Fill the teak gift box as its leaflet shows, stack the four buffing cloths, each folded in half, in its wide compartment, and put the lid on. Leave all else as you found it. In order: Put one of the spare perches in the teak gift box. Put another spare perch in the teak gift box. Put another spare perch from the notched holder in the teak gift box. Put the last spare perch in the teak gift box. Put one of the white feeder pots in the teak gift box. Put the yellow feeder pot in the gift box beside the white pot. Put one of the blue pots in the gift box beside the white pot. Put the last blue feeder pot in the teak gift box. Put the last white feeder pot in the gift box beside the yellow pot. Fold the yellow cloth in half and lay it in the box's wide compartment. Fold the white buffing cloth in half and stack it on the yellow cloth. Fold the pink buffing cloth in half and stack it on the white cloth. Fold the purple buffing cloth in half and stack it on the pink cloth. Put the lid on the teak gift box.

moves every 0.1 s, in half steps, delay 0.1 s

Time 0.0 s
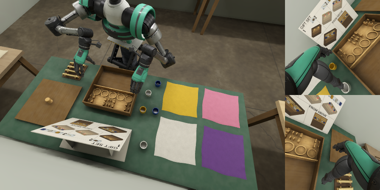C562 R411665387500600500449500414096t515488623i521606624m504606625r487607622l472604602e354636453 L493667358501600500552499586096t515512623i521394624m504394625r487393622l472396602e547679418

hold
B498503502
B494510508
B487519515
B482527521
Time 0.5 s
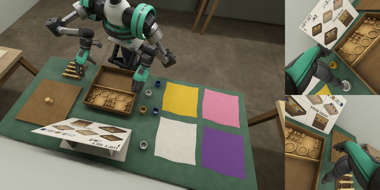C562 R415665386500600500451500413096t515488623i521606624m504606625r487607622l472604602e356636452 L497667359501600500550499586096t515512623i521394624m504394625r487393622l472396602e550679419

B478532525
B477534526
B477532525
B481528522
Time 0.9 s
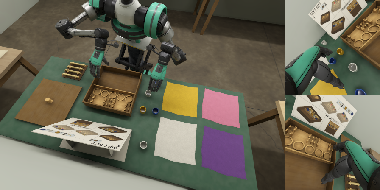C562 R439665384499600500457500410096t515488623i521606624m504606625r487607622l472604602e373636446 L523667362501600500544499590096t515512623i521394624m504394625r487393622l472396602e569679426

B486521517
B492512510
hold
hold
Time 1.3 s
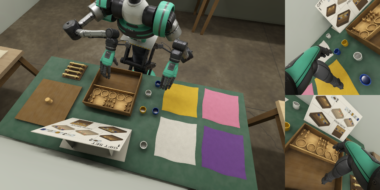C562 R452665384499600500461500408096t515488623i521606624m504606625r487607622l472604602e385636442 L537667366500600500540499592096t515512623i521394624m504394625r487393622l472396602e582679432

hold
hold
hold
hold
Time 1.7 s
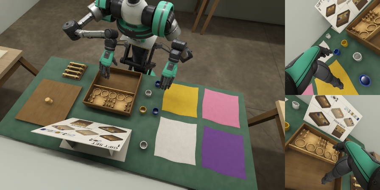C562 R451665384500600500461500408096t515488623i521606624m504606625r487607622l472604602e385636442 L536667366501600501540499592096t515512623i521394624m504394625r487393622l472396602e582679432

Rr500498500
Ri501500500m501500500r500475500l501490505
Ri502500500m502500500r501445484l504460505
Rr502440459l507438484
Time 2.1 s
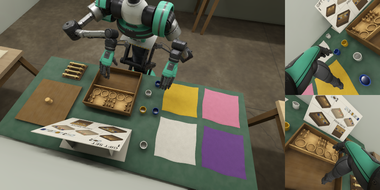C562 R451665384500600500461500408096t515488623i522605624m504606625r487591622l472599605e386636442 L536667366501600500540499592096t515512623i521394624m504394625r487393622l472396602e582679432

Ri502500500r502461446l506447457
Rr501487461l503475456
Rr501499483l500497472
Rr501500496l500501493
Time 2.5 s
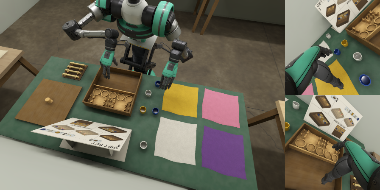C562 R451665384500600500461500408096t515488623i524605624m506606625r489540568l479538566e385636442 L536667366501600500540499592096t515512623i521394624m504394625r487393622l472396602e582679432

R496500503t500503501i500494501m500497500l501501496
R480504513t500509501i500488501m500491500r500500499e478486518
R462506524500498500500t500511501i500486501m500488500e459478538
R443510535500496500500t500512500i500488500m500488500l500500499e446486561
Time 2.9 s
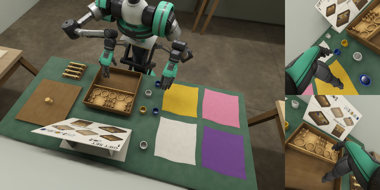C562 R449666385500600500461500408090t515494624i524596626m506600625r490540566l479539560e384635444 L536667365501600501540499592096t515512623i521394624m504394625r487393622l472396602e582679432

R432512540500494500500t500511500i500489500m500488500
R425516546t500512500i500489500m500488500
R421516548500496500500t500514500i500489500m500488500
R419516548500494500500t500512500i500488500m500488500
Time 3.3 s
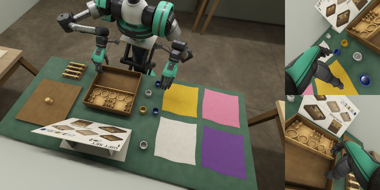C562 R434668394500600500464500407060t515508624i524582626m506585625r490540566l479539560e372633459 L536667366501600501540499591096t515512623i521394624m504394625r487393622l472396602e582679432

R419516548500494500500t500511500i500488500m501488500
R419516548500496500500t500510500i500494500m501488500
R418516549500496500500t500509500i500495500m500495500
R418516549500494500500t500503500m500496500
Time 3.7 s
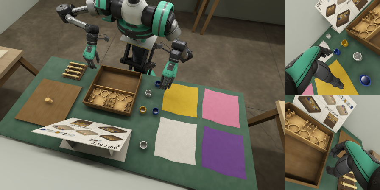C562 R418672404500600500467500405033t515522624i524570626m507570625r490540566l479539560e364632483 L536667366501600501540499592096t515512623i521394624m504394625r487393622l472396602e582679432

R417516547i500499500m500499500
R417514547500496500500t500503499i500497499m500496499
R418514549500494500500t500502500i500500499m500499500
R420516550t500504499i500498499m500498499
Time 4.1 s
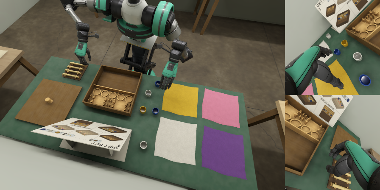C562 R401675413500600500471500404027t515525624i524567625m506567625r490540566l479539560e364626509 L536667366501600501540499592096t515512623i521394624m504394625r487393622l472396602e582679432

R420516550500496500500t500500501i500501500m500501500
R418516549500496500500
R419516548499496502500
R422520547500496500500
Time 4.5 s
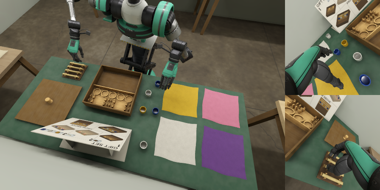C562 R384679424500600500474500403027t515526625i524567625m506568625r490540566l479539560e372618528 L536667366501600501540499592096t515512623i521394624m504394625r487393622l472396602e582679432

R424528541500496500500
R431544533
R439558526502498501500
R447562517
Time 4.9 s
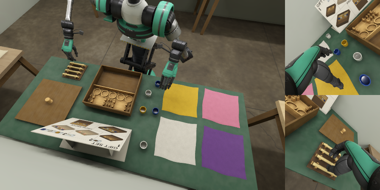C562 R370686431500600500477500403027t515526625i524567625m506568625r490540566l479539560e377613536 L536667366501600500540499592096t515512623i521394624m504394625r487393622l472396602e582679432

R456558512
R467548508499500502500
R477534507
R488516503
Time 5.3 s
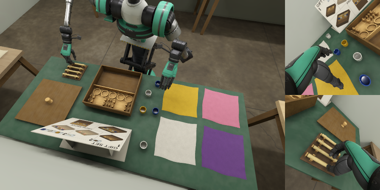C562 R361698434500600500477500403027t515526625i524567625m506568625r490540566l479539560e376614534 L536667366501600501540499592096t515512623i521394624m504394625r487393622l472396602e582679432

hold
hold
R502500501
R504506500
R508514497
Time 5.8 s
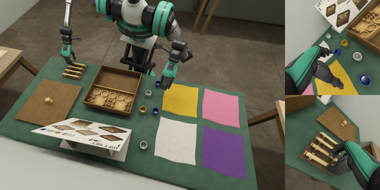C562 R360699434500600500477500403027t515526625i524567625m506568625r490540566l479539560e375615533 L536667366501600500540499592096t515512623i521394624m504394625r487393622l472396602e582679432

R511524496
R513528495
R511532496
R507532499
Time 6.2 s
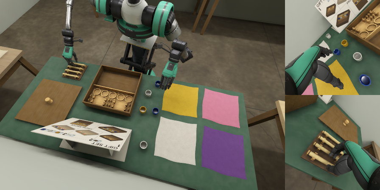C562 R362703433500600500477500403027t515526625i524567625m506568625r490540566l479539560e374616532 L536667366501600501540499592096t515512623i521394624m504394625r487393622l472396602e582679432

R503526499
R502524501m500504502
R502524501i500502501m500505503
Rm500507503
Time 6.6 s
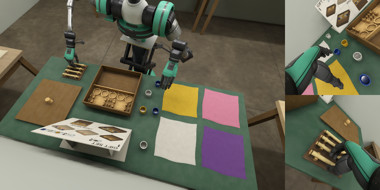C562 R363706433499600498477498403024t515526625i524566625m506563623r490540566l479539560e373617531 L536667366501600500540499591096t515512623i521394624m504394625r487393622l472396602e582679432

R501522503506500496500t500500499i500503501m501508504
Ri500504501m501509505
Rm501509505
R500524500t500504500i500499501m501505504
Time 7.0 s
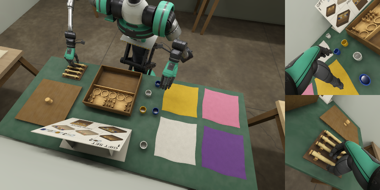C562 R363706433498600497477497403024t515526624i523566625m506564623r490540566l479539560e373617531 L536667366501600500540499591096t515512623i521394624m504394625r487393622l472396602e582679432

R500534500510500494500i501496500m500499502
R502542501512500493500t500504500i501495500m500498501
R503544504t500500499i500494500m500499502
Rt500501499i500495500m501501502
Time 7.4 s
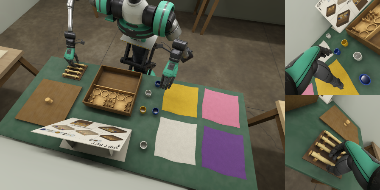C562 R363706432499600498477497403021t515525625i524562625m506559623r490540566l479539560e373617530 L537667366500600500540500592096t515512623i521394624m504394625r487393622l472396602e582679432

R501542507512500493500i500495500m501502504
Rt500502500i500494500
Ri500495500m501503504
Ri500494500m500502504
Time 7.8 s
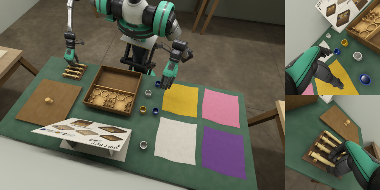C562 R363706432499600498477498403017t515523624i524556626m506554622r490540566l479539560e372618530 L537667366500600500540499592096t515512623i521394624m504394625r487393622l472396602e582679432

hold
Rt501509499i499497499m500505502
Rt501517496i499494497m500501500r500500497l500500498
Rt502524494i498492496m500498499
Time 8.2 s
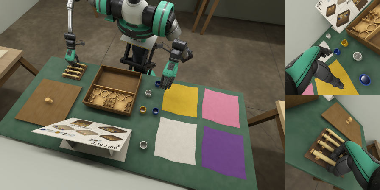C562 R363709433501600501477501403011t515524625i524550626m506549623r490540566l479539560e372618529 L536667366501600500540499592096t515512623i521394624m504394625r487393622l472396602e582679432

Rr500500497l501500497
R497520496501498498500t502517496i499498499m500500501r500500497
Rt502509499i501503502m500504502r500500497l501501498
Rr500501498l500500498
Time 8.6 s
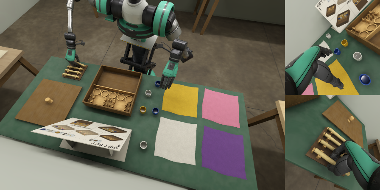C562 R364709434501600504477504403002t514529624i522544622m506548622r490540562l479539557e372618529 L536667366501600500540500591096t515512623i521394624m504394625r487393622l472396602e582679432

Rl500501498
Rl500500499
Ri500501500
Rl500500501
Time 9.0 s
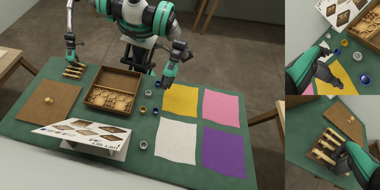C562 R364709434502600504477504403006t513527625i523546624m506550623r490541560l479540555e372618528 L536667366501600500540499592096t515512623i521394624m504394625r487393622l472396602e582679432

R495518497496500500500i500502500r500500501
R496516500493500501500t502510499i501505501m501504501r500500502l500500502
R496514500490500502500i501509501m501506502l501498503
R497512501489500504500t502510500i501509501m501506502r500500502
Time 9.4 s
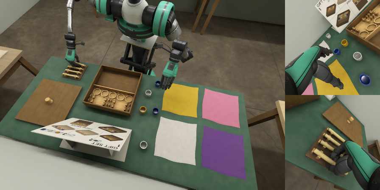C562 R364709434501600502477502403008t514527625i523549624m506552623r490541562l479540556e372618529 L536667366501600500540499592096t515512623i521394624m504394625r487393622l472396602e582679432

R497510501488500503500t502511499m500506502r500500502l500499503e507506512
R497508501486500502500t502513499
R495506502486500502500t503514497m500503501r500500502
R497504501485498504500t503515497r500500502
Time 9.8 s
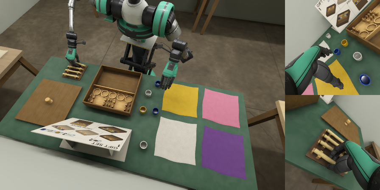C562 R364708434499600494477494403013t513529626i524557625m506558625r490541564l479539559e374618532 L536667366501600500540499592096t515512623i521394624m504394625r487393622l472396602e582679432

R497502501487500505500t503516496m500499500
R498500499488500503500t503516496
R497498496490500502500t503517495
R498498495490498502500t503517495
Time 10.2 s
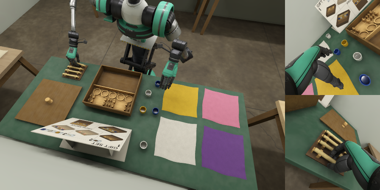C562 R364708435497599487477487404011t515531626i524557625m506557626r490541566l478539560e376617535 L536667366501600500540499592096t515512623i521394624m504394625r487393622l472396602e582679432

R499498493t503518495
Rt499500500
Rt498493502
R501498503t498491502
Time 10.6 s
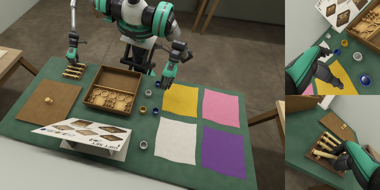C562 R364708434496599484478483404000t516545622i524557625m506557625r490541566l478539560e376618536 L536667365501600501540499592096t515512623i521394624m504394625r487393622l472396602e582679432

Rt499493502
hold
hold
hold
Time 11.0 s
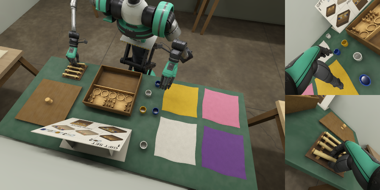C562 R364707434496599483478483404005t515537624i524557625m506557626r490541566l478539560e377618536 L536667366501600500540499592096t515512623i521394624m504394625r487393622l472396602e582679432

hold
hold
hold
Rt500498500i500503500m500502500
R498498499t500493500i500507500m500507500
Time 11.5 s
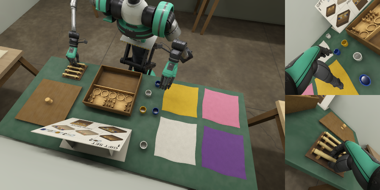C562 R364707434496599483478483404006t515537625i524557625m506557626r490541566l478539560e377618536 L536667366501600500540499592096t515512623i521394624m504394625r487393622l472396602e582679432

R497498501499502502500
hold
hold
hold
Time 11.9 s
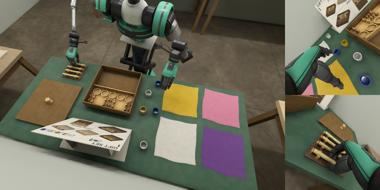C562 R364707434495598483477482404019t515530625i524564625m506564625r490541566l478539560e377619537 L536667366501600500540499592096t515512623i521394624m504394625r487393622l472396602e582679432

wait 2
Rt500506500i500496500m500494500
hold
Rt500506500i500496500m500494500
Rt500501499i500496500
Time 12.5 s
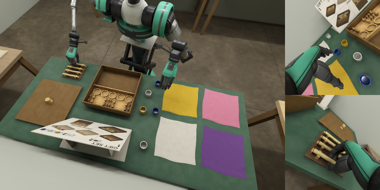C562 R364707434495598483477482404013t515533625i524561625m506560626r490541566l478539560e377619537 L536667366501600500540499592096t515512623i521394624m504394625r487393622l472396602e582679432

Rt500500499i500496500m500499499
Rt500502499i500499500m500498499
Rt501510498i499499499m500496498l500501499
Rt502517495i499496498m499493497r500500497l501501498
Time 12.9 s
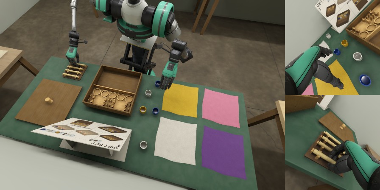C562 R364707434495598483477482404011t515532624i524558626m506559626r490541566l478539560e377619537 L536667366501600501540499592096t515512623i521394624m504394625r487393622l472396602e582679432

Rt502520493i498493497m499491496l501501497
Rt502518494
Rr500500497l500500498
Rt501506498l500500498
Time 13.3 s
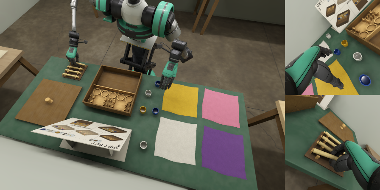C562 R364707434495598483477482404000t516546621i523555624m506553623r491541563l479540557e377619537 L536667366501600500540499592096t515512623i521394624m504394625r487393622l472396602e582679432

Rt499494503i501500501m501499502r499500504l500499503
Rt499495503
Rt499497503m500498502
R500498500501498498500t499494502i500502501m500505501r500500501
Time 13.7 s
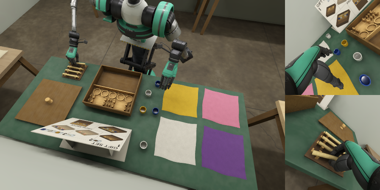C562 R364707434495598483477482404000t516543623i523556625m506552625r490540565l479539558e377619537 L536667366501600500540499592096t515512623i521394624m504394625r487393622l472396602e582679432

R500498500503496499500m500505500
R500498500505494498500t500496500
R503496499505492498500
hold
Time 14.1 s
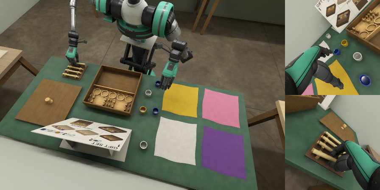C562 R364707434497599485479485403005t515537625i523557626m506557625r490540566l479539559e376617535 L536667366501600500540499592096t515512623i521394624m504394625r487393622l472396602e582679432

R501498498500496500500
hold
hold
hold
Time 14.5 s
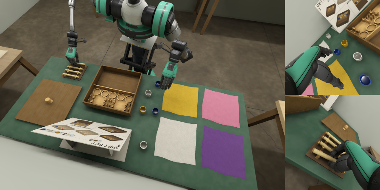C562 R364707434498599486483486403005t515537625i523557626m506557625r490540566l479539559e375615534 L536667366501600500540499592096t515512623i521394624m504394625r487393622l472396602e582679432

hold
R499500502500504500500
R499500502500508500500
R498500504501512498500
R496500503501514498500
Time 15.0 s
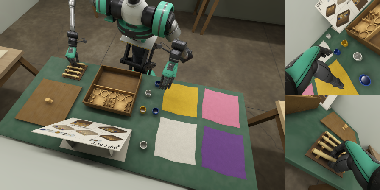C562 R364707434497599486480486403005t515537625i523557626m506557625r490540566l479539559e376616535 L536667366501600501540499592096t515512623i521394624m504394625r487393622l472396602e582679432

R497502501502512501500
R500500500501510503500
R500500500
hold
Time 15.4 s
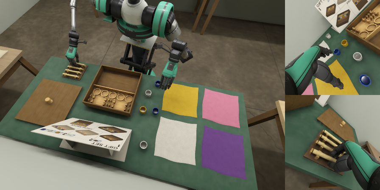C562 R363707435496599487472486405006t515537625i523558626m506557625r490540566l479539559e376618536 L536667366501600501540499592096t515512623i521394624m504394625r487393622l472396602e582679432

hold
hold
Rt500495500i500504500m500505500
Rt500493500i500507500m500507500
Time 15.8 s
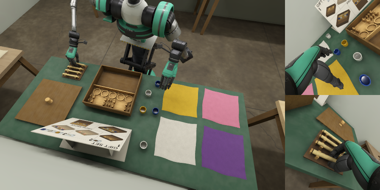C562 R363707435496599487471486405006t515537625i523558626m506557625r490540566l479539559e377618536 L536667366501600500540499592096t515512623i521394624m504394625r487393622l472396602e582679432

hold
Rt500496500
hold
hold
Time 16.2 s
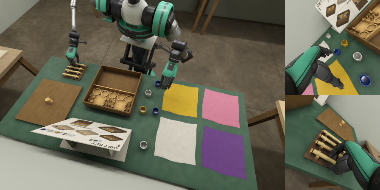C562 R363707435496599487471486405019t515530625i523564626m506564625r490540566l479539559e377618536 L536667366501600501540499592096t515512623i521394624m504394625r487393622l472396602e582679432

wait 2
R500498500501498498500
R503496499501494498500
R504496497501492498500
R505496498501492498500
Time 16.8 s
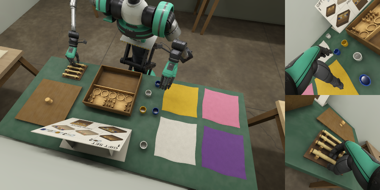C562 R364707435497599487473487405020t515529625i523564626m506564625r490540566l479539559e376618536 L536667366501600500540499592096t515512623i521394624m504394625r487393622l472396602e582679432

R504498500503492499500
hold
hold
hold
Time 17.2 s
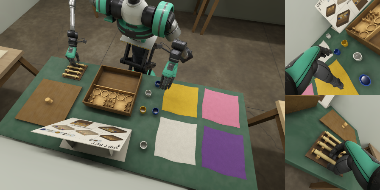C562 R364707435498599489478488403020t515529625i523564626m506564625r490540566l479539559e376616535 L536667366501600500540499592096t515512623i521394624m504394625r487393622l472396602e582679432

Rt500504500i500496500m500497500
R500498500t500504499i500498499m500499499
Rt501508498i500496499m500497499r500500498l500501499
Rt500501500i500499500m500499500r500500501l500501500
Rt500503499i500498500m500498500r500500499
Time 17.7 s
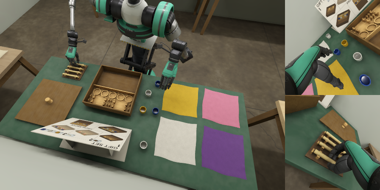C562 R364706435498599489478488403013t515534624i523562625m506562625r490540566l479539559e376616535 L536667366501600501540499592096t515512623i521394624m504394625r487393622l472396602e582679432

Rt500507498i500496499m500497499r500500497l500500498
Rr500500497l501500497
Rm500497499r500500497
Ri499497499r500500497l501501498
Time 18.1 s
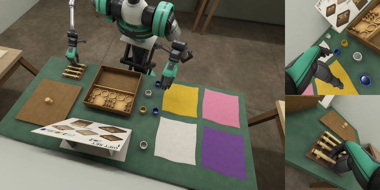C562 R364706435498599489477488403010t515535623i524560625m507561625r490540563l478540557e376616535 L536667366501600501540499592096t515512623i521394624m504394625r487393622l472396602e582679432

Rl501500498
Rr500500497l500500498
hold
Rt501506499r500501497l500500498
hold
Rm499497499r500501498l500501498
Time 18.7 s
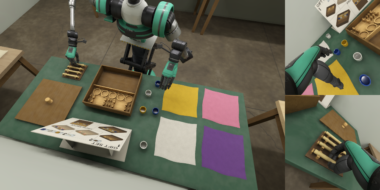C562 R364706435498599489477488403010t515535624i523560625m507561625r490540559l479540554e376616535 L536667366501600501540499592096t515512623i521394624m504394625r487393622l472396602e582679432

R500496500
R500480500
R501460498t501507498i500496499m500496499r500501499l500501499
R504442495
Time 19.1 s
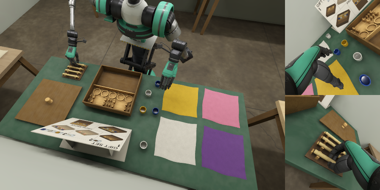C562 R364705435498599488477488403010t515535624i523560625m506560625r490541557l478541552e376615535 L536667366501600501540499592096t515512623i521394624m504394625r487393622l472396602e582679432

R511432487497500501500
R525436472r499502499
R538444454498502499500
R546450442
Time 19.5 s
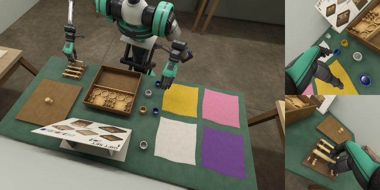C562 R367692432497599487478487403010t515535624i524560625m506560625r490542556l478542551e378610537 L536667366501600500540499592096t515512623i521394624m504394625r487393622l472396602e582679432

R549454439t501506498m500497499r500500501
R551458440497500501500
R552462439496500503500i499497499l501500501
R553474437495502502500
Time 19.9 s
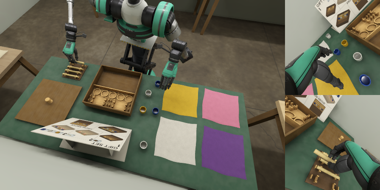C562 R377683420497599487477487404010t516535624i524560625m506560625r490543556l478542551e374616531 L536667365501600501540499592096t515512623i521394624m504394625r487393622l472396602e582679432

R558488435495500502500
R559496433493500501500
R560500431493500501500
R559502433493500501500t500507498l500500499e481540411
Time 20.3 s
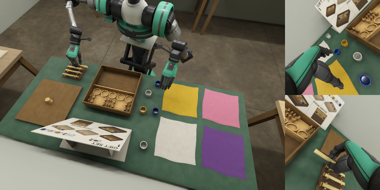C562 R388679406496598483476483404010t516535624i523560625m506560625r490543557l478542552e367624518 L536667366501600500540499592096t515512623i521394624m504394625r487393622l472396602e582679432

R561504434492500503500
R559502433492500503500
R561504434493500501500
R559502433492500503500
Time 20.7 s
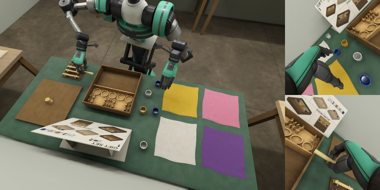C562 R400680392495597478477478405010t515535624i523560625m506560625r490543557l478542551e364633499 L536667366501600501540499591096t515512623i521394624m504394625r487393622l472396602e582679432

R559502433492500503500
R561502434492500503500
R561502434493500501500
R561502434493500501500
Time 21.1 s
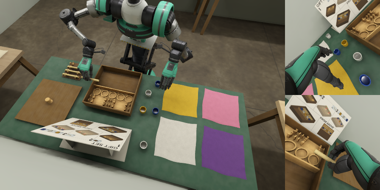C562 R412680378493596473477472407010t515535624i523560625m506560625r490543557l478542551e366641480 L536667366501600500540499592096t515512623i521394624m504394625r487393622l472396602e582679432

R559502433492500503500
R559502433492500503500
R560502436492500503500
R560502436492500503500e546506429
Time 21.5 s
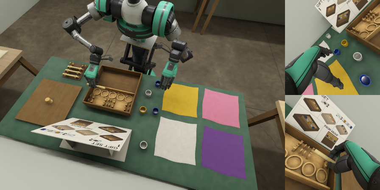C562 R425681364492595468477467408010t515535624i523560625m506560625r490543557l478542551e374646463 L536667365501600500540499592096t515512623i521394624m504394625r487393622l472396602e582679432

R562502437490498502500e542478427
R568504442488498501500e538434421
R575508452486500502500e545402415
R577510460482500505500e564384413
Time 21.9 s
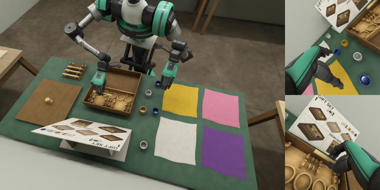C562 R438682350491592463478462410010t515535624i523560625m506560625r490543557l478542551e383642447 L536667366501600500540499592096t515512623i521394624m504394625r487393622l472396602e582679432

R578514467479500506500e586392419
R575518470479500506500e603414430
R569524471480500504500e608440443
R549536477483500503500e604464455
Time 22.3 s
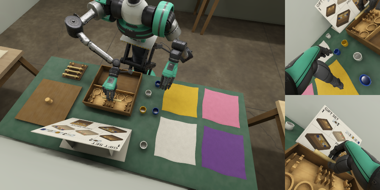C562 R454685342487586451480449416010t515535624i523560625m506560625r490543557l478542551e400621430 L536667365501600500540499592096t515512623i521394624m504394625r487393622l472396602e582679432

R527548482485500504500e591480468
R509544486488500503500e570496479
R503534493491500500500e548502488
R499518497e525502494 L499498502
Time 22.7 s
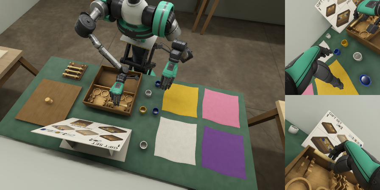C562 R460694337485580441481439423010t515535624i523560625m506560625r490543557l478542551e419616423 L536667365501600501540499592096t515512623i521394624m504394625r487393622l472396602e582679432

hold
hold
hold
R500500500
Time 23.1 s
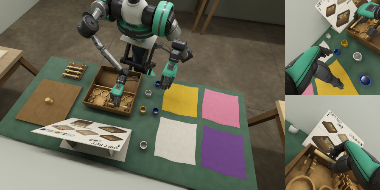C562 R460696337486579440481438424010t515535624i523560625m506560625r490543557l478542551e422616422 L536667366501600501540499592096t515512623i521394624m504394625r487393622l472396602e582679432

R502504501
R502506501
R501508503
R499510502
R499512502499500502500e512502497
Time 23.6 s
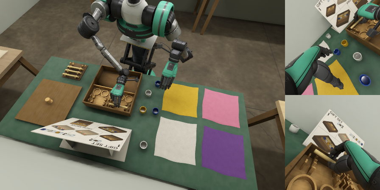C562 R460697337486579440481438424010t515535624i523560625m506560625r490543557l478542551e422617422 L536667366501600501540499592096t515512623i521394624m504394625r487393622l472396602e582679432

R500512500t501507498i500497500m500496498
R502510501
R500510500
R499510502
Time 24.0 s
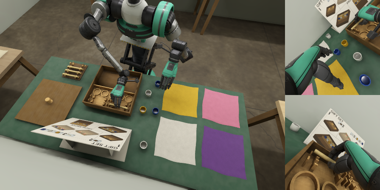C562 R460700337485578440482438424010t515535624i524560626m507560625r490543557l478542551e424618422 L536667366501600501540499592096t515512623i521394624m504394625r487393622l472396602e582679432

R499508502e510502498
R500506500t501505499i499498499m499497499l501500501
Rr500499501l501499501
Rl501499502
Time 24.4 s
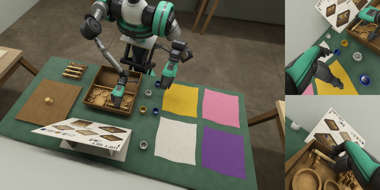C562 R460701337485578439482438424010t516536624i524560626m507560625r490543557l478542551e425618421 L536667366501600500540499592096t515512623i521394624m504394625r487393622l472396602e582679432

R500500500m500497499r500499502
hold
hold
hold
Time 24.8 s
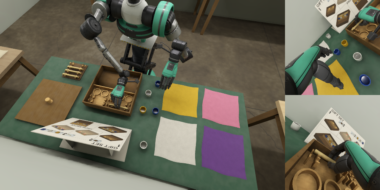C562 R460701337485578440482438424010t515536624i523561626m506560625r490542559l479541553e425618421 L536667366501600501540499592096t515512623i521394624m504394625r487393622l472396602e582679432

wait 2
R500500500t500503499i500499499m500498499
Rt500501500i500499500m500499500
Rt500499500i500501500m500501500
Rt500498500i500502500m500502500
Rt500498500i500502500m500502500
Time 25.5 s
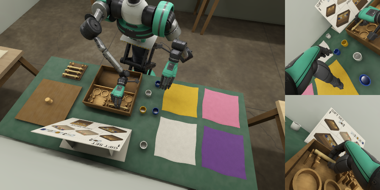C562 R460701337485578440482438424011t515535624i524561626m506561625r490542559l479541553e425618421 L536667366501600501540499592096t515512623i521394624m504394625r487393622l472396602e582679432

Rt500498500i500502500m500502500
Rt500498500r500500501l500500501
Rt500498500r500500502l500500503
Rt500498500r500501503
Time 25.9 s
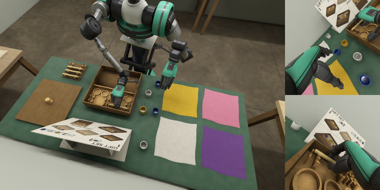C562 R460702337485578440482438424016t515533624i524564626m506563625r490542559l479541553e425618421 L536667366501600501540499592096t515512623i521394624m504394625r487393622l472396602e582679432

Rr500501503l500500503
R501498503r500500502
R501494507r500500502l500500502
R501486512
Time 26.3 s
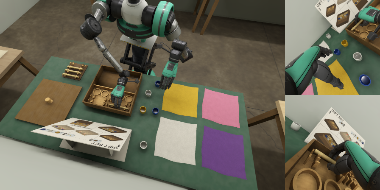C562 R461702337485578440482438424018t515531624i524564626m506564625r490543563l478541557e425618421 L536667366501600501540499592096t515512623i521394624m504394625r487393622l472396602e582679432

R503478517r500499501e485486504
R506468521r500499501l500499501e474480507
R506450525e466474510
R507432523505500498500r500499501e453472515
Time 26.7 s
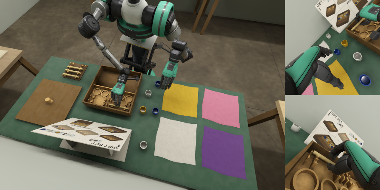C562 R461697341485578440482438424018t515531624i523564626m506564625r490542564l478540558e422615422 L536667366501600501540499592096t515512623i521394624m504394625r487393622l472396602e582679432

R505418518513502495500l501499501e440466522
R501424512518500495500r500499501
R502454505512500497500r500499501
hold
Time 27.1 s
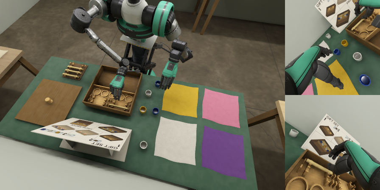C562 R462682345486583446480444420018t515531624i524564626m506564625r490541565l479539560e412608426 L536667366501600501540499592096t515512623i521394624m504394625r487393622l472396602e582679432

hold
hold
R492486507501500498500
R486472515503500499500
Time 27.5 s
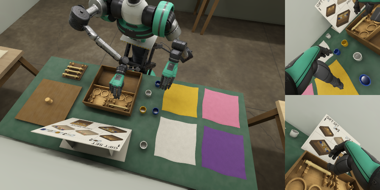C562 R462680345487584448480446418018t515531624i524564626m506564625r490540566l479539560e412606427 L536667366501600501540499592096t515512623i521394624m504394625r487393622l472396602e582679432

R480458524503500499500
R480450528505500498500
R476444531505498498500
R476442531507500499500
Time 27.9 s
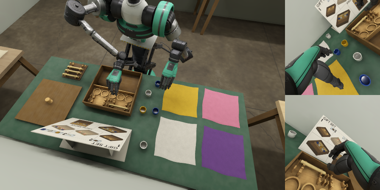C562 R459673349488585449479448417018t515531624i524564626m506564625r490540566l479539560e406600431 L536667366501600501540499592096t515512623i521394624m504394625r487393622l472396602e582679432

R476446531507500499500
R480450528505500498500
R483462521504500497500
R489472514503500499500
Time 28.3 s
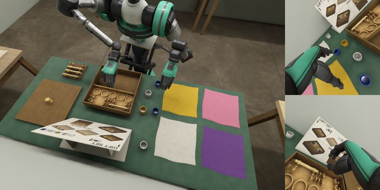C562 R454662356489587453479452415018t515531624i524564626m506564625r490540566l479539560e399592438 L536667366501600501540499592096t515512623i521394624m504394625r487393622l472396602e582679432

R494486508
R498494504502500501500
hold
hold
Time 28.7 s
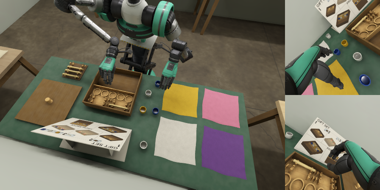C562 R453658358489588454479453414018t515531624i524564626m506564625r490540566l479539560e397590441 L536667366501600501540499592096t515512623i521394624m504394625r487393622l472396602e582679432

hold
R500502500501500498500
R501506503503502493500
R501512507508504488500
R503518512511506481500
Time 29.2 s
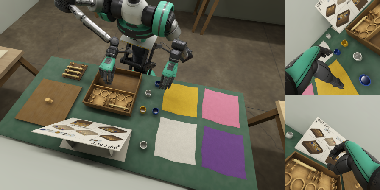C562 R453659358491589455477454414018t515531624i524564626m506564625r490540566l479539560e397590441 L536667366501600501540499592096t515512623i521394624m504394625r487393622l472396602e582679432

R505524518515508474500
R507530523521510466500
R509532527524514460500
R514532531527516453500
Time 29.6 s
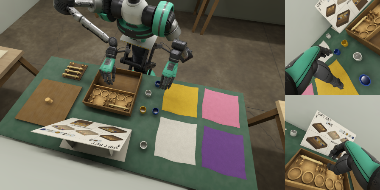C562 R454664362505594466465469411018t515531624i524564626m506564625r490540566l479539560e393594442 L536667366501600501540499592096t515512623i521394624m504394625r487393622l472396602e582679432

R517532537531520446500
R522528542533522441500
R527522544536526435500
R529512545540528431500e464536525
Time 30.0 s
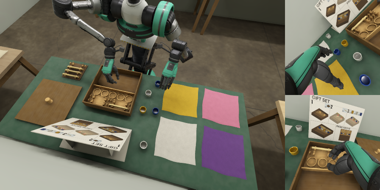C562 R459670370536592483448504415018t515531624i524564626m506564625r490540566l479539560e386601445 L536667366501600501540499592096t515512623i521394624m504394625r487393622l472396602e582679432

R530502543543532425500e461542530
R527488540543536421500e458550537
R524476534545540417500e457552543
R514462527548544414500
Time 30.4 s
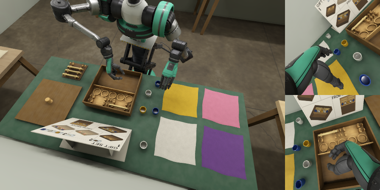C562 R467670380576565493446556437018t515531624i524564626m506564625r490540566l479539560e378610451 L536667366501600501540499592096t515512623i521394624m504394625r487393622l472396602e582679432

R505450518550548411500
R489440508551550409500
R470434497552554407500
R448434488553556408500
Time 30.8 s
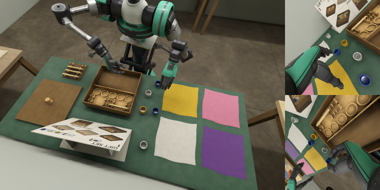C562 R470658383596514476481596479018t515531624i524564626m506564625r490540566l479539560e370621461 L536667366501600501540499591096t515512623i521394624m504394625r487393622l472396602e582679432

R426436482554558406500
R405440476554560406500
R384452473555560409500
R369464477555560409500
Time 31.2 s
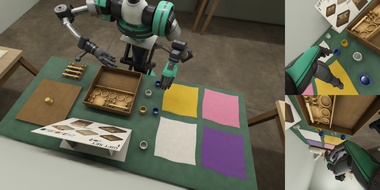C562 R455643378571474435544589513018t515531624i524564626m506564625r490540566l479539560e365630477 L536667366501600501540499592096t515512623i521394624m504394625r487393622l472396602e582679432

R355480483553562410500
R346494492552562412500
R342508501551562414500
R343520513549562417500
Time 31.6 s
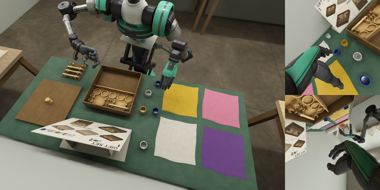C562 R424639372518479404592539509018t515531624i524564626m506564625r490540566l479539560e364633495 L536667366501600501540499592096t515512623i521394624m504394625r487393622l472396602e582679432

R349530527547560421500
R357536538546558422500
R371540546545558426500
R384540555540556431500
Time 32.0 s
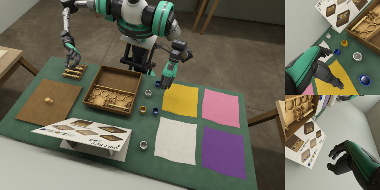C562 R391646377474518405595486471018t515531624i524564626m506564625r490540566l479539560e365628511 L536667366501600501540499592096t515512623i521394624m504394625r487393622l472396602e582679432

R400542560539554434500
R413540565537552438500
R430538566534548443500e518452536
R446532565531544446500e519454529
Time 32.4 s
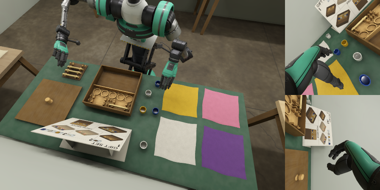C562 R369657390460560431561461431018t515531624i524564626m506564625r490540566l479539560e368618522 L536667366501600501540499592096t515512623i521394624m504394625r487393622l472396602e582679432

R459528562529542450500e519454525
R471526559526540455500e518452518
R481518553524536460500e517454511
R488514548523534462500e516456508
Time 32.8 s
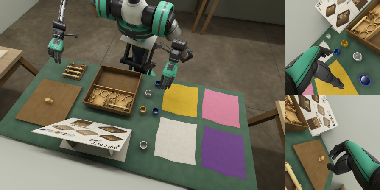C562 R360664404470585457523463410018t515531624i524564626m506564625r490540566l479539560e372608527 L536667366501600501540499592096t515512623i521394624m504394625r487393622l472396602e582679432

R495514542521530466500e514460503
R498510537518526471500e513464500
R500506531516522477500e512468499
R505506527514518480500e510472498
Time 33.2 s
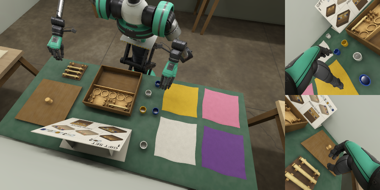C562 R359668414485596476494475403018t515531624i524564626m506564625r490540566l479539560e376600528 L536667366501600500540499592096t515512623i521394624m504394625r487393622l472396602e582679432

R505504522512516484500e508476497
R506502516509512486500e506482496
R504502511507508490500e505488498
R502500505503504495500
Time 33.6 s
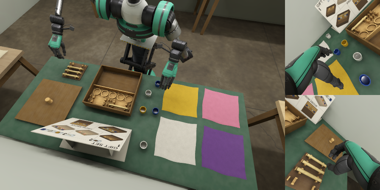C562 R360669419495599486480486403018t515531624i524564626m506564625r490540566l479539560e377595528 L536667366501600501540499592096t515512623i521394624m504394625r487393622l472396602e582679432

R501500503501502498500
hold
hold
R502516505t500498500i500501500m500501500
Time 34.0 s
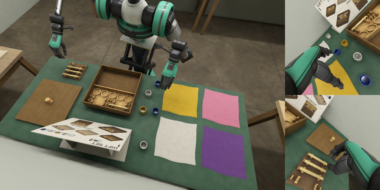C562 R361669420497599488477487403018t515531624i524564626m506564625r490540566l479539560e378594527 L536667366501600500540499592096t515512623i521394624m504394625r487393622l472396602e582679432

R502532510
R503548512497500501500
R504556515
R504564520497500501500
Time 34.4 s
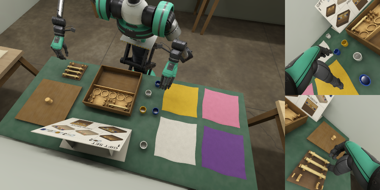C562 R361675421497599487477487404021t515529624i524565626m506565625r490540566l479539560e378594527 L536667366501600501540499592096t515512623i521394624m504394625r487393622l472396602e582679432

R504568520497500501500
R504570520496500500500
R505568518
R502564510497500501500
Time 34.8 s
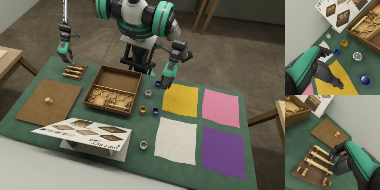C562 R362688425497599485477484404021t515529624i524565626m506565625r490540566l479539560e375601528 L536667366501600501540499592096t515512623i521394624m504394625r487393622l472396602e582679432

R500558500
R500546496
R500532496
R501516498
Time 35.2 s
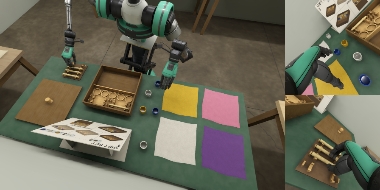C562 R363700426497599483478483404021t515529624i524565626m506565625r490540566l479539560e373611528 L536667366501600501540499592096t515512623i521394624m504394625r487393622l472396602e582679432

hold
hold
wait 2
R498498499
hold
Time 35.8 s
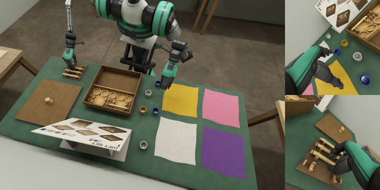C562 R363702426497599483478483404021t515529624i524565626m506565625r490540566l479539560e372613528 L536667366501600500540499592096t515512623i521394624m504394625r487393622l472396602e582679432

hold
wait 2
R500504500
R498508499499500502500
R499510497
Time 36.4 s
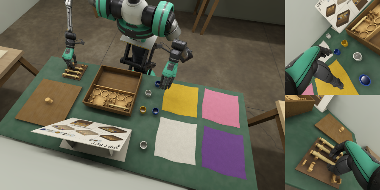C562 R363702426497599483478483404021t515529624i524565626m506565625r490540566l479539560e372613528 L536667366501600501540499592096t515512623i521394624m504394625r487393622l472396602e582679432

R500510496
R502510496
R501510498
R501508498
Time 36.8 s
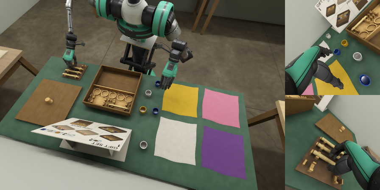C562 R362705425496598483478482404021t515529624i524565626m506565625r490540566l479539560e371615527 L536667366501600501540499592096t515512623i521394624m504394625r487393622l472396602e582679432

R501504498
hold
hold
Rt500502500i500498500m500498500
Rt500505500i500495500m500495500
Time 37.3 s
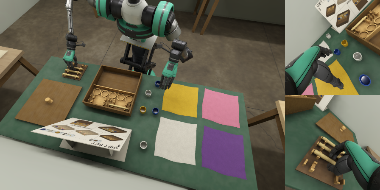C562 R363706425496598483478483404021t515529624i524565626m506565625r490540566l479539560e371616527 L536667366501600501540499592096t515512623i521394624m504394625r487393622l472396602e582679432

Ri500495500m500495500
Rt500504500i500496500
R500500500t500503499i500497499m500498499r500500499l500500499
Rt501507498i499496499m500496498r500500497l500500497
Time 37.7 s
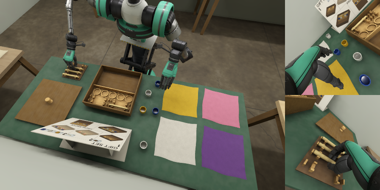C562 R363706425496598483478482404012t515533624i524560626m506560626r490540566l479539560e371616527 L536667366501600501540499592096t515512623i521394624m504394625r487393622l472396602e582679432

Rl501500497
Rt501507498r500500497
Rt501507498i500496499r500500497l501501497
hold
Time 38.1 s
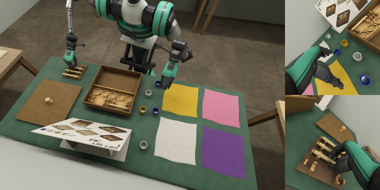C562 R363706425496598483478482404010t515534624i523559626m507559625r490540563l479539557e371616526 L536667366501600501540499592096t515512623i521394624m504394625r487393622l472396602e582679432

Rr500500497
Rr500500497l500500498
Rt500506499l500500498
Ri499497499r500501498l500501498
hold
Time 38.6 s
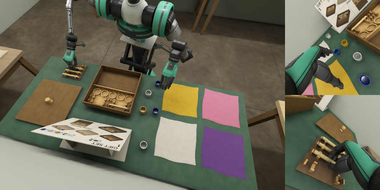C562 R363706425496598483478482404010t515534624i524559626m507559625r490540558l479540553e371616526 L536667366501600501540499592096t515512623i521394624m504394625r487393622l472396602e582679432

R500498500t500504499m500498500r499502500
R500484500t500503499i500498499l500500501
R500464500m500499500r500501501
R504446497m500498500r500500502l500500502
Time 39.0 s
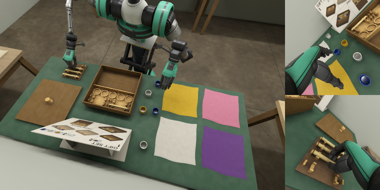C562 R362704425496598483478482404007t515536624i523557625m507558625r490542558l479541553e371615527 L536667366501600501540499592096t515512623i521394624m504394625r487393622l472396602e582679432

R511434492t500498501i500502501m500501500r500499505l500499504
R523432480497500501500r500499504
R494526504500500500500
Rr500500502l500500502
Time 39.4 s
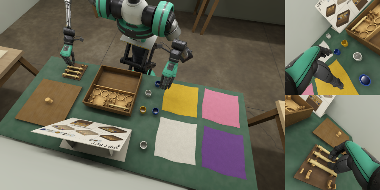C562 R365691422495598482478481404009t515535624i523559626m507558625r490541563l478540557e373608529 L536667366501600500540499592096t515512623i521394624m504394625r487393622l472396602e582679432

Rr500500502
Rr500500502l500500502
Rr500500502
R504500502t500495500i500505500m500506500l501500501
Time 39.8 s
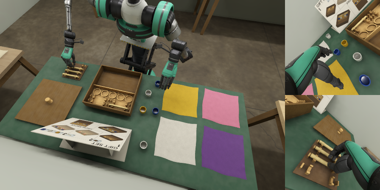C562 R362699424496598483478482404009t515534625i523559626m507559625r490541565l478540559e372611528 L536667366501600500540499592096t515512623i521394624m504394625r487393622l472396602e582679432

R502504501503500499500
R499508502
R499510502503500499500
R502510501504500500500
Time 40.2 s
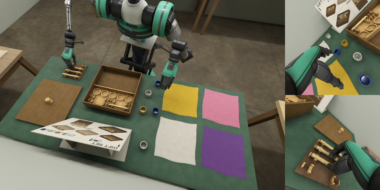C562 R363700425496599484478484404019t515530625i523564626m507564625r490541566l479540559e372611527 L536667366501600501540499592096t515512623i521394624m504394625r487393622l472396602e582679432

R504512502l500499500
R502512501503500499500
R500512500
R498510499
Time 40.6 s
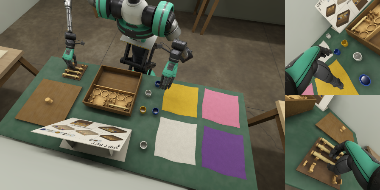C562 R363703425497599486478486404020t515530624i523564626m507565625r490541566l479539559e371613526 L536667366501600501540499592096t515512623i521394624m504394625r487393622l472396602e582679432

R500512500
R501512498
R501510498
R498508499
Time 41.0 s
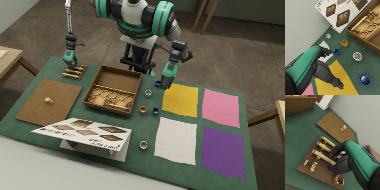C562 R363705425497599486478486404020t515530624i523564626m507565625r490541566l479539559e371614526 L536667366501600501540499592096t515512623i521394624m504394625r487393622l472396602e582679432

hold
hold
R500500500
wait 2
Rt500505500i500495500m500495500
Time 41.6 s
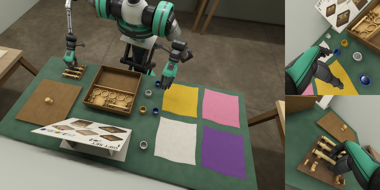C562 R363706425497599487477486404020t515530624i523564626m507565625r490541566l479539559e370615525 L536667366501600501540499592096t515512623i521394624m504394625r487393622l472396602e582679432

R498500499
hold
Rt500504499i500497499
Rt501508498i500496499m499498499r500500497l500501498
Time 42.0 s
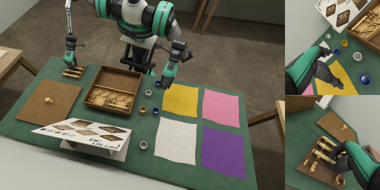C562 R363706424497599486477486404012t515533625i524560626m507560625r490541566l479539559e370615525 L536667366501600501540499592096t515512623i521394624m504394625r487393622l472396602e582679432

Rt501507498i500497499l501500497
Ri499497499r500500497
Rt500505499m500498499r500500497l501500498
R500500500t500504499r500500497l500501498
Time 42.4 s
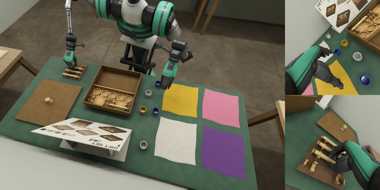C562 R363706424497599487477486404011t515534624i524560626m506560625r490541563l479539557e370615525 L536667366501600501540499592096t515512623i521394624m504394625r487393622l472396602e582679432

Rr500501498
Ri500497499
Rm500499500
hold
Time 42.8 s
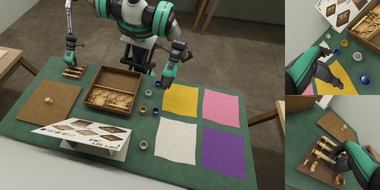C562 R363706424497599486477486404011t515534625i524559625m506560625r490541561l479540555e370615525 L536667366501600501540499592096t515512623i521394624m504394625r487393622l472396602e582679432

R500496500
R500492500t500504499
R500486500r500500501l500500501
R502480501t500503499
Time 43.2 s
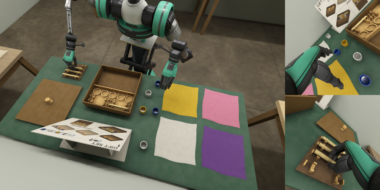C562 R363705424497599486477486404011t515534625i524559625m506560625r490541561l479540555e370615525 L536667366501600501540499592096t515512623i521394624m504394625r487393622l472396602e582679432

R502470501
R503460499i500498499
R507448495t501504499
R516442485497500501500t501505499
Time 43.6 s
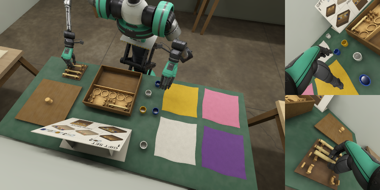C562 R363699424496599487477486404011t514533624i524559625m506560625r490541562l478540556e372611527 L536667366501600501540499592096t515512623i521394624m504394625r487393622l472396602e582679432

R528442474495500502500t501506499i499497500m500498499r500500499
R537446465493502501500l500500499
R543448461491502500500r500500498
R545450457490502502500t501504499
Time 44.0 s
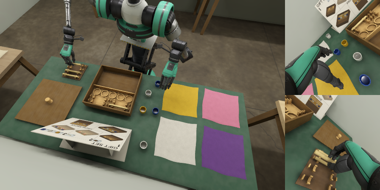C562 R369687419495598483477482404011t515534625i524559626m506560625r490541561l478540555e373609528 L536667366501600501540499592096t515512623i521394624m504394625r487393622l472396602e582679432

R547458454490500502500t500503499i500498499m500499500r499500500
R546466451488500503500r500500501l501500501
R547480445488500503500t500502499r500500502
R545494440488500503500i500499500r500500502l501500502
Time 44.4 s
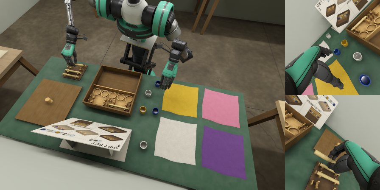C562 R378679409493597475477474406011t514534625i524559626m506560625r490541561l479540555e370614525 L536667366501600500540499592096t515512623i521394624m504394625r487393622l472396602e582679432

R546504438488500503500m500500499r500499502
R547506436485500504500t501503499m500499499
R547508436485500504500i499498499
R547508436487500505500t501504499i499497499m500498500
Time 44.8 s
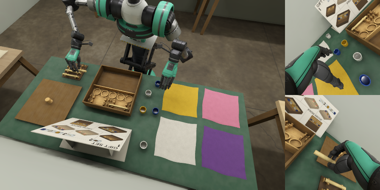C562 R388679395492594466478465409011t515534624i524560626m506561625r490540563l479540557e366628514 L536667366501600500540499592096t515512623i521394624m504394625r487393622l472396602e582679432

R547508436487500505500t501506499r500501499l500500499e499566433
R547508436485500504500t501507498i499496499m500497499r500501498l500500498
R547506436485500504500r500500497
R546508438488500503500t501505499r500501498l500501498
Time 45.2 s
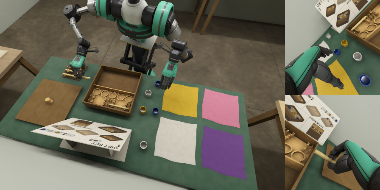C562 R397680381489590457478456413010t515534624i523559626m506560625r490541562l479540556e366642500 L536667366501600500540499592096t515512623i521394624m504394625r487393622l472396602e582679432

R546508438487500505500t501504499i500497499m500498499
R546508438485500504500
R548508437485500504500m500499500l500499500
R547508436485500504500r500500501l500499501
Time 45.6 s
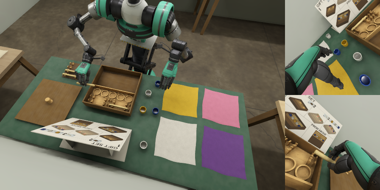C562 R407682368487585448480447418011t515534624i524559626m506560625r490542560l479541554e370655487 L536667366501600500540499592096t515512623i521394624m504394625r487393622l472396602e582679432

R546508438487500505500t500504499
R544514441488500503500r500499501e538534445
R541526449490500502500t500503499i499498499l501500501
R537540456493500501500r500499501
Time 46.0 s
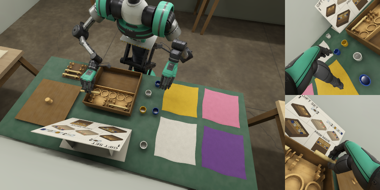C562 R416684355485579441481439423011t515534624i524559626m507560625r490541561l478540555e378664474 L536667366501600500540499592096t515512623i521394624m504394625r487393622l472396602e582679432

R531550464t501503499
R525552472t501504499
R519542480t501506499m500498499
R513528486i500497500r499501499l500500499
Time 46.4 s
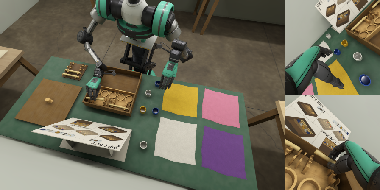C562 R422694347485578439481438424011t515534624i523559625m507560625r490541562l479540556e386670467 L536667366501600500540499592096t515512623i521394624m504394625r487393622l472396602e582679432

R507516495i500497499r499501498
Ri500496499l500501498
Rt501504499i500497499
Rt501503499i500498499m500499499l501500500
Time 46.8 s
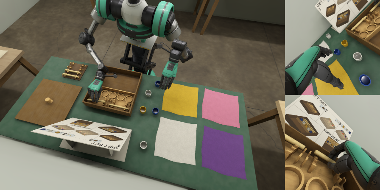C562 R423697346485578439481437424010t515534625i524559625m507560625r490541560l479541554e389672466 L536667366501600500540499592096t515512623i521394624m504394625r487393622l472396602e582679432

R500498500499500502500t501502499r500500501l500499501
R501500498499502502500i499499500r500499502l500499502
R503502499501504503500t501504499r500499502l500499502
R504502497501508503500t501507498i499497499m499498499r500500501
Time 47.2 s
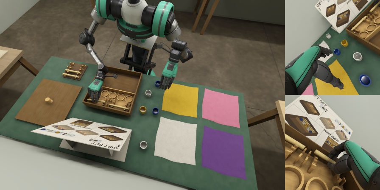C562 R423697346484578439481437425011t515533624i524559626m507560625r490541561l478540556e389672466 L536667366501600501540499592096t515512623i521394624m504394625r487393622l472396602e582679432

R506502496500510504500i499496498r500501499l501501499
R506502496500510504500r500501498l501501498
R504502497501508503500r500501497e509498486
Rt500508498i500495499m500497499l500500498
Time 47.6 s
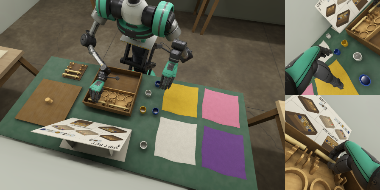C562 R424697345478577441477437426010t515534624i523559625m506560624r490541561l479540555e392674464 L536667366501600501540499592096t515512623i521394624m504394625r487393622l472396602e582679432

R500498500r500501497l500500498
Rl500501498
Rt501508498r500501498l500501498
Rt501507498
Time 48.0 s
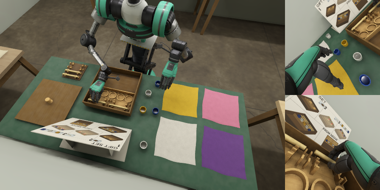C562 R424698345477578441477437426010t515534624i524559625m506560625r490542558l478541552e393673463 L536667366501600501540499592096t515512623i521394624m504394625r487393622l472396602e582679432

R502500501t501506499i499497499m500498500
R502502501t501505499r500500501l500500501
R504504502
R502508501t501504499m500499499r500499502l501499502
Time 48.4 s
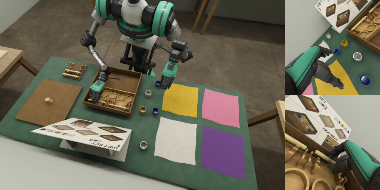C562 R424698345477578441477437426010t515534625i524559625m506560625r490543557l478541552e393673463 L536667366501600501540499592096t515512623i521394624m504394625r487393622l472396602e582679432

R502508501t501503499i500498499r500499502l501499502
R500508500r500499503l501499502
R500506500t500502499r500499503l500499502
R499506502t500504499
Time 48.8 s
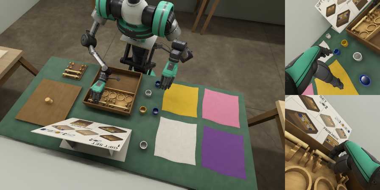C562 R425699345477578441477437426011t515534624i524559625m506560625r490541560l479540554e393674463 L536667366501600500540499592096t515512623i521394624m504394625r487393622l472396602e582679432

Rt500506498i499496499m500498499
Rt501507498i499495499m500497499r500501498l500501499
R500502500t501507498m500496499l501501498
Ri499494498r500500497
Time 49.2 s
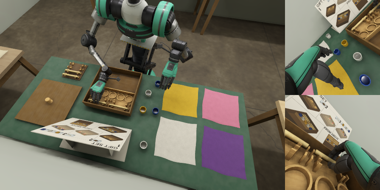C562 R425700345477577441477437426010t515535624i524560626m506561625r490541561l478540555e393674463 L536667366501600501540499592096t515512623i521394624m504394625r487393622l472396602e582679432

Rt501505499i499496499m500497499r500500498l500500499
Rt500502500i500499500m500499500r500500501l500500501
Rt500499500i500501500m500501500
Ri500501500m500502500l500500501
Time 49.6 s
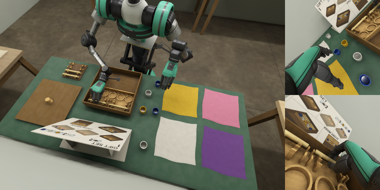C562 R425700345477577441477437426011t515535624i524560626m507561625r490541560l478540554e393674463 L536667366501600500540499592096t515512623i521394624m504394625r487393622l472396602e582679432

Rt500498500i500502500m500502500
Rt500497500i500502500m500502500
Ri500502500m500502500
hold
Rt500498500i500502500m499500500r500500502l500500502
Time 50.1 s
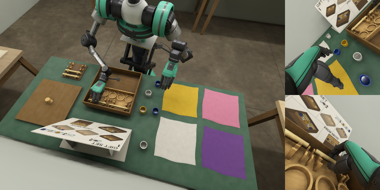C562 R425700345477578441477437426017t515532624i524563626m507564625r490542560l478540555e393674463 L536667366501600501540499592096t515512623i521394624m504394625r487393622l472396602e582679432

Rm500499500
hold
Ri500500499r500500502l500500502
R501498503
R502494505m500501500r500500502
R503490508l501500501
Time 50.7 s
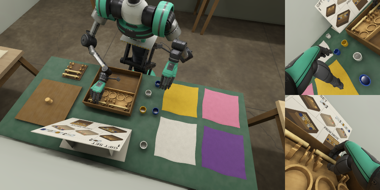C562 R425700345477578441477437426019t515530624i524564625m507564625r490541563l478540558e393674463 L536667366501600501540499592096t515512623i521394624m504394625r487393622l472396602e582679432

R505482513r500499501
R506472519r500499501
R506462516l500499501
R505452513r500499501
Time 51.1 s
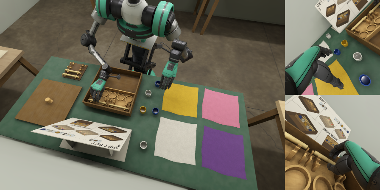C562 R426697348477578441477437426019t515530624i524564625m507565625r490541565l479540559e392674465 L536667366501600501540499592096t515512623i521394624m504394625r487393622l472396602e582679432

R503440512502500501500
R496434518503500499500e476478499
R477446533505498498500e463472517
R457466548511498496500e452470539
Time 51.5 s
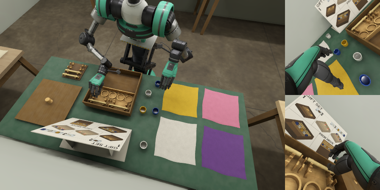C562 R426685351477578442477437426019t515530624i524564625m507565625r490540566l478539559e389671465 L536667366501600501540499592096t515512623i521394624m504394625r487393622l472396602e582679432

R441482558513498495500e448468557
R435490562513498495500e445462567
R434492563514498494500e445454571
R431492564514498494500
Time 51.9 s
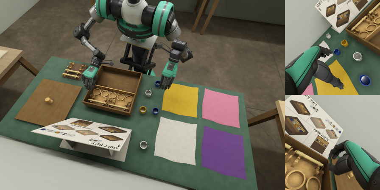C562 R415680363480583448476444420019t515530624i524564625m507565625r490540566l478539559e378664475 L536667366501600501540499591096t515512623i521394624m504394625r487393622l472396602e582679432

R431492564514498494500
R431494564514496494500
R431492564514496494500
R431492564515498496500
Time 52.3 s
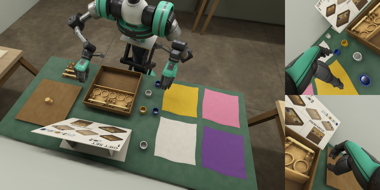C562 R401679376485589456476454415019t515530624i524564625m507565625r490540566l478539559e369653492 L536667366501600501540499592096t515512623i521394624m504394625r487393622l472396602e582679432

R434492563515498496500
R434492563514498494500
R431492564514498494500
R431494564514496494500
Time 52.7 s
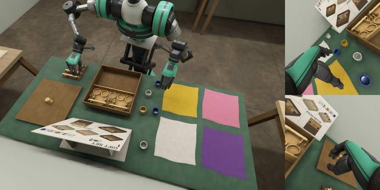C562 R388678390489593465476464410019t515530624i524564625m507565625r490540566l478539559e365636508 L536667366501600501540499592096t515512623i521394624m504394625r487393622l472396602e582679432

R434500563514496494500
R435508560514498494500
R441526558515498496500
R445542553515498496500
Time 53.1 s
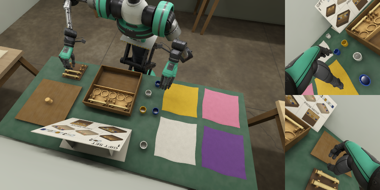C562 R374679404494597475477474406019t515530624i524564625m507565625r490540566l478539559e368619520 L536667366501600501540499592096t515512623i521394624m504394625r487393622l472396602e582679432

R449554551515500496500
R454558544512500497500
R466564528510500498500
R480564515
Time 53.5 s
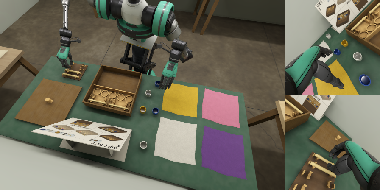C562 R363689414496599484477484404019t515530624i524564625m507565625r490540566l478539559e370613523 L536667366501600501540499592096t515512623i521394624m504394625r487393622l472396602e582679432

R492556503
R497540496
R499522497
hold
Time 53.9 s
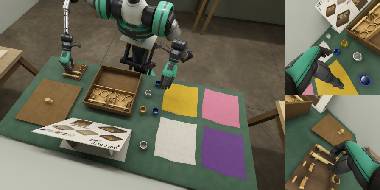C562 R361701416497599487477486404019t515530624i524564625m507565625r490540566l478539559e368618521 L536667366501600501540499592096t515512623i521394624m504394625r487393622l472396602e582679432

R500500500
hold
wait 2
R500500500
R500504500
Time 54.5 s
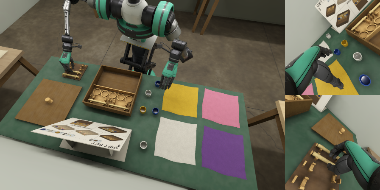C562 R361702416497599487477486404019t515530624i524564625m507565625r490540566l478539559e368619521 L536667366501600501540499592096t515512623i521394624m504394625r487393622l472396602e582679432

R500508500502498501500
R498510499
R498512499500500500500
R498512499
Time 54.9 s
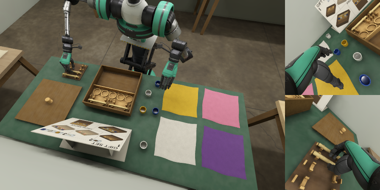C562 R360703415496599487478487403019t515530624i524564625m507565625r490540566l478539559e368620520 L536667366501600501540499592096t515512623i521394624m504394625r487393622l472396602e582679432

R501512498
R499510497
R498508499
R498506499
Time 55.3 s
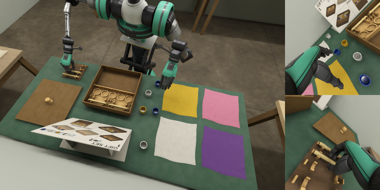C562 R360706415497599487478486404019t515530624i524564625m507565625r490540566l478539559e368621520 L536667366501600501540499592096t515512623i521394624m504394625r487393622l472396602e582679432

R500502500
hold
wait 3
Rt500504500i500497500m500496500
Ri500496500m500495500
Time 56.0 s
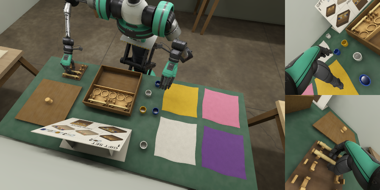C562 R360706415496599487478486404019t515530624i524564625m507565625r490540566l478539559e368622519 L536667366501600501540499592096t515512623i521394624m504394625r487393622l472396602e582679432

Rm500495500
Rt500501500i499500500m500499500
Rt501505499i499499500m500498499r500501499l501500499
Rt501508497i499497499m500497498r500500497l501500497
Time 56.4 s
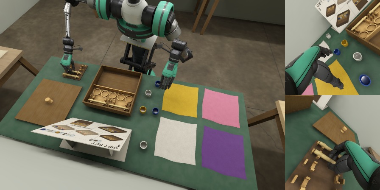C562 R360706415496599487478486404013t515533624i524561625m507561625r490540566l478539559e368622519 L536667366501600501540499592096t515512623i521394624m504394625r487393622l472396602e582679432

Rt501507498
Rt501507498m499496498r500500497
Rr500500497l500500498
Rl501500498
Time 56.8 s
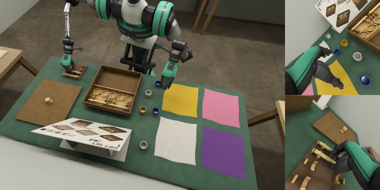C562 R360706415496599487478486404010t515535624i523560625m506560625r491540563l479539556e368622519 L536667366501600501540499592096t515512623i521394624m504394625r487393622l472396602e582679432

Rm500496499r500500497l501501498
Rr500500497l500501498
hold
Rt500506498r499501497l500500498
hold
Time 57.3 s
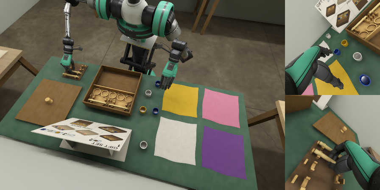C562 R360706415496599487478486404010t515535624i523560625m506560625r491540558l479540553e368622519 L536667366501600501540499592096t515512623i521394624m504394625r487393622l472396602e582679432

Rl500501498
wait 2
R502496501r500502499l500501499
R502492501
R500484500
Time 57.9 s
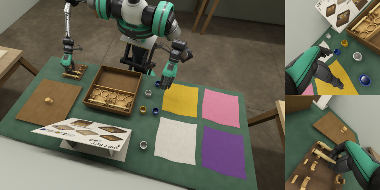C562 R360706415497599487478486403010t515535624i523560625m506560625r490541556l478541551e368622520 L536667366501600501540499592096t515512623i521394624m504394625r487393622l472396602e582679432

R500476500
R500466500
R504456497
R508446493498500499500
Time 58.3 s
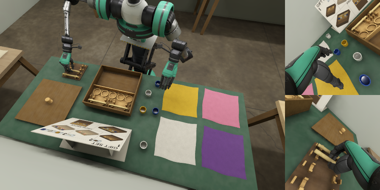C562 R360702415496599487478486404010t515535624i523560625m506560625r490543556l478542551e368619521 L536667366501600501540499592096t515512623i521394624m504394625r487393622l472396602e582679432

R519440483496500500500
R531442473493500501500
R541446462493500501500
R544450459491500500500
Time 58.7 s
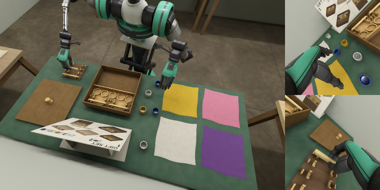C562 R364690412496599484477483404010t515535624i523560625m506560625r490543556l478542551e369616522 L536667366501600500540499592096t515512623i521394624m504394625r487393622l472396602e582679432

R547452458490500502500
R551458458490500502500
R556468458493502501500
R560484458495502502500
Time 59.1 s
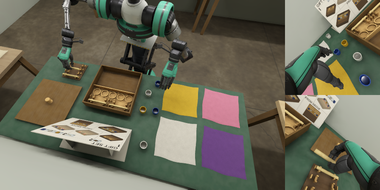C562 R374680403495597478478477405010t515535624i523560625m506560625r490543556l478542551e367621519 L536667366501600501540499592096t515512623i521394624m504394625r487393622l472396602e582679432

R567496459495500502500
R568502460e492556447
R570502461496500500500e497558443
R571502459496500500500e501562438
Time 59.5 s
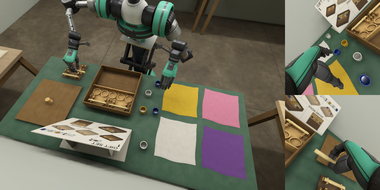C562 R387678394494597475477474406010t515535624i523560625m506560625r490543556l478542551e365633510 L536667366501600501540499592096t515512623i521394624m504394625r487393622l472396602e582679432

R571506459496500500500
R571504459495500502500
R570504461
R570504461497500501500
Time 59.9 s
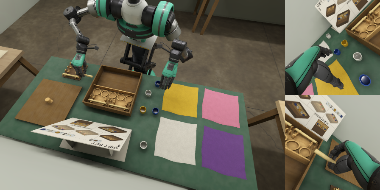C562 R401679386494596471477470407010t515535624i523560625m506560625r490543556l478542551e366646496 L536667366501600500540499592096t515512623i521394624m504394625r487393622l472396602e582679432

R571502459496498503500
R570504461495498502500
R570502461495500502500e533536432
R570504461e536530431
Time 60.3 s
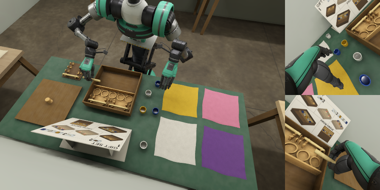C562 R416679377493595469478468408010t515535624i523560625m506560625r490543556l478542551e372657482 L536667366501600500540499592096t515512623i521394624m504394625r487393622l472396602e582679432

R571502459496500500500
R570502461495500502500
R570502461495500502500
R570504461
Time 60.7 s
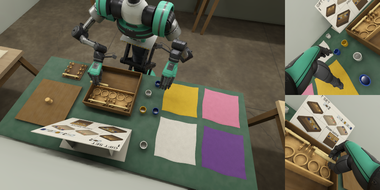C562 R430680369492594466478465409010t515535624i523560625m506560625r490543556l478542551e381663467 L536667366501600500540499592096t515512623i521394624m504394625r487393622l472396602e582679432

R570504461496500500500
R570502461495500502500e549508444
R570504461495500502500e550504447
R568504460e553504450
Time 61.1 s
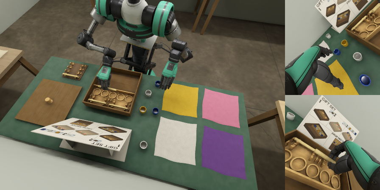C562 R445681360491593463478462410010t515535624i523560625m506560625r490543556l478542551e392667455 L536667366501600500540499592096t515512623i521394624m504394625r487393622l472396602e582679432

R563512462496498500500e553506459
R553526464e545508471
R543542467e541510480
R531550473e535512488
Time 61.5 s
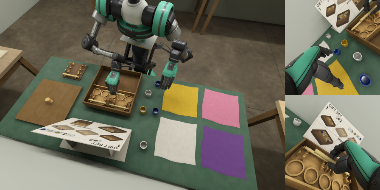C562 R458683352491592461479460411010t515535624i523560625m506560625r490543556l478542551e402667446 L536667366501600500540499592096t515512623i521394624m504394625r487393622l472396602e582679432

R523548476e529510492
R518540482
R512526488
R504512495
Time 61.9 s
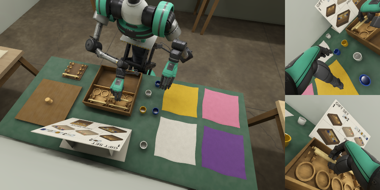C562 R463693346491592461479460411010t515535624i523560625m506560625r490543556l478542551e409669444 L536667366501600500540499592096t515512623i521394624m504394625r487393622l472396602e582679432

hold
R499500502
hold
hold
hold
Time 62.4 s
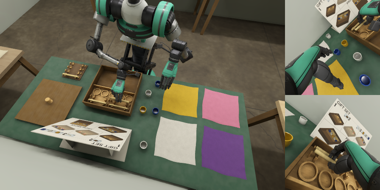C562 R464695346491592461479460411010t515535624i523560625m506560625r490543556l478542551e409670444 L536667366501600501540499592096t515512623i521394624m504394625r487393622l472396602e582679432

R499500497
R499502497
R498504495t499506498i500497499
R498508495
R498510495498498499500
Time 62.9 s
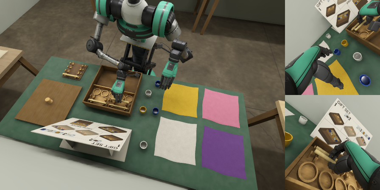C562 R464696345491591461479460411010t514535624i523560625m506560625r490543556l478542551e410670444 L536667366501600501540499592096t515512623i521394624m504394625r487393622l472396602e582679432

R498510495
R497510496
R499510497501500498500
R500510500
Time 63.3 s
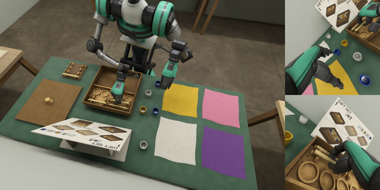C562 R463698344492591460480459411010t514535624i523560625m506560625r490543556l478542551e410670444 L536667366501600501540499592096t515512623i521394624m504394625r487393622l472396602e582679432

R500508500
R500508500
R500506500
R500504500
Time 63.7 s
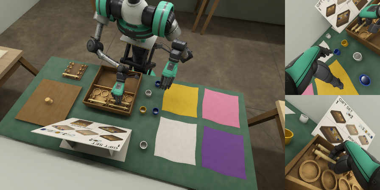C562 R464700344493591460479460411010t514535623i523560625m506560625r490543556l478542551e410671445 L536667366501600501540499592096t515512623i521394624m504394625r487393622l472396602e582679432

hold
Rt501506499m500496498
R500500500
hold
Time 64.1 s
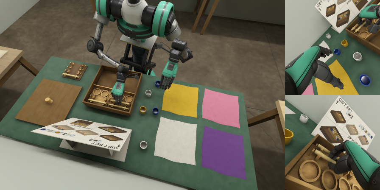C562 R464700344493591460479459411010t514535624i523560625m506560625r490543556l478542551e410671445 L536667366501600500540499592096t515512623i521394624m504394625r487393622l472396602e582679432

hold
hold
hold
hold
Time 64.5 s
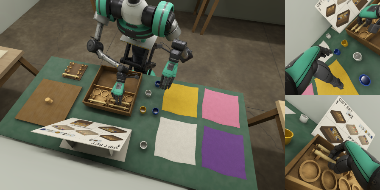C562 R464700344493591460479460411010t514535624i523560625m507560625r490543556l478542551e410671445 L536667366501600500540499592096t515512623i521394624m504394625r487393622l472396602e582679432

Rt501503499i500499500m500498499
Rt500499500i500499500m500499500
R501500503i500501500m500501500
Rt500498500i500502500m500502500
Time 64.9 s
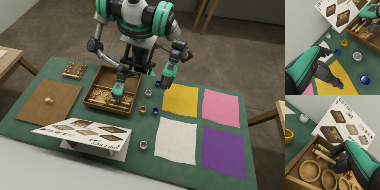C562 R463700344493591460479460411012t514534624i524560625m507560625r490543556l478542551e410671445 L536667366501600500540499592096t515512623i521394624m504394625r487393622l472396602e582679432

Rm500502500
R500500500
Ri500501500
Rt500498500m500501500r500498502l500499501
R500496500r500498506l501498505
R501492503t501498500r500500505l500498504
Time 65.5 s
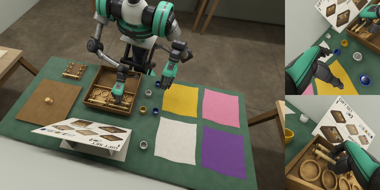C562 R464700344493592460479460411016t514531624i524563625m507563625r490541557l478541551e410671445 L536667366501600501540499592096t515512623i521394624m504394625r487393622l472396602e582679432

R501482507r500499504l501498504
R501472512m500501500r500500502l500499504
R503462512r500500502
R502456510i500501500r500500502l500501503
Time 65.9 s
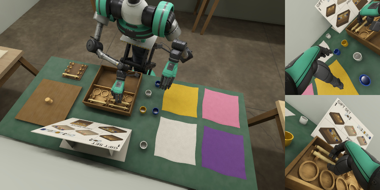C562 R464695346493591460479460411018t515530624i524563625m507563625r490540562l478539557e409671445 L536667366501600501540499592096t515512623i521394624m504394625r487393622l472396602e582679432

R500444509r500500502l501500502
R497432510r500500502
R483438516502500501500r500500502e478480494
R459456525504500500500e460482509
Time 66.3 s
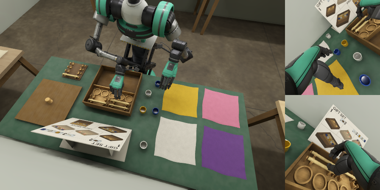C562 R464683348493591460479459411019t515530624i524564625m507564625r490541565l479539560e408669444 L536667366501600501540499592096t515512623i521394624m504394625r487393622l472396602e582679432

R437476534507500499500
R424488541510502498500
R419496543510502498500
R417496542510500498500e438490550
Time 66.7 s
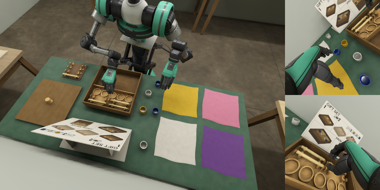C562 R450679356493593465478464409019t515530624i524564625m507564625r490541566l479539560e399667448 L536667366501600501540499591096t515512623i521394624m504394625r487393622l472396602e582679432

R417496542509500500500e439486553
R417496542509502500500e443484554
R417496542510502498500e447482559
R417496542510502498500e448478561
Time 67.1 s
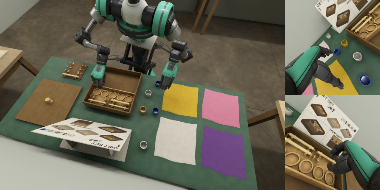C562 R433678365493595471478470407019t515530624i524564625m507564625r490541566l479539560e386664460 L536667366501600501540499592096t515512623i521394624m504394625r487393622l472396602e582679432

R419496543507502499500
R420500546505500498500
R419498548505500498500
R418500549
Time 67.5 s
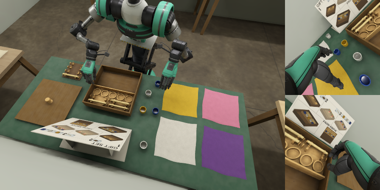C562 R416678374494597475477475406019t515530624i524564625m507564625r490541566l479539560e376660474 L536667366501600501540499591096t515512623i521394624m504394625r487393622l472396602e582679432

R419500548504500500500
R419500548504500500500
R421498548504500500500e472438580
R420500550505500498500
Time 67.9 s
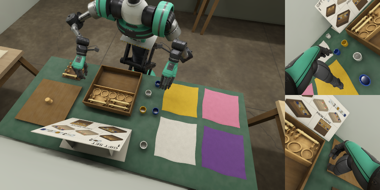C562 R400678384494597478477477405019t515530624i524564625m507564625r490541566l479539560e369652491 L536667366501600501540499592096t515512623i521394624m504394625r487393622l472396602e582679432

R420498550
R420500550503500499500
R421500548503500499500
R420504546504500500500
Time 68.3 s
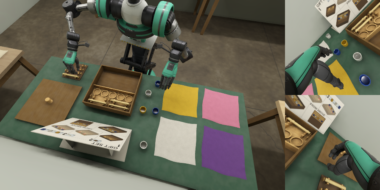C562 R383679395495598481477480405019t515530624i524564625m507564625r490541566l479539560e365637507 L536667366501600501540499591096t515512623i521394624m504394625r487393622l472396602e582679432

R422514542504500500500
R426530538505500498500
R432546531505500498500
R437558525
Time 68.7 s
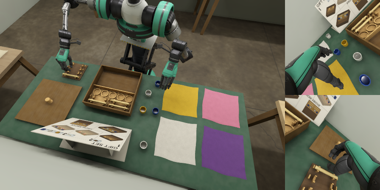C562 R368683403496599484477484404019t515530624i524564625m507564625r490541566l479539560e367624517 L536667366501600501540499592096t515512623i521394624m504394625r487393622l472396602e582679432

R447562517503498499500
R467566508
R482560500502500501500
R493550497
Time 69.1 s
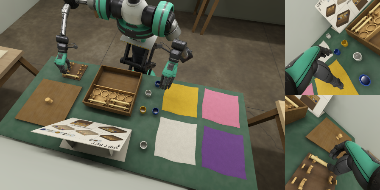C562 R359696406497599486478486404019t515530624i524564625m507564625r490541566l479539560e367625517 L536667366501600501540499592096t515512623i521394624m504394625r487393622l472396602e582679432

R497530496
R501512498
hold
hold
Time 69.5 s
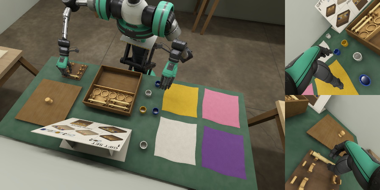C562 R358702405497599486478486404019t515530624i524564625m507564625r490541566l479539560e366629515 L536667366501600501540499592096t515512623i521394624m504394625r487393622l472396602e582679432

hold
R500500500
R500504500
R500506500
R500508500
R500510500
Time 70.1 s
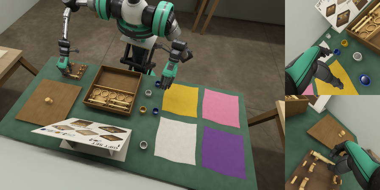C562 R358703405497599486478486404019t515530624i524564625m507564625r490541566l479539560e366629515 L536667366501600501540499592096t515512623i521394624m504394625r487393622l472396602e582679432

R500512500
R498512499
R498512499
R500510500
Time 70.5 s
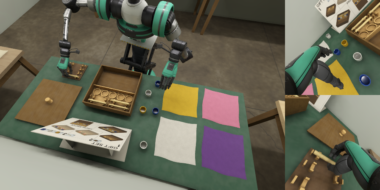C562 R358705405497599486478486404019t515530624i524564625m507564625r490541566l479539560e366631515 L536667366501600501540499592096t515512623i521394624m504394625r487393622l472396602e582679432

R500506500
hold
hold
hold
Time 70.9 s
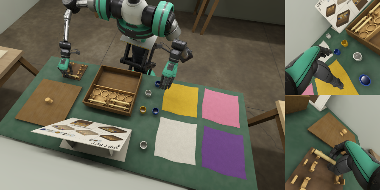C562 R358706405497599486478486404019t515530624i524564625m507564625r490541566l479539560e366632514 L536667366501600501540499592096t515512623i521394624m504394625r487393622l472396602e582679432

Rt500504500i500497500m500496500
hold
Ri500497500m500496500
Rt500499500i500501500m499500500
Rt500504499i500499500m499498499r500500499l500500499
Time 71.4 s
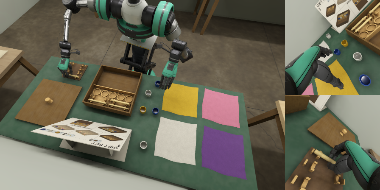C562 R358706405497599486478486404013t515533624i524561625m507561625r490541566l479539560e366632514 L536667366501600501540499592096t515512623i521394624m504394625r487393622l472396602e582679432

Rt501507498i499498499m500497498r500500497l500500497
Rt501508498i499497499m500496499l501500497
Rr500500497
Rr500500497l501501497
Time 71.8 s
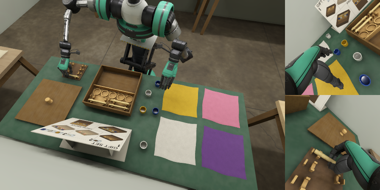C562 R358706405497599486478486404011t515535624i523560624m506560625r490540563l479539557e366632514 L536667366501600501540499592096t515512623i521394624m504394625r487393622l472396602e582679432

hold
Rm500496498r500500497
Rr500500497l500500498
hold
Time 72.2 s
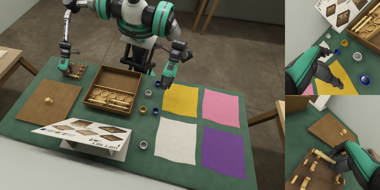C562 R358706405497599486478486404011t515535624i523560624m506560625r490540560l479540554e366632514 L536667366501600501540499592096t515512623i521394624m504394625r487393622l472396602e582679432

Ri500498500r500501498l500500498
hold
hold
R500496500r499501499l500501499
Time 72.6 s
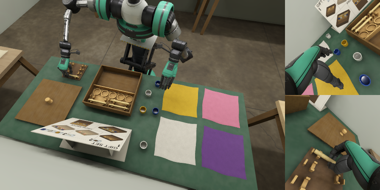C562 R358706405497599486478486404010t515535624i523560625m506560625r491541557l479540552e366632514 L536667366501600501540499592096t515512623i521394624m504394625r487393622l472396602e582679432

R500492500
R500486500
R500478500t500507498r500501499l500501499
R503468499
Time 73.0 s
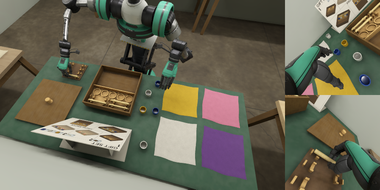C562 R358705405497599486477486404010t516535624i523560625m506560625r490542557l478541551e366631514 L536667366501600501540499592096t515512623i521394624m504394625r487393622l472396602e582679432

R504458497
R508448493
R516440485498500499500
R528440474496500500500
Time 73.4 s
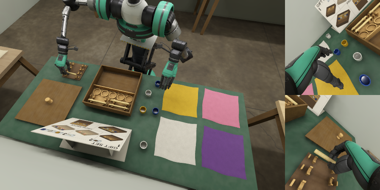C562 R359695404496599486478486404010t515535624i523560625m506560625r490543556l478542551e366628516 L536667366501600501540499592096t515512623i521394624m504394625r487393622l472396602e582679432

R540444464493502501500
R545448457490502502500
R548450456490502502500
R550458456492500503500
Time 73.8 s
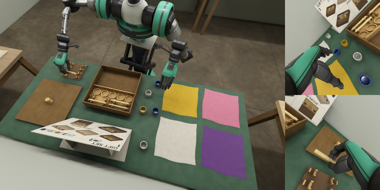C562 R367684396495598481477480405010t515535624i523560625m506560625r490543556l478542551e366630513 L536667366501600501540499592096t515512623i521394624m504394625r487393622l472396602e582679432

R555468455492500503500
R561484456493500501500e499542457
R566496456493500501500
R570504456492500503500
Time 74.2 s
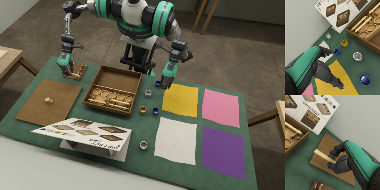C562 R378678387494597475477475406010t515535624i523560625m506560625r490543556l478542551e365638506 L536667366501600500540499592096t515512623i521394624m504394625r487393622l472396602e582679432

R570506456492500503500
R570506456493500501500
R570506456493500501500
R570506456492500503500
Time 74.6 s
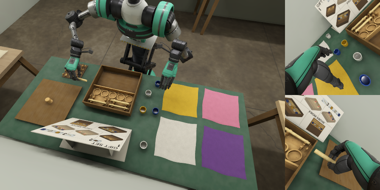C562 R393679378493595470477469408010t515535624i523560625m506560625r490543556l478542551e368649494 L536667366501600500540499592096t515512623i521394624m504394625r487393622l472396602e582679432

R570506456492500503500
R570506456495500502500
R570506456495500502500
R569508458492500503500
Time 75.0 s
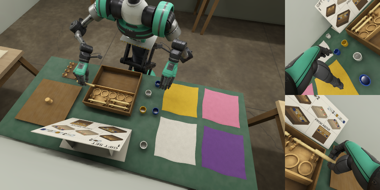C562 R407680368491594466477465409010t515535624i523560625m506560625r490543556l478542551e374660482 L536667366501600500540499592096t515512623i521394624m504394625r487393622l472396602e582679432

R567514459492500503500e536528449
R559524462
R547538463497500501500
R535550468
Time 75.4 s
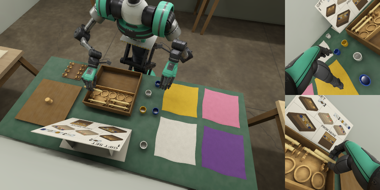C562 R420684360490592462478461411010t515535624i523560625m506560625r490543556l478542551e381666470 L536667366501600500540499592096t515512623i521394624m504394625r487393622l472396602e582679432

R526552473
R520544481
R513532486
R508516493
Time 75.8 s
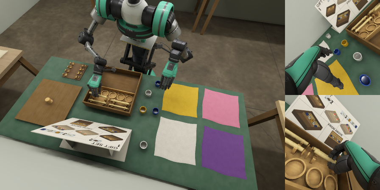C562 R426694354490592462478460411010t515535624i523560625m506560625r490543556l478542551e388671466 L536667366501600501540499592096t515512623i521394624m504394625r487393622l472396602e582679432

hold
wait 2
R500500500
R500502500
R500506500
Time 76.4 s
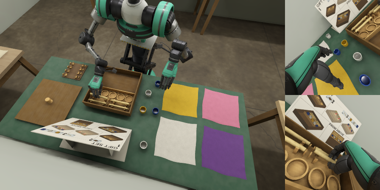C562 R426695354490592461478460411010t515535624i523560625m506560625r490543556l478542551e389672465 L536667366501600501540499592096t515512623i521394624m504394625r487393622l472396602e582679432

R499508502
R499510502
R500510500
R500510500t499506498i500497499
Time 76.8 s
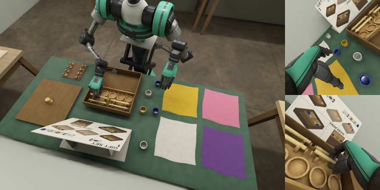C562 R426697354490592461478460411010t515535624i523560625m506560625r490543556l478542551e389672466 L536667366501600501540499592096t515512623i521394624m504394625r487393622l472396602e582679432

R500510500
R499508502
R502506501
R502504501
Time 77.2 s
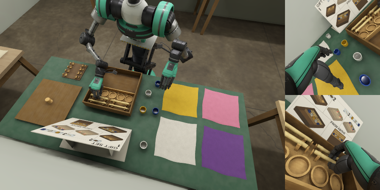C562 R426699354490592461478460411010t515535624i524560625m506560625r490543556l478542551e390673466 L536667366501600501540499592096t515512623i521394624m504394625r487393622l472396602e582679432

hold
hold
Rt500503500i500499500m500498500
R500502500t500499500i500499500m500499500
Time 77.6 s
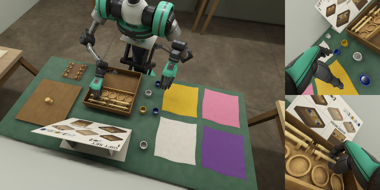C562 R426699354490592461478460411010t514535623i524560625m506560625r490543556l478542551e390673466 L536667366501600501540499592096t515512623i521394624m504394625r487393622l472396602e582679432

Ri500501500m500501500
Rt500498500i500501500m500501500
hold
Rt500499500m500501500
hold
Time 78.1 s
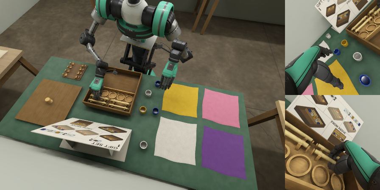C562 R426700354490592461478460411014t514533624i524562625m507563626r490543556l478542551e390673466 L536667366501600501540499592096t515512623i521394624m504394625r487393622l472396602e582679432

hold
R499496502
R500490504
R501482507
R504472511t500499500r500498502l500499501
R503464512t500498501i500501500r500498506l501498506e487486498
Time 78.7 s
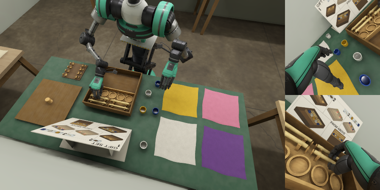C562 R426698354490592461478460411015t514533624i524562625m507563625r490543556l478542551e389673466 L536667366501600501540499592096t515512623i521394624m504394625r487393622l472396602e582679432

R503458508t501498501m500501500r500500505l500499504
R501450507r500499503l500499503
R500440509t501499500i500501500r500500502l500500502
R493438514503498499500r500500502
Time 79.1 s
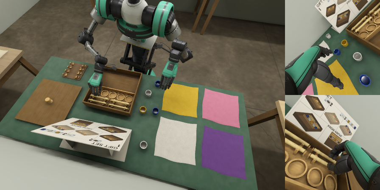C562 R427689356490592461478460411018t515531625i524563625m507564625r490541561l478540555e387670466 L536667366501600501540499592096t515512623i521394624m504394625r487393622l472396602e582679432

R480444524507494499500r500500502
R465460536512492499500r500500502l500500502
R449472546517490497500r500500502e453460537
R442480552520488496500r500500502e450456547
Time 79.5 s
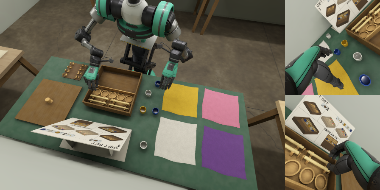C562 R423678361492593465481464409019t515530624i524564625m507564625r490541563l478540557e382666467 L536667366501600501540499592096t515512623i521394624m504394625r487393622l472396602e582679432

R439482553520488496500l501500501e453456551
R442484552519488498500r500499501
R442484552519486498500
R442482552520486496500
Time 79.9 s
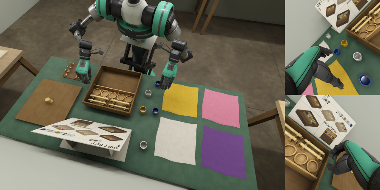C562 R411675373496597477488477403019t515530624i524564625m507564625r490541565l479540559e373657478 L536667366501600501540499592096t515512623i521394624m504394625r487393622l472396602e582679432

R439484553520488496500
R441484549520490496500
R447486545519490498500
R458488537516490499500
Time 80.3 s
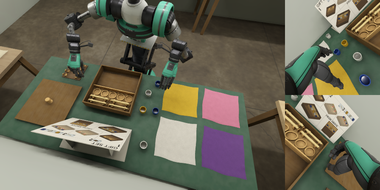C562 R399672384499600491497491401019t515530624i524564625m507564625r490540566l479540559e367648488 L536667366501600500540499592096t515512623i521394624m504394625r487393622l472396602e582679432

R468492529512492499500
R480496519507496499500
R491498509
hold
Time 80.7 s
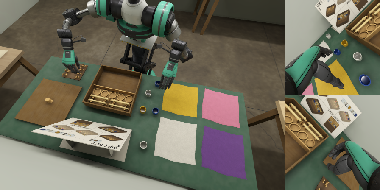C562 R392671390500600499502499400019t515530624i524564625m507564625r490540566l479540559e366644493 L536667366501600501540499592096t515512623i521394624m504394625r487393622l472396602e582679432

hold
R500500500
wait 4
B503503499
B510512495
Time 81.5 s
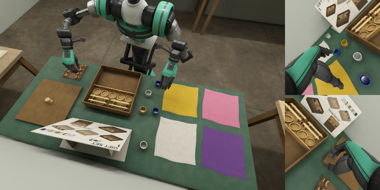C562 R391671391500600500502500400019t515530624i524564625m507564625r490540566l479540559e366644493 L536667366501600500540499592096t515512623i521394624m504394625r487393622l472396602e582679432

R502502496 B518521492
B521525491
B517519493
hold
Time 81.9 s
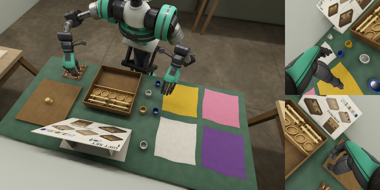C562 R395671382500600500500500400019t515530624i524564625m507564625r490540566l479540559e370644487 L538668354501600501542499591096t515512623i521394624m504394625r487393622l472396602e585679422

R494496513
hold
hold
hold
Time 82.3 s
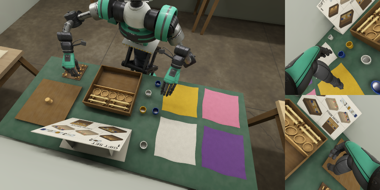C562 R394671383500600499499499400019t515530624i524564625m507564625r490540566l479540559e371644485 L537666355501600500543500590096t515512623i521394624m504394625r487393622l472396602e586679419

hold
hold
hold
hold
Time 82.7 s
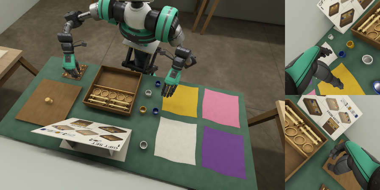C562 R395671382500600500500500400019t515530624i524564625m507564625r490540566l479540559e371644485 L538667353501600501543499590096t515512623i521394624m504394625r487393622l472396602e586679418

hold
hold
hold
Li501500500r500513502l500503502
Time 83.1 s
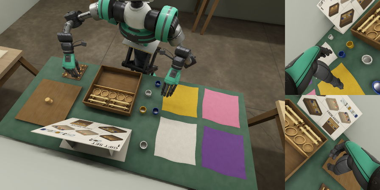C562 R394671382500600500500500400019t515530624i524564625m507564625r490540566l479540559e371644485 L538667353501600501543499590096t515512623i521394624m504394625r487393622l472396602e586679419

Li502500500m501500500r501546492l502524507
Lm502500500r502561468l506556494
Li502500500r502550450l507561465
Lr501521456l504539454
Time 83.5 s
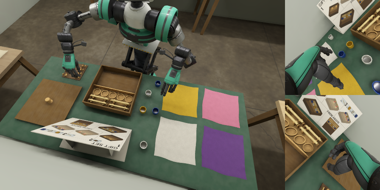C562 R394671382500600500500500400019t515530624i524564625m507564625r490540566l479540559e371644485 L538667353501600500543499590096t515512623i523394624m505394625r488449603l476438605e586679419

Lr501505475l502510464
Ll500500488
Lt500499500i500503501m500501500r501500496l501499495
L494502488500498500500t500494501i500510501m500507500e511488492
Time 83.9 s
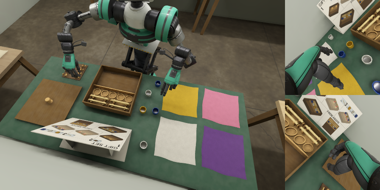C562 R394671382500600500500500400019t515530624i524564625m507564625r490540566l479540559e371644485 L538667353501600500543499590096t515512623i524395624m506394625r490460568l478462562e586679419

L485506471t500489501i500514501m500512500e526472484
L476508453500494500500t500485501i500512500m500512500e525466467
L469510440499492502500t500488500i500503500m500512500l500500499e511470454
L462512431499492502500t500495500i500504500m500505500e498474445
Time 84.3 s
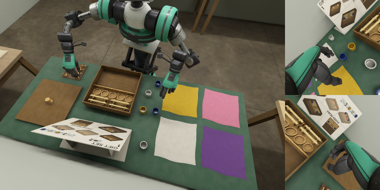C562 R394671382500600499500499400019t515530624i524564625m507564625r490540566l479540559e371644485 L534668347501600501540499592076t515499624i524409626m506406625r490460566l479461560e590674415

L460514427499492502500t500497500m500505500
L459512424497492501500t500494500m500501500r500500499
L461514425497492501500t500499500i500499500r499500500
L459514424497492501500i500501500m500501500
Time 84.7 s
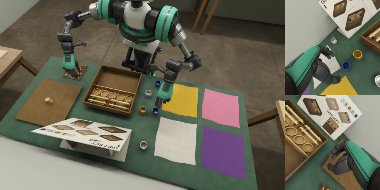C562 R394671382500600500500500400019t515530624i524564625m507564625r490540566l479540559e371644485 L526672331501600501535499594066t515493624i524412626m506412625r490460566l479461559e588669403

L459514424497492501500t500502500
L459512424497492501500i500501500
L457512424497492501500r501500500
L460514423497492501500
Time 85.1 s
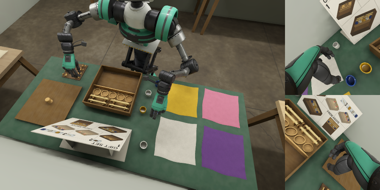C562 R394671382500600500500500400019t515530624i524564625m507564625r490540566l479540559e371644485 L518675316501600501530499595066t515494624i524413626m506412625r490460566l479461559e580667392

L459516424497492501500
L465522425496494503500
L469528427497496501500
L475536428
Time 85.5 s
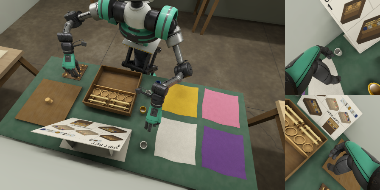C562 R394671382500600500500500400019t515530624i524564625m507564625r490540566l479540559e371644485 L511679300500600501525499597066t515494624i524412626m506412625r491460566l479461559e568666383

L477542429497498501500
L481546429
L481546429
L481542433
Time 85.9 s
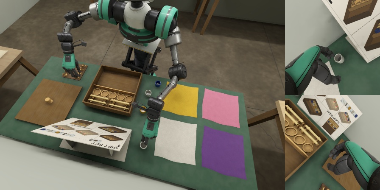C562 R394671382500600500500500400019t515530624i524564625m507564625r490540566l479540559e371644485 L507689285500600501524499597066t515494624i524412626m506412625r491460566l479461559e557664378

L483538438
L486530451
L489524463
L493514479
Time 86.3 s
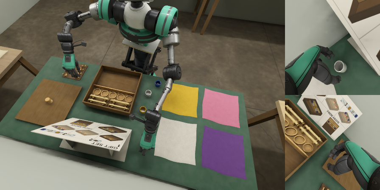C562 R394671382500600500500500400019t515530624i524564625m507564625r490540566l479540559e371644485 L504697274500600501524499597066t515494624i524412626m506412625r491460566l479461559e547658373

hold
hold
hold
hold
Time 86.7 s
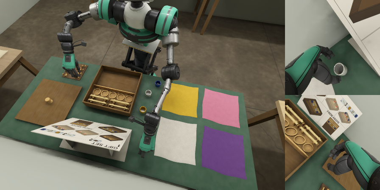C562 R394671382500600500500500400019t515530624i524564625m507564625r490540566l479540559e371644485 L503698272500600500524500597066t515494624i524412626m506412625r491460566l479461559e544657372

L500502500
L501506503
L500510504
L502510505
L500510504
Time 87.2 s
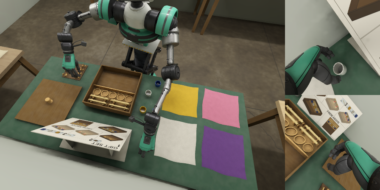C562 R394671382500600500500500400019t515530624i524564625m507564625r490540566l479540559e371644485 L503699273500600500524500597066t515494624i524412626m506412625r491460566l479461559e544658372

L500510504
L501510503
L502510501
L500512500
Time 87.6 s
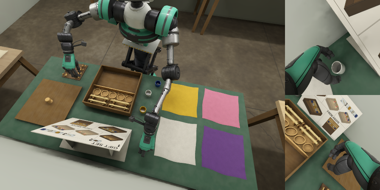C562 R394671382500600500500500400019t515530624i524564625m507564625r490540566l479540559e371644485 L503701273500600500524500597066t515494624i524412626m506412625r491460566l479461559e545659373

L500512500
L500512500
L500510500
L499510502
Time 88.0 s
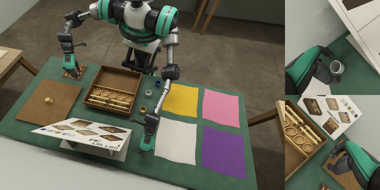C562 R394671382500600500500500400019t515530624i524564625m507564625r490540566l479540559e371644485 L503704273500600500524500597066t515494624i524412626m506412625r491460566l479461559e544659373

L499510502
L500510500
L500508500
L500504500
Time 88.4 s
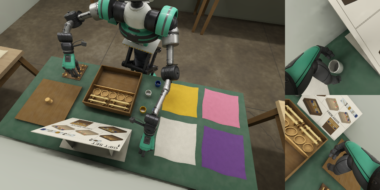C562 R394671382500600500500500400019t515530624i524564625m507564625r490540566l479540559e371644485 L503706273500600500524500597066t515494624i524412626m506412625r491460566l479461559e544660374

hold
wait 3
Lt500498500i500501500m500502500
Lt500492500i500507500m500508500
Lt500488500i500511500m500512500
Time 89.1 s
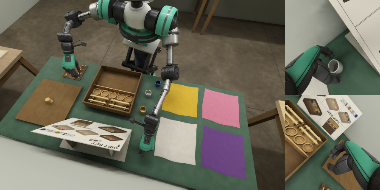C562 R394671382500600500500500400019t515530624i524564625m507564625r490540566l479540559e371644485 L503707273500600500524500597066t515494624i524413626m506413625r491460566l479461559e544660374

Lt500488500i500511500m501512500
Lt500498500i500503500m500501500
Lt500496499i500502499m500502499r500500499l500500499
Lt500491499i500504499m500504499r500500497l500500498
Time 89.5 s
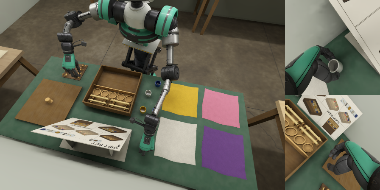C562 R394671382500600500500500400019t515530624i524564625m507564625r490540566l479540559e371644485 L503707273500600500524500597043t515482624i524424626m506425625r491460566l479461559e544660374

Lt501487498i499507499m500508498l501500497
Lr500500497l501499497
Lt501489498i499507499m500506499r499500497
Lm500506499l501500498
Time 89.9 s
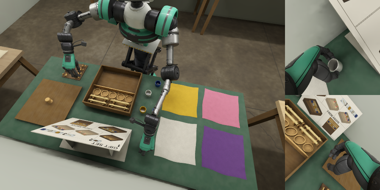C562 R394671382500600500500500400019t515530624i524564625m507564625r490540566l479540559e371644485 L503707273500600500524500597037t515478624i524426625m506427624r491460563l479461557e544660374

Lr500500497l500500498
Ll500500498
hold
Lr500499497l500499498
L500498500
L500482500
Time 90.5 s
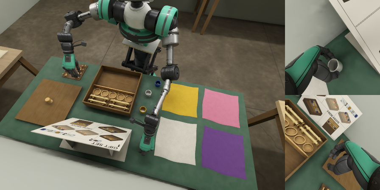C562 R394671382500600500500500400019t515530624i524564625m507564625r490540566l479540559e371644485 L503707273500600500524500597037t515479624i524426625m506427625r491460559l479460553e544660374

L501464503
L501444507t500489498r499499499l500499499
L500438513500504500500
L500440533500510500500
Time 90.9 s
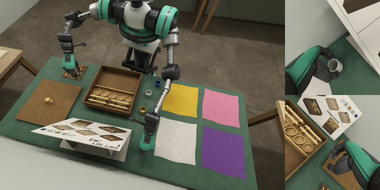C562 R394671382500600500500500400019t515530624i524564625m507564625r490540566l479540559e371644485 L503701274500600500524500597037t515479624i524426625m506428625r490459557l478459552e545659373

L498452555502516501500r500498499
L499462571502520501500
L499464575502522501500
L497466579503524499500
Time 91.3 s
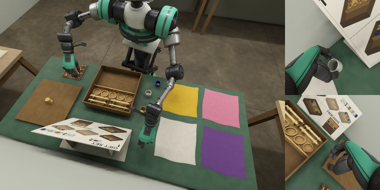C562 R394671382500600500500500400019t515530624i524564625m507564625r490540566l479540559e371644485 L503690283500600499533501594037t515479624i524426625m506428625r490457556l478458551e553663376

L497466579503524499500e549510522
L496468578502524501500
L494470577502524501500
L480478573502522501500
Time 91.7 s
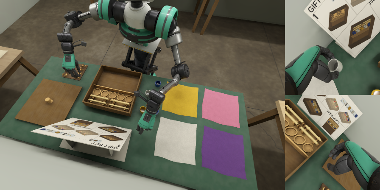C562 R394671382500600500500500400019t515530624i524564625m507564625r490540566l479540559e371644485 L502682299500600499548501587037t515479624i524426625m506428625r490457556l478458551e563666381

L466490570503520499500
L453498569503518499500
L448500566502518501500
L446502565502518501500
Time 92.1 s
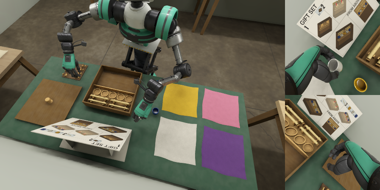C562 R394671382500600500500500400019t515530624i524564625m507564625r490540566l479540559e371644485 L496679314500600499561501580037t515479624i524426625m506428625r490457556l478458551e566668384

L446502565502518501500
L446502565500516500500
L446502565500516500500
L446504565500516500500
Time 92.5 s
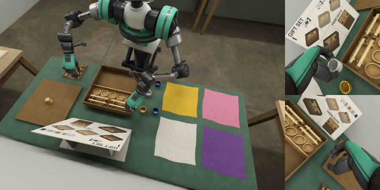C562 R394671382500600500500500400019t515530624i524564625m507564625r490540566l479540559e371644485 L485680327499600500570501571037t515479624i524426625m506428625r490457556l478458551e564671386

L446502565500518500500
L446502565502518501500
L446502565502516501500
L447504563500516500500
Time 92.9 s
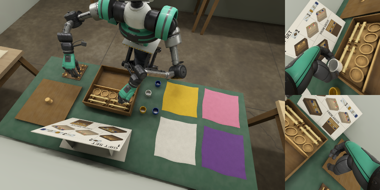C562 R394671382500600500500500400019t515530624i524564625m507564625r490540566l479540559e371644485 L473680341499600500578501562037t515479624i524426625m506428625r490457556l478458551e559673386

L449506560500516500500
L459522547500514500500
L471540533500510500500
L485556517
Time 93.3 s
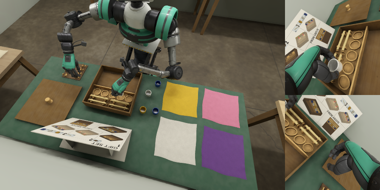C562 R394671382500600500500500400019t515530624i524564625m507564625r490540566l479540559e371644485 L463683353500600500584500554037t515479624i524426625m506428625r490457556l478458551e554676387

L495562506
L500554500
L502540501
L502520501
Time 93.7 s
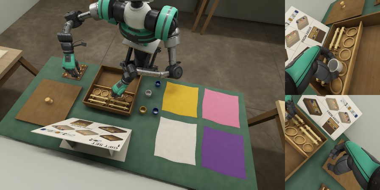C562 R394671382500600500500500400019t515530624i524564625m507564625r490540566l479540559e371644485 L461695355500600500586500552037t515479624i524426625m506428625r490457556l478458551e556679391

hold
L500500500
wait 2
L502500501
L503502499
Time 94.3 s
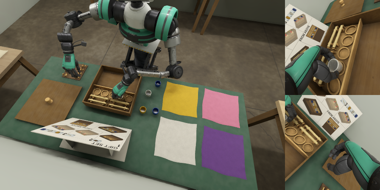C562 R394671382500600500500500400019t515530624i524564625m507564625r490540566l479540559e371644485 L461697355500600500586501552037t515479624i524426625m506428625r490457556l478458551e557680392

L503504499
L502504501
L500506500
L500506500
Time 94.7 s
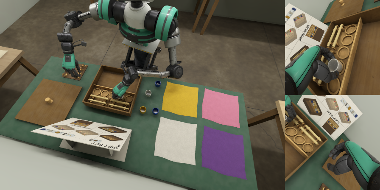C562 R394671382500600500500500400019t515530624i524564625m507564625r490540566l479540559e371644485 L462698355500600500586501552037t515479624i524426625m506428625r490457556l478458551e557680393

L500508500
L500508500
L500508500
L500506500
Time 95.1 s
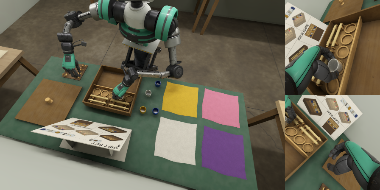C562 R394671382500600500500500400019t515530624i524564625m507564625r490540566l479540559e371644485 L461700355500600500586500552037t515479624i524426625m506428625r490457556l478458551e557680393

L500506500
L500504500
L502504501
L502506501
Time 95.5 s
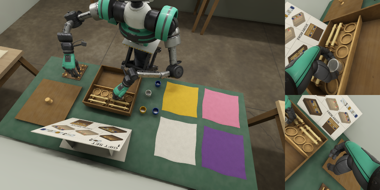C562 R394671382500600500500500400019t515530624i524564625m507564625r490540566l479540559e371644485 L461701355499600500586501552036t515479624i524427625m506428625r490457556l478458551e558680394

L500500500
hold
L500500500
hold
hold
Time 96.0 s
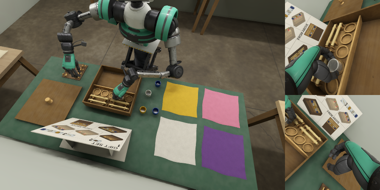C562 R394671382500600500500500400019t515530624i524564625m507564625r490540566l479540559e371644485 L461701355500600500586501552038t515480624i524426625m506427625r490457556l478458551e558680394

hold
Lt501491498i500504499m500504499
Lt500497500i500501500m500502500
Lt500501500i500499500m500499500
Lt500501500
Lt500502500i500498500m500498500
Lt500502500i500498500m500498500
Lt500503500i500496500m500496500
Lt500503500i500498500r500501502l500501501
Lt500503500r500502504
Lm500499500r500504505l501502505
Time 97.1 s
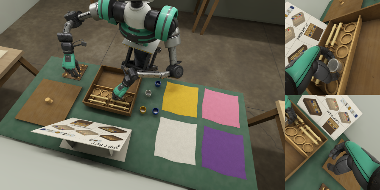C562 R394671382500600500500500400019t515530624i524564625m507564625r490540566l479540559e371644485 L461701355500600500586500552046t515483624i524422625m506422625r490457557l478459552e558680394

Li500499500r500502506l501501504
Lm500499500r500500504
Lr500499503l500500502
L500492500r500500502
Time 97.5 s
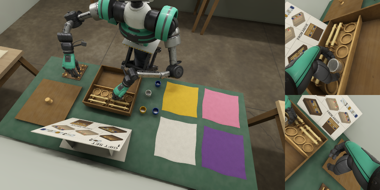C562 R394671382500600500500500400019t515530624i524564625m507564625r490540566l479540559e371644485 L461701355500600500586501552048t515485624i524421625m506422625r490460563l479460556e558680394

L502484501r500500502l500500502
L502468501r500500502
L500456500l500500502
L500448500
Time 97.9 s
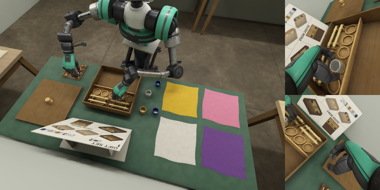C562 R394671382500600500500500400019t515530624i524564625m507564625r490540566l479540559e371644485 L462697355499600499585501552048t515485624i524421625m506421625r490460565l478460558e557680393

L503450499
L512452494501496498500
L525454485503490499500
L545468471502480501500
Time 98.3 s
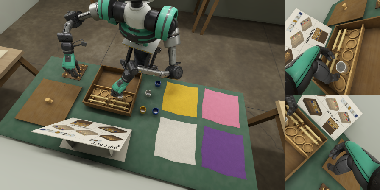C562 R394671382500600500500500400019t515530624i524564625m507564625r490540566l479540559e371644485 L463686354500600500584500554048t515485624i524421625m506421625r490460566l478461559e555677389

L563486462500474500500
L575496456500470500500
L577498455500470500500
L576498453501470498500
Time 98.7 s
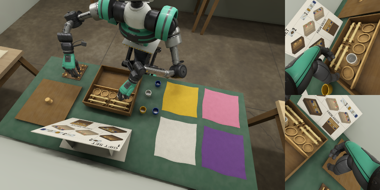C562 R394671382500600500500500400019t515530624i524564625m507564625r490540566l479540559e371644485 L476683346499600500573501569048t515485624i524421625m506421625r490460566l478461559e562675390

L575498452501468498500
L576498453500468500500
L575500454500470500500
L568508460501472498500
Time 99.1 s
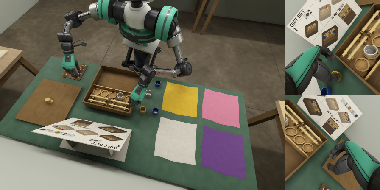C562 R394671382500600500500500400019t515530624i524564625m507564625r490540566l479540559e371644485 L492683336499600500556500583048t515485624i524421625m506421625r490460566l478461559e571674392

L557520465501476498500
L535542479498486499500
L513556491498494499500
L503554499
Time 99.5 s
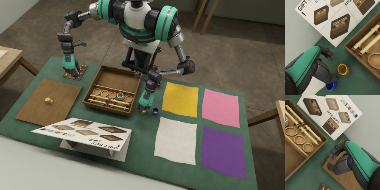C562 R394671382500600500500500400019t515530624i524564625m507564625r490540566l479540559e371644485 L502689330500600500544500590048t515485624i524421625m506421625r490460566l478461559e577673396

L500542500
L500524500
hold
L500500500
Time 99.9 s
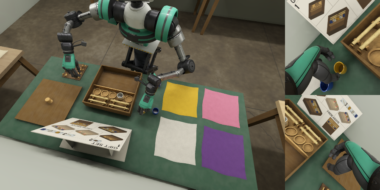C562 R394671382500600500500500400019t515530624i524564625m507564625r490540566l479540559e371644485 L502697330500600500543500590048t515485624i524421625m506421625r490460566l478461559e578675399

hold
Lt500503500i500498500m500498500
L499504502t500506500i500494500m500494500
L499508502
L500510500
L500510500
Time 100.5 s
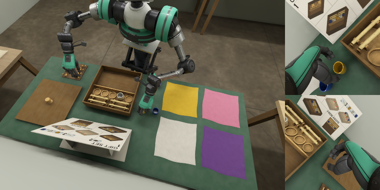C562 R394671382500600500500500400019t515530624i524564625m507564625r490540566l479540559e371644485 L502698330500600500543500590059t514490624i524416625m506416625r490460566l478461559e578675400

L500512500
L499512502
L502512501
L502512501
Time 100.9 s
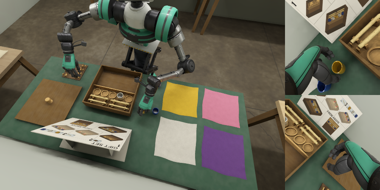C562 R394671382500600500500500400019t515530624i524564625m507564625r490540566l479540559e371644485 L502700330500600500544500590060t514491624i524415625m506415625r490460566l478461559e578676401

L500512500
L500510500
L500510500
L500512500
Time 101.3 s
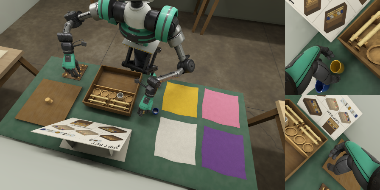C562 R394671382500600500500500400019t515530624i524564625m507564625r490540566l479540559e371644485 L502703330500600500543500590060t514491624i524415625m506415625r490460566l478461559e578676402

L499512502
L500512500
L500510500
L500510500
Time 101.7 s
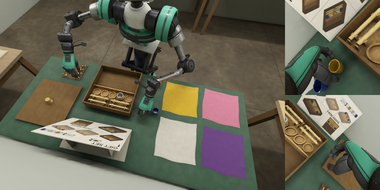C562 R394671382500600500500500400019t515530624i524564625m507564625r490540566l479540559e371644485 L502705330500600500543500590060t514491624i524415625m506415625r490460566l478461559e578677402

hold
hold
hold
Lt501494500i500505500m500504500
Lt501489500i500510500m500509500
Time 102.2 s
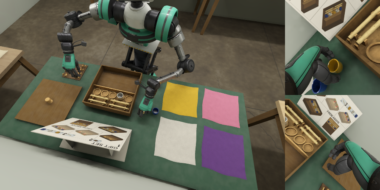C562 R394671382500600500500500400019t515530624i524564625m507564625r490540566l479540559e371644485 L502706330500600500543500590060t514490624i524416625m506415625r490460566l478461559e578677403

Lt500488500i500512500m500512500
Lt500498500i500501500m500501500
Li500500501m500500501
Lt500502500m500503500
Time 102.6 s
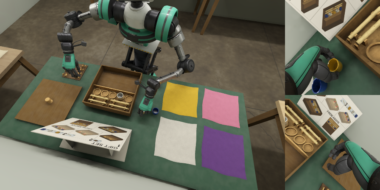C562 R394671382500600500500500400019t515530624i524564625m507564625r490540566l479540559e371644485 L502706330500600500543500590043t515482624i524424625m506424625r490460566l478461559e578677403

Lt500496500i499504500m500504500l501500500
Lt500499500i500502500m500501500
Lt500496500i500504500m500502500
Lt500496499i500503499m500503499
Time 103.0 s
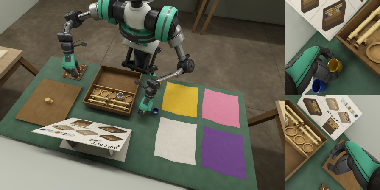C562 R394671382500600500500500400019t515530624i524564625m507564625r490540566l479540559e371644485 L502706330500600500543500590040t515481624i524425626m506426625r490460566l479460559e578677403

Lt501491499i499506499m500506499r500500497l500500498
Lt501489498
Lt501489498i499506499m500505499r500500497l500500497
Lt501489498i500507499m500505499r500500497
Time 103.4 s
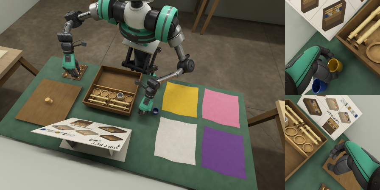C562 R394671382500600500500500400019t515530624i524564625m507564625r490540566l479540559e371644485 L502706330500600500543500590037t515480624i524427625m506428625r490460563l479460557e578677403

Lr500500497l501499498
Lr500500497l501499498
Lt500490499i499506499r500500497l500499498
L500494500t500491499i499505499l500500498
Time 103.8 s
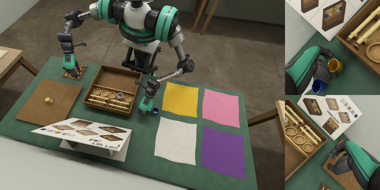C562 R394671382500600500500500400019t515530624i524564625m507564625r490540566l479540559e371644485 L502706330500600500543500590036t515479624i524428625m506428625r490460560l479460554e578677403

L500478500t500492499m500504499r500499497l500500498
L499458502t501493499i499504499m500503499l500499498
L498440504500502500500t501494499
L492432507500506500500i499503499r499498500
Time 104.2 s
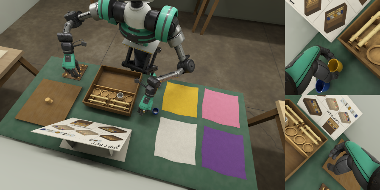C562 R394671382500600500500500400019t515530624i524564625m507564625r490540566l479540559e371644485 L502701331500600500544500590037t515480624i524428625m506428625r490459557l479459552e578676402

L483428512500510500500r499499500l500500501
L473430520500516500500t501492499
L464436525500518500500t501491499i500504500
L455448529500520500500t501490498i500505500m500504499l500500499
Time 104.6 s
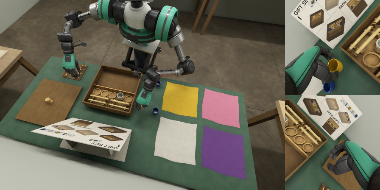C562 R394671382500600500500500400019t515530624i524564625m507564625r490540566l479540559e371644485 L498686333500600500551500586037t515480624i524427625m506428625r490458557l478459552e576674396

L445468531500520500500r500499499
L437484534500520500500t500492499m500504499
L430494535500518500500t500493499i499504499
L427498536500518500500t500494499m500503499
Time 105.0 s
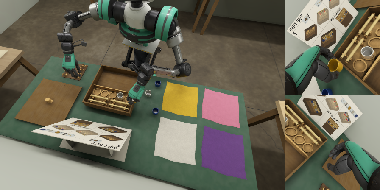C562 R394671382500600500500500400019t515530624i524564625m507564625r490540566l479540559e371644485 L486680340500600500563500578037t515480624i524427626m506428625r490457557l478458551e569673391

L427498536500520500500r500500501l501500501
L429498537500520500500r500501501
L427500536500518500500t501492499
L427500536499518502500m500503499
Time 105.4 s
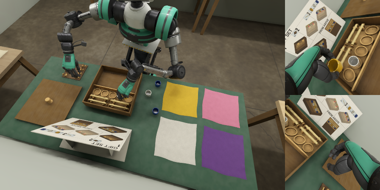C562 R394671382500600500500500400019t515530624i524564625m507564625r490540566l479540559e371644485 L471680347501600500573500569037t515480624i524428625m506428625r490458557l478458552e559674387

L427498536499520502500r500500499
L429500537502520501500r500499499l500500499
L430502535502518501500
L436508531499516502500
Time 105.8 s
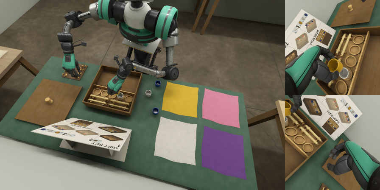C562 R394671382500600500500500400019t515530624i524564625m507564625r490540566l479540559e371644485 L455680355500600500581499558037t515480624i524427625m506428625r490457557l478458552e547675385

L454526522499512502500
L472546513500508500500
L488558507
L496558503
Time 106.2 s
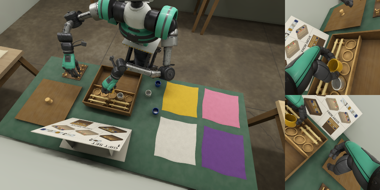C562 R394671382500600500500500400019t515530624i524564625m507564625r490540566l479540559e371644485 L446687359501600500586499551037t515480624i524427625m506428625r490457557l478458551e541676386

L500548500
L500534500
L502516501
hold
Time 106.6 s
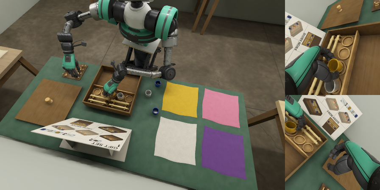C562 R394671382500600500500500400019t515530624i524564625m507564625r490540566l479540559e371644485 L446696359500600500586500551037t515480624i524427625m506428625r490457557l478458551e543679389

hold
L500498500
hold
L498500499
L499502497
L501504498
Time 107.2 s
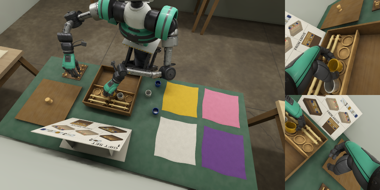C562 R394671382500600500500500400019t515530624i524564625m507564625r490540566l479540559e371644485 L446697359500600500586500551037t515480624i524427625m506428625r490457557l478458551e544679389

L501506498
L500508500
L498508499
L500508500
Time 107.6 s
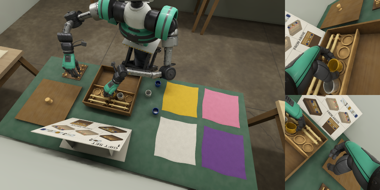C562 R394671382500600500500500400019t515530624i524564625m507564625r490540566l479540559e371644485 L446698359500600500586500551037t515480624i524427625m506428625r490457557l478458551e544679390

L500506500
L500506500
L500506500
L500508500
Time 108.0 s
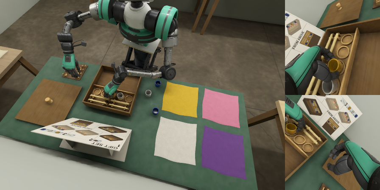C562 R394671382500600500500500400019t515530624i524564625m507564625r490540566l479540559e371644485 L446700358500600500586500551037t515480624i524427625m506428625r490457557l478458551e544680390

L500508500
L500506500
L502504501
L502504501
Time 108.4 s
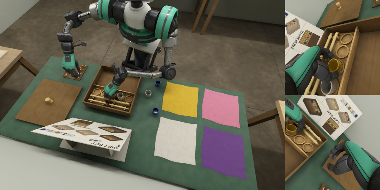C562 R394671382500600500500500400019t515530624i524564625m507564625r490540566l479540559e371644485 L446701358500600500586500551037t515480624i524427625m506428625r490457557l478458551e544680391

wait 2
Lt500492499
Lt500496500i500502500m500502500
Lt500501500i500499500m500499500
hold
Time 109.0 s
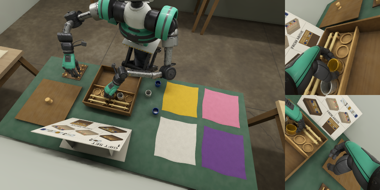C562 R394671382500600500500500400019t515530624i524564625m507564625r490540566l479540559e371644485 L446701358500600500586500551037t515480624i524427625m506428625r490457557l478458551e544680391

Lt500502500i500498500m500498500
L500502500t500502500i500498500m500498500
Lt500503500i500497500m500496500
Lt500504500i500496500m500495500
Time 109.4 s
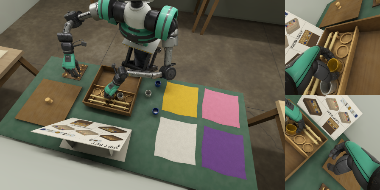C562 R394671382500600500500500400019t515530624i524564625m507564625r490540566l479540559e371644485 L446702359500600500586500551041t515482624i524425625m506426625r490457557l478458551e545680391

Lt500503500m500494500
Lm500494500
hold
Lm500495501
hold
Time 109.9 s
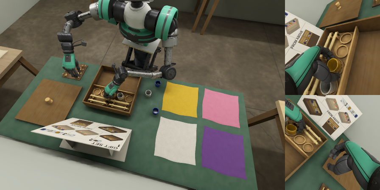C562 R394671382500600500500500400019t515530624i524564625m507564625r490540566l479540559e371644485 L446702359500600500586500551048t515485624i524421625m507423624r490457557l478458551e545680391

L501496498
L501488498m499496501
L498474499
L497458501m499500500r500501501l500501501
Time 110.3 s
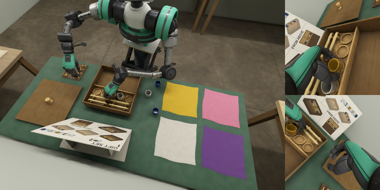C562 R394671382500600500500500400019t515530624i524564625m507564625r490540566l479540559e371644485 L447700359500600500586500551050t515486624i524421625m506419626r490457557l478458551e545680391

L500450500m500502500r500502503l500501504
L503450499r500501503l500501503
L510452498r500503504l501502503
L519452494500498500500r500501506l501502503
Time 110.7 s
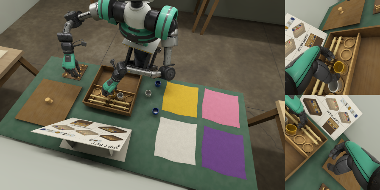C562 R394671382500600500500500400019t515530624i524564625m507564625r490540566l479540559e371644485 L447691358500600500586500551050t515486624i524421625m506421626r490459560l478460554e542678388

L539462483500494500500l501501503
L561476476500490500500
L577492470500488500500r500500502l500500502
L580496468500488500500r500500501
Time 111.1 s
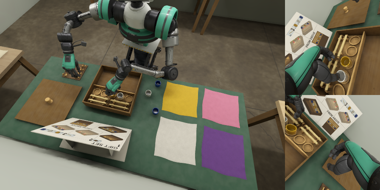C562 R394671382500600500500500400019t515530624i524564625m507564625r490540566l479540559e371644485 L456684355500600499583500556049t515486624i524421625m506421626r490460565l479461558e546676386

L580496468502490501500
L580496468503490499500
L580496468501488498500
L579496470500488500500
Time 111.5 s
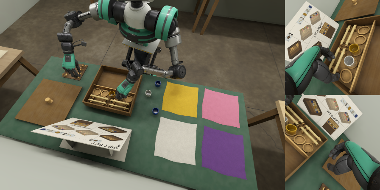C562 R394671382500600500500500400019t515530624i524564625m507564625r490540566l479540559e371644485 L473683348500600500578500562049t515486624i524421625m506421626r490460566l478461559e560675388

L579496470500488500500
L580496468501488498500
L580498468501490498500
L580502468500490500500
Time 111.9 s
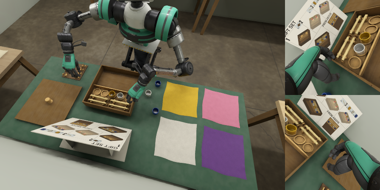C562 R394671382500600500500500400019t515530624i524564625m507564625r490540566l479540559e371644485 L490682341500600500573500569049t515486624i524421625m506421626r490460566l478461559e572672392

L579506470500490500500
L579510470500490500500
L579510470500492500500
L580510468501492498500
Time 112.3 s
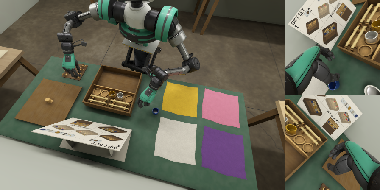C562 R394671382500600500500500400019t515530624i524564625m507564625r490540566l479540559e371644485 L506684335499600500568501573049t515486624i524421625m506421626r490460566l478461559e584669398

L577512470501492498500
L571518472500492500500
L553530479500494500500
L528546487
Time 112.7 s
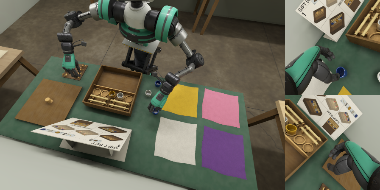C562 R394671382500600500500500400019t515530624i524564625m507564625r490540566l479540559e371644485 L522687329499600500564500577049t515486624i524421625m506421626r490460566l478461559e591667404

L511550496
L503544499498498499500
L500528500
hold
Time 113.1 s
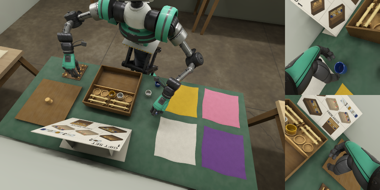C562 R394671382500600500500500400019t515530624i524564625m507564625r490540566l479540559e371644485 L524697328500600500563500578049t515486624i524421625m506421626r490460566l478461559e592669408

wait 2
L500500500t500503500i500497500m500497500
L499504502t500505500i500494500m500495500
L499510502
L499512502
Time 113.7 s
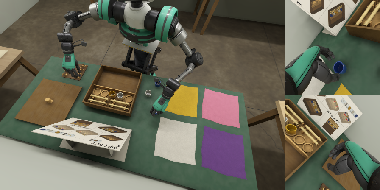C562 R394671382500600500500500400019t515530624i524564625m507564625r490540566l479540559e371644485 L524698328500600500563500578054t515488624i524419625m506418626r490460566l478461559e592669409

L500512500
L500510500
L502510501
L502510501
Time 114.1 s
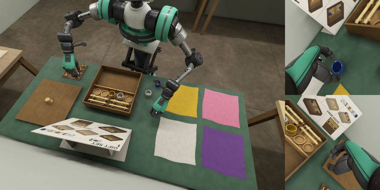C562 R394671382500600500500500400019t515530624i524564625m507564625r490540566l479540559e371644485 L524700328500600500563500578059t515490624i524415625m506416626r490460566l478461559e591670410

L500512500
L500512500
L500512500
L500512500503500499500
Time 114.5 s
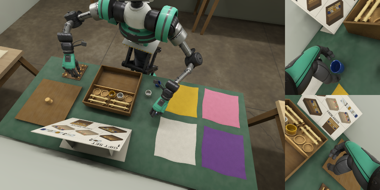C562 R394671382500600500500500400019t515530624i524564625m507564625r490540566l479540559e371644485 L524703328500600500563500578059t515490624i524415625m506416626r490460566l478461559e591670410

L499512502
L500510500500500500500
L500510500
L500510500
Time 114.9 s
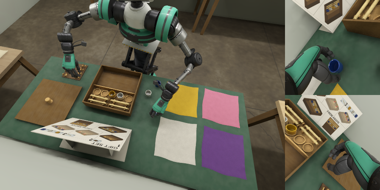C562 R394671382500600500500500400019t515530624i524564625m507564625r490540566l479540559e371644485 L524705328500600501563499578059t515490624i524415625m506416626r490460566l478461559e591671411

hold
hold
hold
Lt500495500i500504500m500505500
Lt500489500i500510500m500510500
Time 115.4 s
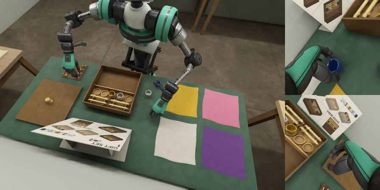C562 R394671382500600500500500400019t515530624i524564625m507564625r490540566l479540559e371644485 L524707328500600500563500578059t515490624i524415625m506416626r490460566l478461559e591671411

Lt500487500i500512500m500512500
Lt500493500i500508500m500504500
Lt501496499i499502499m500503499r500500499l501499500
Lt501492498i499503499m500504498r500500497l501499498
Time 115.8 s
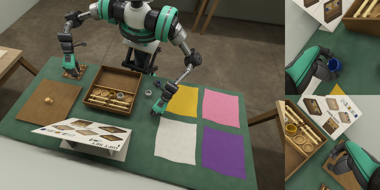C562 R394671382500600500500500400019t515530624i524564625m507564625r490540566l479540559e371644485 L524707328500600500563500578039t515480625i524426626m506426626r490460566l478461559e591671411

Lt501488498i499505499m500507498
Lr500500497l501500497
Lt500489498i500507499r500500497
Lt500493498i500505499m500504499l500500498
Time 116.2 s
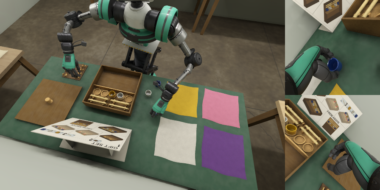C562 R394671382500600500500500400019t515530624i524564625m507564625r490540566l479540559e371644485 L524707328500600500563500578037t515478624i524426625m506427625r490460563l479461557e591671411

Lr500500497l500500498
Lt500492499l500500498
Li499504500r500499497l500499498
L500494500
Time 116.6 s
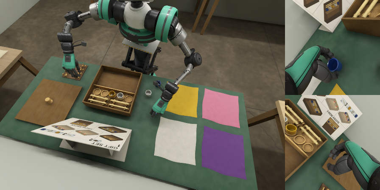C562 R394671382500600500500500400019t515530624i524564625m507564625r490540566l479540559e371644485 L524707328500600500563500578037t515479624i524427625m506427625r490460560l479461554e591671411

L500478500
L499458502r500499498l500499498
L496444503500502500500
L488440506
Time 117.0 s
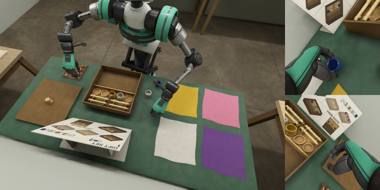C562 R394671382500600500500500400019t515530624i524564625m507564625r490540566l479540559e371644485 L524702328500600500563500578037t515479624i524426625m506427625r490459558l479459552e591670410

L474440512500506500500r499499499l500499499
L460446518500508500500
L449450522500510500500
L444454524500512500500
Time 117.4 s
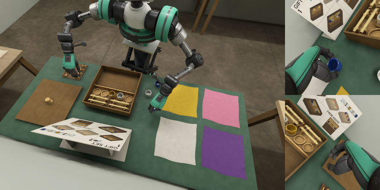C562 R394671382500600500500500400019t515530624i524564625m507564625r490540566l479540559e371644485 L519690330500600500565500576037t515479624i524426625m506427625r490458556l478458551e591668405

L441458525500512500500
L440464528500514500500
L438476532500514500500
L434488535500514500500
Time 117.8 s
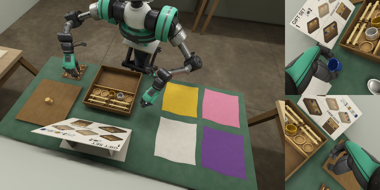C562 R394671382500600500500500400019t515530624i524564625m507564625r490540566l479540559e371644485 L507682335500600500572500570037t515479624i524426625m506427625r490458556l478458551e586667398

L432496536502514501500
L432498536500514500500
L433500537500516500500
L433502537499516502500
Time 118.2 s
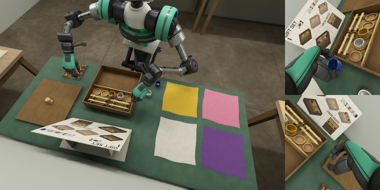C562 R394671382500600500500500400019t515530624i524564625m507564625r490540566l479540559e371644485 L493680343501600500578499562037t515479624i524426625m506427625r490458556l478458551e578669393

L437504534499514502500
L445512531500512500500
L461532521502508501500
L479550512
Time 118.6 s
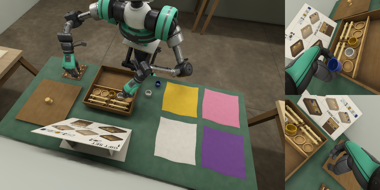C562 R394671382500600500500500400019t515530624i524564625m507564625r490540566l479540559e371644485 L480682350501600500584500554037t515479624i524426625m506427625r490458556l478458551e569672389

L491558505499502502500
L499554502
L500544500
L500530500
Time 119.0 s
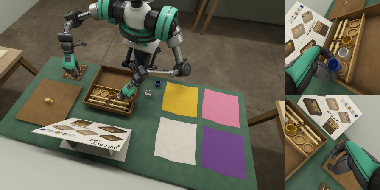C562 R394671382500600500500500400019t515530624i524564625m507564625r490540566l479540559e371644485 L477693351500600500586500552037t515479624i524426625m506427625r490458556l478458551e570675393

L499514502
hold
hold
hold
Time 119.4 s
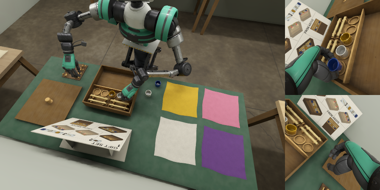C562 R394671382500600500500500400019t515530624i524564625m507564625r490540566l479540559e371644485 L477697351500600500586500552037t515479624i524426625m506427625r490458556l478458551e571676395

hold
L500500500
L500502500
L500504500
L501504498
L503506499
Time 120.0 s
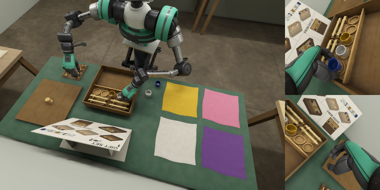C562 R394671382500600500500500400019t515530624i524564625m507564625r490540566l479540559e371644485 L477697351500600500586500552037t515479624i524426625m506427625r490458556l478458551e571676395

L502506501
L500508500
L500506500
L500506500
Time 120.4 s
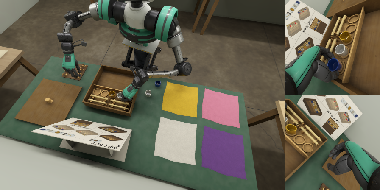C562 R394671382500600500500500400019t515530624i524564625m507564625r490540566l479540559e371644485 L477699351500600500586500552037t515479624i524426625m506427625r490458556l478458551e571676395

L500506500
L500508500
L500508500
L500508500
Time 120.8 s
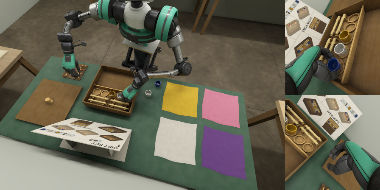C562 R394671382500600500500500400019t515530624i524564625m507564625r490540566l479540559e371644485 L477701351500600500586500552037t515479624i524426625m506427625r490458556l478458551e571676396

L500506500
L500506500
hold
L499506502
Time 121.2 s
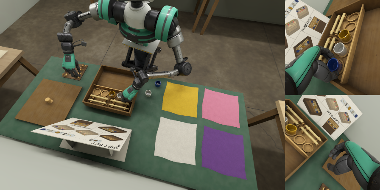C562 R394671382500600500500500400019t515530624i524564625m507564625r490540566l479540559e371644485 L477702351500600500586500552037t514479624i524426625m506427625r490458556l478458551e571677396

L500500500t501490498i500505499r500499500
Lm500504500
hold
Li499505499
hold
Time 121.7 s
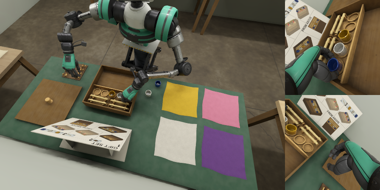C562 R394671382500600500500500400019t515530624i524564625m507564625r490540566l479540559e371644485 L477702351500600500586500552037t514479624i524427625m506427626r490457556l478458551e571677396

hold
Lt501495499i500503499m500502499
Lt499500500i501500500m500501500
Lt500501500i500499500m500499500
Lt500501500i500498500m500498500
Lt500502500i500497500m500497500
Lt500503500i500497500m500496500
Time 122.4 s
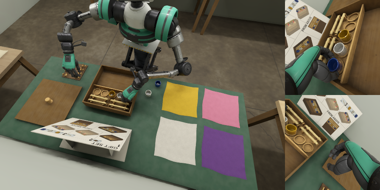C562 R394671382500600500500500400019t515530624i524564625m507564625r490540566l479540559e371644485 L477702351500600500586500552040t514481624i525425625m506427625r490457556l478458551e571677396

L500500500t500504500m500494500
Lt500504500m500494500
Lt500504500i500499500m500494501
Lm500494501
Lt499504500
Lm499494501
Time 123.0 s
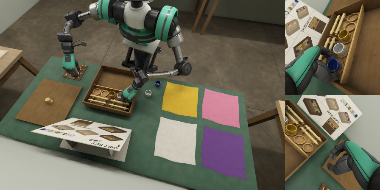C562 R394671382500600500500500400019t515530624i524564625m507564625r490540566l479540559e371644485 L477702351500600500586500552046t515484624i525422625m506423625r490457556l478458551e571677396

L501496498
L501488498
L501474498m499495500
L503460499t498503500m500499500
L502450501t499501499m501502499r500500501l500500501
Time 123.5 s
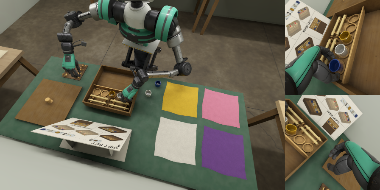C562 R394671382500600500500500400019t515530624i524564625m507564625r490540566l479540559e371644485 L477698351500600500586500552051t514486624i525422625m505418626r490457556l478458551e571676395

L502448501t500499500i499500500m501504499r500503503l500502504
L507446499t501498500r500502506l501503504
L521444497501494498500r500501504l501501503
L544446492500488500500r500500503l501502503
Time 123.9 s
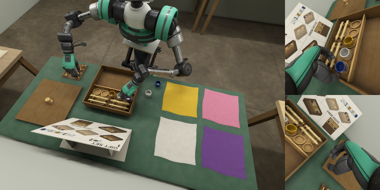C562 R394671382500600500500500400019t515530624i524564625m507564625r490540566l479540559e371644485 L478687351500600500585500552049t514485624i524422625m506421625r490460560l478460554e570674392

L568456488502484501500r500500502l501502503
L581464488502482501500r500500502l501501503
L585466486501480498500r500500502
L585468486501480498500r500500502
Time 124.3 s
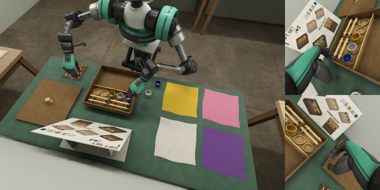C562 R394671382500600500500500400019t515530624i524564625m507564625r490540566l479540559e371644485 L492678349499600500579501562048t514485624i524422625m506421625r490459563l479462558e578669393

L585468486501480498500r500500502l500500501e550478529
L587468486501480498500r500500502l500500501
L587466486501480498500
L587470485500480500500l500499501
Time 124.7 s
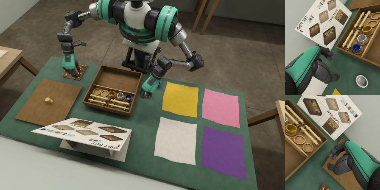C562 R394671382500600500500500400019t515530624i524564625m507564625r490540566l479540559e371644485 L510671345500600500569500573048t514485624i524422625m506421625r490459565l479462559e589664399

L588478487502482501500
L589484490503486499500e513516542
L591488491501488498500e505522540
L594490490501488498500
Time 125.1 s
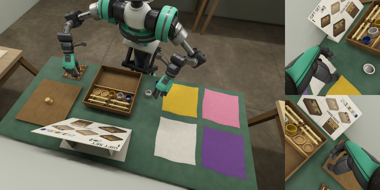C562 R394671382500600500500500400019t515530624i524564625m507564625r490540566l479540559e371644485 L528667343499600500560500580048t514485624i524422625m506421625r490459566l479461560e594665407

L594492490501488498500
L593492492501488498500
L593492492501488498500
L593492492501486498500
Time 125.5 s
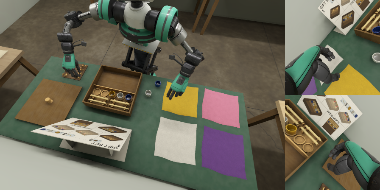C562 R394671382500600500500500400019t515530624i524564625m507564625r490540566l479540559e371644485 L547665341499600500552500585048t514485624i524422625m506421625r490459566l479461560e595669415

L593490492501486498500
L594492490501488498500
L596492491501488498500
L593492492500488500500
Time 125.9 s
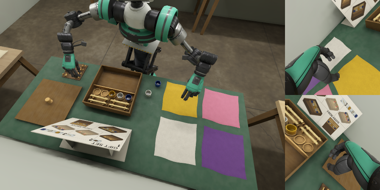C562 R394671382500600500500500400019t515530624i524564625m507564625r490540566l479540559e371644485 L567663339500600501544499590048t514485624i524422625m506421625r490459566l479461560e595670419

L593490492500488500500
L593490492501488498500
L593490492499488497500
L593490492499488497500
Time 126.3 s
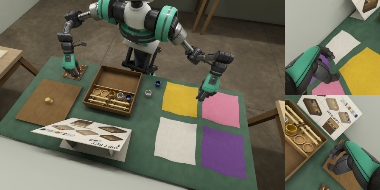C562 R394671382500600500500500400019t515530624i524564625m507564625r490540566l479540559e371644485 L586661338500600501536499593048t514485624i524422625m506421625r490459566l479461560e596669419

L593490492501488498500
L588490494500488500500
L581492493500488500500
L567494495499490497500
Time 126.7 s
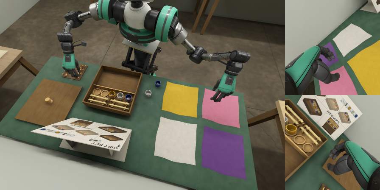C562 R394671382500600500500500400019t515530624i524564625m507564625r490540566l479540559e371644485 L605659336499600501528500596048t514485624i524422625m506421625r490459566l479461560e599666418

L551494496499494497500
L530496497501496498500
L514496498
hold
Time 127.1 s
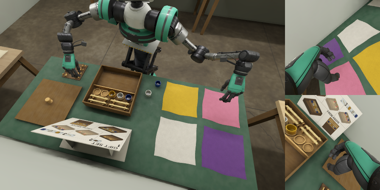C562 R394671382500600500500500400019t515530624i524564625m507564625r490540566l479540559e371644485 L615658335500600501524499597048t514485624i524422625m506421625r490459566l479461560e600662417

hold
hold
R521500499500496500500t500494500i500506500m500505500
R545500499500492500500t500489500i500511500m500511500
R568502497500490500500t500484500i500516500m500516500
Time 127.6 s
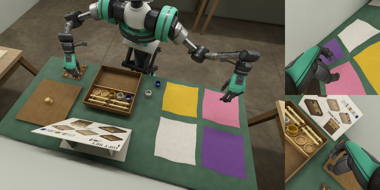C562 R397671382500600500501500400024t515528624i524566625m507566625r490540566l479540559e371644485 L615658335500600501524499597048t514485624i524422625m506421625r490459566l479461560e601662417

R580502496500488500500t500484500i500516500m500516500
R589502496500486500500
R592502498500486500500
R593502496500484500500
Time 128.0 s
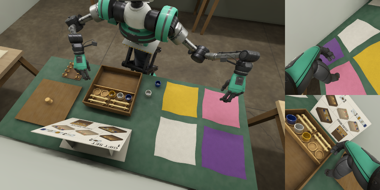C562 R414671382500600499510500401058t515511624i524584625m507584625r490540566l479540559e373648479 L615658335500600501524499597048t514485624i524422625m506421625r490459566l479461560e601662417

R595502497500484500500
R595502497500484500500
R595502497500486500500
R595502497501484498500
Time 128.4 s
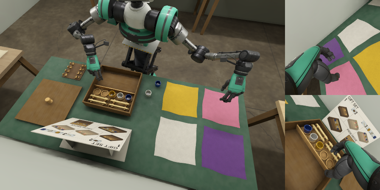C562 R433672381499600499521500402060t515510624i524585625m507584625r490540566l479540559e377653468 L615658335500600501524499597048t514485624i524422625m506421625r490459566l479461560e601662417

R595500497501484498500
R595502497500484500500
R595502497500486500500
R595502497500486500500e541506438
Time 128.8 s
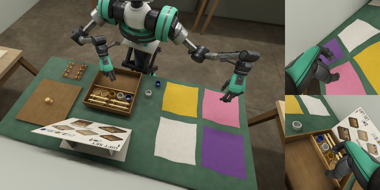C562 R453672381500600500532500405060t515510624i524585625m507584625r490540566l479540559e384657455 L615658335501600501524499597048t514485624i524422625m506421625r490459566l479461560e601662417

R595502497500484500500
R594504499500484500500
R593504501500486500500
R594506503500486500500
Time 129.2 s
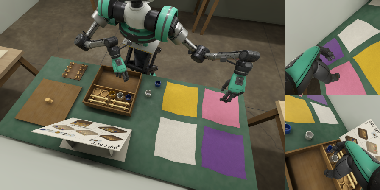C562 R473673380499600500542500409060t515510624i524585625m507584625r490540566l479540559e393659442 L615658335501600501524499597048t514485624i524422625m506421625r490459566l479461560e601662417

R593510505498486499500
R594512508499488497500
R593512510501488498500
R593510510500488500500
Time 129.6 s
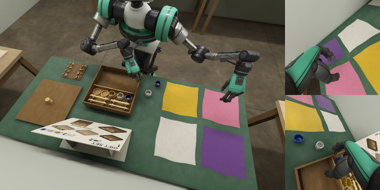C562 R492675381500600500550500414060t515510624i524585625m507584625r490540566l479540559e405660432 L615658335500600501524499597048t514485624i524422625m506421625r490459566l479461560e601662417

R593510510498488499500
R593512510498488499500
R593512510500488500500e559480466
R591510509498488499500e547450458
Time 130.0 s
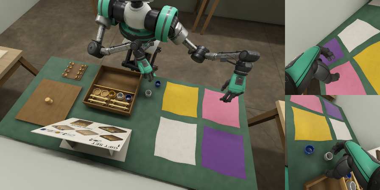C562 R512678383499600500558501418060t515510624i524585625m507584625r490540566l479540559e419661425 L615658335500600501524499597048t514485624i524422625m506421625r490459566l479461560e601662417

R588512507499488497500e541434457
R577526506499490497500e541458471
R560538505501492498500e540494491
R536552504500494500500
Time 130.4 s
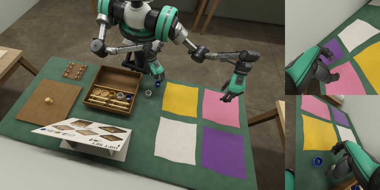C562 R529682385499600500564500423060t515509624i524585625m507584625r490540566l479540559e429650417 L615658335500600501524499597048t514485624i524422625m506421625r490459566l479461560e601662417

R517560502
R502556501
R497542501499500497500
R498524499
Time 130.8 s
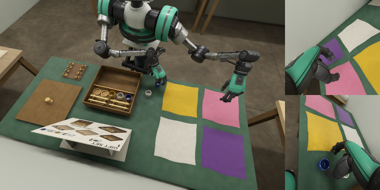C562 R533693385499600500566501425060t515509624i524585625m507584625r490540566l479540559e433655418 L615658335500600501524499597048t514485624i524422625m506421625r490459566l479461560e601662417

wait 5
R500498500
hold
hold
hold
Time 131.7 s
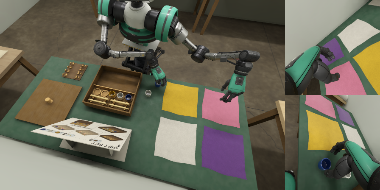C562 R533695385500600500566500425060t515509624i524585625m507584625r490540566l479540559e432656419 L615658335500600501524499597048t514485624i524422625m506421625r490459566l479461560e601662417

R497502501
R496506503
R496508503
R496510503
R495512502
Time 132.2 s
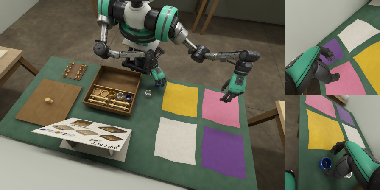C562 R532696385500600500566500425060t515509624i524585625m507584625r490540566l479540559e432657419 L615658335500600501524499597048t514485624i524422625m506421625r490459566l479461560e601662417

R495512502
R496510503
R498510504
R499512502
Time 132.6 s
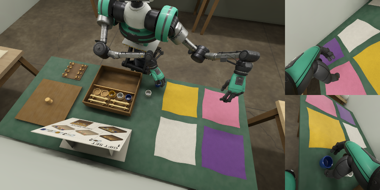C562 R531699386500600500566500425060t515509624i524585625m507584625r490540566l479540559e431658420 L615658335500600501524499597048t514485624i524422625m506421625r490459566l479461560e601662417

R498512499
R498512499
R500512500
R499512502
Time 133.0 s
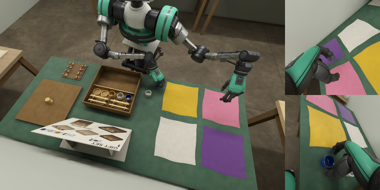C562 R531701386500600500566500425060t515509624i524585625m507584625r490540566l479540559e431659421 L615658335500600501524499597048t514485624i524422625m506421625r490459566l479461560e601662417

R499510502
R499510502e504514506
R500512500e506522510
R500510500e506520512
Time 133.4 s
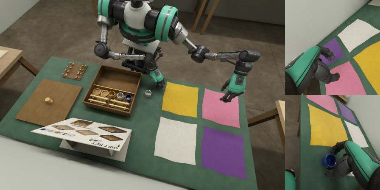C562 R531704386500600500566500425060t515509624i524585625m507584625r490540566l479540559e431660422 L615658335500600501524499597048t514485624i524422625m506421625r490459566l479461560e601662417

R500506500e504510506
R500500500499500502500e504504502
Re502502501
hold
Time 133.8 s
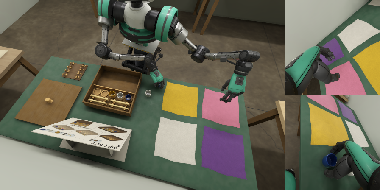C562 R531705386500600500566500425060t515509624i524585625m507584625r490540566l479540559e431663423 L615658335500600501524499597048t514485624i524422625m506421625r490459566l479461560e601662417

Rt500505500i500496500m500496500
Rt500510500i500491500m500491500
Rt500513500i500488500m500488500
Rt500507500i500492500m500492500
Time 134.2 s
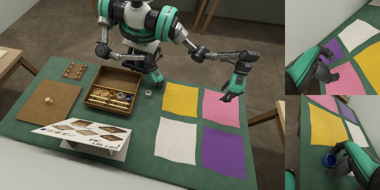C562 R531705386500600500566500425048t515516624i524579625m507578626r490540566l479540559e432663423 L615658335500600501524499597048t514485624i524422625m506421625r490459566l479461560e601662417

Rt500504499i500498499m500498499
Rt500507499i499498500m500498499r500501498l500500498
Rt501512498i499496499m499496498r500500497
Rt501510498i499495499l501500497
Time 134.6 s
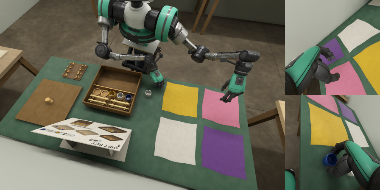C562 R531705386500600500566500425039t515521624i524575625m507574625r490540565l479540558e432663423 L615658335500600501524499597048t514485624i524422625m506421625r490459566l479461560e601662417

Rt501511498i499492499m500493499r500500497
Rr500500497l501501498
Rl500500498
Rt501511498r500500497l500500498
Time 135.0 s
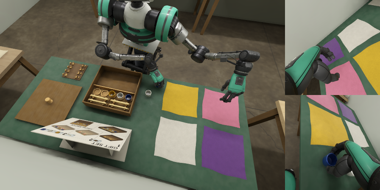C562 R531705386500600500566500425037t515522624i523574625m506573625r490540561l479540555e432663423 L615658335500600501524499597048t514485624i524422625m506421625r490459566l479461560e601662417

hold
R499496502r500501497l500501498
R499480502
R500460500
R498442499r499501499l500501498
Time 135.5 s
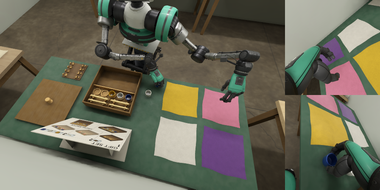C562 R531703386499600500566500425037t515522624i524574625m506572625r490541558l479541553e432663423 L615658335500600501524499597048t514485624i524422625m506421625r490459566l479461560e601662417

R490434497e493470483
R475432492501504498500e473450478
R459436489501506498500r500501499e458438477
R448440488500506500500e453450486
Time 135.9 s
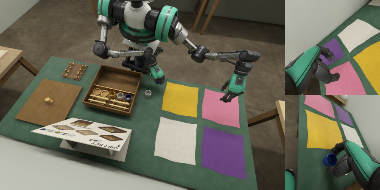C562 R529691385500600500565500424037t515521624i524574625m506572625r490541557l478542551e429656420 L615658335500600501524499597048t514485624i524422625m506421625r490459566l479461560e601662417

R442448487502506501500e453470500
R435460486e448484510
R430476488500504500500e442490519
R424490488500504500500
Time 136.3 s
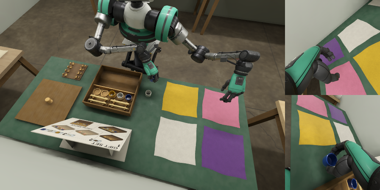C562 R517680382500600500562500422037t515522624i524574625m506572625r490542556l478542551e419649419 L615658335500600501524499597048t514485624i524422625m506421625r490459566l479461560e601662417

R419496488
R419500488502502501500
R419498488
R418498489500504500500
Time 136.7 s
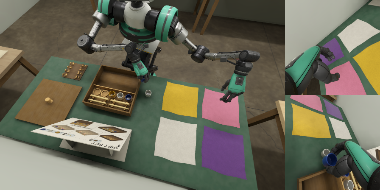C562 R500679380500600500560500420037t515522624i524574625m506572625r490542556l478542551e406649425 L615658335500600501524499597048t514485624i524422625m506421625r490459566l479461560e601662417

R418498489
R418500489
R418500487502502501500
R419500488502504501500e453488542
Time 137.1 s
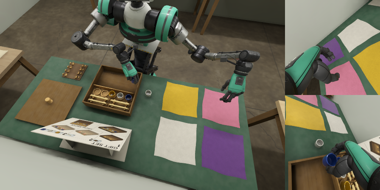C562 R484679377500600500559499419037t515522624i524574625m506572625r490542556l478542551e394648434 L615658335500600501524499597048t514485624i524422625m506421625r490459566l479461560e601662417

R421498488500504500500e455486543
R420498490
R418498489500502500500
R418498487502504501500
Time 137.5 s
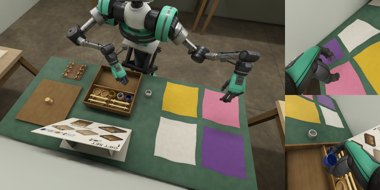C562 R467679375500600500557500418037t515522624i524574625m506572625r490542556l478542551e385646444 L615658335500600501524499597048t514485624i524422625m506421625r490459566l479461560e601662417

R419500488502504501500
R419498488
R418500489500502500500t500512498i500493499r500501499
R418498489500504500500
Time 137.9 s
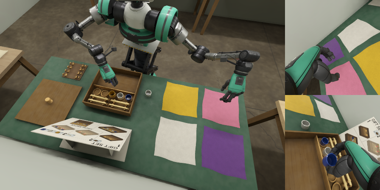C562 R450679372500600500555500417037t515522624i524574625m506572625r490542556l478542551e379644453 L615658335500600501524499597048t514485624i524422625m506421625r490459566l479461560e601662417

R418498489
R421498488500502500500e484486532
R421500488500502500500e486486529
R421502488500504500500
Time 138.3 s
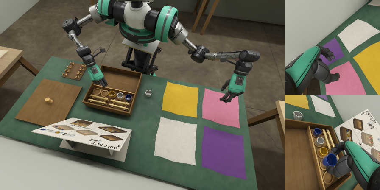C562 R433679370500600500554500416037t514521624i524573625m507572625r490543556l478542551e375643460 L615658335500600501524499597048t514485624i524422625m506421625r490459566l479461560e601662417

R427508491
R445526494
R464544496499502502500
R486558497
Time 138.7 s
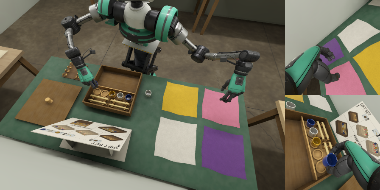C562 R419681368500600500552500415037t514521624i524573625m507572625r490543556l478542550e373642465 L615658335500600501524499597048t514485624i524422625m506421625r490459566l479461560e601662417

R496558500
R500550500
R500536500
R500518500t502512498
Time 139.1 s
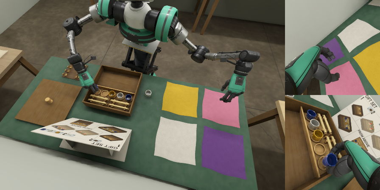C562 R417693367500600500552500414037t514521624i524573625m507572625r490543556l478542550e374646466 L615658335500600501524499597048t514485624i524422625m506421625r490459566l479461560e601662417

hold
hold
hold
hold
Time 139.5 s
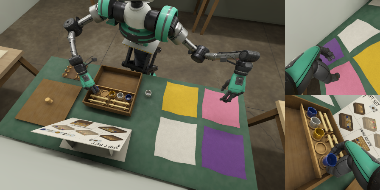C562 R417695367500600500552500414037t515521624i524573625m507572625r490543556l478542550e374646466 L615658335500600501524499597048t514485624i524422625m506421625r490459566l479461560e601662417

R500500500
R500502500
R500504500
R500506500
R500506500
R500508500
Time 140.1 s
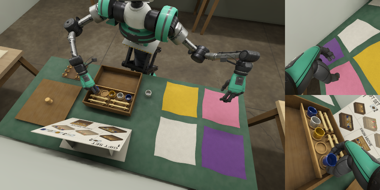C562 R417696367500600500551500414037t515521624i524573625m507572625r490543556l478542550e375647466 L615658335500600501524499597048t514485624i524422625m506421625r490459566l479461560e601662417

R500508500
R500508500
R500506500
R500508500
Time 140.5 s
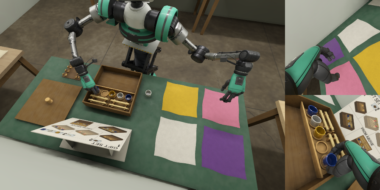C562 R417698367500600500552500414037t515521624i524573625m507572625r490543556l478542550e375647466 L615658335500600501524499597048t514485624i524422625m506421625r490459566l479461560e601662417

R498508499t503512498i498493499
R498508499
R500508500
R501508503
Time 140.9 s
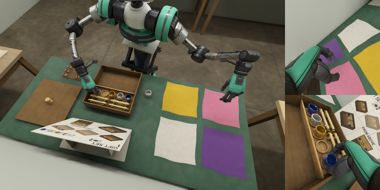C562 R417700367500600500552500414037t516521624i524574626m507572625r490543556l478542550e375648466 L615658335500600501524499597048t514485624i524422625m506421625r490459566l479461560e601662417

hold
R499504502t500512498m500496499
hold
R500500500
hold
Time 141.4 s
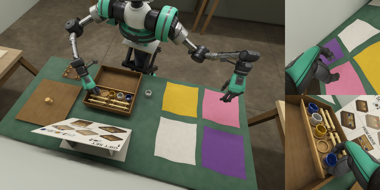C562 R417700367500600500551500414037t516521624i523574626m506572625r490543556l478542550e375648466 L615658335500600501524499597048t514485624i524422625m506421625r490459566l479461560e601662417

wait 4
Rt499511498i499494499
Rt500505499i500497499m500498499
Rt500499500i500501500m500501500
hold
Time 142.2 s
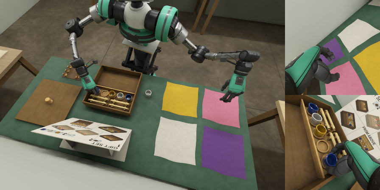C562 R417700367500600500551500414037t516521624i524574625m506572625r490543556l478542550e375648466 L615658335500600501524499597048t514485624i524422625m506421625r490459566l479461560e601662417

Rt500498500i500502500m500502500
Rt500498500i500502500m500502500
Rt500496500i500504500m500504500
Ri500503500m500504500r500500501
Ri500501500r500499502l500499501
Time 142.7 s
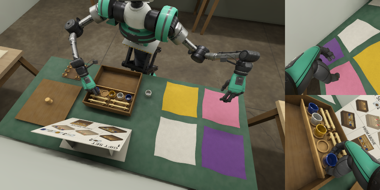C562 R417701367500600500551500414043t516518624i524577625m506575625r490543556l478542550e375648466 L615658335500600501524499597048t514485624i524422625m506421625r490459566l479461560e601662417

hold
Rr500499502l500499501
Rl500500501
Rl501500501
R500494500
R500486500m500502500
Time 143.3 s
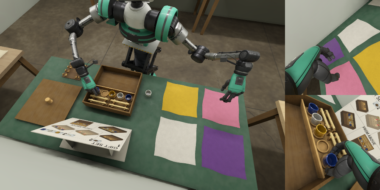C562 R417701367500600500552500414047t516516624i524578625m506577625r490542558l478541552e375648466 L615658335500600501524499597048t514485624i524422625m506421625r490459566l479461560e601662417

R500470500m500501500l500500501
R500456500r500500502l500499502
R500448500m500499500l501498503
R502448501t499500500r500497504l500499505
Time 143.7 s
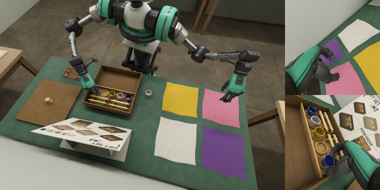C562 R417695367500600500551500414048t516516624i524578625m506579625r490542559l478540553e375647466 L615658335500600501524499597048t514485624i524422625m506421625r490459566l479461560e601662417

R512452499r500498504
R526452497
R550464498r500500502l500500502
R571478495r500500502
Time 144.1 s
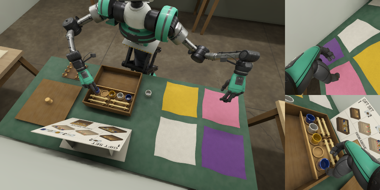C562 R419685367500600500551500414048t515516624i524578625m506578625r490539563l478539558e374644464 L615658335500600501524499597048t514485624i524422625m506421625r490459566l479461560e601662417

R586492493l501500501
R589494494r500501501e519504456
R589494494r500501501e523502453
R589494494e526504450
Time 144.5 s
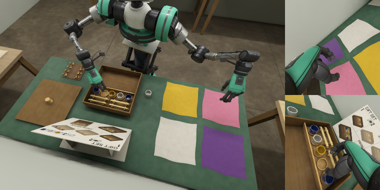C562 R435682366500600500551500414048t515516624i524578625m506578625r490539565l479539559e377645456 L615658335500600501524499597048t514485624i524422625m506421625r490459566l479461560e601662417

R592496493
R590494493
R590492493
R589494494
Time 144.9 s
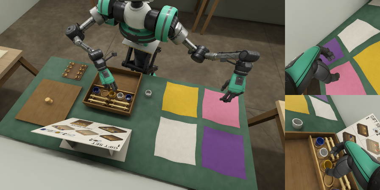C562 R454681364500600500552500414048t515516624i524578625m506578625r490540566l479539559e384646445 L615658335500600501524499597048t514485624i524422625m506421625r490459566l479461560e601662417

R589496494
R589494494
R591496495
R590496497e555496451
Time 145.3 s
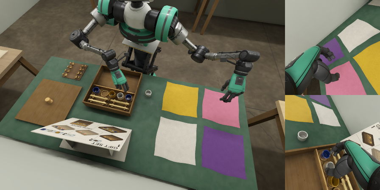C562 R473680363500600500552500414048t515516624i524578625m506578625r490540566l479539559e393648434 L615658335500600501524499597048t514485624i524422625m506421625r490459566l479461560e601662417

R589500499e555496455
R589504501
R589508503
R589508503
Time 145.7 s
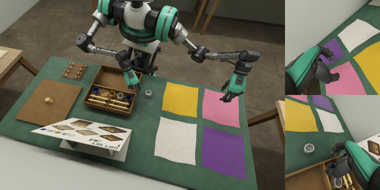C562 R491680363500600500552500414048t515516624i524578625m506578625r490540566l479539559e406647425 L615658335500600501524499597048t514485624i524422625m506421625r490459566l479461560e601662417

R582514504
R574522503
R552536503
R526552501
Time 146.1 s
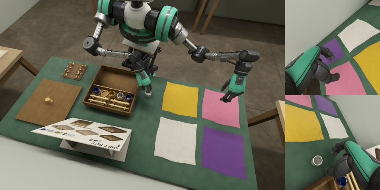C562 R509683363500600500552500414048t515516624i524578625m506578625r490540566l479539559e419649419 L615658335500600501524499597048t514485624i524422625m506421625r490459566l479461560e601662417

R506554501
R502546501e499514506
R500528500
hold
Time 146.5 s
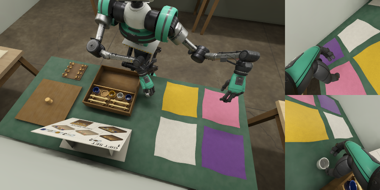C562 R512693364500600500552500414048t515516624i524578625m506578625r490540566l479539559e422653420 L615658335500600501524499597048t514485624i524422625m506421625r490459566l479461560e601662417

hold
hold
R499500502t500496500i500504500m500504500
R498506504t500494500i500506500m500507500
R498510504t500494500m500506500
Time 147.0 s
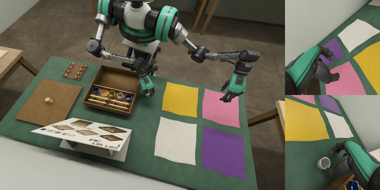C562 R512695364500600500552500414049t515515624i524579625m506579625r490540566l479539559e422653420 L615658335500600501524499597048t514485624i524422625m506421625r490459566l479461560e601662417

R498510504
R498510504
R498512504
R499512502499498502500
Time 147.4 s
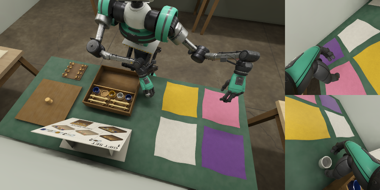C562 R512697364500600500552500414060t515509624i524584625m506584625r490540566l479539559e421654420 L615658335500600501524499597048t514485624i524422625m506421625r490459566l479461560e601662417

R499512502
R499510502500500500500
R499510502
R500512500
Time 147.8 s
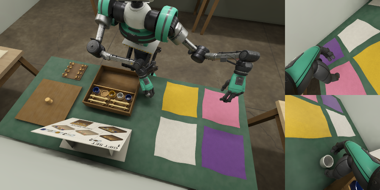C562 R512699365500600500552500415060t515509624i524584625m506584625r490540566l479539559e421655421 L615658335500600501524499597048t514485624i524422625m506421625r490459566l479461560e601662417

R500512500
R500512500
R500512500
R500512500
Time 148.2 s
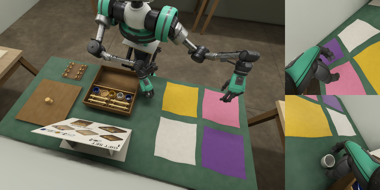C562 R512702365500600500552500415060t515509624i524584625m506584625r490540566l479539559e421656421 L615658335500600501524499597048t514485624i524422625m506421625r490459566l479461560e601662417

R500510500
R500508500
hold
hold
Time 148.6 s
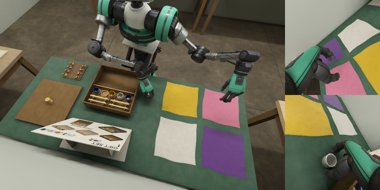C562 R512704365500600500552500415060t515509624i524584625m506584625r490540566l479539559e422657422 L615658335500600501524499597048t514485624i524422625m506421625r490459566l479461560e601662417

R500500500
hold
Rt500504500i500497500m500497500
Rt500510500i500492500m500492500
Rt500513500i500488500m500488500
Rt500511500i500488500m500488500
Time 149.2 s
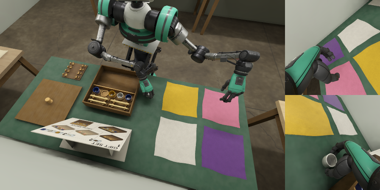C562 R512704365500600500552500415049t515515625i524579626m506579625r490540566l479539559e422657422 L615658335500600501524499597048t514485624i524422625m506421625r490459566l479461560e601662417

Rt500503500i500498500m500498500
Rt501507498i499497499m500499499r500500498l500500498
Rt501512497i499496498m500497498r500500497
Ri499494499l501500497
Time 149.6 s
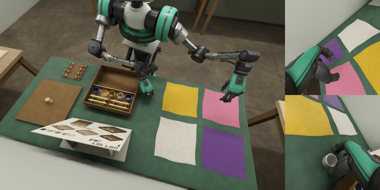C562 R512704365500600500552500415038t515521624i524574625m506574625r490540565l479539558e422657422 L615658335500600501524499597048t514485624i524422625m506421625r490459566l479461560e601662417

Rt501511498i499492499m500494499r500500497
Rr500500497l501500498
Rl500500498
Rr500500497l500500498
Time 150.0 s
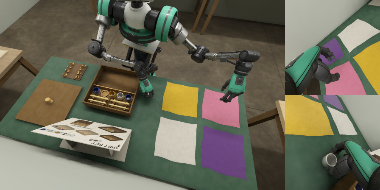C562 R512704365500600500552500415037t515522624i523574625m507573625r491540561l479539556e422657422 L615658335500600501524499597048t514485624i524422625m506421625r490459566l479461560e601662417

hold
R499496502r500500497l500501498
R499480502
R500462500
R498444499t500511498i500493499r499501499l500501498
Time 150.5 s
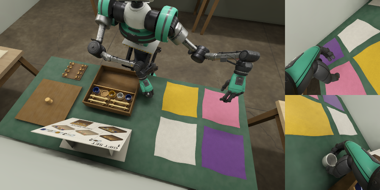C562 R512703365500600500552500415037t515522624i523574625m507573625r491540558l479540553e421657422 L615658335500600501524499597048t514485624i524422625m506421625r490459566l479461560e601662417

R493434501
R479430498e479466492
R465432499r500501499l500501499
R453436497
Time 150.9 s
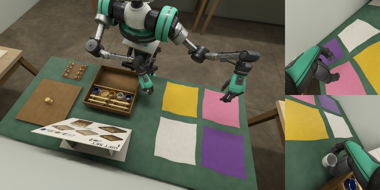C562 R510691365500600500552500415037t514522624i524573625m507573625r490541557l478541551e419652420 L615658335500600501524499597048t514485624i524422625m506421625r490459566l479461560e601662417

R446444496
R439458497t501511498r500502499
R432474498
R423488498
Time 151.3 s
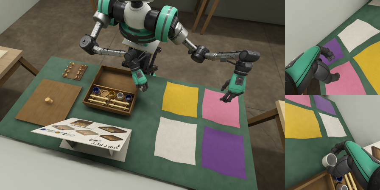C562 R499679364500600500552500415037t514522624i524573625m507573625r490542556l478542551e411647422 L615658335500600501524499597048t514485624i524422625m506421625r490459566l479461560e601662417

R418496500
R417500502e441496538
R420500501e445494540
R420500499e451496541
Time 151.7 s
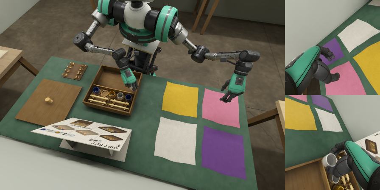C562 R483678364500600500552500415037t514522624i524573625m507573625r490543556l478542551e399647429 L615658335500600501524499597048t514485624i524422625m506421625r490459566l479461560e601662417

R420500501e454496544
R418502500e456496545
R418500500e459494544
R418502500e461494543
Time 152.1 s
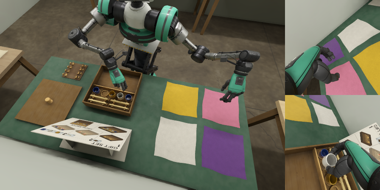C562 R466678364500600499552500415037t514522624i524573625m507573625r490543556l478542551e389646438 L615658335500600501524499597048t514485624i524422625m506421625r490459566l479461560e601662417

R418500500t502511498
R420500501
R420500501
R421502502
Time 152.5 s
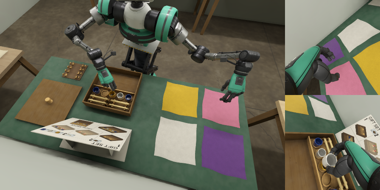C562 R449679364499600500552500415037t515521624i524573625m507573625r490543556l478542551e382645447 L615658335500600501524499597048t514485624i524422625m506421625r490459566l479461560e601662417

R426508502
R442524501
R462544500
R482558500
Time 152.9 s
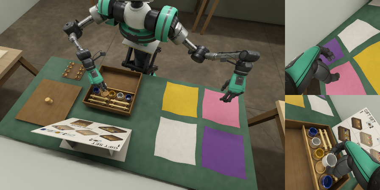C562 R434681364499600500552500415037t515521624i524573625m507573625r490543556l478542551e378645455 L615658335500600501524499597048t514485624i524422625m506421625r490459566l479461560e601662417

R493560501
R500550500
R500536500
R502520501
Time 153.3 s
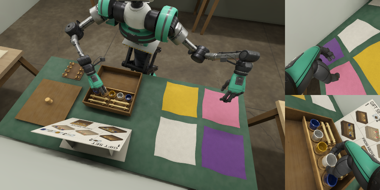C562 R432692364499600500552500415037t515521624i524573625m507572625r490543556l478542551e378649457 L615658335500600501524499597048t514485624i524422625m506421625r490459566l479461560e601662417

hold
hold
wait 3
R498500499
R498502499
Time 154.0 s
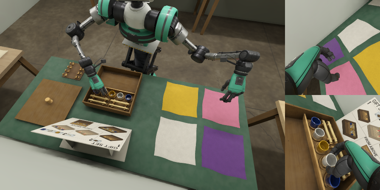C562 R432695364499600500552500415037t515521624i524573625m507572625r490543556l478542551e378650458 L615658335500600501524499597048t514485624i524422625m506421625r490459566l479461560e601662417

R498504499
R498506499e498496499
R498508499e498496499
R498506499
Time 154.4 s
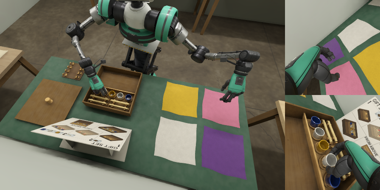C562 R432696363499600500552500415037t515521624i524573625m507572625r490543556l478542551e378650457 L615658335500600501524499597048t514485624i524422625m506421625r490459566l479461560e601662417

R498506499
R500508500
R500508500
R500508500
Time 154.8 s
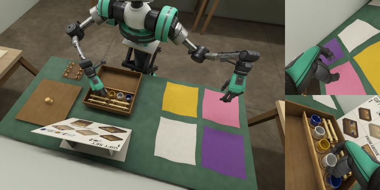C562 R431698363499600500552500415037t515521624i524573625m507572625r490543556l478542551e378650457 L615658335500600501524499597048t514485624i524422625m506421625r490459566l479461560e601662417

R500508500
R500508500
R500506500
R501506503
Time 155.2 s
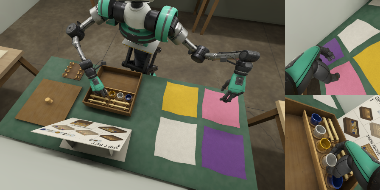C562 R431699363499600500552500415037t515521624i524573625m507572625r490543556l478542551e379651458 L615658335500600501524499597048t514485624i524422625m506421625r490459566l479461560e601662417

R501504503
R499504502
R500504500
R500500500
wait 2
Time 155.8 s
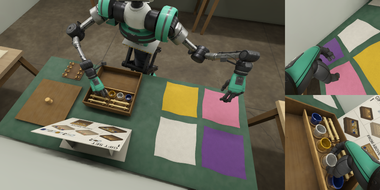C562 R431700363500600500552500415037t515521624i524573625m507572625r490543556l478542551e379651458 L615658335500600501524499597048t514485624i524422625m506421625r490459566l479461560e601662417

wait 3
Rt500510499i499494499m500496499
Rt500504500i499497500m500498500
Rt500499500i500501500m500501500
hold
Rt500498500i500502500m500502500
Rt500498500i500502500m500502500
Rt500496500i500504500m500504500
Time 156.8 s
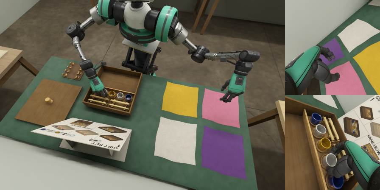C562 R431700363499600500552500415041t515519624i524575626m507574625r490543556l478542551e379651458 L615658335500600501524499597048t514485624i524422625m506421625r490459566l479461560e601662417

Ri500503500r500499502l500499501
Rr500498504l500498504
Rl501498506
Rr500497504
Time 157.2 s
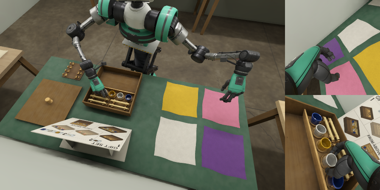C562 R431700363499600500552500415047t515516624i524578626m507578625r490541558l478540553e379651458 L615658335500600501524499597048t514485624i524422625m506421625r490459566l479461560e601662417

Rr500498503l501499504
R500498500r500500502l500500502
R500492500r500500502l500500501
R500484500r500501503l500500501
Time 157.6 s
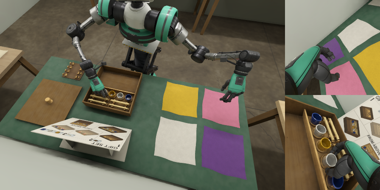C562 R431700363499600500552500415048t515516624i524578626m507578625r490540562l479539558e379651458 L615658335500600501524499597048t514485624i524422625m506421625r490459566l479461560e601662417

R500470500r500500502
R500456500r500500502l500500501
R500448500r500500502l500500501
R500448500
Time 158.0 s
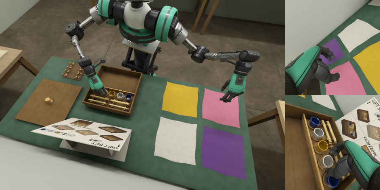C562 R431693363499600500552500414048t515516624i524578626m507578625r490540565l478539559e378649457 L615658335500600501524499597048t514485624i524422625m506421625r490459566l479461560e601662417

R499450502501504498500
R495452502501510498500
R491464505500518500500
R488478507498526499500
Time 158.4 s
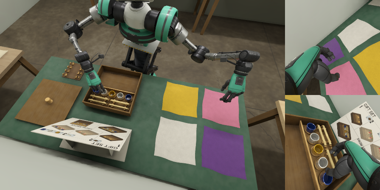C562 R431683363500600500548500412048t515516624i524578626m507578625r490540566l478539559e377646457 L615658335500600501524499597048t514485624i524422625m506421625r490459566l479461560e601662417

R483486507498530499500
R483490507500530500500
R483490507500530500500
R483490507499532502500
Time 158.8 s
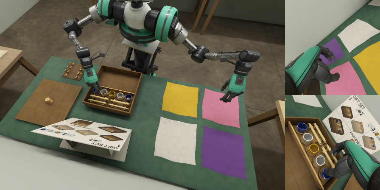C562 R428680365500600499528499404048t515516624i524578626m507578625r490540566l478539559e376645459 L615658335500600501524499597048t514485624i524422625m506421625r490459566l479461560e601662417

R485492508499532502500
R485492508500530500500
R483492507500530500500e496492505
R483490507498530499500
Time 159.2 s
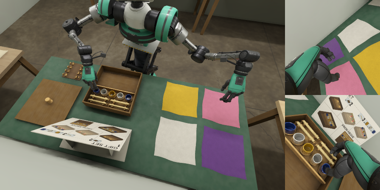C562 R424678366500600499506499400048t515516624i524578626m507578625r490540566l478539559e375644461 L615658335500600501524499597048t514485624i524422625m506421625r490459566l479461560e601662417

R483490507498530499500
R485490508500530500500
R486492506499530502500
R488492506499526502500
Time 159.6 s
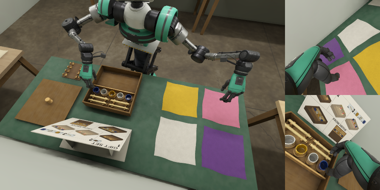C562 R421677368500600498484498401048t515516624i524578626m507578625r490540566l478539559e374643462 L615658335500600501524499597048t514485624i524422625m506421625r490459566l479461560e601662417

R490494506500520500500
R491494505500516500500
hold
hold
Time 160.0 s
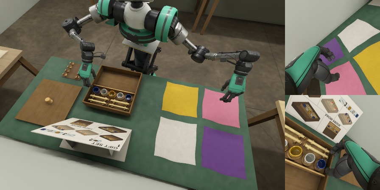C562 R419675369500600497470497405048t515516624i524578626m507578625r490540566l478539559e375643461 L615658335500600501524499597048t514485624i524422625m506421625r490459566l479461560e601662417

hold
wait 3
L496500500 B500501500
R500500500500502500500 L492500498 B499502501
L490500497 B498504501
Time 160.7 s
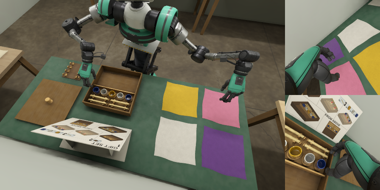C562 R419675369500600497470497405048t515516624i524578626m507578625r490540566l478539559e375643461 L614658335500600501524499597048t514485624i524422625m506421625r490459566l479461560e601662417

L489498499 B498505501
L487498500 B498505501
L483500498500502500500 B497506502
L479500497 B497507503
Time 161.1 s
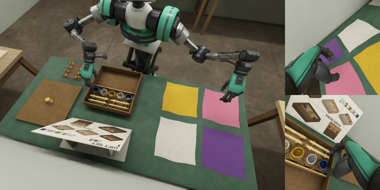C562 R422675368499600497470497405048t515516624i524578626m507578625r490540566l478539559e377643460 L614658335500600501524499597048t514485624i524422625m506421625r490459566l479461560e603663417

L478498496 B497508503
L478500496 B496509503
L473500496 B495511503
L470500497500502500500 B495511503
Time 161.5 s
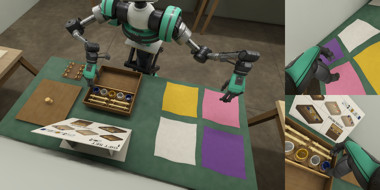C562 R426676368500600497471497404048t515516624i524578626m507578625r490540566l478539559e381643459 L614658335501600501524499597048t514485624i524422625m506421625r490459566l479461560e606663418

L469500496 B495511503
L467498495 B495512503
L464498496500502500500 B495513504
L462500495 B494514504
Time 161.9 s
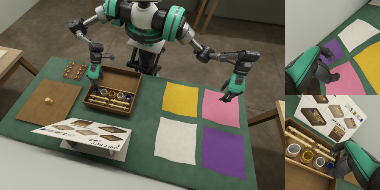C562 R432676367500600497472497404048t515516624i524578626m507578625r490540566l478539559e386643458 L614657335501600501524499597048t514485624i524422625m506421625r490459566l479461560e611664418

L462502495499502502500 B494514504
L462500495499502502500 B493515504
L459498493 B493515505
L456498494500502500500 B493516505
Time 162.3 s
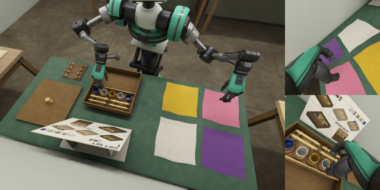C562 R440676366500600497473497404048t515516624i524578626m507578625r490540566l478539559e392643456 L614658335501600501524499597048t514485624i524422625m506421625r490459566l479461560e617665419

L458500495 B494516505
L456500494500502500500 B493516505
L457500492 B493516505
L456498494500502500500 B493517505
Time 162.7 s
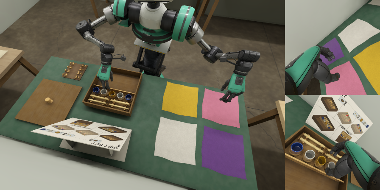C562 R449676365500600497474497403048t515516624i524578626m507578625r490540566l478539559e400643455 L614658335501600501524499597048t514485624i524422625m506421625r490459566l479461560e625665419

L455498496 B493517505
L454500493499502502500 B493516505
L454500493499504502500 B493516505
L454498493 B493516504
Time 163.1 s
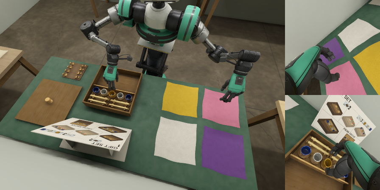C562 R458675364500600497476497403048t515516624i524578626m507578625r490540566l478539559e408643453 L615658335501600501524499597048t514485624i524422625m506421625r490459566l479461560e633664419

L456498494 B493516504
L458500495500502500500 B493516505
L461500494 B493516505
L461500494e506486492 B493515504
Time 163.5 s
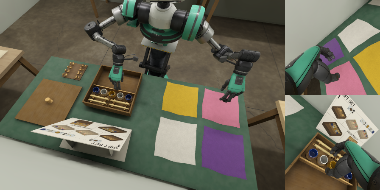C562 R467676363500600497477497403048t515516624i524578626m507578625r490540566l478539559e415643452 L614658335501600501524499597048t514485624i524422625m506421625r490459566l479461560e641663419

L461498494 B494514504
L461498497500502500500 B494514505
L462498495 B494514504
L465500494 B494513504
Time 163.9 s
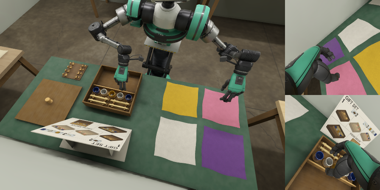C562 R475676363500600497478497402048t515516624i524578626m507578625r490540566l478539559e422643451 L615658335501600501524499597048t514485624i524422625m506421625r490459566l479461560e650660418

L469500496499502502500 B495512504
L470500497 B495511504
L470498497500502500500 B496510503
L473498496 B496510502
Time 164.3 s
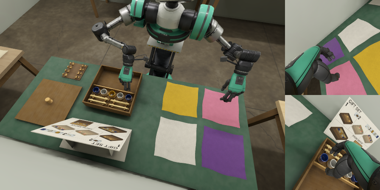C562 R481676362500600497479497402048t515516624i524578626m507578625r490540566l478539559e428643450 L615658335501600501524499597048t514485624i524422625m506421625r490459566l479461560e656657417

L475498497 B496509502
L479500497 B496508502
L483500498 B497507502
L483500498500502500500 B498506502
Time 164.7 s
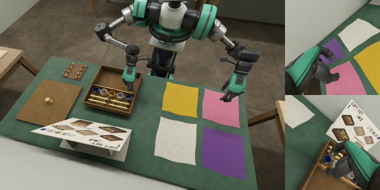C562 R486675362500600497480497402048t515516624i524578626m507578625r490540566l478539559e432643449 L615658335501600501523499597048t514485624i524422625m506421625r490459566l479461560e661655416

L486498497 B498505502
L487498498 B498504501
B499503501
L497500501
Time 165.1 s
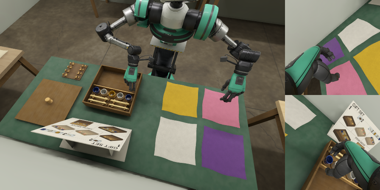C562 R488676362500600497480497402048t515516624i524578626m507578625r490540566l478539559e435643449 L615658335501600501524499597048t514485624i524422625m506421625r490459566l479461560e664653415

L496500498
hold
hold
hold
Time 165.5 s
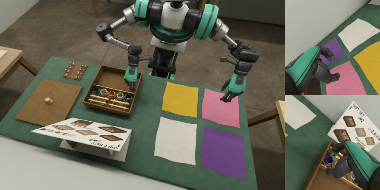C562 R489676362500600497480497402048t515516624i524578626m507578625r490540566l478539559e435643448 L615658335501600501524499597048t514485624i524422625m506421625r490459566l479461560e665653415

hold
L498500499
L494500499 B499502500
L491498500 B499503501
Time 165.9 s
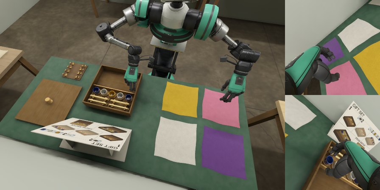C562 R489676362500600497480497402048t515516624i524578626m507578625r490540566l478539559e435643448 L614658335501600501524499597048t514485624i524422625m506421625r490459566l479461560e665653415

L491498500 B498504501
L487500498 B498505502
L481500498 B497507502
L479500497500502500500 B497508502
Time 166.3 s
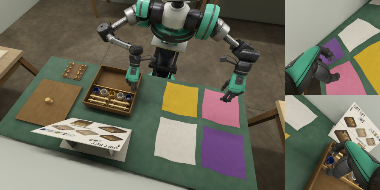C562 R491675362500600497481497402048t515516624i524578626m507578625r490540566l478539559e437643448 L615658335501600501523499597048t514485624i524422625m506421625r490459566l479461560e667651415

L478500496 B496509502
L475500497 B496509503
L470498497 B496510504
L468498498499502502500 B495512504
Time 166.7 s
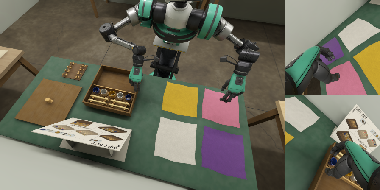C562 R496675362500600497481497402048t515516624i524578626m507578625r490540566l478539559e441643448 L614658335501600501523499597048t514485624i524422625m506421625r490459566l479461560e671648413

L467500495 B494513504
L467500495500502500500 B494513504
L464498496 B494514504
L459498493500502500500 B494515504
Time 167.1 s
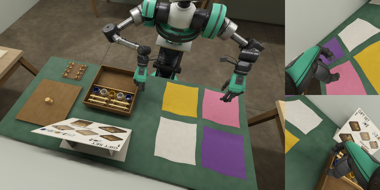C562 R503675362500600497483497402048t515516624i524578626m507578625r490540566l478539559e447643447 L615658335501600501524499597048t514485624i524422625m506421625r490459566l479461560e676645411

L459500493 B494515504
L459500493499502502500 B494515505
L456500494 B493516505
L456498494500502500500 B493516505
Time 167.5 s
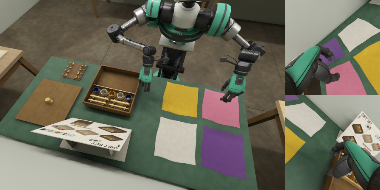C562 R512676361500600497484497401048t515516624i524578626m507578625r490540566l478539559e454643446 L615658335501600501523499597048t514485624i524422625m506421625r490459566l479461560e679647406

L456498494 B493517504
L456498494500502500500 B493516505
L454500493 B493516505
L456500494500502500500 B493516505
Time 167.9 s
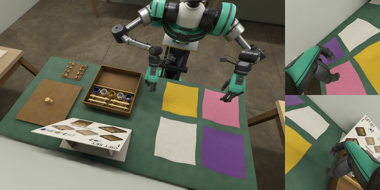C562 R521676361500600497485497401048t515516624i524578626m507578625r490540566l478539559e462643445 L615658335501600501523498597048t514485624i524422625m506421625r490459566l479461560e680651402

L456498494 B493516504
L461498494498502499500 B494515504
L460500496497502501500 B494515505
L460500496499502502500 B494515505
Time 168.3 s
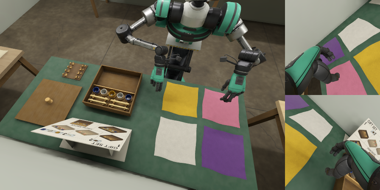C562 R529675361500600497486497401048t515516624i524578626m507578625r490540566l478539559e469643444 L614658335501600501523499597048t514485624i524422625m506421625r490459566l479461560e681652398

L462498495500502500500 B494514504
L464498496500502500500 B494513503
L467500495 B495512504
L469500496500502500500 B495512504
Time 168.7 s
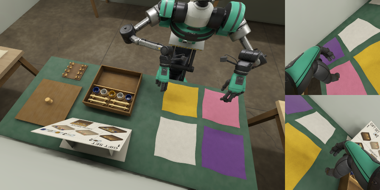C562 R537676362500600497488497401048t515516624i524578626m507578625r490540566l478539559e476643444 L614658335501600501524498597048t514485624i524422625m506421625r490459566l479461560e682653396

L471498495 B496511503
L475500497 B496510502
L477498498 B497508503
L479500498 B496507502
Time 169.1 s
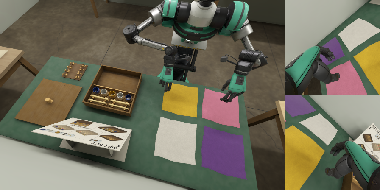C562 R542676362500600497489497401048t515516624i524578626m507578625r490540566l478539559e481643443 L615658335501600501523498597048t514485624i524422625m506421625r490459566l479461560e682654394

L483498498500502500500 B497506502
L487498500 B498505501
L491498500 B499504501
L492502498
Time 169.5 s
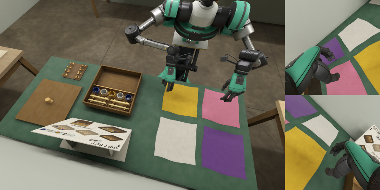C562 R545675362500600497489497401048t515516624i524578626m507578625r490540566l478539559e484643443 L615658335501600501524498597048t514485624i524422625m506421625r490459566l479461560e683654394

hold
hold
hold
hold
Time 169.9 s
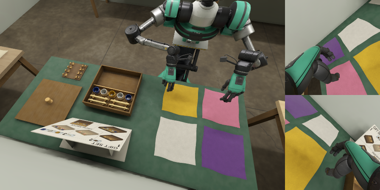C562 R546676362500600497489497401048t515516624i524578626m507578625r490540566l478539559e484643443 L614658335501600501524498597048t514485624i524422625m506421625r490459566l479461560e683654394

hold
R502510501t500498500i500502500m500503500 L495516506500502500500t501502500i500498500m500498500
R502520501 L487532514500504500500
R504532502 L481548522497506501500
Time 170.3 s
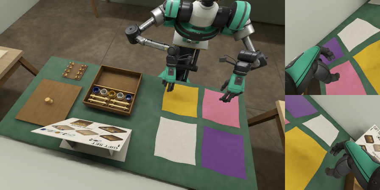C562 R546677362500600497489497401050t515515624i524579626m507579625r490540566l478539559e484643443 L614660336501600501525498597050t515486624i524421625m506420625r490459566l479461560e683654394

R504536500 L477558524497506501500
R506542501 L474566527499506502500
R505544503500498500500 L473570529499508502500
R505544503 L473570529497508501500
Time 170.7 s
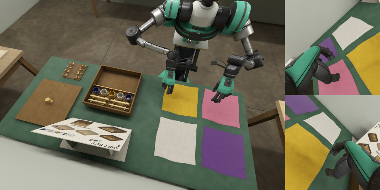C562 R547685362500600497489497401052t515514624i524580626m507581625r490540566l478539559e485647444 L609672341500600500529500596052t515487624i524420625m506419625r490459566l479461560e684660398

R505544503 L473570529497508501500
R505544503499500502500 L473570529497508501500
R504546502 L473572529499508502500
R502546501 L475572524499506502500
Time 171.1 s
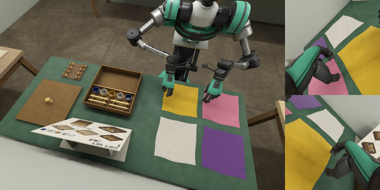C562 R548694362500600497490497401052t515514624i524580626m507581625r490540566l478539559e486650445 L603687347500600498534502594052t515487624i524420625m506419625r490459566l479461560e685666403

R500544500 L479572516499504502500
R500540500e503508504 L484570510
R500536500e502506501 L488564506
R500528500 L492550503
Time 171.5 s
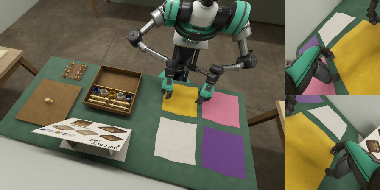C562 R548703362500600497490497401052t515514624i524580626m507581625r490540566l478539559e487653446 L599702350499600498537502593052t515487624i524420625m506419625r490459566l479461560e685671408

R500522500 L495538502
R500510500 L497518501e501500503
Le503496499
hold
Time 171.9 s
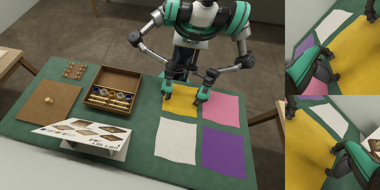C562 R548707362500600497490497401052t515514624i524580626m507581625r490540566l478539559e487655446 L598709350499600498537502593052t515487624i524420625m506419625r490459566l479461560e684673410

L500500500
hold
R500502500 L500502500
R500506500 L500506500
R500508500 L500508500
R500506500 L500506500
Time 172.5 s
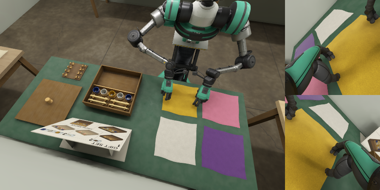C562 R548708362500600497490497401052t515514624i524580626m507581625r490540566l478539559e487655446 L598709350499600498537502593052t515487624i524420625m506419625r490459566l479461560e684673410

R500506500 L500506500
R500506500 L500506500
R500506500 L500506500
R500506500 L500508500
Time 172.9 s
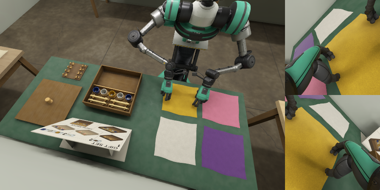C562 R548709362500600497490497401052t515514624i524580626m507581625r490540566l478539559e488655447 L598710350499600498537502593052t515487624i524420625m506419625r490459566l479461560e684674410

R500506500
R500508500
L502506501
Rt501499500 Lt500500501
Lt500500501
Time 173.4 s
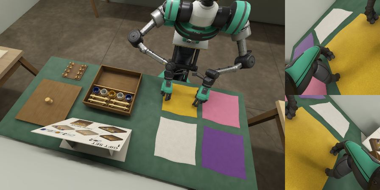C562 R548709362500600497490497401052t514514624i524580626m507581625r490540566l478539559e488655447 L598711350499600498537502593052t515486624i524420625m506419625r490459566l479461560e684674410

hold
Rt501499501
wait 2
R500508500503500499500 L501508498501500498500
R500508500504500500500t502498500 L501506498504500497500t500501500
R500506500504500500500
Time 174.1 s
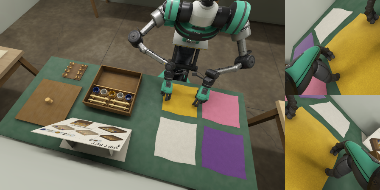C562 R548709362500600499490499401051t514514625i524580626m507581625r490540566l478539559e488655446 L598710350500600499537501593051t515486625i524420625m506419625r490459566l479461560e684674410

L500506500
R499506502 L500506500
hold
Rm499500501 Lt500501500
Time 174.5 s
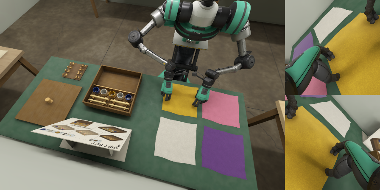C562 R548710362500600500490500400052t515514624i524580626m507581625r490540566l478539559e488655446 L598711350500600500537500593052t515487625i524420625m506420625r490459566l479461560e683674409

Ri499500500 Lm501500501
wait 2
Rt501504500i500495500m500495500 Lt500495500i500505500m500505500
R499508502t500505500 L500508500502500501500
Ri501495500 Li500505500m500505500
Rt500505500i500495500m500499500 L501510503i500505500m500506500
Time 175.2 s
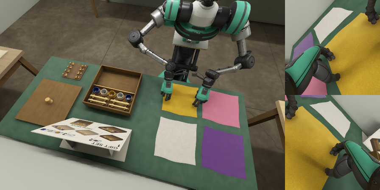C562 R548710362500600499490499400049t515514624i523576626m506580626r490540566l478539559e488655446 L598711350500600500536500593049t515487625i524424625m506421625r490459566l479461560e683673409

Ri500495500 L501510503t500495500i500505500m500501500
Rt500505500i500494500 Li500505500
R497510501t500506500i500494500m500499500 Li500504500
Ri500494500m500499500 Lt500494500i500504500m500501500
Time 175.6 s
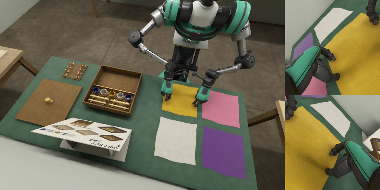C562 R548709362500600499490500400045t515515625i524571626m506581626r490540566l478539559e488655446 L598710350500600500537500593045t515485625i524430625m506420626r490459566l479461560e684674409

Rt500501500i500493500 Li500504500m500501500
Ri500495500 L500508500t500494500i500504500
R499508502t501506499i499495498m500497499 Lt500498499i500504500
Rt501511498i499493498m500495499r500500497l501500498 Li500505500
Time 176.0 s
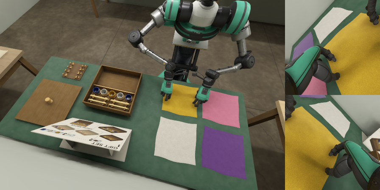C562 R548709362500600499490499401044t515516625i524569627m506580625r490540566l478539559e488655446 L598710350500600500537500593042t515485625i524435625m506420626r490459566l479461560e684673409

R499510502t501514498i499492498m500494499 L500510500i500505500m500501500
Rt501512498r500500497l501500497 Lt500499500i500505500
Rt501512498i500496499m500497499r500500497 Li500505500
Rm500497500l500500498 Li500506500
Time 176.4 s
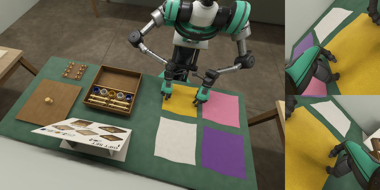C562 R548710363500600500490500400031t515522624i523561624m506574624r491540563l479539557e488655446 L598711350499600500537501593040t515485624i524438626m506420625r490459566l479461560e684674409

Rt501509499i500497500m500497500r500500497l500500498 Lt500496500i500503499m500501500
Rt501509499m500497500r500500497l500500498 Lt500490499i499505498m500504499r500500498l500500499
Rt501507499i500498500m500497500l500501498 Lt501486498i498507497m500506499r500500497l501500497
R497508501t501507499i500497500m500497500r500501497l500501498
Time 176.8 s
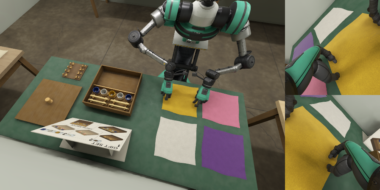C562 R548710362500600500490500400022t515528623i523559624m506572624r491540560l479540554e488655446 L598711350499600500536500593036t515483624i524442625m506422625r490459565l478461559e684674409

Rt500506499m500496500l500501498 Lm500505499r500500497l501499497
R499508502i499496500l500501498 Lt501492499i500502500m500505499r500500497l501500498
Rt500503499i499496499m500496499r499501499 L500508500t500494499i500502500l500500498
Rt500503500i499495499l500501499 Lm500504500r500500497l500500498
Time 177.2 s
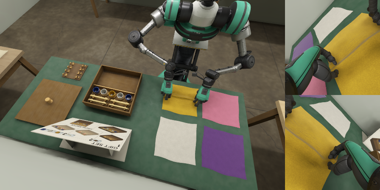C562 R548710362500600499490499400013t516535622i523557625m506568624r491541557l479541552e488656446 L598711350500600500537500593022t515475623i522447624m507427624r490459561l479460556e684674409

Rm500497500r499501499 L500508500501500498500t500493499i500502500m500504500l500500498
Rt500502500r500502499 Li500502500r500499497l500499498
R500500500500500500500t499496503i501502501m500499502r500499510l501497508 L500500500500500500500t500494499i500502500l500499498
R500500500t499497502m500497501 L500500500t501494499i500503500m499504500r500499498l500499498
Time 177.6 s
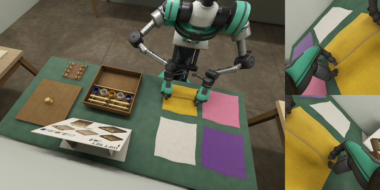C562 R548710362500600499490499401008t516537622i523556625m506565624r490542556l478542551e488656446 L598711350500600500537500593017t515472623i523449624m507429624r490459558l479460553e683674409

Rt499499502 Lt501495499m499504499r500499498
Rt500503500i500502500m500495500 Lt500495500i500504500m500503500l500499499
Rt500504500m500495500 Lm500503500r499499499
Rt500505500m500495500 Lt500495499i499505499m500503500r499499499
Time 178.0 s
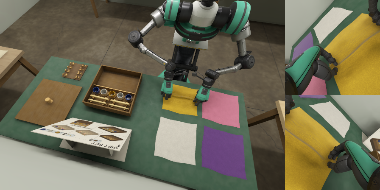C562 R548709362500600499490499401009t515536624i524558625m506562625r490540566l479539559e488656446 L598711350500600500537500593010t516467623i523451625m506433624r490458556l478459551e683674409

Rm500495500 Lt500494499i499506498m500504500
Rt500504500m500495500
Rt500505500m500494500 Lm500503500
Rt500506500m500494500 Lt500495499i499504498m500503499
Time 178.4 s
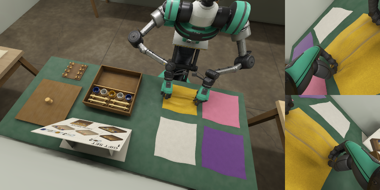C562 R548709362500600499490499400004t515540625i524559625m507558626r490540566l479539559e488655446 L598711350500600500537500593003t515463623i523455624m506436624r490457556l478458551e683674409

Rt500506499m500499499 Li499504498
Rt500506499 Lt501496499
Rt500505498i500498500m499495498r500500499 Lt501496499m500502500
Rt501509497i499496499m499492498r500500497l500501498 Li498503499
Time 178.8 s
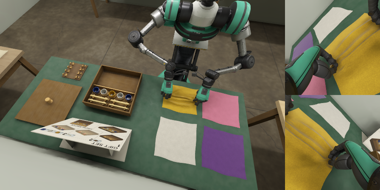C562 R548709362500600499490499400001t515543625i524559625m507559626r490540566l479539559e488655446 L598711350500600500537500593001t515463623i524455624m506439623r490457556l478458551e683674409

Rt501511495i499494498m499490497l501500497
Rr500500497l501500497 Lt501496499
Rr500500497l501500498 Lt501495499m500502500
Rr500500497l500500498
Rt503520492i499492497m499489495r500500497l500500498 L500502500t502487495i497508496m500506498r500500501
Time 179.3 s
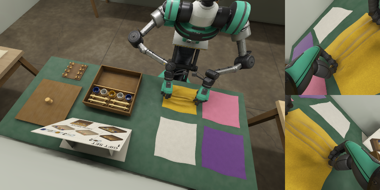C562 R548709362500600499490499400000t515542625i523557625m506556626r490540562l479539556e488655446 L598711350500600500537500593000t515462623i523454624m506440624r490457556l478458551e683674409

R499506502t504530486i498488495m499484492r500500497l500500498 L500504500t504478490i496512494m499510495
Rt504530485i498487495l500501498 L500506500t504478490i496512494m499510496
Rt504530485r500501497l500501498 L502506501i496512494r500499499
L502508501
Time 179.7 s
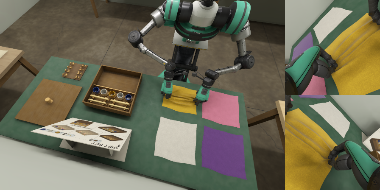C562 R548709362500600499490499401000t516542624i524556625m510556626r490540559l479540553e488655446 L597711350500600500537500593000t513458621i522455624m506442623r490458557l478458551e683674409

Rl500501499 Lt505481491m500509496
Rr500501499l500501499 Lm500510496
Lt505481491i495510495
Rr500501499l500501499 L502506501
Rr499501499 Li495510495
hold
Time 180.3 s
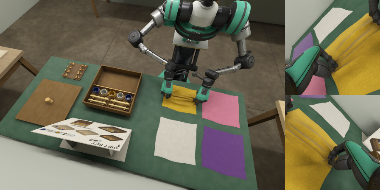C562 R548709362500600499490499400000t516542624i524556625m510556626r490542557l478541551e488656446 L598711350500600500537500593000t513457621i524457623m506442623r490457556l478458551e683674409

Rr500501499
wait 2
R500500500 L502502501
R500492500 L502496501
R499484497 L502486501
R499476497 L500476500t506482492
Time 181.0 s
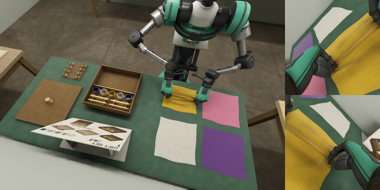C562 R548708362500600499490499400000t516542624i524555625m510556626r490543556l478542551e488655446 L598711350500600500537500593000t512456621i523458623m506443623r490457556l478458551e683674409

R500468500 L500468500
R499462502 L500462500
R500454500 L500454500t506481491m499510495
R500448500 L500448500
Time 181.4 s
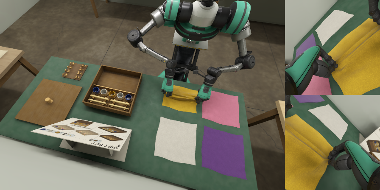C562 R548702362500600499490499401000t516542625i524555625m510556626r490543556l478542551e487654445 L598704350500600500537500593000t512455621i523458623m506443623r490457556l478458551e683672408

R500440500 L500440500
R500436500 L500436500
R501434498e495472487 L500434500
R502434501 L500434500
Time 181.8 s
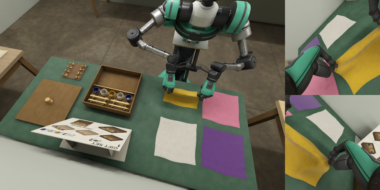C562 R548689362500600499490499401000t516542624i524555625m510556626r490543556l478542551e486650444 L598691350500600500537500593000t512455621i523458623m505443623r490457556l478458551e682670404

R500432500 L502432501
R500432500501500498500 L502434501
R502436501 L500438500e490474475
R502440501 L500442500
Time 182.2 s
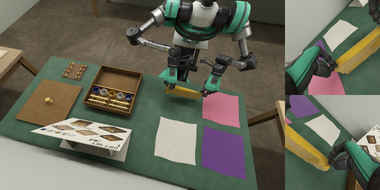C562 R548675362501600499490499401000t516542624i524555625m510556626r490543556l478542551e486645442 L598677350500600500537500593000t512455621i523458623m505443623r490457556l478458551e680666400

R502448501 L500448500
R500454500 L500454500
R500464500 L500464500
R500472500 L500472500
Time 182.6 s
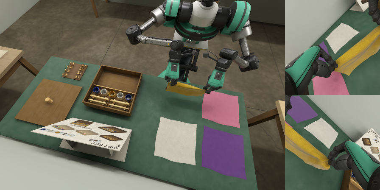C562 R548665362500600499490499401000t516542624i524555625m510556626r490543556l478542551e486641439 L598667350500600500537500593000t512455621i523458623m505443623r490457556l478458551e677662396

R500486500
R500494500 L500494500
hold
hold
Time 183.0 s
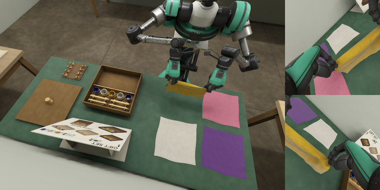C562 R548662362500600499490499401000t516542624i524555625m510556626r490543556l478542551e487640438 L598664350500600500537500593000t512455621i523458623m505443623r490457556l478458551e676660394

hold
hold
hold
hold
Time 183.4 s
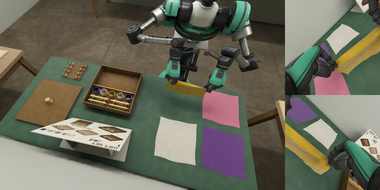C562 R548662362500600499490499401000t516542624i524555625m510556626r490543556l478542551e487640438 L598664350500600500537500593000t512455621i523458623m505443623r490457556l478458551e676660394

hold
hold
hold
hold
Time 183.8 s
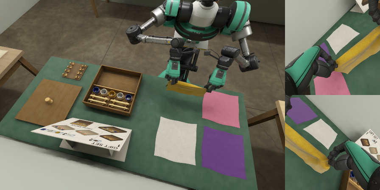C562 R548662362500600499490499401000t516542624i524555625m510556626r490543556l478542551e487640438 L598664350500600500537500593000t512455621i523458623m505443623r490457556l478458551e676660394

hold
hold
hold
hold
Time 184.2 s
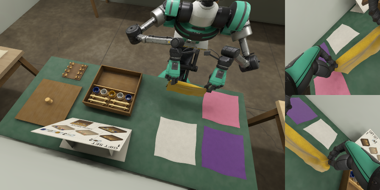C562 R548662362500600499490499401000t516542624i524555625m510556626r490543556l478542551e487640438 L598664350500600500537500593000t512455621i523458623m505443623r490457556l478458551e676660394

hold
hold
hold
hold
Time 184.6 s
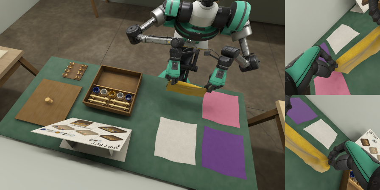C562 R548662362500600499490499401000t516542624i524555625m510556626r490543556l478542551e487640438 L598664350500600500537500593000t512455621i523458623m505443623r490457556l478458551e676660394

hold
hold
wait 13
R499490493 L499490493
R496478485 L498478486
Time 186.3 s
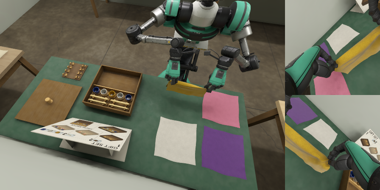C562 R548662362500600499490499401000t516542624i524555625m510556626r490543556l478542551e487640438 L598664350500600500537500593000t512455621i523458623m505443623r490457556l478458551e676660394

R493464477 L495464478
R493458472 L493458472
R492454470e510474478 L492454470
R494456471 L492456470
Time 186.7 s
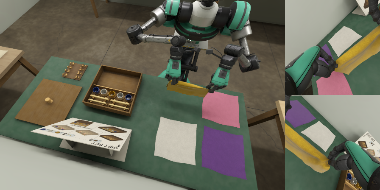C562 R547655356500600499490499401000t516542624i524555625m510556626r490543556l478542551e488637435 L596657345500600501537500593000t512455621i523458623m505443623r490457556l478458551e673657391

R495464478 L493464477
R498476486 L496474485
R496488494
R499494497 L501496498
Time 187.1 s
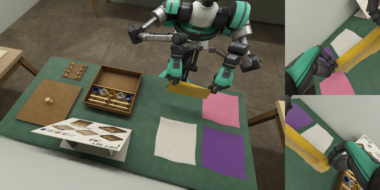C562 R546649352500600499490499401000t516542624i524555625m510556626r490543556l478542551e490633431 L595651340500600501537499593000t512455621i523458623m505443623r490457556l478458551e668652388

hold
hold
hold
hold
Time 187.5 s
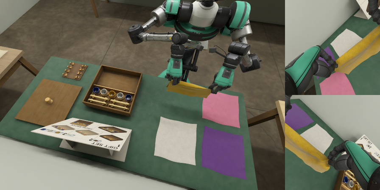C562 R546648352500600499490499401000t516542624i524555625m510556626r490543556l478542551e491633431 L595651340500600501537500593000t512455621i523458623m505443623r490457556l478458551e668652387

hold
B500497500
B500491500
L497498501 B500483500
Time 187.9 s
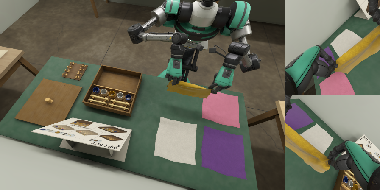C562 R546648352500600499490499401000t516542624i524555625m510556626r490543556l478542551e490633431 L595651340499600501537500593000t512455621i523458623m505443623r490457556l478458551e668652387

B500476500
L492498503 B500469500
B500463500
B500457500
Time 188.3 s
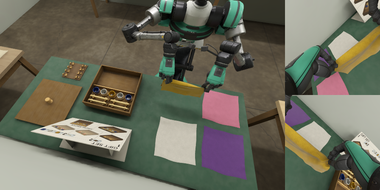C562 R535648354500600499490499401000t516542624i524555625m510556626r490543556l478542551e481633433 L584651343499600501537500593000t512455621i523458623m505443623r490457556l478458551e659652390

B499451500
B499446500
B500442500
R496500503 B500439500
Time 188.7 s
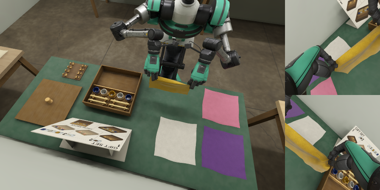C562 R515648360500600499490499401000t516542624i524555625m510556626r490543556l478542551e462633438 L564650348499600501537500593000t512455621i523458623m505443623r490457556l478458551e640652395

B500436500
B500434500
B500433500
B499433500
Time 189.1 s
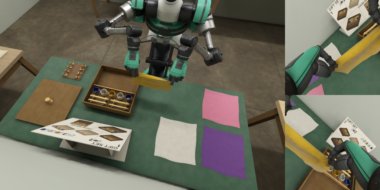C562 R488649366500600499490499401000t516542624i524555625m510556626r490543556l478542551e436633444 L538651354500600501537500593000t512455621i523458623m505443623r490457556l478458551e614652401

B499433500
B500435500
B500438500
B500441499
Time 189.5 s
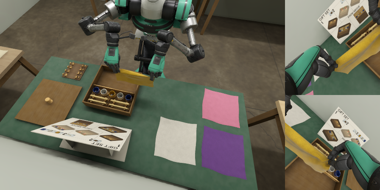C562 R461648373500600499490499401000t516542624i524555625m510556626r490543556l478542551e410633451 L511650361500600500537500593000t512455621i523458623m505443623r490457556l478458551e587652407

B499445499
B500450500
B500455500
B500461500
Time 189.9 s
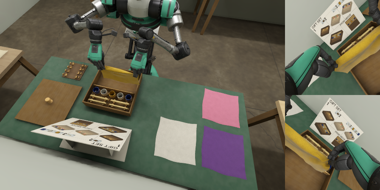C562 R440648378500600499490499401000t516542624i524555625m510556626r490543556l478542551e387633457 L489650367500600500537500593000t512455621i523458623m505443623r490457556l478458551e565652413

B499468500
B500474500
B500481500
B500489500
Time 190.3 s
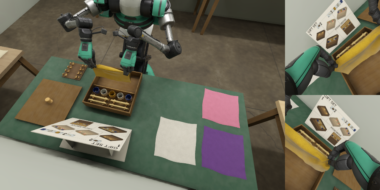C562 R427648381500600499490499401000t516542624i524555625m510556626r490543556l478542551e373633460 L477650370500600500537500593000t512455621i523458623m505443623r490457556l478458551e551652416

hold
hold
hold
hold
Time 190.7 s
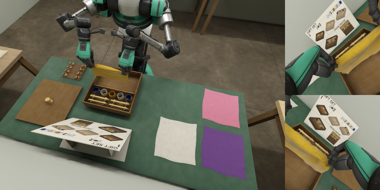C562 R426649382500600499490499401000t516542624i524555625m510556626r490543556l478542551e371633461 L475651370500600501537500593000t512455621i523458623m505443623r490457556l478458551e548652417

hold
hold
hold
hold
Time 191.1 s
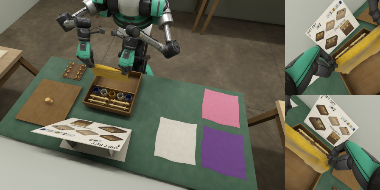C562 R426649382500600499490499401000t516542624i524555625m510556626r490543556l478542551e371633461 L475650370500600500537500593000t512455621i523458623m505443623r490457556l478458551e548652417

hold
hold
hold
hold
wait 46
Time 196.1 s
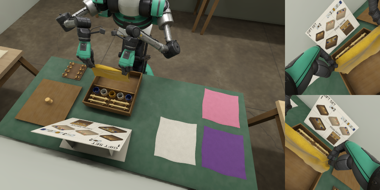C562 R426649382500600499490499401000t516542624i524555625m510556626r490543556l478542551e371633461 L475651370500600501537500593000t512455621i523458623m505443623r490457556l478458551e548652417

hold
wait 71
R504500515502500501500 L506502516503500499500
R509502531504500500500 L509502531
R515504547507500499500 L515504547505500498500e527494504
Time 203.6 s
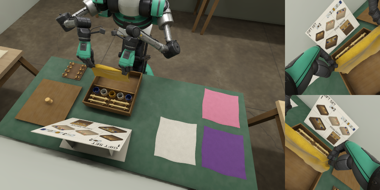C562 R426649382500600500490500401000t516542624i524555625m510556626r490543556l478542551e371633461 L476651371500600501537499593000t512455621i523458623m505443623r490457556l478458551e549652417

R519506558509500500500 L517504557506500496500e541478502
R520506565509498500500 L520506565509500495500e549468504
R521506566510498498500 L521508568509500495500e548466506
R521508568512500499500 L521508568511500496500e546464507
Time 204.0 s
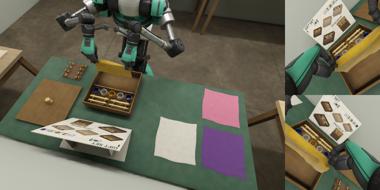C562 R430650394500600505490505401000t516542624i524555625m510556626r490543556l478542551e369634464 L479652382502600505537495593000t512455621i523458623m505443623r490457556l478458551e556649418

R521510568512500499500 L521508568511500496500e544464506
R521508568512500499500 L521506568511500496500e543460508
R521508566510500498500e490490511 L519510567508500497500e539460510
R519516562509500500500e485480517 L518516564508500497500e540462513
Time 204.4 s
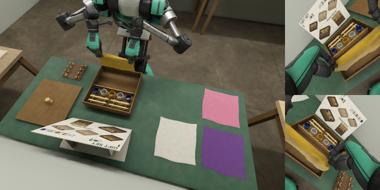C562 R434652408501599512490512401000t516542624i524555625m510556626r490543556l478542551e367635466 L483654397504599511536488592000t512455621i523458623m505443623r490457556l478458551e566642420

R516528559 L517528562e534478517
R514538553504498500500 L514538553505500498500e527498518
R511546545504500500500 L512548544
R506552529 L507552528503500499500
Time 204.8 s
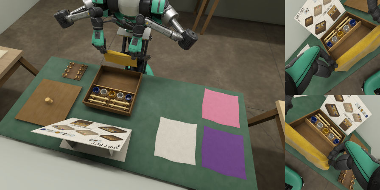C562 R437657421501599516491516402000t516542624i524555625m510556626r490543556l478542551e364633470 L487659409506599515536484592000t512455621i523458623m505443623r490457556l478458551e573637423

R502554514 L502552514503500499500
R500546504 L502544505
R501534503 L501532503
R502516501 L500516500
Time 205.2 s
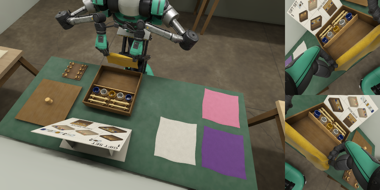C562 R438668425502599517490517402000t516542624i524555625m510556626r490543556l478542551e363638473 L488669413507598516536482592000t512455621i523458623m505443623r490457556l478458551e576641426

R500504500 L500506500
hold
hold
R500500500
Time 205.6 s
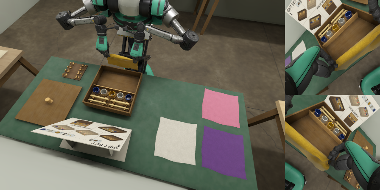C562 R438670425502599517490517402000t516542624i524555625m510556626r490543556l478542551e363639474 L488672413507598516536482592000t512455621i523458623m505443623r490457556l478458551e576642427

hold
hold
hold
hold
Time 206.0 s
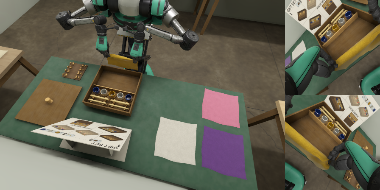C562 R438670425502599517490517402000t516542624i524555625m510556626r490543556l478542551e363639474 L488672413507598516536482592000t512455621i523458623m505443623r490457556l478458551e576642427

hold
hold
hold
hold
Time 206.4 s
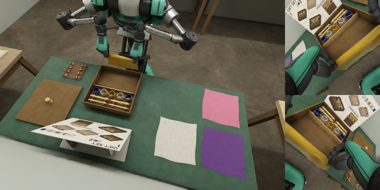C562 R438670425502599517490517402000t516542624i524555625m510556626r490543556l478542551e363639474 L488672413507598516536482592000t512455621i523458623m505443623r490457556l478458551e576642427

hold
hold
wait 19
R500500500 L500500500
R497506492 L497506492
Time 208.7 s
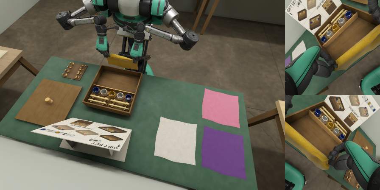C562 R438670425502599517490517402000t516542624i524555625m510556626r490543556l478542551e363639474 L488672413507598516536482592000t512455621i523458623m505443623r490457556l478458551e576642427

R494514481 L495512482
R492520471 L492518471
R492522467 L490522466
R491526464500498500500 L490526462499500502500
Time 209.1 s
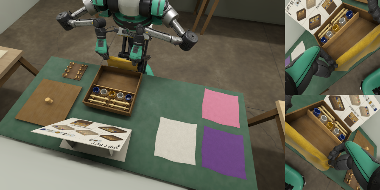C562 R437673421502598517490517402000t516542624i524555625m510556626r490543556l478542551e363640474 L486675409507598516536482592000t512455621i523458623m505443623r490457556l478458551e576643427

R490528462 L491526460
R489528459500500500500 L491526460
R489528459 L491526460
R491528460 L491528460
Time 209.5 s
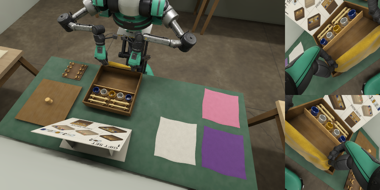C562 R435679413502598518491518402000t516542624i524555625m510556626r490543556l478542551e364642473 L484680401506598516536482592000t512455621i523458623m505443623r490457556l478458551e574645426

R490528462 L491528460
R490528462497500501500 L491528463497500501500
R490530462496500500500 L491528463
R490528462493500501500e504504495 L492528461495500502500e493504497
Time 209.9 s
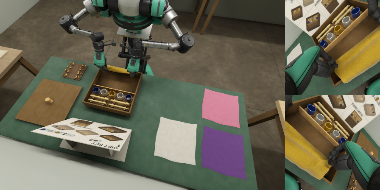C562 R433685404501598517491517402000t516542624i524555625m510556626r490543556l478542551e366644471 L482686393506599516536483592000t512455621i523458623m505443623r490457556l478458551e572648425

R490528462493500501500 L491528460492498503500
R490528462491500500500 L490526462489498504500
R491530464488500501500 L491526463489500504500
R490526466488500501500 L492524465491500505500
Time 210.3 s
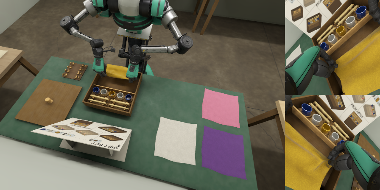C562 R431691396501599512491512401000t516542624i524555625m510556626r490543556l478542551e367646470 L480692384504599511536488593000t512455621i523458623m505443623r490457556l478458551e570649425

R491520469491500500500 L493522468491500505500
R494516475493500501500 L494516475494500504500
R497512483 L495510482495500502500
R498506490 L498506490
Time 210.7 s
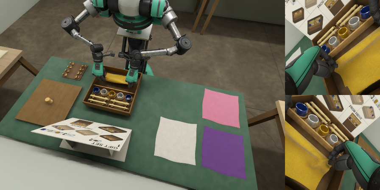C562 R430696390500600506491506401000t516542624i524555625m510556626r490543556l478542551e368648470 L479697378502600506536494593000t512455621i523458623m505443623r490457556l478458551e568651425

hold
R500498500498502499500
hold
R499500502
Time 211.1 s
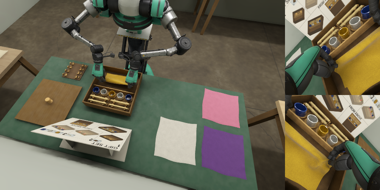C562 R429696389501600506491506401000t516542624i524555625m510556626r490543556l478542551e369648470 L479697377502600505536495593000t512455621i523458623m505443623r490457556l478458551e568652425

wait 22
Rt503530485
hold
hold
hold
hold
hold
hold
hold
hold
hold
hold
hold
hold
hold
hold
hold
hold
hold
hold
Rm495483491
hold
hold
R501486507 L501486507
R502470514502500501500 L504470515502500501500
R505456522 L505454522503500499500
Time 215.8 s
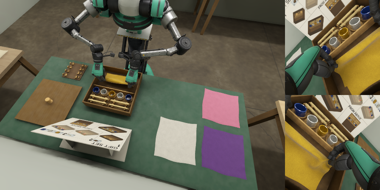C562 R429694390501600506490506401000t516543624i524555625m510556626r490543556l478542551e368648470 L479696378502600505536495593000t512455621i523458623m505443623r490457556l478458551e568652425

R506448525504498500500 L505448527504500497500
R506442529506498501500e490474497 L506444529504500497500
R506438529506500501500e491470496 L505440531505500498500e506474492
R507440532504500500500 L507440532505500498500
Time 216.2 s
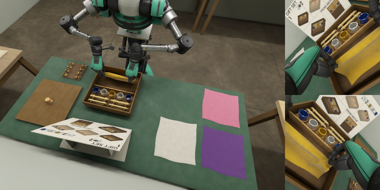C562 R430684395500600508491508401000t516543624i524555625m510556626r490543556l478542551e367644470 L480685384503600507536492593000t512455621i523458623m505443623r490457556l478458551e570648424

R508440533505500498500 L508440535505500498500
R510442538507500499500 L509444540506500496500
R511444541507500499500 L509446542506502496500
R511446541507500499500 L509448540506502496500
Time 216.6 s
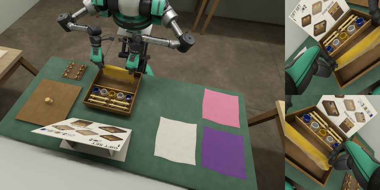C562 R432671403501599512491512401000t516543624i524555625m510556626r490543556l478542551e365640470 L482673391504599511536488593000t512455621i523458623m505443623r490457556l478458551e570644423

R510448543507500499500 L510448543508500497500
R512450544507500499500 L511450545
R512456548506500501500 L510458547505500498500
R514472553 L512474553
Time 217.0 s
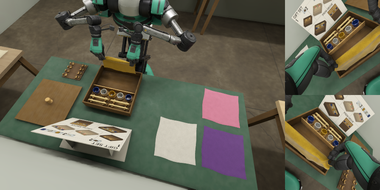C562 R434661412501599516491516402000t516543624i524555625m510556626r490543556l478542551e365636469 L484662401505599514536485592000t512455621i523458623m505443623r490457556l478458551e570640422

R514490558e490490511 L514490558
R512508553 L514510553
R509522542 L510524543
R506540525 L506540525e514508513
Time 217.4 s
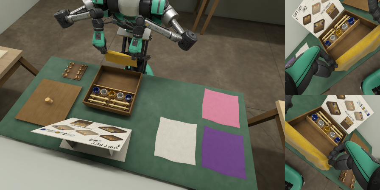C562 R437660423501599516491516402000t516543624i524555625m510556626r490543556l478542551e363634471 L487661412506599515536484592000t512455621i523458623m505443623r490457556l478458551e573639423

R502548510 L502548510
R501544503 L499542502
R500532500 L499530502
R500516500 L502516501
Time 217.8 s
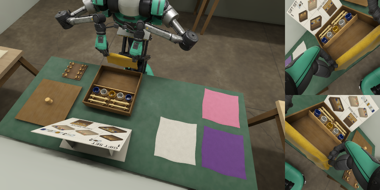C562 R437669426501599517491517402000t516543624i524555625m510556626r490543556l478542551e362637474 L487670414506599516536483592000t512455621i523458623m505443623r490457556l478458551e575642426

hold
L500500500
hold
hold
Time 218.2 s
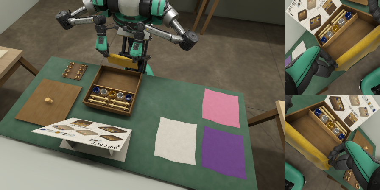C562 R437670426501599517491517402000t516543624i524555625m510556626r490543556l478542551e362638475 L487672414506599516536483592000t512455621i523458623m505443623r490457556l478458551e576642426

hold
R499508493 L499506493
R496516485 L496516485
R493524477 L493524477
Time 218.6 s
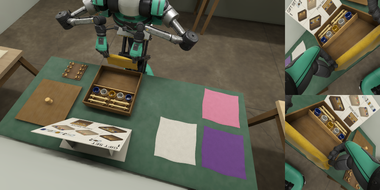C562 R437671425501599517491517402000t516543624i524555625m510556626r490543556l478542551e362638475 L487672413506599516536483592000t512455621i523458623m505443623r490457556l478458551e576642426

R492528470 L493528472
R492532467 L493532468
R493534468 L493534468500500500500
R492534470 L492532467500500500500
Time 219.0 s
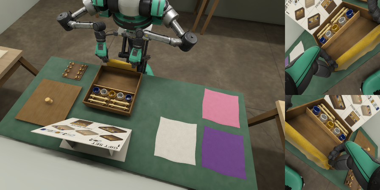C562 R436677418501598518491518402000t516543624i524555625m510556626r490543556l478542551e363641474 L485679407506598516536483592000t512455621i523458623m505443623r490457556l478458551e575645427

R492536470 L492534470
R492536470 L492536470500500500500
R492536471 L492538470
R492538471 L494538471
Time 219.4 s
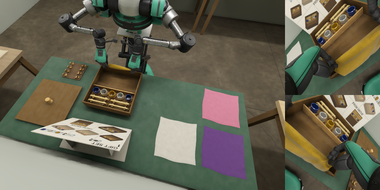C562 R434685412501598517491517402000t516543624i524555625m510556626r490543556l478542551e364644474 L484686400507598517536482592000t512455621i523458623m505443623r490457556l478458551e574647427

R493540474 L493538472
R493540474 L493538474
R494540475e504508495 L494540475
R494540475 L494540475e494506499
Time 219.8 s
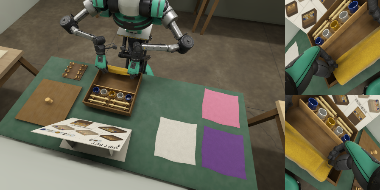C562 R433693406501598518491518402000t516543624i524555625m510556626r490543556l478542551e365647474 L482695395507598517536482592000t512455621i523458623m505443623r490457556l478458551e572650427

R493538474 L494538475
R492536471 L494534471
R492532470 L492532470
R492524467 L492522465497500501500
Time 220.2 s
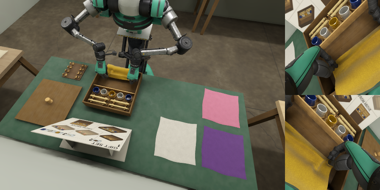C562 R432701400501598517491518402000t516543624i524555625m510556626r490543556l478542551e367648472 L481703389507598517536482592000t512455621i523458623m505443623r490457556l478458551e570652426

R491516469498500499500 L492516467
R493508472496500500500 L493508472497500501500
R496504480 L496504480
R498500490 L498500490
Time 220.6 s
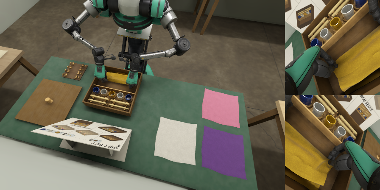C562 R430704394501599516491516402000t516543624i524555625m510556626r490543556l478542551e369650470 L479706383506599516536483592000t512455621i523458623m505443623r490457556l478458551e567654425

hold
hold
L500500500499500502500
L500500500
hold
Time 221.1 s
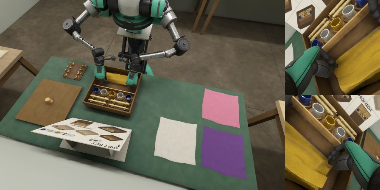C562 R430704393501599516491516402000t516543624i524555625m510556626r490543556l478542551e369650470 L479706382506599515536484592000t512455621i523458623m505443623r490457556l478458551e567654425

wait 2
R499500497496500500500 L501498498495500502500
R498500495490500502500 L500498496489500504500
R496500494484500501500 L499498493485500504500
R496498494481500502500 L497498492482500505500
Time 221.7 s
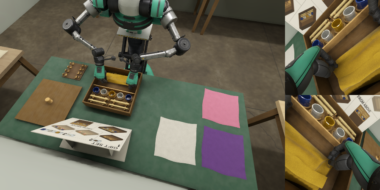C562 R430704393501599512491512401000t516543624i524555625m510556626r490543556l478542551e369650470 L479706381504599511537488592000t512455621i523458623m505443623r490457556l478458551e568654426

R495500491479500501500 L497498492480500508500
R496500489479502503500 L500500491480498508500
R495500491479502503500 L499500488480498508500
R497500492481500502500 L498500490481500506500
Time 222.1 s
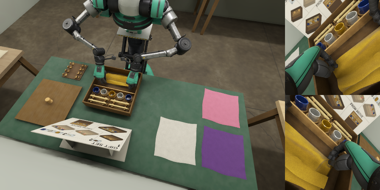C562 R429704390500600498490498400000t516543624i524555624m510556626r490543556l478542551e368652473 L478706379500600498536502593000t512455621i523458623m505443623r490457556l478458551e570655428

R498500495486500502500 L499498493486500506500
R498498495488500501500 L499498497489500504500
L501498498495500502500
R500500500
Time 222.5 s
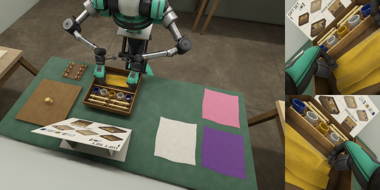C562 R429704388499599487490487401000t516543624i524555624m510556626r490543556l478542551e367653476 L478705377496599488536513592000t512455621i523458623m505443623r490457556l478458551e572656430

hold
L500500500
hold
R500494500 L500494500
R498480499503500499500 L498480499503500499500
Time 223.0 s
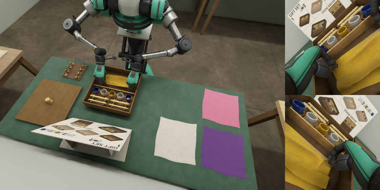C562 R429704388499599486490486401000t516543624i524555624m510556626r490543556l478542551e367653476 L478705377495599487536514592000t512455621i523458623m505443623r490457556l478458551e572656430

R497462501504500500500 L498464499505500498500e498480486
R497450501507500499500e493472488 L497450501507500499500
R497442501509500500500 L498442499508500497500
R498436499509500500500 L498436499508500497500
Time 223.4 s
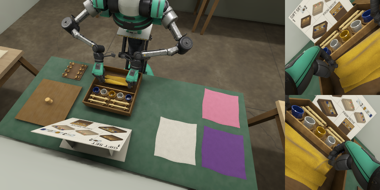C562 R428696388499599490490490401000t516543624i524555624m510556626r490543556l478542551e366650475 L478698377496599491536510593000t512455621i523458623m505443623r490457556l478458551e571653428

R499434497507500499500 L496436498508500497500
R500434496507498499500 L497436496506500496500
R498434495507498499500 L499436493506500496500
R497434492507500499500 L498434490505500498500
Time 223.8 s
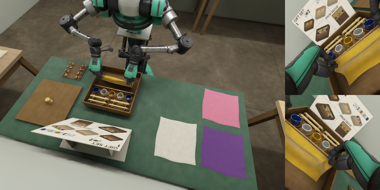C562 R428683388500600495491495401000t516543624i524555624m510556626r490543556l478542551e366645472 L477684376498600495536505593000t512455621i523458623m505443623r490457556l478458551e569649424

R498434490 L498434490505500498500
R499436488504500500500e505470480 L498436490505500498500e485470481
R498440486504500500500 L496440485504500497500e485470481
R494442475503500499500 L493446474
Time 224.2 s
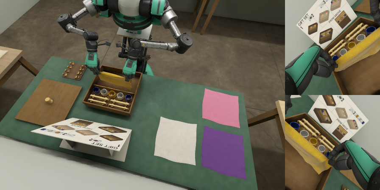C562 R427670386500600499491499400000t516543624i524555624m510556626r490543556l478542551e367640468 L477671374499600499536501593000t512455621i523458623m505443623r490457556l478458551e566644421

R492450465503500499500 L491452464
R488458456 L491458455
R490468453 L490468453
R488482452 L488480452
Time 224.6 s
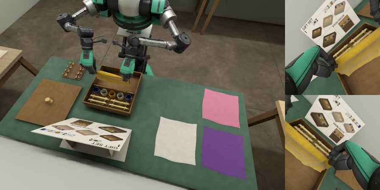C562 R425660378500600501490501400000t516543624i524555624m510556626r490543556l478542551e370635463 L475662366500600500536500593000t512455621i523458623m505443623r490457556l478458551e561639417

R490492457 L490490457
R492498467 L492496465
R495498478 L495498478
L498500490
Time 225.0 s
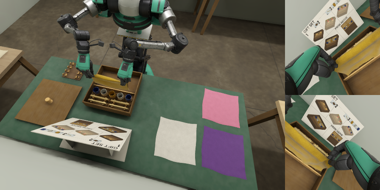C562 R423659370500600501491501400000t516543624i524555624m510556626r490543556l478542551e373634458 L473660358500600500536500593000t512455621i523458623m505443623r490457556l478458551e556638415

hold
hold
hold
R498500499
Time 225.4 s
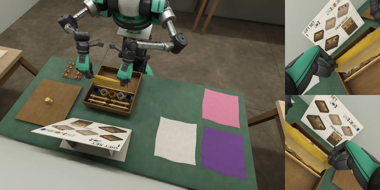C562 R423658369500600500490500400000t516543624i524555624m510556626r490543556l478542551e374634458 L473660357500600500536500593000t512455621i523458623m505443623r490457556l478458551e555638414

hold
hold
hold
hold
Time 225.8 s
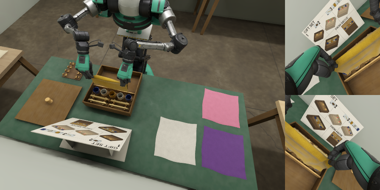C562 R423659369500600500490500400000t516543624i524555624m510556626r490543556l478542551e374634458 L473660357500600500536500593000t512455621i523458623m505443623r490457556l478458551e555638414

hold
hold
hold
hold
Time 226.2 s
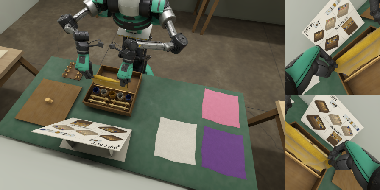C562 R423659369500600500490500400000t516543624i524555624m510556626r490543556l478542551e374634458 L473660357500600500536500593000t512455621i523458623m505443623r490457556l478458551e555638414

hold
hold
hold
hold
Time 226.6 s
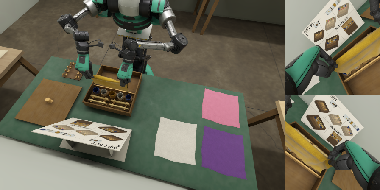C562 R423659369500600500490500400000t516543624i524555624m510556626r490543556l478542551e374634458 L473660357500600500536500593000t512455621i523458623m505443623r490457556l478458551e555638414

hold
hold
hold
hold
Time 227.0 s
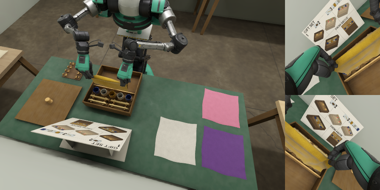C562 R423659369500600500490500400000t516543624i524555624m510556626r490543556l478542551e374634458 L473660357500600500536500593000t512455621i523458623m505443623r490457556l478458551e555638414

hold
R500510500 L500510500
R502522501 L500522500
R501534503498500499500 L501534503
R501540503 L502538505
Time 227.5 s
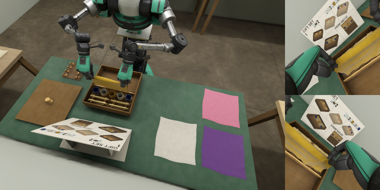C562 R423661369500600500490500400000t516543624i524555624m510556626r490543556l478542551e374635458 L473663357500600500536500593000t512455621i523458623m505443623r490457556l478458551e556639415

R502542510496500500500e488514516 L503542512499500502500
R504542520 L506542521496500503500
R505540527495500502500 L507540528495500502500e528514516
R506538529493500501500 L508536530495500502500
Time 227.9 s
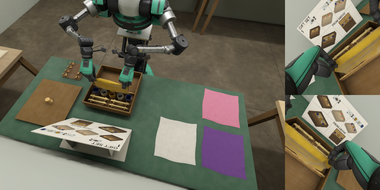C562 R424670371500600498491498400000t516543624i524555624m510556626r490543556l478542551e372638461 L473672360499600498536502593000t512455621i523458623m505443623r490457556l478458551e558643417

R508536533 L507536532495502502500
R508536533496500500500 L508536533495500502500
R508534533 L509534536
R508534535497500501500 L509534536497500501500
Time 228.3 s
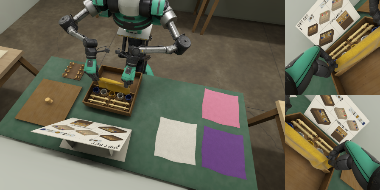C562 R425678378500600493491493401000t516543624i524555624m510556626r490543556l478542551e369642466 L475679366498600494536506593000t512455621i523458623m505443623r490457556l478458551e564646420

R507534537497500501500 L509532536
R508532535 L508532535
R508532535 L509532536499500502500
R509532536500500500500 L509532537
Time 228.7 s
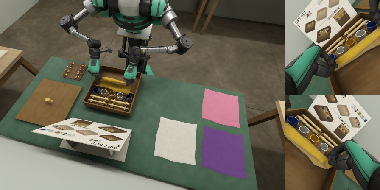C562 R427685385500600492491492401000t516543624i524555624m510556626r490543556l478542551e366645471 L477686374497600493536508593000t512455621i523458623m505443623r490457556l478458551e568649424

R509532537 L509530537
R510530538499500502500 L509530537
R510528538 L510528538
R509528537 L510528538501500498500
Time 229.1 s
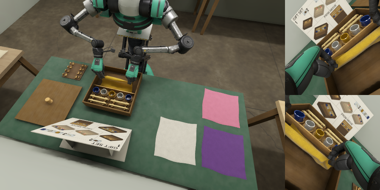C562 R429691393499600491491491401000t516543624i524555624m510556626r490543556l478542551e365648475 L478693382496600492536508593000t512455621i523458623m505443623r490457556l478458551e572652428

R508526535503500499500e493502514 L509526537504500497500e511502510
R507524532505500498500 L507522532e508500506
R506516525504500500500 L507516523504500497500
R505514518504500500500 L505514518
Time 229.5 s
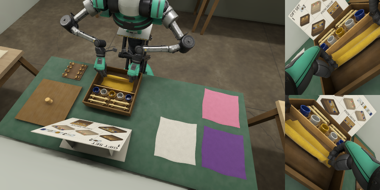C562 R431696400500600493490493401000t516543624i524555624m510556626r490543556l478542551e363649479 L480698389498600494536507593000t512455621i523458623m505443623r490457556l478458551e575652430

R502506510 L502506510503500499500
hold
hold
hold
hold
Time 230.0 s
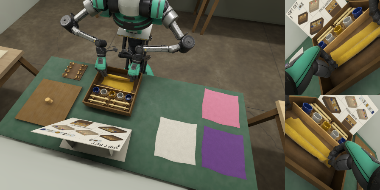C562 R431698402500600494491494401000t516543624i524555624m510556626r490543556l478542551e363649479 L481699391498600495536505593000t512455621i523458623m505443623r490457556l478458551e575653431

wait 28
R501500503 L501500503
R504502506502500501500 L502502505502500501500
R504504511504500500500 L504504511503500499500
R504504515504500500500 L503504512505500498500
R504502515504500500500 L502504514
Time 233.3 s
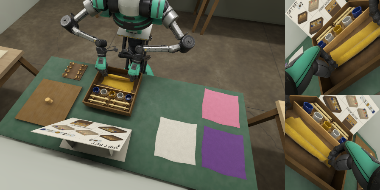C562 R432698403500600496491496401000t516543624i524555624m510556626r490543556l478542551e363650479 L481699392498600496536504593000t512455621i523458623m505443623r490457556l478458551e576653431

R502504514506500501500 L503504512504500500500
R502502510 L504504511503500499500
R503502508503500499500 L504502506503500499500
hold
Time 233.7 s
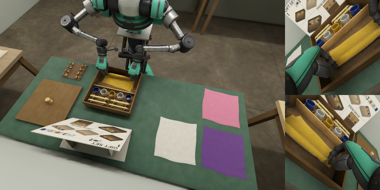C562 R432699406499600499491499400000t516543624i524555624m510556626r490543556l478542551e363650480 L481700394499600499537501593000t512455621i523458623m505443623r490457556l478458551e576653431

L499500502
hold
L500500500
hold
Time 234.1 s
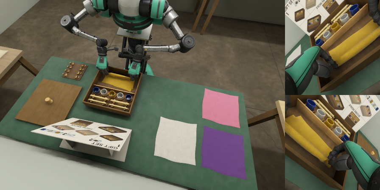C562 R432699407500600500491500400000t516543624i524555624m510556626r490543556l478542551e363650480 L482701395499600500537500593000t512455621i523458623m505443623r490457556l478458551e576653431

Lt506483493
Rt502523489i497492497m496487493r500500502l500499501 Lt505488495i498503498m501507497r500501501l500501501
Rt500506496i499500499m497496496r500498506l501497503 Lt504501500i501494501m501500500r500502504l501502503
Rt500491500i500507501m498505499r500496507l501498507 Lt503513503i501483503m501495502r500501506l501502507
Rt500488500i501508501m498507499r500498507l501499507 Lt503515504i501481503m500494502r500502508l501501504
Rt500486501i500508501m498508501l500500505 Lt503515503i501484501m500494501l500501503
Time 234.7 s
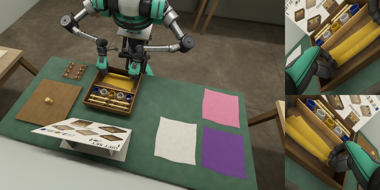C562 R432699407500600500491500400004t515540623i524558625m507558625r490540562l479539555e363650480 L482701395499600500537500593001t514460622i523449625m506440625r490459561l479460556e576653431

Rt500493500i500503500m499504500r500501503l500500502 Lt501506501m500497500l500500502
Rt500498500m500501500l500500501 Lr500500502
Lt500499500m500501500
Li500499500l500500501
R500498500
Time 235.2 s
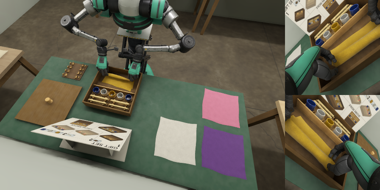C562 R432699407500600500491500400019t515530624i524563625m506564625r490540566l479539559e363650480 L482701395499600500537500593018t515470624i524438625m506436625r490460566l478461558e576653431

R501492503 L501494503
R501484503 L502484505l501500501
R502472505 L502470505
R501460507 L501460507
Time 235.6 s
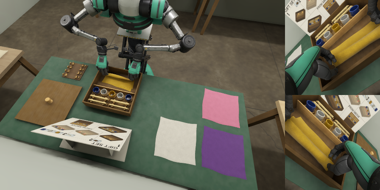C562 R432697407500600500491500400019t515530624i524563625m506564625r490540566l479539559e363649480 L482699395499600500536500593017t515469624i524437625m506437625r490460566l479461559e576653431

R502458505 L500458504
R502462501 L501462503
R501458498 L498460499
R499448493e499476488 L498452495
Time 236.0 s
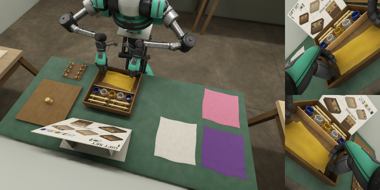C562 R433689408500600500491500400019t515530624i524563625m506564625r490540566l479539559e362647479 L482690396499600500537500593017t515469624i524437625m506437625r490460566l479461560e576651430

R497444488e499474484 L496444489
R497444483e502476483 L497444483501500498500
R496456485 L497458483
R497468488 L497468488
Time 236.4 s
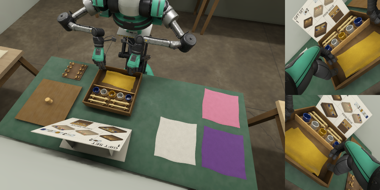C562 R432678405500600500491500400019t515530624i524563625m506564625r490540566l479539559e362642476 L481679393500600500536500593017t515469624i524437625m506437625r490460566l479461560e575647427

R498484495 L498486495
L499494497498500499500
hold
R500500500
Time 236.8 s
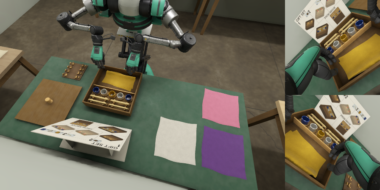C562 R432675404500600500491500400019t515530624i524563625m506564625r490540566l479539559e363641475 L481677392500600500537500593017t515469624i524437625m506437625r490460566l479461560e573646426

hold
B501503500
B502509500
B503518500
B505527500
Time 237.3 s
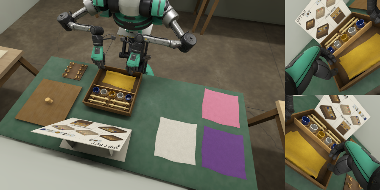C562 R433675403500600500491500400019t515530624i524563625m506564625r490540566l479539559e364641474 L482676391501600499537500593017t515469624i524437625m506437625r490460566l479461560e575646425

B507535500
B508542500
B509549501
B510555501
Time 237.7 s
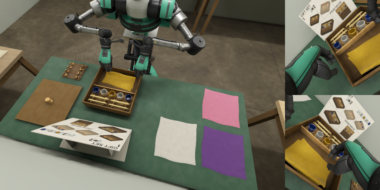C562 R448675396500600500491500400019t515530624i524563625m506564625r490540566l479539559e377641468 L497677385500600500537500593017t515469624i524437625m506437625r490460566l479461560e587646419

B512560500
B513565500
L503500499 B513569501
B513571501
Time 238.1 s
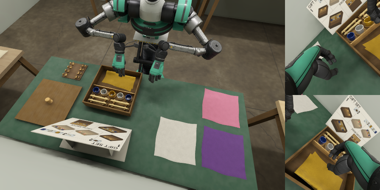C562 R472675385500600500491500400019t515530624i524563625m506564625r490540566l479539559e400641458 L521677374500600500536500593017t515469624i524437625m506437625r490460566l479461560e610646409

B514572500
B514572500
B513572501
B513570501
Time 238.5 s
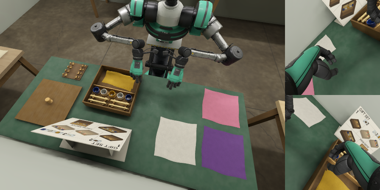C562 R500675373500600500491500400019t515530624i524563625m506564625r490540566l479539559e427641445 L549677361500600500536500593017t515469624i524437625m506437625r490460566l479461560e638646397

B513568500
B513564500
B511559501
B510554501
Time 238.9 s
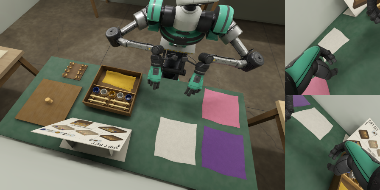C562 R526675361499600500491500400019t515530624i524563625m506564625r490540566l479539559e454641433 L576677350500600500536500593017t515469624i524437625m506437625r490460566l479461560e665646385

B509548500
B508540500
B506532500
B505525500
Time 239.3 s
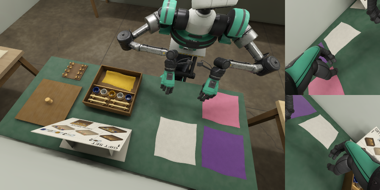C562 R544675353499600500491500400019t515530624i524563625m506564625r490540566l479539559e473641425 L593677342500600500536500593017t515469624i524437625m506437625r490460566l479461560e683646377

B503517500
hold
hold
hold
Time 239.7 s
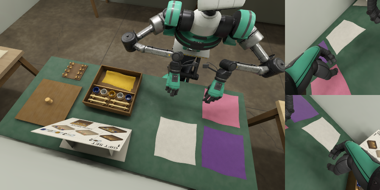C562 R549675351499600500491500400019t515530624i524563625m506564625r490540566l479539559e480641422 L599677339500600500536500593017t515469624i524437625m506437625r490460566l479461560e691646374

hold
hold
hold
hold
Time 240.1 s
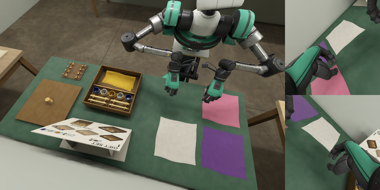C562 R549675351500600500491500400019t515530624i524563625m506564625r490540566l479539559e479641422 L598677340500600500536500593017t515469624i524437625m506437625r490460566l479461560e690646374

hold
R493506483t500498500i500502500m500502500 L493506483t500502500i500498500m500498500
R489516463t500492500i500508500m500508500 L489514463t500507500i500493500m500492500
R485524444t500491500i500509500m500509500 L485522444t500510500i500490500m500490500
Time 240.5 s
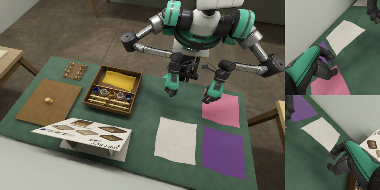C562 R548676349500600500491500400020t515529624i524564625m506564625r490540566l479539559e480641421 L597677337500600500536500593019t515470624i524436625m506436625r490460566l479461560e690646374

R481528433 L479526432
R476530426 L477530424i500496500
R475532423 L476530422
R476532422 L477530420
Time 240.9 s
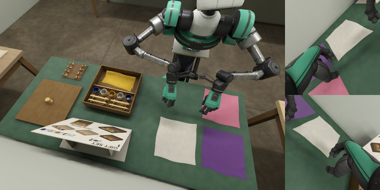C562 R544682335499600500491500400037t515521624i524572625m506573625r490540566l479539559e483643418 L593683323501600500536499593037t515479624i524427625m506427625r490460566l479461560e684649371

R477532420e524504469 L477530420e460502481
R477532420 L477530420499500502500
R477530420498502499500 L477528420
R476532422 L477530420
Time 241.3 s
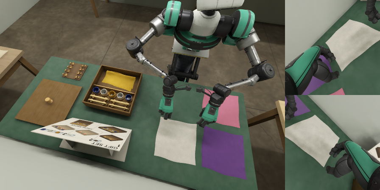C562 R539689318500600501491501400037t515521624i524573625m506573625r490540566l479539559e488645411 L588690307501600501536499593037t515480624i524427625m506427625r490460566l479461560e675650367

R476532422498500499500 L476532422
R478538427 L476538426
R479546432 L478544431
R481552442 L482548440
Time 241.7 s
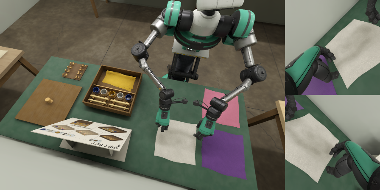C562 R534697302500600501491501400037t515521624i524573625m506573625r490540566l479539559e496647403 L583698291500600501536499593037t515480624i524427625m506427625r490460566l479461560e663651364

R486550451 L487548449
R490540462 L490540462
R493530474 L491528473
R495514487 L495514487
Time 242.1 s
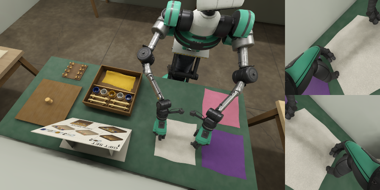C562 R531706292500600501491501400037t515521624i524573625m506573625r490540566l479539559e506649397 L581708281500600501536499593037t515480624i524427625m506427625r490460566l479461560e651652363

R500504496
L500500500
hold
hold
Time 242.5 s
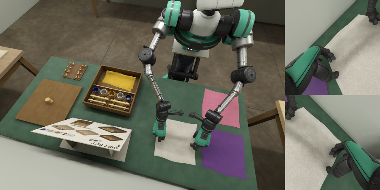C562 R531708291500600500491500400037t515521624i524573625m506573625r490540566l479539559e508650396 L580709280500600500536500593037t515480624i524427625m506427625r490460566l479461560e649652363

hold
hold
hold
R502498501
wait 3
R499500497 L501500503
R499504493 L502502505
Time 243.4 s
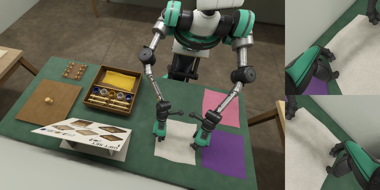C562 R531708291500600500491500400037t515521624i524573625m506573625r490540566l479539559e508650397 L580709280500600500536500593037t515480624i524427625m506427625r490460566l479461560e649652363

R499506493 L502506505
R500506496 L501508503
R500506500 L500508500
R500508500 L499508502
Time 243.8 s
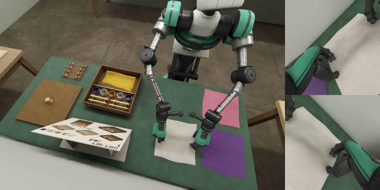C562 R531709290500600500491500400037t515521624i524573625m506573625r490540566l479539559e510650396 L581710281500600500536500593037t515480624i524427625m506427625r490460566l479461560e650653363

R499508502 L499506502
R500506500 L500506500
R500508500 L500508500
Rm500501501 L500510500
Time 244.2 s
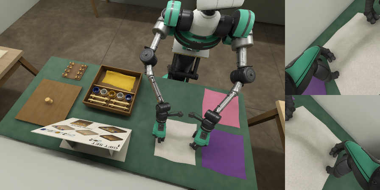C562 R531710290500600500491500400037t515521624i524573625m506573625r490540566l479539559e510650396 L581711281500600500536500593038t515480624i524427625m506427625r490460566l479461560e649653364

hold
R500508500
Ri500501501
hold
Rt501499501
R500510500i500501500
hold
L500510500503502499500t500499501
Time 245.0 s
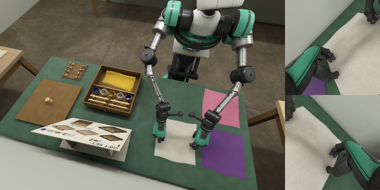C562 R531710290500600499491499400037t515521625i524572626m506573625r490540566l479539559e510650396 L581711281500600500536500593038t515480624i524427625m506427625r490460566l479461560e649653364

R499510502500500500500
R499510502498500499500m500502501 L500512500503500499500m501500501
L500512500
hold
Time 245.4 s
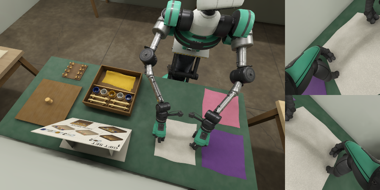C562 R531710290500600499491499400037t515522625i524573626m506573626r490540566l479539559e510650396 L581711281500600501536499593037t515479625i524427625m506427625r490460566l479461560e648653363

Rt502498500 Lt499500500
Lt499500499
Rt502497500
hold
R500508500t501504500i500494500m500495500 L499510502t500494500i500505500m500505500
Lt500495500
R500510500t500504500i500494500m500494500 Lt500495500i500505500
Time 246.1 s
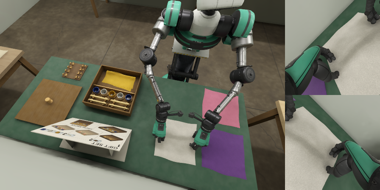C562 R531710290500600498491498400035t515521624i524571626m506572626r490540566l479539559e509651396 L581711281500600501536499593035t515479625i524429626m506428625r490460566l479461560e648653363

Rt500505500i500494500m500494500 Lt500494500i500506500m499500500
Rt501501500i500494500m500498499 Li500505500
Ri500494500 Lt500494500i500506500
R499510502i500494500 Lt501493500i500506500m501501500
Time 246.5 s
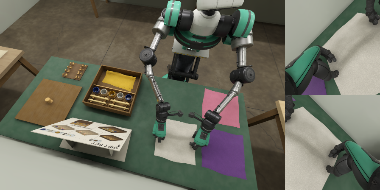C562 R531710290500600498491498400029t514523625i524563626m506570626r490540566l479539559e510651396 L580711281500600501536499593030t514476625i524435626m506427625r490460566l479461560e648653363

Ri500494500 Lt501492499i500506500m501501500
Ri500492499 Lt501497499i500506500
R500510500t500507499i499494498m500497499 L501510498i500506500
R502512501502500501500t501519496i498489496m500491498r500500498l500500498 Li500506500
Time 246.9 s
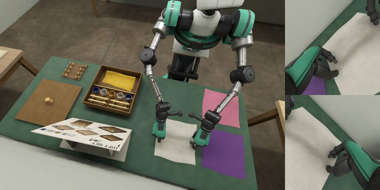C562 R531709290500600498491498400027t515523625i524560627m506569625r490540566l479539559e509651396 L581711281500600501536498593026t515476625i524442626m506427625r490460566l479461560e648653363

Rt502529491i497485494m499487496r500500497 Li499507499
Rt504531489i498488494m499488495l501500497
Rt503522491i498491496m500491496r500500497l501501497 Lt501488497i498508496m500506498r500500498l500500499
Rt500488505i501506503m501505504r500500503l500500502 Lt502478493i497513495m499511497r500500497l500500497
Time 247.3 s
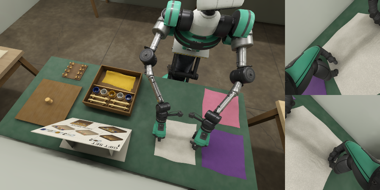C562 R531711290500600499491499400000t514544619i523548622m505556620r490540563l479539557e510651396 L580711281500600501536499593020t515473624i524445626m506429625r490460566l479461560e648653363

Rt501490506i501504504m501504506 Lt503471489i496515493m499514495
Rt502494504m500503504 Lt502480491r500500497l501500497
Rt501499503i501500502m500498502 Lt503483493i497511495m500507498r500500497l501499498
Rt501501501i501498500m500497501 Lt501511505i502498502m501493505r500500503l500500503
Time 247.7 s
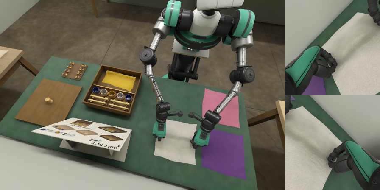C562 R531710290500600498491498400000t514539623i523550625m506557624r490540566l478539559e510651396 L580712281500600501536499593000t514456619i522451624m506443620r490460563l479461556e648653363

Rt501502501i501497500m500496501 Lt501507505i502501501m501496505
Rt501504500m500495500 Lt501504504i502502500m500498504
Rt501505500m500500499 Lt501497501m500503501
Rt501506500 Lt501495500m500504500
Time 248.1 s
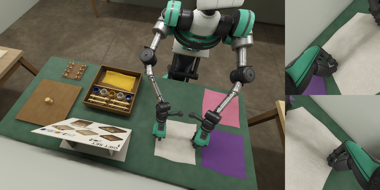C562 R531710290500600498491498400000t514539625i524548625m506555626r490540566l478539559e510651396 L581711281500600501536499593001t514462624i524452625m506440625r490460566l479461559e648653363

R499510502t501507500m500501500 L500508500t501494500m500505500
R498508499t501507499 Lt501493500m500505500
Rt503514494i497493497m500494498r500500499l501500499 Lt501493499m500505500
R499502497t504526488i495488494m499487494r500500497l501500497 L499502497t501493499m500505500
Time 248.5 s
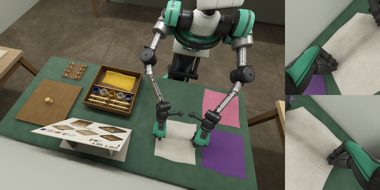C562 R531709290500600498491498400000t514542626i525549625m506556625r490540566l478539559e510651396 L581711281500600501536499593000t514460626i524452625m506445625r490460566l479461560e648653363

Rt505533484i494485493m499485492 Lt501497499i499500500m500505500
Rt505530486r500500497 Lm500505500
Rm498487493r500500497l500500498 Lm500505500
Rl500500498 Lt502484495i498506498m499505497r500500499l500500499
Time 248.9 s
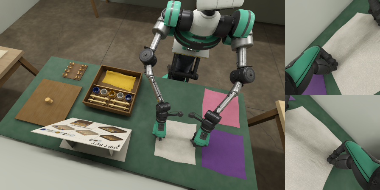C562 R531710290500600499491499400000t514546624i524546624m509553624r490540563l479539556e509651396 L580711281501600502536498593000t514460626i524451625m506450626r490460566l479461560e648653363

Rr500500497l500501498 Lt503474490i497511496m499509494r500500497l500500497
Rr500500497l500501498 Lt505467484i495515493m498512491l501500497
Rl500501498 Lt504469485r500500497
Rr499501497l500501498 Lr500500497l501499498
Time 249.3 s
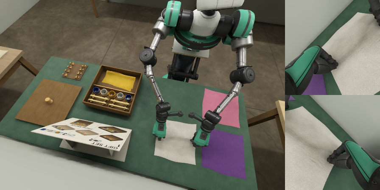C562 R531710290500600499491499400000t514547624i524546624m506553625r491540559l479540553e509651396 L581711281501600502536498593000t515455625i525453625m507451625r490460563l479461557e648653363

R500498500l500501498 L500498500m497512493l501500498
R500492500 L500492500r500500497l500500498
R500486500r500501499l500501499 L500486500r500500497l500500498
R500482500r500502499 L500482500l500500498
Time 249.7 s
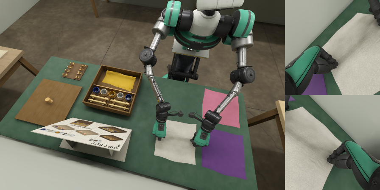C562 R531709290500600499491499400000t514547624i524546624m506553625r490541557l478541551e509650396 L580710281501600502536498593000t516454624i525452625m507451625r490460560l479460555e648653363

R502484501 L500484500r500499497l500499498
Ll500499498
Rt502507496i499500499m500495498r500500501l501499501 Lt499503500i499498500m499499501r500498500l500499500
Rr500499502l501499502 Lr500499504l500501503
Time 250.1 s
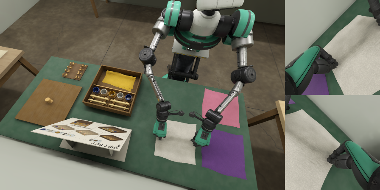C562 R531706290500600499491499400000t514547624i524546624m506553625r490543556l478542551e509649396 L580708281500600502536498593000t516454624i525452625m507451625r490459557l478459552e649652363

Rt502508496i498499499r500499503l501499503 Lt499500499i498500500m499500500r500500506l501501505
Rt505527486i496488495m498486493r500500501l500500501 Lt501484493i497508497m499507496r500501504
Ri496488494r500501499l500500499 Lt502478490i497511495m499509494r499500500l501500500
Lt502480491m499509495r500500497l500500498
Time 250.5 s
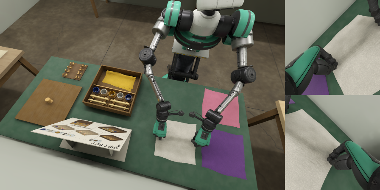C562 R531706290500600499491499400000t514547623i525546624m506553625r490542558l478541553e509649396 L580708281501600502536498593000t515456624i524450626m506451625r490459563l479460557e649652363

Rt504523488i495492496m499487493 Lt502478490i496511495m499509495
Rt504524487r500500499 Lt503475488i495512495m499511494r500499497l500500498
Ri497490495l500501499 Lt503475487i495512494m500511493l500499498
Rt504520490i498491496m496487493 Lt503480491i497512495m500509495r500499498
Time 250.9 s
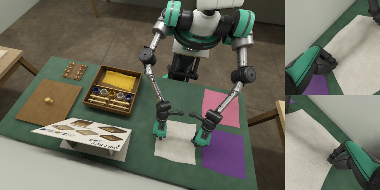C562 R531706290500600499491499400000t514548623i522547624m510555626r490542557l478541552e509650396 L580708281501600502536498593000t515452623i524449626m506451624r490459559l479460554e649652363

Ri497492496 Lt501486494i497510496m499507497r500499499l500499499
Ri495494497 Lt502482491i497512495m500509495
Rt504523488i496491495m498486492 Lt501486494i496509496m499507496
Ri497490495m498485492 Lt500490496i498507497m499504497r500500501
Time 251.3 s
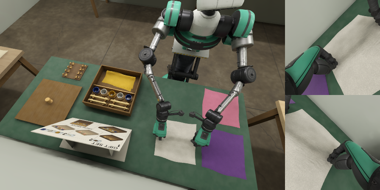C562 R531706290500600499491499400000t514549622i523547624m507554626r490542557l478542551e509650396 L580708281501600502536498593000t517453623i524449626m508452624r490458558l478459553e649652363

Lt499493497i498506497m498503498l501501501
Rt502520490i495494497m496487493 Lt501485493i497510495m499507496
Rt502520490i495493497m497486493 Lt502481491i496512495m499509495l500500501
Rt502520489i495492496 Lt502477488i495514494m499511494r499500499l500499499
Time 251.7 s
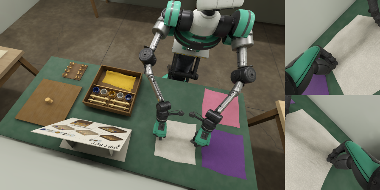C562 R531706290500600499491499400000t515550622i524547624m508555626r490542557l478542551e509650396 L580708281501600502536498593000t516452623i525449625m506451624r490458559l479460553e649652363

Rt503518491m496486493 Li495514494r499500498
Rt502514493i497493497m495488494l501499501 Lt502482491i496513495m499509495
Rt503516492i497493497m496487493r500500501 Lt503479489i497515493m500510494l500500499
Rt504521489i496491496m499485492 Lt503480490i497514494r500499499
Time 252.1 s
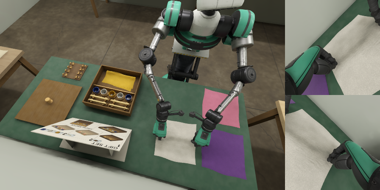C562 R531706290500600499491499400000t513551622i523547624m505554626r490542557l478541551e509650396 L580708281501600502536498593000t515451623i523448626m506452624r490458557l478459552e649652363

Rt505521488i497489494m500485491r500501500 Lt502485493i498512495m499507496
Rr499501499l500501499 Lt502483492i498513494m499508495r500500501
Rt507521489m503486492 Lr500500501l501500501
Li496512495
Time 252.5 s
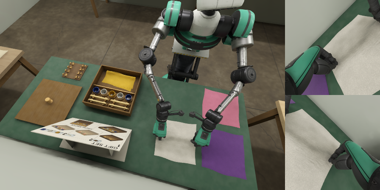C562 R531706290500600499491499400000t510551621i518547623m508557627r490543557l478542552e509650396 L580708281501600502536498593000t515451623i525449625m505452624r490458557l478459552e649652363

Rr500500499 Lt503480490i496513495m500509495
Lr500500499l500500499
Lt501485493i496510496m499507496
Lt499496498i496505498m498503498r500501500l500500501
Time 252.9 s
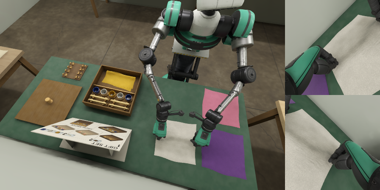C562 R531706290500600499491499400000t509551621i518546623m500554626r490543556l478542551e509650396 L580708281501600502536498593000t517451623i526450626m508452625r490457557l478459552e649652363

Lt499493498i496506498m499504498r500501502
Lt501486494i496510496m500507497
R498500499t509514493i503495498m505489494r500500501l500500501 Lt501491496i498506497m500502498r500500502l501500501
R499500497t506490502i504508502m505505499r500500503l501498503 Lt499512501i500490501m501485502r500500502l500500502
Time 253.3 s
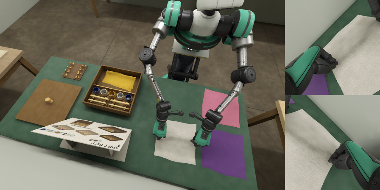C562 R531706290500600499491499400000t509551621i518546623m501554626r490543556l478542551e509650396 L580708281501600502536498593000t516452623i525448626m506452624r490458559l478459553e649652363

R500502496t503471504i504529503m504525501r500498507l501498506 L500502500t499529502i501474500m501465503l501502505
R501504494t501461504i503535503m501530500r500498508l501498507 Lt499535503i500472500m500470502r500503504
R501504494t502465503i502528502m501523499r500498506 L500504500t499530501i499481499m500477499r500502504
R498504495t502480500i501515499l500499503 Lt500517499i498488499l500500502
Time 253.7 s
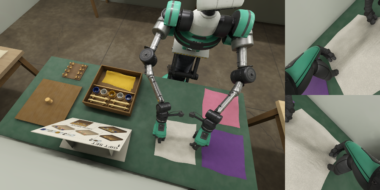C562 R531707289500600499491499400040t513522625i524575627m506580627r490541564l479540558e510650395 L580708281501600502536498593041t515479625i525423626m506422627r490460563l479461558e649652363

R500502496r500500502 L500502500r500500502
R500502496502500501500r500500501
Lr500499501
R500500500500500500500 L501500503r500499501
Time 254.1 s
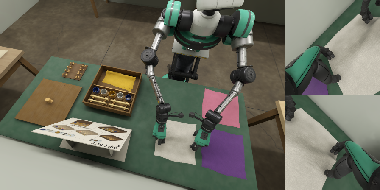C562 R531708288500600499491499400060t514509625i524584626m506584625r490540566l479539559e512649394 L580709281501600502536498593060t515491624i523416626m506416625r490461565l478461559e649652363

hold
L500500500
hold
hold
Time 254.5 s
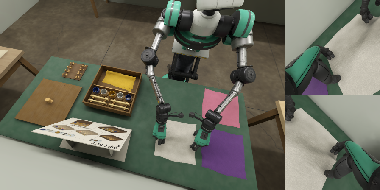C562 R531708288500600499491499400060t514509625i524584626m506584625r490540566l479539559e512649394 L580709281501600502536498593060t515491624i523415626m506416625r490460566l479461559e649652363

R500500500 L500500500
R500504500 L500504500
R500506500 L499506502
R499508502 L501508503
R500506500 L500506500
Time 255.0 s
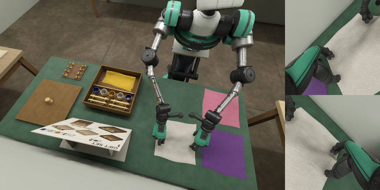C562 R531709288500600499491499400060t514509625i524584626m506584625r490540566l479539559e512650394 L580710281500600502536498593060t515491624i523415626m506416625r490460566l479461559e648653363

R502506501 L500508500
R502506501 L499506502
R500508500 L501508503
R500508500t501500500 L500510500500500500500
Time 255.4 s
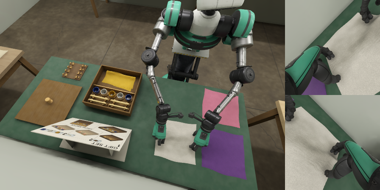C562 R531710288500600499491499400060t514509625i524584626m506584625r490540566l479539559e513650394 L580711281500600501536499593061t515491624i523415626m506415625r490460566l479461559e648653363

Rm500500501 L500510500
Li501501500m500500501
Rt502500500
hold
Lm500499501
Lt500498501m500500501
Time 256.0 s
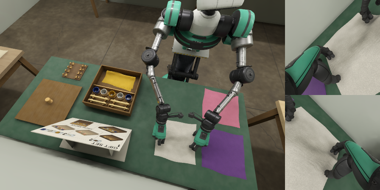C562 R531710288500600499491499400061t514509624i524584626m506584625r490540566l479539559e513650394 L580711281500600500536500593061t515492624i524416626m506416625r490460566l479461559e648653364

R500510500t501505500i500495500m500495500 Lt500494501i500505500m500505501
R500510500500500500500 L502510501500500500500t500494500m500505500
Lt500496500
Lt500501500i499500500m500501500
R500510500t501505500 L501510498t501488499i499507499m500506499r500500499l500500499
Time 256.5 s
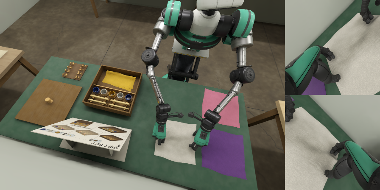C562 R531710288500600498491498400057t514509624i524579626m506582625r490540566l479539559e513650394 L580711281500600500536500593055t515490625i524420626m506419625r490460566l479461559e649654364

Lt502477497i499512498m500510498r500500497l501500497
Lt502474495i499513498m500512497
Rt501502500i499499500m500499500 Lt502477496i500509499m500510498r500500497
Rt501513499i499493499m500493499r500500498l500501499 Lt500508501i501490502m500493502r500500502l500500502
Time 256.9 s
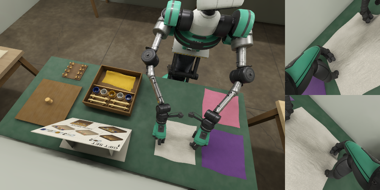C562 R531710288500600498491498400056t514510624i524579626m506582625r490540566l479539559e513650394 L580712281500600500536499593026t516472622i523432624m506430623r490460563l479461557e648654364

Rt502524497i499488498m500489497r500500497l501500497 Lt499514504i501493502m500496503r500500502l500500502
Rt503533494i499485497m500485496 L500508500t498515503i501491502
Rt503533493i499487498m500487497r500500497l501501497 Lt499510502r500500502l500500501
Ri499489498m500489498r500500497l501500497 Lt499510501r500500501
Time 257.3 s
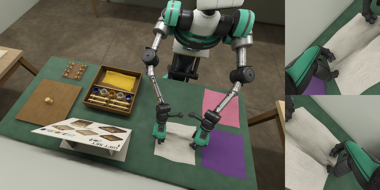C562 R531710288500600499491499400022t516531622i523566623m506569622r490540563l479539557e513650394 L580711281500600500536500593035t515477624i524426626m506427625r490460565l479461559e648654364

Rt500505500i500494500m500494501 L502512501
Rt499494503r500500497l500500498 Lm500498501
Rt499491504i501498501m500500502l500500498 Lt500509501
Rt499492503r500501497
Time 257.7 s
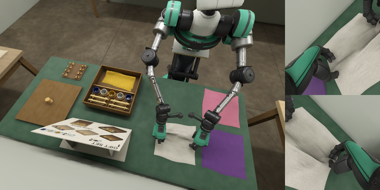C562 R531710288500600498491498400007t516540620i523561624m506562623r490540560l479539554e513650394 L580711281500600500536500593037t515479624i524425626m506428625r490460566l479461559e648653364

Rt500494502m500500501l500501499
Ri500498501r500502499 Li501500500m500497501
Rt500496501m500500501r500501501l500501501 Li500501500
Ri500499500m500501501 Lt500498500i500506500m500504500
Rt499497501i500501500r500500502l501499502 Lt500496500m500505500
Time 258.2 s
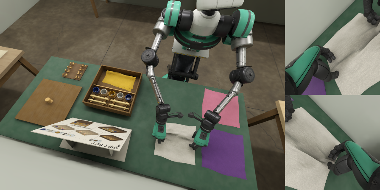C562 R531710288500600498491498400013t516533623i523560625m506562624r490542558l479540553e512650394 L580711281500600500536500593037t515479625i524425626m506428625r490460566l479461559e648653364

Rt499497501i500504500m500502501r500497504l501498503 Lt500495500i500506500
R501510503r500499506l500499505 L504512502t500495500i500506500m500501500
Rt499496502i501504501m500503501 L504512502503500499500t500494500
R502510501500500500500t499494502i501504501r500501503 Lt500493499i499504499m500504499
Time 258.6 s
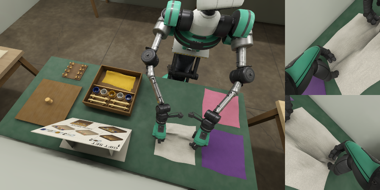C562 R531710288500600498491498400014t515533623i523562625m506563625r490540562l479539556e512650394 L580711281500600500536500593031t515477625i524432626m506429626r490460566l479461559e648653364

Rt499493502i501504501r500500502l500500502 Lt501483495i499508497m500511497r500500498l500500498
Rt500492502m501502501 Lt502474491i498512496m500516495r500500497l501500497
Rt500491502m501502501 L501510498t502477493i499508498m500511497
Rt500490502i500503500 Lt501489497m500504499r500500497l501499497
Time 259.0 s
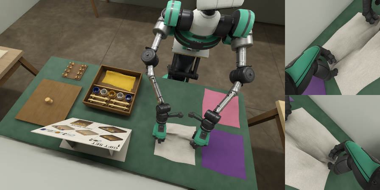C562 R531710288500600497491497400016t515533623i524564625m506564625r490540566l479539560e512650395 L580712281500600501536499593010t515465622i523441623m506438623r490460564l479461558e648654364

Rm500502501 Lt500501501i500502500m500500501r500500497
Rt501490502 Lt500502501l500500498
Rt500496501i500498500m500498500 Lt500500501i500502500r500500497l500500498
R499510502t501501501i500496500m500495500 Lt501490497i499507499m499505499l500500498
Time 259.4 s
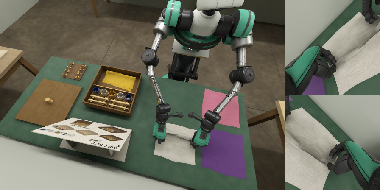C562 R531710287500600497491497400019t514532624i524567625m506564625r490540566l479539560e512650394 L580712281500600500536500593001t516458620i523443623m506442623r490460561l479460554e648654364

Rt501502501i500495500 L500508500t502483493i499510497m499508497r500499498l500499498
R498508504i500495500m500495500 Lt502482492i498511496m499509496r500499498
Rt500504500i500495500m500494500 Lt502482492i498511496m500508497l500499499
Rt500504500i500495500m500495500 Li498512496r499499498l500499499
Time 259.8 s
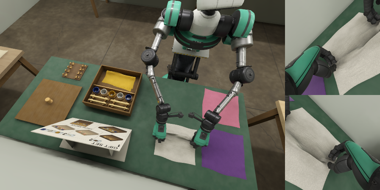C562 R531710288500600498491498400011t515535624i524561625m507560626r490540566l479539560e512650395 L580712281500600500536500593000t516457621i523444624m505445622r490459558l479459552e648654364

Rt500504500i500495500m500494500 L502508501m500508497l500499499
Rt500506500i500495500m500498499 Lt502481491i498513495r500499499
Rt500507499i500495500 Lt502480491m500509496r500498499
R499508502t500504499i500494500
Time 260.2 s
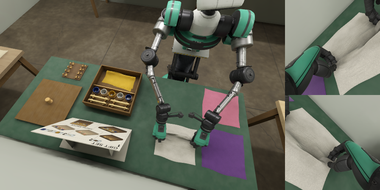C562 R531709288500600497491497400005t515536625i524555626m507557626r490540566l479539560e512650395 L580711281500600500536500593000t517457621i523444624m505446623r490458556l478458551e648654364

Rt500502499i500494500 Li497514495
Ri500494498 Lt501480490
Rt501509497i499496498m499496498l500500499 Lm499509496
Rt502521493i497493497m499491496r500500497l500500497 Lt502479490
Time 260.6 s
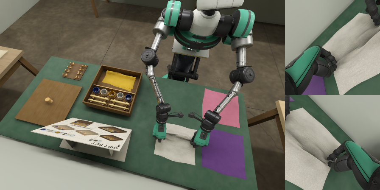C562 R531709288500600498491498400002t515537625i524549625m507557625r490540566l479539560e512650395 L580711281500600500536500593000t517457622i523444625m506446623r490457556l478458551e648654364

Rt504531486i496489494m499487493l501500497
Rt504533485i496488494m499488494
Rr500500497l501501497 Li498515494m499509495
Ri495488494
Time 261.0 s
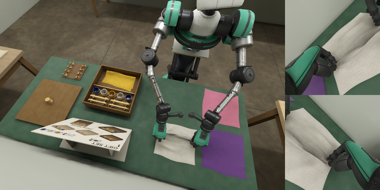C562 R531710288500600498491498400000t514540624i524550626m506552623r491540563l479539557e512650395 L580711281500600500536500593000t517457622i523444625m506447623r490457556l478458551e648654364

Ri496485493r500500497
Rr499500497l500500498 Lt501478489
R496502498l500500498 L499506502m501506497
R498498499r500501497l500500498 L499502502
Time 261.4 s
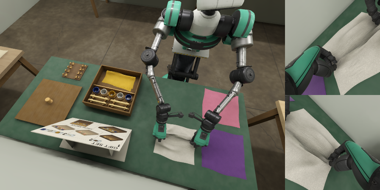C562 R531710288500600498491498400000t513541624i521552626m506553623r490540560l479540554e512650395 L580711281500600500536500593000t517457622i524444625m505450622r490457556l478458551e648654364

R498490499l500501498 L501494503t501478490
R498482499r500501498 L501486503
R500474500r499501499 L502476501
R502470501r499501499l500501499 L500468500t501478489i496516494m499507496
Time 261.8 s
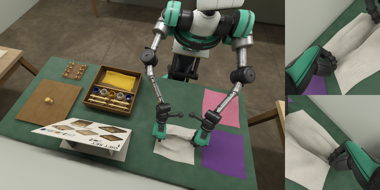C562 R531707288500600498491498400000t513541624i521552626m506553624r490541557l478541552e511650395 L580710281500600501536499593000t518456622i524444625m506449622r490457556l478458551e649653363

R502476501 L500476500m499508496
R500488500r500501499 L500488500
Rr500501499 Lt501477489i497517493
hold
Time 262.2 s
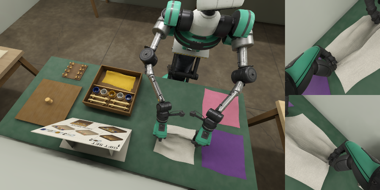C562 R531703288500600498491498400000t513541624i521552626m506553624r490542556l478542551e510648395 L580706281500600501536499593000t517456622i523444626m506450622r490457556l478458551e650652363

hold
Lm500508496
R502498501 Li495517493
R502484501 L500486500t500476488m499508496
R500466500 L500468500
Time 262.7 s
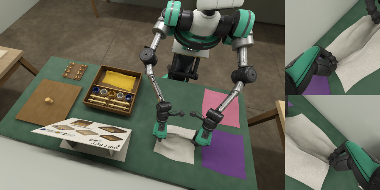C562 R531703288500600498491498400000t513541624i521552626m506553624r490543556l478542551e510648395 L580706281500600501536499593000t519456623i525444626m507450623r490457556l478458551e650652363

R500448500 L501450503
R501440503 L500442504
R501432507 L502432505
R503430512 L503430508
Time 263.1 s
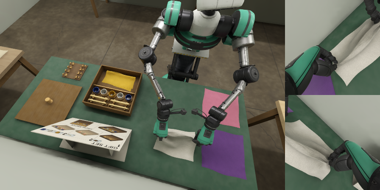C562 R531694288500600498491498400000t513541624i521552626m506553624r490543556l478542551e508645395 L580697281500600501536499593000t518456623i525444626m505451622r490457556l478458551e651649362

R507432523503500499500e474474507 L505432518
R509434531 L506432525e523474493
R509438537 L508434530
R510438543503500499500 L508434533
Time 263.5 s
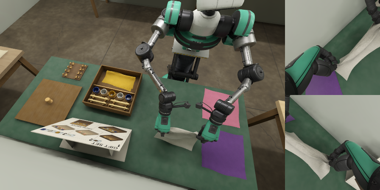C562 R532680292500600498491498400000t513541624i521552626m506553624r490543556l478542551e503640396 L581682284500600500536500593000t518456623i525444626m505452622r490457556l478458551e655645361

R511442545 L509440537
R511444545 L510442538
R511450550 L511450545501502498500
R513456555503500499500 L512458553
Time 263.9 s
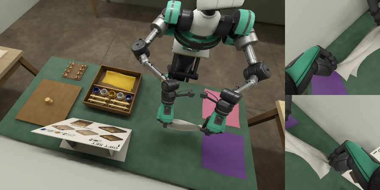C562 R534668301500600499490499400000t513541624i521552626m506553624r490543556l478542551e497637400 L583669291500600500536500593000t518456623i525444626m505452622r490457556l478458551e660641360

R515464561 L513466560
R517470566 L516472563
R518474569e472490526 L517476566
R518474569 L516476568
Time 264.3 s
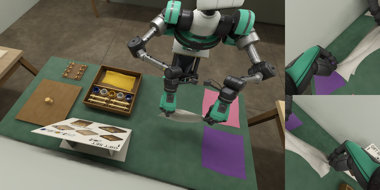C562 R537660314500600500490500400000t513541624i521552626m506553624r490543556l478542551e491636405 L586662303500600500537500593000t518456623i525444626m505452622r490457556l478458551e667641362

R516474568 L515476570e532492507
R518476569 L516478568
R518474569 L517478566
R518474569 L516476568
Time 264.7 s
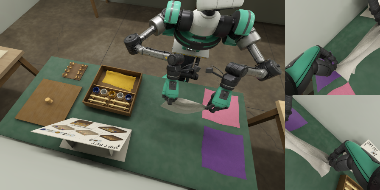C562 R540655328500600499490500400000t513541624i521552626m506553624r490543556l478542551e486635410 L589657317500600500537500593000t518456623i525444626m505452622r490457556l478458551e674640363

R516478563 L513478564
R514480558e484488519 L512480557
R511484545 L510484543
R507488532 L509488531
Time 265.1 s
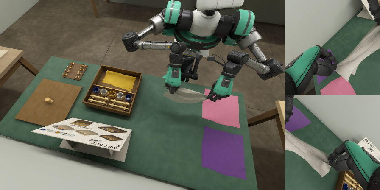C562 R544650341500600500490500400000t513541624i521552626m506553624r490543556l478542551e482633414 L592652330500600500537500593000t518456623i525444626m505452622r490457556l478458551e678639365

R505494518 L505496518
hold
hold
hold
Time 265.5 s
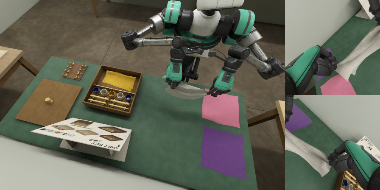C562 R545649346500600500490500400000t513541624i521552626m506553624r490543556l478542551e481632416 L593650334500600500537500593000t518456623i525444626m505452622r490457556l478458551e679639365

hold
hold
B499496500
B497491500
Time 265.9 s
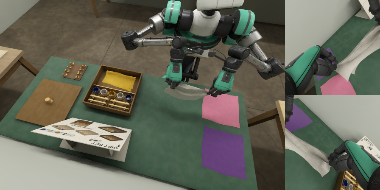C562 R545649346500600500490500400000t513541624i521552626m506553624r490543556l478542551e481632416 L593650334501600501537499593000t518456623i525444626m505452622r490457556l478458551e679638365

B495485500
B494480500
B493474500
B491470500
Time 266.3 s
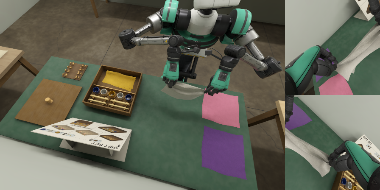C562 R540649349500600501490501400000t513541624i521552626m506553624r490543556l478542551e476632418 L589650337500600501537499593000t518456623i525444626m505452622r490457556l478458551e674639368

B490465500
B489461500
B487457500
B486454499
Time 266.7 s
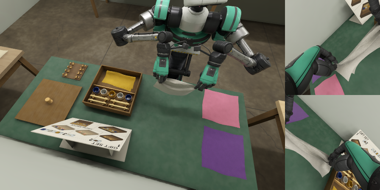C562 R527649356500600501490501400000t513541624i521552626m506553624r490543556l478542551e463632426 L576650344500600501537499593000t518456623i525444626m505452622r490457556l478458551e661639375

B485450500
B485447500
B484445500
B484444499
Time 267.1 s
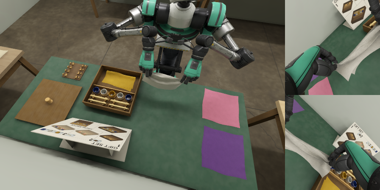C562 R508649367500600501490501400000t513541624i521552626m506553624r490543556l478542551e445632436 L557650355500600501537499593000t518456623i525444626m505452622r490457556l478458551e643639386

B483443500
B483442500
B483442500
B483443499
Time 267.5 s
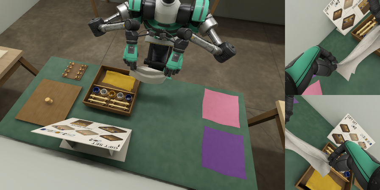C562 R487649379500600500490501400000t513541624i521552626m506553624r490543556l478542551e424632449 L535650367500600501537499593000t518456623i525444626m505452622r490457556l478458551e621639398

B483444500
B484446500
B485448500
B486451499
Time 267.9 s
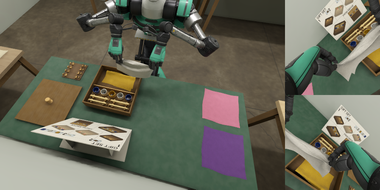C562 R465649391500600500490500400000t513541624i521552626m506553624r490543556l478542551e402632461 L514650380501600500537499593000t518456623i525444626m505452622r490457556l478458551e600639410

B487454500
B488458500
B489462500
B490466499
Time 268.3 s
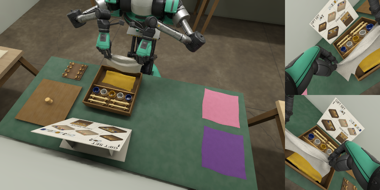C562 R448649401501600500490500400000t513541624i521552626m506553624r490543556l478542551e385632471 L496650389501600500537499593000t518456623i525444626m505452622r490457556l478458551e582639420

B491471500
B493476500
B494481500
B496487500
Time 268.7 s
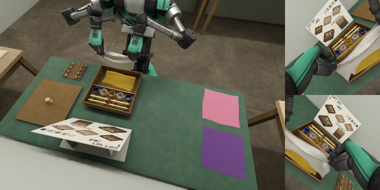C562 R436649408501600500490500400000t513541624i521552626m506553624r490543556l478542551e374632478 L485650396501600500537499593000t518456623i525444626m505452622r490457556l478458551e571638426

B498493500
hold
hold
hold
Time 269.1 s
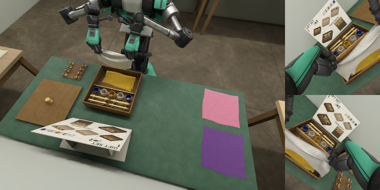C562 R433649410500600500490500400000t513541624i521552626m506553624r490543556l478542551e370632480 L482650398501600500537499593000t518456623i525444626m505452622r490457556l478458551e567638428

hold
hold
hold
hold
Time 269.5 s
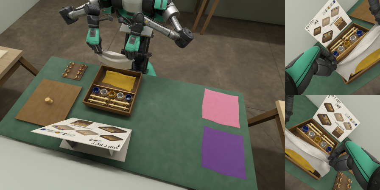C562 R433649410500600500490500401000t513541624i521552626m506553624r490543556l478542551e370632479 L482650398501600501537499593000t518456623i525444626m505452622r490457556l478458551e568638428

hold
hold
hold
hold
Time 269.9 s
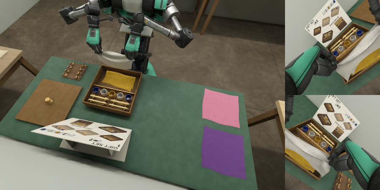C562 R433649410500600500490501400000t513541624i521552626m506553624r490543556l478542551e370632479 L482650398500600501537499593000t518456623i525444626m505452622r490457556l478458551e568639428

R503502512 L503502512
R506506525503500499500 L504506524503500499500
R507510537504500500500 L507510537
R508512544504500500500 L508510544504498497500
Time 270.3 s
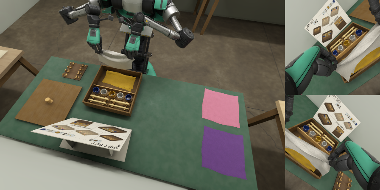C562 R434649412501600501490501401000t513541624i521552626m506553624r490543556l478542551e370633480 L482651400501600501537499593000t518456623i525444626m505452622r490457556l478458551e568639429

R510514547504498500500 L510512549505498498500
R510516547504498500500 L510516549505500498500e515494505
R509526540506500501500 L509526542505500498500e522488509
R507536532 L506536534e520496510
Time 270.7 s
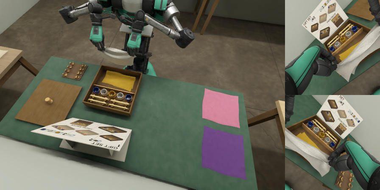C562 R436652421501600504491504400000t513541624i521552626m506553624r490543556l478542551e368634484 L484654410502600504537496593000t518456623i525444626m505452622r490457556l478458551e570639430

R503546521504500500500 L505544522503500499500
R503552512 L503552512503500499500i495518493
R500550500 L500552500503500499500
R497548488 L498548490
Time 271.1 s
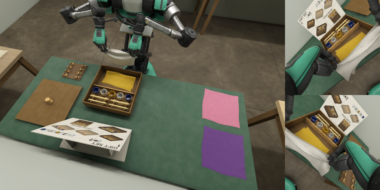C562 R437661427501600507491507401000t513541624i521552626m506553624r490543556l478542551e367637487 L485663415503600506536494593000t518456623i526445626m505452622r490457556l478458551e574641432

R494544475 L493542477m500507496
R491538464 L492538465t500475488i492516493
R489536459 L491534458
R490532457 L490532457
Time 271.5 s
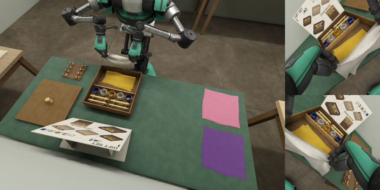C562 R436671422501600507491507401000t513541624i521552626m506553624r490543556l478542551e367641488 L484672411503600507536493593000t518456623i527446626m505452622r490457556l478458551e574644434

R490532457 L488530456i495518492
R490532457 L489530455
R488530456e508504488 L491528454
R488528456 L491530455
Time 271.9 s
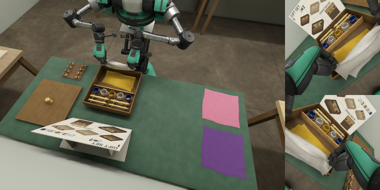C562 R433678413501600507491508401000t513541624i521552626m506553624r490543556l478542551e369643486 L482679401503600507536492593000t517455623i523444627m505452622r490457556l478458551e572647433

R489528455 L490530457
R491528455497500501500 L491528455497500501500
R488528456496500500500 L489526455495500502500
R488526456493500501500 L490526453494500504500
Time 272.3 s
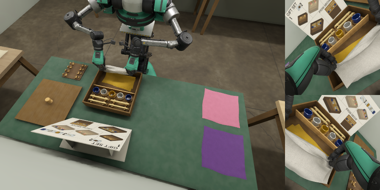C562 R431684403501600507491507401000t513541624i521552626m506553624r490543556l478542551e371645483 L480685392503600507536493593000t517455623i523444627m505452622r490457556l478458551e569649433

R489526455 L489524455494500504500
R489524455493500501500 L489522455495500502500
R488520456 L491520455495500502500
R490516462496500500500 L491516460495500502500
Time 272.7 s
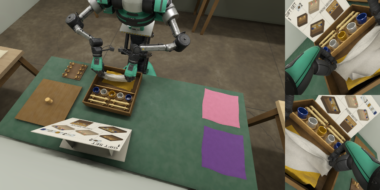C562 R429689394500600503491503400000t513541624i521552626m506553624r490543556l478542551e374647480 L477691382501600503537496593000t517455623i523444627m505452622r490457556l478458551e566651432

R492512470496500500500 L493512468
R497508479496500500500 L495508478496500503500
R498504490
R499500497 L499500497
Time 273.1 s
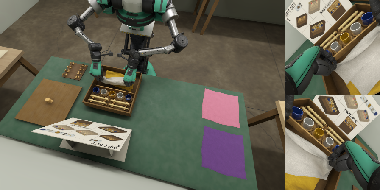C562 R427692387500600501491501400000t513541624i521552626m506553624r490543556l478542551e376649478 L476694375500600501537499593000t517455623i523444627m505452622r490457556l478458551e563652431

hold
hold
R502490505 L502488505
R506482512 L505476513
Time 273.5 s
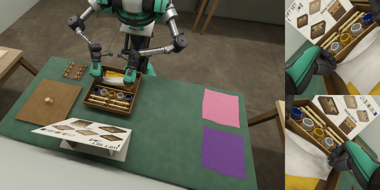C562 R427692386500600500491500400000t513541624i521552626m506553624r490543556l478542551e376649478 L475694375500600500537500593000t517455623i523444627m505452622r490457556l478458551e563652431

R506472519 L506462519501500498500
R507468523502500501500e490482502 L507458523
R508464524 L506452525503500499500
R510464525503500499500 L507450526
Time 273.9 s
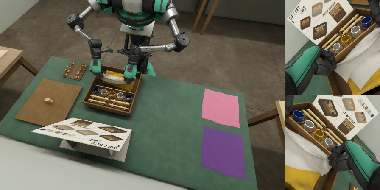C562 R428687390500600501491501400000t513541624i521552626m506553624r490543556l478542551e375647479 L477686379500600501537499593000t517454623i523443627m505451622r490457556l478458551e565650431

R510462525504500500500 L507448526503500499500
R509462527 L507450526
R511464528503500499500 L508452529504500497500e507476495
R512466530503500499500 L509454531
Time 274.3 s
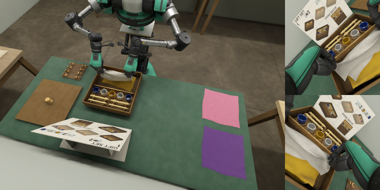C562 R430679396500600502491502400000t513541624i521552626m506553624r490543556l478542551e373644479 L478676384501600502536498593000t517454623i523443627m505451622r490457556l478458551e566647430

R510468534 L508454533
R509470536503500499500 L507458537503500499500
R508472533 L508458539
R510472534504500500500 L508458539504500497500
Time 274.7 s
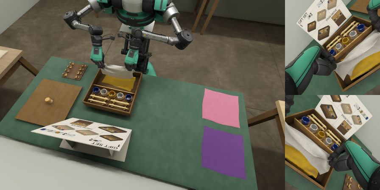C562 R432673403501600504491504401000t513541624i521552626m506553624r490543556l478542551e372642481 L480667391501600503536496593000t517454623i523443627m505451622r490457556l478458551e568643430

R510470534 L509458537
R509470536 L507458537503500499500
R509474536503500499500 L508462539503500499500
R509478536 L509468542503500499500
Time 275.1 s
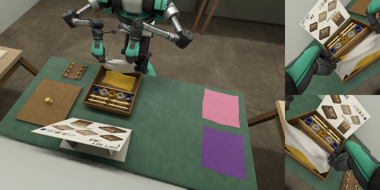C562 R434667410500600505491505401000t513541624i521552626m506553624r490543556l478542551e370640482 L482658399502600505536495593000t517454623i523443627m505451622r490457556l478458551e568640429

R510486538 L510482547
R511494541502500501500e493494510 L511498550
R512502544e492494512 L512508553
R512506544e491496514 L512512548
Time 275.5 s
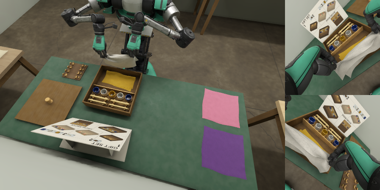C562 R436665418501600506490506401000t513541624i521552626m506553624r490543556l478542551e369639484 L484655409502600505536494593000t517454623i523443627m505451622r490457556l478458551e570639429

R509512540 L508526535
R507516532 L505540518
R505528518 L502550505503500499500
R503538508 L499552497
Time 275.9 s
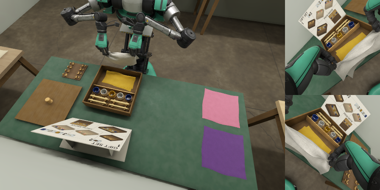C562 R438667426501600506491506401000t513541624i521552626m506553624r490543556l478542551e367639487 L485661415503600506536494593000t517454623i523443627m505451622r490457556l478458551e573642432

R500544500 L496548485e511512510
R498546499 L495544473
R496540489 L493538463
R494536481 L491536458
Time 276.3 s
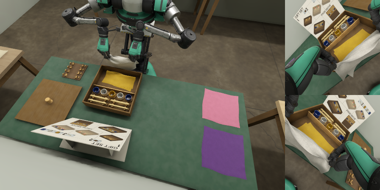C562 R438676426501600507491507401000t513541624i521552626m506553624r490543556l478542551e367642489 L485671411503600507536493593000t517454623i523443627m505451622r490457556l478458551e574645434

R493532472 L491532455
R491530469 L489532455
R491526464 L489530455
R491524464 L489530455
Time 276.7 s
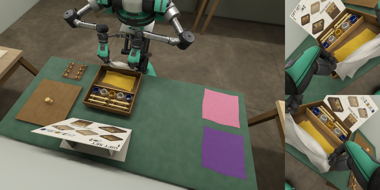C562 R437683420501600507491507401000t513541624i521552626m506553624r490543556l478542551e368645489 L482679402503600507536493593000t517454623i523443627m505451622r490457556l478458551e573647434

R491524464 L489530455
R491524464 L491530455497500501500
R491524464497500501500 L491530455496500503500
R491526464495500502500 L489530455495500502500
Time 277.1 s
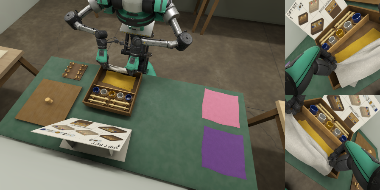C562 R435688412501600507491507401000t513541624i521552626m506553624r490543556l478542551e369647487 L480685393503600506536493593000t517454623i523443627m505451622r490457556l478458551e570650433

R492526465493500501500 L489530455495500502500e488504497
R492526465493500501500 L489528455494500504500
R493524468 L489524459494500504500
R493524472496500500500 L491522464495500502500
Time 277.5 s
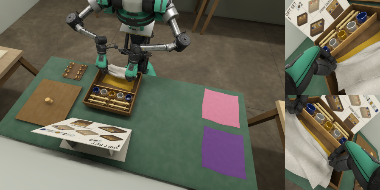C562 R433694405500600503491503400000t513541624i521552626m506553624r490543556l478542551e371649485 L478691383501600503536497593000t517454623i523443627m505451622r490457556l478458551e567651432

R495518478494502499500e502502496 L492516470495500502500
R496512485 L495512478
R497504492497500501500 L496506489
L499500497
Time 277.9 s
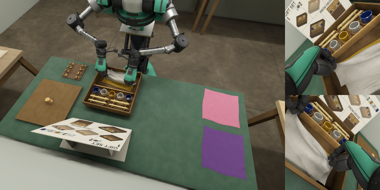C562 R432697400500600500490500400000t513541624i521552626m506553624r490543556l478542551e372650484 L476695377501600501536499593000t517454623i523443627m505451622r490457556l478458551e565653432

L500498500497500501500
hold
hold
R501496503 L502492510
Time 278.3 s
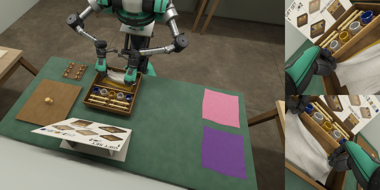C562 R432697400500600500490500400000t513541624i521552626m506553624r490543556l478542551e372650484 L476695377500600499536500593000t517454623i523443627m505451622r490457556l478458551e565653432

R501494503 L505484518
R502492505 L507476523
R501490507 L508472529
R501490507 L508470533502500501500
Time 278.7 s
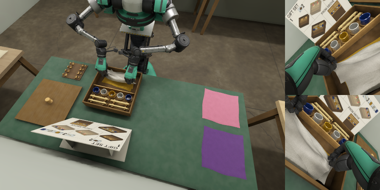C562 R433696401500600500491500400000t513541624i521552626m506553624r490543556l478542551e372650484 L477691380500600499536501593000t517454623i523443627m505451622r490457556l478458551e566652432

R501490507 L509470536
R501488507 L509476537
R501488507 L509482540e516490503
R499490506 L511490541e517490506
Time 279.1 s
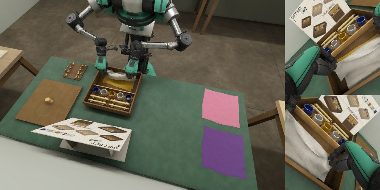C562 R433694402500600500491500400000t513541624i521552626m506553624r490543556l478542551e372649485 L479686388499600500536500593000t517454623i523443627m505451622r490457556l478458551e570651433

R499490506 L509492537
R500490504 L508494530
L505496522
R502498501
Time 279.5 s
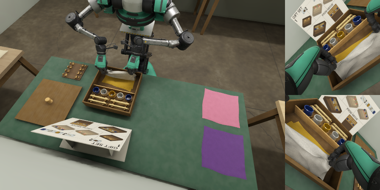C562 R433692403500600500490500400000t513541624i521552626m506553624r490543556l478542551e371648485 L481684395500600500536500593000t517454623i523443627m505451622r490457556l478458551e573650435

L501500503
hold
hold
R498502499 L499506497
R497506496 L499514493
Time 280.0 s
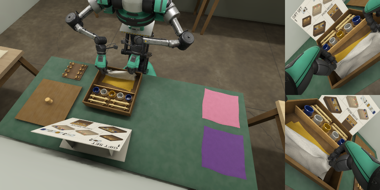C562 R433692403500600500490500400000t513541624i521552626m506553624r490543556l478542551e371648485 L481684396500600500536500593000t517454623i523443627m505451622r490457556l478458551e573650435

R495510493 L499524488
R495512491 L497528483
R494514490498500499500 L496530480
R494514488 L495528478
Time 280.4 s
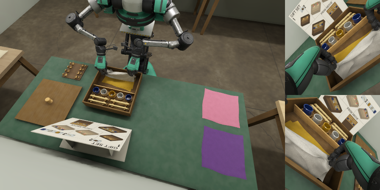C562 R432694402500600500491500400000t513541624i521552626m506553624r490543556l478542551e371649485 L481689394500600500536500593000t517454623i523443627m505451622r490457556l478458551e573651435

R494512488 L495528478
R497512488 L495528478
R497514488 L496528476
R497512488 L494526475500500500500
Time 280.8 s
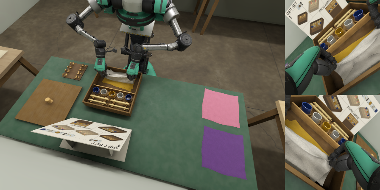C562 R431697400500600499491499400000t513541624i521552626m506553624r490543556l478542551e372650485 L480695389500600500536500593000t517454623i523443627m505451622r490457556l478458551e571653435

R497512488 L494524475
R496510489 L495520478
R497508492 L497516483
R498504495 L496510489
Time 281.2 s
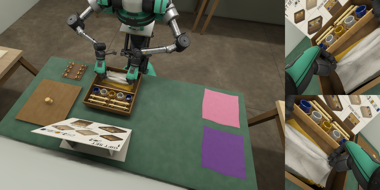C562 R430700397500600499490499400000t513541624i521552626m506553624r490543556l478542551e373651484 L479700384500600501536499593000t517454623i523443627m505451622r490457556l478458551e569655435

L498506495
hold
R500500500
hold
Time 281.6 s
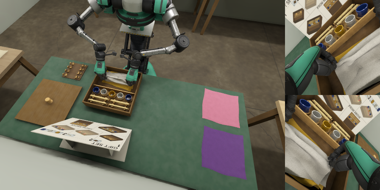C562 R430700396500600499491499400000t513541624i521552626m506553624r490543556l478542551e373651484 L478702382500600500536500593000t517454623i523443627m505451622r490457556l478458551e568656435

L502496501
R500492504 L502490505
R502482510 L502480510
R503472512 L504472515
R504468515502498501500 L504466520e511484496
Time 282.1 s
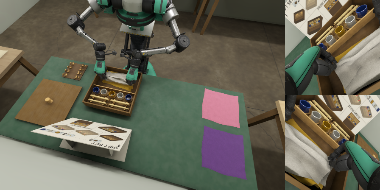C562 R430699397500600499490499400000t513541624i521552626m506553624r490543556l478542551e373651484 L478700383500600500536500593000t517454623i523443627m505451622r490457556l478458551e568655435

R505464518 L505462522
R506462519 L507460523
R504464520 L507460523500502500500
R504464520e491482505 L506460525
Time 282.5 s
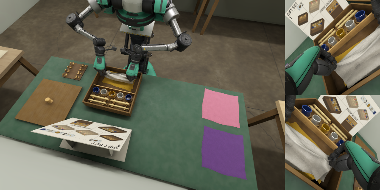C562 R431692400500600500491500400000t513541624i521552626m506553624r490543556l478542551e372649485 L479692387500600500536500593000t517454623i523443627m505451622r490457556l478458551e571652434

R505464522e491482505 L507464528
R506466525e491484505 L507466528
R507472523 L507470528
R506474521 L506472525
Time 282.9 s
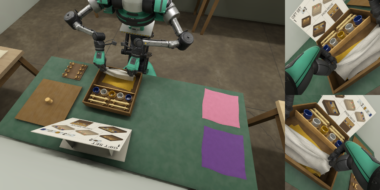C562 R432685405500600500491500400000t513541624i521552626m506553624r490543556l478542551e370645486 L481685393500600500537500593000t517454623i523443627m505451622r490457556l478458551e573650435

R505480518 L506478521
R503486512 L504484515
R502492505
R501496503 L501496503
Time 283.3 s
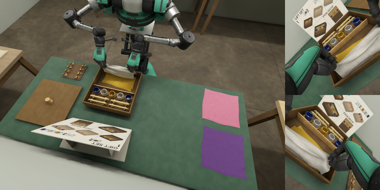C562 R433681409500600500491500400000t513541624i521552626m506553624r490543556l478542551e369644487 L482680397500600500537500593000t517454623i523443627m505451622r490457556l478458551e574648435

R500500500501500498500
R500500500
hold
hold
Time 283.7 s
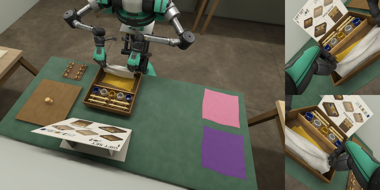C562 R433680409500600500491500400000t513541624i521552626m506553624r490543556l478542551e369644487 L482680397500600500537500593000t517454623i523443627m505451622r490457556l478458551e574648435

hold
hold
hold
R501508503 L499508502
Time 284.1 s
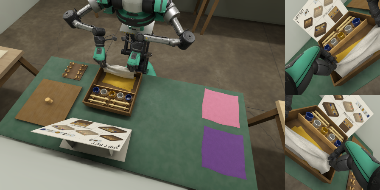C562 R433680409500600500491500400000t513541624i521552626m506553624r490543556l478542551e369644487 L482680397500600500537500593000t517454623i523443627m505451622r490457556l478458551e574648435

R501516503 L498518499
R500524500499502502500 L498526495500498500500
R498526495 L496528489
R497528488 L494530481
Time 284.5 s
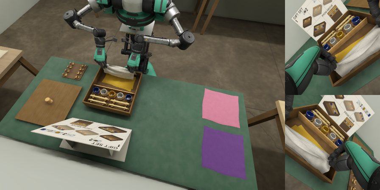C562 R433683409500600500491500400000t513541624i521552626m506553624r490543556l478542551e369645487 L482683397500600500536500593000t517454623i523443627m505451622r490457556l478458551e574650435

R495528482 L494530475
R495528478 L495530473
R493526477 L495528473
R494524475 L493528472
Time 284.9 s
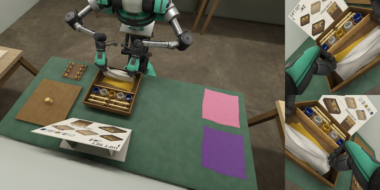C562 R432689406500600500490500400000t513541624i521552626m506553624r490543556l478542551e370647486 L480689392500600500536500593000t517454623i523443627m505451622r490457556l478458551e572652435

R494524475 L493526472498500499500
R494526475 L493528472e489502495
R492526476 L493528472
R493522477 L495524473
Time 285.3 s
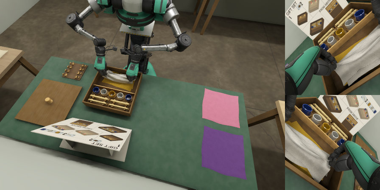C562 R431695400500600500490500400000t513541624i521552626m506553624r490543556l478542551e372649485 L479695387500600500536500593000t517454623i523443627m505451622r490457556l478458551e570653435

R494518479 L495520478
R496514485 L495516482
R496510489 L497512488
R498506495
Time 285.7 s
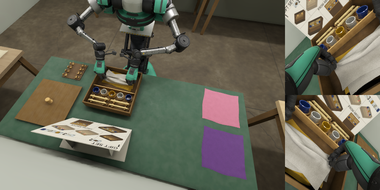C562 R430699396500600500491500400000t513541624i521552626m506553624r490543556l478542551e373651483 L478700382500600500536500593000t517454623i523443627m505451622r490457556l478458551e567654434

hold
hold
L500500500
R500498500
R500498496
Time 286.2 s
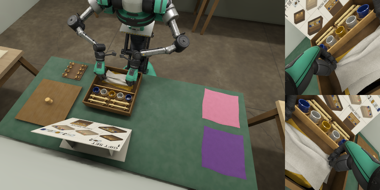C562 R430700395500600500490500400000t513541624i521552626m506553624r490543556l478542551e374651483 L478701381500600500536500593000t517454623i523443627m505451622r490457556l478458551e567655434

R499498493 L499500497
R497500488 L499502497
R496500485e503492490 L500502496
R497500488 L499502497502500501500
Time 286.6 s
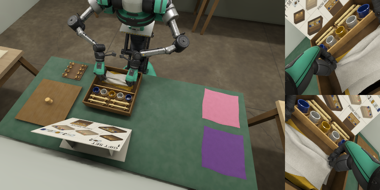C562 R430700394500600500490500400000t513541624i521552626m506553624r490543556l478542551e374651482 L478701381500600500536500593000t517454623i523443627m505451622r490457556l478458551e567655434

R499500493
R499500497
hold
hold
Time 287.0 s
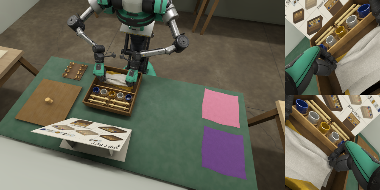C562 R429700392500600500490500400000t513541624i521552626m506553624r490543556l478542551e375650481 L478702380500600500536500593000t517454623i523443627m505451622r490457556l478458551e567655434

L500500500
Lt501478488
Rt504520491i500491496m500494497r500499502l500499501 Lt500486493i498513494m501502498r500501502l500501501
Rt503502498i502503499m500504500r500498506l501498505 Lt499503499i500500498m501492501r500501504l500501502
Rt502490500i502511500m500511501l500499506 Lt498515502i501490500m501485503r500503507l501502507
Rt501487501i501514501m500511502l501498507 Lt497518503i500492499m501484504r500502508
Rt500486501i500512500m500509502r500500502 Lt497517502m501487503
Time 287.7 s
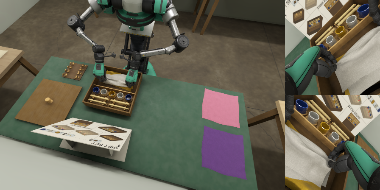C562 R429700392500600500490500400006t515537623i524558625m506560624r490541561l478540556e375650481 L478702380500600500536500593006t517461623i524438626m506441624r490459561l479460555e567655434

Rt500494501i500505500m500503501r500500502 Lt499507501m500496501r500500502l500501502
Rt500499500i500500499r500500502 Lt500501500i500501500r500500501
Rr500500502 Li500501500m500502500l500500501
Rr500500502
R499498497r500500502 L501498498
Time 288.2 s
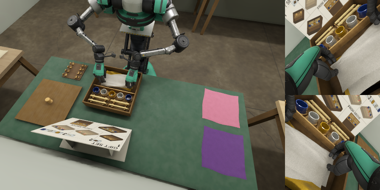C562 R429700392500600500490500400022t515528624i524565625m506565626r490540564l479539559e375650481 L478702380500600500536500593022t515472625i524435625m506434626r490460565l479461559e567655434

R497494492 L497492492
R496486485 L496484485
R497472483 L495472482
R497460483 L497460483
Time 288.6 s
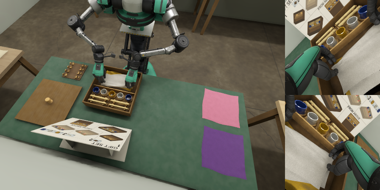C562 R429699390500600500490500400021t515529624i524565625m506565626r490540566l479539559e375650480 L477700379500600500536500593021t515471625i524436625m506435626r490460566l479461559e566654433

R498456490 L498458490
R499458497 L501460498
R500454504 L502454505
R501444507 L503444508
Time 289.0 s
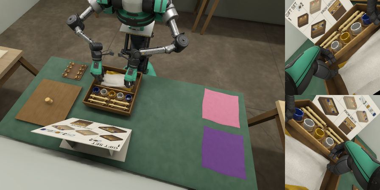C562 R428691388500600500490500400021t515529624i524565625m506565626r490540566l479539559e375647478 L477692376500600500536500593021t515471625i524436625m506435626r490460566l479461559e565652431

R500438513501498498500 L506440512e508474493
R502444519 L507444517e512474494
R501454516 L507456517498500499500
R500470513 L505470513
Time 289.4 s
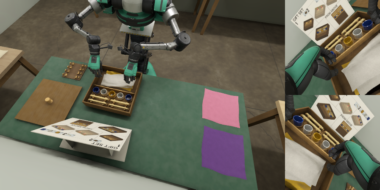C562 R428679390500600500491500400021t515529624i524565625m506565626r490540566l479539559e374644478 L478681378500600500536500593021t515471625i524436625m506435626r490460566l479461559e566647430

R499486506 L503484504
hold
L500500500
R500498500
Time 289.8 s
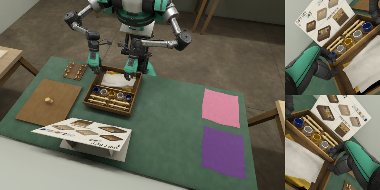C562 R428675392500600500491500400021t515529624i524565625m506565626r490540566l479539559e373642479 L478677380500600499536501593021t515471625i524436625m506435626r490460566l479461559e567646430

hold
hold
B500501500
B500505500
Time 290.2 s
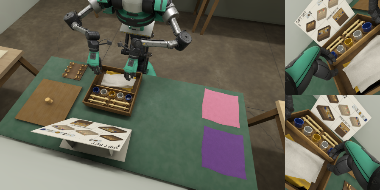C562 R428675392500600500491500400021t515529624i524565625m506565626r490540566l479539559e373642479 L478677380500600499536501593021t515471625i524436625m506435626r490460566l479461559e567646430

B500511500
B501517500
B501523500
B501529500
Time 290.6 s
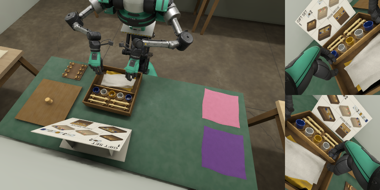C562 R432675391500600500491500400021t515529624i524565625m506565626r490540566l479539559e377642477 L482677379500600499536500593021t515471625i524436625m506435626r490460566l479461559e571646429

B501535500
B501540500
B501544500
B501549500
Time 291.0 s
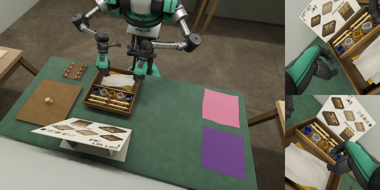C562 R445675387500600500491500400021t515529624i524565625m506565626r490540566l479539559e390642474 L495677375500600499536500593021t515471625i524436625m506435626r490460566l479461559e584646425

B502553500
B502557500
B502561500
B501564500
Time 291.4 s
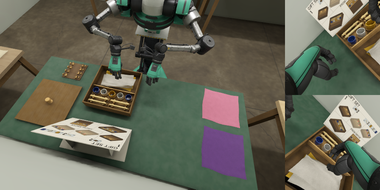C562 R466675381500600500491500400021t515529624i524565625m506565626r490540566l479539559e411642468 L516677370500600499536501593021t515471625i524436625m506435626r490460566l479461559e605646420

B502566500
B502568500
B502570500
B502571500
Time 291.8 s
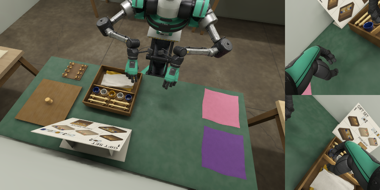C562 R493675374500600500491500400021t515529624i524565625m506565626r490540566l479539559e438642461 L543677363500600499536501593021t515471625i524436625m506435626r490460566l479461559e632646412

B502572500
B502571500
B502570500
B502569500
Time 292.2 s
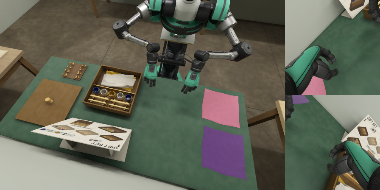C562 R522675366500600500491500400021t515529624i524565625m506565626r490540566l479539559e466642453 L572677355500600500536500593021t515471625i524436625m506435626r490460566l479461559e660646405

B502568500
B502566500
B502563500
B502560500
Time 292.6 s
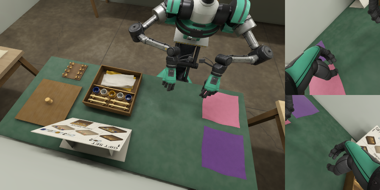C562 R549675359500600500491500400021t515529624i524565625m506565626r490540566l479539559e494642446 L599677347500600499536501593021t515471625i524436625m506435626r490460566l479461559e688646397

B502556500
B502552500
B501547500
B501543500
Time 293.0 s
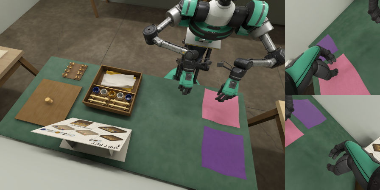C562 R572675353500600500491500400021t515529624i524565625m506565626r490540566l479539559e517642439 L622677341500600500536501593021t515471625i524436625m506435626r490460566l479461559e710646391

B501538500
B501533500
B501527500
B501521500
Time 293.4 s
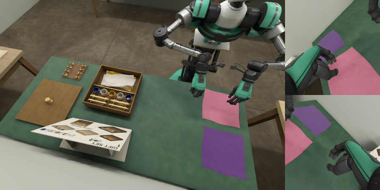C562 R588675348500600500491500400021t515529624i524565625m506565626r490540566l479539559e532642435 L638677337500600500536501593021t515471625i524436625m506435626r490460566l479461559e726646387

B500515500
B500509500
hold
hold
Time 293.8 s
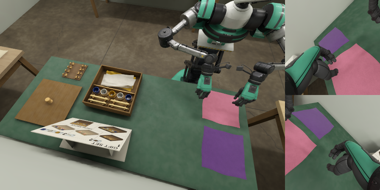C562 R594675347500600500491500400021t515529624i524565625m506565626r490540566l479539559e539642433 L645677335500600500536501593021t515471625i524436625m506435626r490460566l479461559e733646385

hold
hold
hold
R515512501t500499500i500501500m500501500 L514512498t500501500i500499500m500499500
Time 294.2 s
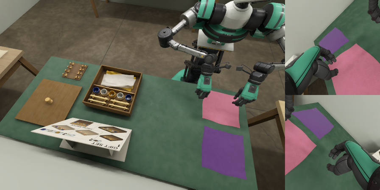C562 R594675347500600500491500400021t515529624i524565625m506565626r490540566l479539559e539642433 L644677335500600499536500593021t515471625i524436625m506435626r490460566l479461559e733646385

R529528501500502500500t500493500i500507500m500507500 L528526498500502500500t500506500i500493500m500494500
R544542501500504500500t500488500i500512500m500512500 L542542496500504500500t500512500i500488500m500488500
R553550501499506502500t500486500i500514500m500514500 L552548494502506501500t500514500i500486500m500486500
R559556502499506502500 L556556494502506501500
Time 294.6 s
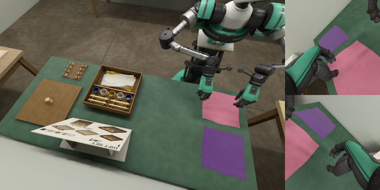C562 R599680347500600500490500401033t515523624i524571625m506571626r490540566l479539559e541645431 L649682334500600499537501593032t515476625i524429625m506430626r490460566l479461559e737647388

R562558501500506500500 L556558494502506501500
R557562501500506500500 L554562495
R551566500 L550564493501502498500
R541566502e528524487 L540564495500502500500
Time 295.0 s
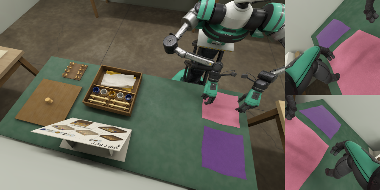C562 R611692347500600500486500401052t515513624i524580625m506581626r490540566l479539559e549651426 L661694333500600501541500591051t515486625i524420625m506420626r490460566l479461559e747649395

R530562501 L529560496
R520550501 L519550498
R513536500 L512536499
R506518501 L506520501
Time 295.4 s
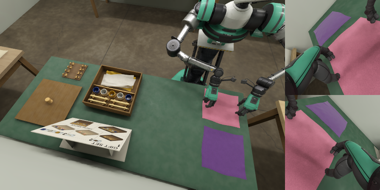C562 R618705347500600500485500401052t515513624i524580625m506581626r490540566l479539559e554656425 L667706332500600501542499591051t515486625i524420625m506420626r490460566l479461559e750651399

R502506501
hold
hold
R500500500
R500504500 L497502501
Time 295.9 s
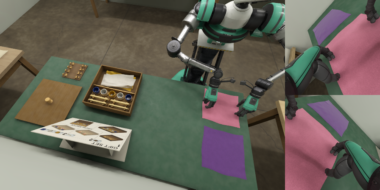C562 R619707347500600500485500401052t515513624i524580625m506581626r490540566l479539559e555658425 L668709332500600501542500591051t515486625i524420625m506420626r490460566l479461559e751652399

R500506500 L497506501
R499506502 L499508502
R500506500 L500506500
R500506500 L500506500
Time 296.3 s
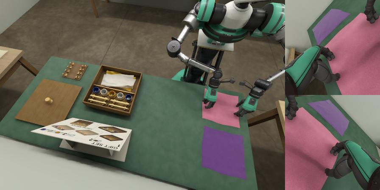C562 R619709347500600500485500401052t515513624i524580625m506581626r490540566l479539559e555658425 L668710332500600501542499591051t515486625i524420625m506420626r490460566l479461559e750652399

R502506501 L500506500
R500506500 L502508501m500499500
R500508500
R500508500
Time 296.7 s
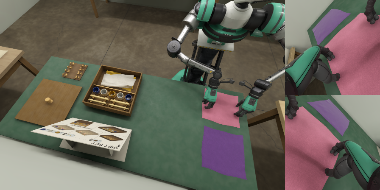C562 R619709347500600500485500401053t515513624i524580625m506581625r490540566l479539559e555658425 L668710332500600500542500591051t515487624i524420625m506420625r490460566l479461559e750653399

R500508500
Rm501500500
hold
Rt500501500
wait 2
Rt500506500i500495500m500495500 Lt500495500i500505500m500504500
R500508500502500501500t500505500 Lm500505500
Ri500495500 Li500505500
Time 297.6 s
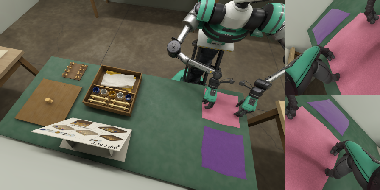C562 R619710347500600500485500401052t515513624i524580625m506580625r490540566l479539559e555659425 L668711332500600500542500591051t515486624i524421625m506420625r490460566l479461559e750653399

Rt500505500i500495500m500500501 L500508500t500495500i500505500
Li500505500m499500500
Rt500505500i500495500 Lt500499500i500505500m500499500
R499508502t500505500i500495500 Li500505500
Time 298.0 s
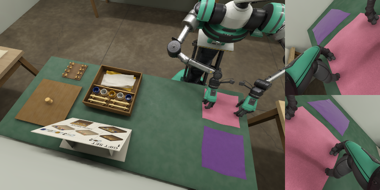C562 R619710347500600500485500401047t515515625i524574625m506580625r490540566l479539559e556659425 L668710332500600500542500591046t515486625i524427625m506421625r490460566l479461559e750653399

Rt500505500i500495500 Li500505500
Rt500505500i500495500m500499500 Li500506500
Rt500506500i500495500 L502506501i500506500
Ri500495500 L502508501i500503499
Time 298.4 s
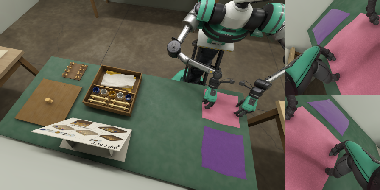C562 R619709347500600500485500401043t515516625i524568625m506580626r490540566l479539559e556659425 L668710332500600500542500591046t515486625i524430626m506421625r490460566l479461559e750653399

R500506500t500502500i500495500m500499500 Lt501493500i499505499m500503500
Ri500495500 Lt501489498i499507498m500505499r500500497l500500497
Ri500495500m500499500 Lt501487498i499507498m500506499l501500497
Ri500494500 Lt501487498m500506499r500500497
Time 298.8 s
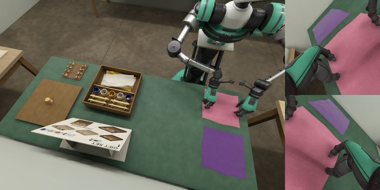C562 R619709347500600500485500401040t515516625i524562626m506581625r490540566l479539559e556659425 L668710332500600500542500591042t515485625i524434625m506422625r490460565l479461559e750653399

Ri500494500 Li500503500r500500497l501499498
R499508502i500493500 Lt500494499i500502500m500505500l501500498
Rt501507499i499496499m500497500 Lt500495500i500503500m500505500r500500497l500500498
Rt501512498i498494497m500494499r500500498l500501498 L501508503t500495500i500503500m500506500r500500497l500500498
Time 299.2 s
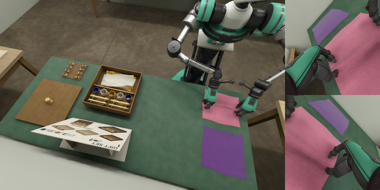C562 R619709347500600500485500401037t515517625i525559627m506580625r490540566l479539559e555658425 L668711332500600500542500591027t516474623i523439624m507425624r490460561l479460555e750653399

Rt501514498i498493497m500493499r500500497l501500497 Lt500496500i500503500l500500498
Ri498492497m500494499l501500497 Lt500495499i500503500m499507499r500499498l500499498
Rt500507499i499493498r500500497l501501497 Lt500494499i500503500m499508499r500499498l500499498
Rt500505499i499493498m500497499r500500497l501500497 Li500503500
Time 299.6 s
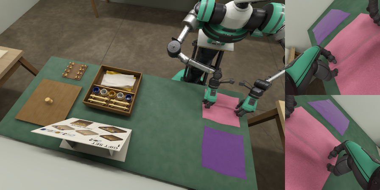C562 R619710347500600500485500401019t516530623i523555625m506573625r490540563l479539557e556659425 L668711332500600500542501591021t515471623i523443624m507426625r490460558l479460553e750653399

Ri499493498m500497499l500500498 Lm500507499r499499499l500499499
Rt500503499i499494499m500497500r500500497l500500498 Lt501496499i500503499m500506499
Ri499494499m500497500l500500498 Lt501495499m500506499r500499499
Rt500502500r500501497l500501498 Lr500498499
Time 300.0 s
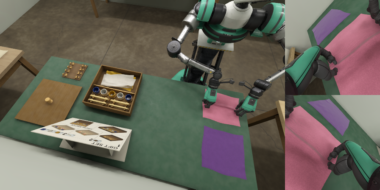C562 R619710347500600500485500401010t516535622i523550624m506569624r490540560l479539554e556659425 L668711332500600500542500591015t515468623i523446624m506431624r490459557l478459551e750653399

Rt500502500i499495499m500497500 Li499502500m500505500
Rt500503500i499495499l500501499 Lt500496499
Rm500498500r500501499l500501499
Rt500503500i499494498m500497500 Lt500496499i500503499m500505499
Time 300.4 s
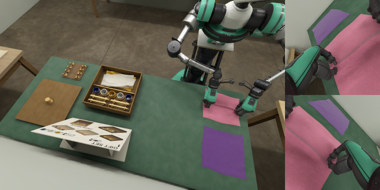C562 R619710347500600500485500401006t516537622i523549625m506566624r490541557l479540552e555659425 L667711332500600500542500591011t516466622i523447624m506433624r490457556l478458551e750653399

Rt500504500r499501499l500501499
R501504503500500500500t500504499i499494498m500497500r499501499 Lm500505499
R501506503497500501500t500505499 Lt500496499
Rm500496499r500501499
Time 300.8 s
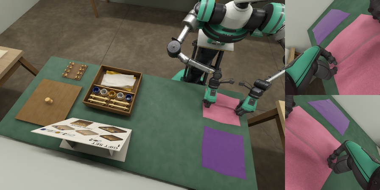C562 R619710347500600500485500401003t515538623i523546624m506565624r490542556l478542551e555659425 L667711332499600500542500591009t516465622i523448624m506434624r490457556l478458551e750653399

R499508502 L504508502
Rt501505498
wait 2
Rt501511497i497493497m500495499r500500501l500500501 Lt501491498i499505499m500506499
R499506502t503520492i496489495m499491497 Lt502482493i498509496m499511496r500500501
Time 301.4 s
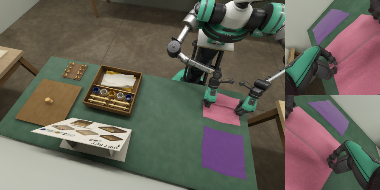C562 R619710347500600498485498401001t515538622i523546624m506563624r490543556l478542551e555659425 L667711332499600500542500591008t516465622i523448624m506435624r490457556l478458551e750653399

Rt503522490i496488494m499490496 Lt502478491i497511495m499513495
Rm499490496 Lt502479491i497512495m499511496r499500500
Rt505519491i497488494m500490496r500500499 Lr500500499
R497508501 Lt502479491i497514495m500507498
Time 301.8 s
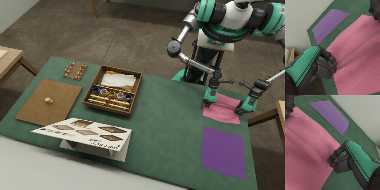C562 R620710347500600498485498401000t512543621i522545624m506561624r490543557l478542551e555659425 L667711332499600500542500591000t516461622i523449624m506443622r490457557l478458551e750653399

R497508501l501500499 L504508502m500507497
Rt506519492m499490496 Lt502479491i496515494m500507497
Rr500501500 Lt503479491i495515494m500508497
Ri496490495 L504508502t503479491
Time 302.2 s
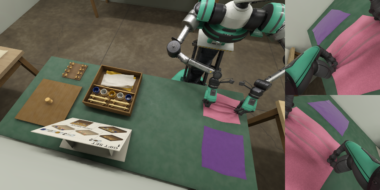C562 R619710347500600498485498401000t512544621i523543623m506560623r490543556l478542551e555659425 L667711332499600500542500591000t515458621i525450625m506444622r490457556l478458551e750653399

Rm500489496 Lm500509497
Rt506518491 Lt503480491
Lt503479490m499510496
Li493512494
Lt503478490i493513494m499511496
R499506502 L503506504
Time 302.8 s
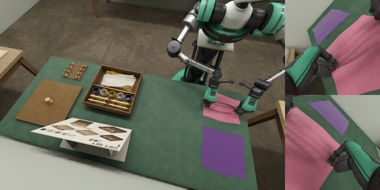C562 R619710347500600498485498401000t512546621i522543623m506560624r490543556l478542551e555659425 L668710332499600500542500591000t515456622i525453624m506445623r490457556l478458551e750653399

R499502502 L504502502
R499496502 L504496502i495515493m499511495
R499488502 L502488501501500498500
R499478502 L502480501
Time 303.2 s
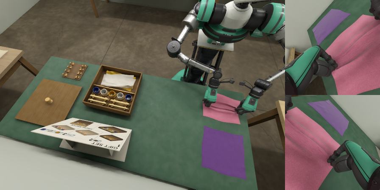C562 R619709347500600499485499401000t512546620i522543623m506559624r490543556l478542551e555659425 L668710332500600500542500591000t514456622i522457623m506445624r490457556l478458551e750653399

R499470502 L500472500t505478489i496510495m500512494
R500472500 L500472500i496509495
R498484499 L500482500
R500494500
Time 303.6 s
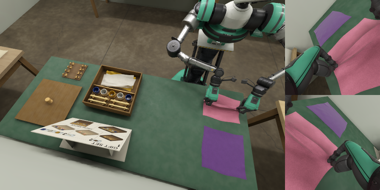C562 R619704347500600499485499401000t512546620i522543623m506558624r490543556l478542551e555657425 L668705332500600500542500591000t513456622i523457623m507445624r490457556l478458551e751651399

hold
hold
hold
R500484500 L500484500
R500468500 L500468500
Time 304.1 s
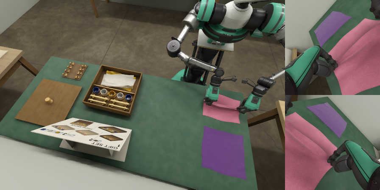C562 R619704347500600499485499401000t512546620i522543623m506558624r490543556l478542551e555657424 L668704332500600501542499591000t514455622i523457623m507445624r490457556l478458551e751651399

R500450500 L500450500
R500442500e494474490 L499444502
R500432500 L499434502
R498430499 L499432502
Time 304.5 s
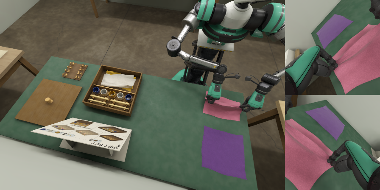C562 R619695347500600499485498401000t512546620i522543623m506558624r490543556l478542551e554654423 L668696332500600500542500591000t514455622i523457623m507445624r490457556l478458551e751648398

R495430497501498498500 L496432503500498500500
R490430497 L493432501
R487432496503496499500 L488432503500496500500
R483432494503496499500 L483432503500496500500e484478479
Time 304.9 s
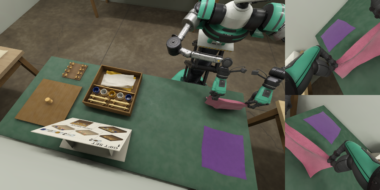C562 R618680347500600499486499401000t512546620i522543623m506558624r490543556l478542551e553648421 L667682332500600500541500591000t514455622i523457623m507445624r490457556l478458551e751645396

R478434494503496499500 L480436504500494500500
R477434493500496500500 L478436500
R470440494500496500500e484468501 L471440499500496500500
R463444493501496498500 L463444498
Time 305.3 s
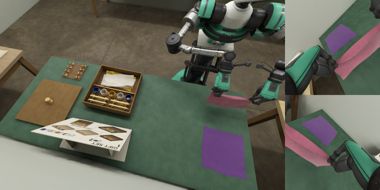C562 R614666345500600500489500401000t512546620i522543623m506558624r490543556l478542551e551643420 L663668333500600500538500593000t514455622i523457623m507445624r490457556l478458551e747641392

R454448493 L455450496
R450452493 L452452494
R452458494 L453458495
R458462495 L457462497
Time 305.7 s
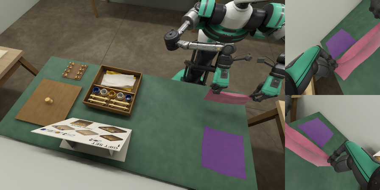C562 R605656344501600500490500400000t512546620i522543623m506558624r490543556l478542551e547637422 L655657332500600500537500593000t514455622i523457623m507445624r490457556l478458551e738638385

R466470497 L466470497
R474478499 L477478498
R487488498 L487490498
hold
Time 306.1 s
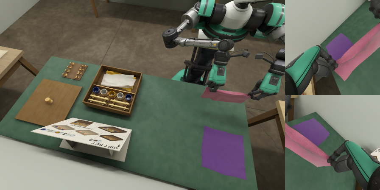C562 R598649343501600500490500400000t512546620i522543623m506558624r490543556l478542551e545635424 L647651331500600500537500593000t514455622i523457623m507445624r490457556l478458551e730636381

hold
hold
hold
B500498500
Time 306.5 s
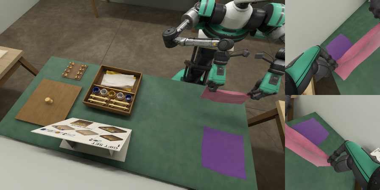C562 R597649343501600500490500400000t512546620i522543623m506558624r490543556l478542551e545635424 L647650331500600500537500593000t514455622i523457623m507445624r490457556l478458551e729636381

B500494500
B500488500
B500482500
B500476500
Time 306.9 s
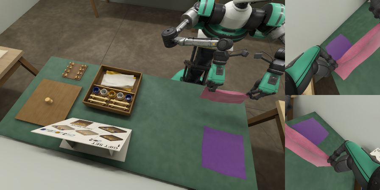C562 R595649343500600500490500400000t512546620i522543623m506558624r490543556l478542551e543635424 L645651331499600500537500593000t514455622i523457623m507445624r490457556l478458551e727636381

B501471500
B501466500
B500461500
B500456500
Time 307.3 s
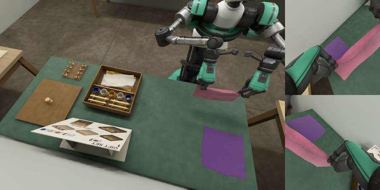C562 R584649346500600500490500400000t512546620i522543623m506558624r490543556l478542551e531635427 L633650334499600500537500593000t514455622i523457623m507445624r490457556l478458551e716636384

B501452501
R496498503 B501448501
B500444500
B500440500
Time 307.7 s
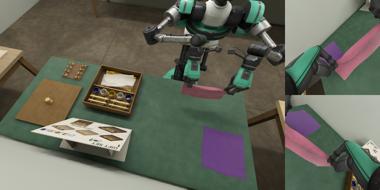C562 R565649350500600500490500400000t512546620i522543623m506558624r490543556l478542551e512635431 L614650338499600500537500593000t514455622i523457623m507445624r490457556l478458551e697636388

B501437500
B501435500
B500434500
B500432501
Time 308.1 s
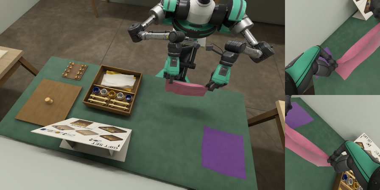C562 R539649356500600500490500400000t512546620i522543623m506558624r490543556l478542551e487634437 L589650344500600500537500593000t514455622i523457623m507445624r490457556l478458551e672636394

B501430500
B501430500
B501430500
B501430501
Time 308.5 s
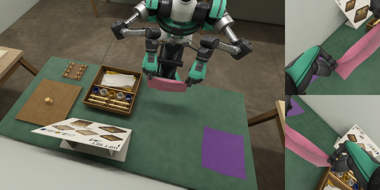C562 R511649362501600500490500400000t512546620i522543623m506558624r490543556l478542551e459634443 L561650351500600500537500593000t514455622i523457623m507445624r490457556l478458551e644636401

B501430501
B500432500
B500434500
B501436500
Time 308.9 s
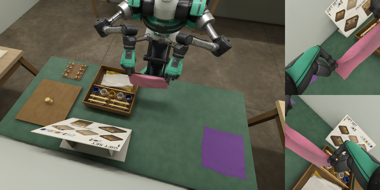C562 R483649369501600500491500400000t512546620i522543623m506558624r490543556l478542551e431635450 L533651357500600500537500593000t514455622i523457623m507445624r490457556l478458551e616636407

B501439500
B501442500
B500445500
B500449500
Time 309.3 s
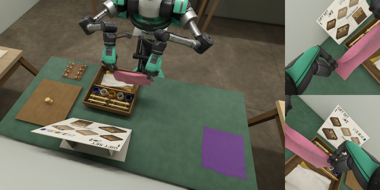C562 R458649374501600500491500400000t512546620i522543623m506558624r490543556l478542551e406635455 L508651363500600500537500593000t514455622i523457623m507445624r490457556l478458551e591636413

B500453500
B501458501
L504500497500498500500 B501463501
B501468500
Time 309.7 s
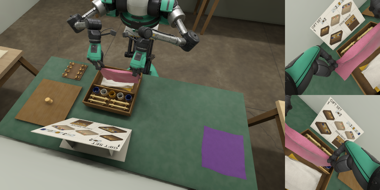C562 R439649379501600500491500400000t512546620i522543623m506558624r490543556l478542551e386635460 L488650367500600500536500593000t514455622i523457623m507445624r490457556l478458551e571636417

L504500500500500500500 B500473500
B500478500
B500484500
B500489500
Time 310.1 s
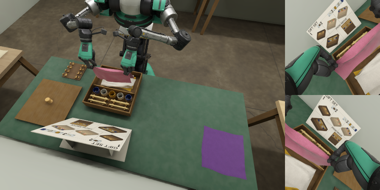C562 R427649381501600500491500400000t512546620i522543623m506558624r490543556l478542551e375635462 L477650370500600500536500593000t514455622i523457623m507445624r490457556l478458551e560636420

hold
hold
hold
hold
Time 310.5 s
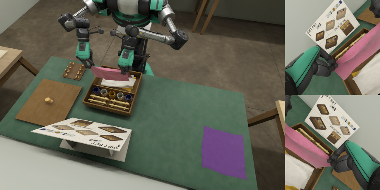C562 R425649382501600500491500400000t512546620i522543623m506558624r490543556l478542551e372635463 L474650370500600500536500593000t514455622i523457623m507445624r490457556l478458551e557636421

hold
hold
hold
hold
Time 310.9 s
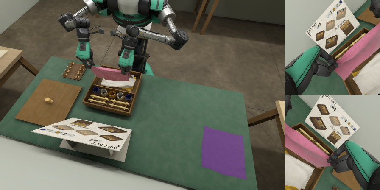C562 R425649382501600500491500400000t512546620i522543623m506558624r490543556l478542551e372635463 L474650370500600500536500593000t514455622i523457623m507445624r490457556l478458551e557636421

hold
hold
hold
hold
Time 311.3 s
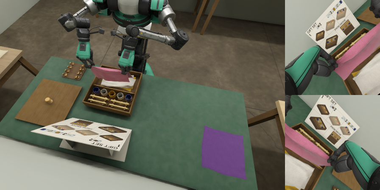C562 R425649382501600500491500400000t512546620i522543623m506558624r490543556l478542551e372635463 L475651370500600500536500593000t514455622i523457623m507445624r490457556l478458551e557636421

hold
hold
hold
hold
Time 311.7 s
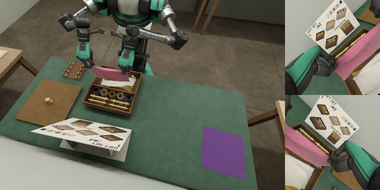C562 R425649382501600500491500400000t512546620i522543623m506558624r490543556l478542551e372635463 L475651370500600500536500593000t514455622i523457623m507445624r490457556l478458551e557636421

hold
hold
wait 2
R498502490 L498502490
R494506479 L494506479
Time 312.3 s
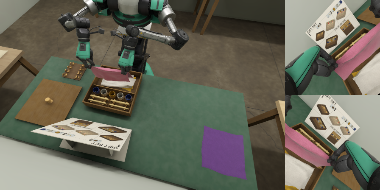C562 R425649382501600500491500400000t512546620i522543623m506558624r490543556l478542551e372635463 L475651370500600500536500593000t514455622i523457623m507445624r490457556l478458551e557636421

R492510470 L493510468
R491512463 L491510463
R490514457 L490512457
R490514457 L489512455
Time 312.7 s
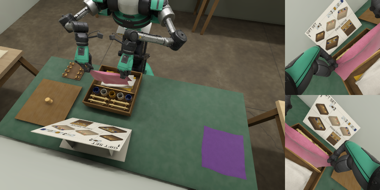C562 R423651375501600500491500400000t512546620i522543623m506558624r490543556l478542551e375635461 L473653363500600501536499593000t514455622i523457623m507445624r490457556l478458551e554636420

R489518459 L491516455
R490522462 L492520461
R492530470 L493528468
R495538478 L494536475
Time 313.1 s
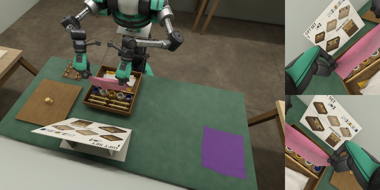C562 R421655366501600500491501400000t512546620i522543623m506558624r490543556l478542551e378635458 L471657354500600501536499593000t514455622i523457623m507445624r490457556l478458551e549636418

R496544485 L496542485498500499500
R497546492 L497544492
R499546502497500501500 L500546500
R502544510 L503546508497500501500
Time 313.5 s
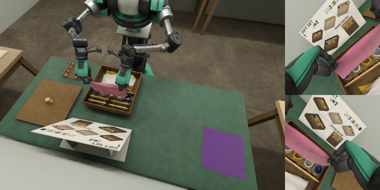C562 R421665363501600500491500400000t512546620i522542623m506558624r490543556l478542551e379639457 L470666351501600500536500593000t514455622i523457623m507445624r490457556l478458551e548639419

R503542517495502502500e484516519 L503544517495500502500e525520512
R505542522495502502500 L507542523494500504500e531518515
R506536529493500501500 L508538530
R509534536 L510534534495500502500
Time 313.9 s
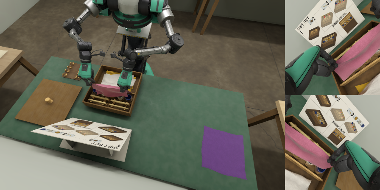C562 R422674367500600497490497401000t512546620i522542623m506558624r490543556l478542551e377643461 L471675355499600497536503593000t514455622i523457623m507445624r490457556l478458551e552644421

R509530537496500500500 L509532537495500502500
R509530537496500500500 L509530540
R509528540 L509528540497500501500
R509524542497500501500 L511526541
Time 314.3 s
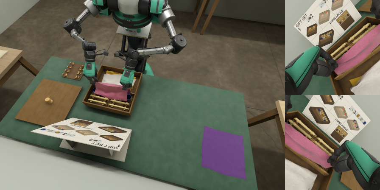C562 R423680375500600493491493401000t512546620i522542623m506558624r490543556l478542551e372647467 L473681363498600494536506593000t514455622i523457623m507445624r490457556l478458551e559648425

R509522542 L510524543497500501500
R510524543 L510522543
R509522542500500500500 L510522543
R510522543 L510522543
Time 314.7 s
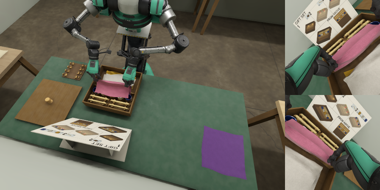C562 R426685383500600492491492401000t512546620i522542623m506558624r490543556l478542551e369650473 L475686371497600492536508593000t514455622i523457623m507445624r490457556l478458551e564651429

R510522543499500502500 L510524543500500500500
R510524543 L510522543
R509524540500500500500 L510524543e523502513
R509520540e489502519 L509522540
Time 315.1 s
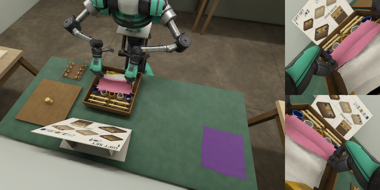C562 R428690392499600491491491401000t512546620i522542623m506558624r490543556l478542551e367652478 L477691380497600492536509593000t514455622i523457623m507445624r490457556l478458551e569653432

R510520538503500499500 L510520538503500499500
R508514533504500500500 L508516535505500498500
R507514528506500501500 L507514528
R504510520504500500500 L504510520504500497500
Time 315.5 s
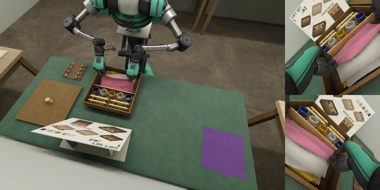C562 R429693400499600493491493401000t512546620i522542623m506558624r490543556l478542551e365653481 L479695388498600494536507593000t514455622i523457623m507445624r490457556l478458551e572653435

R504506511503500499500 L504506511
hold
hold
hold
R500498504 L499498502502500501500
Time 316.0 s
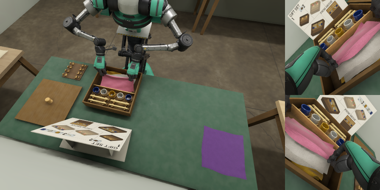C562 R430695402500600495490495401000t512546620i522542623m506558624r490543556l478542551e365654482 L480696390499600495536505593000t514455622i523457623m507445624r490457556l478458551e573654435

R502500510502500501500 L500500504
R504500515503500499500 L503502508503502499500
R505500518504500500500 L504502511
R504500520 L503502512503500499500
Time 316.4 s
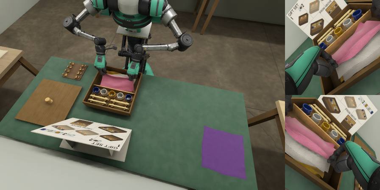C562 R431695404500600496491496401000t512546620i522542623m506558624r490543556l478542551e365654482 L480697391499600496537504593000t514455622i523457623m507445624r490457556l478458551e573654436

R504502520503500499500 L503502512503500499500
R504502515503500499500 L503502508503500499500
R504500511 L502502505503500499500
R504500506502500501500
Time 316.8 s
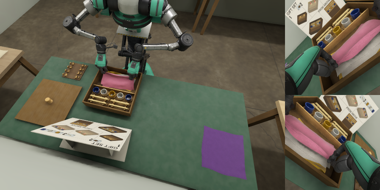C562 R431695408500600498491498400000t512546620i522542623m506558624r490543556l478542551e364654484 L480697393499600498537502593000t514455622i523457623m507445624r490457556l478458551e574654436

R501500503
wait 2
Rt506517492 Lt505479490
Rt505512495i498495498m500493497r500499501l500500501 Lt504485493i497505497m499509496r500500501l500500501
Rt504499500i502509502m500499499r500498503l501499503 Lt502499499i500495501m499501499r500501504l501501504
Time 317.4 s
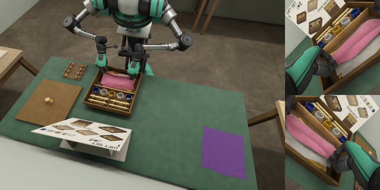C562 R432695408500600498491498400000t512546620i522542623m506558624r490543556l478542551e364654483 L480697394499600499537502593000t514455622i523457623m507445624r490457556l478458551e574654436

Rt503487503i502516502m500504501r500496507l501498507 Lt502512502i502485502m500494501r500502508l501502507
Rt503484504i502517502m500505502r500498508l500498505 Lt502515503i502485502m500492502r500501505
Rt503484504i501512502m500505502l500499503 Lt502517503i501489501m500493501l500501504
Rt501493502i500507501m500502501r500501503l500500502 Lt500507501i500492500m500497500r500500502
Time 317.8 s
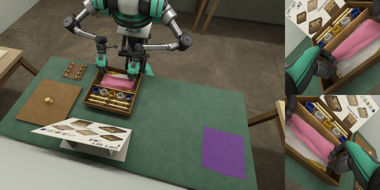C562 R432695408500600498491498400012t514534624i524558625m506562625r490540564l479540557e364654483 L480697394499600499537502593011t515466624i524442625m506438625r490459563l479461558e574654436

Rr500500502 Ll500500502
Rt500501500l500500502 Lt500499500m500501500
Lt500499500r500500502
hold
R501494503 L501494503r500501501
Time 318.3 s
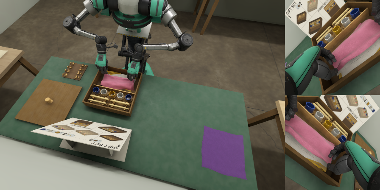C562 R432695408500600498491498400018t515530625i524563626m506563626r490540566l478539559e364654483 L480697394499600499537502593018t515470624i524437625m506437625r490459565l479461560e574654436

R501488507 L502488505
R501474507 L503474508
R501460507 L503462508
R503456504 L502458505
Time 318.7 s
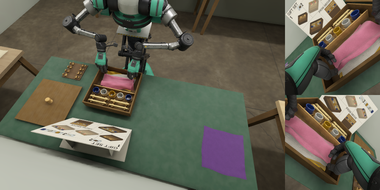C562 R432692409500600498490498400018t515531624i524563626m506563626r490540566l478539559e364653484 L481693395499600499537502593018t515470624i524437625m506437625r490460566l479461560e574653436

R502460501 L499462502
R500458496e497480488 L499460497
R497450488501500498500 L497452492
R493450474 L496450485501500498500
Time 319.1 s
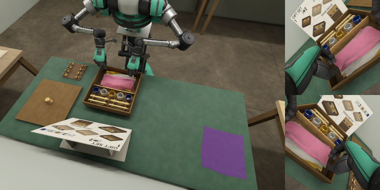C562 R432683409500600498491498400017t515531624i524563626m506563626r490540566l478539559e363650482 L481685395499600499537502593018t515470624i524437625m506437625r490460566l479461560e574650435

R491456464503500499500 L496454476503500499500
R491468464 L497464474
R493478472 L496474480
R495488487 L498486490501500498500
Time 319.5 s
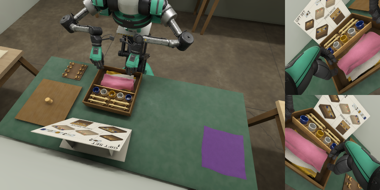C562 R430675402500600500490500400017t515531624i524563626m506563626r490540566l478539559e365647477 L480677390499600500537500593018t515470624i524437625m506437625r490460566l479461560e571648432

L500494496
R500500500500500500500
hold
hold
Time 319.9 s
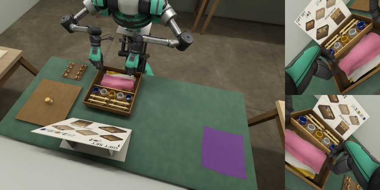C562 R429674401500600500490500400017t515531624i524563626m506563626r490540566l478539559e365646476 L480675389500600500537500593018t515470624i524437625m506437625r490460566l479461560e570647430

B500502500
L499500502 B501507500
B502513500
B503519500
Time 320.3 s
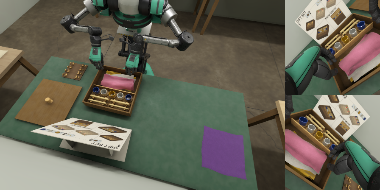C562 R431674401500600500490500400017t515531624i524563626m506563626r490540566l478539559e366646476 L481675389500600500537500593018t515470624i524437625m506437625r490460566l479461560e571647430

B504525500
R503498499 B505532500
B506537500
B507542499
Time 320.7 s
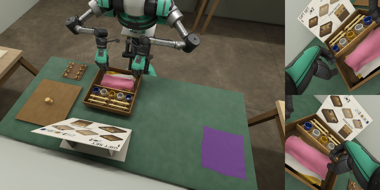C562 R441674396500600500490500400017t515531624i524563626m506563626r490540566l478539559e376646472 L492675384500600500537500593018t515470624i524437625m506437625r490460566l479461560e581647426

B508547499
B508552500
B509557500
B509561500
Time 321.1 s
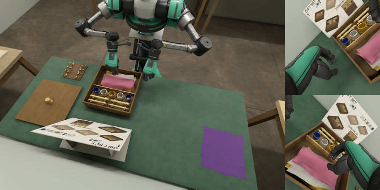C562 R460674388500600500490500400017t515531624i524563626m506563626r490540566l478539559e394646464 L510675376500600500537500593018t515470624i524437625m506437625r490460566l479461560e598647419

B510564499
B510567500
B511570500
B512572500
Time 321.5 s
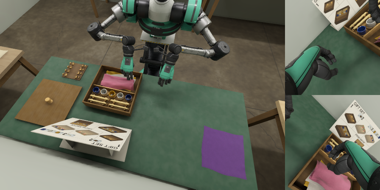C562 R486674378500600500490500400017t515531624i524563626m506563626r490540566l478539559e418646454 L536675366500600500537500593018t515470624i524437625m506437625r490460566l479461560e623647409

B512574499
B512575499
B512575499
B512575500
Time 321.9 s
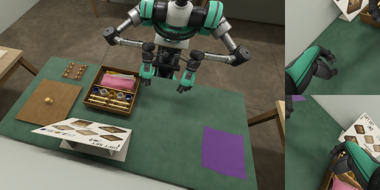C562 R514674366500600500490500401017t515531624i524563626m506563626r490540566l478539559e447646443 L565675354500600500537500593018t515470624i524437625m506437625r490460566l479461560e652647397

B512576500
B512575499
B511573499
B511571500
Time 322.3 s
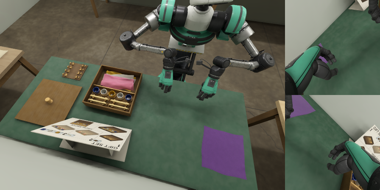C562 R544674354500600500490500401017t515531624i524563626m506563626r490540566l478539559e476646431 L594675342500600500537500593018t515470624i524437625m506437625r490460566l479461560e681647384

B511569500
B510566499
B510562500
B509559500
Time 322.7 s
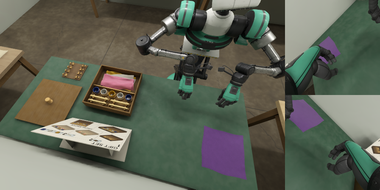C562 R570674343500600500490500401017t515531624i524563626m506563626r490540566l478539559e503646420 L620675331500600500538500593018t515470624i524437625m506437625r490460566l479461560e708647373

B509555500
B508550499
B507544500
B506540500
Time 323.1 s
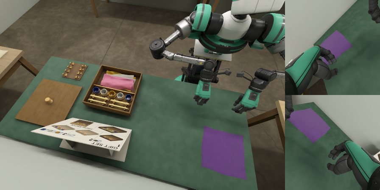C562 R591674335500600500490500401017t515531624i524563626m506563626r490540566l478539559e525646411 L641675322500600500538500593018t515470624i524437625m506437625r490460566l479461560e729647364

B505535500
B505529499
B504522500
B503516500
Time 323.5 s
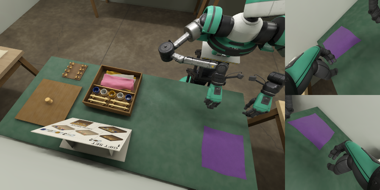C562 R604674329500600500490500401017t515531624i524563626m506563626r490540566l478539559e539646405 L654675317500600500538500593018t515470624i524437625m506437625r490460566l479461560e743647358

B501510500
hold
hold
hold
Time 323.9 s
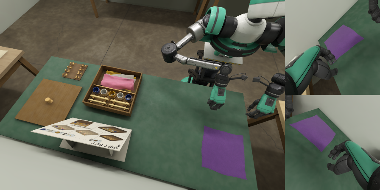C562 R607674328500600500490500401017t515531624i524563626m506563626r490540566l478539559e543646403 L657675316500600500538500593018t515470624i524437625m506437625r490460566l479461560e747647356

hold
hold
hold
hold
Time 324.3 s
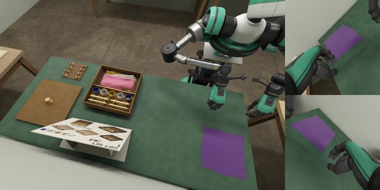C562 R607674328500600500490500401017t515531624i524563626m506563626r490540566l478539559e543646404 L657675316500600500538500593018t515470624i524437625m506437625r490460566l479461560e747647356

hold
R499508484t500498500i500502500m500502500 L497506483t500503500i500497500m500497500
R497516465t500492500i500508500m500507500 L495516464t500509500i500491500m500491500
R494524448t500487500i500513500m500513500 L495526446t500514500i500486500m500486500
R493530437500502500500t500485500i500515500m500515500 L493530437t500514500i500486500m500486500
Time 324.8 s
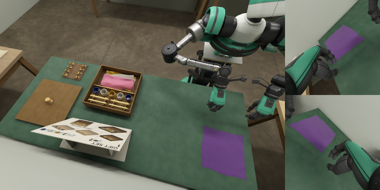C562 R606675325500600500490500401022t515528624i524565626m506566626r490540566l478539559e544647402 L656677312500600500538500593024t515473624i524434625m506434625r490460566l479461560e746648356

R493532432 L492530429500502500500
R493534428 L491532427
R492534425 L492532425
R492534425 L492534425
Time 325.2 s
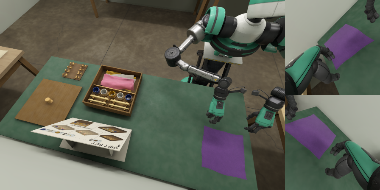C562 R605682311500600501489501401051t515514625i524580626m506580626r490540566l478539559e549649396 L654683298501600501539499592051t515486624i524420625m506420625r490460566l479461560e741650354

R494534426498502499500e534502466 L492534425e465502485
R493536428e537500465 L490534424497502501500e463500484
R491536427e542500465 L491532422
R493536428497502501500 L492534425
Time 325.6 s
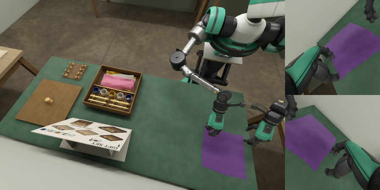C562 R603689295500600501488501401052t515514625i524580626m506580626r490540566l478539559e557650389 L653691283501600501539499592052t515487624i524420625m506420625r490460566l479461560e734651351

R493542432 L491540431
R494550439 L493546437
R494552448 L493550446
R497548456 L494548453
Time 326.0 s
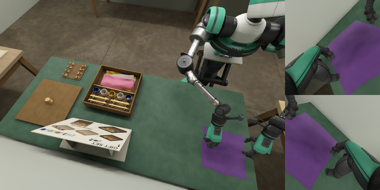C562 R602698281500600501487501401052t515514625i524580626m506580626r490540566l478539559e568651382 L651700268500600501540499592052t515487624i524420625m506420625r490460566l479461560e723651348

R496540467 L497540465
R498528477 L498528477
R499514488 L499514488
R499504497
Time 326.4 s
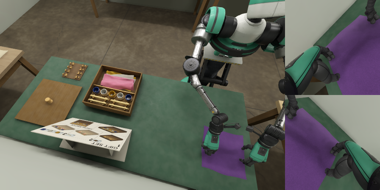C562 R601707273500600500487500401052t515514625i524580626m506580626r490540566l478539559e576651378 L650709261500600501540499592052t515487624i524420625m506420625r490460566l479461560e714652347

L500498500
hold
hold
R502502505 L500502504
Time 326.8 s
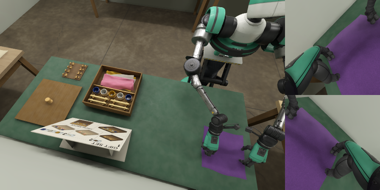C562 R601707273500600500487500401052t515514625i524580626m506580626r490540566l478539559e577652378 L650709260500600500539499592052t515487624i524420625m506420625r490460566l479461560e714653347

R503504508 L500506509
R501506507 L501508507
R500506504 L500506504
R499508502 L499506502
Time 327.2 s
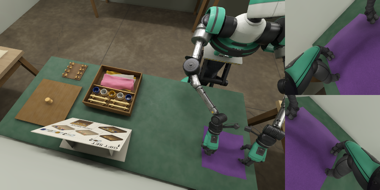C562 R601708274500600500487500401052t515514625i524580626m506580626r490540566l478539559e576652378 L650710261500600500539499592052t515487624i524420625m506420625r490460566l479461560e714653348

R500506500 L500506500
R500506500 L500506500
R500506500 L500506500
R500506500 L500508500
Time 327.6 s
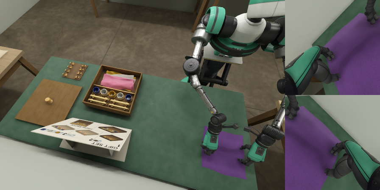C562 R601709274500600499487499401052t515513624i524580626m506580625r490540566l478539559e576653379 L650711261500600500539500592052t515487624i524420625m506420625r490460566l479461560e714654348

R500508500
Ri500501499
hold
Lm500499501
Rt501500500
hold
Lt501499500
Rt501503500i500497500m500498500 Lt501497500i500503500m500502500
Rt500505500i500495500m500495500 Lt501495500i500505500m500505500
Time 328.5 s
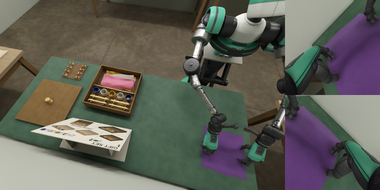C562 R601710274500600499487499401052t515513624i524581625m506580625r490540566l478539559e576653379 L650711261500600500539500592052t515487624i524420625m506420625r490460566l479461560e714654348

L502510501
Ri500496500 Li500505500
Rt500505500i500496501m501500500 Lt500495500i500504500m501500500
Ri500496501m500501500 Li500504500
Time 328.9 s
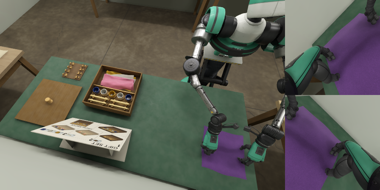C562 R601709274500600499487499401048t515514624i524575625m506579625r490540566l478539559e576653379 L650711261500600500539500592048t515486624i524426625m506421625r490460566l479461560e714654348

Ri500496500 L500510500i500504501
Rt500505500i500494500 Lt500495500i500504500
Rt500505500i500493500 Lt500495500i500505500
Rt501506500i500494500 L500508500t500494500i500506500
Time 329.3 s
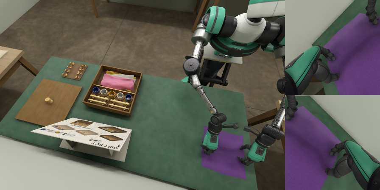C562 R601709274500600499487499401045t514515625i524571626m506580625r490540566l478539559e576653379 L650711262500600500539500592046t515486625i524429626m507420625r490460566l479461560e714654348

Ri500493499 Lt500499500
Rt500506499i500497499 Li500506500
L500510500i500507500m499500500
Rt501502500 Li499508499
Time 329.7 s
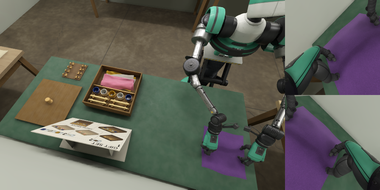C562 R601709274500600499487499401040t514519624i524567625m506580625r490540566l478539559e576653379 L650711261500600500539500592043t515485625i524434626m507421625r490460566l479461560e714654348

Rt501505500i500497500m500498500r500500499 Lt500494500i499504499m499502500l500500499
Rt501509498i499495499m500496499r500500497l501500498 Lt501490499i499506498m500505500r500499498l500500498
Rt501512498i499494499m500494499 Lt501486498i499508497m500507499r500500497l501500497
R500506500t501512498i499495499r500500497l501501497 L502510501t501486498i499508498r500500497
Rm500496500r500500497 Lm500505499r500500497l501499497
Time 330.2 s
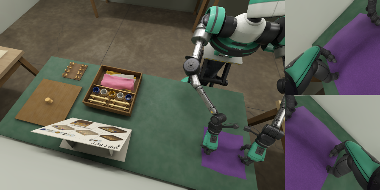C562 R601710274500600500487499401030t515525623i523563625m506577624r490540564l479540557e576653379 L650711262500600500539500592033t514481624i523441624m506425625r490460564l479461558e714654348

R499506497t501506499i500497500m500496500r500500497l500500498 Lt501489498i500503500r500500497
R499508497t500505500i500496500m500496500r500500497l500500498 Lt501489498m500503499r500500497l500500498
Rt500504499r500500497l500500498 Lt501489499i500503500m500503500r500500497l500500498
Rt500505499i500496499m500495499l500501498 Lt501491499m500503500l500500498
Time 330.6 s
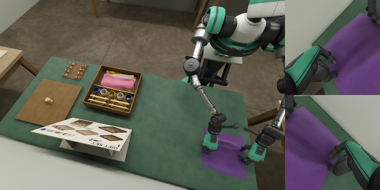C562 R602710274500600499487499401021t516531623i523559625m506574624r490540560l479540554e576653379 L650711262500600501539499592023t515475623i523445624m506429624r490460560l479460555e714654348

Rt500505499i500496499r500501497l500501498 Li500503500m500503500r500499497l500499498
R499510502m500496500l500501498 Lt501490498i500503499m500503499l500499498
Rt500503500i499495499m500497500 Lt501490498i500503499m500503499
Rr499501499l500501499 Lt501490498r499499499l500499498
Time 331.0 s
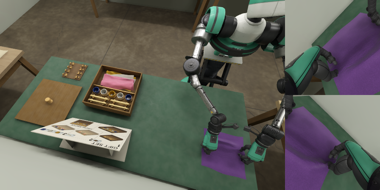C562 R601710274500600499487499401013t516536622i523559625m506569624r491541557l478541552e576653379 L650711262500600501539499592018t515473624i523448624m506432624r491459557l479459552e714654348

Rt500502500i499494499m500498500 Lm500502500
Rt500502500m500498500r499502499 Li499501500r499499499
Ri500493499m500498500 Lt501493498r500498499
Rt500503500m500498500 Li500502500m500501500
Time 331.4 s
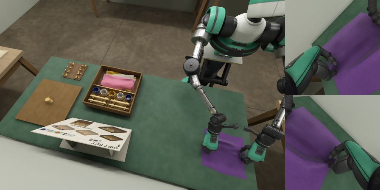C562 R601710274500600498487498401009t516538622i523558625m506566624r490542556l478542551e576653379 L650711262500600501539499592013t515470623i523450623m506435623r490458556l478458551e714654348

Rt500503499i499492498m500498500 Lt501493499
Rt500503499m500497500 Lm500501500
Rt500503499i499492498 Lt501494499i500501500m500501500
Lt501494499i500502500m500502500
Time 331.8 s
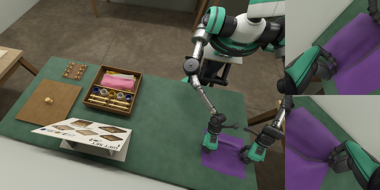C562 R601710274500600498487498401004t516541622i523555625m506564624r490542556l478542551e576653379 L650712262500600500539499592008t515467623i523451623m506435623r490457556l478458551e714654348

Rm500499500
Rt500502500i499493498m500498500 Lt501494499m500502500
Lt501493499i499501500m500502500
Li499501500
Rt500502500i498493498m500499500 Lt501493498i499502500m500502500
Rm500499500 Lt501492498
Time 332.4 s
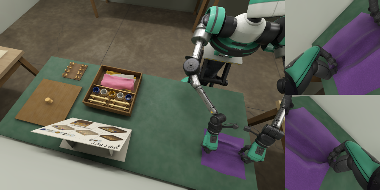C562 R601710274500600498487498401000t516543622i524553625m506561624r490542556l478542551e576653379 L650711262500600501539499592005t515466623i522453624m506438623r490457556l478458551e714654348

Rm500498500 Li500502500m500502500
Rt500503499i498493497 Li500502499
Rm500498499 Lt501492498i500503499
Ri499493498 Lm500501500
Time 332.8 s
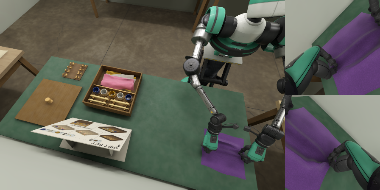C562 R601710274500600498487498401000t516544622i523551625m506560624r490542556l478542551e576653379 L650711262500600501539499592002t515465623i522454624m506441623r490457556l478458551e714654348

Ri499493498
Lt501492498m500501500
Li499503499
Rt500503499m500499500 Lm500501500
hold
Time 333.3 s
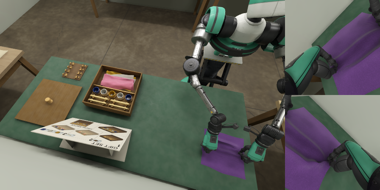C562 R601709274500600499487499401000t515544622i524551626m506559623r490542556l478542551e576653379 L650711262500600501539499592001t515464623i523455624m506442623r490457556l478458551e714654348

Lt501491498m500501500
R501510503500500500500 L500508496503500499500i499503499m500501500
hold
Lt501490497m500501500
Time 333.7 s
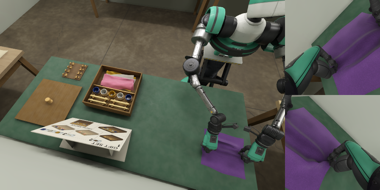C562 R601710274500600498487498401000t515544622i524551626m506558623r490542556l478542551e576653379 L650711262501600502540498592001t515465624i523455624m506443623r490457556l478458551e714654348

R502510501 Lm500501500
hold
Lm500501500
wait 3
Rt502510496i497490496m500496498r500500501l500499500 Lt502482494i498506497m500504498r500500501l500500501
Rt503519491i495485493m500491496 Lt504473489i496511495m500508496
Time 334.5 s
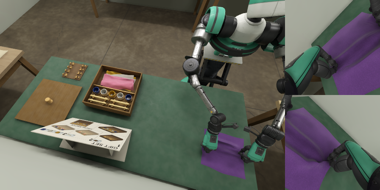C562 R601710274500600498487498401000t515544622i524551626m506558623r490542556l478542551e576653379 L650711262501600502540498592000t515464624i523455624m506444624r490457556l478458551e713653348

Rt503520490 Lt504472488m499509496
Ri494485493r500501499 Li495512494r500500499
Rt503514493i494490496m499494498
Rt503514493 L503506499t505475488m500508496
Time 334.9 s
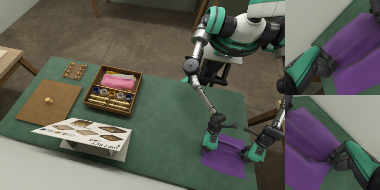C562 R602710274500600498487498401000t515551619i525545624m506554622r490543556l478541551e576653379 L650712262501600502540498592000t513459623i523456623m505446622r490457556l478458551e713654348

R501500498500500500500t500491505i499505501m500501503r500497510l501498508 L500500500
R501500498t500492505m501501503 Ll500500499
Rm501500502
Rt501496503i500503501m501498501 L501502498
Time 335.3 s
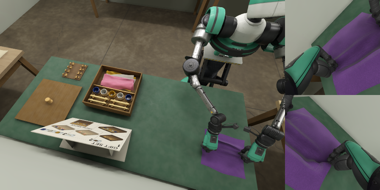C562 R602710274500600498487498401000t514548622i524548624m506554624r490540565l479539558e576653379 L650711262501600502540498592000t513459623i523456623m505446623r490457556l478458551e713654348

Rt501498502i500503501m501497501
Rt501498502m500496500
Rt501498502m500495500
R500502500m500494499 L500500500
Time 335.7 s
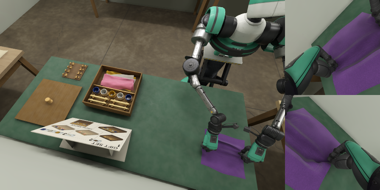C562 R601709274500600498487498401000t514549623i524550625m506554626r490540566l479539559e576653379 L650711261501600502539498592000t513459623i523456623m505446623r490457556l478458550e713653348

R500498500t501498501m500494499 L500494500
R500494500t501502500i499499500m500496498 L500488500
R500486500t502513495i498494498m499491495r500500498l500500499 L500482500
R500484500t504523489i497488495m499485491r500500497l501500497 L500486500
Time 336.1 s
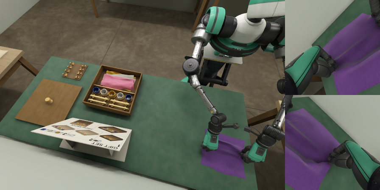C562 R601709274500600498487498401000t514550624i524551625m506554627r490540566l478539559e576653379 L650710261501600502539498592000t513459623i523456623m505446623r490457556l478458550e714653347

Rt504527486i496486493m499482489 L500492500
R502498501m500483490r500500497l501501497
Rt504522488i495489495r500500497l501501498
Rt499489504i499503501m502507504l500500498
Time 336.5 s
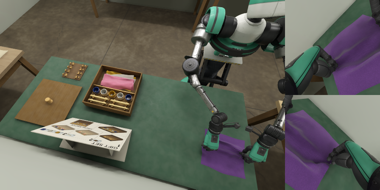C562 R602707274500600498487498401000t515558621i525548624m505543620r490540562l479540556e575653379 L650708261501600502539498592000t513459623i523456623m505446623r490457556l478458550e714653347

Rt500485504m501508505r500501498l500500499
Rr500501501l500500502
Rr500500503l500500503
Rt502514491i496487494m500497498r500500502l500500502
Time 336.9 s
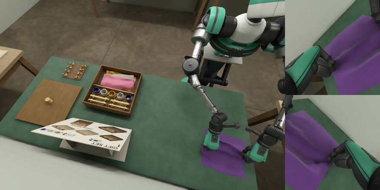C562 R602707274500600498487498401000t516555621i524551625m505542620r490541561l479540555e575653379 L650708261501600502539498592000t513459623i523456623m505446623r490457556l478458550e714653347

Rt503515490m500497498r500501498l500500498
Rt502514492i496489495m500498499r500500497
Rt501511494i496492496m500499500r500500497l501501498
Rr500501497l501501498
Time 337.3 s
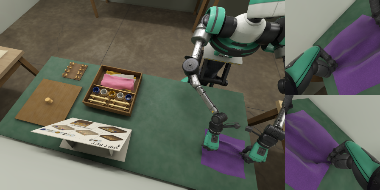C562 R602707274500600498487498401000t517556620i525548624m506542619r490541560l478540555e575653379 L650709261501600502539498592000t513459623i523456623m505446623r490457556l478458550e714653347

Rt501510495i496492497r500501498l500501498
Rr500501498
Rt501509495i496492497m500500501
Rt500506497i497494497m500502502
Rt500505498
Rt501507496i497493497m500502501r500500501
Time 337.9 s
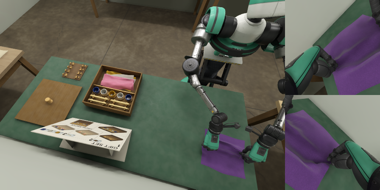C562 R602707274500600498487498401000t516555620i524549624m505541620r490542558l478541552e575653379 L650709261501600502539498592000t513459623i523456623m505446623r490457556l478458550e714653347

Rt502511494i496492496m500500501r499500500
Rm500499500
Rt502513493i496490496m500499500r500501499
Ri497490495m500499499l500500499
Ri497490495m500499500r500501499
Rt503510495i498491496m500501501
Rt503512493i497490496m500500501
Rt503513493m500499500
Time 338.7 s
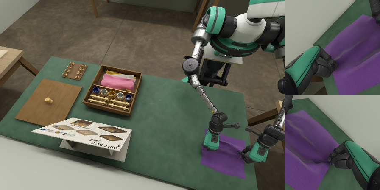C562 R602707274500600498487498401000t515556620i523548624m505540619r490543557l478541552e575653379 L650709261501600502539498592000t513459623i523456623m505446623r490457556l478458550e714653347

Rt503511494i497491496m500500501
Rt503510495i498491496m500501501
Rt502508496i498492497m500502502l501500501
Rt503510495i498492496m500501501
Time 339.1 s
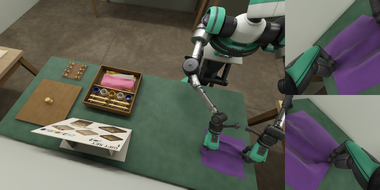C562 R602707274500600498487498401000t515556620i523549625m505540619r490543557l478541552e575653379 L650709261501600502539498592000t513459623i523456623m505446623r490457556l478458550e714653347

hold
Rt503509495
Rt503511494i497492496m500499500
Rt503512493i496491496
Rt503513493l500500499
Rt503512493
R500498500t502504497i499497498m500506502r500499501l500500501
R500496500500498500500t501483504i501510501m501521506r500500503l501498503
R503492499500496500500t501468506i502522502m501533507r500499504l500499505
R503490499502494501500t501461506i502526502m501531507r500498507l500499503
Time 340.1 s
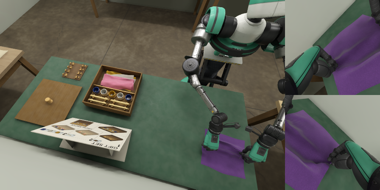C562 R602707274500600498487498401000t515556619i523550624m505542618r490542558l478541553e575652379 L650709261501600502539498592000t513459623i523456623m505446623r490457556l478458550e714653347

R504490500502494501500i501525502r500498506l500500502
R503492499503496499500t499473504i499516500m501521505r500498503l501500502
R504496497500496500500t499489500m500509500r500500502
R504500495m500506500
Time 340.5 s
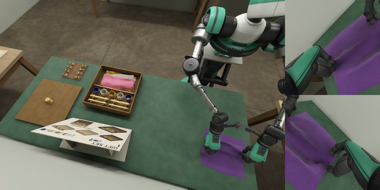C562 R602705273500600499491499400039t516520625i524576625m506572625r490540565l478540557e575651378 L650709261501600502539498592000t513459623i523456623m505446623r490457556l478458550e714653347

R504506497500498500500l500500502
R503510499
R502510501
R500508500
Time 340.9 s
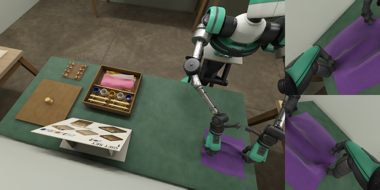C562 R603706273500600499493499400048t515515624i524578625m506578625r490540566l478540559e577652378 L650709261501600502539498592000t513459623i523456623m505446623r490457556l478458550e714653347

hold
Rl501499500
hold
hold
hold
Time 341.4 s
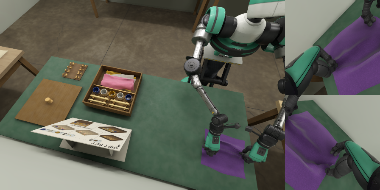C562 R603707273500600499493499400048t515515624i524578625m506578625r490540566l479539559e577652378 L650709261501600502539498592000t513459623i523456623m505446623r490457556l478458550e714653347

R500502500
R500506500
R502508501
R502506501
R500506500
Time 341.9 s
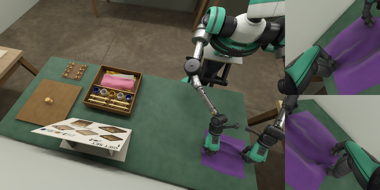C562 R603708273500600499493499400048t515515624i524578625m506578625r490540566l479539559e577652378 L650709261501600502539498592000t513459623i523456623m505446623r490457556l478458550e714653347

R500506500
R499506502
R499504502
R499506502
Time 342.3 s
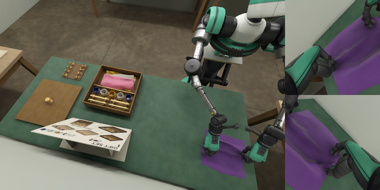C562 R603709273500600499493499400048t515515624i524578625m506578625r490540566l479539559e578653378 L650708261501600502539498592000t513459623i523456623m505446623r490457556l478458550e714653347

R500508500
hold
Rm501500500
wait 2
Rt500505500i500496500m500496500
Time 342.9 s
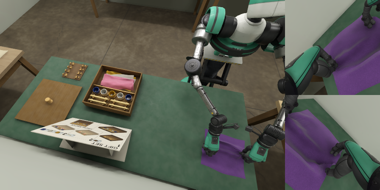C562 R603710273500600499493499400048t515515624i523578625m507578625r490540566l479539559e578653378 L650708261501600502539498592000t513459623i523456623m505446623r490457556l478458550e714653347

R499506502502500501500
R499506502503500499500i500496500m500496500
Rt501505500i500496500m500495500
Rt500505500i500496500
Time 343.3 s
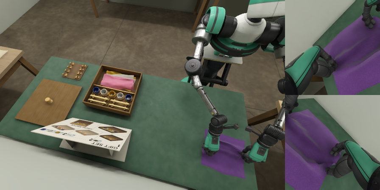C562 R603709272500600500493500400043t515517624i523574625m507576625r490540566l479539559e578652377 L650709261501600502539498592000t513459623i523456623m505446623r490457556l478458550e714653347

R499508502502500501500i500496500
Rt500505500i500496500m499500500
Rt500505500i500496500
Rt500505500i500496500
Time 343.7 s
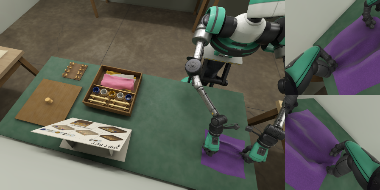C562 R603709272500600500493500400038t515520625i524570625m506576625r490540566l479539559e579652377 L650708261501600502539498592000t513459623i523456623m505446623r490457556l478458550e714653347

Rt501506500i500495500
Rt501507500
Rt501507499i500499499m501500500
R499508502t500507499i500499499
Rt500503499i500498499
Rt500507499i500496500m500497500r500500499
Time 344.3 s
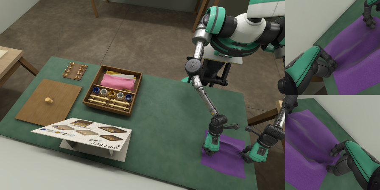C562 R603709273500600501493501400033t515524625i524568625m506577625r490540566l479539559e579652377 L650708262501600502539498592000t513459623i523456623m505446623r490457556l478458550e714653347

Rt501511497i499494499m500495499r500500497l500500498
Rt501513497m500494499l501500497
Rr500500497
Rr500500497l501501497
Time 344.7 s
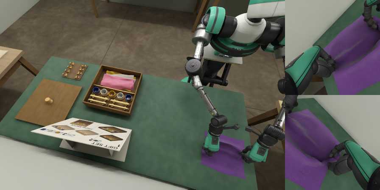C562 R603710272500600500493500400020t516534622i523562624m506575624r490540564l479539557e579652377 L650709261501600502539498592000t513459623i523456623m505446623r490457556l478458550e714653347

Ri500499500r500500497
R500506504i500498500m500496500r500500497l500500498
Rt500501500m500496500r500500497l500500498
Rt500502500m500495500l500500498
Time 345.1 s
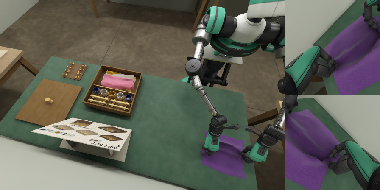C562 R603710272500600500493500400016t516537622i523561624m506574624r490540560l479539554e579652377 L650708261501600502539498592000t513459623i523456623m505446623r490457556l478458550e714653347

Ri500499500r500501497l500501498
Rt500502500i500499500
Ri500498500m500495499l500501499
Rt500502500m500495499r500501499l500501499
Ri500498500m500494499
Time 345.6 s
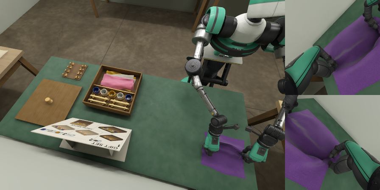C562 R603710272500600500493500400013t516538622i523560624m507573625r490541557l479540552e579652377 L650709261501600502539498592000t513459623i523456623m505446623r490457556l478458550e714653347

Rr499501499l500501499
Rt500502500i500497500m500496500r499501499
Rt501510497i499493498m499494499r499501500l500500501
Rt502519492i498488496m499490497
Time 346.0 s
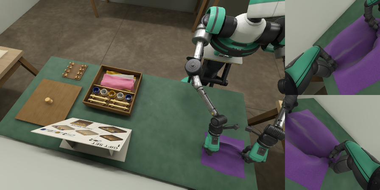C562 R603710272500600500493500400009t516540622i523560625m506567624r490542556l478542551e579652377 L650708261501600502539498592000t513459623i523456623m505446623r490457556l478458550e714653347

Rt502520491i498486495m499490496r500501500
Rm500492497l500500499
Rt502517491i498486495
Rt502518491
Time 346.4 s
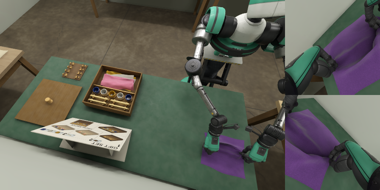C562 R603710272500600500493500400000t516545621i523558625m506559622r490543557l478541552e579652377 L650708261501600502539498592000t513459623i523456623m505446623r490457556l478458550e714653347

Ri498485495m500495499
hold
Rt502519491
R501508503t503519491i497484494m500495498
hold
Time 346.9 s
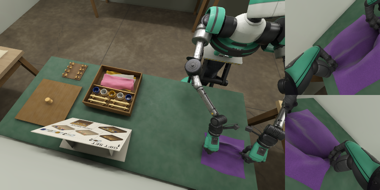C562 R603710272500600500492500400000t515548620i524557625m506556622r490543556l478541551e579652377 L650708261501600502539498592000t513459623i523456623m505446623r490457556l478458550e714653347

Rt504517492i497484494m500495498
hold
Ri496483494
R504508502m499494497
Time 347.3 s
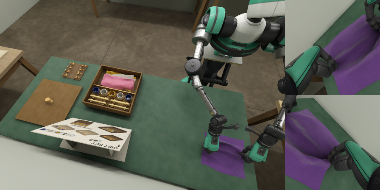C562 R602709272500600500492500400000t514552619i525556626m506557622r490543556l478541551e579652377 L650708261501600502539498592000t513459623i523456623m505446623r490457556l478458550e714653347

Rt504514493m499493497
Ri497484493
Rt504514493
Rm500492497
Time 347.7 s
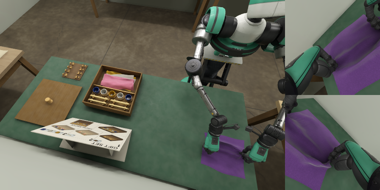C562 R603710272500600500492500400000t515553619i524553625m505556623r490543556l478541551e579652377 L650708261501600502539498592000t513459623i523456623m505446623r490457556l478458550e714653347

hold
Rt503514492m500492496
R503504504 L500498500
R500500504 L500494500
R501494503 L500488500
R499488502 L500484500
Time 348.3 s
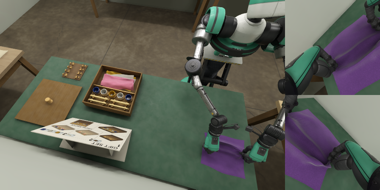C562 R603710273500600501493501400000t515553619i524551624m506556623r490543556l478541551e579652377 L650708261501600502539498592000t513459623i523456623m505446623r490457556l478458550e714652347

R500482500i496488495 L499482502
R500480500 L499482502
R500482500 L502482501
R500488500t504515492
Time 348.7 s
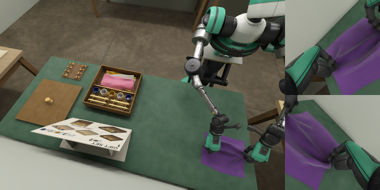C562 R603706273500600501493501400000t514553619i523550624m506556623r490543556l478541551e578651377 L650704261501600502539498592000t513459623i523456623m505446623r490457556l478458550e715652347

L500496500
hold
hold
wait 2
R500494500 L500492500
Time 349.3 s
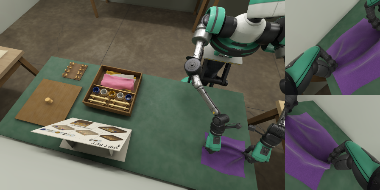C562 R603705273500600501493501400000t514553619i523550625m506556623r490543556l478541551e578651377 L650704261501600502539498592000t513459623i523456623m505446623r490457556l478458550e715651347

R500488500 L500486500
R500482500 L500482500
R499478502 L501480503
R499476502 L502478501
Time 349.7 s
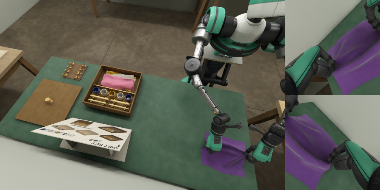C562 R603703272500600501493501400000t514553619i523550625m506556623r490543556l478541551e577650377 L649701261501600502540498592000t513459623i523456623m505446623r490457556l478458550e715650346

R502478501 L502478501
R502486501 L500484500
hold
hold
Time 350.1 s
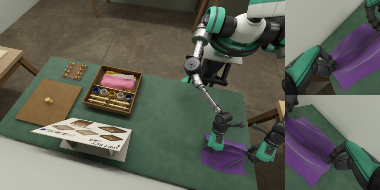C562 R603699273500600501493501400000t514553619i523550625m506556623r490543556l478541551e576649377 L650697261501600502539498592000t513459623i523456623m505446623r490457556l478458550e716649346

hold
R500482500 L499484502
R500464500 L499466502
R500448500 L502448501
R501440503 L501442503
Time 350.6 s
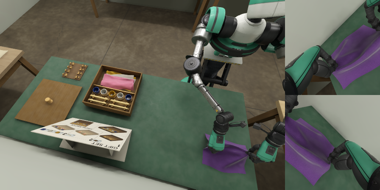C562 R603696272500600501493501400000t514553619i523550625m506556623r490543556l478541551e576648377 L650694261501600502539498592000t513459623i523456623m505446623r490457556l478458550e716648346

R500432504 L500434504
R501430507 L501432507e508470493
R502432514 L501436516
R502436523500502500500e476478504 L503442526500498500500
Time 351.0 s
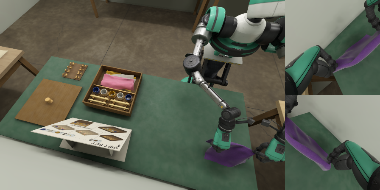C562 R603683273500600501492501400000t514553619i523550625m506556623r490543556l478541551e573644376 L650681262500600501539498592000t514458623i523456623m505446623r490457556l478458550e717643344

R502442537e465484512 L503448539
R503444544 L503452548500498500500
R503446548500502500500 L504456555500498500500
R505452554 L505462558500496500500
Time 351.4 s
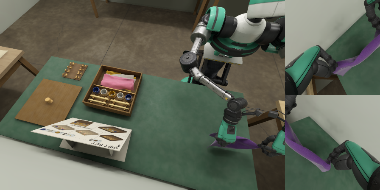C562 R603670280500600500492500400000t514553619i523550625m506556623r490543556l478541551e567640378 L650670269500600501538499592000t514458622i523456624m505446623r490457556l478458550e723641345

R505460558 L506468561
R504466560 L504472564
R504472564 L504476566500500500500
R505474567 L505478567e530494508
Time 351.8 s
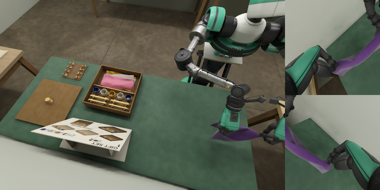C562 R604662292500600499491499400000t514553619i523550625m506556623r490543556l478541551e560640383 L651662281500600500537500593000t514458622i523456624m505446623r490457556l478458550e730641346

R506476570 L504480569
R506478570e467496526 L504480569
R504478569 L504480569
R504478569 L505480567
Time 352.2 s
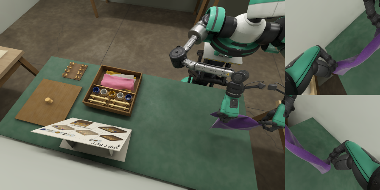C562 R605657306500600499491499400000t514553619i523550625m506556623r490543556l478541551e553640388 L652658295500600499536501593000t514458622i523456624m505446623r490457556l478458550e735640348

R506478570 L504478569
R507478568 L504480569
R505478563 L505482563
R504482555 L502484555
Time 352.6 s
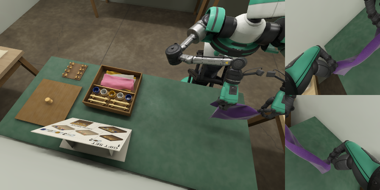C562 R606652320500600499491499400000t514553619i523550625m506556623r490543556l478541551e548640393 L653653309500600499536501593000t514458622i523456624m505446623r490457556l478458550e739640349

R503486544 L501486543
R502490532 L502490532
R503494517 L501494516
R502498505
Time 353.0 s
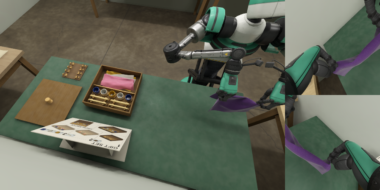C562 R607649330500600500491500400000t514553619i523550625m506556623r490543556l478541551e545639396 L654651319500600500537501593000t514458622i523456624m505446623r490457556l478458550e740639350

L500500500
hold
hold
hold
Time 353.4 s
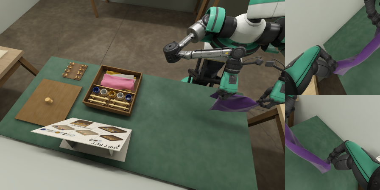C562 R607649331500600500491500400000t514553619i523550625m506556623r490543556l478541551e545639396 L654650319500600500537500593000t514458622i523456624m505446623r490457556l478458550e740639349

B499497500
B499492500
B498488500
R494500504498500499500 B497484500
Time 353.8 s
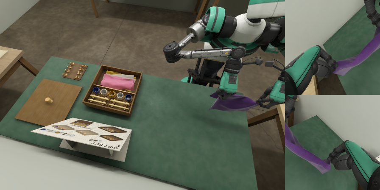C562 R606649331500600501491500400000t514553619i523550625m506556623r490543556l478541551e544639397 L653651320499600500537500593000t514458622i523456624m505446623r490457556l478458550e738639350

B496479500
R499498502 B495475500
B494472500
B494468500
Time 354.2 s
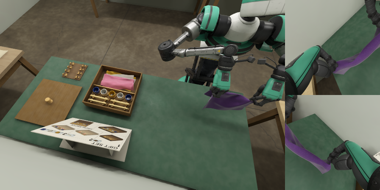C562 R598649335500600500491500400000t514553619i523550625m506556623r490543556l478541551e536639401 L645650323500600500537500593000t514458622i523456624m505446623r490457556l478458550e731639353

B494464501
B493460501
B492457500
B491454500
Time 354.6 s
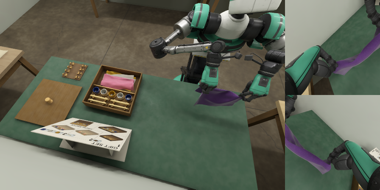C562 R585649340500600500491500400000t514553619i523550625m506556623r490543556l478541551e523639407 L632651329500600500536500593000t514458622i523456624m505446623r490457556l478458550e717639360

B490451500
B490448500
B490446500
B490444500
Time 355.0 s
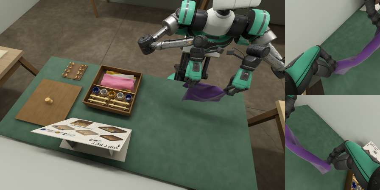C562 R566649349500600500491500400000t514553619i523550625m506556623r490543556l478541551e504639415 L613650338500600500536500593000t514458622i523456624m505446623r490457556l478458550e699639368

B489442500
B489440501
B488439501
B488438500
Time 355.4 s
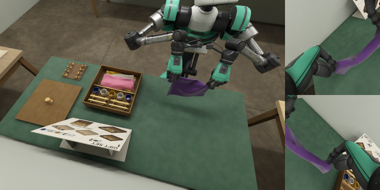C562 R544649359500600500491500400000t514553619i523550625m506556623r490543556l478541551e482639425 L591651348500600500536500593000t514458622i523456624m505446623r490457556l478458550e676639378

B488438500
B488437500
B488437500
B488437500
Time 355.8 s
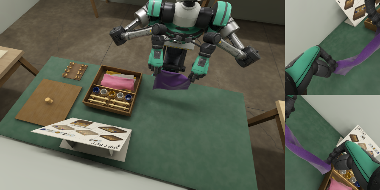C562 R520649370500600500491500400000t514553619i523550625m506556623r490543556l478541551e458639436 L567650359500600500536500593000t514458622i523456624m505446623r490457556l478458550e652639389

B489438501
B489439501
B489440500
B488441500
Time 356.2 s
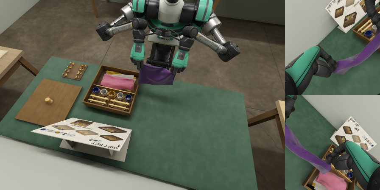C562 R496649381500600500491500400000t514553619i523550625m506556623r490543556l478541551e434639446 L543650370500600500536500593000t514458622i523456624m505446623r490457556l478458550e628639400

B489443500
B490445500
B490447500
B490450501
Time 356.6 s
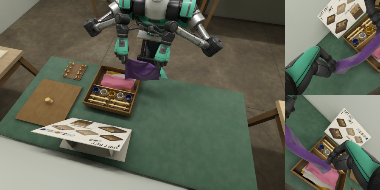C562 R474649391500600500491500400000t514553619i523550625m506556623r490543556l478541551e412639457 L520650380500600500536500593000t514458622i523456624m505446623r490457556l478458550e606639410

B491453501
B492456500
B492459500
B493462500
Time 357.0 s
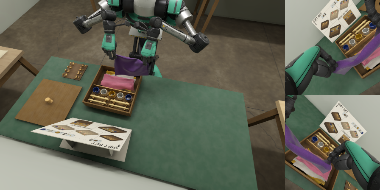C562 R455649399500600500491500400000t514553619i523550625m506556623r490543556l478541551e393639465 L502650388500600500536500593000t514458622i523456624m505446623r490457556l478458550e588639419

B494466500
B495470500
B495474500
B495477500
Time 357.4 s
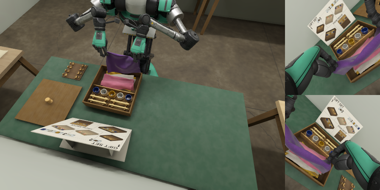C562 R441649405500600500491500400000t514553619i523550625m506556623r490543556l478541551e380639471 L488650394500600500536500593000t514458622i523456624m505446623r490457556l478458550e574639425

B496482500
B498486500
B499490500
hold
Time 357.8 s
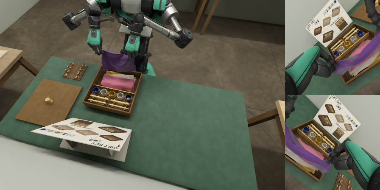C562 R434649409500600500491500400000t514553619i523550625m506556623r490543556l478541551e372639474 L481650398500600500536500593000t514458622i523456624m505446623r490457556l478458550e567639428

hold
hold
hold
hold
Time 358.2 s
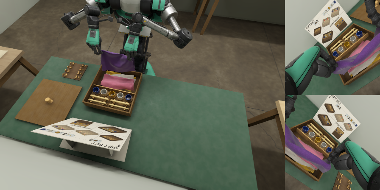C562 R433649409500600500491500400000t514553619i523550624m506556623r490543556l478541551e371639474 L480650398500600500536500593000t514458622i523456624m505446623r490457556l478458550e566639428

hold
hold
hold
hold
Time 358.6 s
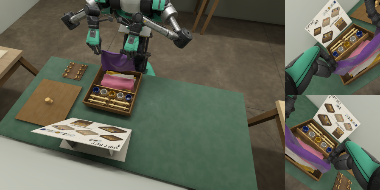C562 R433649409500600500491500400000t514553619i523550624m506556623r490543556l478541551e371639474 L480650398500600500536500593000t514458622i523456624m505446623r490457556l478458550e566639428

hold
hold
hold
hold
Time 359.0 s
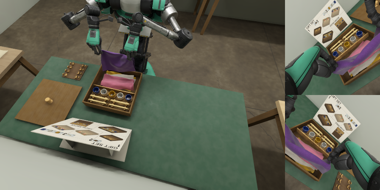C562 R433649409500600500491500400000t514553619i523550624m506556623r490543556l478541551e371639474 L480650398500600500536500593000t514458622i523456624m505446623r490457556l478458550e566639428

hold
hold
hold
hold
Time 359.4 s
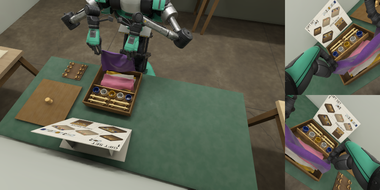C562 R433649409500600500491500400000t514553619i523550624m506556623r490543556l478541551e371639474 L480650398500600500536500593000t514458622i523456624m505446623r490457556l478458550e566639428

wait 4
R504502511 L504502511
R505506522503500499500 L505506522503500499500
R508508535504500500500 L508508535504500497500
R509510540504502500500 L509510540505500498500
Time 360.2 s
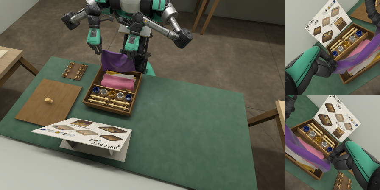C562 R434650411500600500491500400000t514553619i523550624m506556623r490543556l478541551e371640475 L481651400500600501536499593000t514458622i523456624m505446623r490457556l478458550e566640429

R512512544504502500500e490492511 L510512543505500498500
R512514544507500499500e484482515 L509516545505502498500
R509520540e485490517 L509524540504502497500
R508530535504500500500 L508532533504500497500
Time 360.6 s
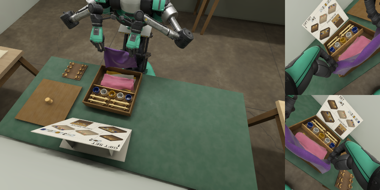C562 R436652420500600504490504401000t514553619i523550624m506556623r490543556l478541551e369639478 L483654409501600504536496593000t514458622i523456624m505446623r490457556l478458550e568641430

R505538527504500500500 L506538525504500497500
R505544518 L503544517
R503548508 L501546507503500499500
R500548500 L500548500
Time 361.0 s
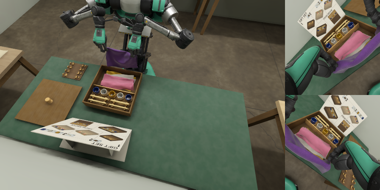C562 R437660426501600506491507401000t514553619i523550624m506556623r490543556l478541551e367641481 L484661414503600506537494593000t514458622i523456624m505446623r490457556l478458550e571644432

R497542488 L498540486
R493534474 L493532472
R489526463 L491526463
R490522457 L490522457
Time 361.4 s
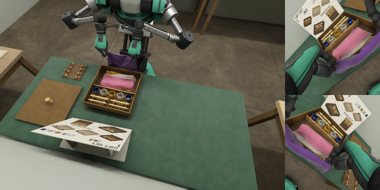C562 R437668423501600507491507401000t514553619i523550624m506556623r490543556l478541551e367644483 L484670412503600507536492593000t514458622i523456624m505446623r490457556l478458550e572647434

R489520455 L489518455
R489518455 L489516455
R489518455 L489516455
R489518455 L489516455e492498494
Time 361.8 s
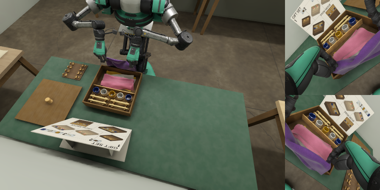C562 R435673414501600507491507401000t514553619i523550624m506556623r490543556l478541551e368646482 L481674403503600507537492593000t514458622i523456624m505446623r490457556l478458550e570649434

R490516457 L490516457
R491512463 L491514463
R493510472 L493510472
R496508480 L494506479
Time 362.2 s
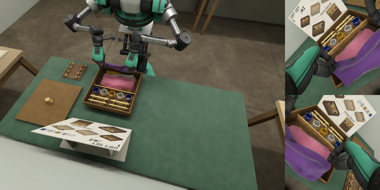C562 R432676405501600507491507401000t514553619i523550624m506556623r490543556l478541551e370647479 L479678394503600507536492593000t514458622i523456624m505446623r490457556l478458550e568649432

R496504489
L499500497
hold
hold
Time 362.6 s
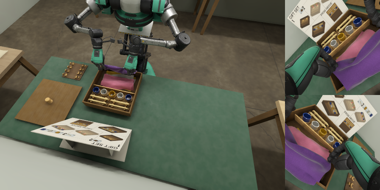C562 R432678402501600507491507401000t514553619i523550624m506556623r490543556l478541551e371648479 L478679391503600507537493593000t514458622i523456624m505446623r490457556l478458550e566649432

hold
hold
hold
hold
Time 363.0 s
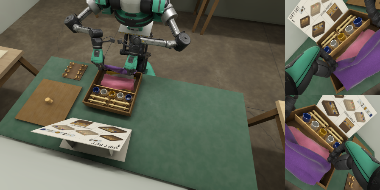C562 R432678402501600507491507401000t514553619i523550624m506556623r490543556l478541551e371648479 L478679391503600507536493593000t514458622i523456624m505446623r490457556l478458550e567649432

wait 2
R500500500 L501500498
R497500492 L499500493499500502500
R495502482 L497502483497500501500
R495504473497502501500 L494504475496500503500
R493504468496502500500 L494504471496500503500
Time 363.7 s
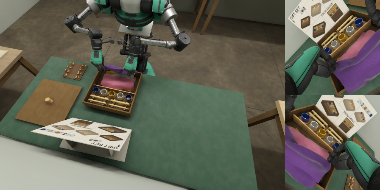C562 R431678400501600507491507401000t514553619i523550624m506556623r490543556l478541551e371648478 L478679389503600506537494593000t514458622i523456624m505446623r490457556l478458550e566649432

R492506465495500502500 L493504468495500502500
R491506464495500502500 L493506468495500502500
R492508465493500501500 L492508470494500504500
R492508470494500499500 L494508471
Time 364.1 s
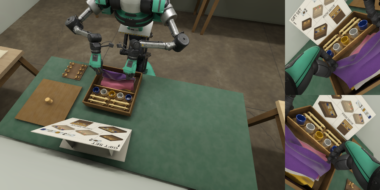C562 R429679392500600503490503401000t514553619i523550624m506556623r490543556l478541551e373648476 L477681382501600503537497593000t514458622i523456624m505446623r490457556l478458550e564650431

R493508477496500500500 L495506478495500502500
R494504484 L496504485
R497502492
R501500498498500499500
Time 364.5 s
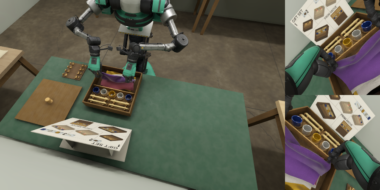C562 R428681387500600501490501401000t514553619i523550624m506556623r490543556l478541551e375649475 L476682377500600500537500593000t514458622i523456624m505446623r490457556l478458550e563651431

L500500500
hold
hold
hold
R501498507 L501496507
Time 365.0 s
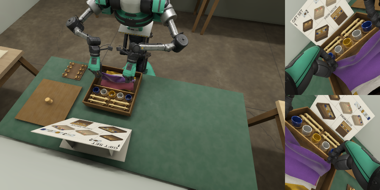C562 R428681387500600500490500401000t514553619i523550624m506556623r490543556l478541551e375649475 L476682377500600500537500593000t514458622i523456624m505446623r490457556l478458550e563651431

R504496515502500501500 L504494515
R506492525 L506492521503500499500
R506492529503500499500 L506492525
R507492532504500500500 L506490525504500497500
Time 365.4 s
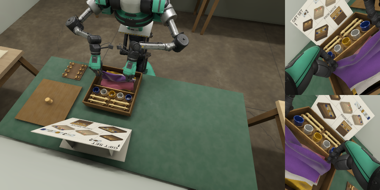C562 R429680391500600501490501400000t514553619i523550624m506556623r490543556l478541551e374649476 L476681380500600501537499593000t514458622i523456624m505446623r490457556l478458550e564651431

R506494534504498500500 L507492528505500498500
R508498533504498500500 L507494528
R508506533 L508498530503500499500
R509510531 L507500528504500497500
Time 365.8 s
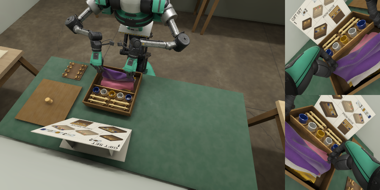C562 R431679398500600504491504400000t514553619i523550624m506556623r490543556l478541551e372649478 L478680386501600503537497593000t514458622i523456624m505446623r490457556l478458550e566650432

R507514528503500499500 L506504525e508494502
R504518520 L501510516
R502522510 L501514507
R501520503502500501500 L499516502
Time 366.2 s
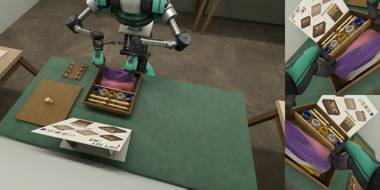C562 R432683403501600505491505401000t514553619i523550624m506556623r490543556l478541551e371650481 L478681390502600504536495593000t514458622i523456624m505446623r490457556l478458550e568650433

R500516500 L500514500
hold
hold
hold
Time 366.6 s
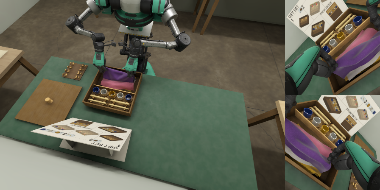C562 R432685403500600505491505401000t514553619i523550624m506556623r490543556l478541551e371652481 L478684391502600505537495593000t514458622i523456624m505446623r490457556l478458550e568651433

hold
R500500500
R499502497 L499502497
R498506495 L498506490
R497508488498500499500 L496510485
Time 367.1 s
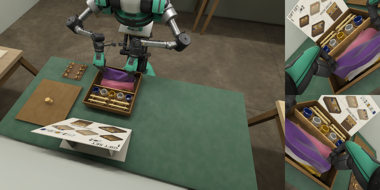C562 R432686403500600505491505401000t514553619i523550624m506556623r490543556l478541551e371652481 L478684390502600504537495593000t514458622i523456624m505446623r490457556l478458550e568651433

R495510482 L496514480499500502500
R494512479497500501500 L495516478
R494514479496500500500 L495518473
R493516479 L494520475497500501500
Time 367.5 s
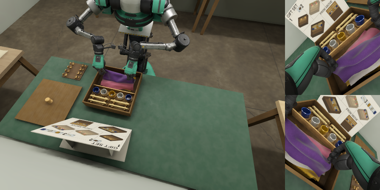C562 R431688399500600504491504401000t514553619i523550624m506556623r490543556l478541551e372652481 L477687386501600504537496593000t514458622i523456624m505446623r490457556l478458550e566652433

R495516478497500501500 L494522475
R495516478497500501500 L493522477497500501500
R494518479e503500495 L493522477497500501500
R494518481496500500500 L495524478497500501500
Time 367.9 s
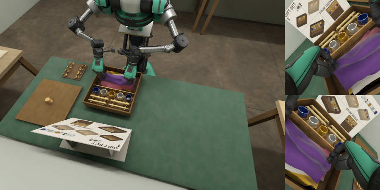C562 R430692394500600502491502400000t514553619i523550624m506556623r490543556l478541551e373654480 L476692380501600503537497593000t514458622i523456624m505446623r490457556l478458550e564654433

R495516482 L495522482496500503500
R497514488 L497518488
R498512490497502501500 L498514490497500501500
R498508495 L499510493
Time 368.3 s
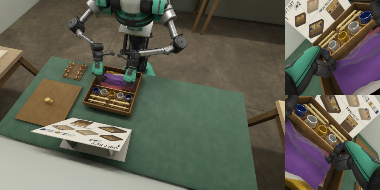C562 R429695391500600501491501400000t514553619i523550624m506556623r490543556l478541551e374654479 L475696377500600501537499593000t514458622i523456624m505446623r490457556l478458550e563655433

L499504497497500501500
hold
L502500501
hold
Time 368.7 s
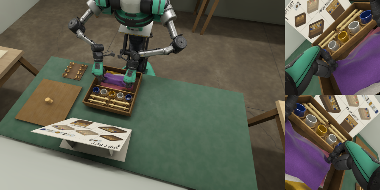C562 R429696390500600500490500401000t514553619i523550624m506556623r490543556l478541551e374655479 L475697376500600500537500593000t514458622i523456624m505446623r490457556l478458550e563656433

R501500498
R500500496 L500500500
R499500493500498500500
R496500489 L499502497
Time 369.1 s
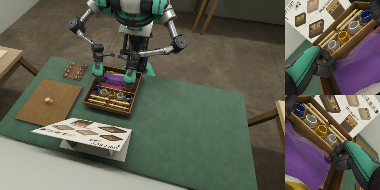C562 R429696390500600500490500401000t514553619i523550624m506556623r490543556l478541551e374655479 L475697376500600500537500593000t514458622i523456624m505446623r490457556l478458550e563656433

R495500487 L499502497501500498500
R495500487 L499502497
R496500489
R499498493 L500502500
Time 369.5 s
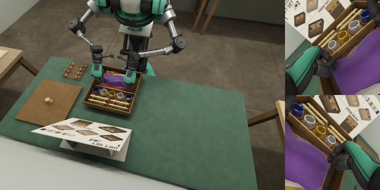C562 R428696387500600500491500400000t514553619i523550624m506556623r490543556l478541551e375655477 L475698375500600500537499593000t514458622i523456624m505446623r490457556l478458550e562656433

R500498496
hold
hold
hold
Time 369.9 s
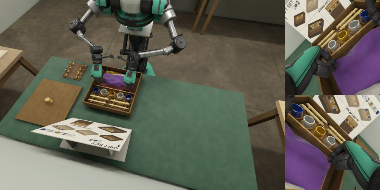C562 R427696386500600500491500400000t514553619i523550624m506556623r490543556l478541551e376655477 L475698375500600500537500593000t514458622i523456624m505446623r490457556l478458550e562656433

Rt504512493i497490495m500493496l500500501 Lt504479491i496508496m500507497r500500501l500500501
Rt503500499i499499498m500498499r500498502l501500501 Lt503491496i499499499m501501499r500502503
R500500500t501483504i501512501m501505501r500498506l501498505 Lt502506501i501488502m501493502r500501505l501502505
Rt501477505i501511501m501508502r500498508l501498508 Lt501513502i502484501m501490502r500502506l501502505
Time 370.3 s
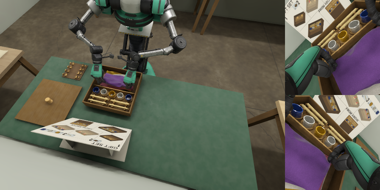C562 R427696386500600500491500400000t514553619i523551624m505557623r490542557l478541552e376655477 L475698376500600500537500593000t514458622i522452625m506445623r490458557l478458551e562656433

Rt502474506i501513502 Lt501515502i501486501m500490502
Rt501485502i500507500r500500504 Lt500510501i500490500m500494501r500500502
Rt500495500i500504500r500500502 Lt500503501m500498501r500500502l500500502
Ri500501500 Lr500500502
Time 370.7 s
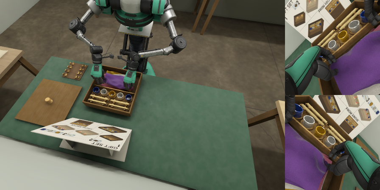C562 R427696386500600500491500400022t515528624i524564625m506564625r490540565l478539559e376655477 L475698376500600500537500593021t515472624i524437625m506435625r490459563l478460556e562656433

Rt500501500 Lt500499500m500501500
Lr500500502l500500502
R499496497 L499496497
R497492492 L498490490l501500501
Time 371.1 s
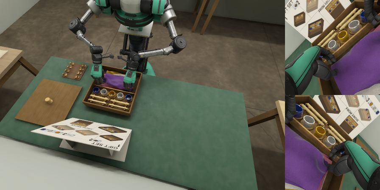C562 R427696386500600500491500400021t515528624i524565625m506564625r490540566l478539559e376655477 L475698375500600500537499593020t515471624i523435625m506435625r490459565l478460559e562656433

R497480488 L497480488l501501501
R497466488501500498500 L497466488
R498458490 L498454490e494478488
R498460495 L500450496e498476490
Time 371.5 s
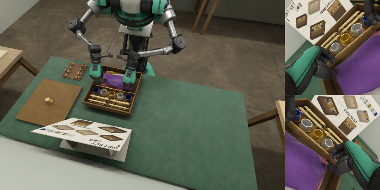C562 R427691383500600500491500400021t515529624i524565625m506564625r490540566l478539559e376653475 L475693373500600500537500593020t515471624i523435625m506435625r490459566l479461560e561655432

R498466499 L510450503e507478495
R496464500 L522450509
R488462501500498500500 L543452512500498500500
R474466503 L563458517
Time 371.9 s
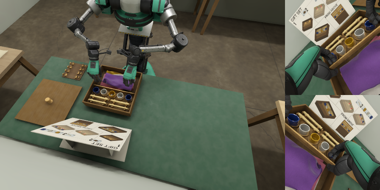C562 R426684383500600500491500400021t515529624i524565625m506564625r490540566l478539559e376650474 L478683374500600500537500593020t515471624i523435625m506435625r490459566l479461560e563650431

R462472504500498500500 L575466523
R455478505500498500500 L581472526
R452482503500496500500 L581478526500498500500
R450488502 L583488525500496500500
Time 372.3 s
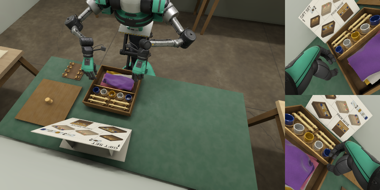C562 R418679384500600500493500400021t515529624i524565625m506564625r490540566l478539559e373648477 L493676378500600500536500593020t515471624i523435625m506435625r490459566l479461560e575647436

R447492499500498500500 L585496526502494501500
R449496495e483486516 L585498526503494499500
R448500493 L585498526501494498500
R448502488 L585498526500494500500
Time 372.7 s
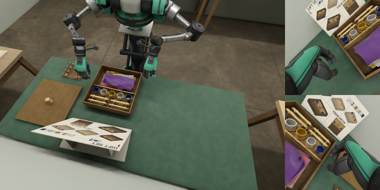C562 R408677383500600500494500400021t515529624i524565625m506564625r490540566l478539559e369646481 L511675383500600499532500595020t515471624i523435625m506435625r490459566l479461560e590641448

R448506488 L585498526502494501500
R448506488 L585498526502494501500
R448504488 L585498526502494501500
R450504489 L585496526500494500500
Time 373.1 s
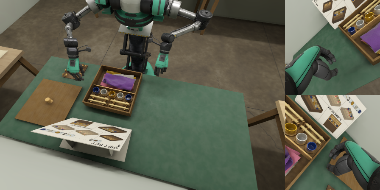C562 R397678380500600500494500400021t515529624i524565625m506564625r490540566l478539559e367645483 L529674389500600500528500596020t515471624i523435625m506435625r490459566l479461560e602630463

R450504489 L585496526500494500500
R448506488 L584498528502494501500e512436581
R449504486 L585498526502494501500
R451504487500500500500 L585498526500494500500
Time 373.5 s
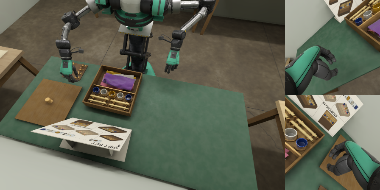C562 R386680378500600500494500400021t515529624i524565625m506564625r490540566l478539559e367644483 L546674394500600500524500597020t515471624i523435625m506435625r490459566l479461560e607614481

R451502487 L585498526500494500500
R450504489 L585498526500494500500
R448506488 L585496526500494500500
R448506488 L585496526501494498500
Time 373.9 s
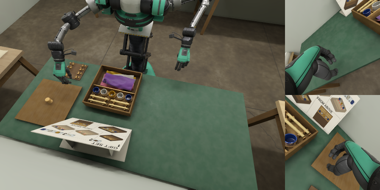C562 R375681375500600501494501400021t515529624i524565625m506564625r490540566l478539559e367644482 L564673399500600499520501598020t515471624i523435625m506435625r490459566l479461560e605604496

R451504487 L582498524503494499500
R456504490 L575498523502494501500
R464504491e504490491 L564498520
R472502493 L548498515500496500500e497504525
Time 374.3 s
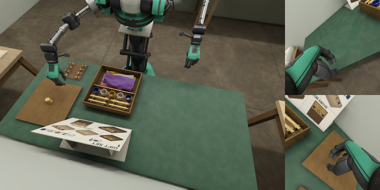C562 R365682372500600501494501400021t515529624i524565625m506564625r490540566l478539559e368644480 L581673404500600500516500599020t515471624i523435625m506435625r490459566l479461560e603599506

R480500495 L531498509
R489504499500500500500 L515502505
hold
hold
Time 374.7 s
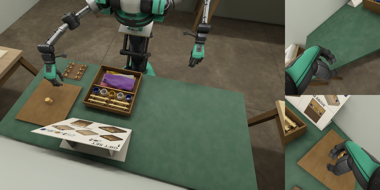C562 R362682371500600500494500400021t515529624i524565625m506564625r490540566l478539559e369642479 L586673406500600500514500599020t515471624i523435625m506435625r490459566l479461560e602600510

R502498501
B502499500
B507495500
B515489500
B524484500
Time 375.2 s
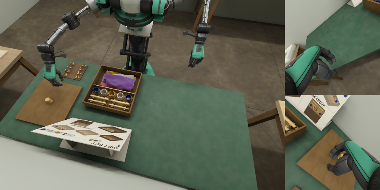C562 R362681371500600500494500400021t515529624i524565625m506564625r490540566l478539559e368642478 L586673406500600500514500599020t515471624i523435625m506435625r490459566l479461560e601600509

L492498494 B531479500
B535476500
B538474500
B538474500
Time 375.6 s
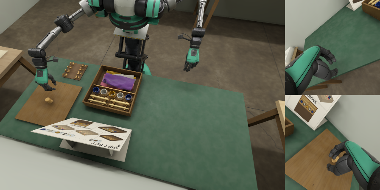C562 R350682361500600500494500400021t515529624i524565625m506564625r490540566l478539559e357642468 L574673395500600500514500599020t515471624i523435625m506435625r490459566l479461560e591600499

B536475500
B531479500
B525483500
B518488500
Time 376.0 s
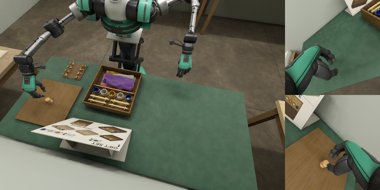C562 R337682349500600500494500400021t515529624i524565625m506564625r490540566l478539559e344642456 L561673383500600500514500599020t515471624i523435625m506435625r490459566l479461560e577600487

R505494504
hold
hold
hold
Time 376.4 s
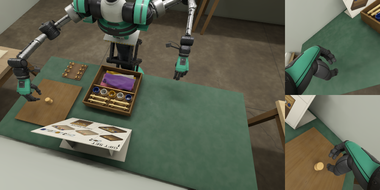C562 R333683345500600501494501400021t515529624i524565625m506564625r490540566l478539559e340642453 L557673379500600500514500599020t515471624i523435625m506435625r490459566l479461560e573600483

hold
hold
hold
hold
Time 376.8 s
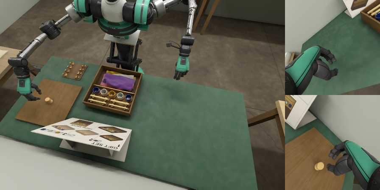C562 R333682345500600500494500400021t515529624i524565625m506564625r490540566l478539559e340642453 L557673379500600500514500599020t515471624i523435625m506435625r490459566l479461560e573600483

hold
hold
hold
R499506502t500495500i500505500m500505500
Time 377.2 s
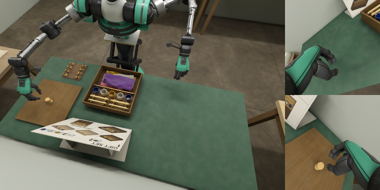C562 R333682345500600500494500400021t515529624i524565625m506564625r490540566l478539559e340642453 L557673380500600500514500599020t515471624i523435625m506435625r490459566l479461560e574600483

R501512503t500490500i500511500m500511500
R502520505t500485500i500515500m500516500
R502522505t500485500i500515500m500515500
R501526507m500510500
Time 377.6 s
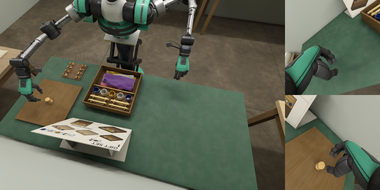C562 R333684346500600500494500400040t515520624i524575625m506575625r490540566l478539559e340643453 L557673380500600500514500599020t515471624i523435625m506435625r490459566l479461560e574600483

R501528507
R502528505
R503528504
R503528504
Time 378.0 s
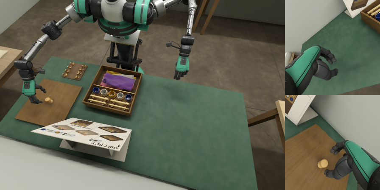C562 R334690347500600500494500400059t515510624i524584625m507584625r490540566l478539559e339646455 L557673380500600500514500599020t515471624i523435625m506435625r490459566l479461560e574600483

R502528501
R500530500
R500530500
R500526500
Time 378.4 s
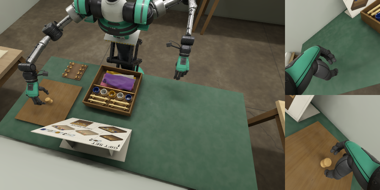C562 R334696347500600500494500400060t515510624i524584625m507584625r490540566l478539559e340648455 L557673380500600500514500599020t515471624i523435625m506435625r490459566l479461560e574600483

R499524502
R499518502
R500512500
hold
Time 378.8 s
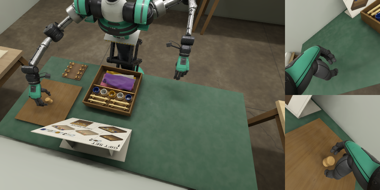C562 R334701348500600500494500400060t515510624i524584625m507584625r490540566l478539559e341650455 L557673380500600500514500599020t515471624i523435625m506435625r490459566l479461560e574600483

R500502500
hold
hold
R500502500t500507500i500495500m500495500
R499502502499500502500
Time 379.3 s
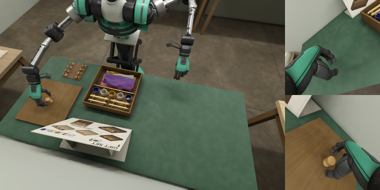C562 R334702347500600500494500400060t515510624i524584625m507584625r490540566l478539559e341650455 L557673380500600500514500599020t515471624i523435625m506435625r490459566l479461560e574600483

R499502502i500495500m500495500
Rt500504500i500495500m500495500
Rt500503500i500495500m500495500
Rt500503500i500495500m500495500
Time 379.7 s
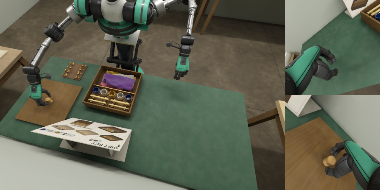C562 R334703348500600500494500400046t515517624i524577625m506577625r490540566l478539559e341650456 L557673380500600500514500599020t515471624i523435625m506435625r490459566l479461560e574600483

Rt500503500i500495500m500495500
Rt500504500i500495500m500495500
Ri500495500m500495500
Rt500504500i500495500m500495500
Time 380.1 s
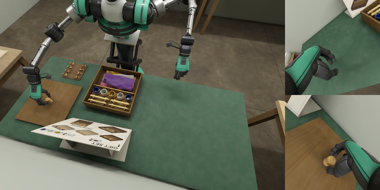C562 R334703347500600500494500400035t515521624i524571625m506571625r490540566l478539559e341650456 L557673380500600500514500599020t515471624i523435625m506435625r490459566l479461560e574600483

Rt500504500i500495500m500495500
Rt500504500i500495500m500495500
Rt500504500i500499500m500495500
Rt500504499i499497499m500498499
Rt501516496i499491497m500493497r500500498l501500498
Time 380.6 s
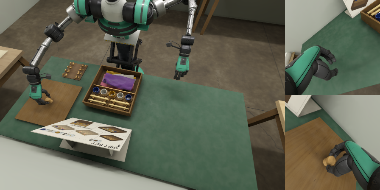C562 R334703347500600500494500400027t515525624i524567626m506566626r490540566l478539559e341650455 L557673380500600500514500599020t515471624i523435625m506435625r490459566l479461560e574600483

Rt502526491i498486495m499488494r500500497
Rt503528490i498485495m499486494l501500497
Rt503529490i498484495m499486494r500500497
Rt502528490m500487495r500500497l501500498
Rl500500498
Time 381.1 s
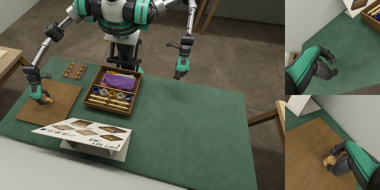C562 R334703348500600500494500400024t516527624i524566625m506564625r490540562l479539556e341650456 L557673380500600500514500599020t515471624i523435625m506435625r490459566l479461560e574600483

Ri497484495r500500497l500500498
hold
Rr500501497l500501498
hold
R500496500
R500494500r500501498l500501498
R500490500
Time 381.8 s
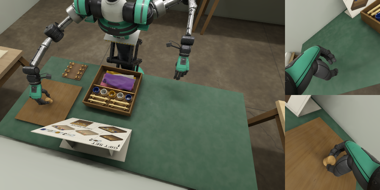C562 R334703348500600500494500400024t516527624i524566625m506564625r490541558l478541553e341650456 L557673380500600500514500599020t515471624i523435625m506435625r490459566l479461560e574600483

R500486500
R500478500r500502499
R500474500
R500472500
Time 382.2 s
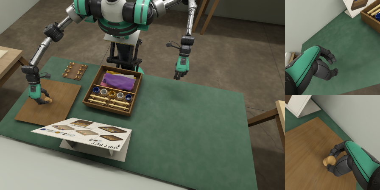C562 R334700347500600500494500400024t515527624i524565625m506565625r490542556l478541551e341650456 L557673379500600500514500599020t515471624i523435625m506435625r490459566l479461560e574600483

R500468500
R502464501
R502464501
R502468501
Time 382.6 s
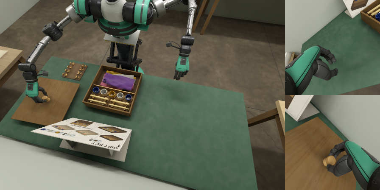C562 R334695347499600500494500400024t515527624i524565625m506565625r490543556l478541551e340648456 L557673379500600500514500599020t515471624i523435625m506435625r490459566l479461560e574600483

R500470500
R500472500
R500476500
R501482503
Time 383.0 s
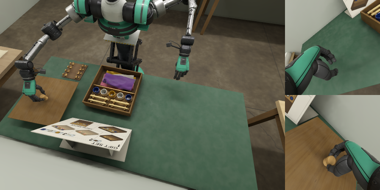C562 R333689347499600500494500400024t515527624i524565625m506565625r490543556l478541551e339646456 L557673379500600500514500599020t515471624i523435625m506435625r490459566l479461560e574600483

R502486501
R502490501t504528490
hold
hold
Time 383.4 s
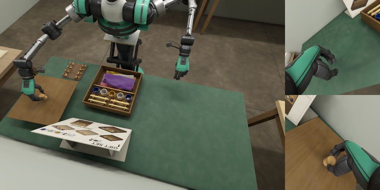C562 R334688347499600500494500400024t515527624i524565625m506565625r490543556l478541551e339646455 L557673379500600500514500599020t515471624i523435625m506435625r490459566l479461560e574600483

hold
R505488513
R507482528e480490532
R509474540498502499500
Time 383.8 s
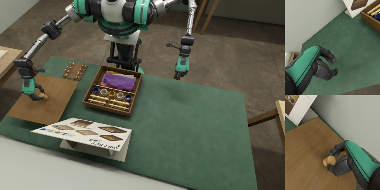C562 R334687349499600500494500400024t515527624i524566625m506564625r490543556l478541551e339646456 L557673379500600500514500599020t515471624i523435625m506435625r490459566l479461560e574600483

R514472549
R519468553
R519470556
R525472554
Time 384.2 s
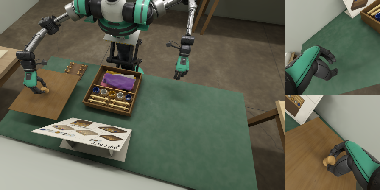C562 R337682359500600499493499400024t515527624i524566625m506564625r490543556l478541551e333643466 L557673380500600500514500599020t515471624i523435625m506435625r490459566l479461560e574600483

R529478554
R535482552
R540486550500502500500
R543490550
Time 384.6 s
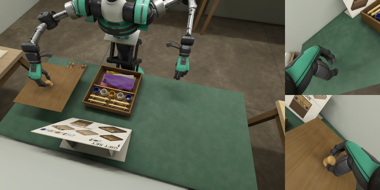C562 R344678370500600499493499400024t515527624i524566625m506564625r490543556l478541551e329640476 L557673380500600500514500599020t515471624i523435625m506435625r490459566l479461560e574600483

R544492548
R545492544
R549490541
R552492534503502499500
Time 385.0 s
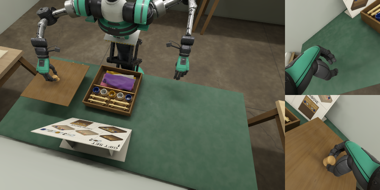C562 R353677380500600499492499400023t515527624i524566625m506564625r490543556l478541551e327637484 L557673380500600500514500599020t515471624i523435625m506435625r490459566l479461560e574600483

R555494524
R561496512
R564496505500500500500
R567496499e507512468
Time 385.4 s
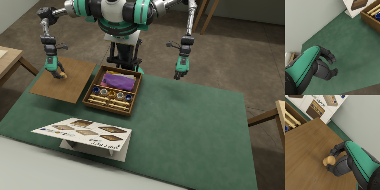C562 R365677384500600500491500400023t516527624i524566625m506564625r490543556l478541551e327637485 L557673380500600500514500599020t515471624i523435625m506435625r490459566l479461560e574600483

R567496499
R567496499
R567496499500502500500
R568496497
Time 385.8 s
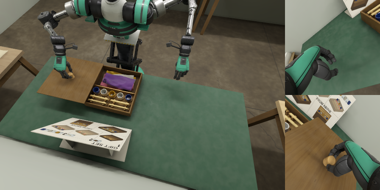C562 R379677384500600499491499400023t515527624i524566625m506564625r490543556l478541551e329641478 L557673380500600500514500599020t515471624i523435625m506435625r490459566l479461560e574600483

R568496497
R568498497
R567496499
R566496496
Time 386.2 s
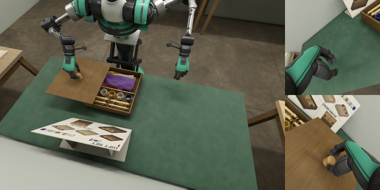C562 R393677383500600499490499400023t516527624i524566625m506564625r490543556l478541551e333646468 L557673380500600500514500599020t515471624i523435625m506435625r490459566l479461560e574600483

R567496495
R566498492500502500500
R567498490e537510447
R566498488e539508448
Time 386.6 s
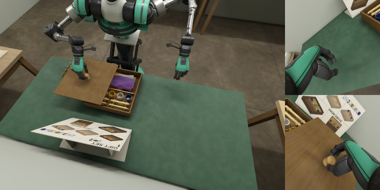C562 R406677382500600499489499401023t516526624i524566625m506564625r490543556l478541551e340650457 L557673380500600500514500599020t515471624i523435625m506435625r490459566l479461560e574600483

R566498488e542508449
R566498488e546510451
R564496487e547506454
R564498487e550506457
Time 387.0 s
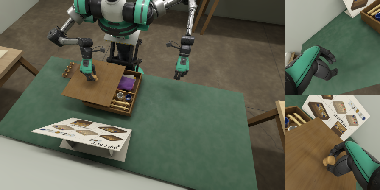C562 R420677379500600499489499401023t516526624i524566625m506564625r490543556l478541551e349652446 L557673380500600500514500599020t515471624i523435625m506435625r490459566l479461560e574600483

R564498487e551504458
R564498487e552502461
R564498487498502499500e553500464
R564500487e554500466
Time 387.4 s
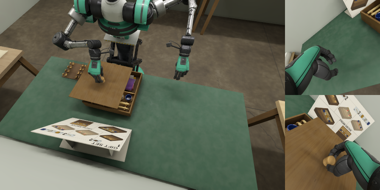C562 R433678376500600499489499401023t516526624i524566625m506564625r490543556l478541551e360653437 L557673380500600500514500599020t515471624i523435625m506435625r490459566l479461560e574600483

R564504487e555500469
R557508488500500500500e550502475
R549508490e542500482
R537510493
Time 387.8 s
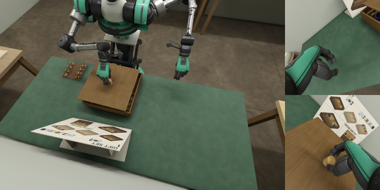C562 R446679373500600499488499401023t516526624i524566625m506564625r490543556l478541551e371653431 L557673379500600500514500599020t515471624i523435625m506435625r490459566l479461560e574600483

R527508495
R514504498
hold
Rt504528490i497483494
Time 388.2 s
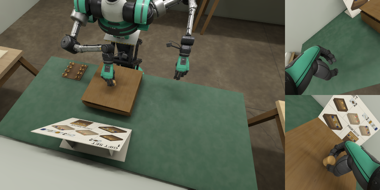C562 R451681372500600499488499401023t516526624i524566625m506564625r490543556l478541551e376654429 L557673380500600500514500599020t515471624i523435625m506435625r490459566l479461560e574600483

hold
hold
hold
R496500500501498498500
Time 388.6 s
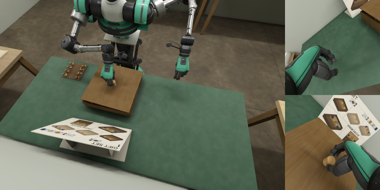C562 R451681372500600499488499401023t516526624i524566625m506564625r490543556l478541551e376654429 L557673380500600500514500599020t515471624i523435625m506435625r490459566l479461560e574600483

R493502501
R491504500499498497500
R495504502
R497506501
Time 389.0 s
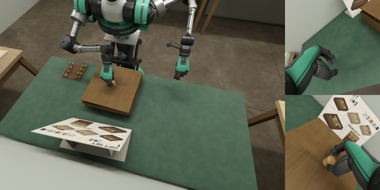C562 R449683372502600499490499401023t516526624i524566625m506564625r490543556l478541551e374654430 L557673379500600500514500599020t515471624i523435625m506435625r490459566l479461560e574600483

R499506502500498500500
hold
hold
hold
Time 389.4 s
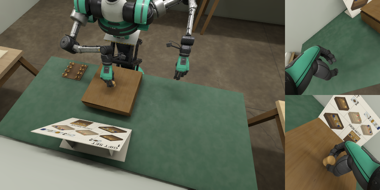C562 R449684372502600499491499400023t516526624i524565625m506564625r490543556l478541551e374655431 L557673379500600500514500599020t515471624i523435625m506435625r490459566l479461560e574600483

hold
Rt502528489m500489495
hold
R500498500
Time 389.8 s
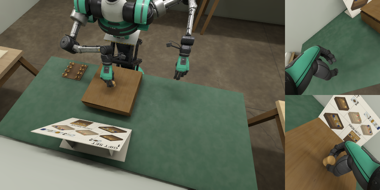C562 R449684372502600499491499400023t516526624i524566625m507564625r490543556l478541551e374655431 L557673380500600500514500599020t515471624i523435625m506435625r490459566l479461560e574600483

R502498501501498498500
hold
hold
hold
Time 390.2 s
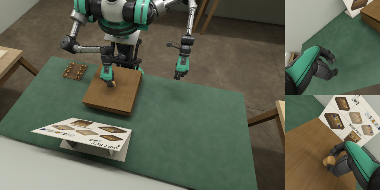C562 R449684372502600499491500400023t516527624i525566625m507564625r490543556l478541551e373656431 L557673379500600500514500599020t515471624i523435625m506435625r490459566l479461560e574600483

R500498500
R500498500500498500500
hold
hold
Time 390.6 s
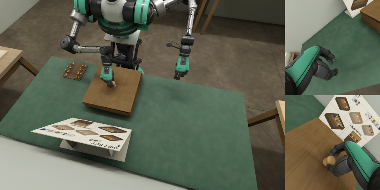C562 R449685372502600499492500400023t516527624i525566625m507564625r490543556l478541551e373656431 L557673380500600500514500599020t515471624i523435625m506435625r490459566l479461560e574600483

hold
hold
R499496502498502499500
hold
R501498503499502502500
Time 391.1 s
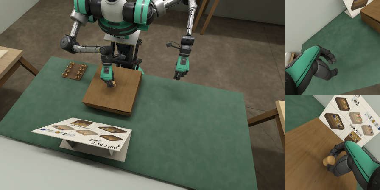C562 R449685372503600499491499400023t516527624i525566625m507564625r490543556l478541551e373656431 L557673379500600500514500599020t515471624i523435625m506435625r490459566l479461560e574600483

hold
hold
hold
hold
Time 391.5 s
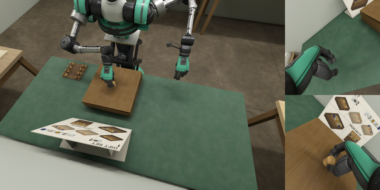C562 R450685373502600499491499400023t516527624i525566625m507564625r490543556l478541551e374656431 L557673379500600500514500599020t515471624i523435625m506435625r490459566l479461560e574600483

hold
R499496502
hold
hold
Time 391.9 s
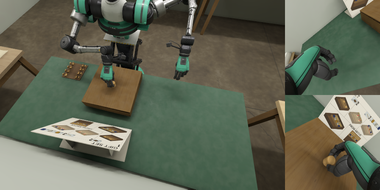C562 R449685373502600499491499400023t516527624i525566625m507564625r490543556l478541551e374656431 L557673379500600500514500599020t515471624i523435625m506435625r490459566l479461560e574600483

hold
hold
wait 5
R500496500498502499500
hold
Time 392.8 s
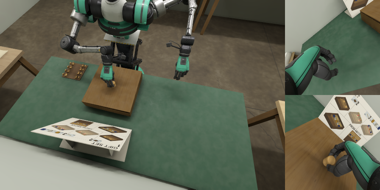C562 R449685373502600499491499400023t516527624i525566625m507564625r490543556l478541551e374656431 L557673380500600500514500599020t515471624i523435625m506435625r490459566l479461560e574600483

hold
hold
R500496500500502500500
hold
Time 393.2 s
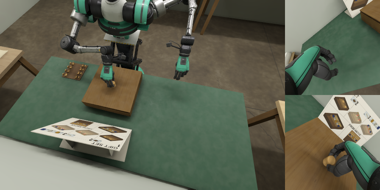C562 R449685373502600498490498401023t516527624i525566625m507564625r490543556l478541551e374656431 L557673380500600500514500599020t515471624i523435625m506435625r490459566l479461560e574600483

hold
hold
hold
R499496502
R499498502
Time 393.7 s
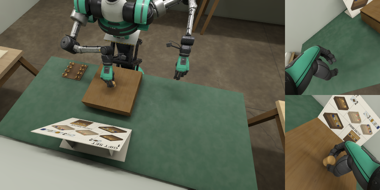C562 R449685372502600498489498401023t516527624i525566625m507564625r490543556l478541551e374656431 L557673380500600500514500599020t515471624i523435625m506435625r490459566l479461560e574600483

R499500502
hold
R499500502
R500500500
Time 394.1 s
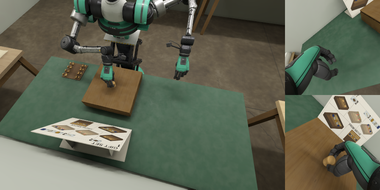C562 R449685373502600498489498401023t516527624i525566625m507564625r490543556l478541551e374656431 L557673380500600500514500599020t515471624i523435625m506435625r490459566l479461560e574600483

R502502501
R502502501
hold
R499500502
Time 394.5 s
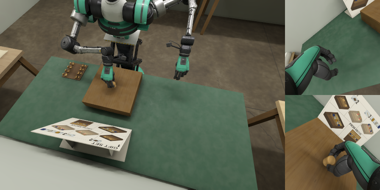C562 R450686373502600498489498401023t516527624i525566625m507564625r490543556l478541551e374657432 L557673379500600500514500599020t515471624i523435625m506435625r490459566l479461560e574600483

R499500502
R499502502t504528490i496482494
hold
hold
R500496500
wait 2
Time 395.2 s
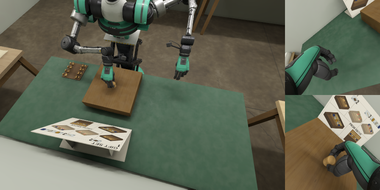C562 R450687373502600498489498401024t516527624i523566625m507564625r490543556l478541551e374657432 L557673380500600500514500599020t515471624i523435625m506435625r490459566l479461560e574600483

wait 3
R497498501
R497502501
R499504502
R500506500
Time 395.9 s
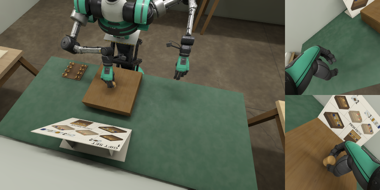C562 R449687373502600498489498401024t516527624i523566625m507564625r490543556l478541551e374657432 L557673380500600500514500599020t515471624i523435625m506435625r490459566l479461560e574600483

hold
R500508500
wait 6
R500498500500500500500
hold
hold
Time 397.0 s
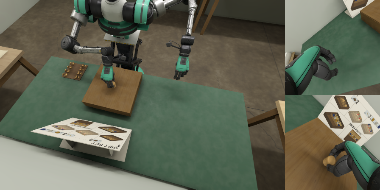C562 R449687373502600498489498401024t516527624i523566625m507564625r490543556l478541551e374657432 L557673380500600500514500599020t515471624i523435625m506435625r490459566l479461560e574600483

R500498500
R500496500
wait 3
R500500500t502521494i499487496m499491497 Lt500503500i500497500m500497500
R499504502t501507498i500495499m500497499 Lt500509500i500491500m500491500
R499508502t500499500i500501500m500501500 Lt500514500i500486500m500486500
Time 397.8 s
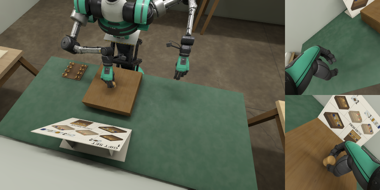C562 R449687372502600498490498401024t516526624i523566625m507564625r490543556l478541551e374657432 L557673380500600500514500599021t515471624i523435625m506435625r490459566l479461560e574600483

Rt500499500i499501500 Lt500517500i500483500m500483500
R499508502502500501500t500498500i499502500m500502500 Lt500518500i500483500m500483500
Rt500498500i499502500m500502500 Lt500518500i500483500m500483500
Rt500495500i500505500m500506500r500499501l500499501 Lt500516500i500487500m500485500
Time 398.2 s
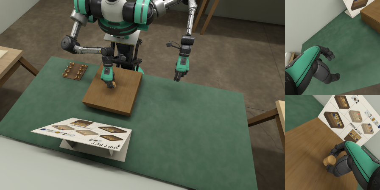C562 R449688373502600498489498401028t516524624i523568626m507566625r490543556l478541551e374657432 L557673380500600500514500599058t515489625i523416625m506416625r490459566l479461560e574600483

Rt500491500i500511499m500511500r500499502l501498503 Li500491500
Rt500487500i500514499m500515500r500498506l501498505
Rt500484500i500516499m500517500r500499504
Rt500483500i500517500m500518500r500497504
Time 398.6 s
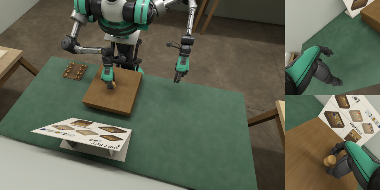C562 R449688373502600498489498401047t515516624i523578625m507577625r490542558l479539554e374657432 L557673380500600500514500599088t515505624i524402625m506402625r490459566l479461560e574600483

Rt500484500m500516500r500499505l500500502
Ri500509500
Ri500505500l500500502
Rl500500502
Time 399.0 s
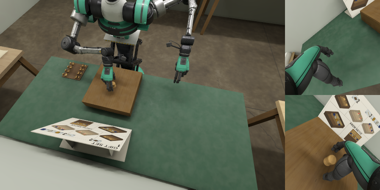C562 R449688373502600498489498401085t515496624i523596625m507597625r491540564l479539557e374657432 L557673380500600500514500599089t515505624i524402625m506401625r490459566l479461560e574600483

hold
Rr500500501l500500502
hold
R500498500
R500496500
R500492500
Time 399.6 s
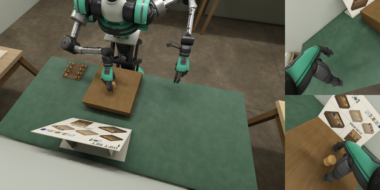C562 R449688373502600498489498401089t515495624i523599625m507598625r490540566l478539560e374657432 L557673380500600500514500599089t515505624i524402625m506401625r490459566l479461560e574600483

R500480500
R502466501
R502456501
R499452502
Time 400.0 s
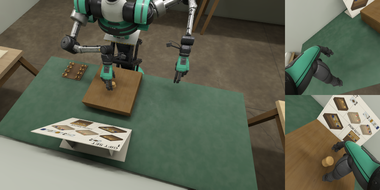C562 R449683373502600498489498401089t515495624i523599625m507598625r490540566l478539560e374656431 L557673380500600500514500599089t515505624i524402625m506401625r490459566l479461560e574600483

R495442502
R486440506
R465450517500502500500
R443470526502504501500e453488515
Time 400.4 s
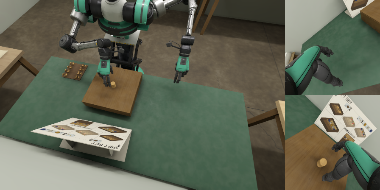C562 R447671374502600497489498401089t515495624i523599625m507598625r490540566l478539560e374652429 L557673380500600500514500599089t515505624i524402625m506401625r490459566l479461560e574600483

R426484533502504501500
R420490537502504501500
R419494539502504501500
R417494538502504501500
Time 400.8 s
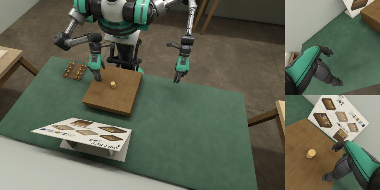C562 R432668381502600498486498401089t515495624i523599625m507598625r490540566l478539560e363651435 L557673380500600500514500599089t515505624i524402625m506401625r490459566l479461560e574600483

R417494538502504501500
R417494538502504501500
R417494538502504501500e435486564
R417494538502504501500
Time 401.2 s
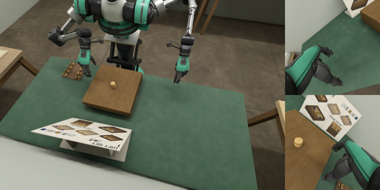C562 R415667388501600498483498401089t515495624i523599625m507598625r490540566l478539560e349652446 L557673380500600500514500599089t515505624i524402625m506401625r490459566l479461560e574600483

R417494538502504501500
R417492538502504501500
R416492539502504501500
R417492538502504501500
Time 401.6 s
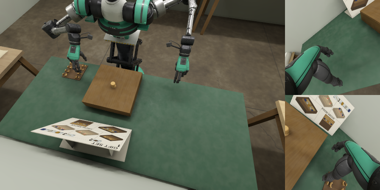C562 R398665396501600499481499402089t515495624i523599625m507598625r490540566l478539560e336648463 L557673380500600500514500599089t515505624i524402625m506401625r490459566l479461560e574600483

R417494538501504503500
R419492539502504501500
R423492536502504501500
R432492531
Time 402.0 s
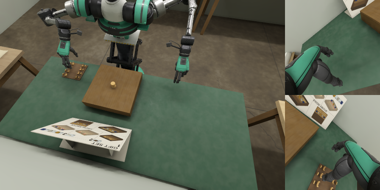C562 R381664404500600500478500402089t515495624i523599625m507598625r490540566l478539560e327639484 L557673380500600500514500599089t515505624i524402625m506401625r490459566l479461560e574600483

R447494523500502500500
R463496517500502500500
R480498508
hold
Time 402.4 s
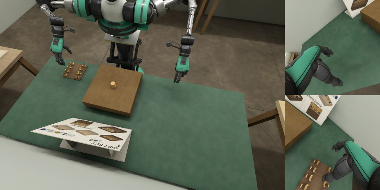C562 R371664409500600500477500403089t515495624i523599625m507598625r490540566l478539560e326625501 L557673380500600500514500599089t515505624i524402625m506401625r490459566l479461560e574600483

R498500499
hold
hold
hold
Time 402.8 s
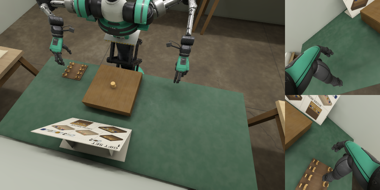C562 R371664409500600500477500403089t515495624i523599625m507598625r490540566l478539560e326624502 L557673380500600500514500599089t515505624i524402625m506401625r490459566l479461560e574600483

hold
hold
hold
hold
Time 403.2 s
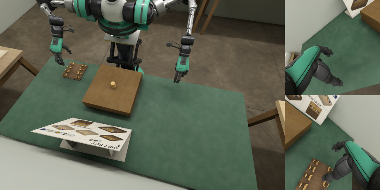C562 R371664409500600500477500403089t515495624i523599625m507598625r490540566l478539560e326624502 L557673380500600500514500599089t515505624i524402625m506401625r490459566l479461560e574600483

hold
hold
hold
hold
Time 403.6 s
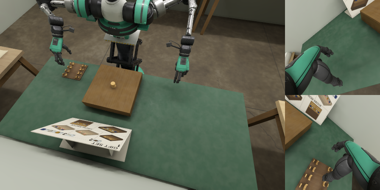C562 R371664409500600500477500403089t515495624i523599625m507598625r490540566l478539560e326624502 L557673380500600500514500599089t515505624i524402625m506401625r490459566l479461560e574600483

done
